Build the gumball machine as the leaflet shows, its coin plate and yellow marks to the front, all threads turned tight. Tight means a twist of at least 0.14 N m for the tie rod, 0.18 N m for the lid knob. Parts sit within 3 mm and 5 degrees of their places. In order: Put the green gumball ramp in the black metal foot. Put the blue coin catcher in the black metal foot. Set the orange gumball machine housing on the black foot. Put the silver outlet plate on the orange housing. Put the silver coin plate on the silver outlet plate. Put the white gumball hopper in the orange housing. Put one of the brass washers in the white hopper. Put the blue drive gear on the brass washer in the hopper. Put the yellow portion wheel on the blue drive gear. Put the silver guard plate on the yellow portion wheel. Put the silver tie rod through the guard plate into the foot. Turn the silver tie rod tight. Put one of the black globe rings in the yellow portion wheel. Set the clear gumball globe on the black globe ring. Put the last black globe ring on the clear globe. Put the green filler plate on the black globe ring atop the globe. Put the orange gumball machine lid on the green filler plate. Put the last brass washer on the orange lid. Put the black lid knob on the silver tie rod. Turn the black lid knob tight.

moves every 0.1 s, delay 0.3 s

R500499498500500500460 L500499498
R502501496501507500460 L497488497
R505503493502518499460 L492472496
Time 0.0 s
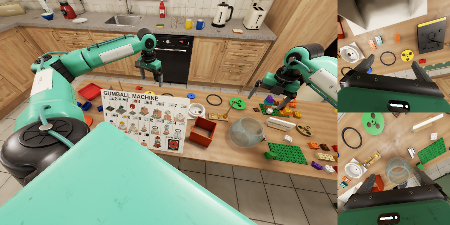C551 R609604346501600500582500442110e632562256 L476609391500600500418500557110e393566352

R508505488502529497465 L478462493
R509506485502536496500 L460464487
R510507483503540496500 L445473484
R510507483502542495500 L437483483
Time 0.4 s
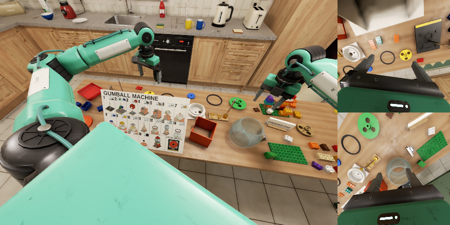C551 R610606344502600502570500428058e633562254 L473602390500600500418500557110e392564351

R511508483501543495500 L435490482
R511508483500543495500 L437493482500500500500
R512508482499542495500 L437494482
R512508482499542495500e502501497 L436493482e470482446
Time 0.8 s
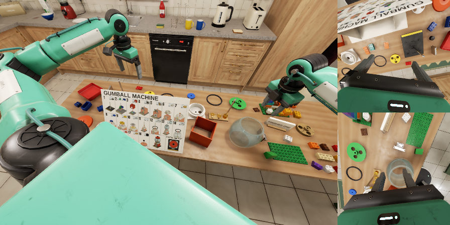C551 R614609338510599501515500401051e637564249 L449592385500600500418500557110e375556338

R510508481498543495500e502491498 L435493481e476485446
R509507481497543495500e502485499 L436493482e481486448
R509507481496543496500e502483499 L435494482e486486451
R509507481496542497500e502490498 L436495482e489490453
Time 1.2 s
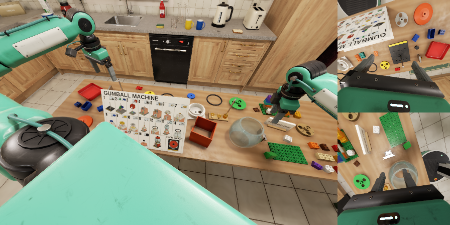C551 R619613330515598491453500412051e638566246 L420589378500600500418500557110e359547314

R509507482496542497500e502495497 L438503482e492493457
R508508481495543498500e503495496 L440514483e495495463
R507508482495543499500e504499494 L454525486e497498473
R506508483495542500500e505506490 L476531492e499501489
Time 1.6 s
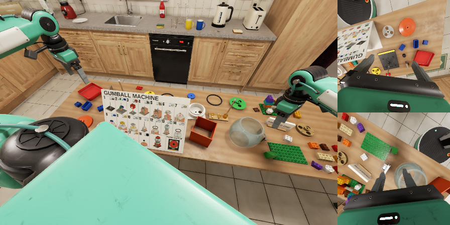C551 R623617322509597476406500466051e640560244 L389588370500600500418501557110e351541286

R506508483495542501500 L491524497e499502496
R506508484495542501500 L498510499
R507507484495543502500
R506507485496542503500
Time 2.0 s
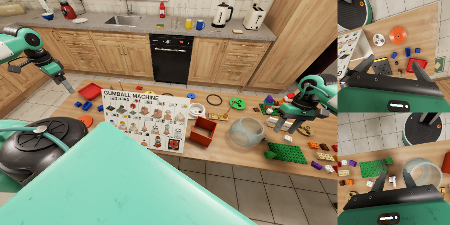C551 R626620315493595469402500522051e642560241 L376599367500600499418501557110e350540279

R505508486496542504500
R505509487497542504500
R506517488498541504500
R506529489498538504500
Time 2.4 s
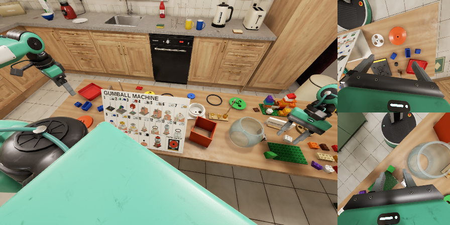C551 R628624309470592475436500576051e645564231 L375600367500600500418500557110e349541278

R505534492499529504500
R504532495500516502500
R501523497500506500500
R500513499 L500499499
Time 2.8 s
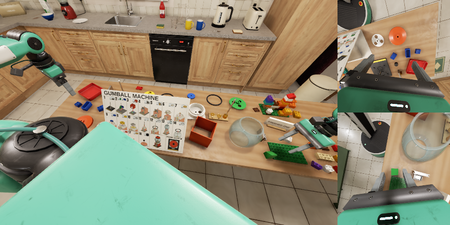C551 R630634304454589495490500599051e648570217 L375600367500600500418500557110e349541279

R500504499500500500500
hold
hold
hold
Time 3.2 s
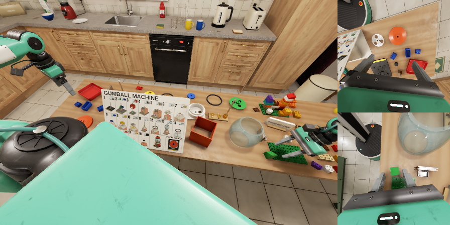C551 R631643304453588499499500600051e648575213 L376600367500600500418500557110e349541279

hold
hold
L500499498
R500499498 L500498497
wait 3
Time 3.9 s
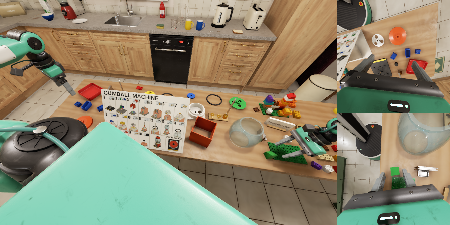C551 R631643304453588499499500600051e648575213 L376600367500600500418500557110e349541279

R504511501501502500500
R508523503
R506530502500501500500
R503531500500501500500
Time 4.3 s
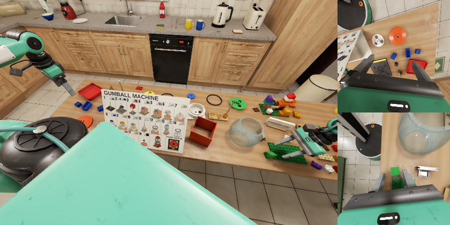C551 R631643304453588500499500600051e648575213 L376600367500600500418500557110e349541278

R500525499
R500515499
R499507499
hold
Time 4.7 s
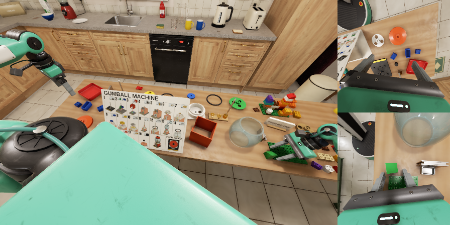C551 R633656304453588500501500600051e646580216 L376600367500600500418500557110e349541278

hold
R501499499500500500460
R501499499500500500460
R500499499500500500460
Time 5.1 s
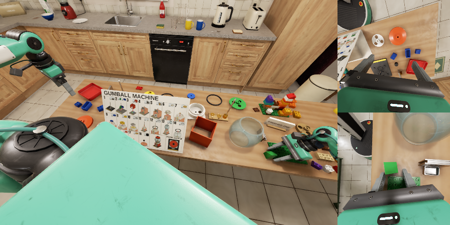C551 R633659305453588501501500600051e645582217 L375600367500600500418500557110e349541278

R500499499500500500490
R500499499500500500490
R500499499501500500490
hold
R500499498500500500500
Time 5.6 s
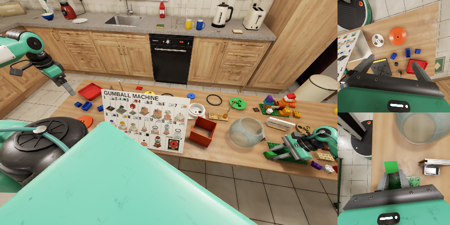C551 R633659305453588501501500600029e645582217 L376600367500600500418500557110e349541278

hold
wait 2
R500486498 L510494494
R500472498 L521489489
R500461497 L531485484
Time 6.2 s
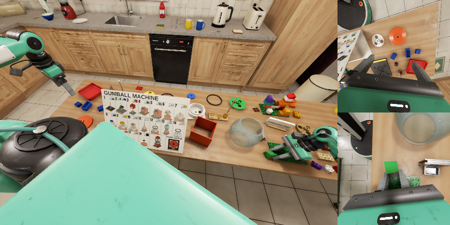C551 R633659305453588501501500600029e645582216 L376600367500600500418500557110e349541278

R500455498 L537484482
R501449499 L532486485
R501444499 L523490490e500502504
R500441499 L512495494e500503504
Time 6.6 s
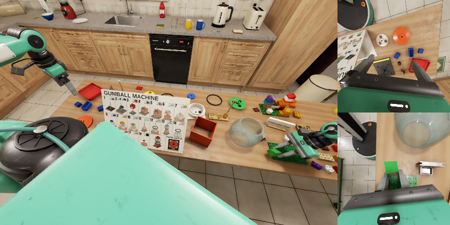C551 R633649304453588501501499600029e647578214 L384596363500600500418500557110e350539277

R499444498 Le500502502
R499453499
R499467499
R501482499
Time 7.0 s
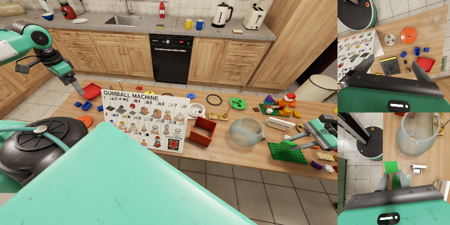C551 R633625304453588501502499600029e649568211 L394592359499600500418500557110e349539277

hold
hold
hold
hold
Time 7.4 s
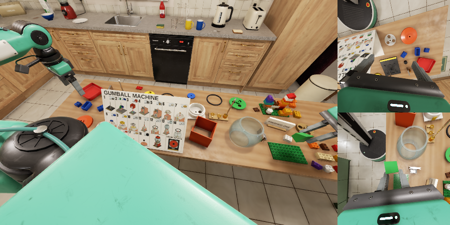C551 R633610304453588501502500600029e650563211 L394592358500600500418500557110e350539277

B501504506
B504512517
R498499500 B506520529
B508528541
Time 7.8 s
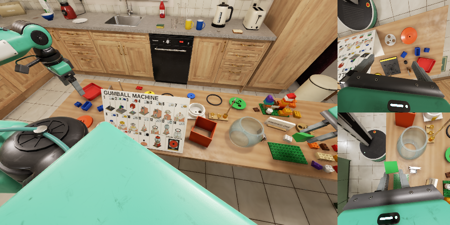C551 R633610304453588501502500600029e650563211 L394592358500600500418500557110e350539277

B509535550
B511542560
B512546566
B512551572
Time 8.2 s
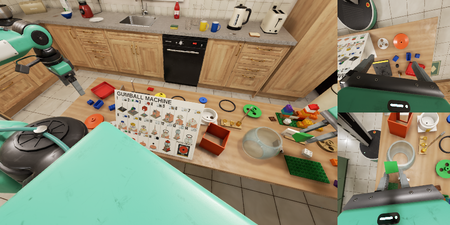C551 R633610305453588501502499600029e650563207 L394592359499600500418500557110e351539279

B512552575
B512553576
B513553576
B512550572
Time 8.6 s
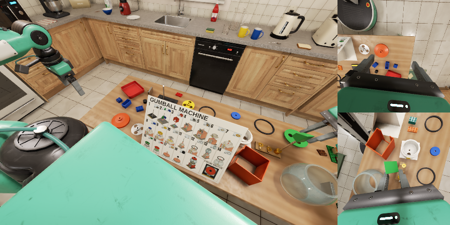C551 R633610304453588501501500600029e649563210 L394592358500600499418500557110e349539277

B512548570
B511543562
B510537554
B508530544
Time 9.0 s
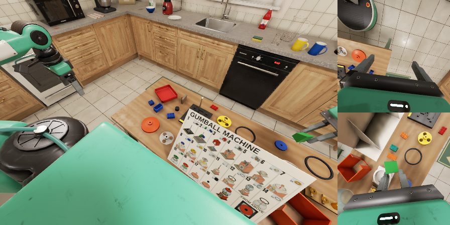C551 R633610304453588501501500600029e651563204 L394592358500600499418500557110e353539278

B506524535
B504515522
B502506510
hold
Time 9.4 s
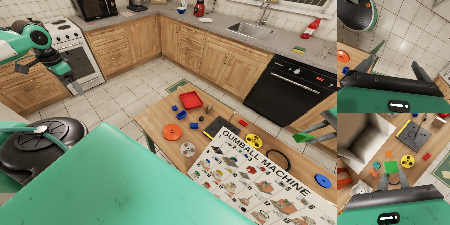C551 R633610304453588501501500600029e651563210 L394592358500600499418500557110e350539276

hold
hold
hold
hold
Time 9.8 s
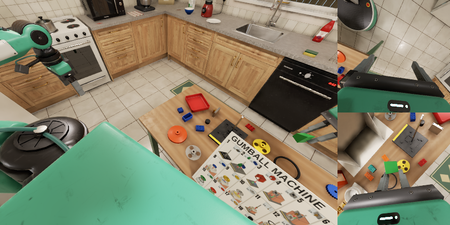C551 R633610304453588501502500600029e650563211 L394591358500600500418500557110e349539277

hold
hold
hold
R489498502500489500500
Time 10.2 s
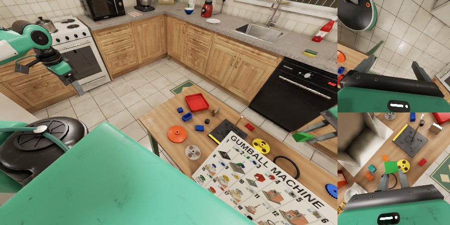C551 R633610304453588501502500600029e650563211 L394592358500600499418500557110e350539277

R476496506500476500500
R467495510500466500500
R462494512500459500500
R460493513500457500500e483492552
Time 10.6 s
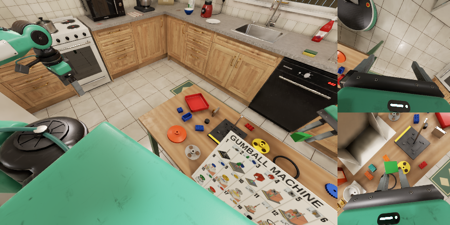C551 R630610306453588495490500599029e649563214 L394592359500600500418500557110e349539278

R460493513501457500500e481475551
R460493513501456500500e477460551 Le500502502
R462493513500457500500e471454550
R463493514500457500500e466459548
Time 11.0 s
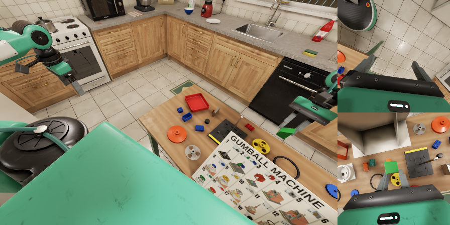C551 R613607311464588469434500575029e645561233 L394592358500600499418500557110e349539277

R463493516501457501500e462462545
R463494516501457501500e458464542
R464496517501457500500e459474536
R466507517501459500500e464493532
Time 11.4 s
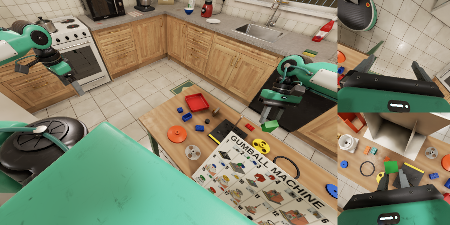C551 R595604320495588453401500510029e629539259 L394592358500600500418500557110e350540277

R468522516500461501500e468508530
R477542511500472501500
R487558506501485501500
R495564501501494500500
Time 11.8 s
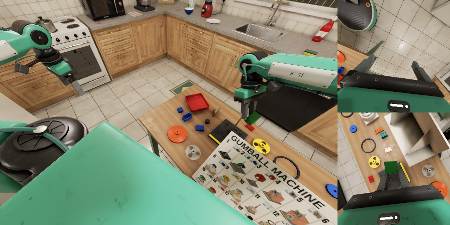C551 R582606327521588458410500456029e617532271 L394592358500600500418500557110e350540277

R499563499
R503551501
R506539504
R509528507e496526502
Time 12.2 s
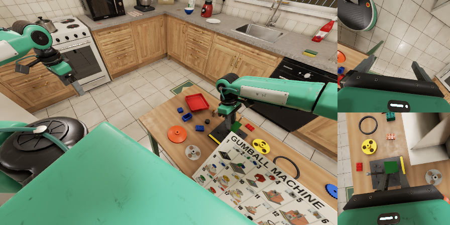C551 R576631330530588463422500438029e609545279 L394592358500600500418500557110e350540277

R511524508e496521501
R509516505
R504507502
hold
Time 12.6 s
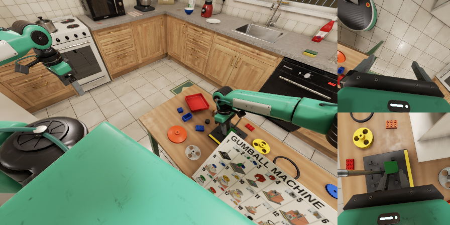C551 R579648333529588463422500438029e607558281 L394592358500600500418500557110e350540277

hold
hold
hold
R501499499
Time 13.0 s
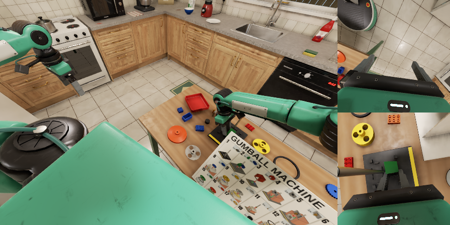C551 R581651334529588463422500438029e606561281 L394592358500600500418500557110e350540277

hold
hold
hold
R499503503500501501500
R498507506500503501500
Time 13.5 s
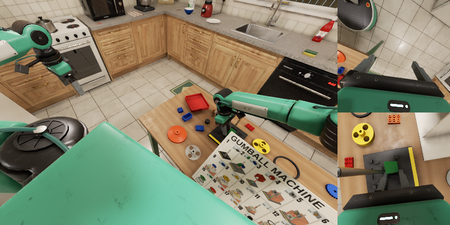C551 R581651334529588463422500438029e606561281 L394592358500600500418500557110e350540277

R498509504
R499509501
R500505499
R500501499501500500500
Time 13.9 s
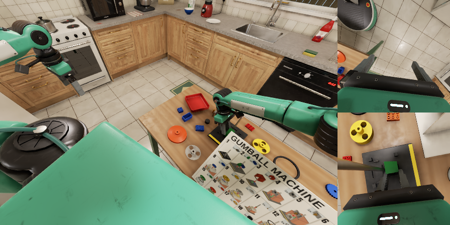C551 R581653336528588462420499440029e605563282 L394592358500600500418500557110e350540277

hold
hold
R500501499500500501513
hold
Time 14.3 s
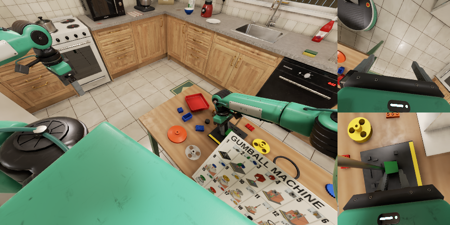C551 R580655336528588462420500440029e603565283 L394592358500600500418500557110e350540277

hold
hold
R500496499 L502500499500500500460
R497485503 L514505501500501501460
R493473508500500499500 L529512505499503501460
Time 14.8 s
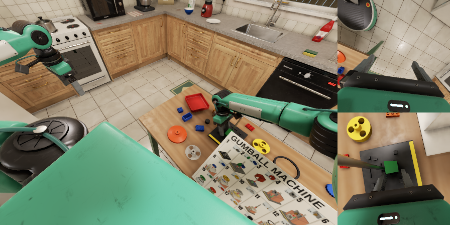C551 R580656336528588462420499440042e603565283 L394592358500600500418500557110e350540277

R493466509 L542519509498505501469
R495463506 L550523511498505501500
R498452502 L556525510498505502500
R500442499 L557525508498506502500
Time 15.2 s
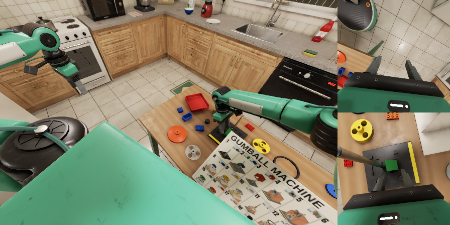C551 R578648339528588462420500440042e602560284 L402596360499600498419500559053e351540287

R501436498 L556524507498506502500
R502435495 L556525505498505502500
R508441487502500501500e513459485 L555525503498505502500
R516449477503500503500e521453475 L556525501498506501500
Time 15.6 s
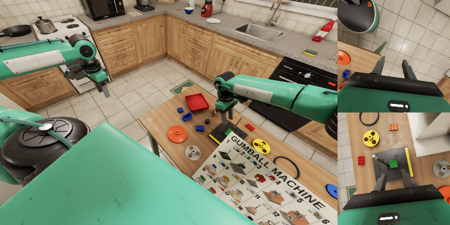C551 R577630340528588462420500440042e604550283 L423606364496600495424500565050e356544305

R525468463504500504500e535465463 L556523497498506501500
R532489453506501505500e547483453 L557522495499505502500
R536505449507501506500 L559522496499505502500
R537513449507500506500 L559522498499505502500e552526542
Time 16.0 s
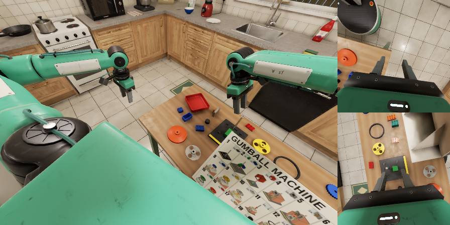C551 R582602333526590466420500440042e615528270 L451619365492599492431500572050e373558335

R535516449507500506500 L558521501499505502500
R534515449507500506500e541517436 L557518502499504501500
R534515449506500506500 L557518502498504501500
R534515450506500506500 L558517503499504501500
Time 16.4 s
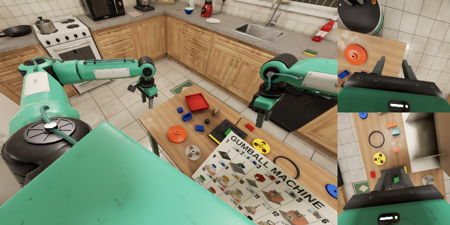C551 R594604315520595475420501440042e631527251 L472628364488599490436500576050e389567349

R534515450507500506500 L558518504500504501500
R534516450507501506500 L557517505499504502500
R534515450507501505500e508518423 L558517506499504502500
R533514452507500505500 L556515506500504501500e562510506
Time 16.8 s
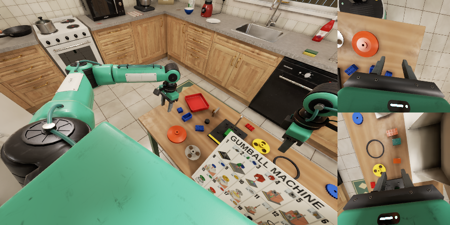C551 R609611293511598485420500440042e646534221 L498637366485598489440500580050e414577361

R527511461505500504500 L543512505500503500500e549505503
R519508470503500503500 L530508504500502500500
R509504484502500502500 L516505503
L506502502
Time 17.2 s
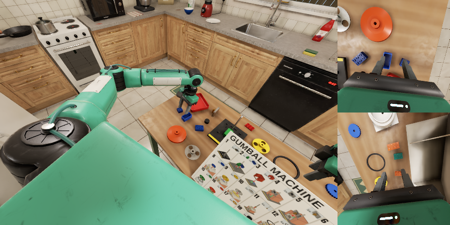C551 R623618271503600497420500440042e649542186 L523645368481597488445500584050e441584365

hold
hold
hold
hold
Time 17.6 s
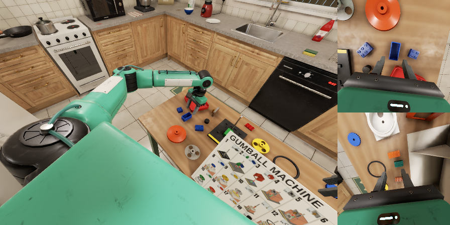C551 R629620263500600501420500440042e647546173 L532647369481597488447500585050e451584365

hold
hold
R497499501 L497499501
hold
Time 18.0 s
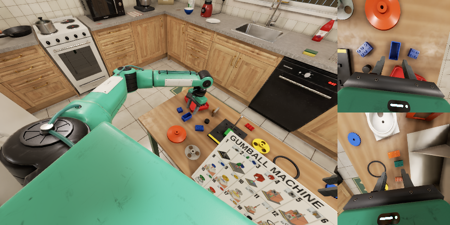C551 R629620263500600500420500440042e647546173 L532647369481597488447500585050e451584365

hold
hold
L498515498
L498529498
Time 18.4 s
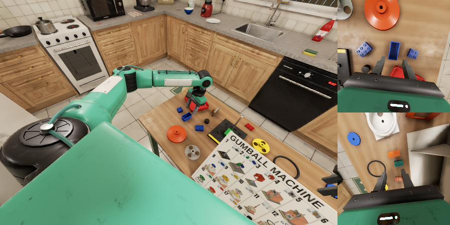C551 R628620264500600500420500440042e647546174 L532647370481597488447500585050e451584365

L498528498
R499498500 L499519499
L499510500
hold
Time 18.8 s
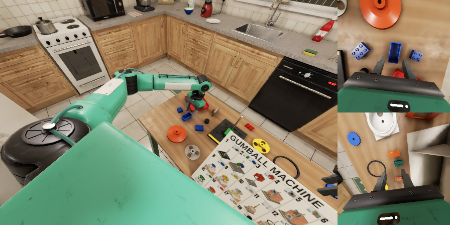C551 R628620264500600500420500440042e647546174 L532656369481597488447500585050e451589364

hold
L499499499500500500460
L499499499500500500460
L499499499500500500460
L499499500500500500468
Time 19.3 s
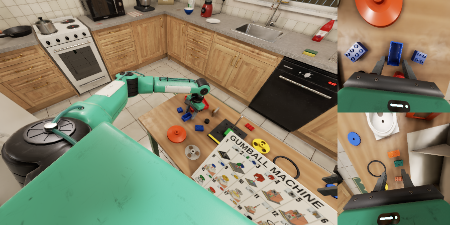C551 R628620264500600500420500440042e647546174 L532659369481597488447500585050e452590363

hold
hold
hold
L499485499
L499469499
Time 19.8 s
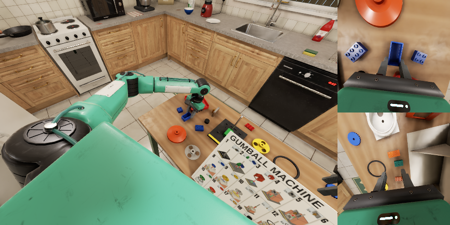C551 R628620264500600500420500440042e647546174 L532659369481597488447500585031e452590363

L499454499e499479507
L500445498500501500500
L506440496500505500500
L515442492500510501500e519468507
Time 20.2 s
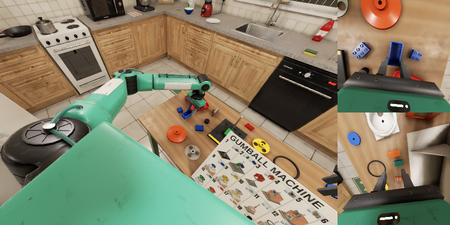C551 R628620264500600500420500440042e647546174 L532650369481597488447500585031e451587364

L527450485500517501500e533457507
L538458480500523500500e542456503
L546470476500528500500e552467496
L550479473500531500500e555470491
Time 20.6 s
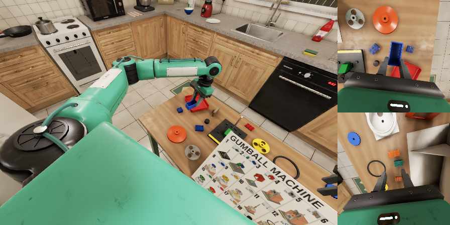C551 R628620264500600500420500440042e647546174 L537626367480597491457499590031e454575367

L551483472500532500500e557477486
L552482473500532500500e558486481
L552482473500532500500e556488477
L551484473501532499500e551489475
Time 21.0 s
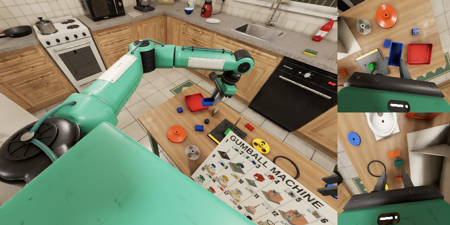C551 R628619264500600500420500440042e647546174 L560612354477597501505500600031e480556364

L553485473501532499500e550490471
L552490473500531499500e549492468
L545509477500528499500
L536531481500523500500
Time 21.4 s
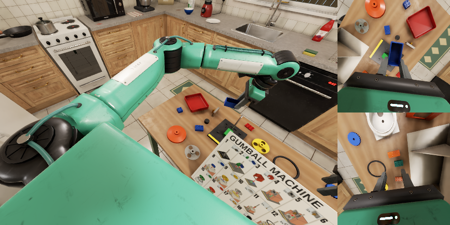C551 R628620264500600500420500440042e647546174 L580607343479597511547500588031e498552356

L522549489500514500500
L509558496500506499500
L500560500500502498500
R498499500 L497555501
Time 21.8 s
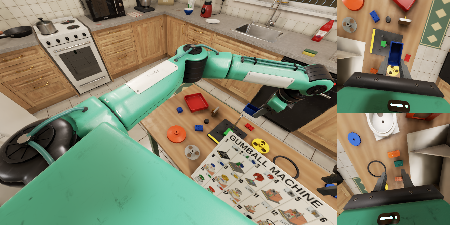C551 R628620264500600500420500440042e646546175 L599614334484597517576501565031e515553343

L491544502
L486535503
L484526505
L485521505
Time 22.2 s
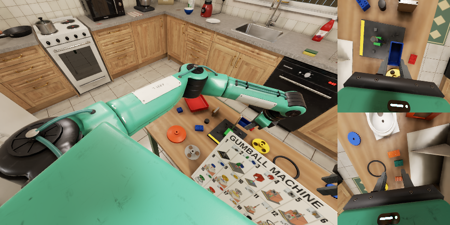C551 R628620264500600500420500440042e647546174 L600639333486597518578500562031e517568340

L489513503
L494506501
L497502500
hold
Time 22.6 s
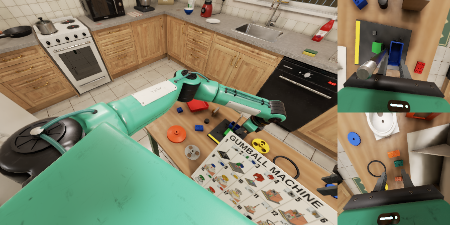C551 R628620264500600500420500440042e647546174 L594650336486597518578500562031e513575342

hold
hold
hold
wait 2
L500503501500500501500
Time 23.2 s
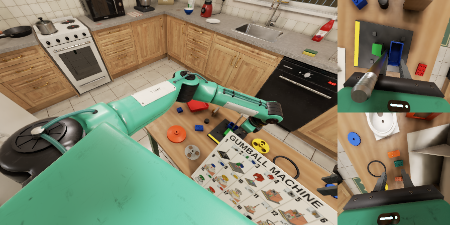C551 R628620264500600500420500440042e647546174 L593652336486597518578500562031e512576343

L500508502500501501500
L499511502
L499509501
L499505500
hold
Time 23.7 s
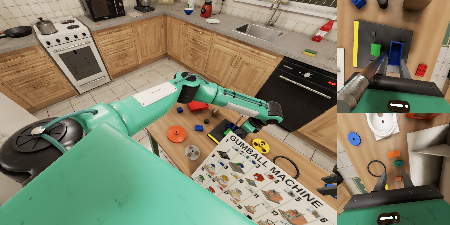C551 R628620264500600500420500440042e647546174 L594654336485597518579501562031e513577342

hold
hold
L498501499500500500510
L498501499500500499509
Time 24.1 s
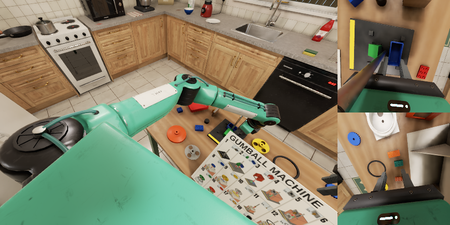C551 R628620264500600500420500440042e647546175 L594656337485597518579501562031e513579341

hold
hold
L500493499
L501485497
L502480496500500501500
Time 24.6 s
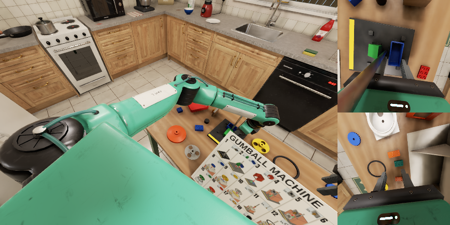C551 R628620264500600500420500440042e647546174 L594657337486597518579500562040e513579341

L501481497e506488498
L501486497
L500493498
hold
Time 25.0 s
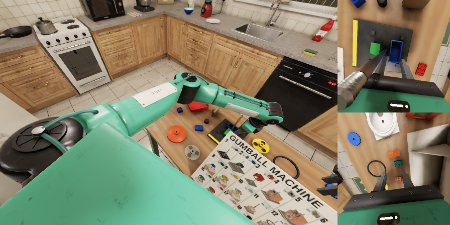C551 R628620264500600500420500440042e647546174 L595652336485597518579501562040e513577341

hold
hold
R498497499 L498497500
R498494499e500495502 L498493500e501496499
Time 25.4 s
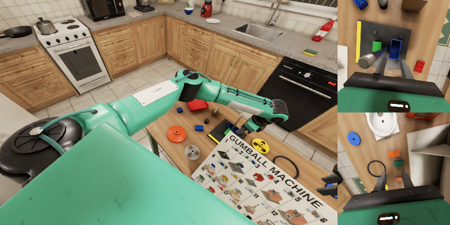C551 R628620264500600500420500440042e647546174 L595649335485597518579501562040e514574341

R499488500e501489503 L498488500e502490498
R499482500e501483503 L498483499e502484498
R498478499e500480502 L498478499e502481498
R498474499e500479501 L499473499e502478499
R499477500e500481502 L499477500e502481498
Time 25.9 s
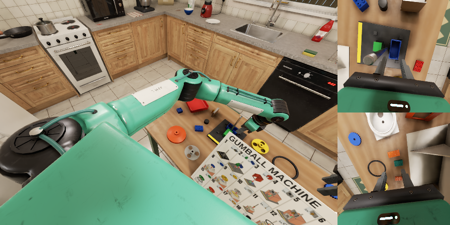C551 R628620264500600500420500440042e646546174 L595648335485597518579501562040e514574342

R499478500e501482502 L498479500e501482498
R498479500e501480503 L498480500e502481498
R498478500e501478503 L499478500e502480498
R498478500e500479502 L499478499e502481498
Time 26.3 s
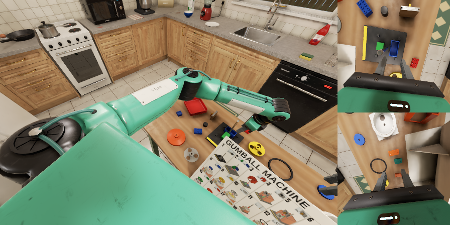C551 R628618264500600500420500440042e646546174 L595646335485597518579501562040e514573342

R499480499e500482502 L498481499e502483498
R498483499e501483502 L498483499e502484498
R498482500e501483503 L499482500e502483498
R498483500e501484503 L499483500e502485498
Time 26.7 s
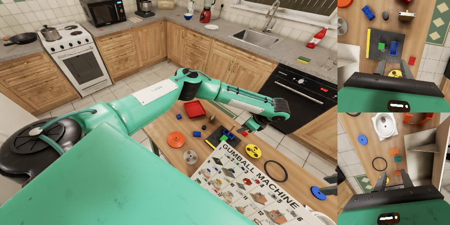C551 R628618264500600500420500440042e646545174 L595646335485597518579501562040e514573342

R499483500e501484502 L498483499e501486498
R499482499e501483502 L498482499e501484498
R498481499e501481502 L498481500e502482498
R498480499e501481503 L498480500e502482498
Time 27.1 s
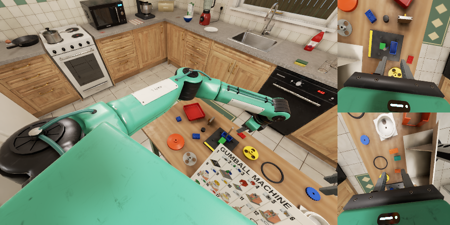C551 R628618264500600500420500440042e646545174 L595646335485597518579501562040e514573342

R498479500e501481503 L498480499e502482498
R499481500e501481503 L498481499e502482498
R499481500e501481503 L499480500e502482498
R498481500e501482503 L499481500e502483498
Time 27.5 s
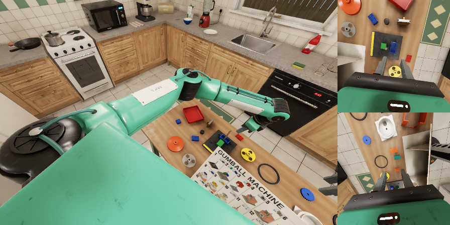C551 R628618264500600500420500440042e646546174 L595647335485597518579501562040e514573342

R498485499e501484503 L498485500e502486497
R498491499e501488503 L498492499e502490496
hold
hold
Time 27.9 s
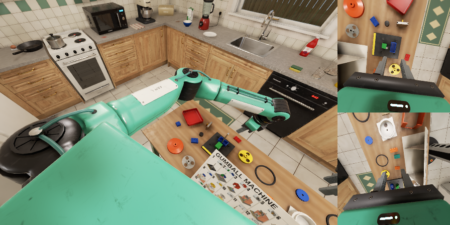C551 R628618264500600500420500440042e646545174 L595646335485597518579501562040e514573342

hold
hold
hold
R499504484501502501514 L484498505499500499500
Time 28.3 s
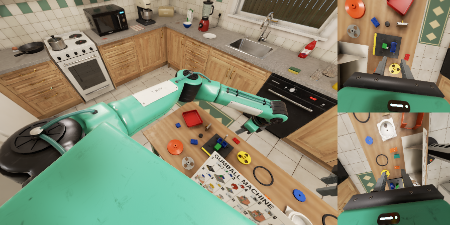C551 R628621264500600500420500440042e647547174 L595649335485597518579501562040e514575341

R500511468503504502500 L469498510498500498500
R500516453504505502500 L455499515498500497500
R500519444505506503500 L446499518497500497500
R501520441505507503500 L442499519496500497500e443499531
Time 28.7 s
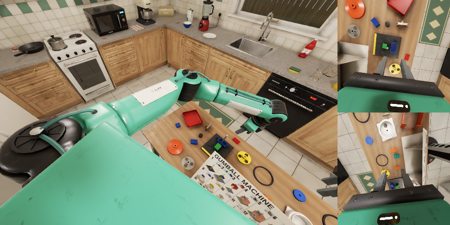C551 R628621261499600501419500441049e645547171 L593649336485597517579501561040e511574343

R502521442505508503500 L442500520495500497500e441497527
R502521443505507503500e450519439 L444500520495500497500
R503522442505507503500e444517443 L444500521496500497500
R503524443506507503500e442511450 L443500520496500497500
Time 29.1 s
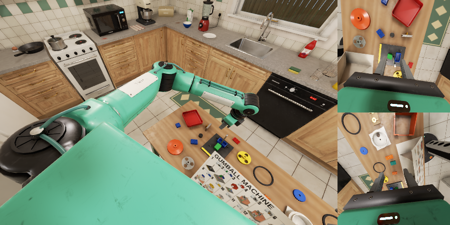C551 R629631236495599510414500450056e627558136 L569649345491599512579500561040e483574361

R503527446505507502500e447507461 L443500519496500497500
R502536453504506502500e459505473 L443500520496500497500
R502545462504505502500e476504487 L446500519496500497500
R502554474e499499499 L455500516497500498500
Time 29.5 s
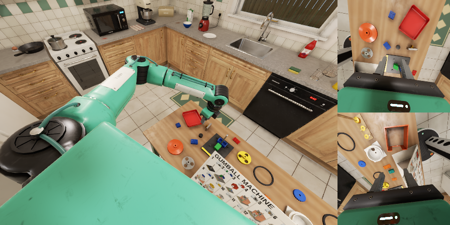C551 R630640214492598518409500458056e608563117 L548649353495600507579499561040e462573367

R501557485501502500500e527488515 L468501511498500499500
R501548493e540480523 L483500507
R501532498e537482524 L495499502499499500500
R500517499e525488518
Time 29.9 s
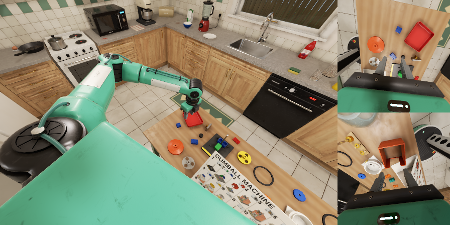C551 R632660197491597524407500464056e597565111 L527649362500600502579499561040e438572368

R498508499e515494512 L498499499500500500500
hold
L498499499
hold
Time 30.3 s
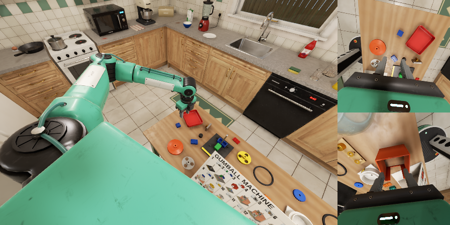C551 R631676195491597524406500465056e611558119 L522649363500600500579500562040e432571367

hold
hold
hold
R498514501e521496518
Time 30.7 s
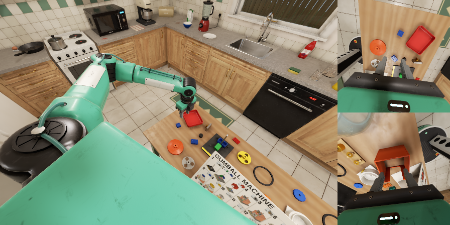C551 R632677195491597524406500465056e613557120 L522649363500600500579499562040e433571368

R497527502e537495534
R498526502e533499533
R499518501e522501524
R498509499e513502515 L498499499
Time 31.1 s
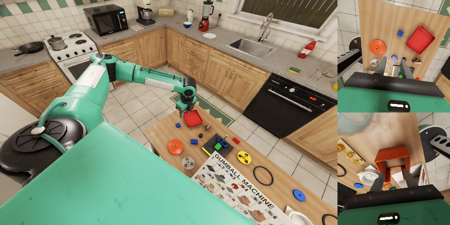C551 R632679195492597525406501465056e616556123 L522649363500600500579499562040e433571368

R498502499500500500529
hold
hold
hold
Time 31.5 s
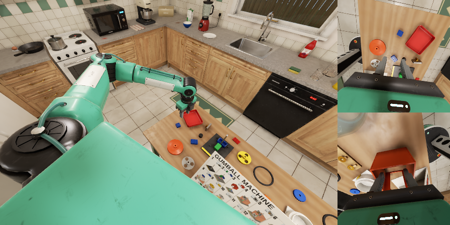C551 R631688195491597524406500465056e626556133 L522649363500600500579500562040e432571367

hold
R499499500
hold
hold
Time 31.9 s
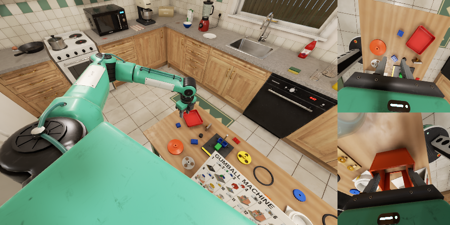C551 R631688196491597524406500465082e627556134 L522649363500600500579500562040e432571368

R498483500e492493490 Le501501500
R499465500e482483480 Le502501500
R499448499e472475471
R498438499e464476467
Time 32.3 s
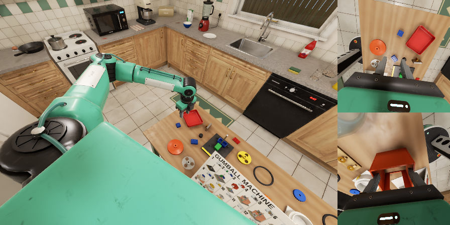C551 R631686196491597524406500465082e625555132 L522649363500600500579500562040e432571367

R497434500e460479467
R498432501e459482470
R499433501e462485476
R499432501e464486480
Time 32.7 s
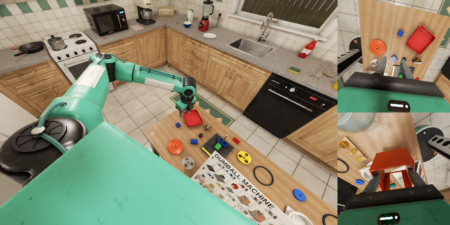C551 R631664195491597524406500465082e615547123 L522649363500600500579500562040e432571367

R499433501e468489484
R499434503501499500500e475493489
R499434511501495499500e487499494
R501442522501490499500e508504503
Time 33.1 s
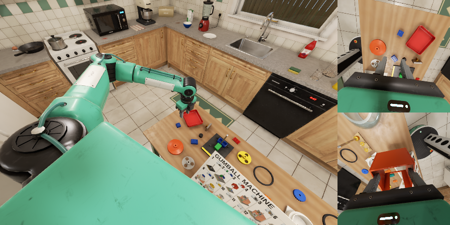C551 R631635195491597524406500465082e597539112 L522649363500600500579500562040e432571368

R504462539500483500500e539511518
R505483555500476500500e562519533
R503497564501471500500
R498502565501470500500
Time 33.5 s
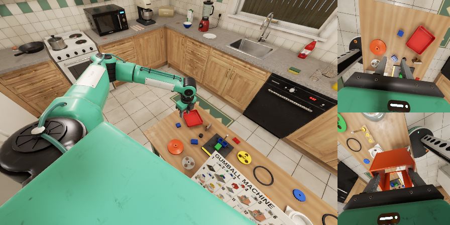C551 R632609202489597523411500455082e592538109 L522649363500600500579499562040e433571368

R489503563501470500500
R480502561501470500500
R471502557501471500500
R464502555501472500500
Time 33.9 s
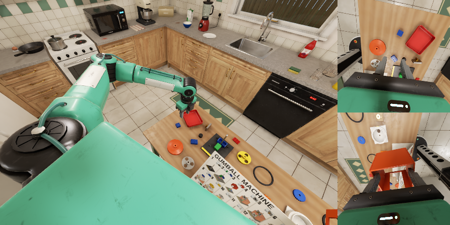C551 R632609233479597514443500418082e625549133 L522649363500600500579500562040e431571367

R464503554500474500500
R465502555501476500500e525520577
R467501556501478500500e517518580
R469501557501479500500e510512582
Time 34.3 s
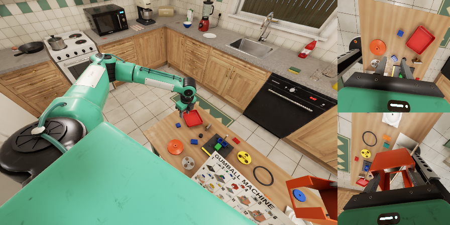C551 R621611255475597505478500403082e640558155 L522649363500600500579500562040e432571367

R472502558501481500500e503507581
R474501559501482500500e497508578
R476501560500482500500e490507579
R477501562500483500500e484504577
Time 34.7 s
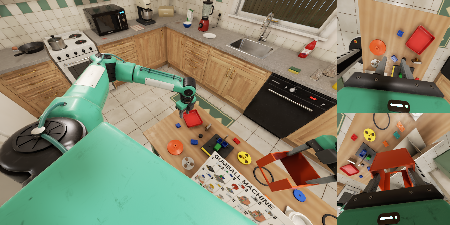C551 R608613280475597497511500401082e649566189 L522649363500600500579500562040e432571367

R479501562501484501500
R480501561501484501500
R481508558501485500500
R482519556501486500500
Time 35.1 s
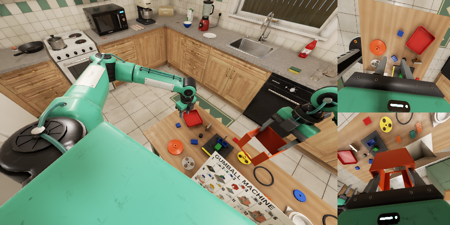C551 R599614308477597490538499407082e646568223 L522649362500600500579500562040e432571367

R487536544501489500500
R492549529501493500500
R497556514500496500500
R501555503
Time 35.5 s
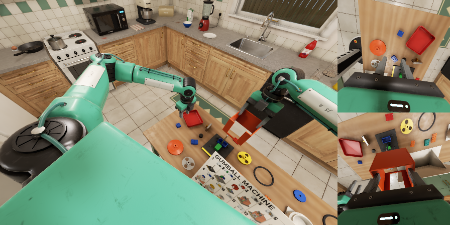C551 R591620333480597485558500418082e634570250 L522649362500600500579500562040e432571366

R503552498
R503551497
R502549498
R501548498
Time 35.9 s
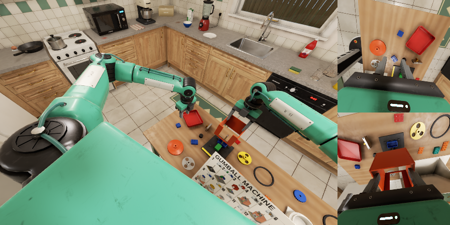C551 R590644340481597484562499422082e625580258 L522649362500600500579500562040e432571366

R501539498
R501529498
R501517498
R500508497
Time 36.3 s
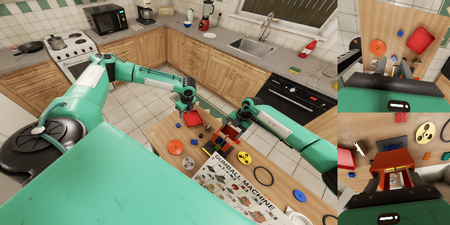C551 R590666340481597484562499422082e620590259 L522649362500600500579500562040e432571366

hold
hold
hold
hold
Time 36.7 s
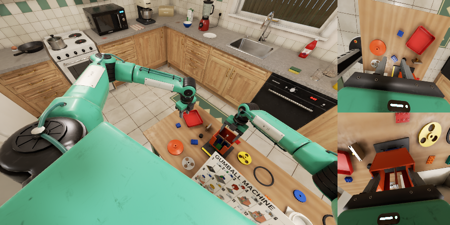C551 R590674340481597484562499421082e618595260 L522649362500600500579500562040e432571366

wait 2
R501505498500500501500
R502513498
R502517497
R502516497
R502511498500501501500
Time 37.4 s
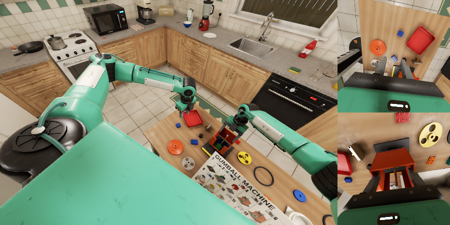C551 R591676340480597484562500422082e617595260 L522649362500600500579500562040e432571366

R501507498
R500505498500500500500
R499505498
R500502499
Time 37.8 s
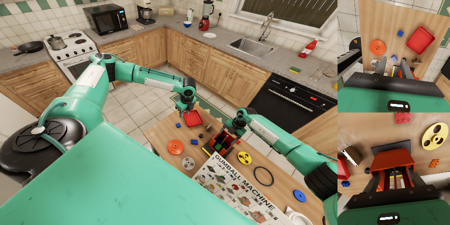C551 R591683339479597484561500421082e615599260 L522649362500600500579500562040e432571366

hold
hold
hold
R501500499501500501490
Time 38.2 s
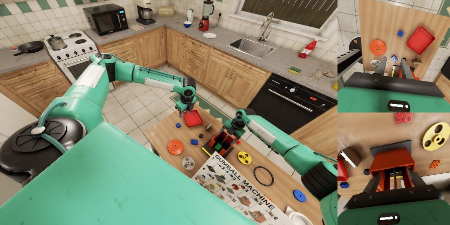C551 R592685339480597484562499421082e614599261 L522649362501600500579499562040e432571367

R501500498501500501490
R500500498500500501495
R500499498500500500500
R499490499
R498474499500500499500
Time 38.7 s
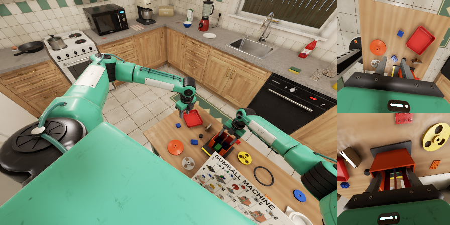C551 R592685339480597484562500421070e613600261 L522649362500600500579500562040e432571366

R499457499
R499444498
R500437498
R500433498
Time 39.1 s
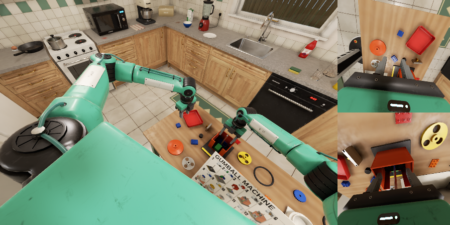C551 R591680339480597484562499421070e615597260 L522649362500600500579500562040e432571366

R500439498
R500452498
R499468499
R500486499
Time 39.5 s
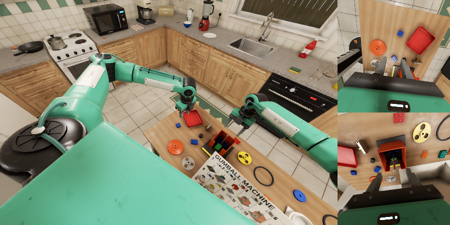C551 R591654340480597484561499421070e624585258 L522649362500600500579500562040e432571366

hold
hold
hold
hold
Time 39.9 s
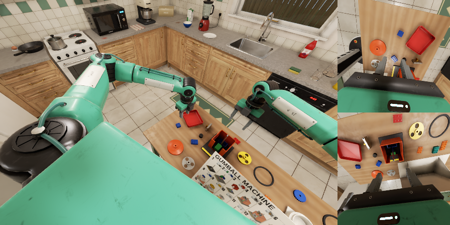C551 R591639340480597484561499421070e626579258 L522649362500600500579500562040e432571366

hold
R501500497
hold
hold
hold
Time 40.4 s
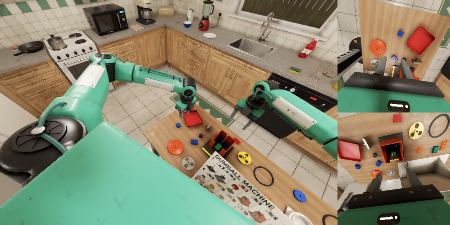C551 R591639339480597484561499421070e626579258 L522649362500600500579500562040e432571366

R500500498 L500501499
R500505498e498506503 L500506499e502508500
R500513498e498514503 L500512498e502515500
R500519499e497520503 L500518498e502520500
R500522499e497521503 L500522499e503521500
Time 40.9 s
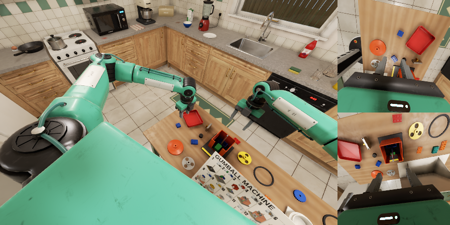C551 R591640339480597484561499421070e626579258 L522649362500600500579500562040e432571366

R500520499e498520503 L500521499e503520500
R500520498e498521502 L500520498e503521500
R500518498e498519502 L500517498e502520500
R499517498e498518502 L500516498e502519500
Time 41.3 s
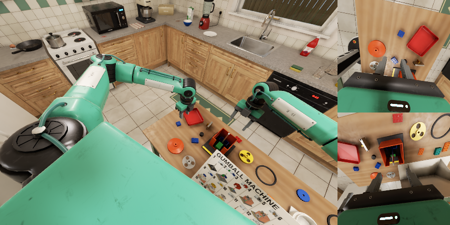C551 R591641339480597484561499421070e626580258 L522651362500600500579500562040e432572366

R500517498e498518503 L500517499e503519500
R500516499e498518503 L500516499e503518501
R500518499e498521503 L500518499e502520501
R500520499e498523502 L500520499e502523500
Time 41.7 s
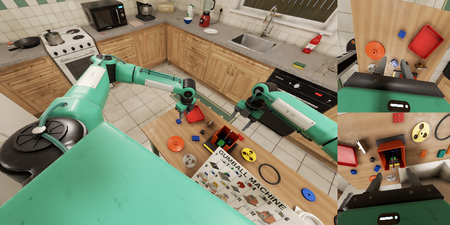C551 R591642339480597484561499421070e626581258 L522651362500600500579500562040e432573366

R500520498e498522502 L500520498e502523500
R500519498e498520502 L500519498e502521500
R500516498e498519502 L500516499e502518500
R500511499e499516502 L500511499e502515501
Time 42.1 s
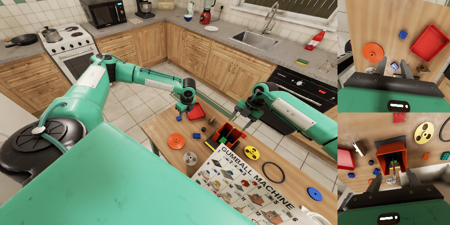C551 R591641339480597484561499421070e626579258 L522650362500600500579500562040e432572366

R500505499e499509503 L500505499e502510501
Re498504503
hold
hold
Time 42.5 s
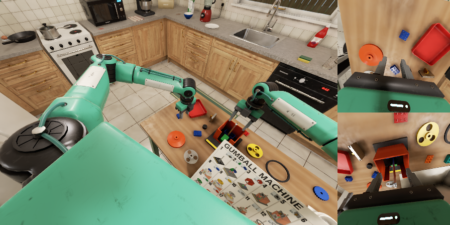C551 R591640339480597484561499421070e626579258 L522649362500600500579500562040e432571366

hold
R501483497500501500490
R502465494500503499500
R508453484501510499500
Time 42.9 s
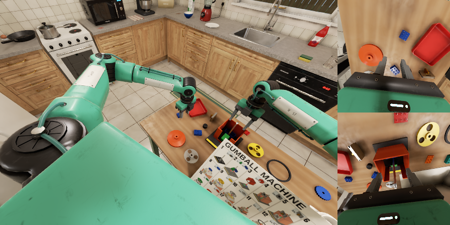C551 R591639339480597484561499421070e626579258 L522649362501600500579499562040e432571367

R514454470501519499500
R523469457501528498500
R529488448501535497500
R530500444500538497500
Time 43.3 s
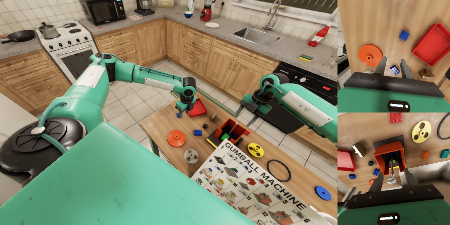C551 R593627336480597486555499417060e631573254 L522649362501600500579500562040e432571366

R531504442500539497500
R531506442500540497500 L499499499
R531505442499540497500
R531504443498539498500
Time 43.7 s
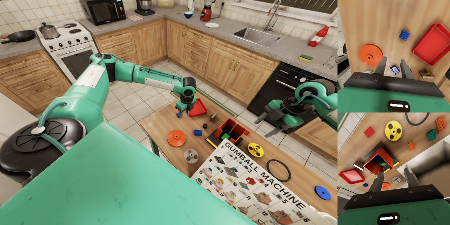C551 R603619316480598498509500400060e644570229 L522649363500600500579500562040e432571367

R532505442498539498500
R531505442498539497500
R531504442497539497500
R531504442497539498500
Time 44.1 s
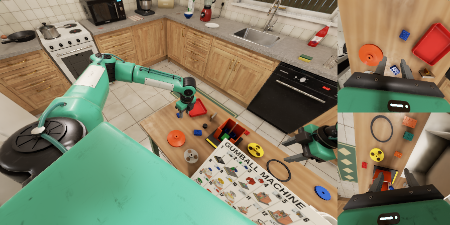C551 R617621291486599508451500413060e649569196 L522649363500600500579500562040e432571367

R531504443497539499500
R530505442496539499500
R530505442496538499500
R531504441496539500500
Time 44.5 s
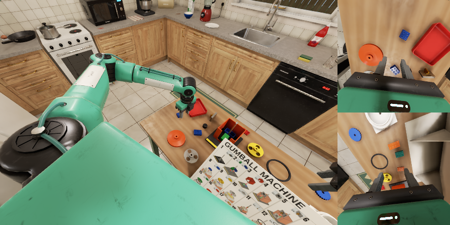C551 R632624262496599510407500462060e643561160 L522649363500600500579500562040e432571367

R530504442496539500500
R529504442496539501500e476483465
R529504443497538501500e475486468
R529504442497538501500e476487473
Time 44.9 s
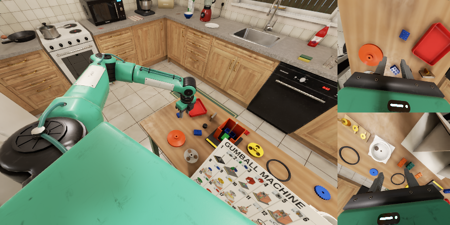C551 R644626239500600507401500513060e634554144 L522649363500600500579500562040e432571367

R528504441497539502500e478487478
R528504443498538502500e479489480
R529504443498538502500
R528503443498538503500
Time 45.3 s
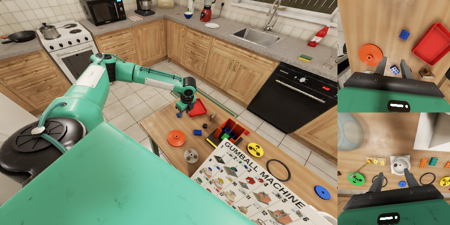C551 R657628213501600502426499567060e622547129 L522649363500600500579500562040e432571367

R529503443499539503500
R529504444499539503500e491497493
R528504443499539503500e494500495
R528503444500538503500e498501498
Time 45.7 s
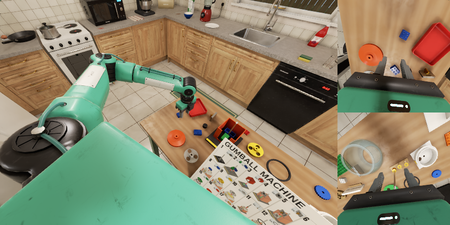C551 R671630184496600500483499599060e612541121 L522649363500600500579500562040e432571368

R529504444501538503500e501504500
R529509445501537502500
R527516449501535502500
R521532460501528502500
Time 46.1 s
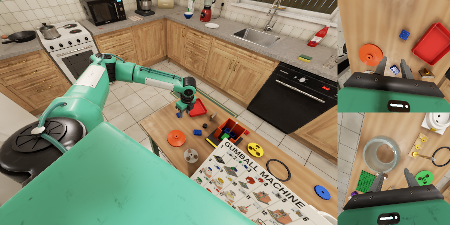C551 R682632162492600504535499594060e610541120 L522649363500600500579500562040e432571368

R515546472501520501500
R508544485500511500500
R503532494499504499500e515514513
R499519499
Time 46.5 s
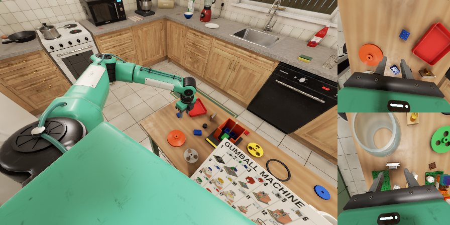C551 R693641140491599511577500564060e615545123 L522649363500600500579499562040e432571368

R498508500
R498502500
hold
hold
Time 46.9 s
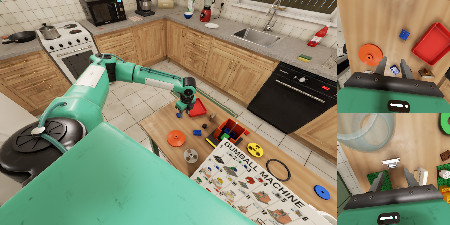C551 R695657136492599512583500555060e622551129 L522649363500600500579500562040e432571368

hold
hold
hold
R497498500
R497498501
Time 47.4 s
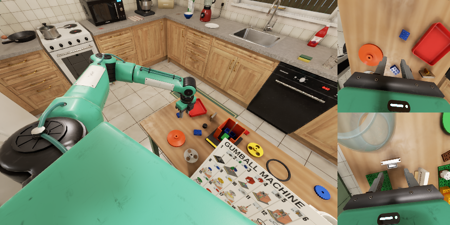C551 R696657136493599511583500556060e622551129 L522649363500600500579500562040e432571368

hold
hold
hold
R495511504
R491523506501500500500
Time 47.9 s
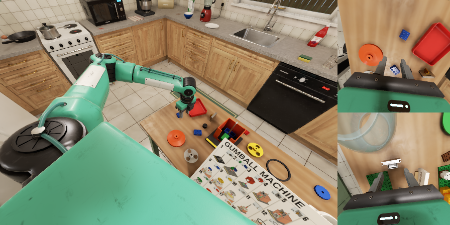C551 R695657136493599511583500556060e622551129 L522649363500600500579500562040e432571368

R493530505
R497530501500499500500
R498524500
R499514499
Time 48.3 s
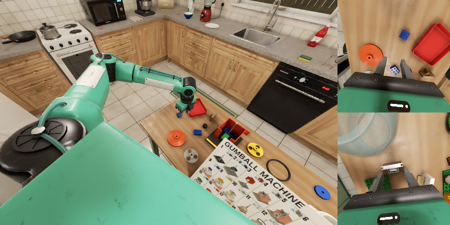C551 R693664138492599512583500556060e623552131 L522649363500600500579500562040e432571368

R499506499
R498501500
hold
R499499500500501500460
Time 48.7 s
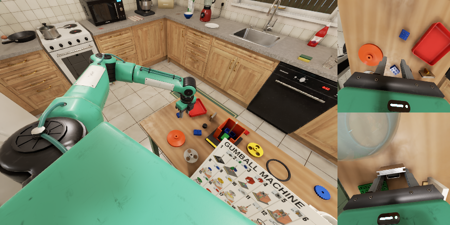C551 R693674138492599512582500557060e629555137 L522649363500600500579500562040e432571367

R499499500500501500460
R499499500500500500460
R499498500500500500460
hold
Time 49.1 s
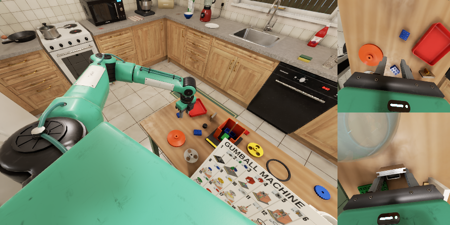C551 R693674138492599512583500556050e630556138 L522649363500600500579500562040e432571368

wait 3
R500484501
R501468502
R500452501e481482479
R499442500
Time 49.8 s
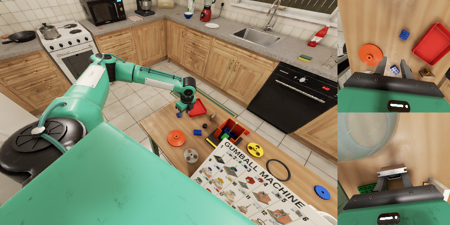C551 R693673138492599512583500556040e628555136 L522649363500600500579500562040e432571368

R498437499
R498435501501499500500
R496436505501497500500e479483483
R492439511501494500500e479485485
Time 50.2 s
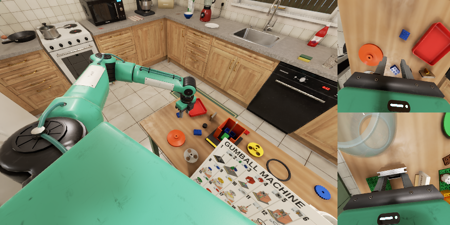C551 R694651139492599512583500556040e618545126 L522648363500600500579500562040e432571368

R482448524500487500500e483484489
R473461537500480501500e486487492
R467478547500474501500e491493495
R464494551501471500500e496497498
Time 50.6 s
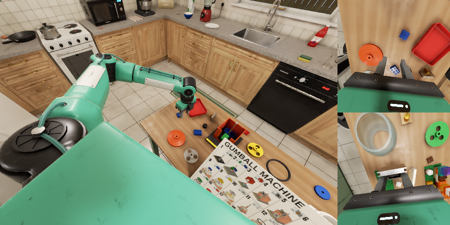C551 R692625142492599511579499561040e609537120 L522649363500600500579500562040e432571368

R463501553501471500500e501499501
R463502553501470501500e506501504
R464502552501469501500e511505507
R464502552500469501500e515510509
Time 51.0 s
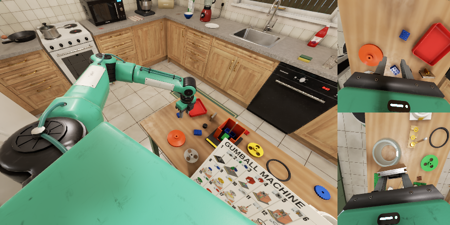C551 R680617160489599507553500585040e606535118 L522649363500600500579500562040e432571368

R464502555500467500500
R466502554501465500500
R468502553501463501500
R469502554500461501500
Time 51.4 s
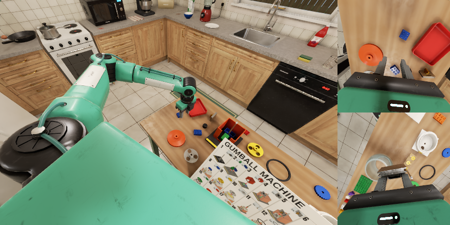C551 R665619184486599501510500600040e610537120 L522649363500600500579500562040e432571368

R472502553500459500500
R474502552501458500500
R476502548500459500500
R477502546500458500500
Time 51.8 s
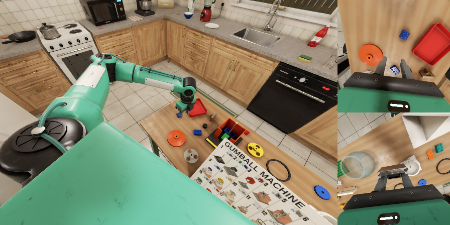C551 R651620211488599492448500585040e625546133 L522649363500600500579500562040e432571367

R477502546500458500500
R476502546501458500500
R474502547501458500500e520526551
R473502546500459500500e518521554
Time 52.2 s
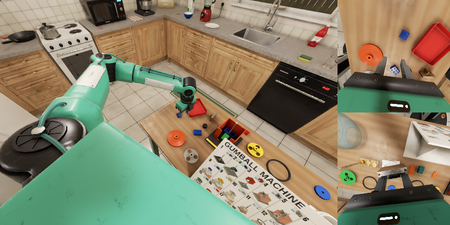C551 R641622232495599486407501536040e638558150 L522649363500600500579500562040e432571367

R471502546500459500500
R469502546500458500500
R466502547500458500500
R464502549501458500500
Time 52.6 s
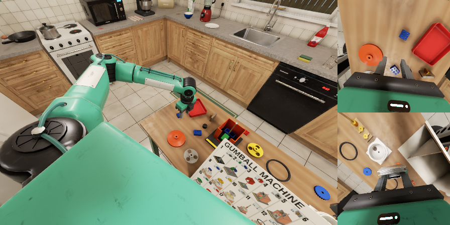C551 R632623251503599486402500481040e644566167 L522649363500600500579500562040e432571367

R461502549501459500500
R459502549500460500500
R458502548500461500500
R457502548500462500500
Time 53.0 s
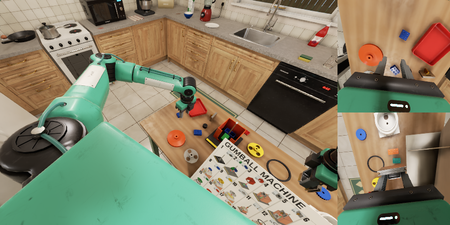C551 R619624272511599490433501426040e648574192 L522649363500600500579500562040e432571367

R456502547500462500500
R457502547501463501500
R456503546501465501500
R456505545501466500500
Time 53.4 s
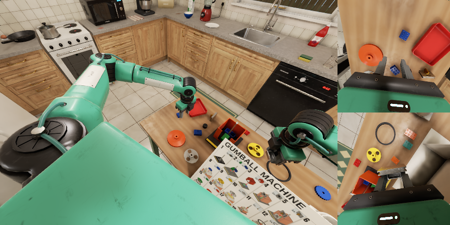C551 R601626295515599498487500401040e645579220 L522649363500600500579500562040e432571367

R461517540501469500500
R468529532500475501500
R482532518501486501500
R495528505501495500500
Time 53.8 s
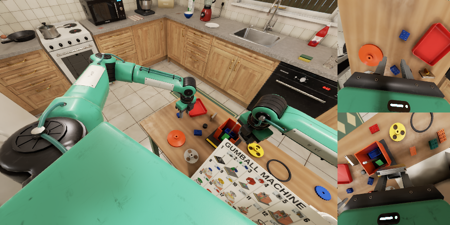C551 R580628318514599507546500411040e633581248 L522649362500600500579500562040e432571367

R501518498
R501508497
R501503498
hold
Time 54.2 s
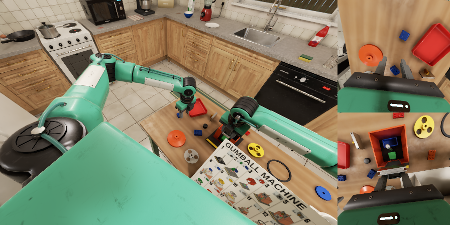C551 R573640325512599509562499422040e629585251 L522649362500600500579500562040e432571366

hold
hold
hold
hold
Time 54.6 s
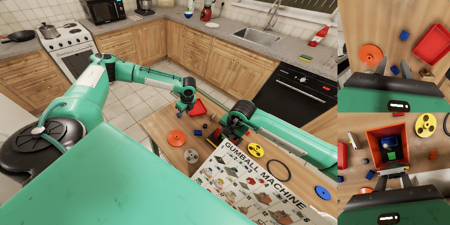C551 R574643326512599509562500421040e629586251 L522649362500600500579500562040e432571367

R501499498
R502499497
hold
hold
hold
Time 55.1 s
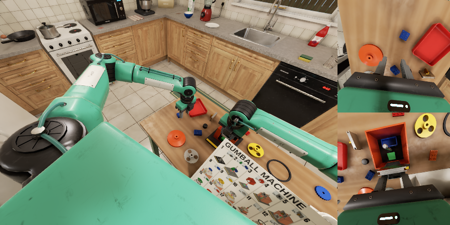C551 R574643325512599509562500421040e629586251 L522649362500600500579500562040e432571367

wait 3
R499502501500500501500
R498505502
R498506501
R499505500
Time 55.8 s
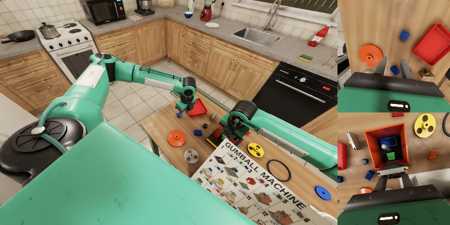C551 R574643325512599509562500421040e629586251 L522649362500600500579500562040e432571367

R500504499
R500504498
hold
hold
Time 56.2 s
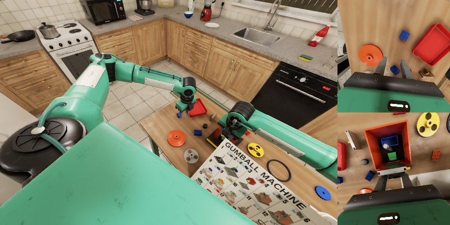C551 R574646326511599509562500421040e629587251 L522649362500600500579500562040e432571366

hold
R500511499
R500523499
R500529499
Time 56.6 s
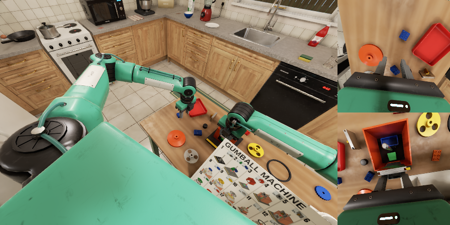C551 R574647326511599509562500421040e628588251 L522649362500600500579500562040e432571366

R500530499
R500530499
R500527499
R499520499
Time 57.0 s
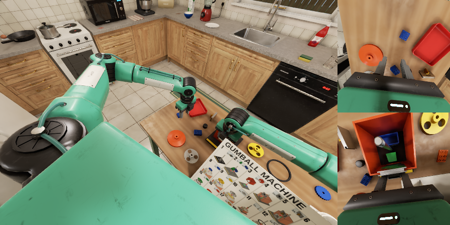C551 R574657326512599509562500421040e627591251 L522649363501600500579499562040e432571367

R499512499
hold
R500501499
hold
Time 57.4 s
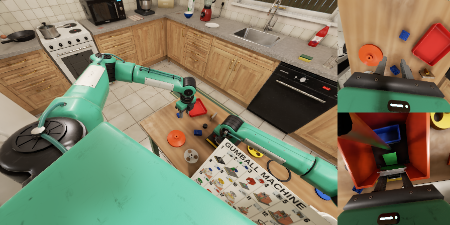C551 R574668326512599509562500421040e625597250 L522649362500600500579500562040e432571367

hold
R500501499500500501512
hold
hold
hold
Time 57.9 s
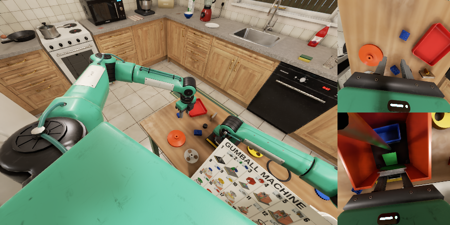C551 R574668326512599509562500421042e625597250 L522649363500600500579499562040e432571367

R499491497
R498477496500500499500
R498462496 L506500500500505500486
R499450498 L517501502500514500500
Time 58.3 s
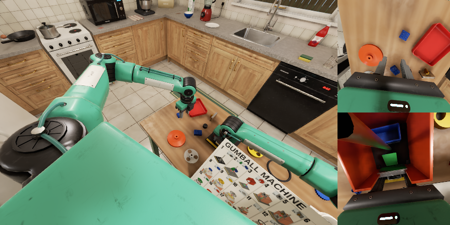C551 R574669326511599509562500421052e625597250 L522649362500600500579500562040e432571366

R500443498 L529502504500523500500
R502439497500499500500 L540504507501532500500
R508440491 L547505508501537501500
R516445481 L548504508501538501500e552502499
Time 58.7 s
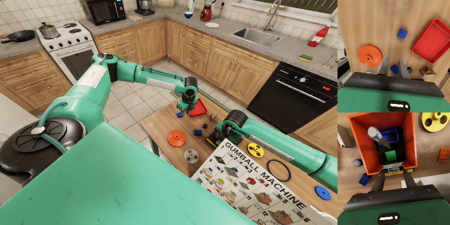C551 R573654325512599509562500421052e628591251 L525649363501600500584500554026e436571367

R526459470499499501540e523482472 L547504508501538500500e550501496
R535476460498498501540 L547504509500538500500e549501494
R542491454498498502540 L547504509500538500500
R544500453499499502523 L547503509501538500500
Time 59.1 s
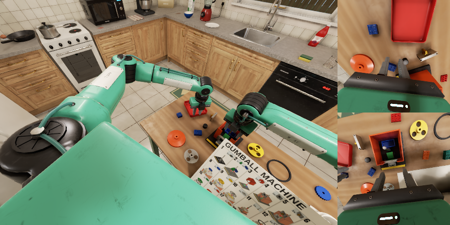C551 R576629321512599510562500422052e633578248 L544652367500600500600500504026e455573367

R542505453498499502500 L540503507501533499500
R542505453498498501500 L529502505501525499500
R541505453498498501500 L516501504501515499500
R540505453498499501500 L507500502500508500500
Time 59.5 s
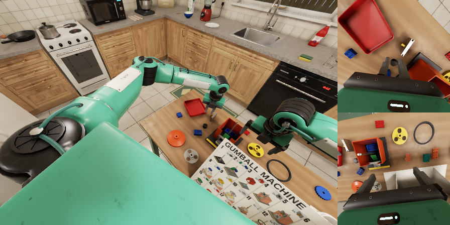C551 R595623300509599508564501423110e646574218 L567654371499600500583501444026e480574362

R541505454498499502500 L502500501500503500500
R541505455498498502500
R542505454498498501500
R541505454498498501500
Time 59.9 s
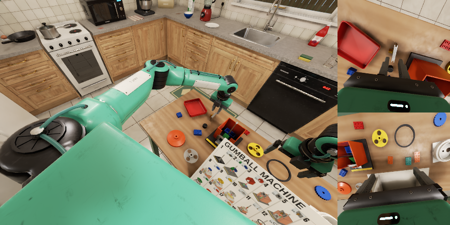C551 R611625282507600506566500425110e649571196 L574655373499600500570500428026e485575360

R541505454
R542505454499499501500
R540508456498498501500
R539516457498498501500
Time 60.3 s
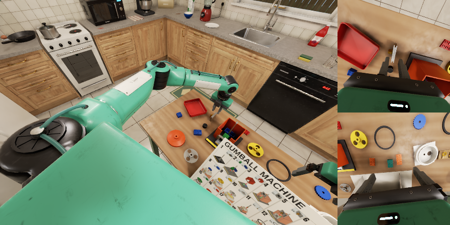C551 R632628259503600503569500427110e643563163 L574655373500600500569500428026e485575360

R534528463498499501500 L499499500
R526541471499499501500
R517544481
R507537490
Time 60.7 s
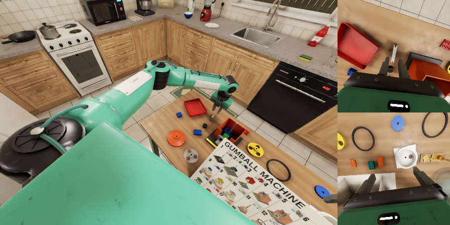C551 R647633242501600502570500429110e637558150 L574655373500600500569500428026e486575360

R501524497
R499511499
R499503499
hold
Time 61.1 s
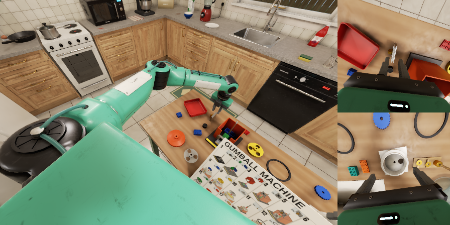C551 R656650232500600501571500430110e636559148 L574655373500600500569500428026e485575360

hold
hold
hold
R498499500
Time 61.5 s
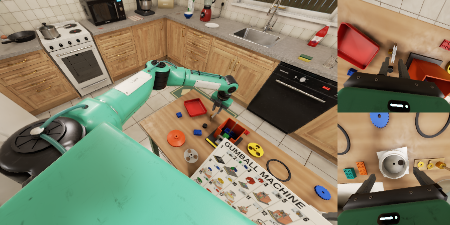C551 R656654232500600501571500430110e637559149 L574655373500600500569500428026e485575360

R497499501
R497499502
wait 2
L499514501
L500528502500500499500e509514492
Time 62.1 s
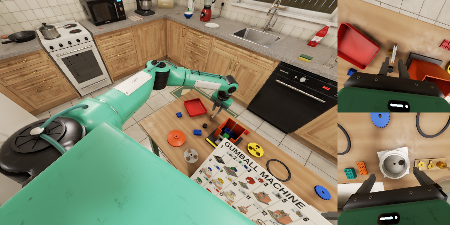C551 R656654233501600501571500430110e637560149 L574655373500600500569500428026e486575360

L500528501
L500517501
L499509499
L498502499
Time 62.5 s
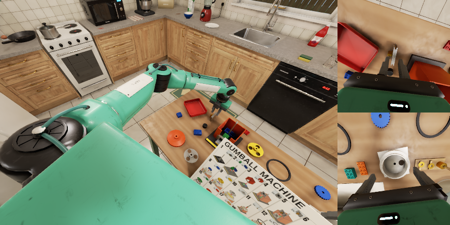C551 R656654233501600501571500430110e637560150 L574662374500600500569500428026e487579358

hold
hold
L499499500500500500474
hold
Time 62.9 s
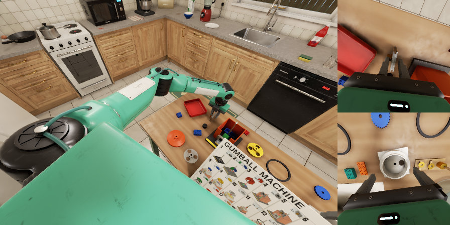C551 R655654233501600501571500430110e637560150 L575667374500600500569500428026e488582357

hold
hold
hold
hold
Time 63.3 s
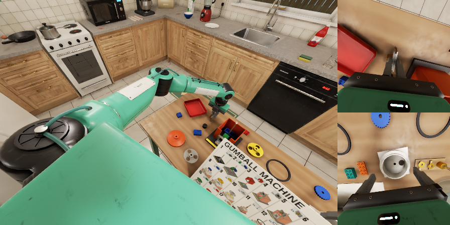C551 R656654233501600501571500430110e637560150 L575667374500600500569500428011e488582357

L499484499
L500467498
L500450499
L499439498e494469509
L498434497500498500500e496464509
L499435493500494500500e497467506
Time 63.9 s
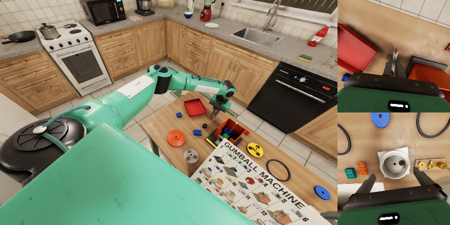C551 R655654233500600501571500430110e637560149 L575658373500600500569500428011e486576359

L499439483500484500500e497471504
L499447470499473500500e500475502
L499467460499465500500e503485500
L499483455500459500500e504491499
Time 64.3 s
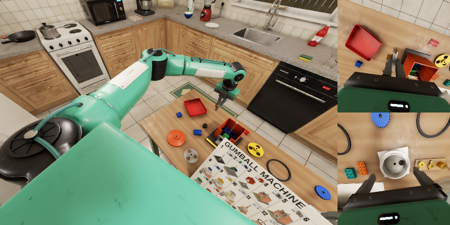C551 R655654233500600501571500430110e637560149 L575634372500600501572500431011e483564363

Re502501503 L499493454500457500500e507497498
L499495454499456500500e508500497
L499497453499456500500e511499496
L499504454499458500500e513503495
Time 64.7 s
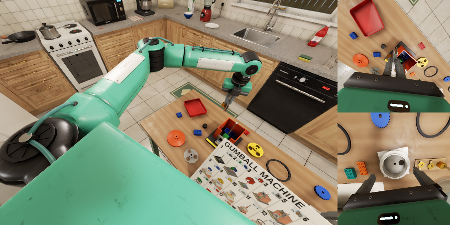C551 R656654233501600501571500430110e637560149 L575618356500600501597500475011e483555363

L500520461499464499500
L499538470499472499500
L498540483500483500500
L498530495500494500500
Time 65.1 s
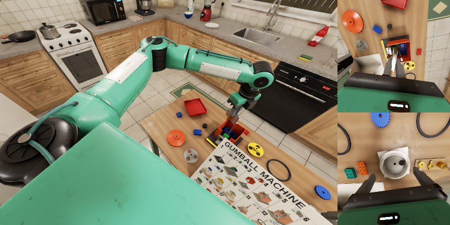C551 R655654233500600501571500430110e637560149 L575617336500600500592500539011e486555362

L499518499
L499509499
hold
L498499500
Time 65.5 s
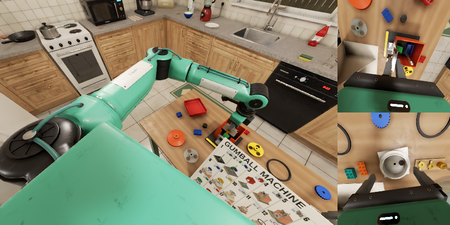C551 R655653233500600501571500430110e637559149 L575632328500600500578500562011e489564360

hold
hold
hold
hold
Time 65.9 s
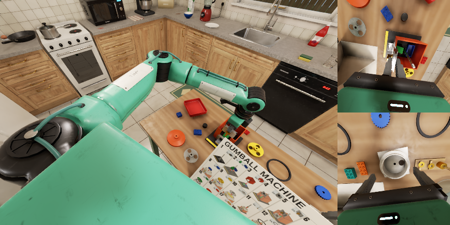C551 R655653233501600501571500430110e637559150 L575635328500600500578500562011e489565360

hold
L499502501
L498506502500499500500
L498507501
L498505500
L499504500
L499504500e501500499
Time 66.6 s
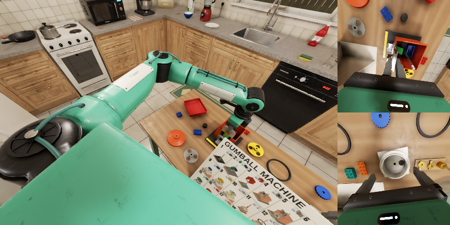C551 R655653233500600501571500430110e637559150 L575637329500600500578501563011e489567360

hold
hold
hold
hold
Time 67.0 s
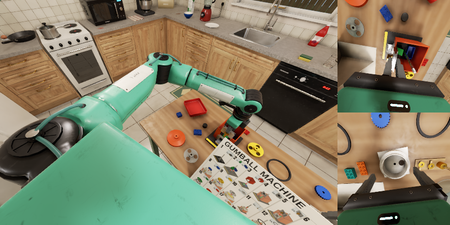C551 R655654233501600501571500430110e637560150 L575640329500600499578501563011e489567360

L498506499
L498514499
L499518500
L499518500
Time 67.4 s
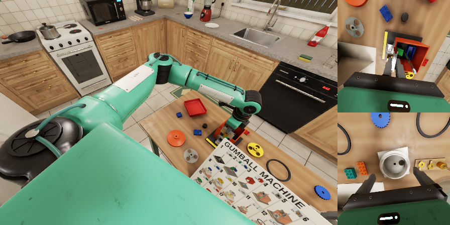C551 R655654233500600501571500430110e637560150 L575640329500600500578500563011e489568360

L498515499
L498510500
L498505500
hold
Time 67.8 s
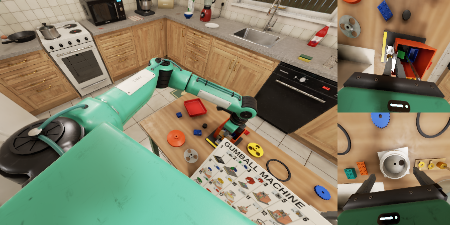C551 R655654233500600501571500430110e637560150 L575649329499600499578501563011e489572359

hold
hold
L499502500500500500510
L499502500500500500509
L498500499
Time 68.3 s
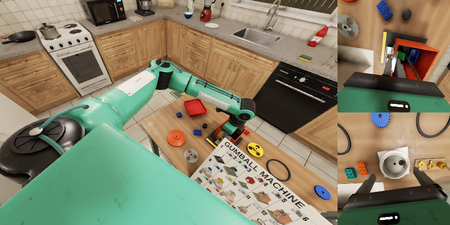C551 R656654233501600501571500430110e637560150 L575650329500600500578500563011e490574359

L498499499
R500506499 L499492499
R502520498499500501500 L500478499
R502527498 L496470502e499482504
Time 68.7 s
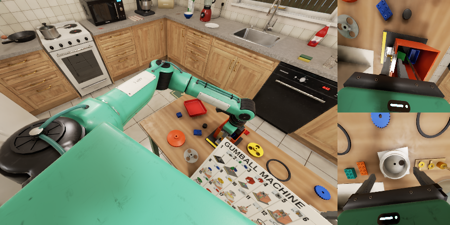C551 R655654233500600501571500430110e637560150 L574651329500600500578501563020e489574358

R500523498 L488471506
R498513499 L475476514
R498504500 L459484523
R498499500500500499460 L450490529
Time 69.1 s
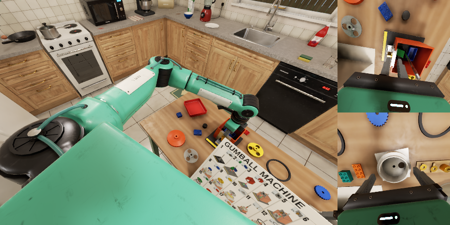C551 R657662232499600500571500430110e638562152 L574644329500600500578500563020e489570360

R498498500500500499460 L448493531e448491513
R499499499500500500460 L448495531e446491510
R500499499500500500490 L448496530e447494506
R500499499500500500490 L448497530e446494503
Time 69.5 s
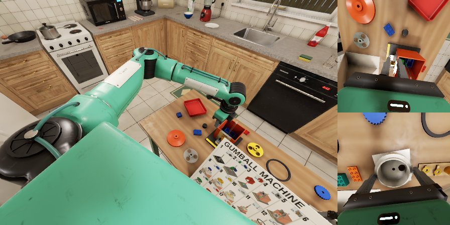C551 R657665232500600500571500430094e639563153 L557636340500600500578500563020e466564368

R499499500500500500490 L448496531
L455497527
L465497521
L478498512
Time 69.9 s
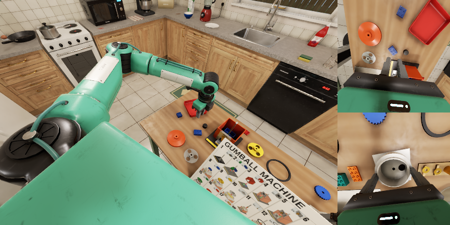C551 R657665232500600499571500430094e639563153 L535634354500600500578500563020e442560370

L489499505
hold
hold
hold
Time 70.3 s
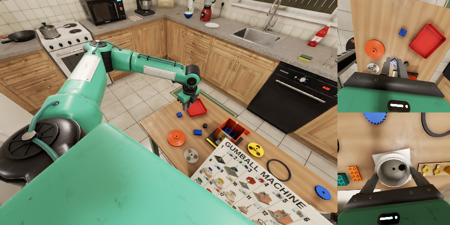C551 R657665232500600499571500430094e639563153 L523633362500600500578500563020e432560368

hold
R498485503500501500500
R495472508500503500500
R485468522500510500500
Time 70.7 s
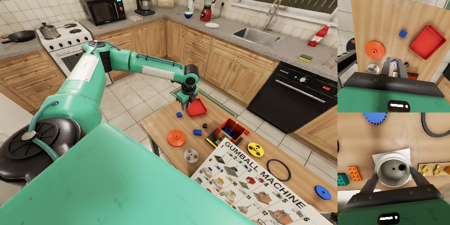C551 R657665232500600499571500430094e639563153 L522633362500600500578500563020e431560368

R474471537500517499500e509505521
R467474545500520499500e512508531
R465475548500522500500
R465475549500523501500
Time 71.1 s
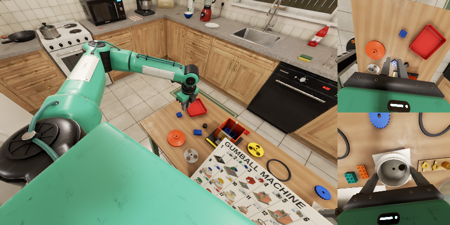C551 R654656237500600500566500425094e639563154 L522633362500600500578500563020e431560369

R465475547500523500500
R465475547501522500500
R464475548501523500500
R465475548500523500500e505509556
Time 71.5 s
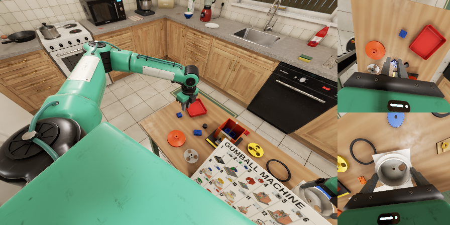C551 R640646258500600499538499407094e645568168 L522634362500600500578500563020e431560368

R465476548500523500500e503505557
R465475548500523500500
R465475547500522500500
R466475547501522500500
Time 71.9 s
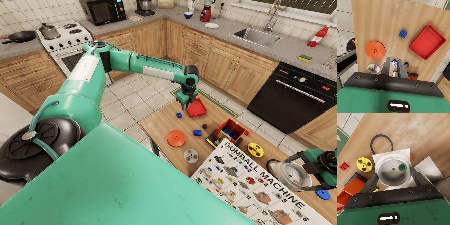C551 R624634282500600500500500400094e649573196 L522634362500600500578500563020e431560368

R466476547501523500500
R466475547501523500500
R465475548500523500500
R465476548500523499500
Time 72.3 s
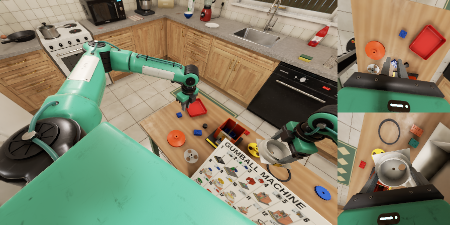C551 R611625301499600500470500405094e647573215 L522633362500600500578500563020e431560368

R466478546501522499500
R470486540501520500500
R476497533501516500500
R487510518501509500500
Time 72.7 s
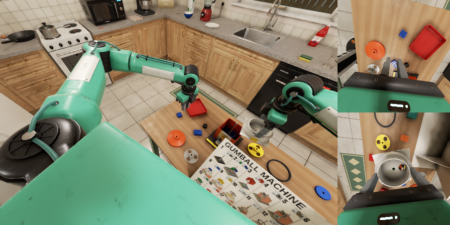C551 R597615323500600500439500421094e639572240 L522633362500600500578500563020e431560368

R496517505
R501515498
R501507497
R500502498500500500500
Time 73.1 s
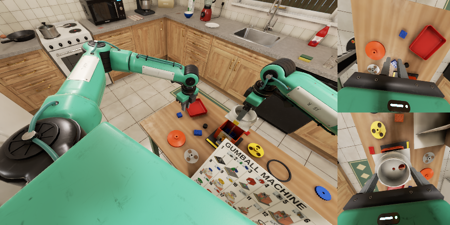C551 R587614337500600501422501438094e631572255 L522633361500600500578500563020e432560367

R500500498
hold
hold
hold
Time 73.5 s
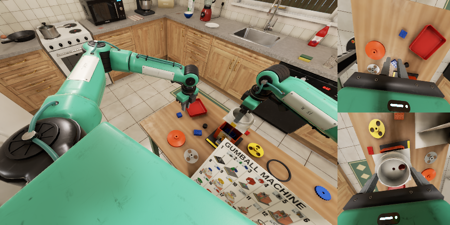C551 R587618338500600501422501438094e630573255 L522633362500600500578500563020e431560368

hold
R501498498
R501499497
R501499497
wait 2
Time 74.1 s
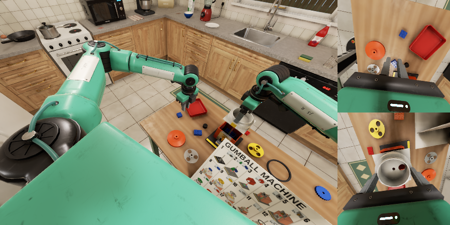C551 R587618337500600501422501438094e631573255 L522633362500600500578500563020e431560368

hold
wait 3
R500504498
R499509498
R499511498
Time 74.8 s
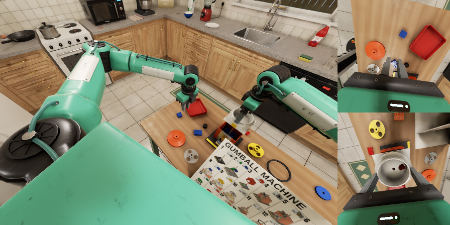C551 R588618337500600501422501438094e631573254 L522633362500600500578500563020e431560368

R500510499
R500510499
R500510499
R500506498
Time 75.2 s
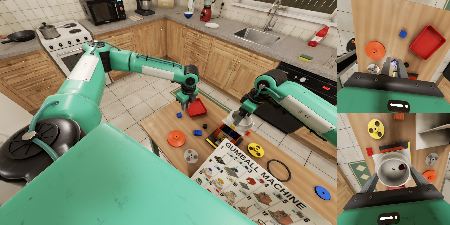C551 R587623337500600501422501438094e631576254 L522633362500600500578500563020e431560368

R500505498
hold
hold
hold
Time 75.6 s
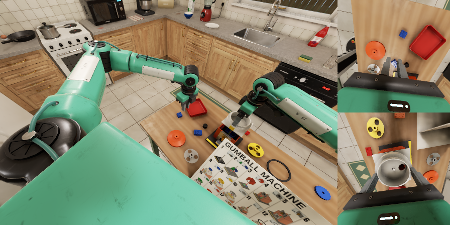C551 R588625337500600502422501438095e631577254 L522633362500600500578500563020e432560368

R500500498
R500497497
R499500497
R499503497
R499503498
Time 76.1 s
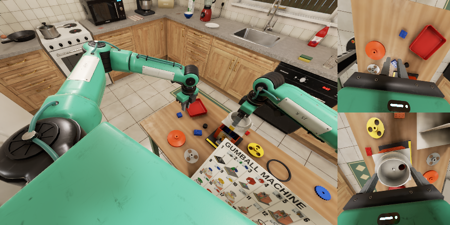C551 R588624337500600501422501438094e631576254 L522633362500600500578500563020e432560368

hold
hold
hold
R500508498
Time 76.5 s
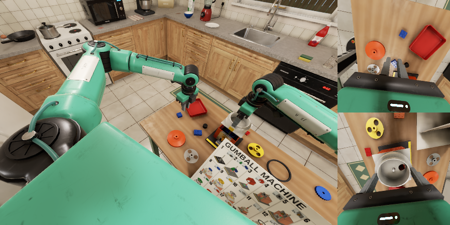C551 R587626336500600501422501438094e630577253 L522633362500600500578500563020e431560368

R500517498
R500521499
R500520499
R500515498
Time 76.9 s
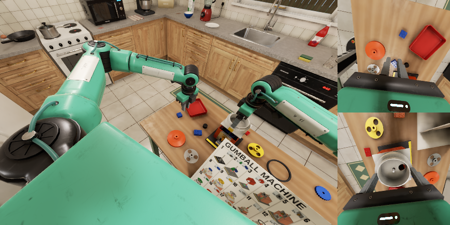C551 R587630336500600501422501438094e630579253 L522633362500600500578500563020e431560368

R500508498
R500506498
R500506499
hold
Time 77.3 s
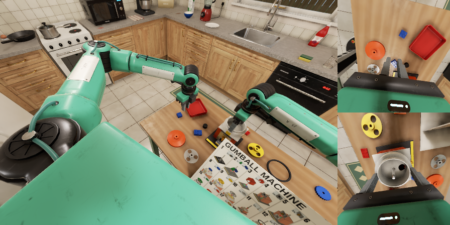C551 R587637336500600501422501438094e629582252 L522633362500600500578500563020e431560368

R500502498
R500499498500500501500
hold
hold
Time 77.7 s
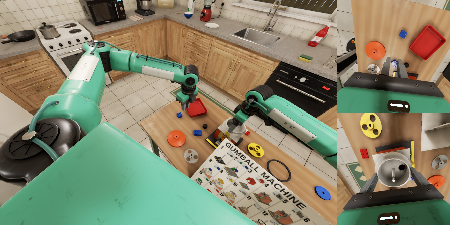C551 R587639337500600501422501438095e629583253 L522633362500600500578500563020e431560368

R500500498500500500512
hold
hold
R500499499
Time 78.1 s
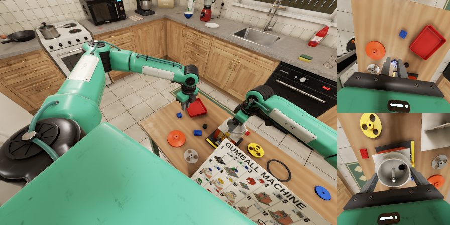C551 R587639336500600501422501438096e629583252 L522633362500600500578500563020e431560368

R500497499
R501485499
R503472496500499500500
R510474484500494500500
R519482471500490500460
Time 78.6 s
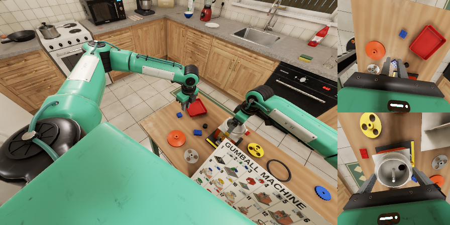C551 R588636336500600501422501438106e630582252 L522633362500600500578500563020e431560368

R528495459500486500460
R534505451500483500460
R536509448500482500460
R536509448500482500463
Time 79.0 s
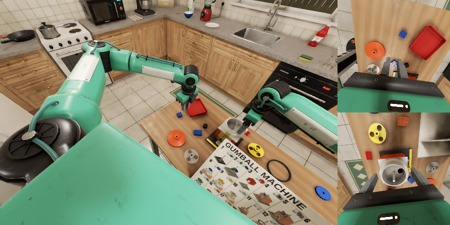C551 R593629328500600501429501430086e635578246 L522633362500600500578500563020e432560367

R534509449499482500500
R535509448499482500500
R535509449500482500500
R535509449500482500500
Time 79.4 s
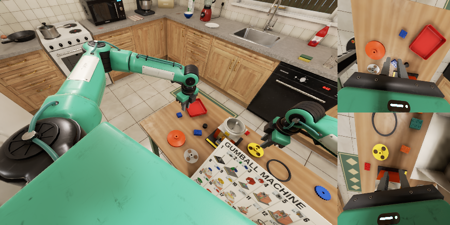C551 R608633306500600502451501413030e644577223 L522633362500600500578500563020e431560368

R535509448499482500500
R534509449499482500500e499485447
R534509449500481500500
R535509449500481500500
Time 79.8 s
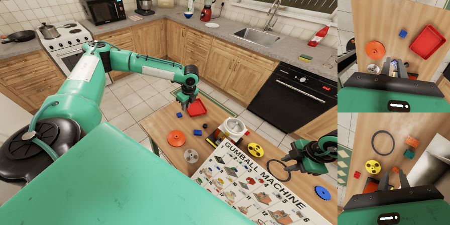C551 R623637283500600501476501403030e648574196 L522633362500600500578500563020e431560368

R535509449500482500500
R535509449500482499500
R534509449500482499500
R534509450499482500500
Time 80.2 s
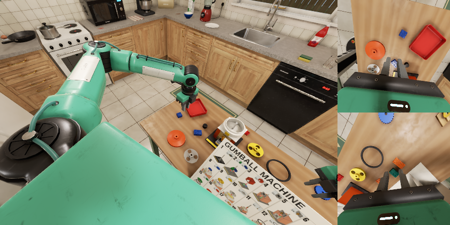C551 R639642260500600501505501400030e646568172 L522634362500600500578500563020e431560368

R535508450499482500500
R535508450500481500500
R534508450500481499500
R533508451500482499500
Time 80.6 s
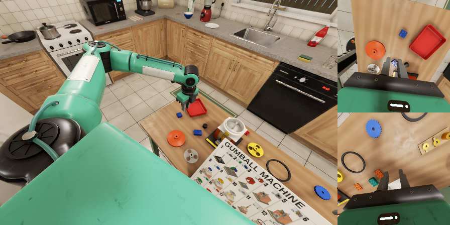C551 R654646238500600500531500405030e639561153 L522634362500600500578500563020e431560368

R526506461500486499500
R517504473500490499500
R508502486500494500500
R504500493
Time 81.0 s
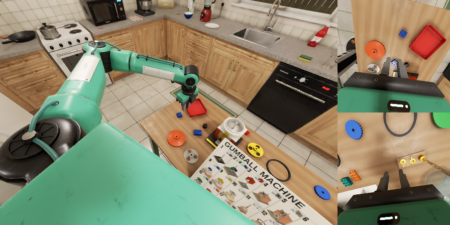C551 R669650216500600500556500417030e633554142 L522634362500600500578500563020e431560369

R501499498
hold
hold
hold
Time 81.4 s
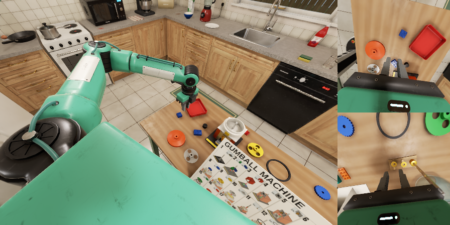C551 R673651210500600500562500421030e631552139 L522634362500600500578500563020e431560368

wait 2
R497498501
R497498502
hold
R498499500
hold
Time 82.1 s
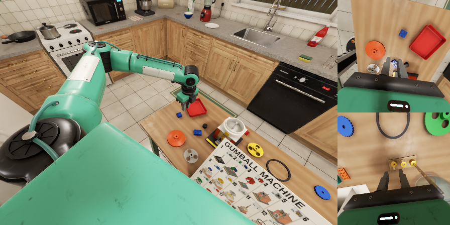C551 R672651211500600500562500421030e631552139 L522634362500600500578500563020e431560368

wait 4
R499510498500499500500
R499521497
R499526498
R499527499
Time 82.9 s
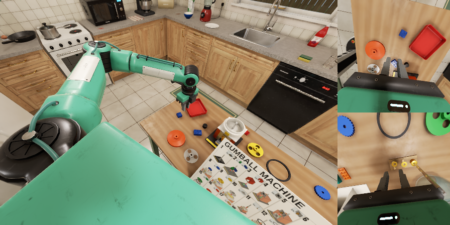C551 R672652211500600500562500421030e631553140 L522634362500600500578500563020e431560368

R499527499
R499525499
R499519499
R498511500
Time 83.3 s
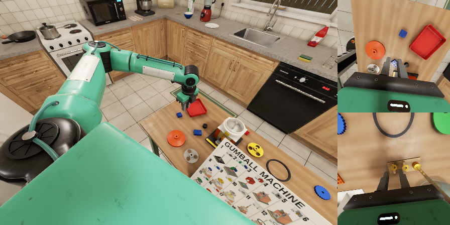C551 R672662210500600500562500422030e633555143 L522634362500600500578500563020e431560368

R499505500
hold
hold
R498498500500500500471
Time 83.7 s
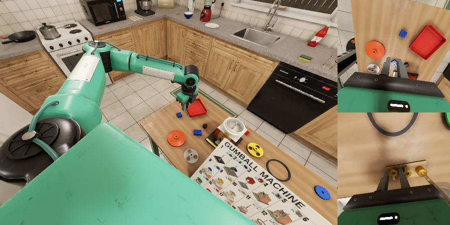C551 R672671210500600500562500422030e635559146 L522634362500600500578500563020e431560368

hold
R499499500
hold
hold
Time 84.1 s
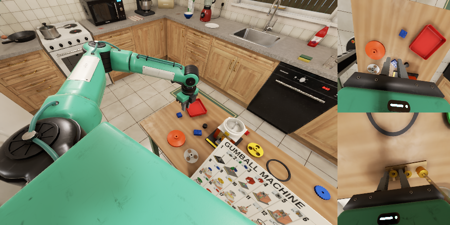C551 R672672210500600500562500422029e636559146 L522634362500600500578500563020e431560368

hold
R500483501
R501467502
R500458501
R498455502
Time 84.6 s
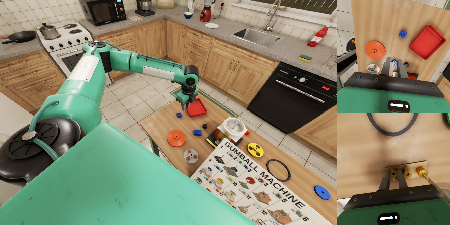C551 R672671210500600500562500422022e636559146 L522634362500600500578500563020e431560368

R493457507
R487463516e497498494
R476474532
R466483547
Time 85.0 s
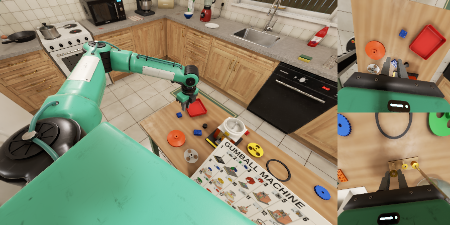C551 R673653211500600500562500422022e632553141 L522634362500600500578500563020e431560369

R461489553
R460489554500499500500e520517533
R461488553e519515537
R461487553e519515543
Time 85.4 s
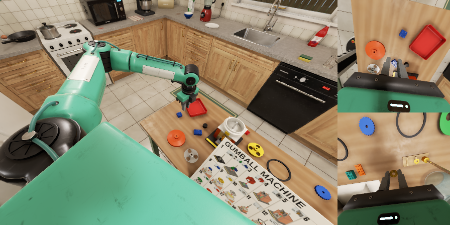C551 R661643228500600500562500422022e633554143 L522633362500600500578500563020e431560369

R460489553
R461489553
R461489552
R461488553
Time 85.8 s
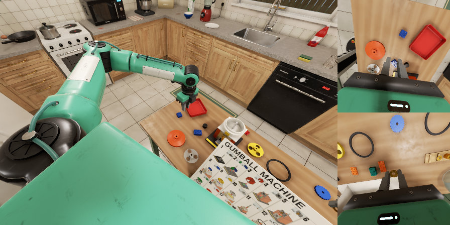C551 R643638255500600500563500422022e644563163 L522633362500600500578500563020e431560368

R462488553
R462488552
R461488552
R461488553
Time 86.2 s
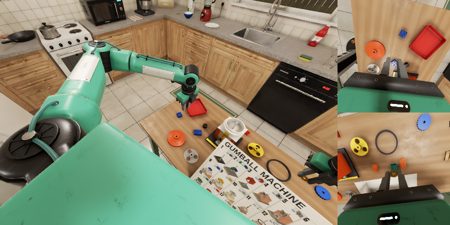C551 R629634276500600500563500422022e648568181 L522633362500600500578500563020e431560368

R461489553e489503568
R462489552
R462488552
R461488553
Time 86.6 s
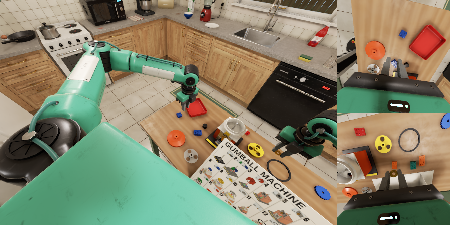C551 R613629299500600500563500422022e648573209 L522633362500600500578500563020e431560368

R462489552
R464492549
R474501535501500499500
R486510519
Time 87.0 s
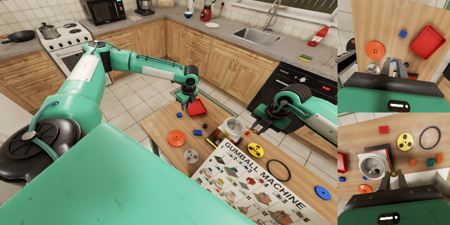C551 R597624323500600500563500422022e640573237 L522633362500600500578500563020e431560368

R495510506
R499506501
R500502500
hold
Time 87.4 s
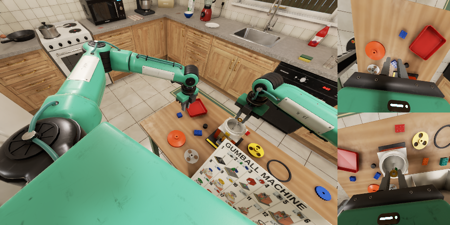C551 R587626337501600500563500422022e631573254 L522634361500600500578500563020e432560367

hold
hold
hold
hold
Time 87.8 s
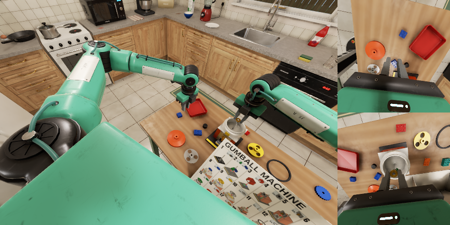C551 R587627338501600501563500422022e630574255 L522633362500600500578500563020e431560368

R501499497
R502499496
hold
hold
hold
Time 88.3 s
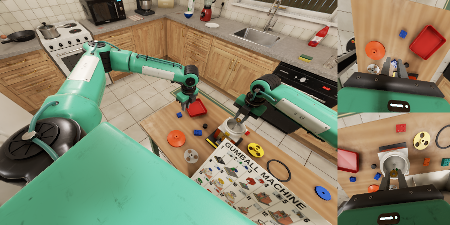C551 R587627337501600501563500422022e630574255 L522633362500600500578500563020e431560368

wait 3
R500504498
R500509497
R501511498
R501511498
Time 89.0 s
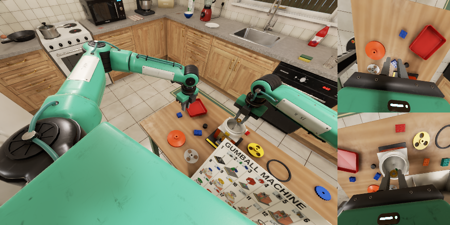C551 R587627337501600501563500422022e631574254 L522633362500600500578500563020e431560368

R500511498
R500511499
R500506499
hold
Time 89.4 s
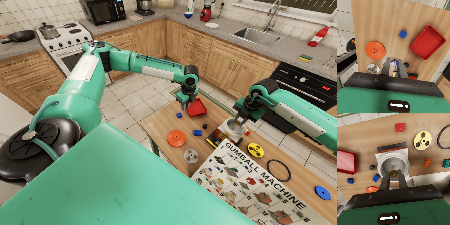C551 R588632337501600501563500422022e630577254 L522633362500600500578500563020e431560368

hold
R500508499
R500517499
R500521499
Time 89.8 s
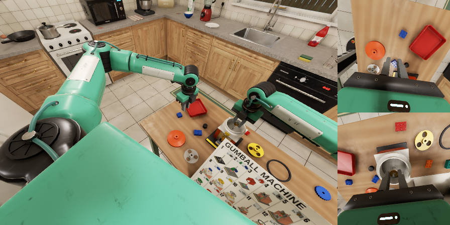C551 R588635337501600501563500422022e630578253 L522633362500600500578500563020e431560368

R500520499
R500515498
R499508499
R499503499
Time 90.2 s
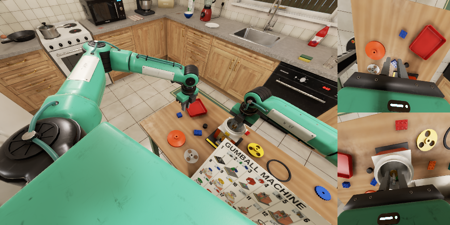C551 R588642337501600500563500422022e629581253 L522633362500600500578500563020e431560368

hold
hold
R500500498500500500510
R500500499500500500509
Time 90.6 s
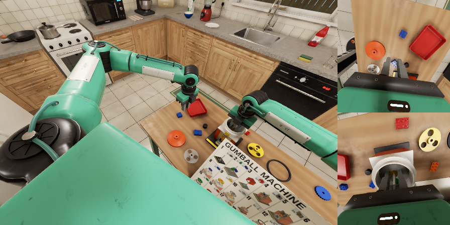C551 R588646337501600501563500422022e629583253 L522633362500600500578500563020e431560368

hold
R500500499
R501493499
R501479499
R501465499
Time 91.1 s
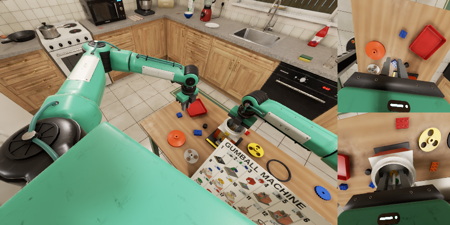C551 R588646337501600501563500422031e629583253 L522633362500600500578500563020e431560368

R500457498
R504457495
R512462490
R524475481500501500500
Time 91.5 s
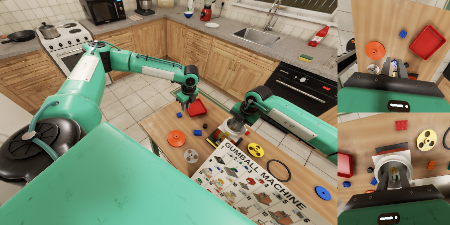C551 R588638337501600501563500422031e630579253 L522634362500600500578500563020e431560368

R539494470
R548510462500502500540
R549519461500502500540
R549522462500502500538
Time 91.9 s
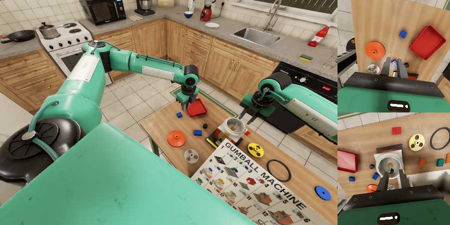C551 R593623333501600501562500422031e635572249 L522633362500600500578500563020e432560367

R548523463
R547522464499501500500
R547522463500502500500
R548522463500502500500
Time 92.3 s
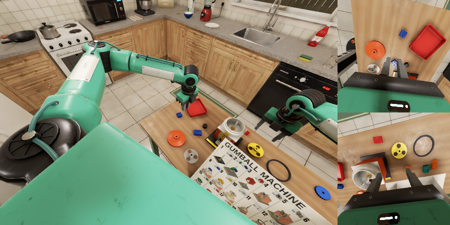C551 R617631314501600501560500420076e645574222 L522633362500600500578500563020e431560368

R548522462500502500500
R548522463500502500500
R547522464500502500500
R547522464500502500500
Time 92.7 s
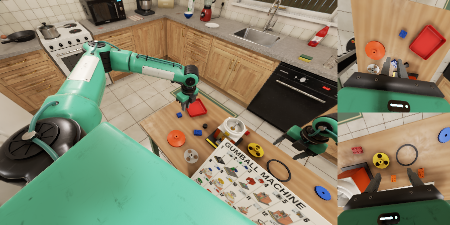C551 R638641298500600501558500418076e648575203 L522633362500600500578500563020e431560368

R546522464500502500500
R547522464500502499500
R548522463500502499500
R542519467
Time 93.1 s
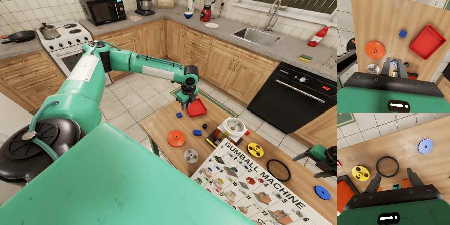C551 R656650283500600501556501417076e648575192 L522633362500600500578500563020e431560368

R531513476500501500500
R520509484
R509504492
R503501496
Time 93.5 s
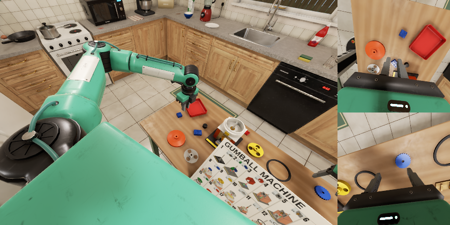C551 R676660268500600501554500416076e647576183 L522633362500600500578500563020e431560368

R500499498
hold
hold
hold
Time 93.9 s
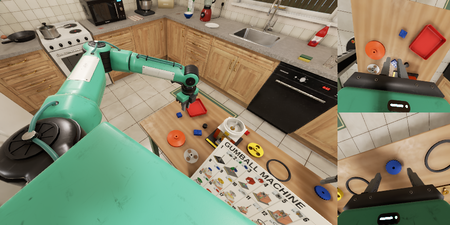C551 R682663263500600500553500415076e646576182 L522633362500600500578500563020e431560368

hold
hold
R497498501
R497498502
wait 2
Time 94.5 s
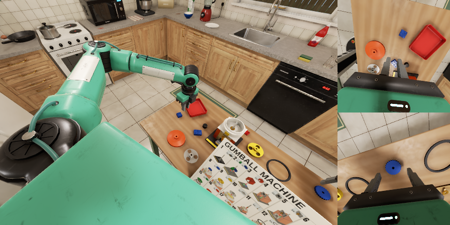C551 R682663263500600500553500415076e646576182 L522633362500600500578500563020e431560368

hold
R498514499
R497528499
R498527499e500510514
R499518500
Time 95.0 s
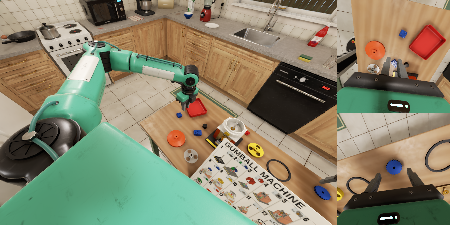C551 R682663263500600501553500415076e646577183 L522633362500600500578500563020e431560368

R499508500
hold
R499499499
R499499499500500500460
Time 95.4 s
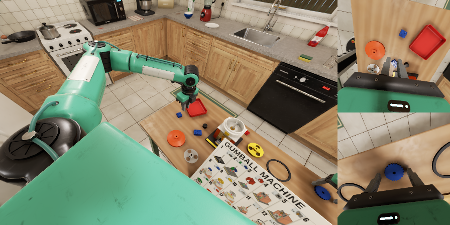C551 R681674263500600500553500415076e646580186 L522633362500600500578500563020e431560368

R499499500500500500460
R499498500500500500460
R499498500500500500490
R499498499500500500490
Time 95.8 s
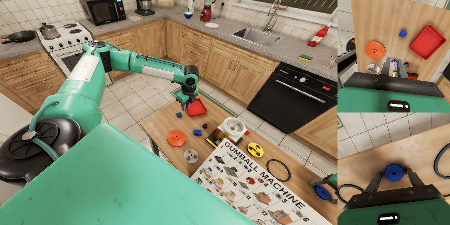C551 R681675263500600500553500415072e646580186 L522633362500600500578500563020e431560368

R499499499500500500490
hold
hold
R499498500
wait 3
R497484503
R492469508
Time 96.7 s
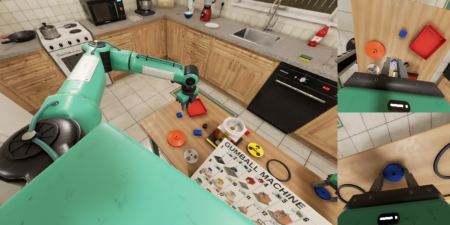C551 R681674263500600500553500415058e646580186 L522633362500600500578500563020e431560368

R476466518
R459469529
R451471535
R449472537
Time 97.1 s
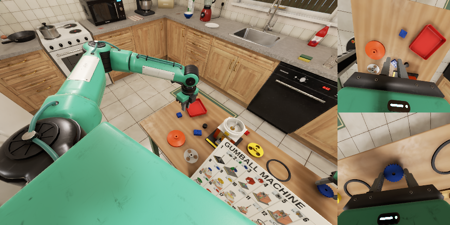C551 R679666266500600500553500415058e646578185 L522633362500600500578500563020e431560368

R449473536500500500500
R449472535
R450472536
R450473536500499500500e499497538
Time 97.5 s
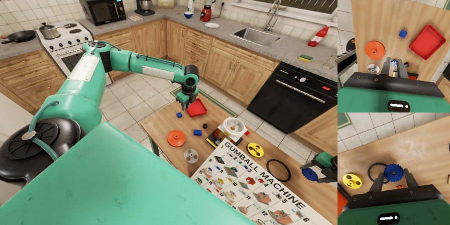C551 R659654282500600500553500415058e648576190 L522633362500600500578500563020e431560368

R450473536
R450473535
R449473535
R450472536
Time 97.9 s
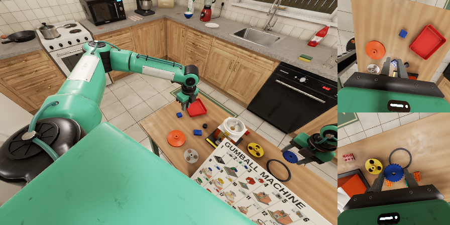C551 R635641300501600500554500416058e648575208 L522633362500600500578500563020e431560368

R451472536
R451473535
R450474535
R450476534
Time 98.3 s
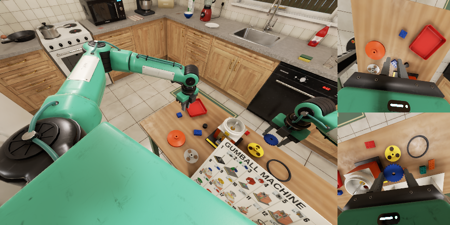C551 R616631315500600500554500416058e645574223 L522633362500600500578500563020e431560368

R455483532
R463494527
R479508514
R493517504501500500500
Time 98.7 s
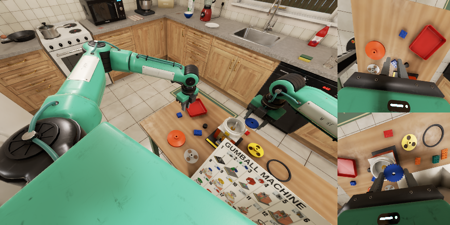C551 R594620331500600500554500416058e637572245 L522633362500600500578500563020e431560368

R501515498
R501507497
R500502498
R500500499
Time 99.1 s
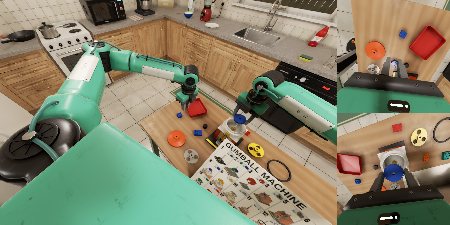C551 R587624337500600501554500416058e631573254 L522633362500600500578500563020e432560367

hold
hold
hold
hold
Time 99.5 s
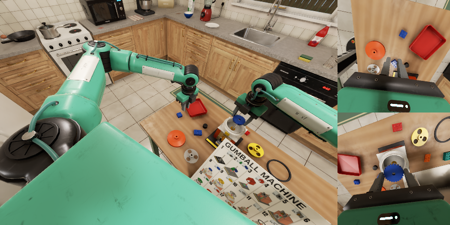C551 R587626337500600501554501416058e631574254 L522633362500600500578500563020e431560368

R501499498
R501499497
hold
hold
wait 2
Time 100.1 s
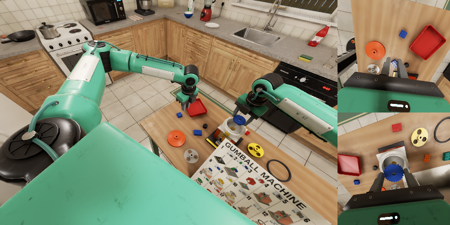C551 R587626337500600501554501416058e631574254 L522633362500600500578500563020e431560368

hold
R500504498
R500509498500501500500
R500511498
R500511499
R500511499
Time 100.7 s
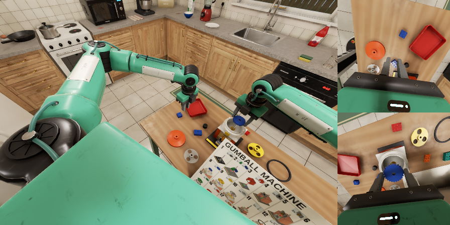C551 R587627336500600501554500416058e631574254 L522633362500600500578500563020e431560368

R500510499
R500506498
hold
R500499499
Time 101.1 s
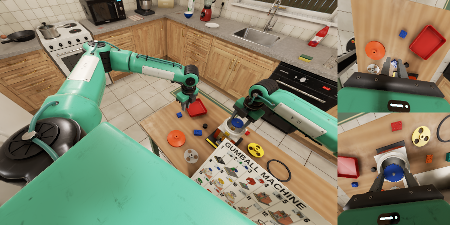C551 R587632337500600501553500415058e631577253 L522633362500600500578500563020e431560368

hold
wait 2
R500507498
R500514499
R500518499
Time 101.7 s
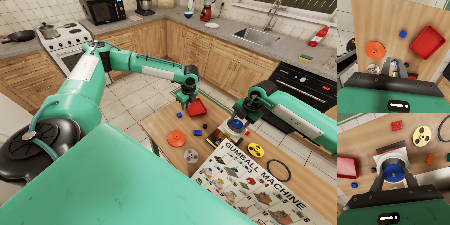C551 R587634337500600501553500415058e630578253 L522633362500600500578500563020e431560368

R500517499
R500514498
R500509498
R500504499
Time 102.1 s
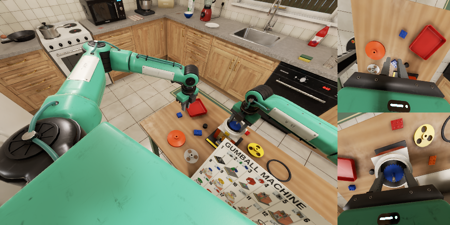C551 R587641337500600501553500415058e629581253 L522633362500600500578500563020e431560368

hold
hold
hold
R500499498500500500510
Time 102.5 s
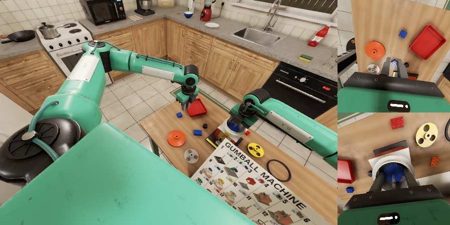C551 R587644337500600501553500415058e629582253 L522633362500600500578500563020e431560368

R500499498500500500504
hold
hold
hold
hold
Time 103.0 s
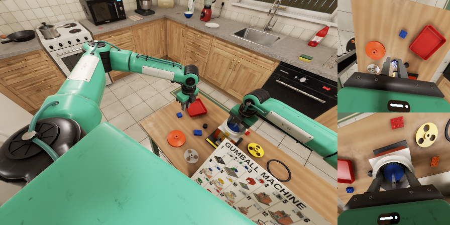C551 R587644337500600501553500415064e629582253 L522633362500600500578500563020e431560368

R500492499
R501479499
R501467499
R500459499
R505460495500501500500
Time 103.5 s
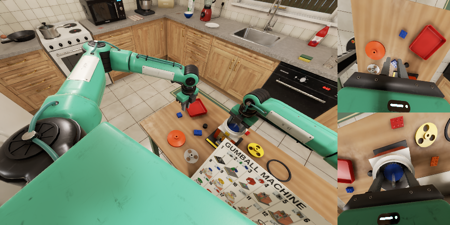C551 R587642337500600501553500415062e629582253 L522633362500600500578500563020e431560368

R516465490500504500500
R530479482500507500500
R544496474500510500500
R551510470500513500482
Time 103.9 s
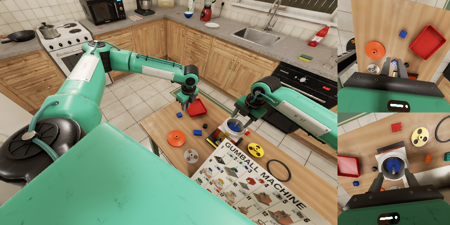C551 R590625335501600501552500414062e633573251 L522633362500600500578500563020e432560367

R550520471500513500500
R544530474499511500500
R537540478499509500500
R526549485500507500500
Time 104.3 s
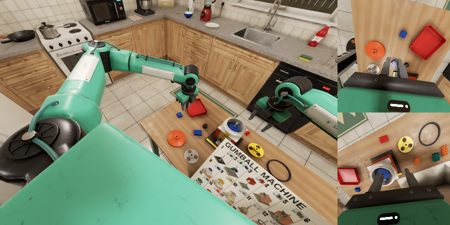C551 R606624326501600501539501408055e640572239 L522633362500600500578500563020e431560368

R516555491500504500500
R508551495500502500500
R502539497
R499522499
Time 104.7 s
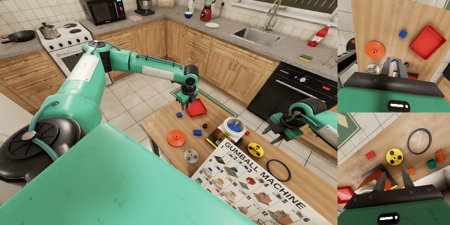C551 R622641317500600500526500403044e643579226 L522633362500600500578500563020e431560368

R499511500
R499504499
hold
hold
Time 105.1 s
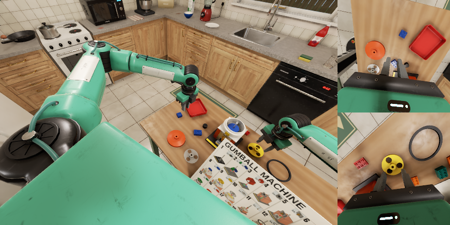C551 R624659315500600500524500403044e641586225 L522633362500600500578500563020e431560368

hold
hold
hold
R499499500
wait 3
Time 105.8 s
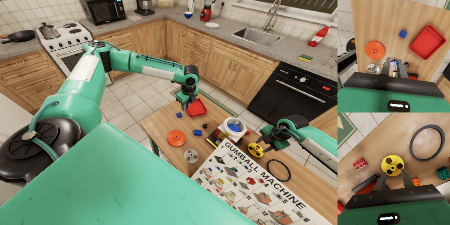C551 R624660315500600500524500403044e641587225 L522633362500600500578500563020e431560368

R500514501
R500527502
R500527501
R500519501
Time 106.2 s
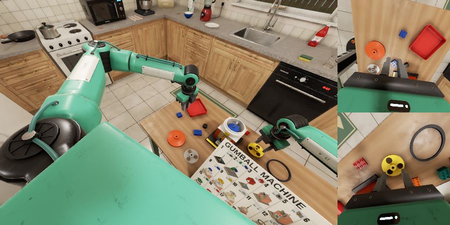C551 R624662316500600500524500403044e640588226 L522633362500600500578500563020e431560368

R500509499
R499502499
hold
R499500499501500500460
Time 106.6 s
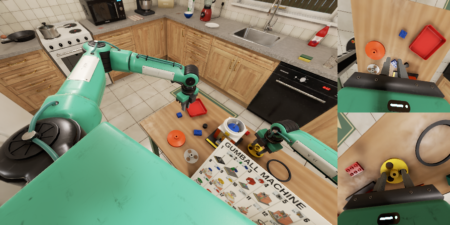C551 R624671317500600500524500403044e638591228 L522633362500600500578500563020e431560368

R499499499501500500460
R500499499500500500463
hold
hold
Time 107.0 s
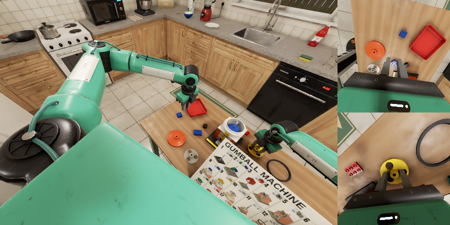C551 R624672317500600501524501403026e638592228 L522633362500600500578500563020e431560368

hold
R500483499
R501466500
R501451500
R499441500
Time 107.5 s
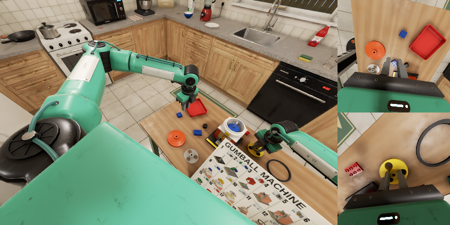C551 R624671317500600500524500403023e639590227 L522633362500600500578500563020e431560368

R496435501500498500500
R492436502500496500500
R481440508500492500500
R469448515500487499500
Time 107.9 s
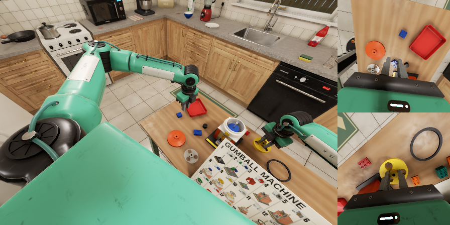C551 R624652317500600501524501403023e642583226 L522633362500600500578500563020e431560368

R456462522500482499500
R447476526499478500500
R442485528500476500500
R445490527501477500500
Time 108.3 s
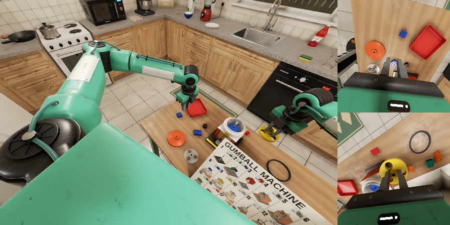C551 R616626321501600501536501407023e643573231 L522633362500600500578500563020e431560368

R463502518500484500500
R479511509500491500500
R492511502501496500500
R497506500
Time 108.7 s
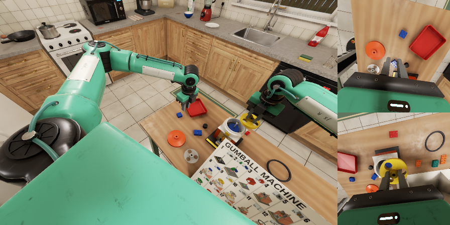C551 R593618334501600501565500424023e635570250 L522633362500600500578500563020e431560367

hold
hold
hold
hold
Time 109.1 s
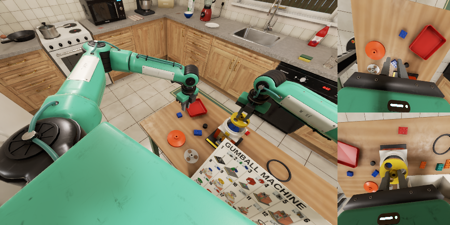C551 R587623337501600501572500430023e631572254 L522633362500600500578500563020e431560368

R500499498500499500500
hold
R500499499500500500500
hold
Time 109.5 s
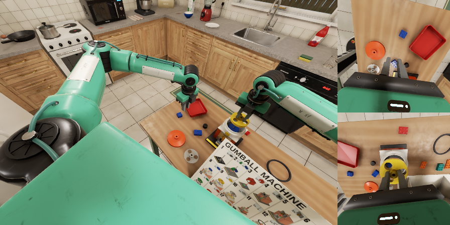C551 R587623337501600501572500430023e631572254 L522633362500600500578500563020e431560368

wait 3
R500499498
R501499497
hold
hold
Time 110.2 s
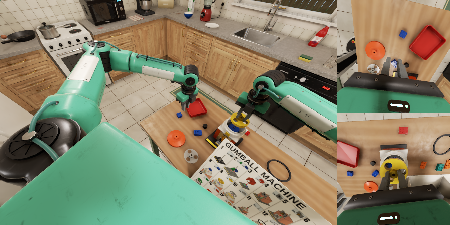C551 R587623337501600501572500431023e631572254 L522633362500600500578500563020e431560368

hold
R499503499500504501500
R498508499500507501500
R499510499
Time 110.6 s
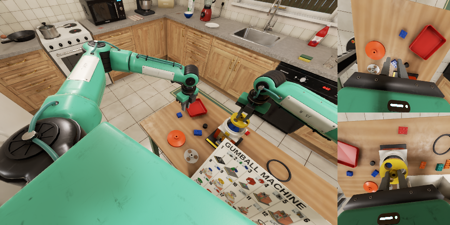C551 R588623337501600501572500431023e631572254 L522633362500600500578500563020e431560368

R500511498
R500511498
R500511499
R500506499
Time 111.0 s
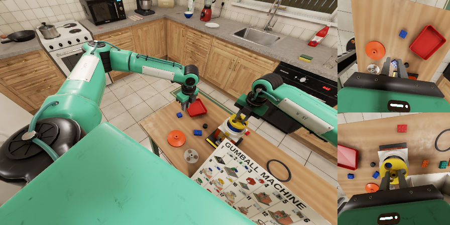C551 R587626337500600501568500426023e631574254 L522633362500600500578500563020e431560368

hold
hold
R500508498
R500517499
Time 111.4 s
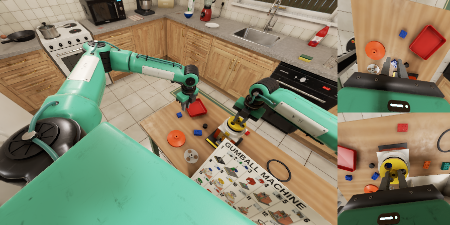C551 R587630337500600501568500426023e631576254 L522633362500600500578500563020e431560368

R500517499
R500511499500501500500
R500509499
R500509499
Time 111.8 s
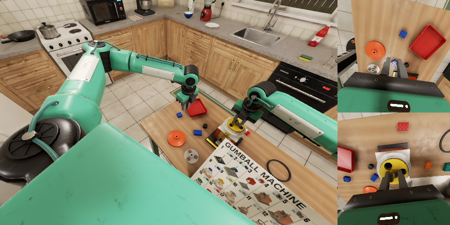C551 R587635337500600501568500426023e630578254 L522633362500600500578500563020e431560368

hold
R500501498
hold
hold
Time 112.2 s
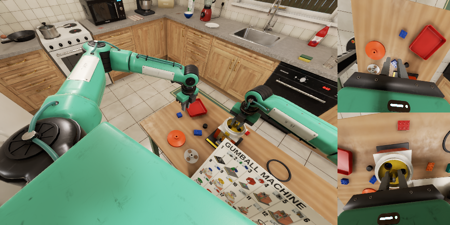C551 R587639337500600501567500426023e630580254 L522633362500600500578500563020e431560368

R500501498500500500513
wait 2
R500499499
R500491499 L501503490500500500524
R500475499 L503512476500501500500
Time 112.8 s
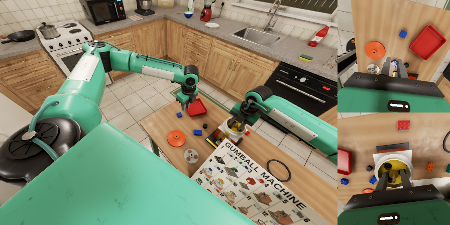C551 R587640337500600501567500426036e630580253 L522633362500600500578500563020e431560368

R502465496 L506521461
R505463492 L507528450501502500500
R514471480500501500500 L509531444501503500500e527520501
R527481462500502499500 L509532440500503500500e532521500
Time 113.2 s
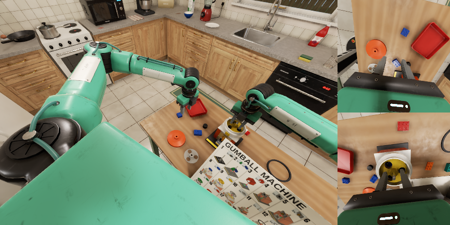C551 R587635337500600501567500426036e630578253 L522636357500600500578500562044e433561368

R536491448500503500500 L509532441500502500500
R540496443500504501500 L509532441500502500500
R540499443500504500500 L508528448500502500500
R538501445499504500500 L505520462
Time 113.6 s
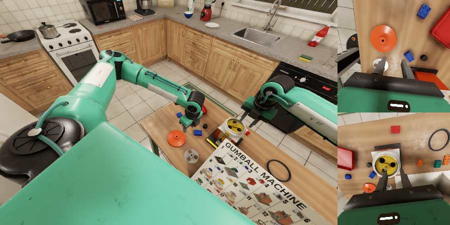C551 R595623325501600501566500424036e640572238 L526651331500600500581500559044e447573367

R538501445499504500500 L502513476500501500500
R538500445499504500500 L500507487
R537500445499504500500 L500502495
R538500445500504500500
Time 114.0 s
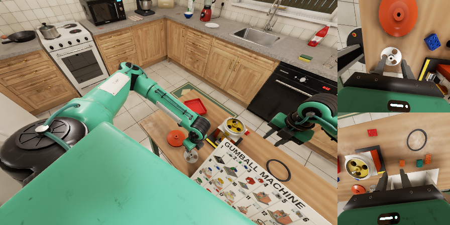C551 R612622301501600501561501421036e648570210 L528662312500600501582500558044e458583365

R538500445500503500500 L499499500
R537500445499503500500
R537499446499504500500
R537500447500504500500
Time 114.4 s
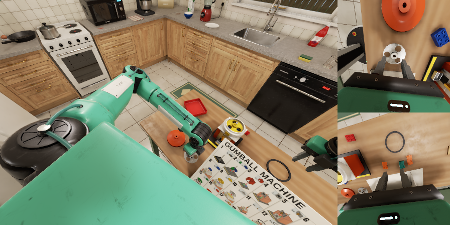C551 R627623279500600501557501418036e649567188 L528663310500600501582500557044e459584365

R538500446500504500500
R537499446499504500500
R537499445499504499500
R537500447500504499500
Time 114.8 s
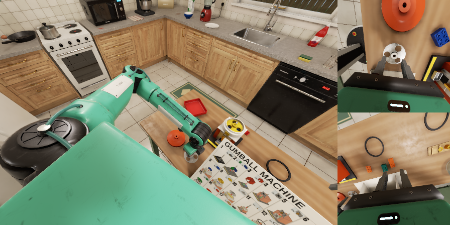C551 R643623255500600501552501415036e643561162 L528663310500600501582500557044e459584365

R537500446500504500500
R538499445500503500500e481489472
R537499446500503500500
R538499445500504499500
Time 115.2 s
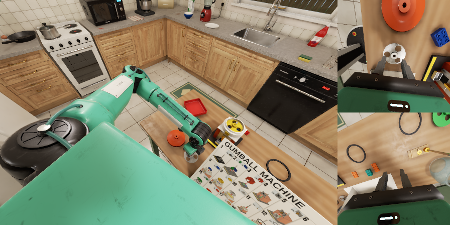C551 R662624228500600501546501411036e630552139 L528663310500600501582500557044e459584365

R533500452499504499500
R524499465
R514499478500501500500
R507499489500501500500
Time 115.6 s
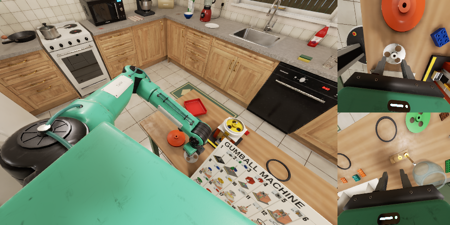C551 R678624204500600501541501409036e623548130 L528663310500600501582500557044e459584365

R502499495
hold
hold
R499498500
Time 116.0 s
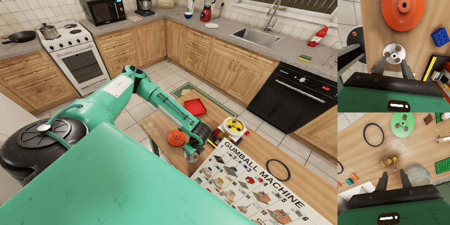C551 R684624195500600501540501408036e622547129 L528664310500600501582500557044e458584365

hold
L499507500
L500521501499499499500
L500527501
L499523500
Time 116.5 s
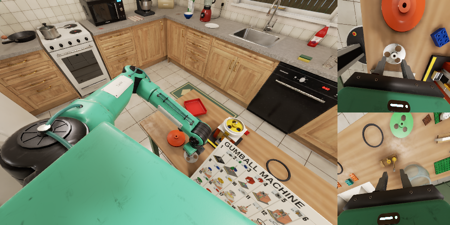C551 R685624195500600500540500408036e622547129 L528663310500600501582500557044e458584365

L499513499
L499505500
hold
hold
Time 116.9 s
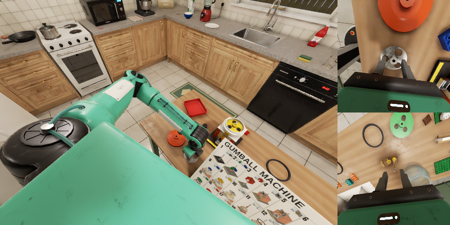C551 R685624195500600500540500408036e622547129 L529673311500600500581500558044e458589363

L498499499500500500460
L499499499500500500460
L499499500500500500466
hold
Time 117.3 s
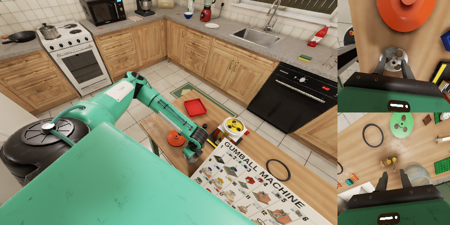C551 R685624195500600500540500408036e622547129 L529675311500600500582500558044e458590363

hold
hold
L499485499e504490503
L500469499
L500454499
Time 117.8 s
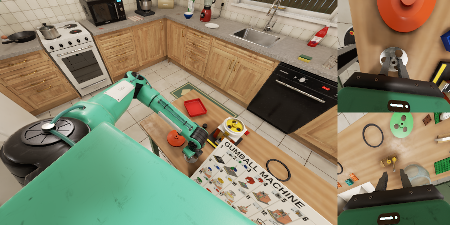C551 R685624195500600500540500408036e622547129 L529675311500600500582500558023e458590363

L499445499
L499439499
L499437499e502463508
L499437499
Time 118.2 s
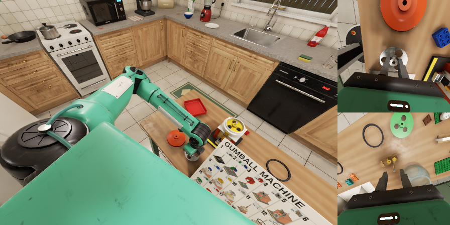C551 R685624195500600500540500408036e621547129 L529663310500600500582500558023e458583365

L500436500
L504437502500501500500
L511440505500504500500
L525450512500508501500
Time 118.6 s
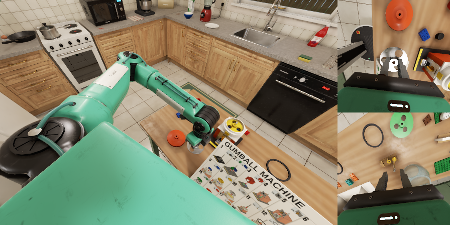C551 R685624195500600500540500408036e622547129 L529632310500600500582500558023e458564369

L539461519500512501500
L548479524500515500500e530489495
Re501503501 L553492527500516499500e532495494
L555499528500517499500e537500491
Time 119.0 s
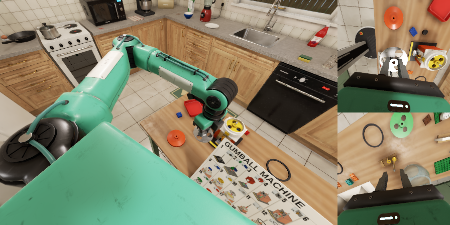C551 R685624195500600500540500408036e622547129 L536611313500600500585500552023e462554369

L554502527500517499500e538502489
L553506527501517499500
R498499499 L552513527501517499500
L543529522501514499500
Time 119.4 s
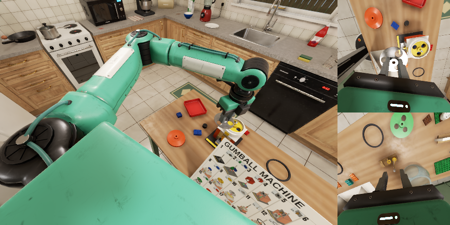C551 R684624195500600500540500408036e621548129 L561606325499600499596501527023e480551364

L531543517501510499500
L515541510501505499500e514520492
L503531504
L497519500
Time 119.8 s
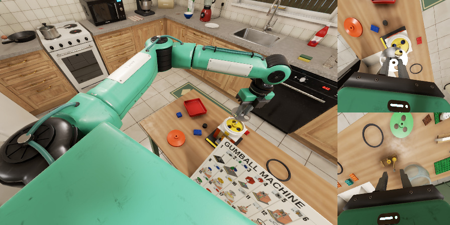C551 R684624195500600500540500408036e621547129 L581611334499600499600501507023e492555360

L497510499
hold
hold
hold
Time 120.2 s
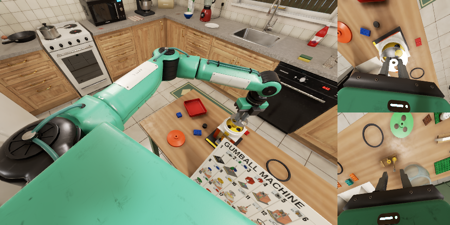C551 R684624195500600500540500408036e621547129 L585626337500600499600500502023e495562357

hold
hold
hold
hold
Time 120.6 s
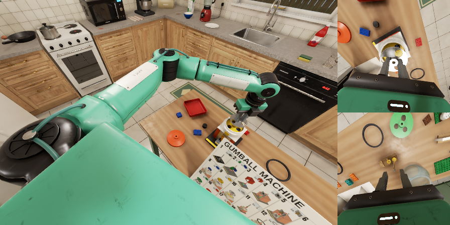C551 R684624195500600500540500408036e621547129 L585627337499600499600501502023e495562357

L498503500500501500500
L498506500499501499500
L498509500
L498510499
L498511499
L498510499
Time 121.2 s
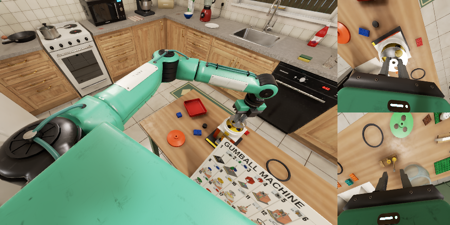C551 R684624195500600500540500408036e621547129 L585629337500600498600500502023e495563358

L499506499
L499501500
hold
hold
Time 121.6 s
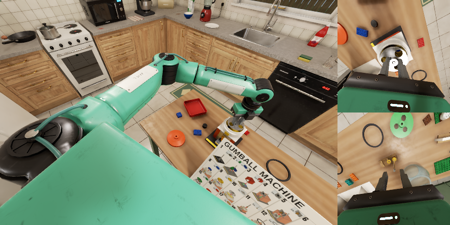C551 R684624195500600500540500408036e621547129 L585634337500600498600500501023e495567357

hold
L498502499
L498505499
L499506500
L499505500
hold
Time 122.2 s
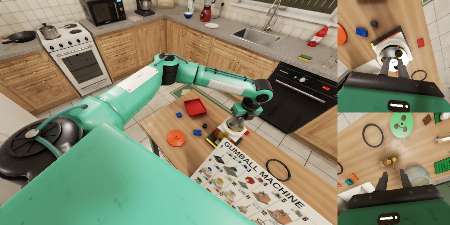C551 R684624195500600500540500408036e621547129 L585634337500600498600500502023e495567357

hold
hold
L498501500500500500513
hold
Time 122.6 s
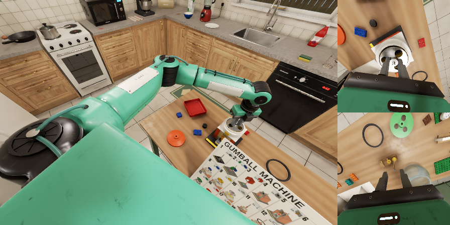C551 R684624195500600500540500408036e621547129 L585636337500600498600500501023e495568357

hold
hold
R497506499 L499491499
R496520497 L500476499e505485500
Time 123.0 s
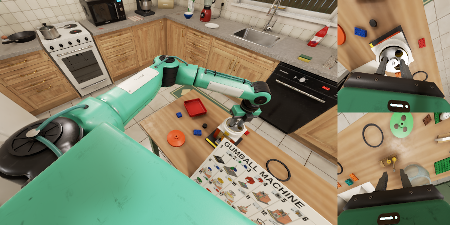C551 R684624195500600500540500408036e621547129 L585637337500600498600500501036e495569357

R495531497499501500500 L494465501
R496535497 L482461506
R497529499 L465470514
R497519500 L450485522500500500500
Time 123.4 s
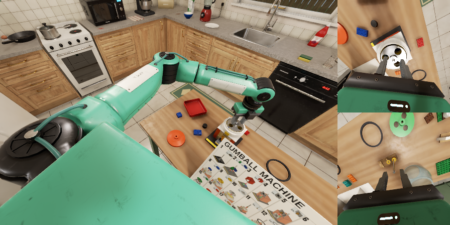C551 R683632194500600500539500408036e622548130 L584628337500600499600500501036e494563358

R498510500 L441497525e446496518
R498504500 L439504526e442497515
R499500500501500500464 L439506525
L439507525501500501500
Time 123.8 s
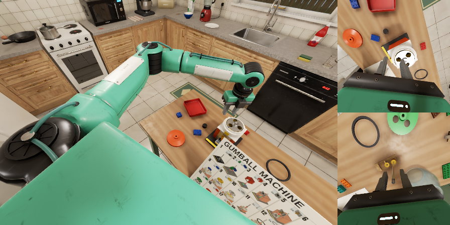C551 R683642194500600499539500408036e624548132 L569620344501600499600499501036e481559364

L439507526
L439508527
L440507526e443498495
L438507526
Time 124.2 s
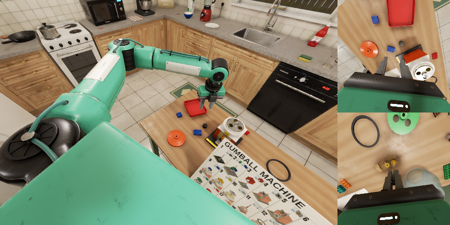C551 R683643194500600500539500408008e625549132 L539623358500600500600500501036e448560370

L446506522
L457505518
L472502512
L487501505
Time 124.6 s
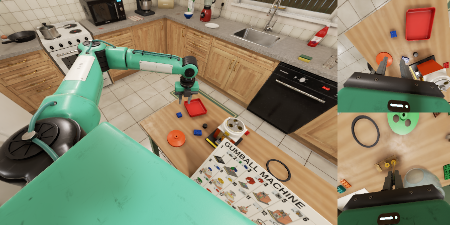C551 R684643194500600500539500408008e625549132 L515627369500600500600500501036e423560367

hold
hold
hold
R499499499500500499500
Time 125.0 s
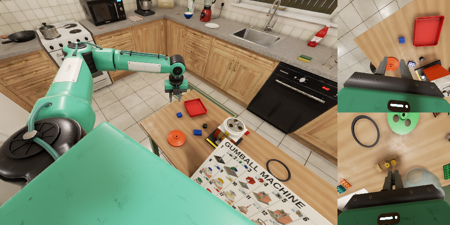C551 R684643194500600500539500408008e625549132 L508627372500600500600500501036e416560365

R499496499
R500484500
R501471502500499500500
R497464505500498500500
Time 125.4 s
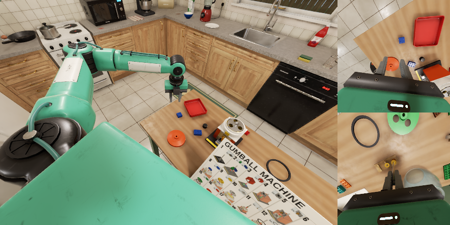C551 R684643194500600500539500408008e625549132 L508628372500600500600500501036e416560365

R490464512500497500500
R478469528500493500500e502504502
R468475543500488500500e508508508
R463481550500486500500e513510514
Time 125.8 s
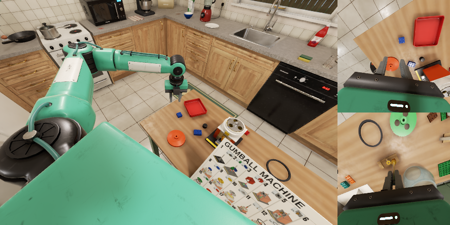C551 R683631196500600500541500409008e623547130 L508627372500600500600500501036e416560365

R463484551501486500500
R462485551501486500500
R462485550500487500500
R462486550500487500500
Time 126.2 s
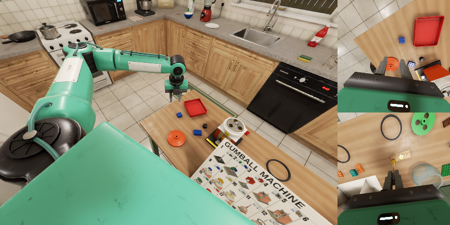C551 R670621214500600500556500417008e626550133 L508628372500600500600500501036e416560365

R462486551500486501500
R462485551500486501500
R462485550500486500500
R462485550501486500500
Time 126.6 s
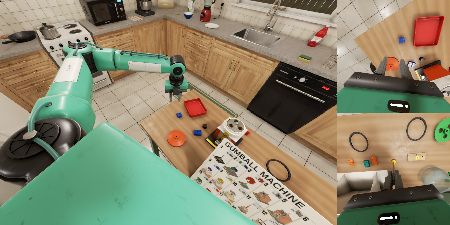C551 R655615237501600500572500430008e634554144 L508628372500600500600500501036e416560365

R462485551501486500500e518509558
R463486550500487500500e515506562
R462485550500487500500e512504563
R462485551501486500500 Le502498501
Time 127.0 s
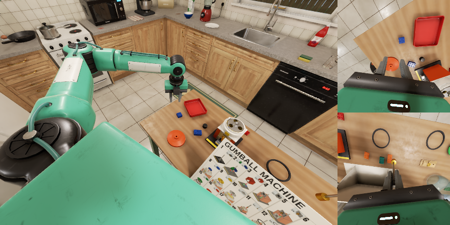C551 R639609260500600500585500447008e644560164 L508628372500600500600500501036e416560365

R463485550501486500500
R463485549500486500500
R462486550500486500500
R463485551501487500500
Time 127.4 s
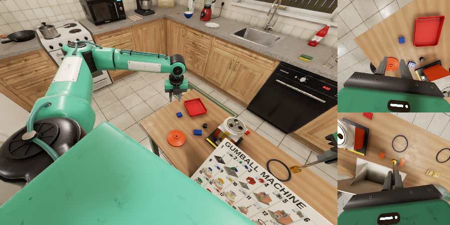C551 R623603283500600500594500466008e650561191 L508627372500600500600500501036e416559364

R463485550501487500500
R463485550501486500500e481484560
R463486550501486500500e477478558
R464486549501486500500e472484556
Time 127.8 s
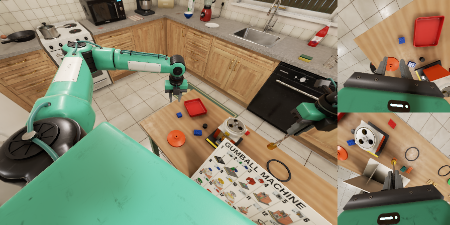C551 R608597306500600500599500486008e648561220 L508628372500600500600500501036e416559364

R466489545501487500500e470491552
R477500531501491500500
R488509516501496500500
R497510506500498500500
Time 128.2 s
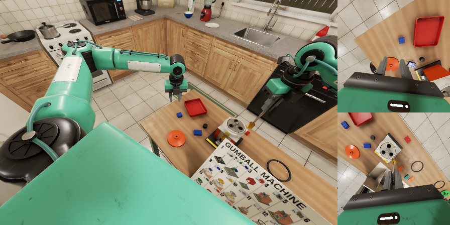C551 R592592329500600500600500507008e639554245 L508627371500600500600500501036e416559364

R499505501
hold
hold
hold
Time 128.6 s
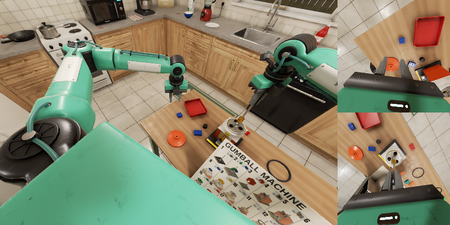C551 R587595336501600500599499515008e632554256 L508628371500600500600500501036e416559364

hold
hold
hold
R501498498
hold
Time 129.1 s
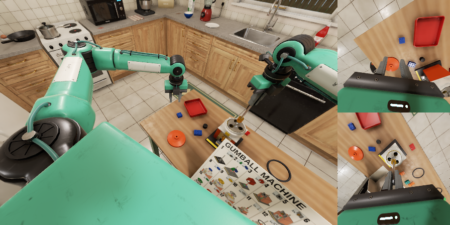C551 R587595336501600500599499514008e632554256 L508628371500600500600500501036e416559364

R501499498
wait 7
R500504499501500500500
R499509499
R500510499
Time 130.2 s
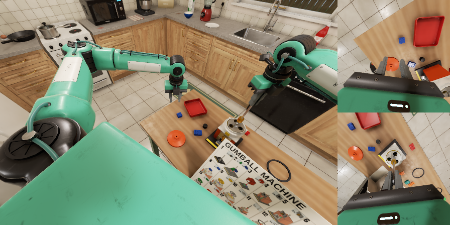C551 R587595336501600500599499514008e632554256 L508628371500600500600500501036e416559364

R500508499
R500505498
R500501498
hold
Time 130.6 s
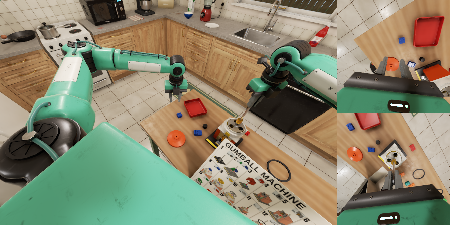C551 R587599337501600501599499514008e632556256 L508628371500600500600500501036e416559364

hold
hold
R500500498
R500502498
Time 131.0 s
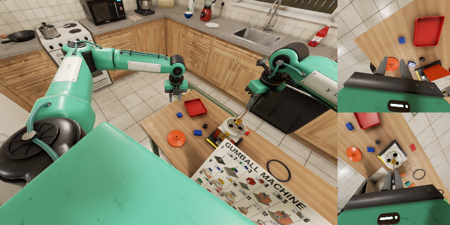C551 R587600337501600501599499514008e632557255 L508628371500600500600500501036e416559364

hold
R500500498500504500500
R500500498501524500500
R500500498500545500500
R499500499500555500500
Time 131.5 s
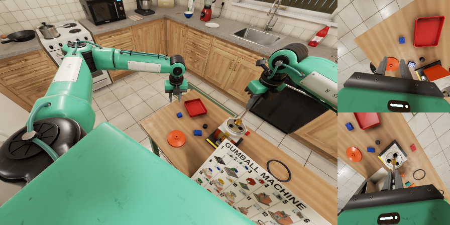C551 R587601337501600501599499514008e632557255 L508628371500600500600500501036e416559364

R499500499500556500500
R499500500500556500500
R499500500500555500500
R499500501500557500500
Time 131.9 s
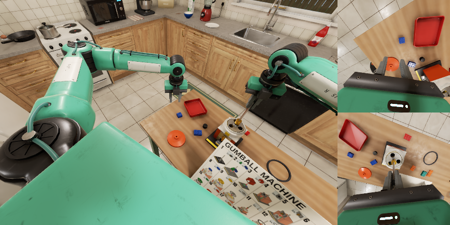C551 R587601337501600501586500449008e632558256 L508628371500600500600500501036e416559364

R499500501500557500500
R500500501500556500500
R500500502500556500500
R501500502500557500500
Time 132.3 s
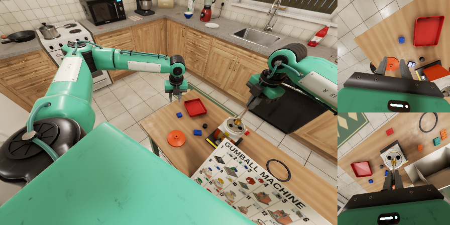C551 R587601337501600500519500402008e632559257 L508627372500600500600500501036e416559365

R501500502500556500500
R502500502500557500500
R502500502500557500500
R502501501500556500500
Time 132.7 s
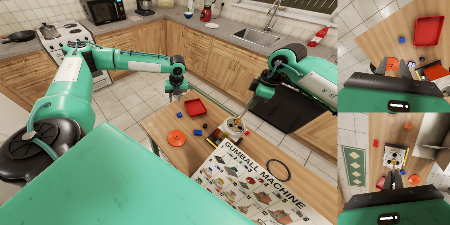C551 R588601337500600500439500420008e632560257 L508627372500600500600500501036e417559365

R502501501500557500500
R502501501500558500500
R502501501500557500500
R502501500500556500500
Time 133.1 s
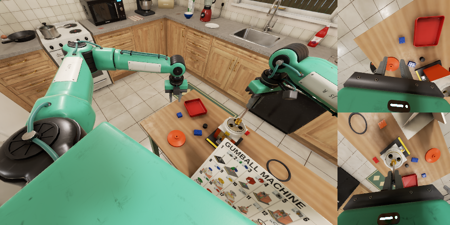C551 R588601337500600500400500493008e632561257 L508628372500600500600500501036e417559365

R502501499500557500500
R502501499500557500500
R503500499500557500500
R503500499500556500500
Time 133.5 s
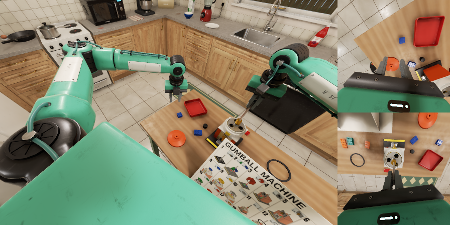C551 R588601337499600500429500571008e632562256 L508628372500600500600500501036e417559365

R503500498500556500500
R502500498500557500500
R503500498500554500500
R502500498500533500500
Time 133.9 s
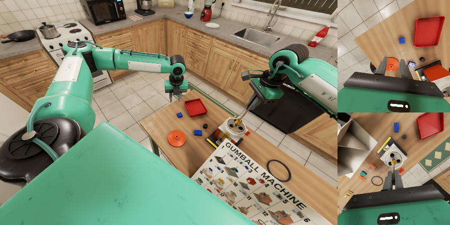C551 R588601337500600501517499599008e632564256 L508628372500600500600500501036e417559364

R502500498500512500500
hold
hold
R503500497500500500510
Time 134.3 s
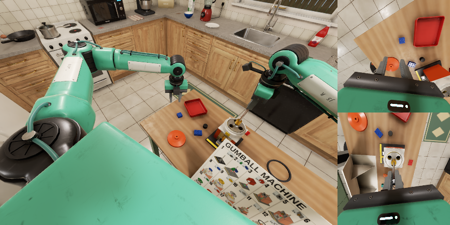C551 R587601337500600501563499578008e632565256 L508628371500600500600500501036e417559364

R503500497500500500508
hold
hold
R499499500500487500500
R498498501500464500500
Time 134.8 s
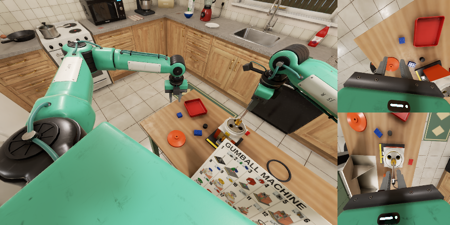C551 R588601336500600501563499578015e632565255 L508628371500600500600500501036e417559364

R498498501500447500500
R499499500500443500500
R500499498500442500500
R500499498501442500500
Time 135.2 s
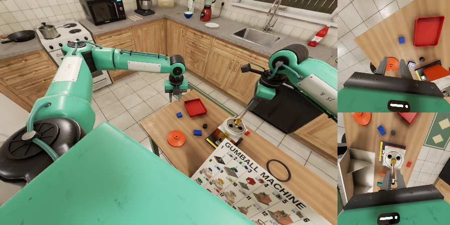C551 R588601337500600500541500591016e631564256 L508628371500600500600500501036e416559364

R500499498501442500500
R500499498500441500500
R500499498500442500500
R500499499500441501500
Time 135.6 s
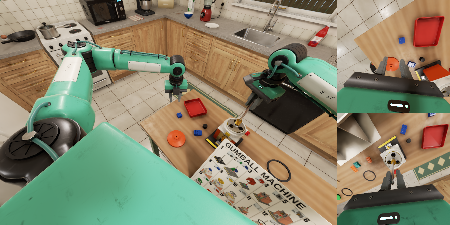C551 R587601337500600500457500591016e631563256 L508628371500600500600500501036e416559364

R501499498501442501500
R501499498501442500500
R500499498501443500500
R500499499500442500500
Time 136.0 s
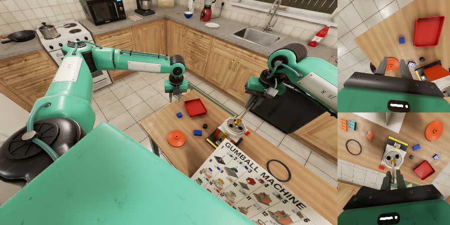C551 R587601337500600500403500525016e631561256 L508628371500600500600500501036e416559364

R500499499500442500500
R500499498500441500500
R500500498500443500500
R501500498500442500500
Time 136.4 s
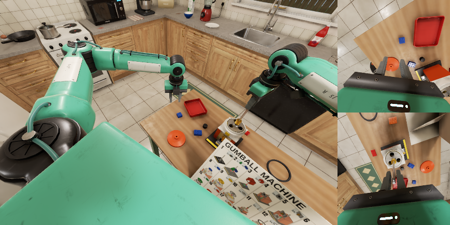C551 R587601337500600500419500441016e632560256 L508628371500600500600500501036e416559364

R501499498500442501500
R500499498500443501500
R500499499501442500500
R500499499501442500500
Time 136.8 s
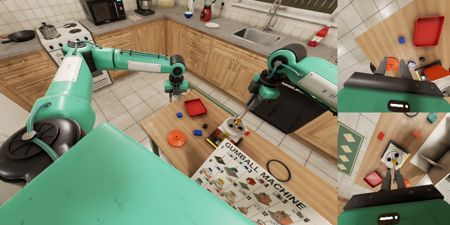C551 R587601337500600500505500400016e632559256 L508628371500600500600500501036e416559364

R500499498500442500500
R500499498500442500500
R500499498500442500500
R501499498500443500500
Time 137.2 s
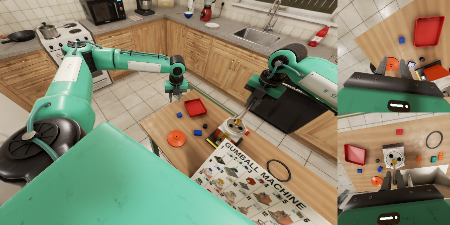C551 R587601337500600501573500432016e632558256 L508628371500600500600500501036e416559364

R501499499500456500500
R500499499500478500500
R500499498500494500484
R500499498
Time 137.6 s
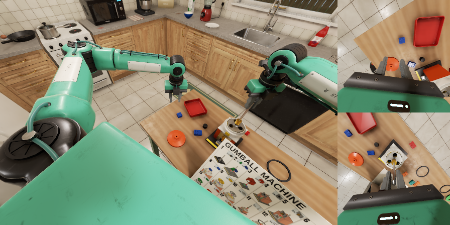C551 R587601337500600500599500512016e632558256 L508628371500600500600500501036e416559364

hold
hold
R501499498501514500500
R500499498500537500500
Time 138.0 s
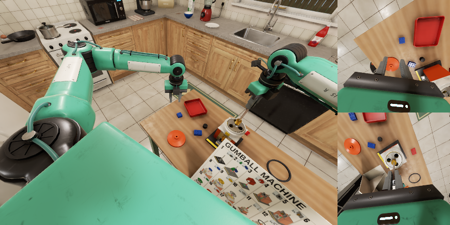C551 R587601337500600500595500532008e632557256 L508628371500600500600500501036e417559364

R500499498500552500500
R500499498500557500500
R500499498500559500500
R499499498500558500500
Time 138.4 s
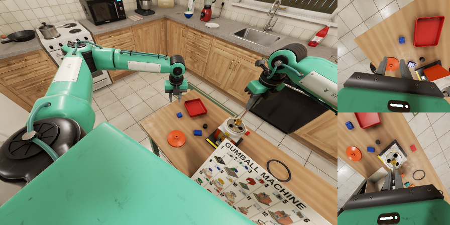C551 R587601337500600500600500506008e632558256 L508628371500600500600500501036e416559364

R499499499500558500500
R498499499500559500500
R498499499500558500500
R498499500500557500500
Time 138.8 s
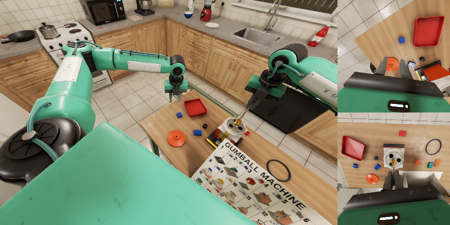C551 R588601337500600500569500428008e632558256 L508628371500600500600500501036e416559364

R498499500500558500500
R498499500500558500500
R498499501500558500500
R498499501500558500500
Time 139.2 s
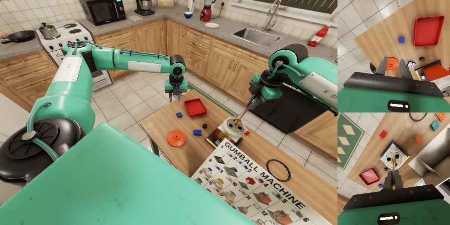C551 R588601337500600500488500401008e632559256 L508627372500600500600500501036e416559364

R499500501500558500500
R500500501500558500500
R500500501500558500500
R500500502500558500500
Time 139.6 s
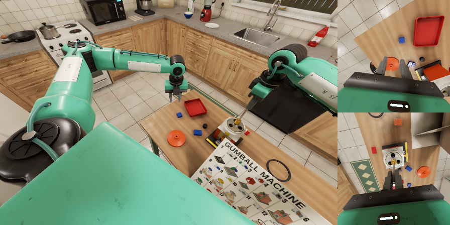C551 R587601337501600500416501446008e632560256 L508627372500600500600500501036e416559365

R500499502500558500500
R501499502500559500500
R501500502500558500500
R501500502500558500500
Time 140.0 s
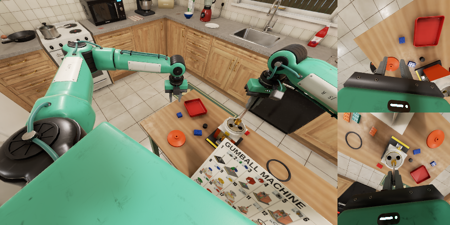C551 R587601337501600500405500530008e632562257 L508628372500600500600500501036e417559365

R501500501500559500500
R501499501500559500500
R502499501500558500500
R502499501500558500500
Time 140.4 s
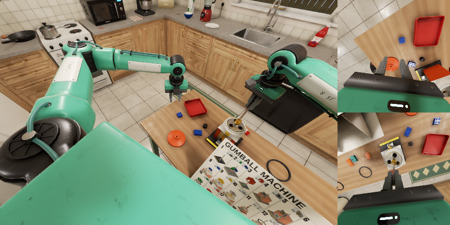C551 R587601337500600500463500593008e632563257 L508628372500600500600500501036e417559365

R502499500500544500500
R502499500500522500500
hold
hold
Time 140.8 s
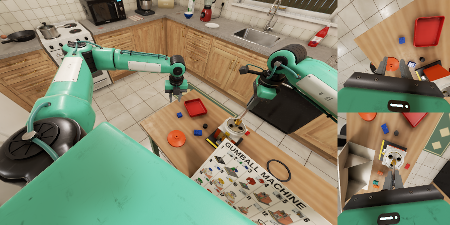C551 R587601337500600500548500588008e631565257 L508628372500600500600500501036e417559364

R502499499500500500510
R502499499500500500508
hold
hold
hold
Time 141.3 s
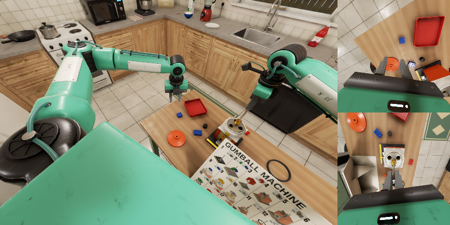C551 R587602337500600500564500577008e631565257 L508628372500600500600500501036e417559364

hold
R500499499500496501500
R499499498500475500500
R499499498501453500500
R500499498501444500500
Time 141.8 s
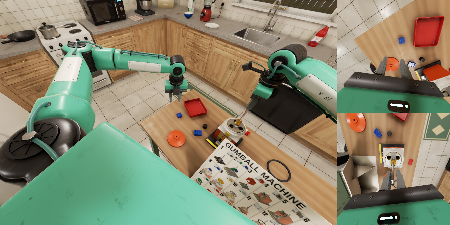C551 R588602337500600500563500577016e631565257 L508628371500600500600500501036e416559364

R501499498500443500500
R500499498500441500500
R500499499500442500500
R500499499501442500500
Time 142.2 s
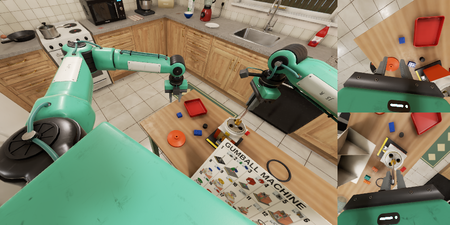C551 R587601337500600500490500599016e631564256 L508628371500600500600500501036e416559364

R500499498501442501500
R500499498500441500500
R501499498500442500500
R500499498500442500500
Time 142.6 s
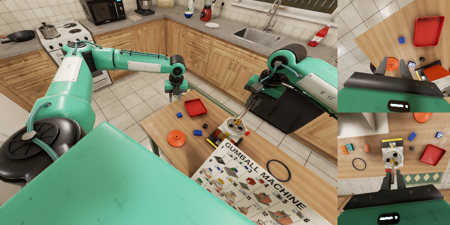C551 R587601337500600501423500564016e631562256 L508628371500600500600500501036e417559364

R500499498501442500500
R500499499501442501500
R501499499500442501500
R501499498500442500500
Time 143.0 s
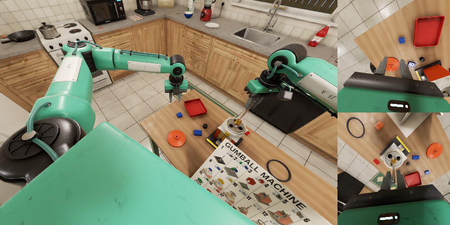C551 R587601337500600500402500481016e631561256 L508628371500600500600500501036e416559364

R500499498501441500500
R500499498501442500500
R500499498500443500500
R500500498500442500500
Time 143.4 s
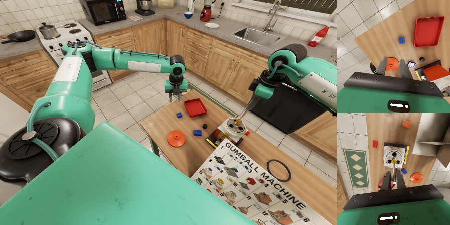C551 R587601337500600500452500412016e632560256 L508628371500600500600500501036e416559364

R500500499500442500500
R501499499500441500500
R500499498500442500500
R500499498501443500500
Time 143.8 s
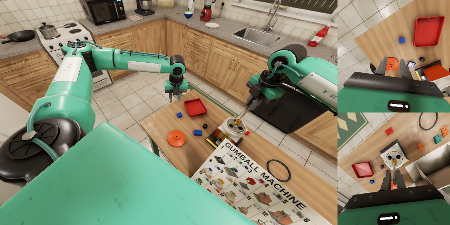C551 R587602337500600500547500412016e632559256 L508628371500600500600500501036e416559364

R500499498501442500500
R501499498500441500500
R501499498500446500500
R500499499500467500500
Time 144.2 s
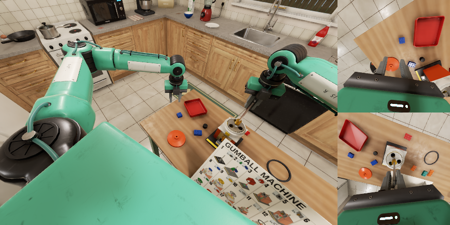C551 R587601337500600501595500469016e632558256 L508628371500600500600500501036e416559364

R500499499500488500484
hold
hold
hold
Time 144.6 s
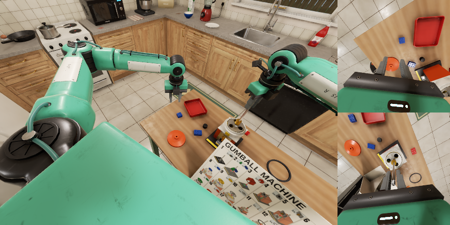C551 R587602337500600500595500531015e632558256 L508628371500600500600500501036e416559364

R500499498500504500500
R500499498500525500500
R501499498500546500500
R500499498500556500500
R500499498500559500500
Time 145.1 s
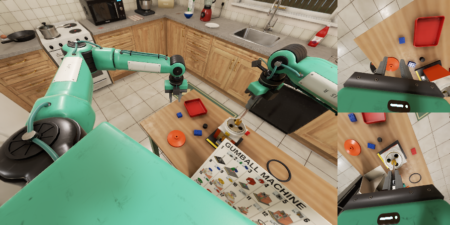C551 R587602337500600500596500529008e632558256 L508628371500600500600500501036e417559364

R499499498500558500500
R499499498500558500500
R498499499500557501500
R498499499500558501500
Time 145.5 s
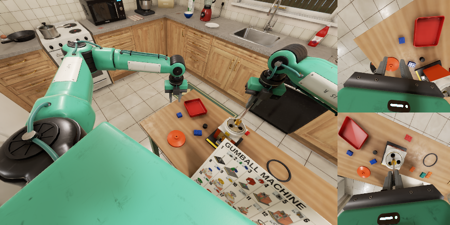C551 R588602337500600501589500454008e632558256 L508628371500600500600500501036e416559364

R498499499500559500500
R497499500500557500500
R497499500500558500500
R498499501500558500500
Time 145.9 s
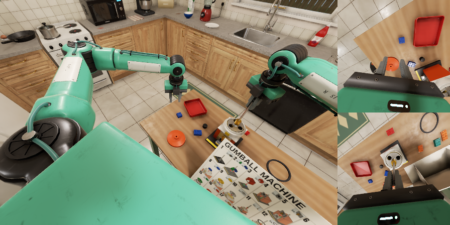C551 R588602337500600500520500402008e632559256 L508628371500600500600500501036e416559364

R498499501500559501500
R499499501500559501500
R499500501500558500500
R499500502500558500500
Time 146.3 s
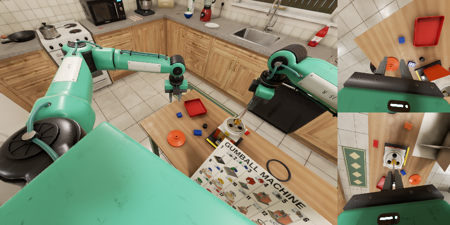C551 R588602337501600500438500421008e632560256 L508627372500600500600500501036e416559364

R500499502500558500500
R500500502500558500500
R500500502500559500500
R501500502500558500500
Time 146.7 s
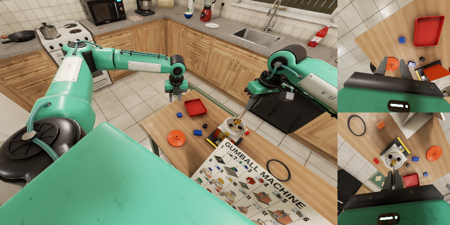C551 R587602337500600500400500498008e632561257 L508627372500600500600500501036e417559365

R501500502500559500500
R501499501500558500500
R501499501500559500500
R501499501500558500500
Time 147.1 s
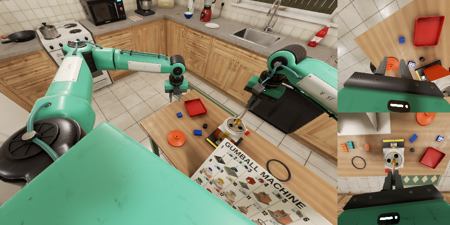C551 R587602337500600500435500576008e632563257 L508628372500600500600500501036e417559365

R501499501500558500500
R502499500500554500500
R502499500500534500500
R502499500500513500500
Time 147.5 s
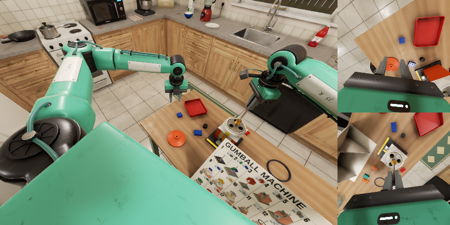C551 R587602337500600500517500599008e631564257 L508628372500600500600500501036e417559364

hold
hold
R502499499500500500510
R502499499500500500508
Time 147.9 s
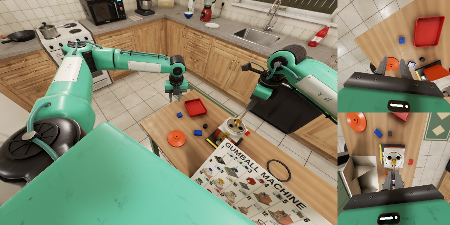C551 R587602337500600500564500577008e631566257 L508628372500600500600500501036e417559364

hold
hold
R499498498500495500500
R499499498500475500500
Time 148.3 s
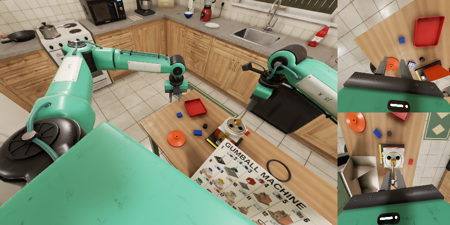C551 R588602337500600500565500576016e631566256 L508628371500600500600500501036e417559364

R500500498500454500500
R500499498501443500500
R500499499501442501500
R500499499500442500500
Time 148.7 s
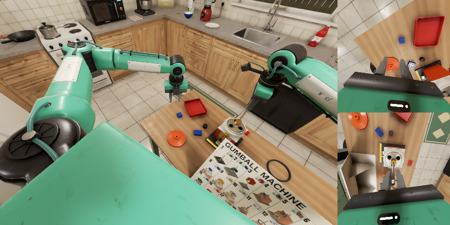C551 R587602337500600500543500590016e631565257 L508628371500600500600500501036e417559364

R501499498500442500500
R500499498500441500500
R500499498501442500500
R500499498501442501500
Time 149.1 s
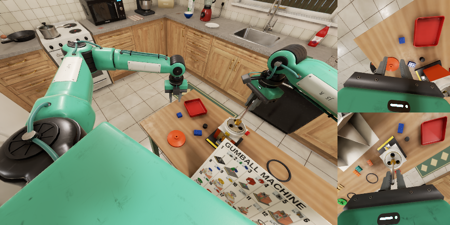C551 R587602337500600500468500595016e631563256 L508628371500600500600500501036e416559364

R501499498500442500500
R501500499500442500500
R500499499501441500500
R500499498501442501500
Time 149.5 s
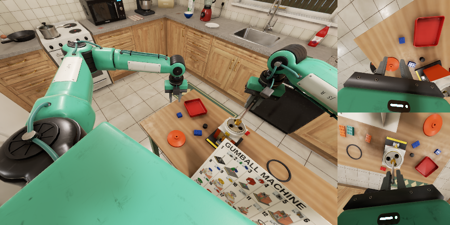C551 R587602337500600500406500535016e632562256 L508628371500600500600500501036e416559364

R500499498500442500500
R501499498500442500500
R500499498500441500500
R500499498500442500500
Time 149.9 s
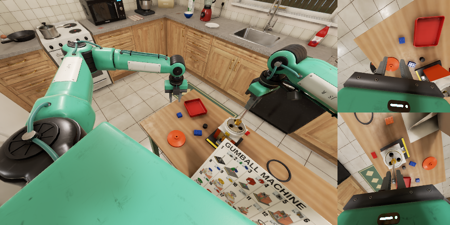C551 R587602337500600501413500451016e632561256 L508628371500600500600500501036e417559364

R500499499500441500500
R500499499501442501500
R500499498501441501500
R501499498500442500500
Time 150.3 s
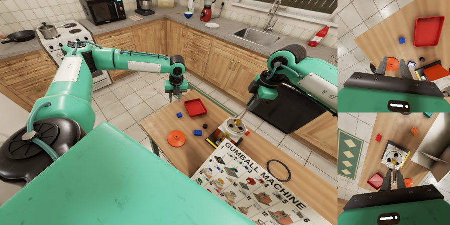C551 R587602337500600500483500401016e632559256 L508628371500600500600500501036e416559364

R501499498500443500500
R500499499500441500500
R500500499501441500500
R500499498501442500500
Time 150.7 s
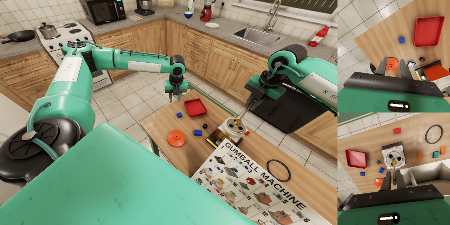C551 R587602337500600500565500424016e632559256 L508628371500600500600500501036e416559364

R500499498500446500500
R500499498500466500500
R500499498500488500484
hold
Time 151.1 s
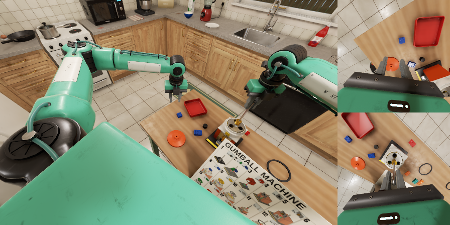C551 R587602337500600501599500512016e632558256 L508628371500600500600500501036e416559364

hold
hold
R500499499500504500500
R500499499500525500500
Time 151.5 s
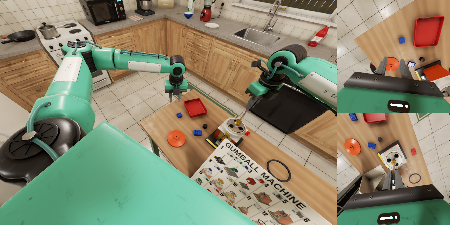C551 R587602337500600500595500532008e632558256 L508628371500600500600500501036e416559364

R500499499500547500500
R500499499500557500500
R500499498500557500500
R499499498500558500500
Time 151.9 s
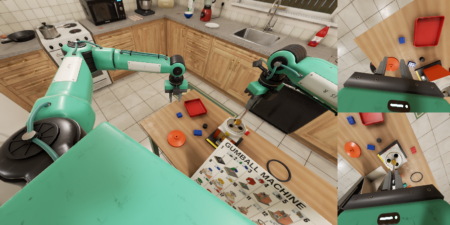C551 R587602337500600500599500517008e632558256 L508628371500600500600500501036e416559364

R499499499500558500500
R498499499500558500500
R498499499500558500500
R498499500500558500500
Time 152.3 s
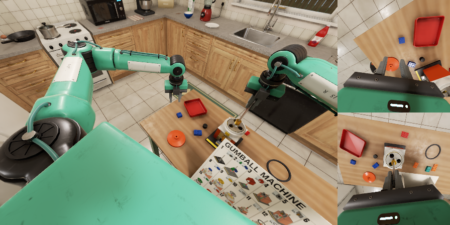C551 R588602337500600500576500436008e632559256 L508628371500600500600500501036e416559364

R498499500500558500500
R498499500500558500500
R498499500500559500500
R498500501500558500500
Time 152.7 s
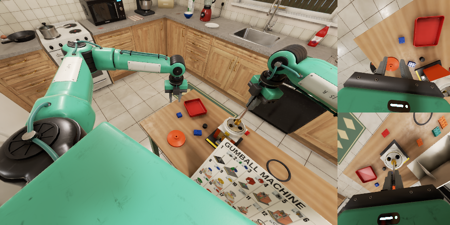C551 R588602337500600500499500400008e632559256 L508628372500600500600500501036e416559364

R499500501500558500500
R499500501500558500500
R499500501500558500500
R500500502500558500500
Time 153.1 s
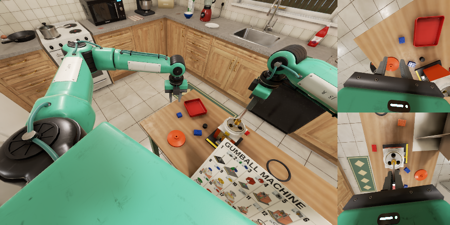C551 R587602337501600500422501437008e632561256 L508628372500600500600500501036e416559364

R500500502500558500500
R500500502500559500500
R500500502500559500500
R501500502500558500500
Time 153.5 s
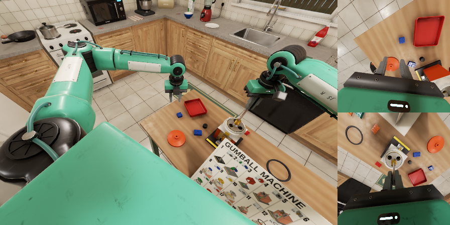C551 R587602337500600500402500519008e632562257 L508628372500600500600500501036e417559365

R501500502500558500500
R501499501500559500500
R501499501500558500500
R501499501500559500500
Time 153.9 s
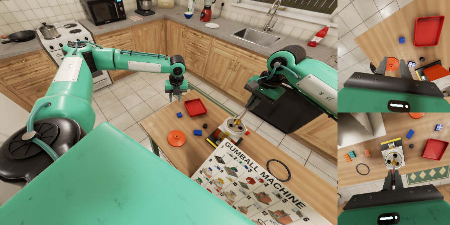C551 R587602337500600500452500588008e631564257 L508628372500600500600500501036e417559365

R501499500500555500500
R501499500500533500500
R501499500500512500500
hold
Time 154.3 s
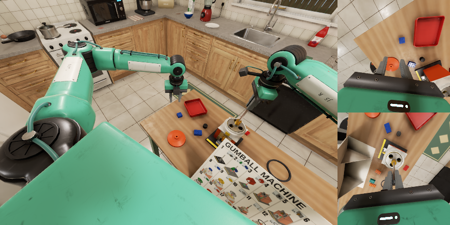C551 R587602337500600500538500592008e631565257 L508628372500600500600500501036e417559364

hold
R501499500500499500510
R501499499500499500508
R501499499
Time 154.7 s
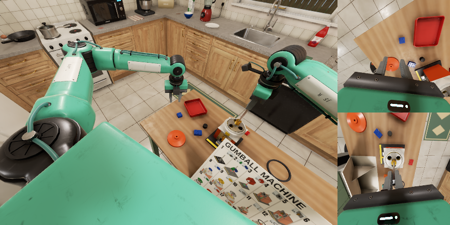C551 R587602337500600501564500577008e631566257 L508628372500600500600500501036e417559364

hold
R500499498500496500500
R500499498500476500500
R500499498500454500500
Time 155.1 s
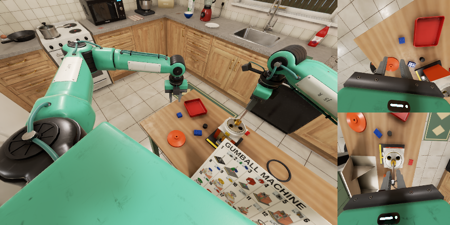C551 R587602337500600500564500577016e631566256 L508628371500600500600500501036e416559364

R500499498501443500500
R500499499501441500500
R500500499500441500500
R500500498500442500500
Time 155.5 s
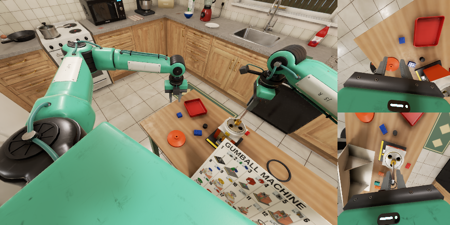C551 R587602337500600500523500597016e631565256 L508628371500600500600500501036e416559364

R500499498500442500500
R501498498501442500500
R500499498501442501500
R500499498500442500500
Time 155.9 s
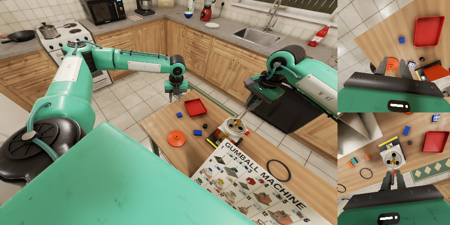C551 R587602337500600500439500579016e631563256 L508628371500600500600500501036e416559364

R501499499500442500500
R500499499500442500500
R500499498501442500500
R500499498501445501500
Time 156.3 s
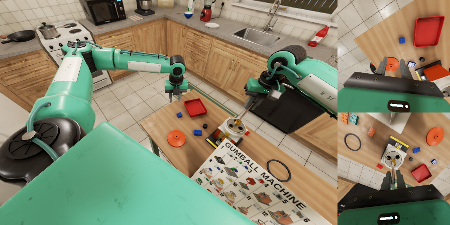C551 R587602337500600500401500513016e631562256 L508628371500600500600500501036e416559364

R501499498500467500500
R501499498500488500484
hold
hold
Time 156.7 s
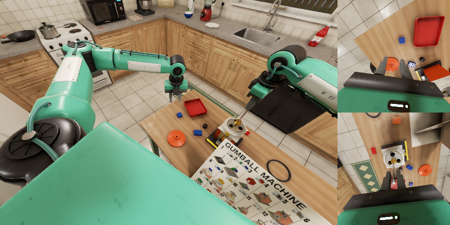C551 R587602337500600501425500434016e632561256 L508628371500600500600500501036e417559364

hold
R501499499500505500500
R501500499500525500500
R501500499500547500500
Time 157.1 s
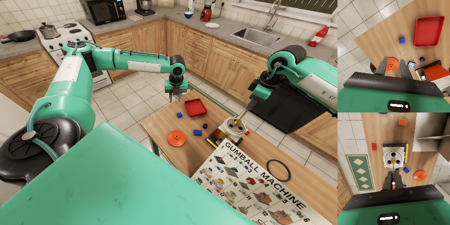C551 R587602337500600500433500426008e632560256 L508628372500600500600500501036e417559364

R501500499500557500500
R500500499500558500500
R500500499500557500500
R500500499500558500500
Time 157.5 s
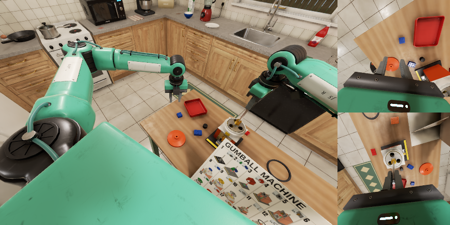C551 R587602337500600501406500466008e632561256 L508628372500600500600500501036e417559364

R499500499500558500500
R499500499500558500500
R499500499500558501500
R498500499500558501500
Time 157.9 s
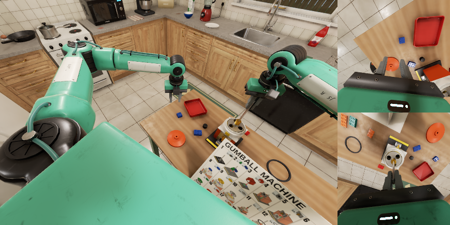C551 R588602337500600501409500541008e632562256 L508628371500600500600500501036e416559364

R498500500500559501500
R498500500500559501500
R498500500500558500500
R499500501500554500500
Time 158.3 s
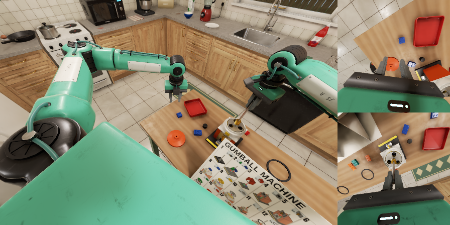C551 R588602337501600501473500596008e631564256 L508628372500600500600500501036e416559364

R499500501500534500500
hold
R500500501500502500500
hold
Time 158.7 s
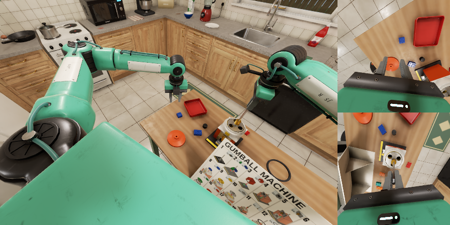C551 R588602337500600501555499583008e631566257 L508628372500600500600500501036e417559364

R499500501500500500536
hold
hold
R500498498
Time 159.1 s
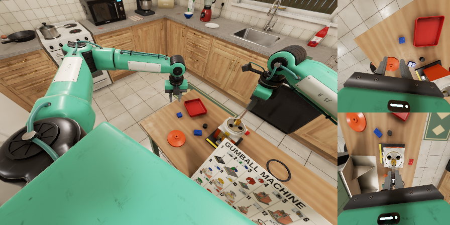C551 R588602337500600500564499577008e631566257 L508628372500600500600500501036e417559365

R500498497502499502500
R501503497508498510500
R502508497515498519500
R503510496518498524500
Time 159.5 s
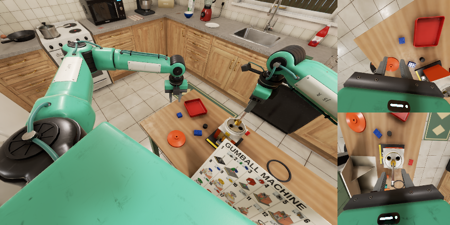C551 R587603337500600500564500577044e631566256 L508628371500600500600500501036e416559364

R502509497518497525500
R500509498518497526500
R500510499517498524500
R499519499511499515500
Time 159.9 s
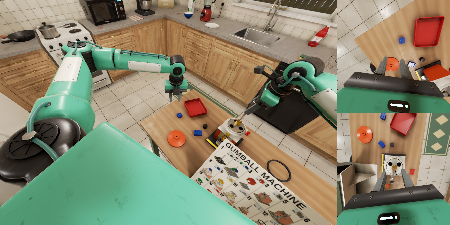C551 R588606337472594522561500579044e638580239 L508628371500600500600500501036e416559364

R498528500
R496531502
R496529502
R498522500
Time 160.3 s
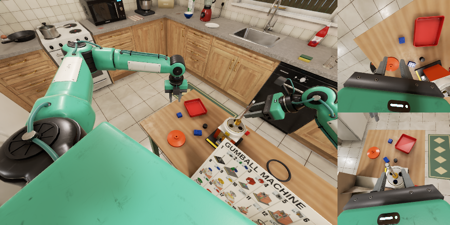C551 R588611337449577538559500581044e638591228 L508627372500600500600500501036e416559364

R499515499
R500507499
R500503498
hold
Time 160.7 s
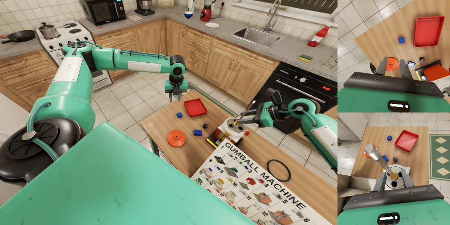C551 R587624338448577538559500581044e636597227 L508628371500600500600500501036e416559364

hold
hold
hold
R499499499
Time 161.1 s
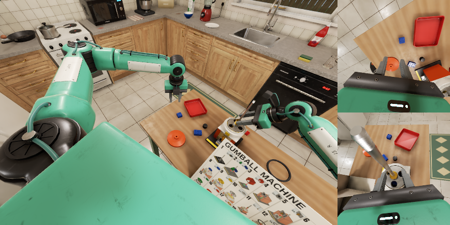C551 R587626338448577538559500581044e636597227 L508628372500600500600500501036e416559364

R499499500
hold
hold
hold
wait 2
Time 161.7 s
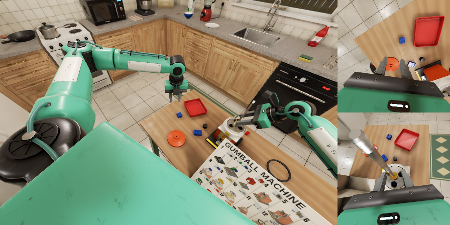C551 R587626338448577538559500581044e636597227 L508628372500600500600500501036e416559364

hold
R500504498
R501509497
R501510497
R501507498
R500504499
R500501499500500501460
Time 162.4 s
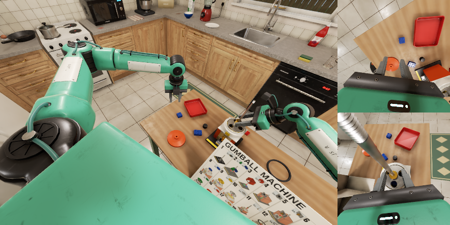C551 R587629338448577538559500581044e636598227 L508628371500600500600500501036e416559364

R500500499500500501460
R500499499500500500463
hold
R501499500501502500500
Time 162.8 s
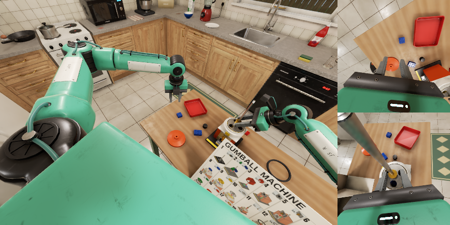C551 R587631337448576538559500581027e635599226 L508628372500600500600500501036e416559364

R501499500501511500500
R501499501500521499500
R501500501500525499500
R501500501500525500500
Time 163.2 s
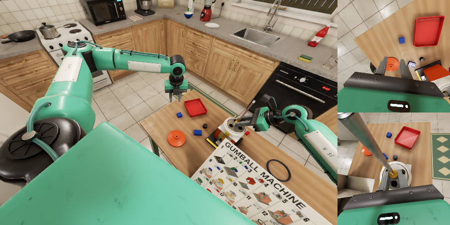C551 R587631337448576539561500579024e635600226 L508628372500600500600500501036e417559364

R501499501500520501500e491520494
R498498502501515500500e468550499
R500498501501513500500e446571503
R502499499500500500500
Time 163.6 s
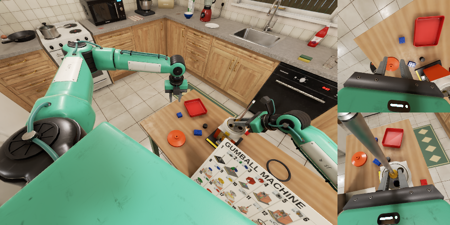C551 R587631338466577554584500554025e637601221 L508628372500600500600500501036e417559365

hold
hold
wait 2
R501500499
Re503494501
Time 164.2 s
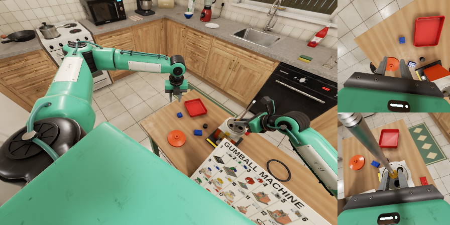C551 R588630338469577556587499549025e634606221 L508628372500600500600500501036e418559365

Re506490501
Re497504501
hold
R501500499500500500519
hold
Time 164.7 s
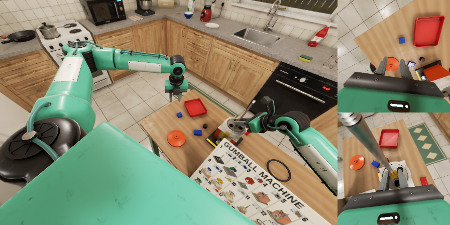C551 R587630338469577556587500549025e635604220 L508627372500600500600500501036e417559365

hold
hold
R500496499500498500500
R501489500500493501500
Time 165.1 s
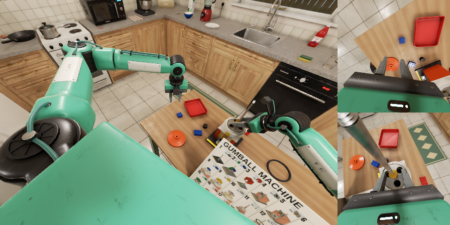C551 R588630338469577556587500549044e634606220 L508628372500600500600500501036e417559364

R502479500500487501500
R502468498500482500500
R502461496500476500500
R501459496500471500500
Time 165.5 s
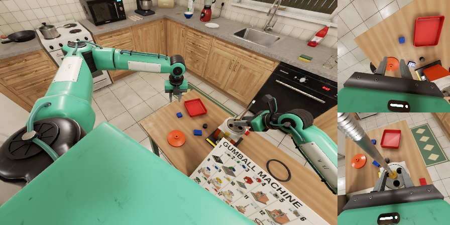C551 R588627338464577553583500555044e634605221 L508628372500600500600500501036e417559364

R501463498498465495500
R499477499493462484500
R497486500492459474500
R497489501495457469500
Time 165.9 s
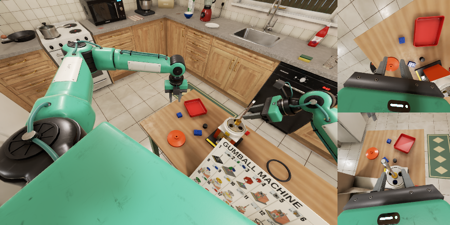C551 R589611337448578536556500583044e636596228 L508627372500600500600500501036e416559364

R497489500501456469500e489449539
R498488498506454469500e494452524
R500490497508452476500e498457512
R501495497506451489500e499473506
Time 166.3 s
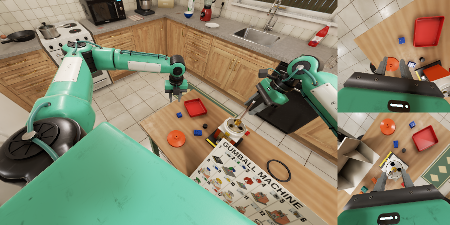C551 R588605337471596500496499600044e632579249 L508628371500600500600500501036e416559364

R502499498502451498500e501489500
R501501499500451501500
R500500499500450501500
R499499499501450500500
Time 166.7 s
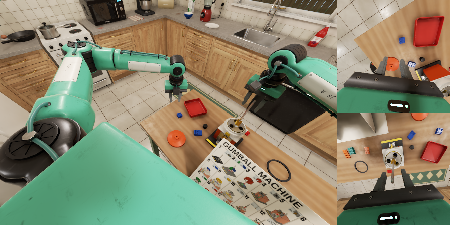C551 R588602337500600500430500572044e632561256 L508628371500600500600500501036e417559364

R500499498501451500500
R500499498500451501500
R500501498496450499500
R500504499489450494500e485482520
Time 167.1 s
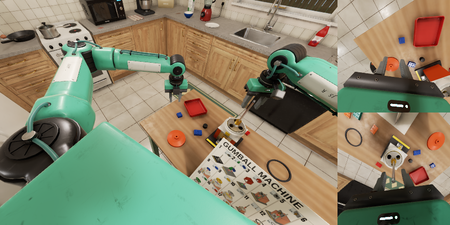C551 R588602337501600500400501505044e632559256 L508627371500600500600500501036e416559364

R499506500485451488500e477463527
R498506499485451483500e474462527
R498506498488450480500e475461521
R499507497492450478500e480469515
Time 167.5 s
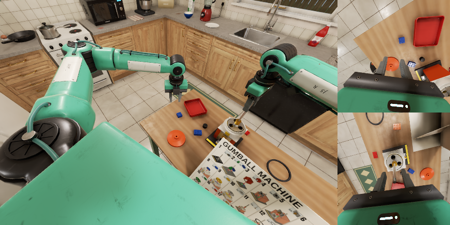C551 R587603338509599491423501436044e629556260 L508627371500600500600500501036e416559364

R501507496497451477500e489478506
R501507497501452478500
R502512498503457482500
R502522499502469491500
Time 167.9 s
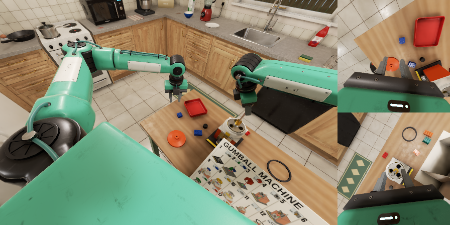C551 R587607337547588495489501401044e620539268 L508628371500600500600500501036e417559364

R502530499501482499500e511521494
R503532500500492501500e508527498
R503527500
R501519500
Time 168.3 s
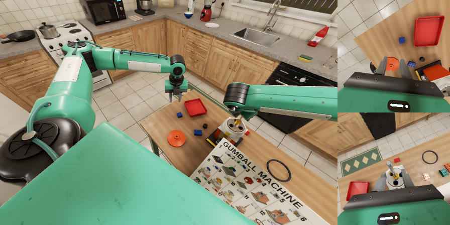C551 R588614337558576528544500410044e621535267 L508627371500600500600500501036e417559364

R500511499
R500505498
R501502498
R501500498
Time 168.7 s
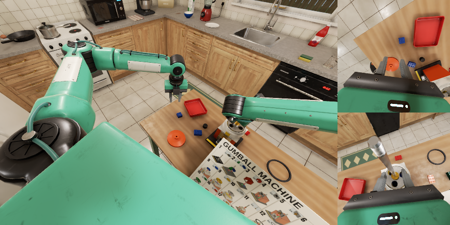C551 R588625338557577530547500412044e622544267 L508627371500600500600500501036e416559364

hold
hold
hold
hold
hold
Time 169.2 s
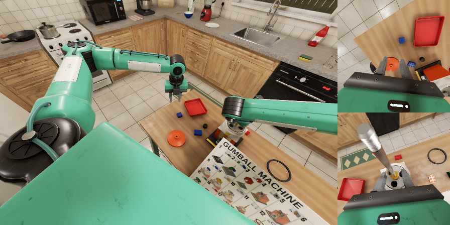C551 R589626338557577530547500412044e622545267 L508627371500600500600500501036e417559364

hold
hold
hold
R501499498
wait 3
R499504497
R499508496
R500508497
R500507499
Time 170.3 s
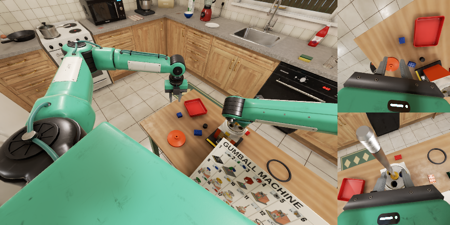C551 R589626338557577530547500412044e622545267 L508627371500600500600500501036e417559364

R500504499
R500501498501500500460
R500499498501500500460
R500499498500500500470
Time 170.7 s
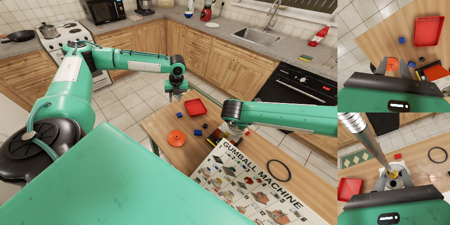C551 R588630337557577530547500412044e622547267 L508627371500600500600500501036e417559364

hold
R501499498500502500500
R501499498500511500500
R501499498500521500500
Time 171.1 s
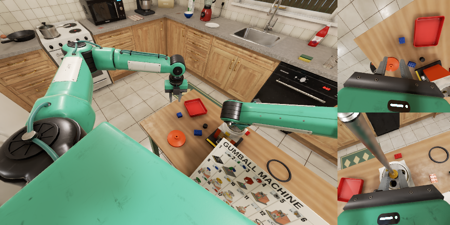C551 R588630337557576530547500412025e622547267 L508627371500600500600500501036e417559364

R501499498500525500500
R500499497500525500500
R500499497500525500500
R500499497500526500500
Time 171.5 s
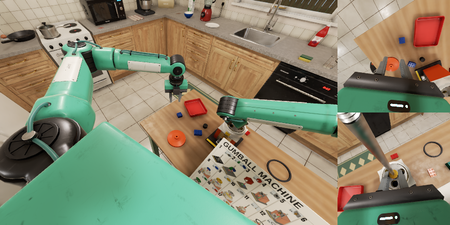C551 R589630337562577518528500404025e620549270 L508627371500600500600500501036e417559364

R500500497500526500500e483503514
R500500497500525499500e479491515 Le503499501
R500499497501526499500e480491514 Le502501501
R500499497501524500500e483495511
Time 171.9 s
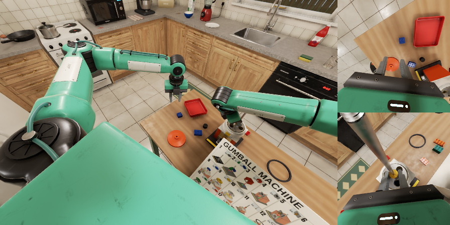C551 R589630336564577493490499401025e614554275 L508627371500600500600500501036e417559364

R501499498500515500500
R500499498500505500500
hold
hold
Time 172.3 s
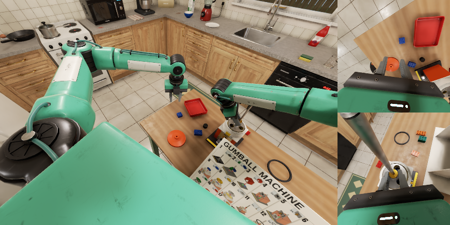C551 R589629336558577472456500410025e606549281 L508626371500600500600500501036e417558364

R500499498500500500519
hold
hold
hold
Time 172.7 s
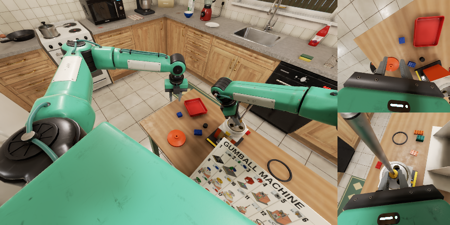C551 R588629336557577471454500411025e605549281 L508626371500600500600500501036e417558364

R500497499
R493488503e491492505
R485478507e482481509
R483472507e482478508
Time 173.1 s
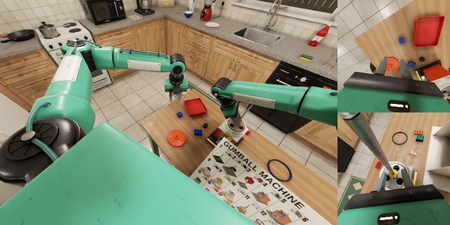C551 R588629336557577470454500411044e605549281 L508626371500600500600500501036e417558364

R487468505e487479504
R494455502e489464499
R500443499e489451494
R501435498e489449491
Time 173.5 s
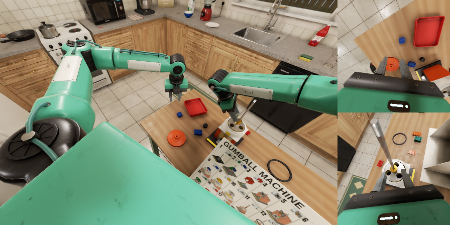C551 R583620339557576471454500411044e601542284 L508626371500600500600500501036e417558364

R501435497e488452488
R509441491e494455482
R520449484500499500500e508463476
R535475474e527479472
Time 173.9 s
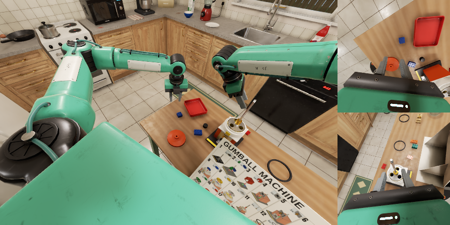C551 R582595340557577471454500411044e596523281 L508626371500600500600500501036e417558364

R547501465500499501484e538492470
R551519462500498501500
R547526464500498501500
R545530465500498501500
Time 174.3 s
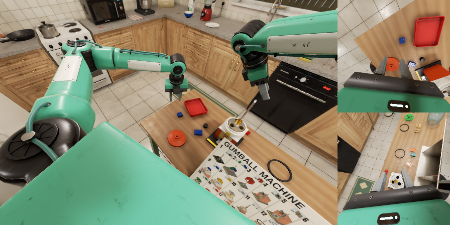C551 R593579331557577472455500410041e601506270 L508626371500600500600500501036e418558364

R544530465
R546530464501499501500e532511469
R546529464501498501500e532514466
R547529463500498501500e537527462
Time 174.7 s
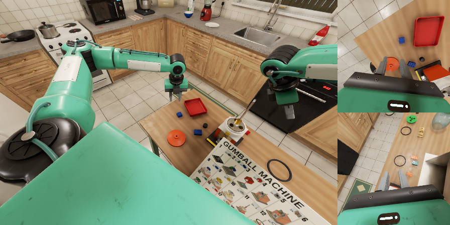C551 R613591316557578474458500409028e618508256 L508626371500600500600500501036e416558364

R547530464500498501500e539537459
R547530465501498501500e536541456
R546530465501498501500e530540454
R545530465e525539452
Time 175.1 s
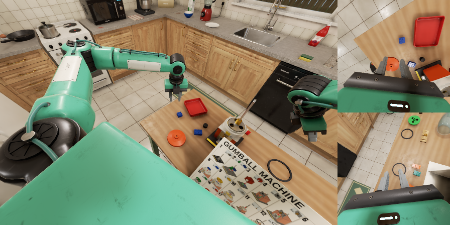C551 R636606298556579476461500408028e637519235 L508626371500600500600500501036e416558364

R546530464500498500500e520538452
R546529465500498500500e515535452
R546530464501498500500
R546530465501498501500e505525460
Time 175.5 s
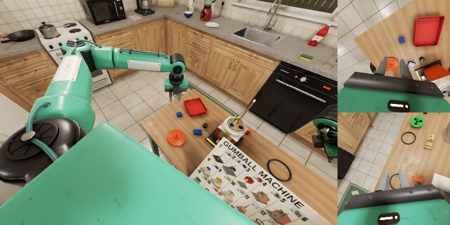C551 R656620283556580478464500407028e648536213 L508626372500600500600500501036e416558364

R545529466500498501500e503525462
R545529465500498500500e501520468
R546529465501498500500e499511473
R545530466501498501500e499514478
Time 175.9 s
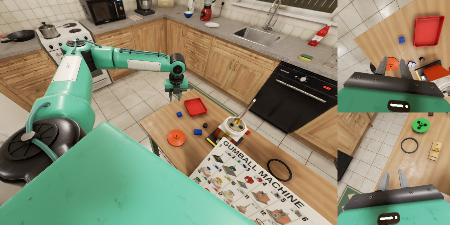C551 R676633267555581480467499406028e650548194 L508626372500600500600500501036e416558364

R545529467501498501500e498518479 Le503501501
R544531467501498500500
R542532468501498500500
R529527477
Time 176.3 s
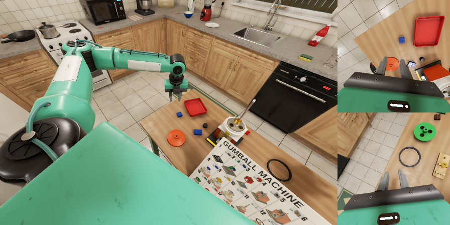C551 R694645253555581482469499405028e649553185 L508626372500600500600500501036e416558365

R517523486500499500500
R508514495
R503506497
hold
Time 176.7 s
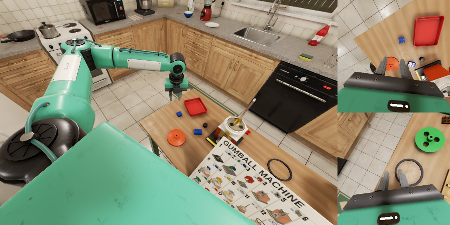C551 R709658241555582483471500404028e648558180 L508625372500600500600500501036e416557365

R499499499
hold
hold
hold
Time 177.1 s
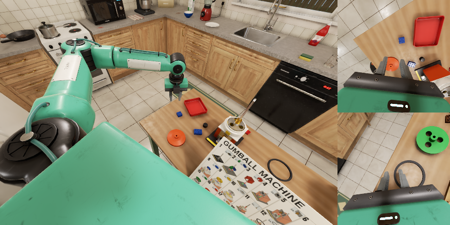C551 R711661240555582483472500404028e649560181 L508625372500600500600500501036e416557365

hold
R498498500
R497498501
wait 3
R498513500e501501514 Le503496501
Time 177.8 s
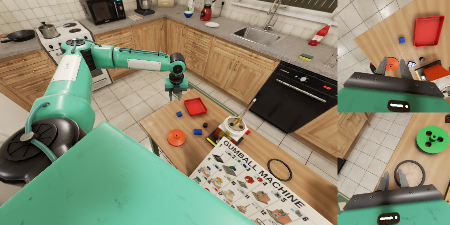C551 R711661240555582484472500404028e649560181 L508625372500600500600500501036e416557365

R497526501
R497525501
R497517500500500501500
R499507499
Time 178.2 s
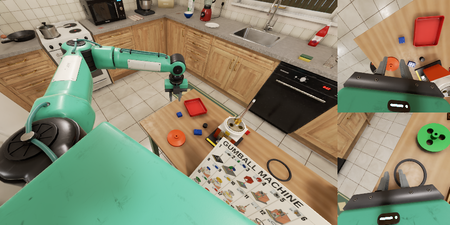C551 R711666240555582483472500404028e649562183 L508627372500600500600500501036e416558365

hold
hold
R499498500500500499472
hold
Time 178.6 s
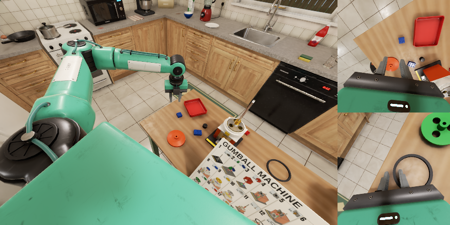C551 R710674240554582483472500404028e649565188 L508627372500600500600500501036e416558365

hold
hold
hold
hold
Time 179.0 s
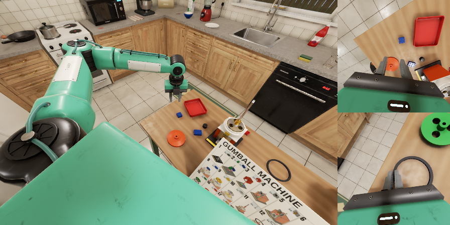C551 R710673241555582483472500404006e649565188 L508627372500600500600500501036e416558365

R499485500
R498470501
R489462509500501500500
R477460519500502500500
R467461528500503500500
R461464534499503500500e502488517 Le502501501
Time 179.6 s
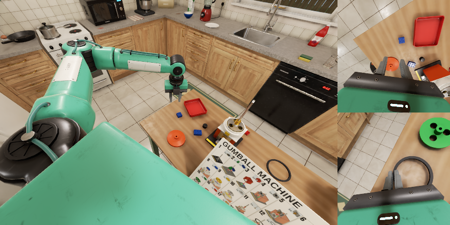C551 R710667241555582484472500404006e649563185 L508627372500600500600500501036e416558364

R458466537499504500500e503488525
R458468536500504500500e503490527
R457467537500504500500e501489531
R457467537500504500500
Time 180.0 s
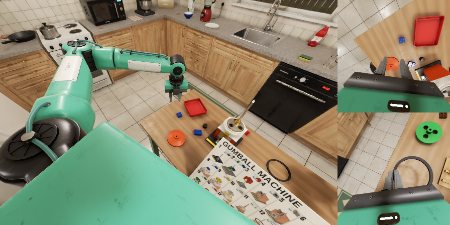C551 R698651253554582482468500405006e649557186 L508627372500600500600500501036e416558365

R457468536500504500500
R458469536500503500500
R458469536500503500500
R458468536500504500500
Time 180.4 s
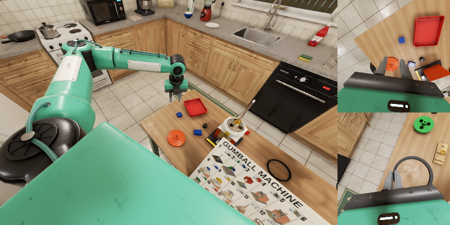C551 R680637269553582478462500407006e650551197 L508627372500600500600500501036e416558365

R458468536500504500500
R458469536500504500500
R458468536500504500500e486487546
R459468536500503500500e482482547
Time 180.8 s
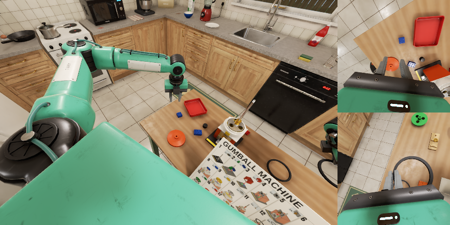C551 R661623286552582476457500410006e649547213 L508627372500600500600500501036e416558364

R458468536500503500500e477473547
R458468536500504500500e470465549
R458468536500504500500e466465547
R457468536500504500500e463469544
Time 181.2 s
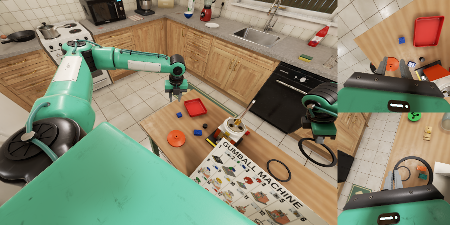C551 R644610303551582473452500412006e644541232 L508627372500600500600500501036e416558364

R458468535500503500500e458470542
R459468536501503500500e457475539
R458469536501504500500e453478538
R458472535500504500500e451485537
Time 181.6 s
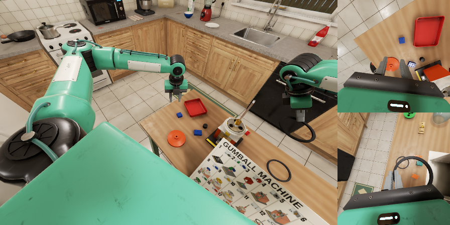C551 R626596320549582469447500415006e630526252 L508627371500600500600500501036e417558364

R460480534500503500500e455498535
R465495530501502500500e463510531
R479517518501502500500
R492537507
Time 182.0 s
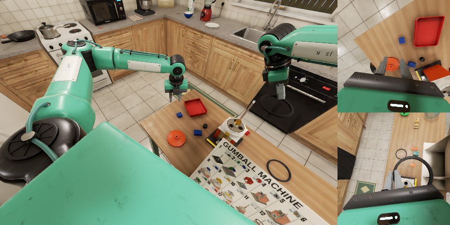C551 R607583337547582467442500418006e610516268 L508627371500600500600500501036e417558364

R500546500
R501548498
R500548498
R500548498
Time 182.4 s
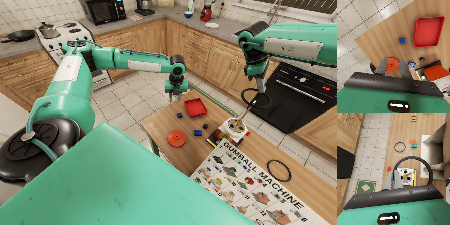C551 R597589346546582466440501420006e601522278 L508627371500600500600500501036e417558364

R500549499
R501547499
R501539498
R500528498
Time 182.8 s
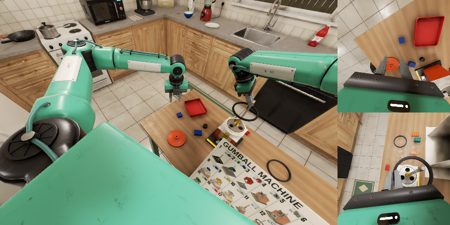C551 R597610346546582466440501420006e601534282 L508627371500600500600500501036e417558364

R500517498
R500508498
R500502498
hold
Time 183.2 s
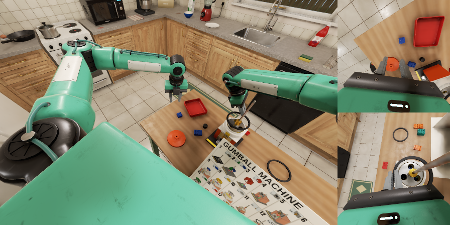C551 R597628346546582466440501420006e600545284 L508627371500600500600500501036e417558364

hold
hold
hold
hold
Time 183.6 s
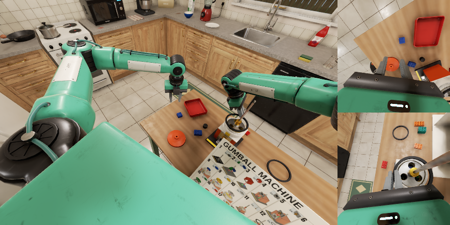C551 R597630346547582466440501420006e600546284 L508627371500600500600500501036e417558364

R502499497
hold
hold
hold
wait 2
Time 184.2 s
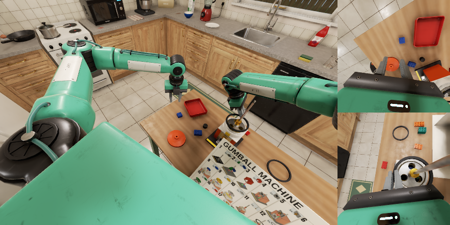C551 R598630346546582466440501420006e600546284 L508627371500600500600500501036e417558364

hold
R501501496501500499500
R500503494503499498500
R500504495505499497500
R500504497505500496500
R500504498504500496500
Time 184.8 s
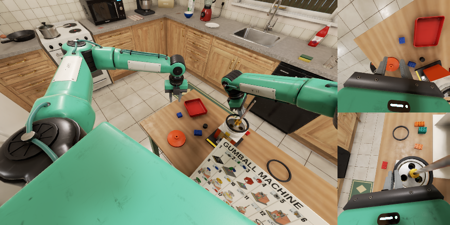C551 R598631345548582468441503420006e601546283 L508627371500600500600500501036e417558364

R499504498503500497500
hold
R500500498501500500500
hold
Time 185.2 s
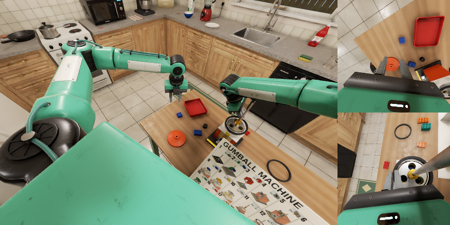C551 R598633345552581473441511420006e602545283 L508627371500600500600500501036e417558364

hold
R500499499500500500510
hold
R500499498
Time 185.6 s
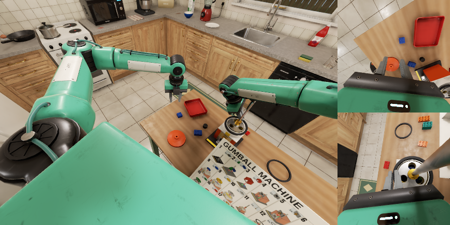C551 R598634345553581474441512420006e602545283 L508627371500600500600500501036e417558364

hold
R497493500
R490482504
R486472505
R488468504
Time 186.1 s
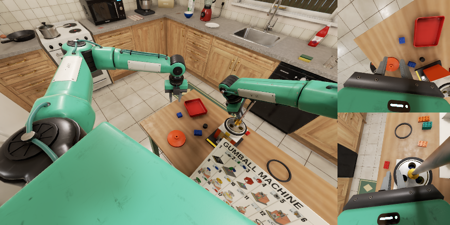C551 R597633345553581474441512420016e601545283 L508627371500600500600500501036e417558364

R493459502
R498447500
R501436498
R501434497
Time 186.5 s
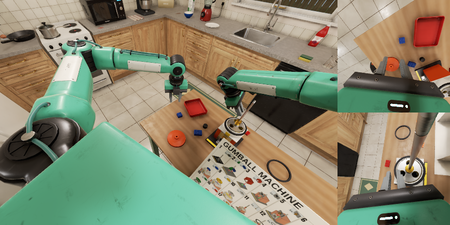C551 R592621347553581474441512420016e599537284 L508627371500600500600500501036e417558364

R504435490
R510442479500500501500
R518457465500500502540e522465468
R525478450501500503540e533471459
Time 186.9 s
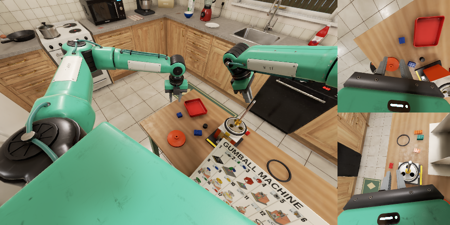C551 R592598347553581474441512420016e600525280 L508627371500600500600500501036e417558364

R529496442501500503535
R530507440501499503500
R529513442501499504500
R529514442501500504500
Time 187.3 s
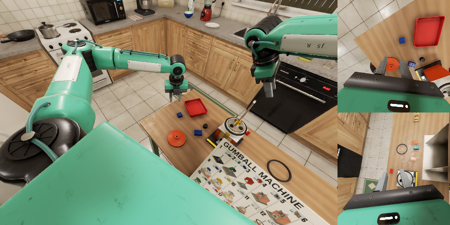C551 R599579333551582475441512420047e610510265 L508627371500600500600500501036e417558364

R529515442501500504500e535505446
R530515442501500504500
R531515443502500504500
R532516444502500504500
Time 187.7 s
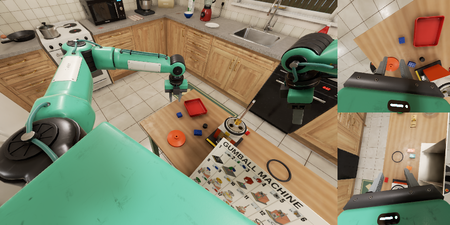C551 R612584305546586478442511419060e631509236 L508627371500600500600500501036e416558364

R533517445501499504500e522520435
R535518447501499505500e517524433
R536519450502499506500e513533431
R537520453502499506500e510545430
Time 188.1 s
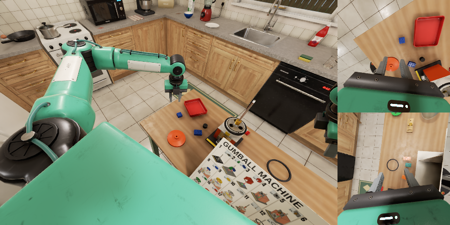C551 R625591281541589481442510419060e643516207 L508627372500600500600500501036e416558364

R537522454502499506500e503549432
R536523452503499506500e493547433
R533522449503499506500e486546433
R528520447502499506500e479542437
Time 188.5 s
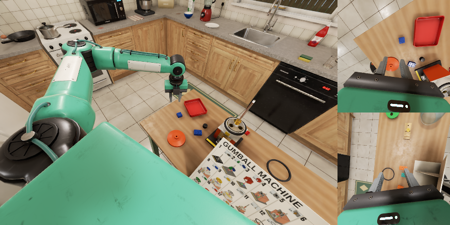C551 R639599262534593485443507418060e646529183 L508627372500600500600500501036e417558365

R523521445502499506500
R519520444503499506500
R517519441502499505500
R514518440502499505500
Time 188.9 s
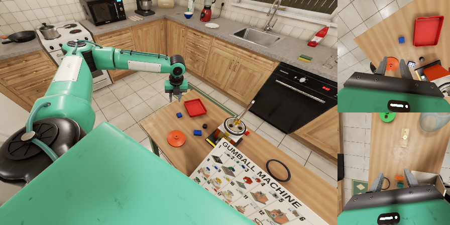C551 R653610240525596489444505417060e639550153 L508628372500600500600500501036e416558365

R511517439502499506500
R510517439502499505500
R508517438502499505500e458520470
R507515439502499505500e460518475
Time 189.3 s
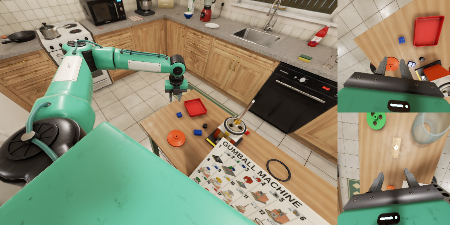C551 R661619214517598493445504417060e622566129 L508627372500600500600500501036e417558365

R507515438501499505500e464513480
R506515438501499505500e467509483
R505513447501499505500e476505488
R503510459501499504500e483503492
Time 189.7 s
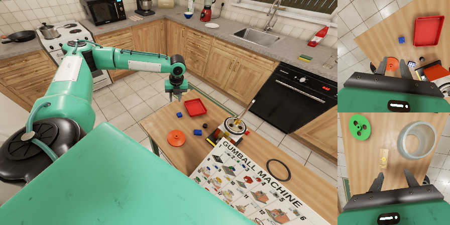C551 R665626187508600497446502416060e602575116 L508627372500600500600500501036e417558365

R502505474
R501502486
R499500494500500500500
hold
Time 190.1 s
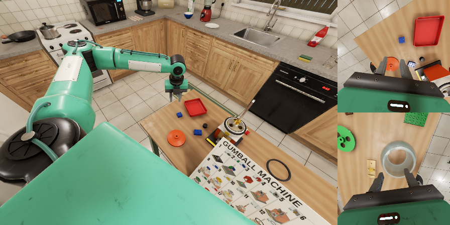C551 R667632164501600500447500415060e590578110 L508627372500600500600500501036e417558365

R499499500
hold
hold
hold
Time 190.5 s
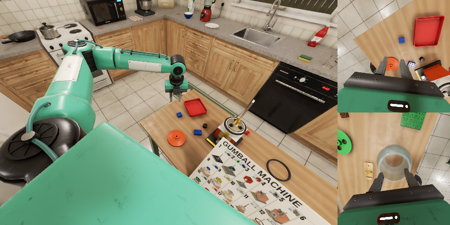C551 R667633160500600500448500415060e589578109 L508627372500600500600500501036e417558365

hold
R497499501
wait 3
R498515499e500503501
R497529498e499506501
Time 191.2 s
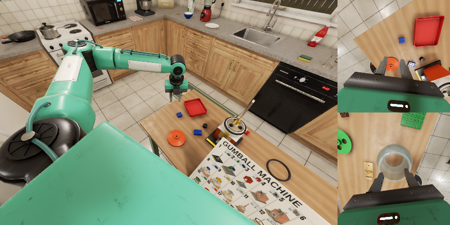C551 R667633160500600500448500415060e589578109 L508627372500600500600500501036e417558365

R497528498e501505502
R498519499e501502501
R498509500e501502501
R498503500500500500518
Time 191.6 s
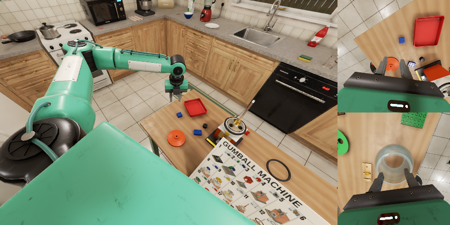C551 R666640160500600500448500415060e588579109 L508627372500600500600500501036e417558365

hold
hold
hold
hold
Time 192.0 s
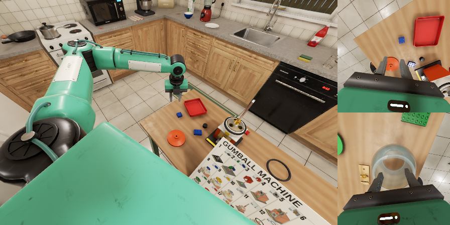C551 R666646160500600500448500415074e588580110 L508627372500600500600500501036e417558365

hold
R499484500
R500467500e501495499
R500451500e501494499
R499441500e502493499
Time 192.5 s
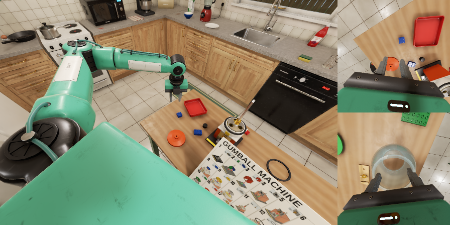C551 R666645160500600500448500415076e588580110 L508627372500600500600500501036e417558365

R498436499e505478497
R498435500e509458496
R497435505e510446497
R495436514e510444499
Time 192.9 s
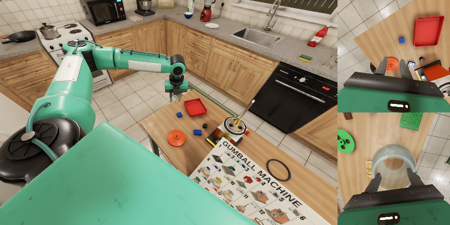C551 R666620160500600500447500415076e589574109 L508627372500600500600500501036e417558365

R491444527e514454505 Le501501501
R488453540e520466511
R485467550500501500500e524472515
R483479558e530483519
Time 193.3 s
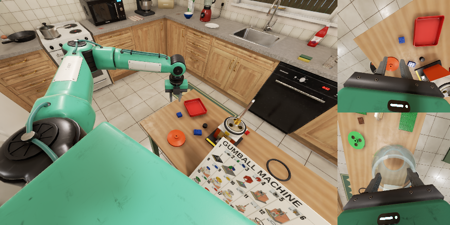C551 R665595164500600500447500415076e591556108 L508627372500600500600500501036e417558366

R480485561500501500500e536499523
R480485560
R479486559
R479485559500501500500
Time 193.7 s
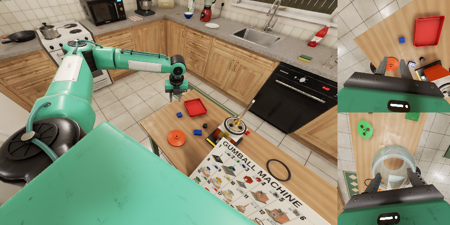C551 R659583187500600500447500415076e602545113 L508627372500600500600500501036e417558365

R477485558
R475485558501501499500
R474485558
R472485558
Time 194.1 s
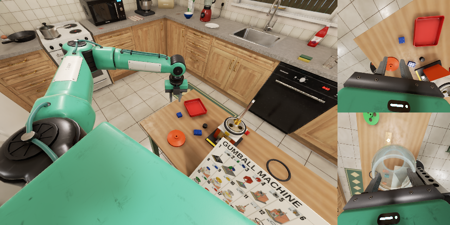C551 R650576217500600499445499416076e625549132 L508627372500600500600500501036e417558365

R470485556500501500500e534509568 Le501500501
R469484555e527500568 Le501500501
R468483555501501500500e521493568
R467485554e514485563
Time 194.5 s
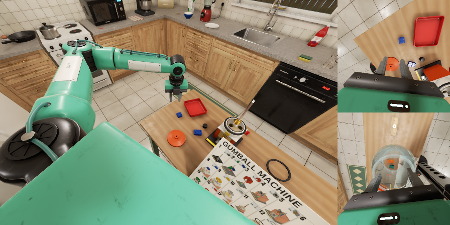C551 R640571240500600500444500417076e639554151 L508627372500600500600500501036e417558365

R466487554e508473560
R466487554500501500500e502463557
R467486554e496456554
R467486555501501500500e491457554
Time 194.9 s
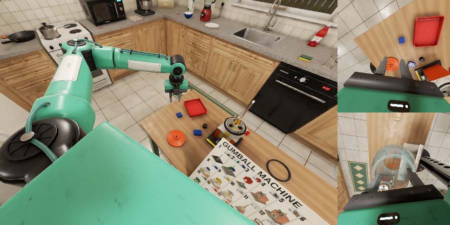C551 R627565265500600500443500418076e648551180 L508627372500600500600500501036e416557365

R467487555e486459555
R467488555e483467556
R468488554501501500500e480478558
R468489554e477485558
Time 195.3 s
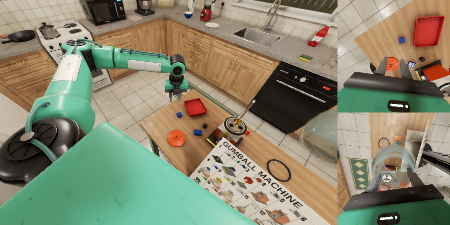C551 R613560289500600500442500419076e648533204 L508627372500600500600500501036e417557364

R468490555
R468491554
R469495551501501500500
R474503545
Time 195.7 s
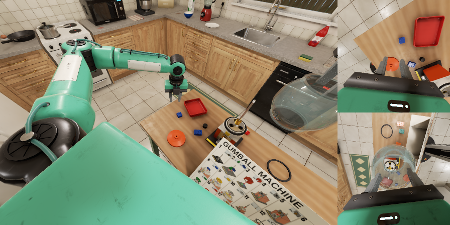C551 R599555314501600500441500419076e640521229 L508627371500600500600500501036e417557364

R484518528
R496532510
R503542500e507520503
R503547498e508521501
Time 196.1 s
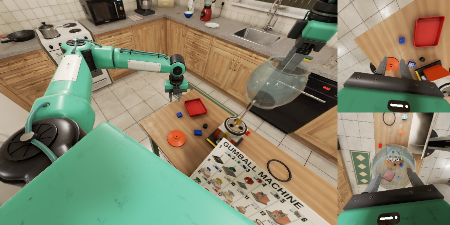C551 R587557336501600500440500420076e627520253 L508627371500600500600500501036e417557364

R501548498
R500548499
R500548499
R500545498e504530504
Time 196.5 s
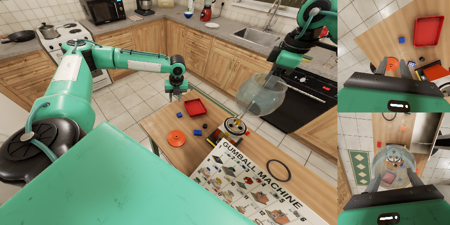C551 R587575337501600501440501420076e628526254 L508627371500600500600500501036e416557364

R501539498
R501528498
R500517498
R499507498
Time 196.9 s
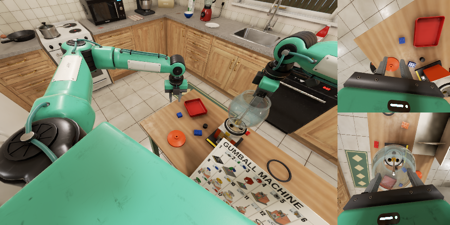C551 R587597337501600500440501420076e631540255 L508627371500600500600500501036e416557364

R500501498
hold
hold
hold
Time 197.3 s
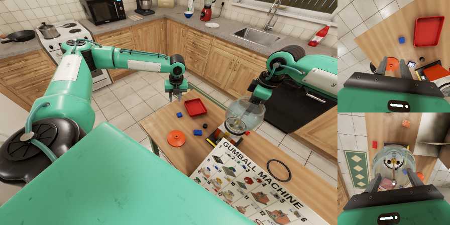C551 R587602337501600500440501420076e632543255 L508627371500600500600500501036e416557364

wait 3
R501504498
R502509497500500501500
R502509497
R502506497
R500505498
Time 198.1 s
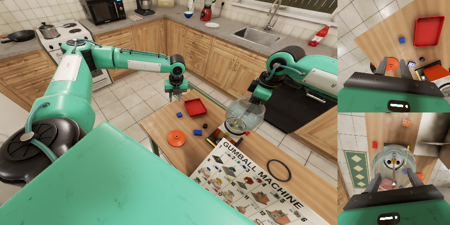C551 R587603337501600500440501420076e632543255 L508627371500600500600500501036e417557364

R499504498
R499502498
hold
R501501498
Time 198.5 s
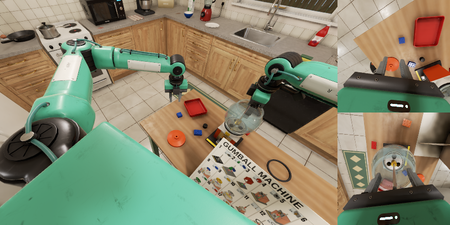C551 R588607337500600500440500420075e632546255 L508627371500600500600500501036e416557364

hold
hold
R501501498500500500490
hold
hold
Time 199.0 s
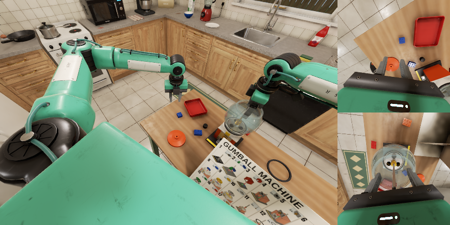C551 R588608337500600501441501420076e633546255 L508627371500600500600500501036e417557364

hold
R499490499
R499475500
R500463499
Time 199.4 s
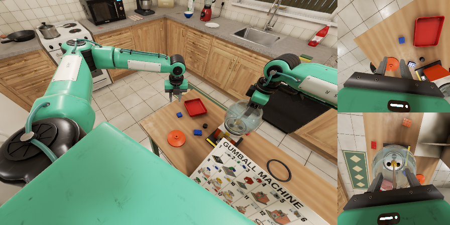C551 R588608337500600500441500420066e632546255 L508627371500600500600500501036e417557364

R502457497
R511466490
R525484478500499500500
R538503467500498500494
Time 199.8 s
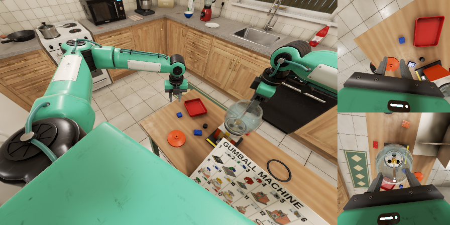C551 R588594337500600501441501420066e632539254 L508627371500600500600500501036e417557364

R546516461500498500500
R548522459500498500500e524511453
R548522459500498500500
R547522458499498500500
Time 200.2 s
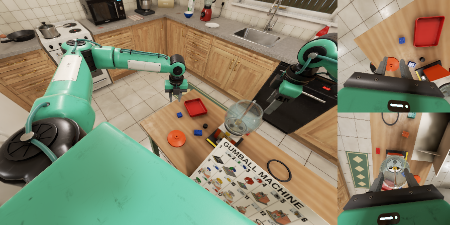C551 R600592326500600501442501418060e638539244 L508627371500600500600500501036e417557364

R546522459499498500500
R547525460500498500500
R545530462500498500500
R539538466e504513466
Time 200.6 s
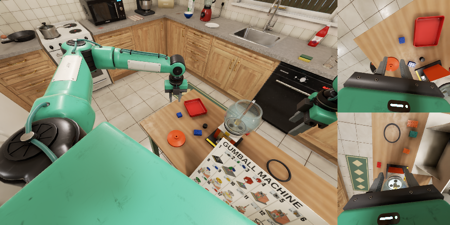C551 R623604306500600500445500416060e649546216 L508627371500600500600500501036e417557364

R531548472500499500500
R521556481500499500500
R511562490
R504564496
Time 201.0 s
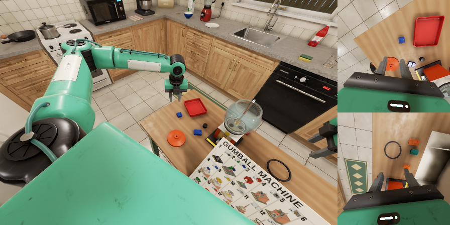C551 R640620292499600500447500415060e650552200 L508626372500600500600500501036e416557365

R500565499500500499500e498522514
R499557500
R499543499
R499526499
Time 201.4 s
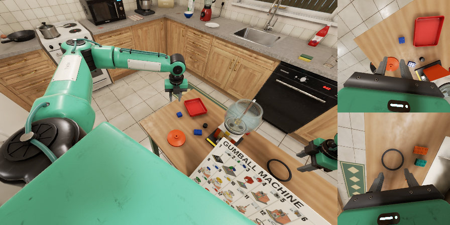C551 R643645289499600500448500415060e650560199 L508626372500600500600500501036e416557365

R500513499
R499505499
hold
R499499500
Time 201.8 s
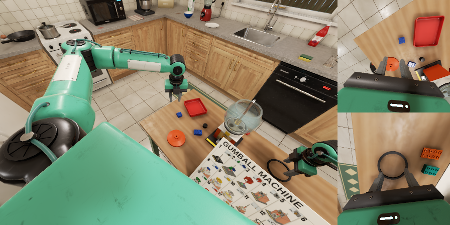C551 R643663289500600500448500415060e649568204 L508627372500600500600500501036e416557364

hold
hold
R500513501
R500526503
R500526501
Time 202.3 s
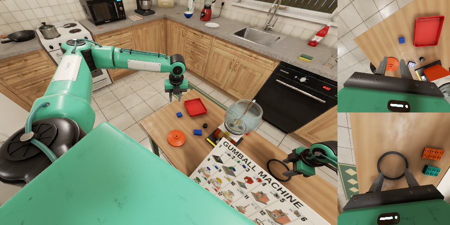C551 R643664289500600500448500415060e649569204 L508627372500600500600500501036e416557364

R500517500500500500500
R500508499
R500502499500500500519
hold
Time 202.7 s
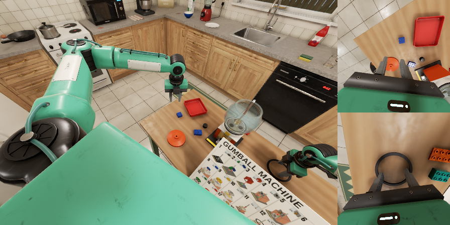C551 R643673290500600500448500415060e648573207 L508627372500600500600500501036e416557364

hold
hold
hold
hold
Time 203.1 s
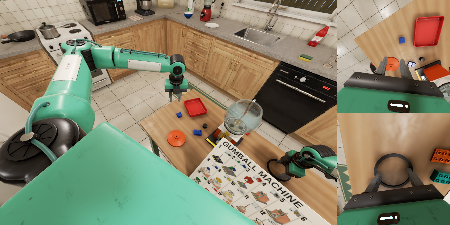C551 R644674290500600500448500415075e648574208 L508627372500600500600500501036e416557364

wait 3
R500499498
hold
R499499499
hold
R499497499
R501485499
R502470499
R502455498
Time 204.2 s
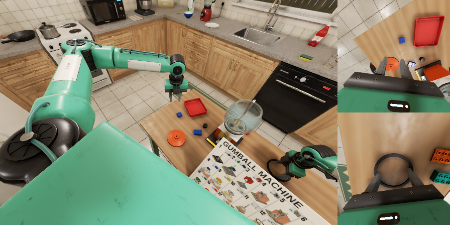C551 R644674290500600500448500415075e648574208 L508627372500600500600500501036e416557364

R500445499e504476491
R499438499e504472490
R499436500
R499436499
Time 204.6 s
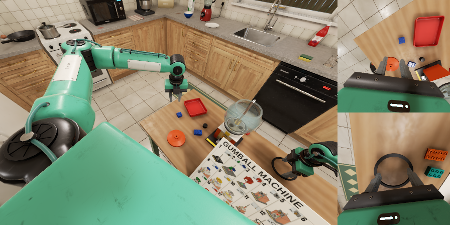C551 R644663289500600500448500415075e649569204 L508627372500600500600500501036e416557364

R499437500
R495437502
R490439506e500477507
R482443514 Le502501501
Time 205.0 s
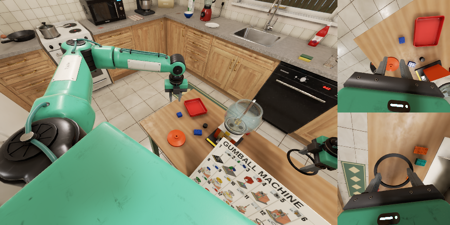C551 R644635289500600500448500415075e650558199 L508627372500600500600500501036e416557364

R473449521500501500500e497479528
R464460527499502500500
R458464533500502499500
R454473534500502500500
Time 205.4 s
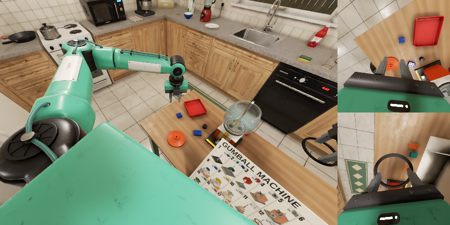C551 R640610293500600500447500415075e650550200 L508628372500600500600500501036e417558365

R454476535500502500500
R454476535500502500500
R454476536500502500500e480483550
R453477535501502500500
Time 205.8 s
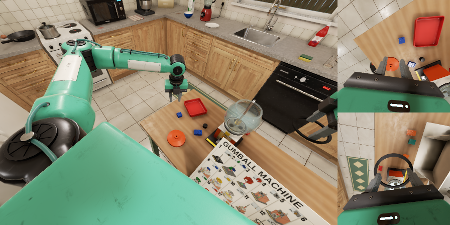C551 R623594307500600500445500417075e648542217 L508627372500600500600500501036e417557364

R453479535501502500500
R457490533
R462502530500501500500
R476522518
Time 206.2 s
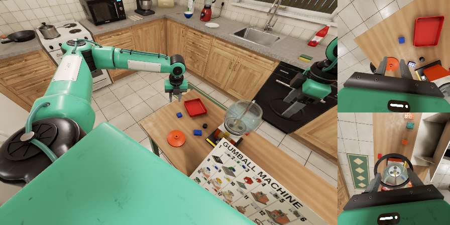C551 R603584323500600500442500418075e640535238 L508627371500600500600500501036e417558364

R490537506501501500500
R500536498
R502529497
R501517498e500508502
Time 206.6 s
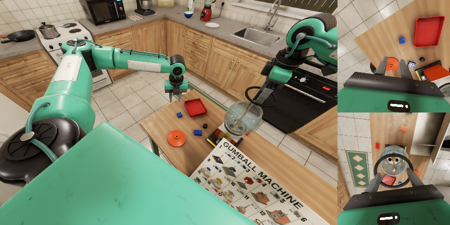C551 R588586336501600499441500419075e631535254 L508628371500600500600500501036e417557364

R500508499e499503502
Re499500501
R500500498
hold
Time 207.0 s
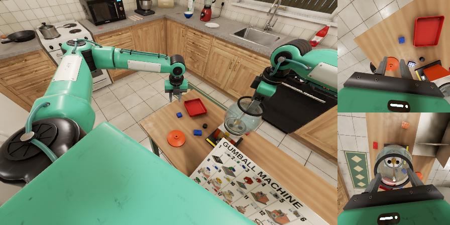C551 R588599337501600500440500420075e632541255 L508627371500600500600500501036e416557364

hold
hold
hold
R500499498
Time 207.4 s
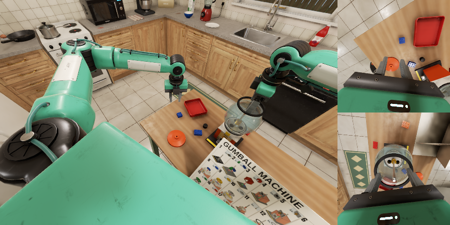C551 R588599337501600500440500420075e632540254 L508627371500600500600500501036e417557364

hold
R501499498
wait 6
R499502498
R497506499500499501500
R498508499
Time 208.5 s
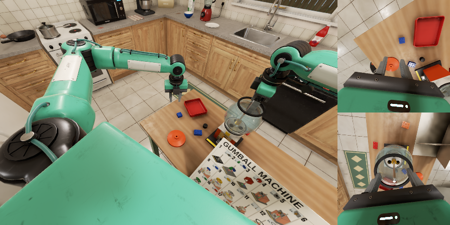C551 R588599337501600500440500420075e632541254 L508627371500600500600500501036e417557364

R500507499
R500504498
R500501498
hold
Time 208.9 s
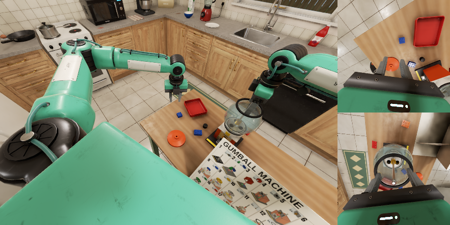C551 R587602337500600500441500419075e632542255 L508627371500600500600500501036e417557364

hold
R500500498500501500490
hold
hold
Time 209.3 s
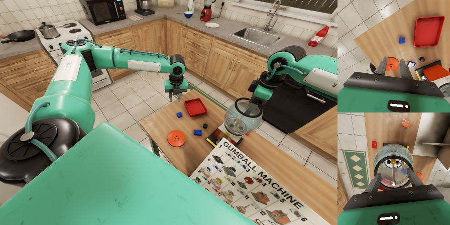C551 R587602337500600500441500419075e632543255 L508627371500600500600500501036e417557364

hold
R501491499
R501477499500499500500
R504468495
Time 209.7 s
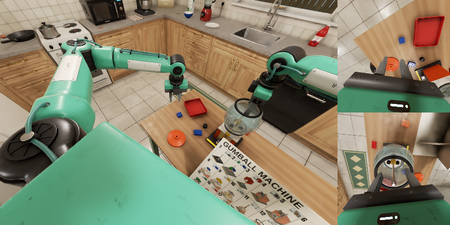C551 R587603337500600500440500420065e632543255 L508627371500600500600500501036e417557364

R510467489
R520480479500499500500
R532501467
R541516459500499500479
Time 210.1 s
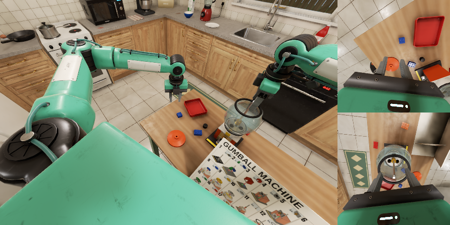C551 R589593336500600500441500419065e632539254 L508627371500600500600500501036e417557364

R545522456500499500500
R544522455500498500500e522512450
R542521456500498500500e518510450
R541521457500498500500e515513449
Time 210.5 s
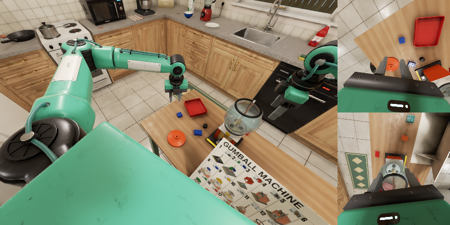C551 R603595321500600500442500418055e640539239 L508627371500600500600500501036e417557364

R542521457e511513451
R543521456499499500500e508513450
R543522456500498500500e504512453
R543522456500498500500e502512452
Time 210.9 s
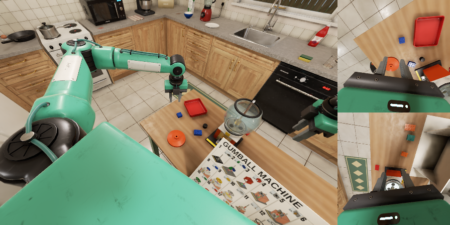C551 R624606300500600500445500417044e650546210 L508627372500600500600500501036e417558364

R543520458e499508457 Le503499501
R542521457500499500500
R542522457500498500500
R542520458
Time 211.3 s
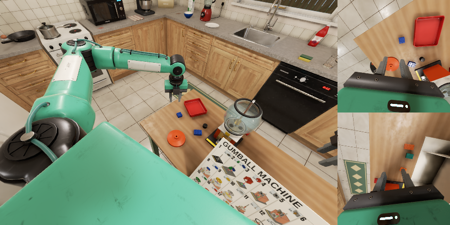C551 R640615283500600500447500415044e650551193 L508628372500600500600500501036e416558364

R541521458500499499500
R543521457500498499500
R542521457
R542522457500499500500
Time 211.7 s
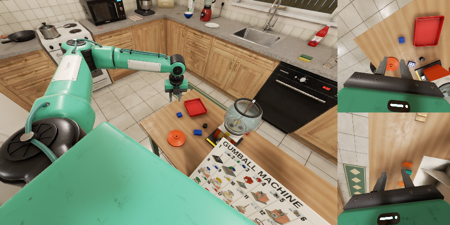C551 R659624264499600500448500414044e647554174 L508627372500600500600500501036e416557365

R542521458500499500500
R541521458500498499500e497500489
R542521458500498499500
R542520459
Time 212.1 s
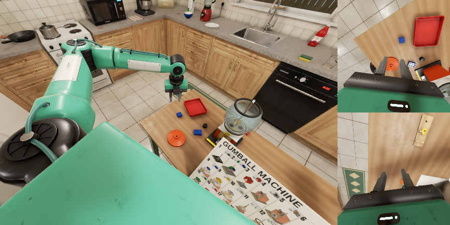C551 R677634245499600500451500413044e643556162 L508627372500600500600500501036e416557365

R542521457500499499500
R541520458500498499500
R542521457
R542521458500498500500
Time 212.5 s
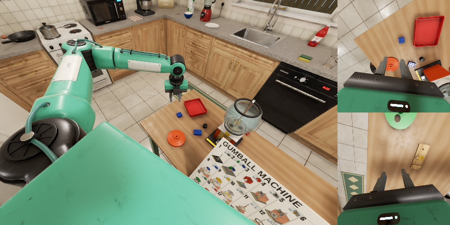C551 R698645223500600500453500412044e641557157 L508627372500600500600500501036e416557365

R543521458
R536518464500499499500
R527513473500499499500e507511523
R516507483500499499500
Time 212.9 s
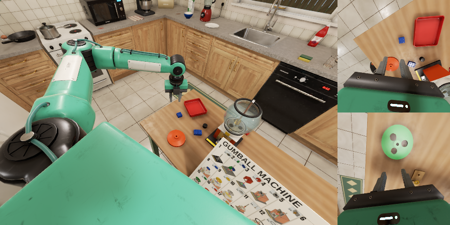C551 R717655204499600500455500411044e643561162 L508627372500600500600500501036e416557365

R508502491
R502501496
R500499499
hold
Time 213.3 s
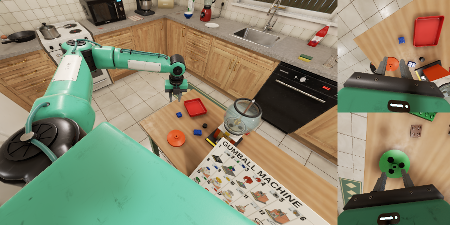C551 R725659195500600500456500410044e645564168 L508627372500600500600500501036e416557365

hold
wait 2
R497497501
hold
R498498501
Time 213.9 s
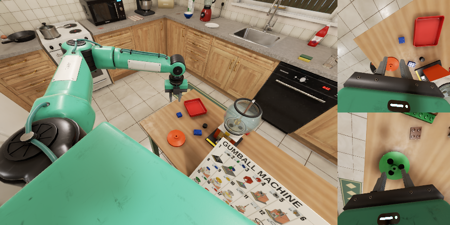C551 R726660195500600500456500410044e645565169 L508627372500600500600500501036e416557365

hold
hold
L501498498500500500518
L513490493500502500500
L528481486500505500500
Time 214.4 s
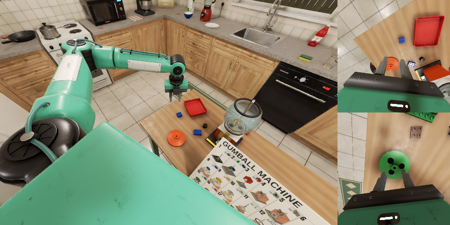C551 R725660195500600500456500410044e645565168 L508627372500600500600500501036e416557365

L541473481500508500500
L549467478500509500500
L551465477500509500500
L551464476500509500500e556482505
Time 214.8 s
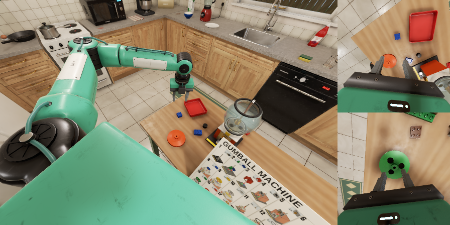C551 R726659195500600500456500410044e645565168 L517622368500600500600500496054e423556367

L550465477500509499500e554482502
L550465477500509499500e555483498
L550465477500510500500e558482494
L551465477500510500500e558483490
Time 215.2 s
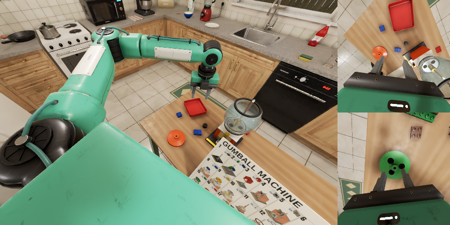C551 R725660195500600500456500410044e645565168 L542605356500600500598500481054e450549370

L551465477500509499500e554484487
L550467477500509499500e554484483
L550473477500509499500e555486479
L546484479500509500500
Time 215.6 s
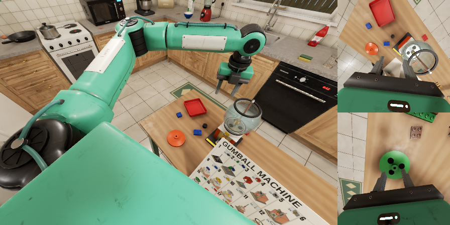C551 R725660195500600500456500410044e645565168 L562592348500600500595500468054e468542367

L532508485500506500500
L515529492501503499500
L503535498
L498529500500500499500
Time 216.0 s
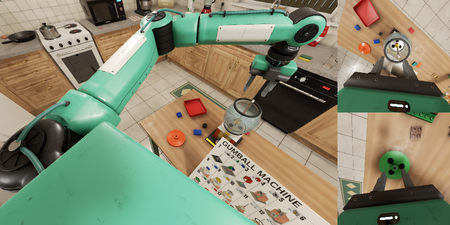C551 R725660196500600500456500410044e644564168 L583583338499600499590500456054e490536358

L498518500e502509500
R498499499 L499509499e503503499
L499503499
hold
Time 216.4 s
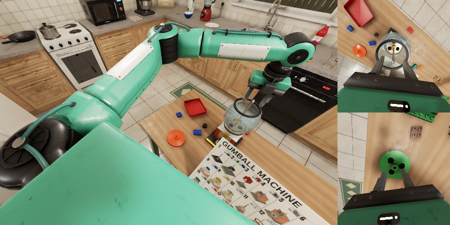C551 R725659195500600500456500410044e644564168 L585596337500600500589500455054e495544357

hold
hold
hold
hold
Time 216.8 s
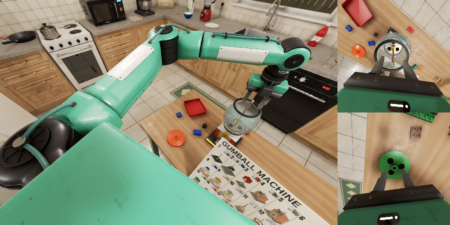C551 R725660196500600500456500410044e644564168 L585598337500600500589500455054e494545358

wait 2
L498505500
L498510501
L498511501
L498508500
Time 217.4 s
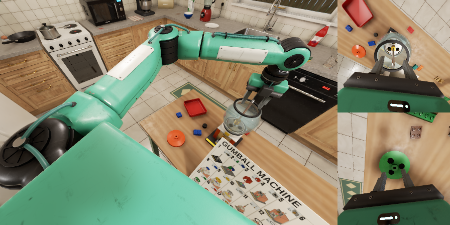C551 R725660196500600500456500410044e644564168 L585599337500600500589500455054e494545357

hold
L498500499500500500520
hold
hold
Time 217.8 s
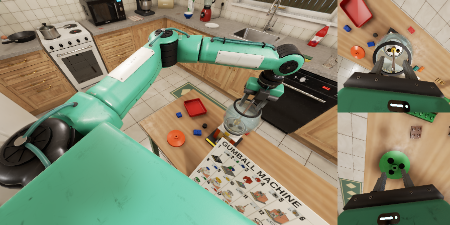C551 R725660196500600500456500410044e644564168 L585603337500600500589500455054e494547358

hold
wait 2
L498499500500500500488
hold
hold
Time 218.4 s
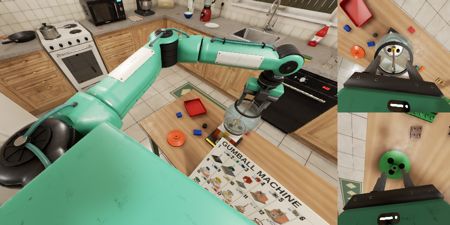C551 R725660196500600500456500410044e644564168 L585603337500600500589500455074e494547358

hold
R498506499 L499491499
R497519497 L500476498
R497525497 L500462497e505479495
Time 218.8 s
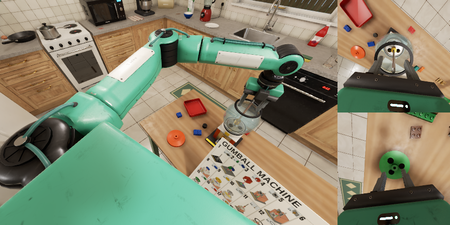C551 R725660196500600500456500410044e644564168 L585603337500600500589500455062e494547358

R498521499 L498455498
R498513499 L486462499
L468478500499501500500
R497498500500500500460 L452498501499502500486
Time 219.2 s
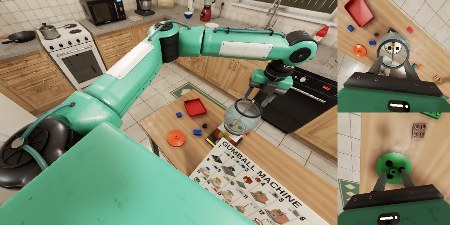C551 R724668195500600500456500410044e645568171 L586592336500600500589500455062e495542357

R497497500500500500460 L442516501500502500500e454509519
R498498500500500500460 L439529500e449514518
L439532499500502500500e448518515
L440533499e449519511
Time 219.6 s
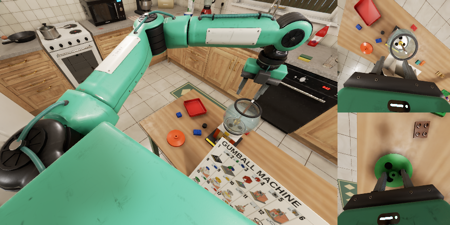C551 R724671195500600500456500410030e645570173 L571585337500600500588500453048e484538361

L441533499499502501500e448520508
L440534499e447518504
L440534500500502500500
L444537500
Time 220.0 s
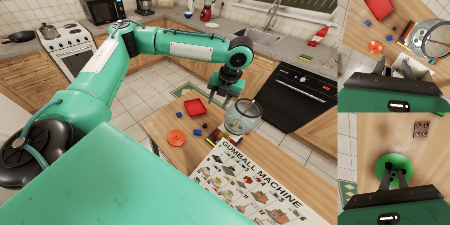C551 R725671195500600500456500410023e645571173 L545599337500600500587500451048e461545368

L450544500500502500500
L459552500
L469558500
L481562500e489526495
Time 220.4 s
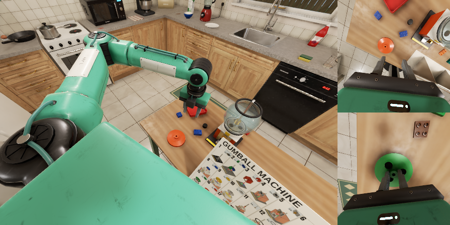C551 R725671195500600500456500410023e646571174 L521615338501600500586499449048e436553369

L490566499e502526497
L496558499e507525498
L499544500e507522498
L499527500
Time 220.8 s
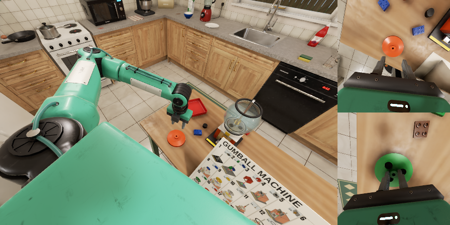C551 R725671195500600500456500410023e646571174 L510645338500600499585500448048e425568366

L498514500
L499505500
L499501500500501500500
hold
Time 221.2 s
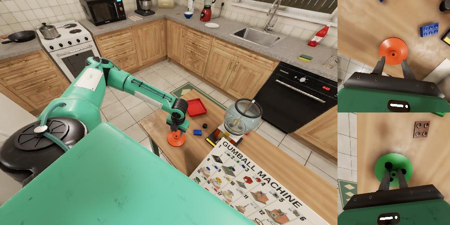C551 R725671195500600500456500410023e646571174 L509659337500600499585500448048e426574366

hold
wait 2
R497484502
R494471506500501500500
R481466517500503500500
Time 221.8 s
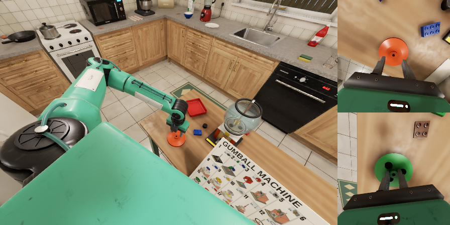C551 R725671195500600500456500410023e646571174 L510660338500600499585500447048e426575366

R467468530500505500500
R460470537500507500500
R458472539500507501500
R458472540500507501500
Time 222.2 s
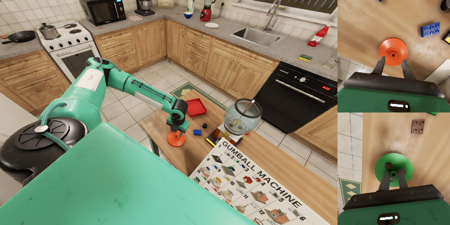C551 R721662199500600500455500411023e644564167 L509659338500600499585500447048e426575366

R458473541500507500500
R457473540500507500500
R457472540500507501500
R457472540500507501500
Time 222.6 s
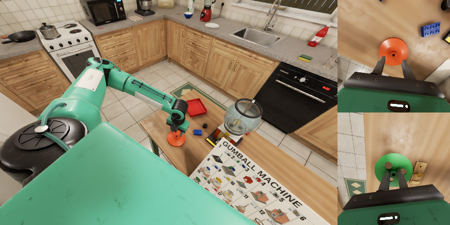C551 R705649216500600500446500416023e641558157 L510659338500600499585500447048e426575366

R457472541500507500500e506495511
R458473540500507500500e507494515
R458472540500507501500e508495519 L499500499
R457473540500507501500e509496523
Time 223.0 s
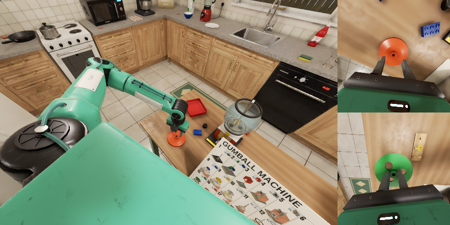C551 R687638234500600500437500422023e641557157 L510659338500600499585500447048e426575366

R457473540500507500500e508494527
R457472540501507500500e509494530
R458472540501507500500e509494534
R458473540500507500500e508491537
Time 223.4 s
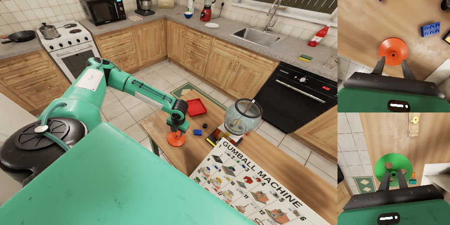C551 R670626252500600500429500430023e644555164 L510660337500600499585500447048e427575366

R457473540500507500500
R458472539500507500500
R458472540500507501500
R458473540500507501500
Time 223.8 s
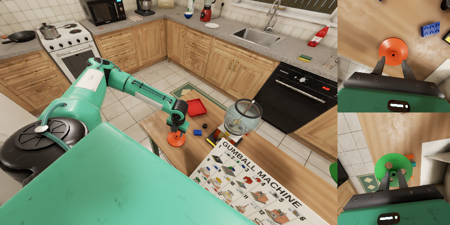C551 R652615271501600501422501438023e648551177 L510659337500600499585500447048e427575366

R457473540500507500500
R458473539500507500500e495483552
R458472539501507500500e492482551
R458472540501507500500e489484551
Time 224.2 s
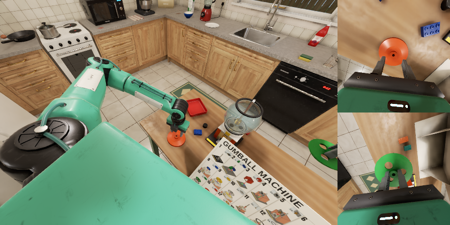C551 R634602288500600500415500447023e650546196 L510659337500600499585500447048e426574365

R459474539500507500500e485484552
R458473539500506500500
R458473539501506500500
R458474539501507500500
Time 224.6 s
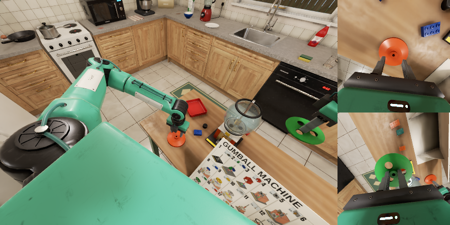C551 R617592307500600501410500456023e647539218 L510660337500600499585500447048e427575365

R459476538500507499500
R464485534500506499500
R471496527501505500500
R485509514
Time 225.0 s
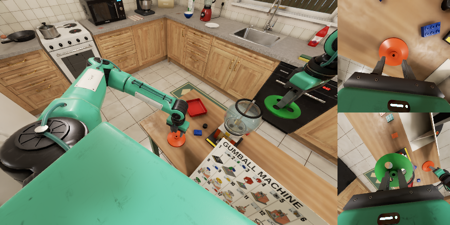C551 R599580325500600501406500466023e638532240 L510660337500600499585500447048e427575365

R496517503e497505506
R502514497e501505501
R502506497
R500502498
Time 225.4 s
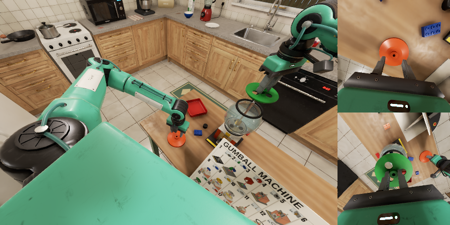C551 R587578337501600501404501472023e630530254 L510660337500600499585499447048e427575364

hold
hold
hold
hold
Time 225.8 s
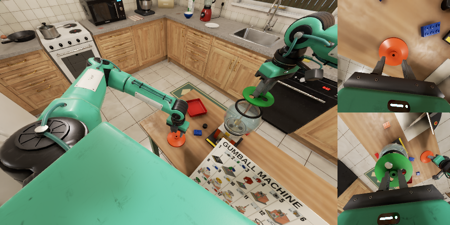C551 R587583337500600501404501472023e630532254 L510660337500600499585500447048e427575365

hold
R501499498
R502499497
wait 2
R500499498
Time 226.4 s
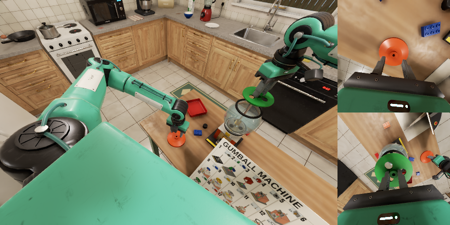C551 R587583337501600501404501472023e630532254 L510660337500600499585500447048e427575365

hold
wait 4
R500509499
R500518500500500501500
R500517500
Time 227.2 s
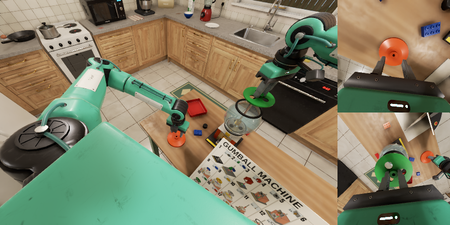C551 R588583336501600501404501472023e631532253 L510660337500600499585500447048e427575365

R500513499
R499511498
R499509498
R500505499
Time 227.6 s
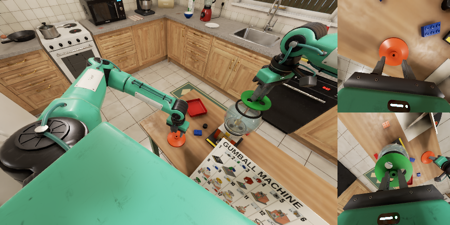C551 R588589337500600501404500472023e631535254 L510660337500600499585500447048e427575365

R500502499
hold
L500499499
hold
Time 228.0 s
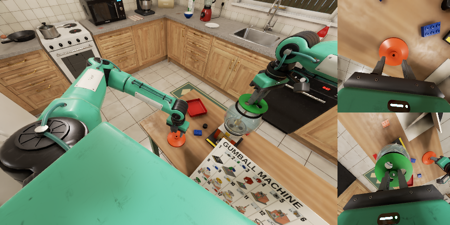C551 R588593337500600501404500472023e632537254 L510660337500600499585500447048e427575365

hold
R500505498
R500512498
R500513498
R500509499
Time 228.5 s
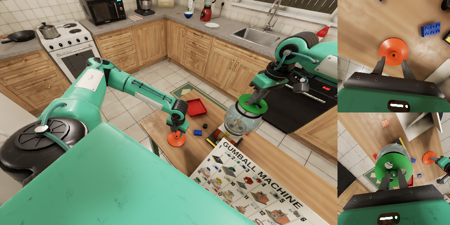C551 R587594337500600501404500472023e632538254 L510660337500600499585500447048e427575365

R500507499
R500507498
R500504498
hold
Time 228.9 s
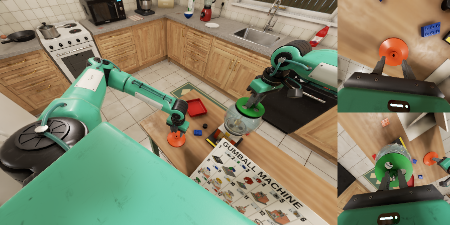C551 R587599337500600501404500472023e632540254 L510660337500600499585500447048e427575365

hold
R500501499500500500513
hold
hold
hold
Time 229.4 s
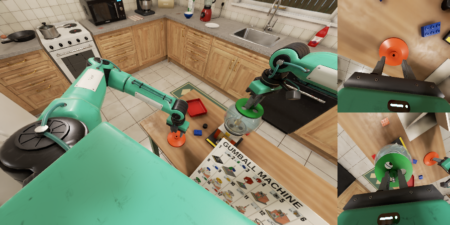C551 R588600337500600501404500472023e632541255 L510660337500600499585500447048e427575365

R501490498 L500506499
R502475497 L500520499501499500500
R502465496 L500526499
R503464494500501500500 L500521499
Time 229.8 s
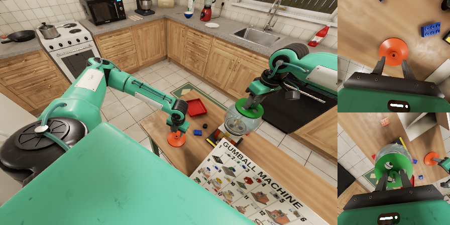C551 R587601337500600501404500472036e632541255 L510660337500600499585500447048e427575365

R511476483500503500500 L500513499
R523495465500506500500e519496468 L500505499
R533511452500509500500 L500500499500500500460
R536519447500510500500 L501498498501500500460
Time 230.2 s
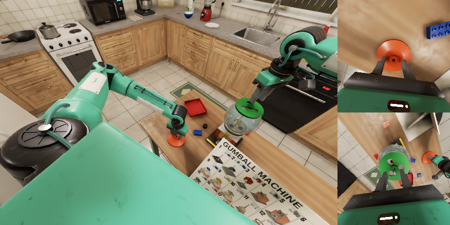C551 R588588336500600501404500473036e632535253 L510669337500600500586500448048e429579364

R536523446499510500500 L500499498501500500464
R535524447499510500500
R535524448500511500500
R534523449500510500500e512513443
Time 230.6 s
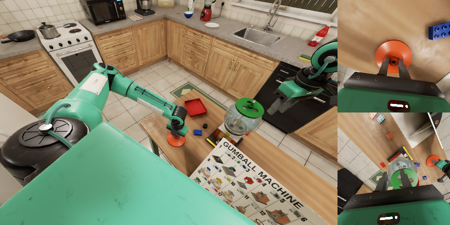C551 R602592315500600501401500486036e644537228 L510670337500600501585500448027e428580364

R534523448499510500500e508512442
R535523447499510500500e504513440
R534523448499510500500 L500499500
R534523449500510500500
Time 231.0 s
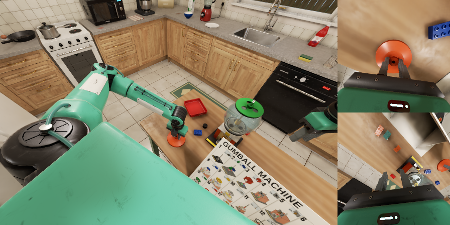C551 R615601295500600501400500500036e649542208 L510670337500600500585500448027e428580364

R534523449500510499500
R534523449499510499500
R535523448499511500500
R534523449500510500500
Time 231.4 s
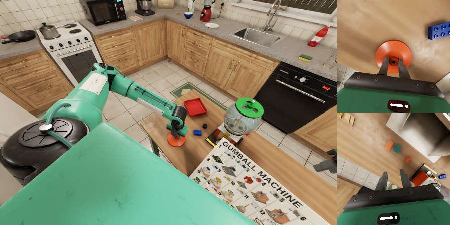C551 R633613269500600501402500517036e647551174 L510670338500600500585500448027e428580364

R534524449500510500500
R534523449500510500500
R534523449500510499500
R534523450500510499500
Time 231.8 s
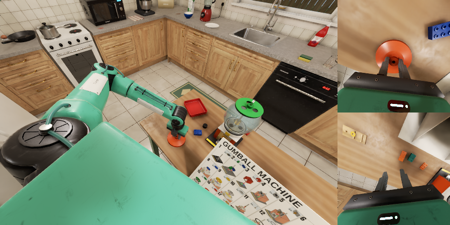C551 R646623249500600501405500531036e641554157 L510670338500600501585500448027e428580365

R534523450499510500500
R533524450499510500500e486503480 Le502500500
R531531453500510499500
R528540459500509499500
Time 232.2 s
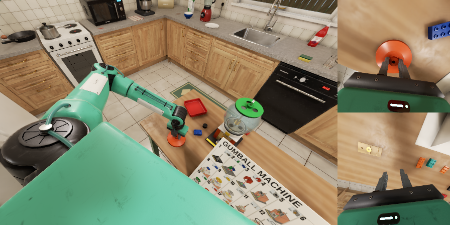C551 R663635224500600501412500547036e630555138 L510670338500600501586500448027e429580365

R520541469500506500500
R510535484500503499500
R503525494
R500512498
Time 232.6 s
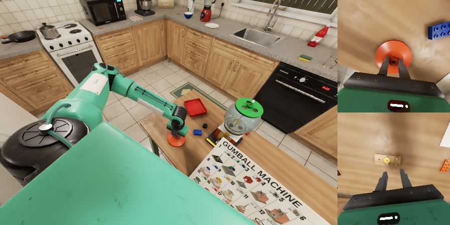C551 R675649206500600500418500558036e627556135 L510670338500600501586500448027e429580365

R499504499
hold
hold
hold
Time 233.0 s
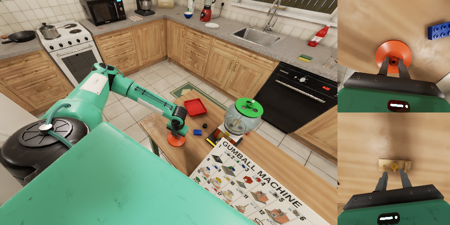C551 R678660201500600500420500560036e629556138 L510670338500600501585500448027e428580365

hold
hold
R497499501
R497499502
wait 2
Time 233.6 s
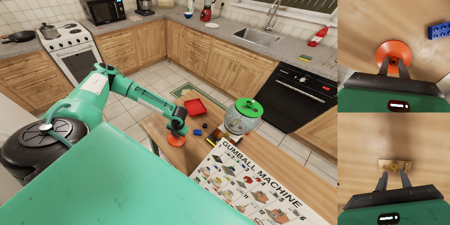C551 R678661201500600500420500560036e630556138 L510670338500600501585500448027e429580365

L499497499
L499484498
L500468498
L500453498
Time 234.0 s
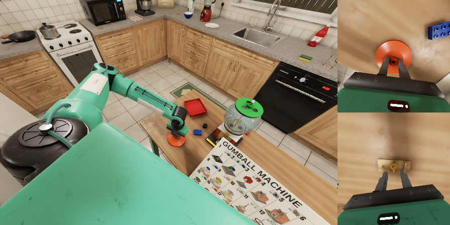C551 R677661202501600500420500560036e630556138 L510670338500600501585500448027e429580365

L499441499
L499436500e494468504
L499435500499500500500e495467503
L499435500e494468502
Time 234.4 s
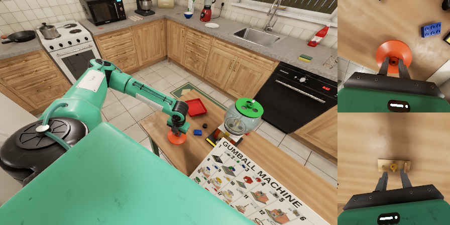C551 R677661201500600500420500560036e630556138 L510658337500600501585500448027e427575366

L500435499
L506434500
L514436500
L527443500500501500500e529472506
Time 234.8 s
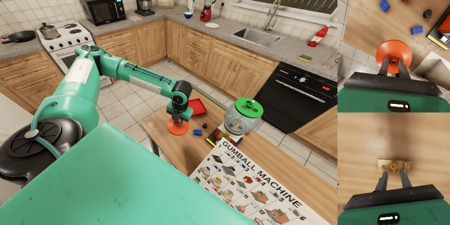C551 R677661202500600500420500560036e630556138 L510630337500600500585500448027e423561367

L539451499500502500500e544473506
L549461500500502500500e553479505
L555470500e556484503
L557475500500502499500e558487499
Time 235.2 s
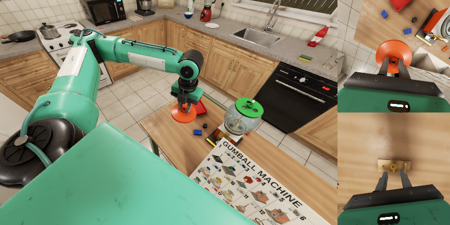C551 R678661202501600500420501560036e630556138 L517603337500600500585500447027e430548368

L558476500e558487495
L558477499501502499500e558488491
R498498499 L559476500501502499500e558488487
L560477500501502499500e559487482
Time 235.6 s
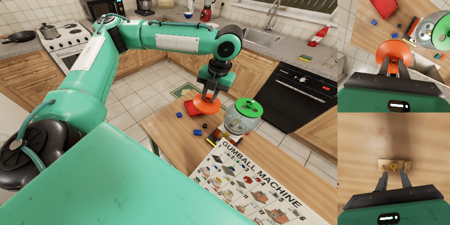C551 R677661202500600500420500560036e630556138 L541589337500600500583500445027e454540369

L558480500500502499500e557489479
L552488500500502499500e550495479
L542498501501502499500e541500481
L522510502e523506490
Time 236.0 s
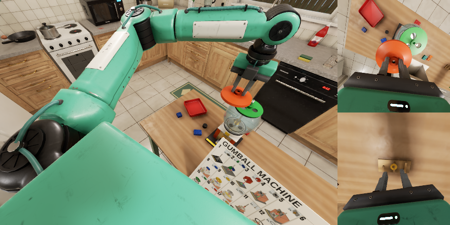C551 R677661201501600500420500560036e629556138 L567579337500600500582500443027e479534363

L506518502e508510498
L497515502
L496508500
hold
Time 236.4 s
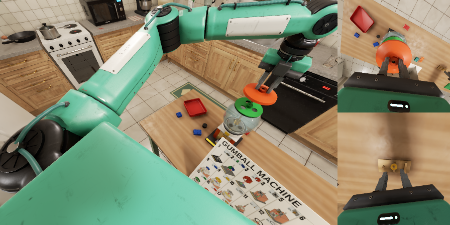C551 R677661202500600500420500560036e628556138 L586578336500600500580500440027e495534355

hold
L499499500
hold
hold
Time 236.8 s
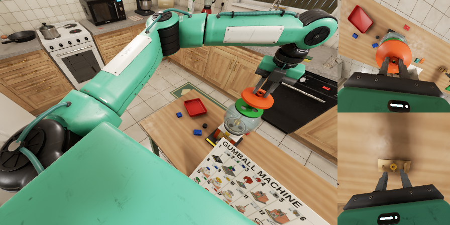C551 R677660201501600500420501560036e629556137 L586583336500600500580500440027e495536356

hold
hold
L498498500
hold
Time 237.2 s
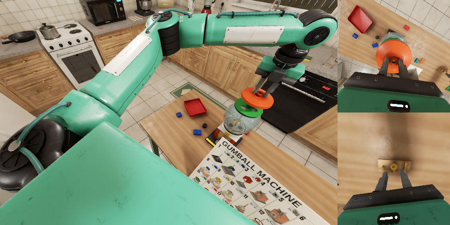C551 R677661201500600500420500560036e629556138 L586583337500600500580500440027e495536356

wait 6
L498499499
hold
hold
L499498499
hold
L498500499
L496509500500501500500
L496519501501502500500
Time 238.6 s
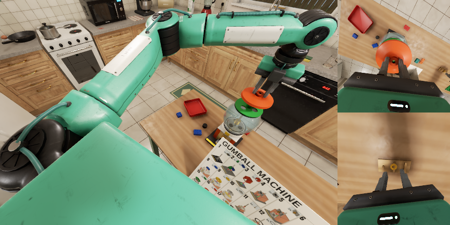C551 R677661201500600500420500560036e629556138 L586583337500600500580500440027e495536356

L496519501
L498514500
L499510500500500499500
L498509499
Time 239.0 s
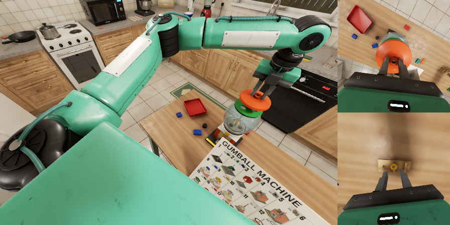C551 R677661201500600500420500560036e629556138 L585587337500600501579501439027e495538357

L498505499
hold
hold
hold
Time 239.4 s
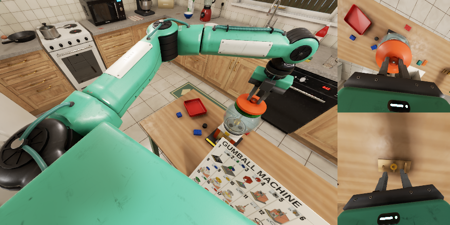C551 R677661201500600500420500560036e629556138 L585593337501600501579500439027e494542357

L498501499
L498504499
L498506500
L498505500
hold
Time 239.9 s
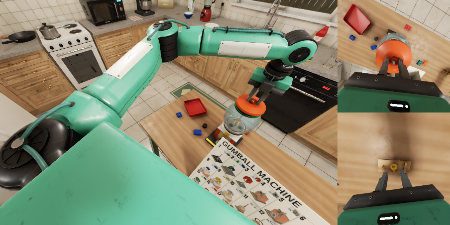C551 R677661201500600500420500560036e629556138 L585594337501600501579500439027e494542357

hold
hold
hold
hold
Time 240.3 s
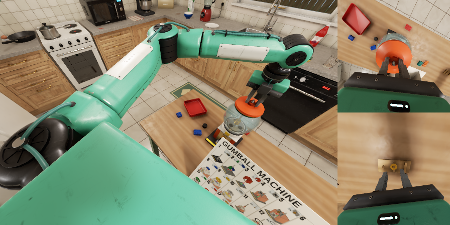C551 R677661201500600500420500560036e629556138 L585596337501600501579500439027e494544358

hold
L498500500500500500513
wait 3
R498506500500501500500 L499491499e502494498
R497520500500501501500 L500477497e504486496
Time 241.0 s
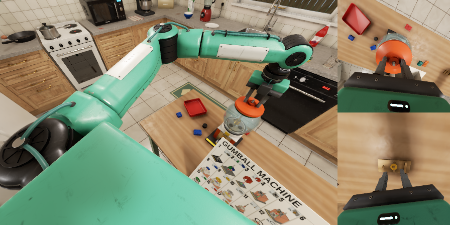C551 R677661201500600500420500560036e629556138 L585596337501600501579500439040e494544358

R497526499 L496468499e501483497
R498522500 L489466502e492485501
R498512500 L474477509e480491508
R498503500 L457495516499500500500e463500516
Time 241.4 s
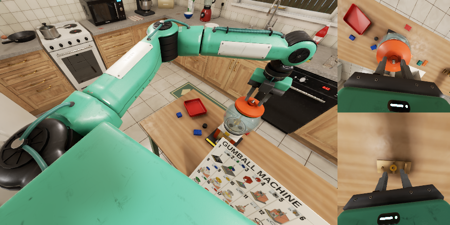C551 R677665202500600500420500560036e631556140 L586592337501600501579500439040e495541357

R498499499500500499464 L446511520e454508519
L445519520e452512517
L447523520e452514514
L448524519e451516511
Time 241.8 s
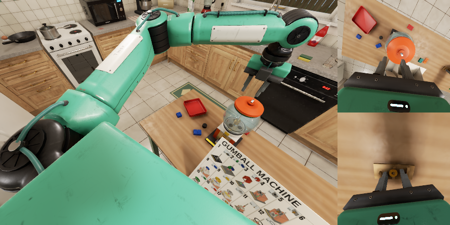C551 R676672202499600500420499560036e633557144 L575583341501600501579500439040e484537362

L448524519e449517508
L447525519499500501500e450514504
L448525519
L449527519
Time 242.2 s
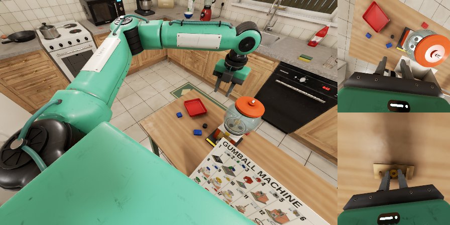C551 R677672201500600500420500560022e634557143 L553593350501600501579500439040e461542368

L456528516
L469526511
R499499500 L484518505
L494508502
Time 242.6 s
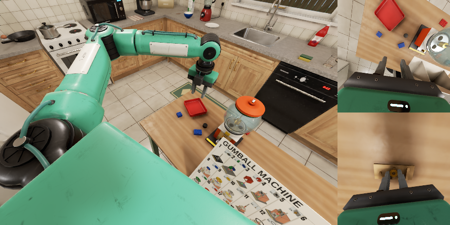C551 R677671201500600500420500560022e633557143 L531604359500600500579500439040e438549369

L498501500
hold
hold
R498484502
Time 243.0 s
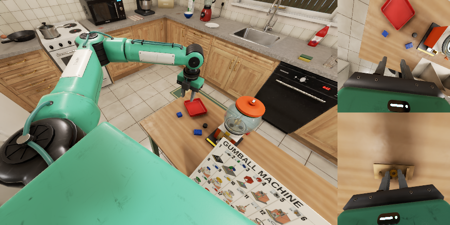C551 R677671201500600500420500560022e634557143 L522612362500600500579500439040e430553368

R496470507
R486465521
R474467535
R469468544
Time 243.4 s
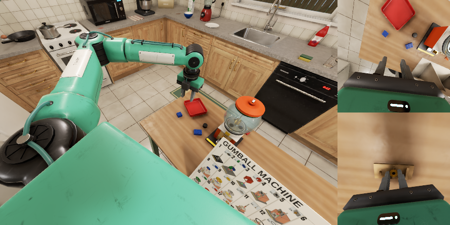C551 R677669202500600500420500560022e632557142 L522612362500600500579500439040e430553368

R467468547
R466469546
R466469545500499500500e514498523
R466468546e517496528
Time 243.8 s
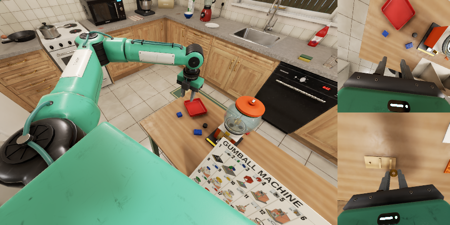C551 R668654216500600500420500560022e632556141 L522612362500600500579500439040e430553369

R467469546e519495534
R467470546e519495538
R467468547e516494542
R466468546e516492545
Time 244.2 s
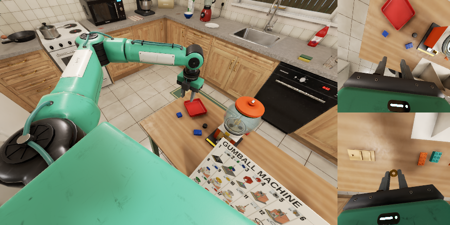C551 R654642236501600500420501560022e638556150 L522613362500600500579500439040e430553368

R466469545e514489548
R467470545e512487550
R467469546500499500500
R467469546
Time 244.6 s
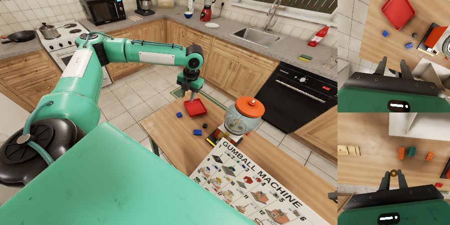C551 R639627260500600500420500560022e646552171 L522613362500600500579500439040e430553368

R467468546
R467469545500500500500
R467469546e495481558
R467470545e491481557
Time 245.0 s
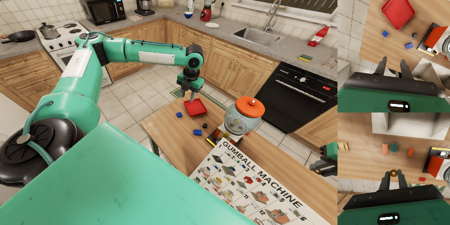C551 R625613280500600500419501559022e650546194 L522613362500600500579500439040e430553368

R467469546e487481556
R467470544
R468469544
R468469545
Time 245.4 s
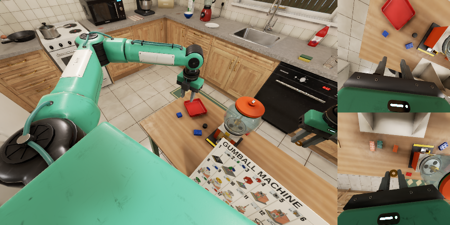C551 R612600301500600499419501559022e647537219 L522613362500600500579500439040e430553368

R468470545
R468474544
R470481541500499500500
R480494527
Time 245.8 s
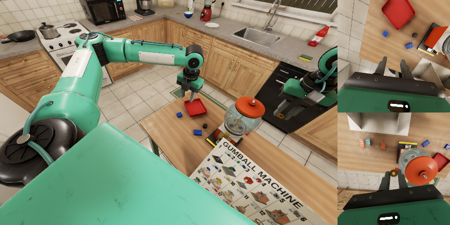C551 R600588319500600499419501559022e640532235 L522613361500600500579500439040e430553368

R491506512
R498508502
R500505499
hold
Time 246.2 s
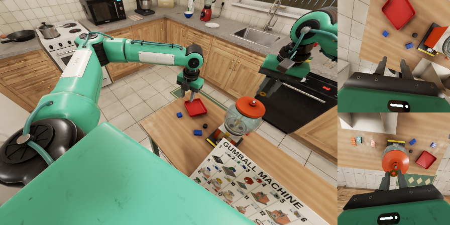C551 R588581336500600499419501558022e630528253 L522613361500600500579500439040e430553367

hold
hold
hold
R501499498
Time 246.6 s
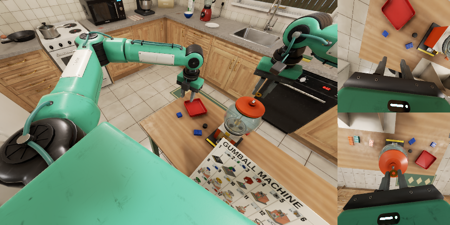C551 R587583338500600499419501559022e629530255 L522613361500600500579500439040e430553368

R502499496
hold
hold
hold
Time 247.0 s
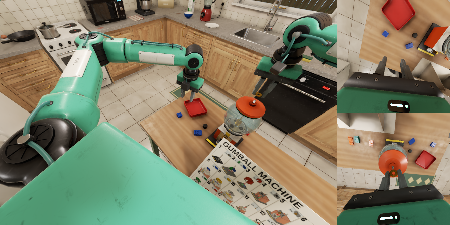C551 R588583337500600499419501559022e629530254 L522613361500600500579500439040e430553367

hold
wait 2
R500511498501501500500
R500522498e502509501
R501520498501500501500
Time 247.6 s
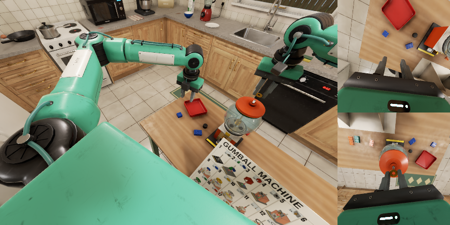C551 R588583337500600499419501559022e630530254 L522613361500600500579500439040e430553368

R501512498
R500509498
R499508498
R499505498
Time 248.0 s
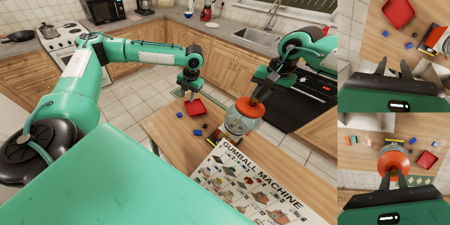C551 R588591337500600500419499559022e630532254 L522613361500600500579500439040e430553367

hold
hold
R500500499500500500512
hold
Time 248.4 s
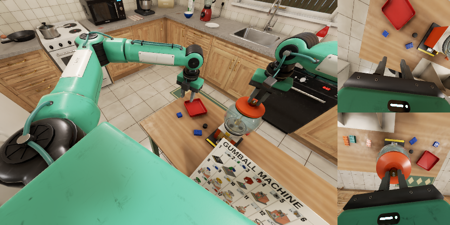C551 R588594337500600501419499559022e631534254 L522613361500600500579500439040e430553368

hold
hold
R501491498 L504502498500494500508
R501479497 L511509496500483500500
R505473491 L518516495500472500500
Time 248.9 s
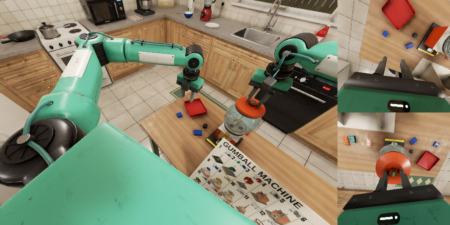C551 R588594337500600500419499559034e631534254 L522613361500600500579500439040e430553368

R510476479 L524522495500462500500e526509504
R517485464 L528525496500457500500
R523494450 L528524496500457500500
R525500443e525501450 L527525495500457500500
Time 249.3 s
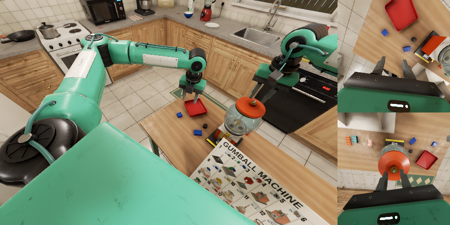C551 R589586334500600501419499559034e633530249 L528619360500600499594500467048e438556368

R525504441499500500500 L527525496501456499500
R525505442 L527525497501456499500
R525506442 L526526497500455500500e531516497
R525506442 L527526497500456500500e530515496
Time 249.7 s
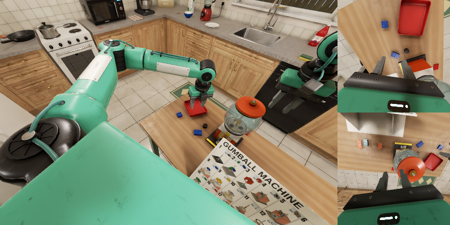C551 R597584316500600501419499559034e641530233 L538628359500600499597501524048e447561369

R525505442 L527527497501456499500e530519494
R522504449 L522528497500463499500e525521493
R517503461499500499500 L514526498500474500500
R510502476 L507520499500484500500
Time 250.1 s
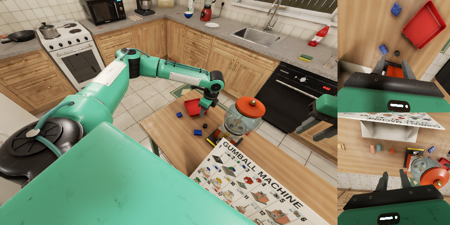C551 R607586291500600501419499559034e648534207 L550640358500600499561501579048e460568368

R503500490 L503512500500492499500
L501504500500497499500
R498499500
hold
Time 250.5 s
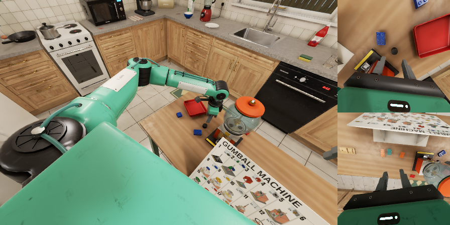C551 R615588274500600500419500559034e648539188 L558652358499600500523501597048e468576366

hold
hold
R498499500
R497499501
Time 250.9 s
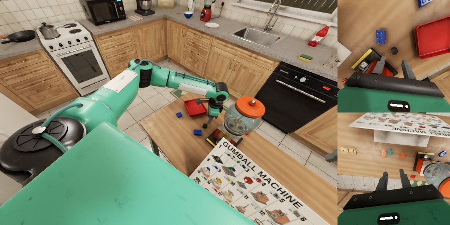C551 R615588273500600500419500559034e648539187 L558653357500600499520501598048e468577365

R497499501
hold
hold
hold
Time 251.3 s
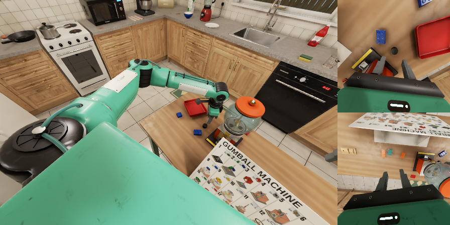C551 R615588274500600500419500559034e648539187 L558653357500600499521501598048e468576365

L498511501501498500500
L497523502501496500500
L497529501
L498530500
L499531499e507514494
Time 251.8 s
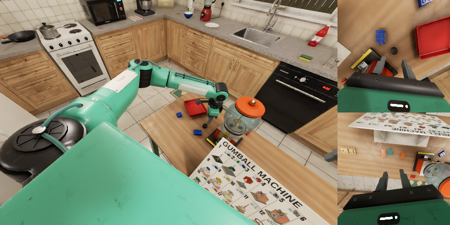C551 R615588274500600500419500559034e648539188 L558656358500600500518500598048e469579364

L499528500
L499521500
L498513500
L498506499
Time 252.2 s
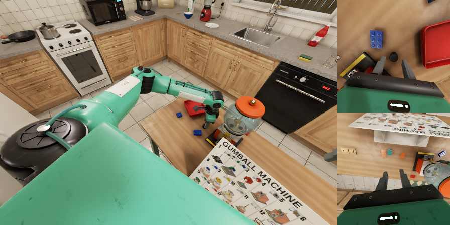C551 R615588274500600500419500559034e648539187 L558668358500600500517500599048e470584362

hold
hold
L499499500500500500460
L499499500500500500460
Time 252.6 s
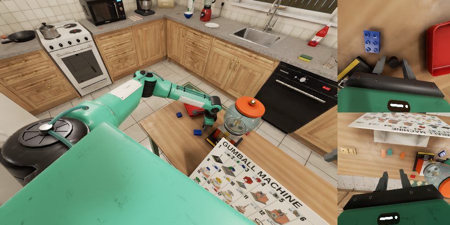C551 R615588274500600500419500559034e648539187 L558675358500600500517500599048e471588361

L499499500500500500464
hold
hold
L499499499
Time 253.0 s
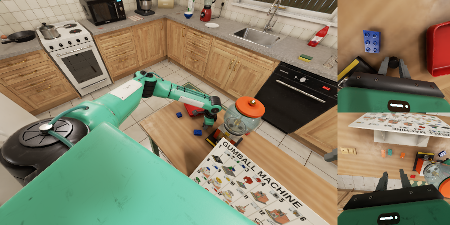C551 R615588274500600500419500559034e648539187 L558676358500600500517500599029e471588361

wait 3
L500483498
L500467497
L499458498
L498455499e497478507
L499452499e498475507
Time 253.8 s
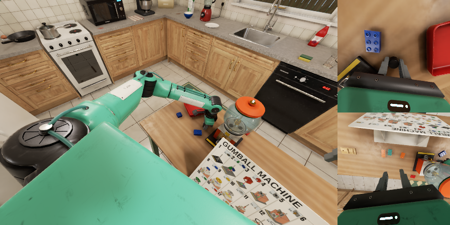C551 R615588274500600500419500559034e648539187 L558671358500600500517500599028e470585362

L499450499499500500500e499476506
L499444500e497473506
L499437500e497469506
L499432499e500469504
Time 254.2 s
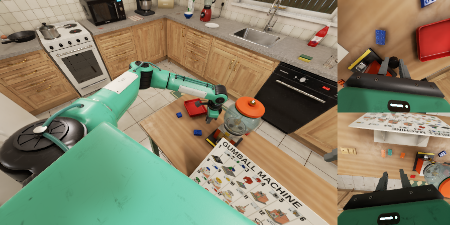C551 R615589274500600500419500559034e648539187 L558654357500600500517500599028e468577365

L498432499e499468503
L499432500500499500500
L500434499500496500500
L504435496500488500500
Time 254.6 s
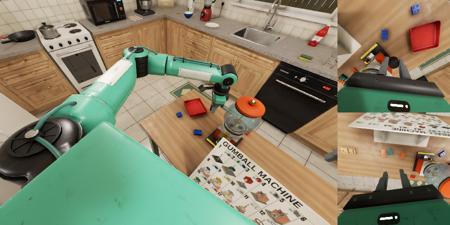C551 R615588274500600500419500559034e648539187 L558627357500600500517500598028e466564367

L508443492500478500500e514471496
L513458489500467500500e520474494
L516474486499459500500
L516488486499457500500
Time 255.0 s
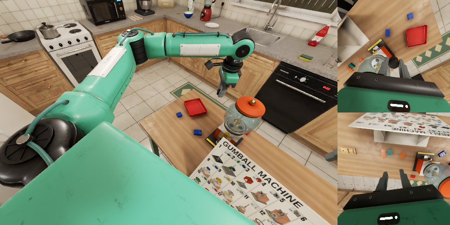C551 R615588274500600500419500559034e648538187 L559598357500600500509500600028e467550367

L517492487500456500500
L516494487500456500500e520493493
L516494486500456499500e519492493
L516494486500456499500e520492492
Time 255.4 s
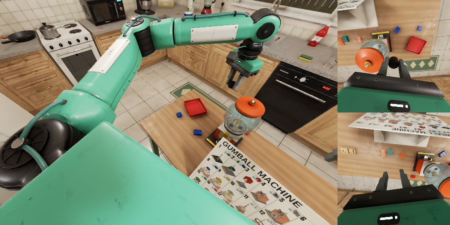C551 R615588274500600500419500559034e648539188 L567585351499600499446500584028e478541364

L516494486500457499500
L516494487500457499500
L516493487500456500500
L516493487500456500500e519493490
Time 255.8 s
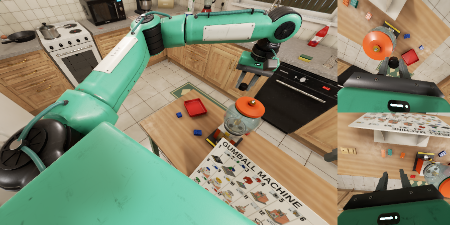C551 R615588274500600500419500559034e648539187 L574583345499600499408500540028e483538362

L515494486500458499500e518491490
L511498489500467499500e514495492
L507502493500478499500
L503503497500488499500
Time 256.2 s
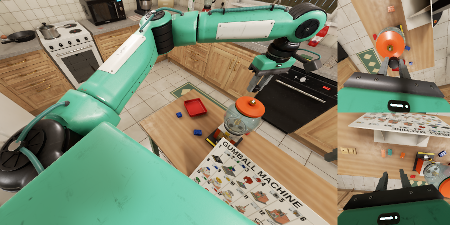C551 R615588274500600500419500559034e648539188 L582580339500600499405499468028e493534356

L500501499500494500500
hold
L498499499
hold
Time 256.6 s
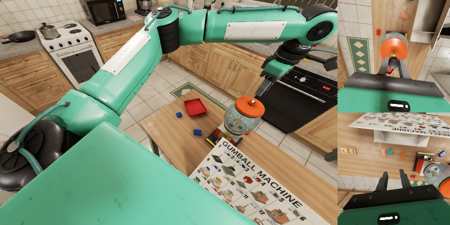C551 R615588274500600500419500559034e648538188 L586581336500600499418500442028e495534355

hold
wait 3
L498507500500499500500
L498515500500498500500
L497519500500497500500
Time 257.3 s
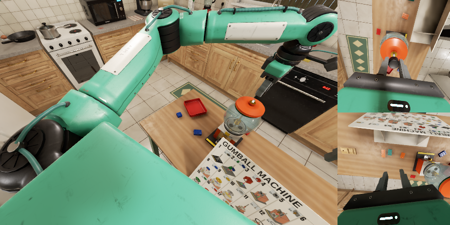C551 R615588274500600500419500559034e648538188 L586581336500600499419500441028e495534355

L497518500
L498514499
L498510499
hold
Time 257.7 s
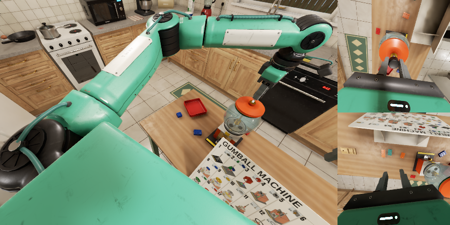C551 R615588274500600500419500559034e648538188 L586587336500600499421499439028e495537356

hold
hold
L498502500
L498504500
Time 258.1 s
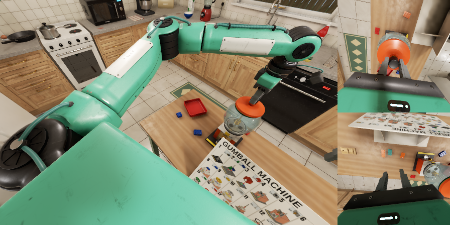C551 R615588274500600500419500559034e648538188 L585591336500600499421499438028e495540356

L499503499
L499501499500503500500
L498501499500522500500e502500499
L498501499500543500500
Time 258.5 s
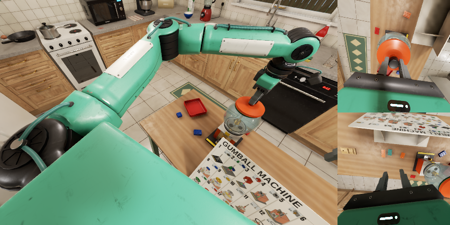C551 R615588274500600500419500559034e648538188 L586592336500600499421499438028e495540356

L498501499500552500500
L498501499500555500500e502506500
L498501499500555500500
L499501499500556500500
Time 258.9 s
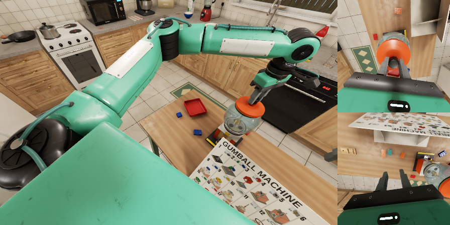C551 R615588274500600500419500559034e648538188 L585592336499600499403499476028e495540356

L499501499500555500500e503504499
L499501499500555500500
L499501499500554500500
L499501499500554500500e501505500
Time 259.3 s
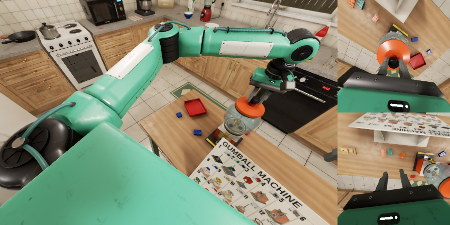C551 R615588274500600500419500559034e648539188 L585593336499600500417500556028e496543357

L499501499500556500500
L499501499501556500500
L499501499501555500500e503502499
L499501499501555500500
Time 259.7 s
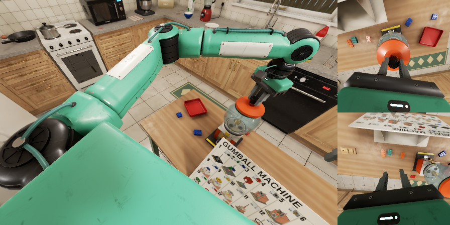C551 R615588274500600500419500559034e648539188 L585593336500600500483500599028e496544357

L499501499501555500500
L499501499501555500500e503502499
L499501499501555500500
L499501498501555500500
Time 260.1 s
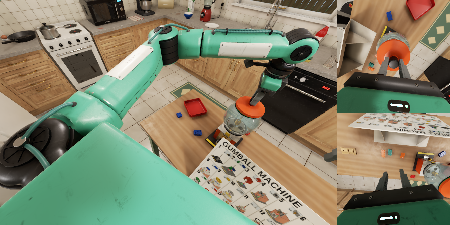C551 R615588274500600500419500559034e648539187 L585593337500600500561500579028e495545357

L499501498500555500500
L499501498500555500500e500504500
L499501498500555500500
L499501498500555500500e500503500
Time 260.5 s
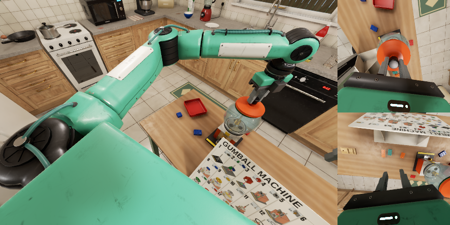C551 R615588274500600500419500559034e648539187 L585592337500600500600500509028e495546357

L499501498500555500500
L499501498500555500500
L498501498500555500500e502501499
L498501498500552500500
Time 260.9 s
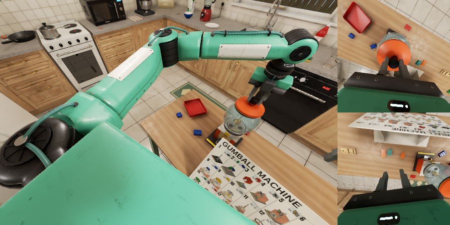C551 R615589274500600500419500559034e648539187 L586593337501600500575499433028e495547357

L498501499500532500500
L498501499500512500500
hold
hold
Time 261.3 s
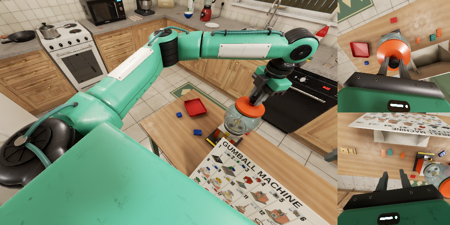C551 R615588274500600500419500559034e648539187 L586593337501600499508499400028e495547357

L498501499500500500510
L498501499500500500509
hold
hold
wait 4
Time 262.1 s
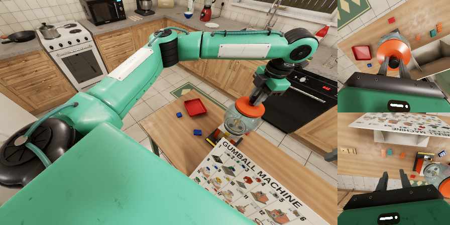C551 R615588274500600500419500559034e648539188 L586593337501600499504499400033e495548357

L498499499500496500500
L498498500500476500500
L498498500501454500500
L498498500500444500500e502496499
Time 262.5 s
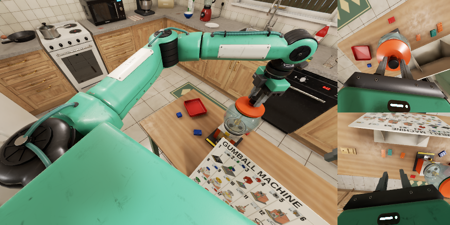C551 R615588274500600500419500559034e648538188 L585593336501600499505499400037e495548357

L499499499500442500500
L499499500500443500500
L498500499500442500500e501500499
L498499500500441500500
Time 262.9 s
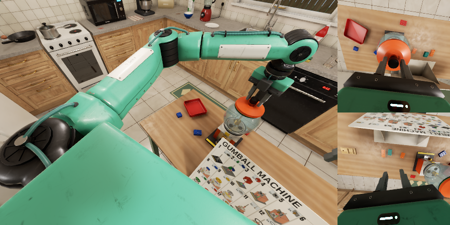C551 R615589274500600500419500559034e648539188 L585593337500600500567500425037e495548357

L498498500500442499500e502498499
L498499500500442499500
L498499500500442500500e500496499
L498499499499442500500
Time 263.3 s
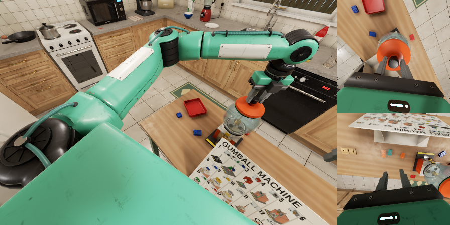C551 R615589274500600500419500559034e648539188 L586593337500600500600500503037e495547357

L499498499500442499500
L498499500500443500500e501498499
L498499500500441500500
L498499499500441499500
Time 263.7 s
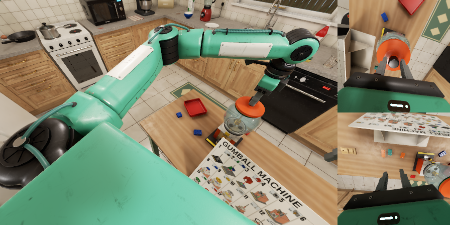C551 R615588274500600500419500559034e648538188 L585593336500600500561500579037e495545357

L498499499500443499500e502497499
L498499500499443499500
L499499500499442499500
L498500500499442500500e501498499
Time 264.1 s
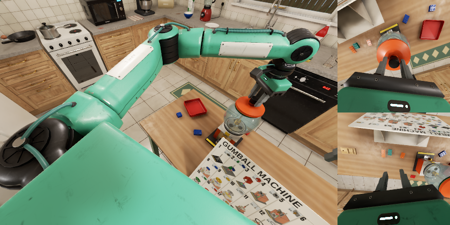C551 R615588274500600500419500559034e648538188 L585593336500600500478500598037e495544357

L498499500500441500500
L498499499500442500500
L499499499500443499500e501497499
L499499500500442499500
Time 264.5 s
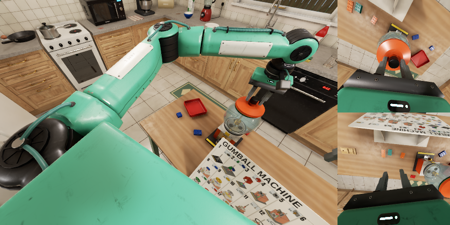C551 R615588274500600500419500559034e648539188 L585593337500600500411500545037e495543357

L498498500500441499500e500494499
L498499499500441500500
L498499499500446500500
L498499499500467499500
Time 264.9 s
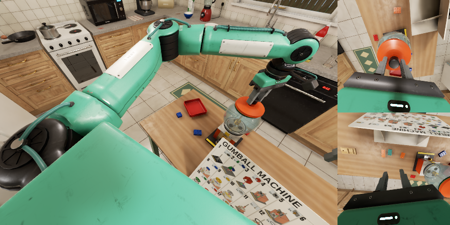C551 R615588274500600500419500559034e648539188 L586593337500600500408500461037e495541357

L498499500500488499462
hold
hold
hold
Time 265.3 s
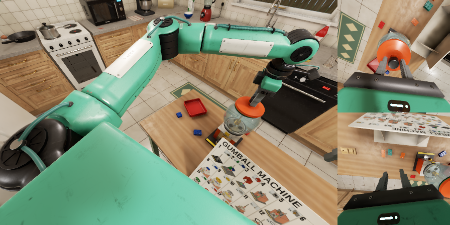C551 R615588274500600500419500559034e648539188 L585593336500600500449500414037e495540356

L498499500500505500500e501498499
L498499500500525500500e502500499
L498499500500546500500
L498499500500556501500
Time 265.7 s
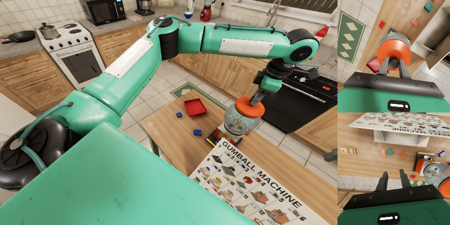C551 R615588274500600500419500559034e648539188 L586593337500600500449500414028e495540357

L498499500500558501500e503504499
L498499500500558501500
L499499500500558501500
L499499500501558501500e502504499
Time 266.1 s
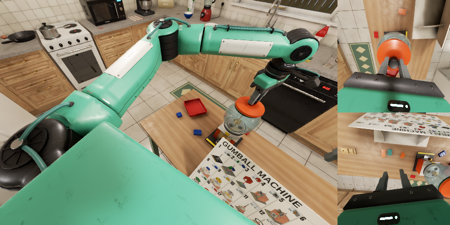C551 R615588274500600500419500559034e648539188 L585593336500600500403500476028e495541357

L499499500501559500500
L499499500501559501500
L499499500501558501500e502504499
L499499500501559501500
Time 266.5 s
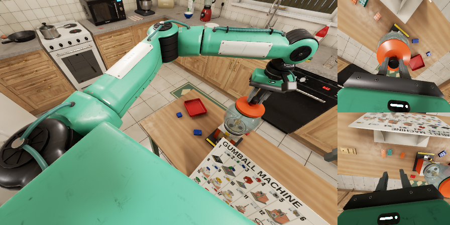C551 R615588274500600500419500559034e648539188 L586593336501600499420501560028e495543357

L499499500501559500500e502501499
L499499500501558500500
L500499499501558500500
L500499499501559500500e504502498
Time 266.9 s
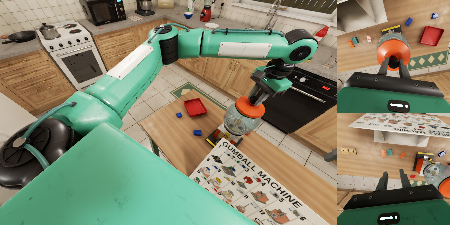C551 R615588274500600500419500559034e648539188 L585593337500600499485501599028e495545357

L500499499501557500500
L499499499501558499500
L499500499501558499500e501502500
L499500499501558499500
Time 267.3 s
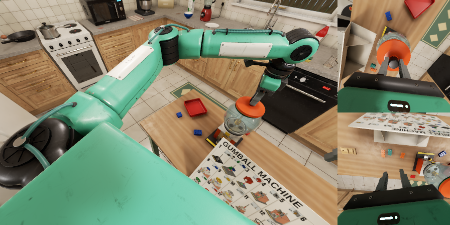C551 R615588274500600500419500559034e648538187 L586593337499600499567501575028e496545357

L499500499500558499500
L499500499500558500500e503503499
L499500498500559500500
L499500498500559499500
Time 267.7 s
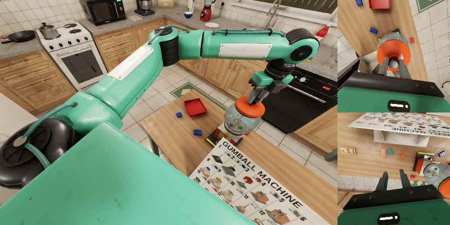C551 R615588274500600500419500559034e648538188 L585593337500600500600500497028e496546357

L499500499500558500500e502502499
L498500499500558500500
L498500499500555500500
L498500499500534500500
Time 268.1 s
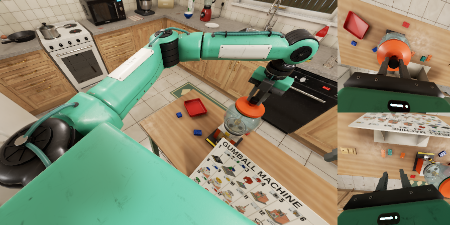C551 R615588274500600500419500559034e648539187 L586593337500600500561500421028e496548357

L498500499500512500500
hold
hold
L498499499500500500510
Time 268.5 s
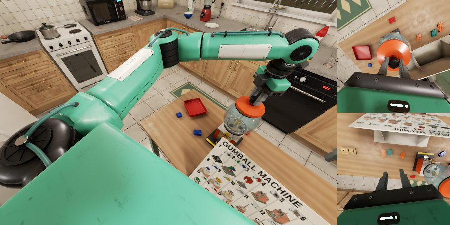C551 R615588274500600500419500559034e648538188 L586593337500600500502500400028e496548357

hold
hold
hold
L498499500500495500500e502497499
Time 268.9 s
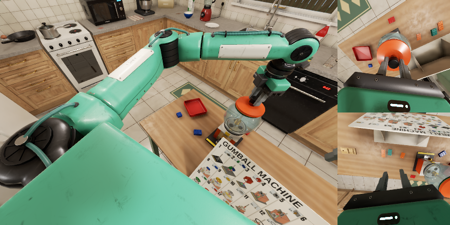C551 R615588274500600500419500559034e648538188 L586593336500600500502500400039e496548357

L498499500500475500500e502497499
L498499500500454500500
L498500500500444499500e500499500
L499499500500442499500
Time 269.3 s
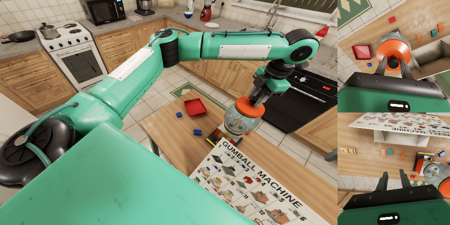C551 R615588274500600500419500559034e648539188 L585593336500600500510500400038e496548357

L498499500500441500500
L498500499500442500500e501500499
L499499499500442499500
L499498499500441499500e501497499
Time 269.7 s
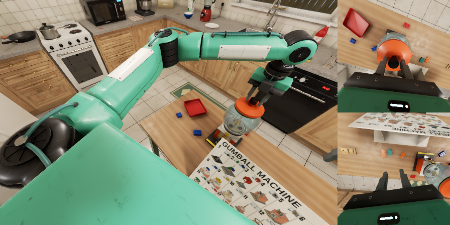C551 R615589274500600500419500559034e648539188 L586594337500600500581500441038e495548357

L498499500499442500500
L498499500499443500500e501498499
L498499500500442500500
L498499500500441500500
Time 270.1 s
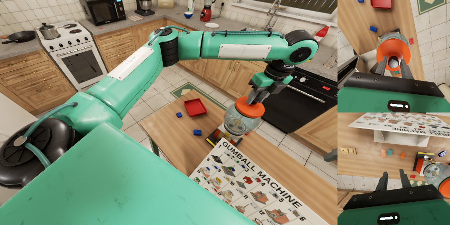C551 R615589274500600500419500559034e648539188 L586593336500600500597500525038e495546357

L498499499500442500500e501498499
L498499499500442500500
L498498499500442499500e502496499
L498499500500442499500
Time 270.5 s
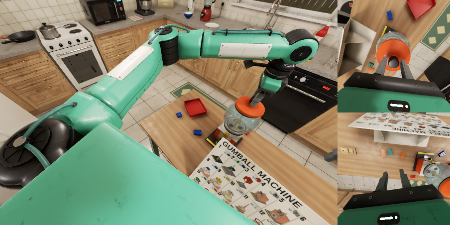C551 R615588274500600500419500559034e648538188 L586593337500600500543500590038e495546357

L498499500500443499500
L499500500499442500500e501499499
L499499500499442500500
L498499499500441500500e500496499
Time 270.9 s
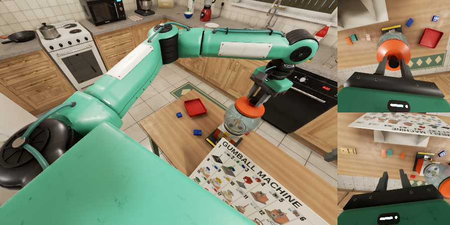C551 R615588274500600500419500559034e648539188 L585593337500600500457500590038e495544357

L498499499500441499500
L498498500500442499500
L498499500500442500500e503496498
L498499499500442500500
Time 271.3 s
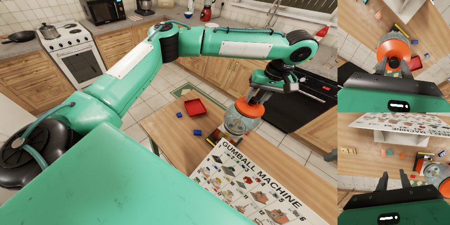C551 R615589274500600500419500559034e648539188 L585594336500600500403500525038e495543357

L499499499500441499500e500495499
L499499500500446499500
L498499500500466500500
L498499499500488500461
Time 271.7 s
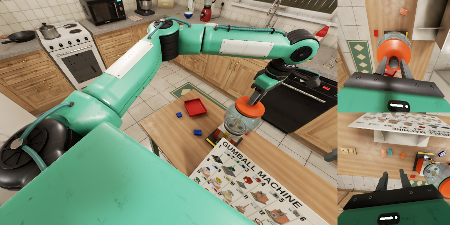C551 R615588274500600500419500559034e648539188 L585593336500600500419500441038e495541356

hold
L498499500
hold
L498499500500505500500
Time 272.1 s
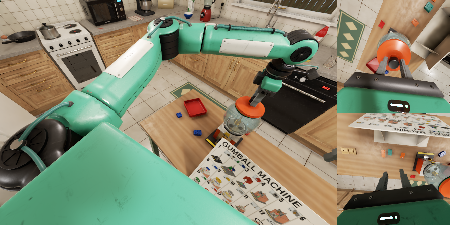C551 R615588274500600500419500559034e648539188 L586593336500600500450500413029e495540356

L498499500500525500500
L498499500500546500500e500503500
L498499500500556500500
L498499500500558500500
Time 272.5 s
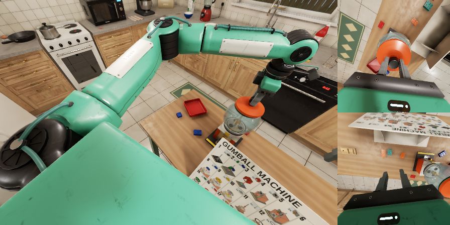C551 R615588274500600500419500559034e648539188 L586593337500600500443500418029e495540356

L498499500500558500500e501505500
L499499500501558500500
L499499500501558500500
L499499500501558500500e503503499
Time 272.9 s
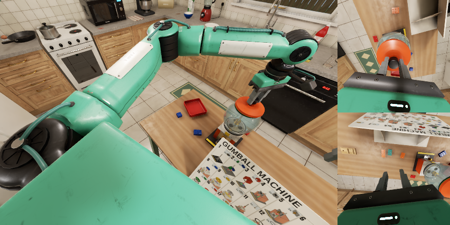C551 R615588274500600500419500559034e648539188 L585593336500600499400500498029e495542357

L499499500501559500500
L499499500501558500500
L499499500501558500500e503503499
L500499500501558500500
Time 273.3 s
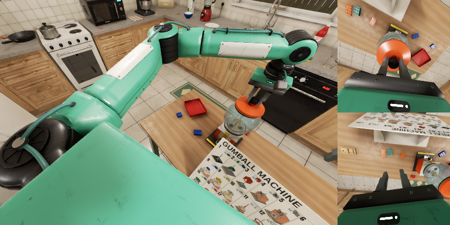C551 R615588274500600500419500559034e648539188 L585594336500600499427501568029e495543357

L500499500501558500500
L500499500501559500500e504501498
L500499499501558500500
L500499499501559500500
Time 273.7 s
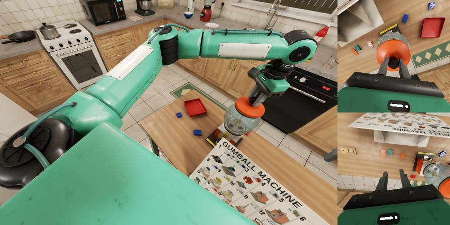C551 R615589274500600500419500559034e648539188 L585594337500600499506501600029e495545357

L500499499501559500500e502502499
L499499499501559499500
L499499498501559499500
L499499498501558499500e503500499
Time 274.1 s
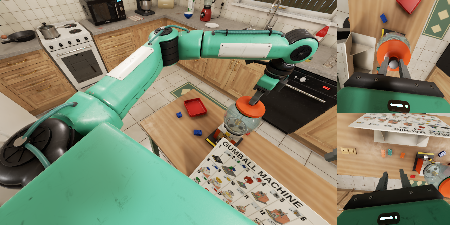C551 R615588274500600500419500559034e648538187 L585593337499600499581501559029e496546357

L499499498500559499500
L499499498500558500500
L499499498500558500500e502503499
L498499498500558500500
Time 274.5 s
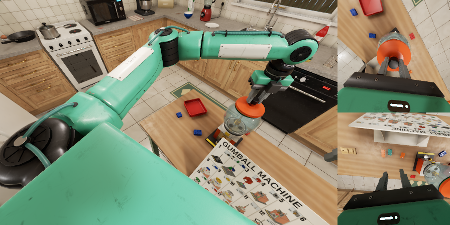C551 R615588274500600500419500559034e648539187 L585593337500600500597500475029e495546357

L498499499500558500500
L498499499500554500500e502500499
L498499499500534500500
L498499499500512500500
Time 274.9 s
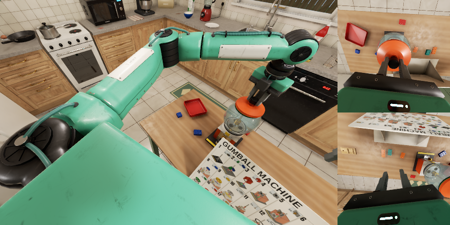C551 R615588274500600500419500559034e648538187 L585593337500600500543500410029e496547357

hold
hold
L498499499500500500510
L498499499500500500509
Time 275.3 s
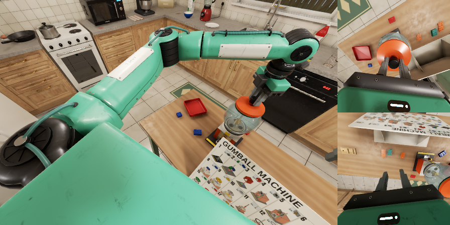C551 R615588274500600500419500559034e648538187 L586593337500600500503500400029e495547357

hold
hold
L498499500500496500500
L498499500500475500500
L498499500500454499500
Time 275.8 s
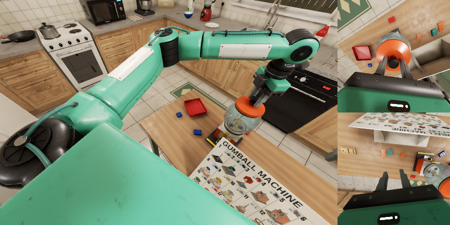C551 R615588274500600500419500559034e648538188 L586593336500600500503500400038e496547357

L498499500500445499500e500498500
L498499500500442500500
L499499499500441500500
L499500499500442499500e502500499
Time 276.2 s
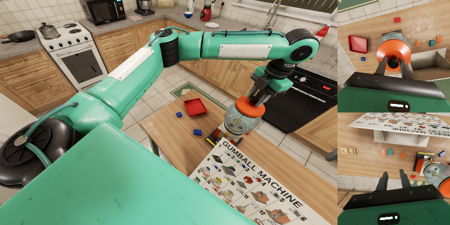C551 R615588274500600500419500559034e648538188 L585593337500600500538500408038e495547357

L498499500500442499500
L498499500500443500500
L498499499499442500500e501497499
L499499499499441499500
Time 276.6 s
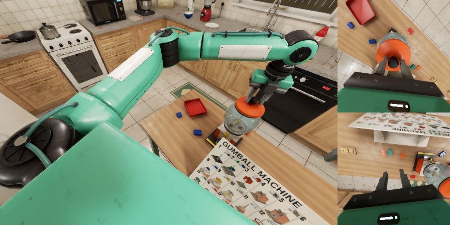C551 R615588274500600500419500559034e648539188 L586594336500600500596500471038e495547357

L498498500500443500500
L498499500500442500500e501498499
L498499500500441500500
L498499499500442500500
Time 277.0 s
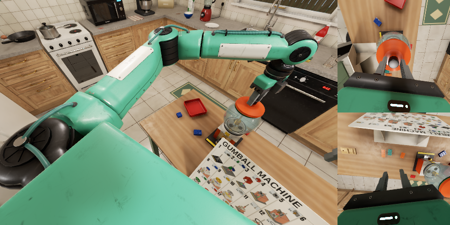C551 R615588274500600500419500559034e648539188 L586594336500600500584500554038e495546357

L498499499500442499500e502498499
L498499500500442499500
L498498500499442499500e502496499
L499499499499441500500
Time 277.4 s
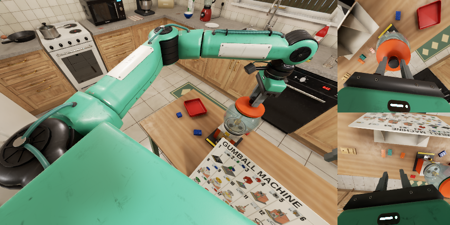C551 R615588274500600500419500559034e648539188 L585594337500600500511500599038e495545357

L499499500500442500500
L498500500500443500500e501498499
L498499500500442499500
L498498499500442499500
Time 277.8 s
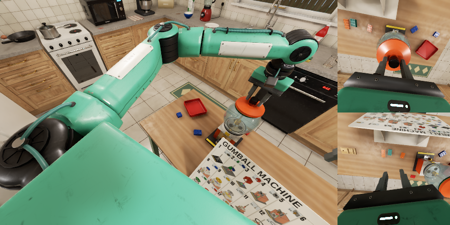C551 R615588274500600500419500559034e648539188 L586593336500600500423500564038e495543357

L498499499500442499500e501496499
L498499500500442499500
L498499500500441499500
L498499499499446500500e501498499
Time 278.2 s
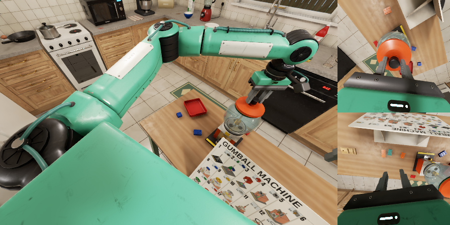C551 R615588274500600500419500559034e648538188 L586594336500600500402500482038e495541357

L499499500499467500500
L499499500500489500462
hold
hold
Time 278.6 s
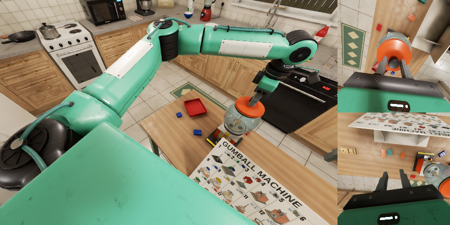C551 R615589274500600500419500559034e648539188 L585594337500600499446499416038e495540356

L498499500
L498499500500504499500
L498499500500524500500
L498499500501546500500e503503499
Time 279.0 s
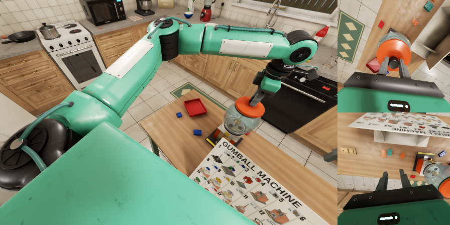C551 R615589274500600500419500559034e648539188 L586594337500600499449499414029e495540357

L498499500501556500500
L499499500501559500500
L499499500501559500500e503503499
L499499500500558500500
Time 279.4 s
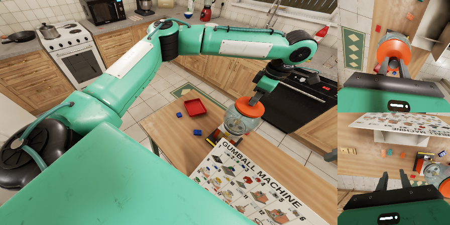C551 R615588274500600500419500559034e648539188 L585594336500600499422500437029e495541357

L499499500500558500500
L499499500501558500500e503503499
L499499500501558500500
L499499500501558500500
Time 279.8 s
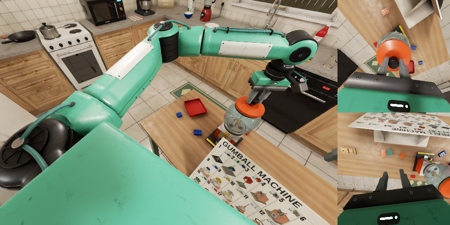C551 R615588274500600500419500559034e648539188 L586594336500600499402500520029e495543357

L499499500501558500500e503503499
L499499500501558500500
L500499500501558500500e502503499
L500499500501557500500
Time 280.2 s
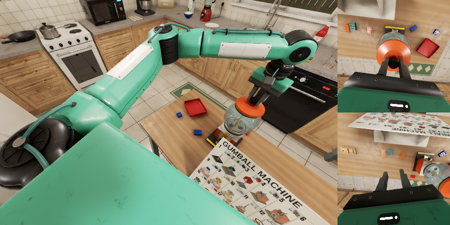C551 R615588274500600500419500559034e648539188 L585594336500600499454501589029e495545357

L500499499501558500500e501501499
L500499499501558500500
L499499499501558500500
L499499499501559499500e500502500
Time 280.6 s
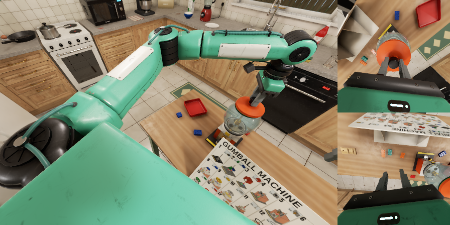C551 R615588274500600500419500559034e648539188 L586594337500600499548501588029e496546357

L499499499501559499500
L499499499501559499500
L499499499500558500500e502502499
L499499498500558500500
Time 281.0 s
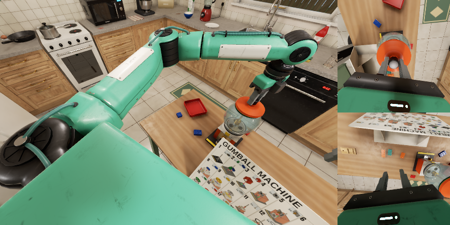C551 R615588274500600500419500559034e648539187 L585594337499600499595501530029e495547357

L499499498500558500500e502501499
L499499499500558500500
L498499499500559500500
L498499499500555500500e502501499
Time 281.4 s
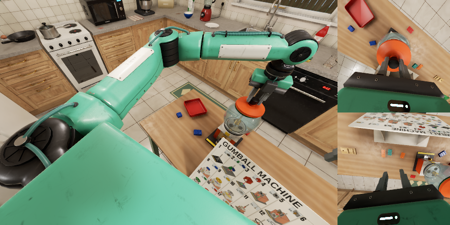C551 R615588274500600500419500559034e648539187 L586594337500600500583500445029e496547357

L498499499500534500500
hold
hold
hold
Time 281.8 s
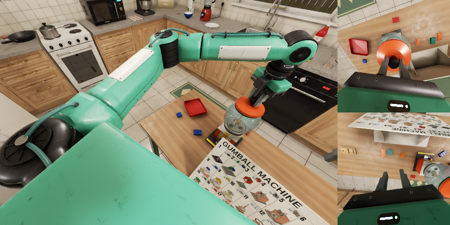C551 R615588274500600500419500559034e648538187 L586594337500600500513500401029e496548357

L498499499500500500510
L498499499500500500509
hold
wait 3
L498499500500487500500
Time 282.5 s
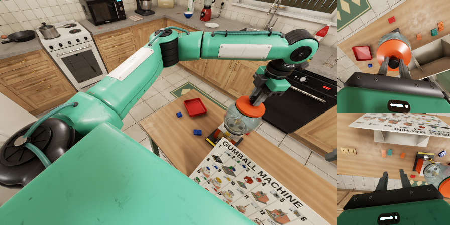C551 R615588274500600500419500559034e648538187 L585593336500600500502500400036e495547357

L499499500500465500500
L499499500500451499500
L498499500500446499500e500497500
L497499500500445500500
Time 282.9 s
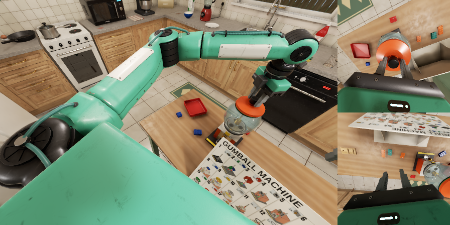C551 R615588274500600500419500559034e648538188 L585593336500600500518500402038e495547357

L498499500500445500500
L499500499500446500500e501501499
L499499499500445500500
L498499500500445499500e502497499
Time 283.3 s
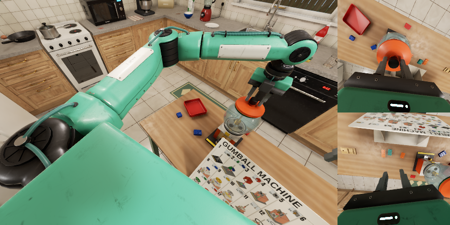C551 R615588274500600500419500559034e648538188 L585594337500600500583500445038e495547357

L498499500500445499500
L498498500500445500500
L498499499499445500500e502498499
L498499499500445499500
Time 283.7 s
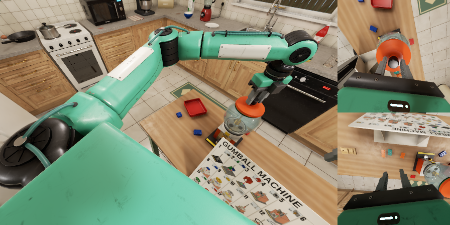C551 R615588274500600500419500559034e648538188 L585594337500600500597500525038e495546357

L498499500500445500500
L498499500499445500500e502500499
L499499500500445499500
L498499500500446499500e502496499
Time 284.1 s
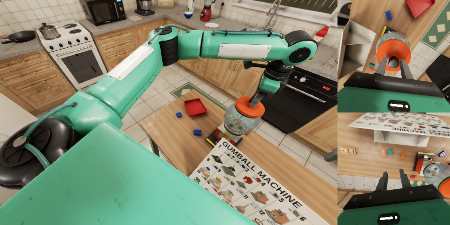C551 R615588274500600500419500559034e648539188 L585594337500600500538500593038e495546357

L498499499499445500500
L498498499500457500500
L499499499500480500500
L499500500500496500462
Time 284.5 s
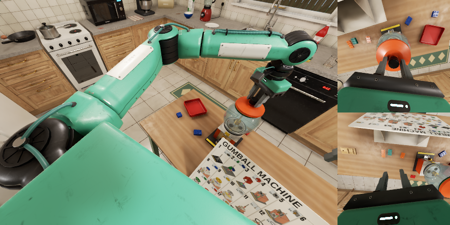C551 R615588274500600500419500559034e648538188 L585594337500600500456500590038e495544357

L498500500
hold
hold
L498499499500512500500
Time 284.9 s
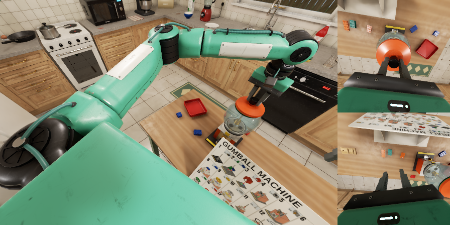C551 R615588274500600500419500559034e648539188 L586594337500600500441500581029e495544357

L498499499500534500500
L498499499500550500500e500503500
L498499499500555500500
L498500499500555500500e503502499
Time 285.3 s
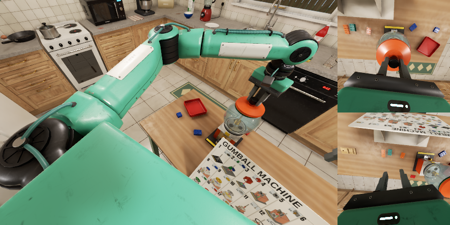C551 R615588274500600500419500559034e648539188 L585594337500600500461500592029e495545357

L498500499500555500500
L498500500500556500500
L498500500500555500500e503502499
L498500500501554500500
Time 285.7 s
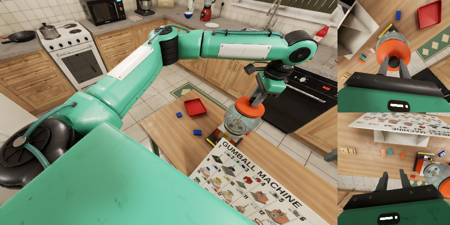C551 R615588274500600500419500559034e648539188 L586594336500600500532500595029e495545357

L498500500501555500500
L499500500501555500500
L499500500501556500500e502501499
L499500500500555500500
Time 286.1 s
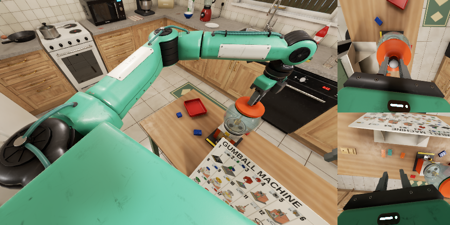C551 R615588274500600500419500559034e648539188 L585594337500600499592500540029e495546357

L499500500500557500500
L499500499500556500500e502503499
L499500499501556500500
L499500499500557500500e502502499
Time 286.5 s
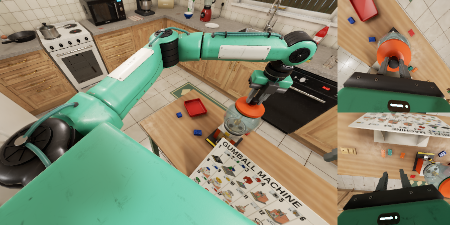C551 R615589274500600500419500559034e648539188 L586594337500600499591500460029e496547357

L499500499500556500500
L499499499500543500500
L498499499500522500500
hold
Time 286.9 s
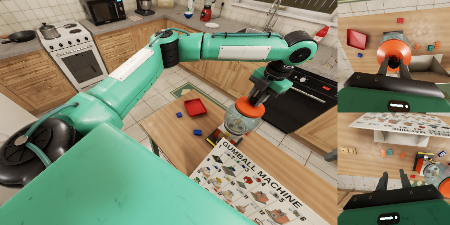C551 R615588274500600500419500559034e648539188 L586594337500600500532500405030e496548357

L498499499500502500500
hold
hold
L498499499500501500510
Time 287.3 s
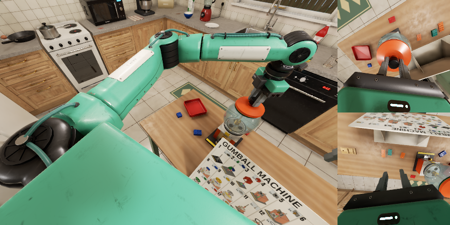C551 R615588274500600500419500559034e648539187 L585594337500600500503500400029e496549357

L498499499500501500509
hold
hold
L498499500500488500500e502498499
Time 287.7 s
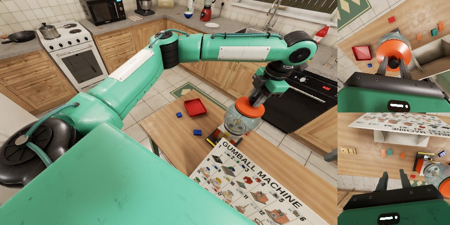C551 R615588274500600500419500559034e648539187 L585594336500600500503500400039e496549357

L498499500500467499500
L499499500500453499500
L498499500500450500500e501498499
L498499500500450500500
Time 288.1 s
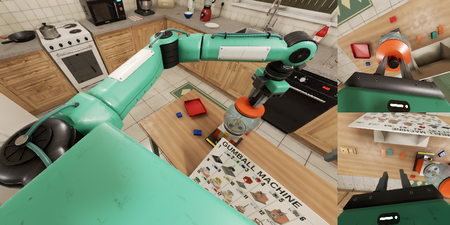C551 R615589274500600500419500559034e648539188 L585594336500600500517500401038e496549357

L499499500500448500500
L499499499500449500500e501499499
L498499499500448500500
L498499499500460499500
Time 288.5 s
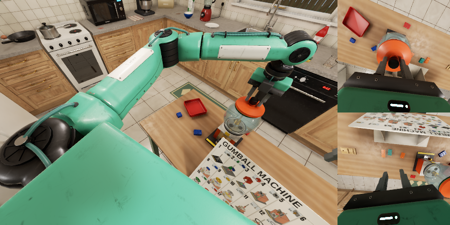C551 R615588274500600500419500559034e648539188 L586594337500600500586500448038e496548357

L498500500500482499500
L498499500500495500462
hold
hold
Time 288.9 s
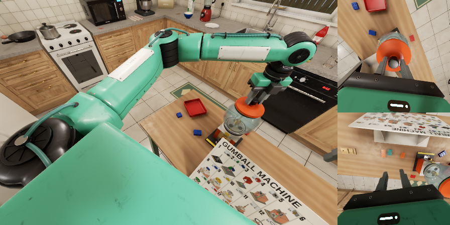C551 R615589274500600500419500559034e648539188 L585595336500600500600500501038e495548357

hold
L499499499500512500500
L499499499500533500500e501499499
L499499499500547500500
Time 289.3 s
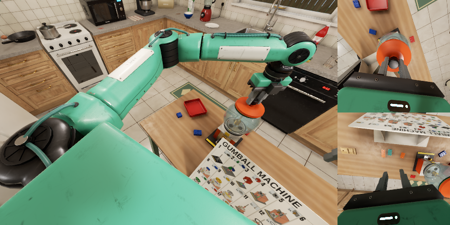C551 R615589274500600500419500559034e648539188 L585595337500600500600500502029e495548357

L499499499500553500500
L499499499500553500500e502501499
L499499499500552500500
L499499499501553500500
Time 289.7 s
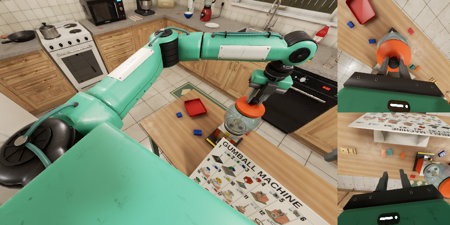C551 R615588274500600500419500559034e648539187 L586594337500600500588500453028e496547357

L499499499501554500500
L499499499500541500500e502500499
L498499499500520500500
L498499499500507500500
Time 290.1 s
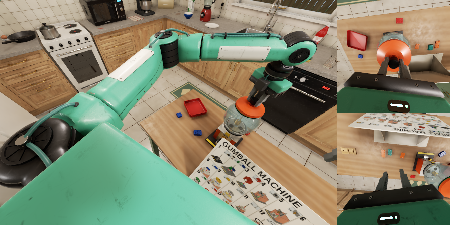C551 R615588274500600500419500559034e648539187 L586594337500600500520500402029e496549357

hold
hold
L498499499500500500515
hold
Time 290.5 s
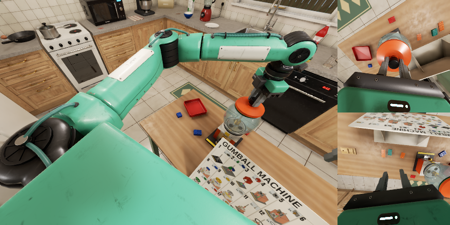C551 R615589274500600500419500559034e648539187 L585594337500600500502500400028e495548357

hold
hold
L496491499
L493477497
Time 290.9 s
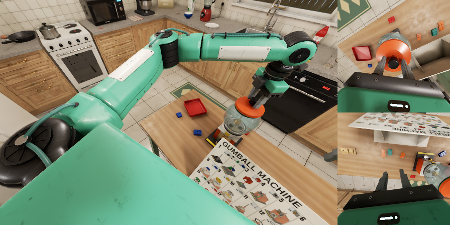C551 R615589274500600500419500559034e648539188 L585594336500600500502500400043e496548357

L478471494
L455476490
L438483488e452495519
L431487487e449495517
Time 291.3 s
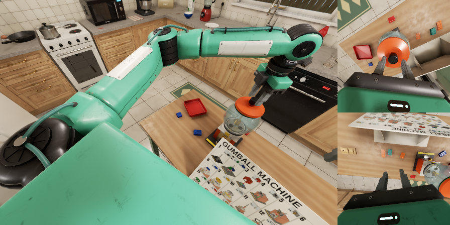C551 R615589274500600500419500559034e648539187 L583588336500600500502500400043e495546357

L437489487e453497513
L450492489e461499509
L468494493
L485497496
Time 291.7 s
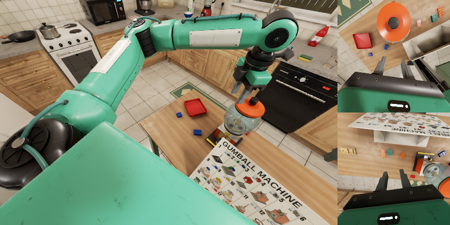C551 R615588274500600500419500559034e649539188 L558581331501600500502500400043e476543365

hold
hold
hold
hold
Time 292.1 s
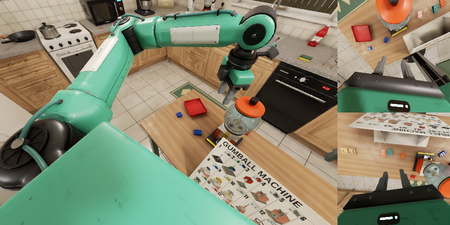C551 R615588274500600500419500559034e649539188 L547579329500600500502500400043e465542367

hold
hold
hold
hold
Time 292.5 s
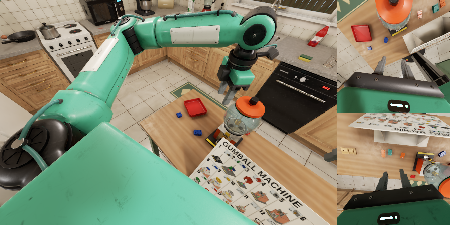C551 R615588274500600500419500559034e648539188 L547579329500600500502500400043e465542367

hold
hold
hold
hold
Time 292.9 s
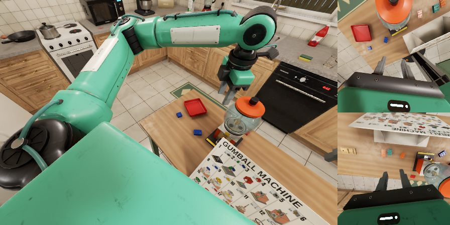C551 R615588274500600500419500559034e648539188 L547579329500600500502500400043e465542367

hold
hold
hold
hold
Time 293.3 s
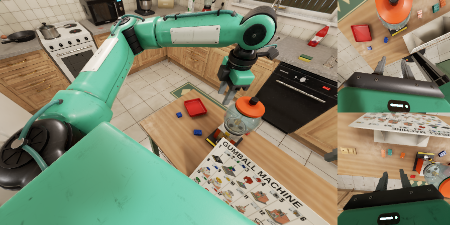C551 R615588274500600500419500559034e648539188 L547579329500600500502500400043e465542367

done
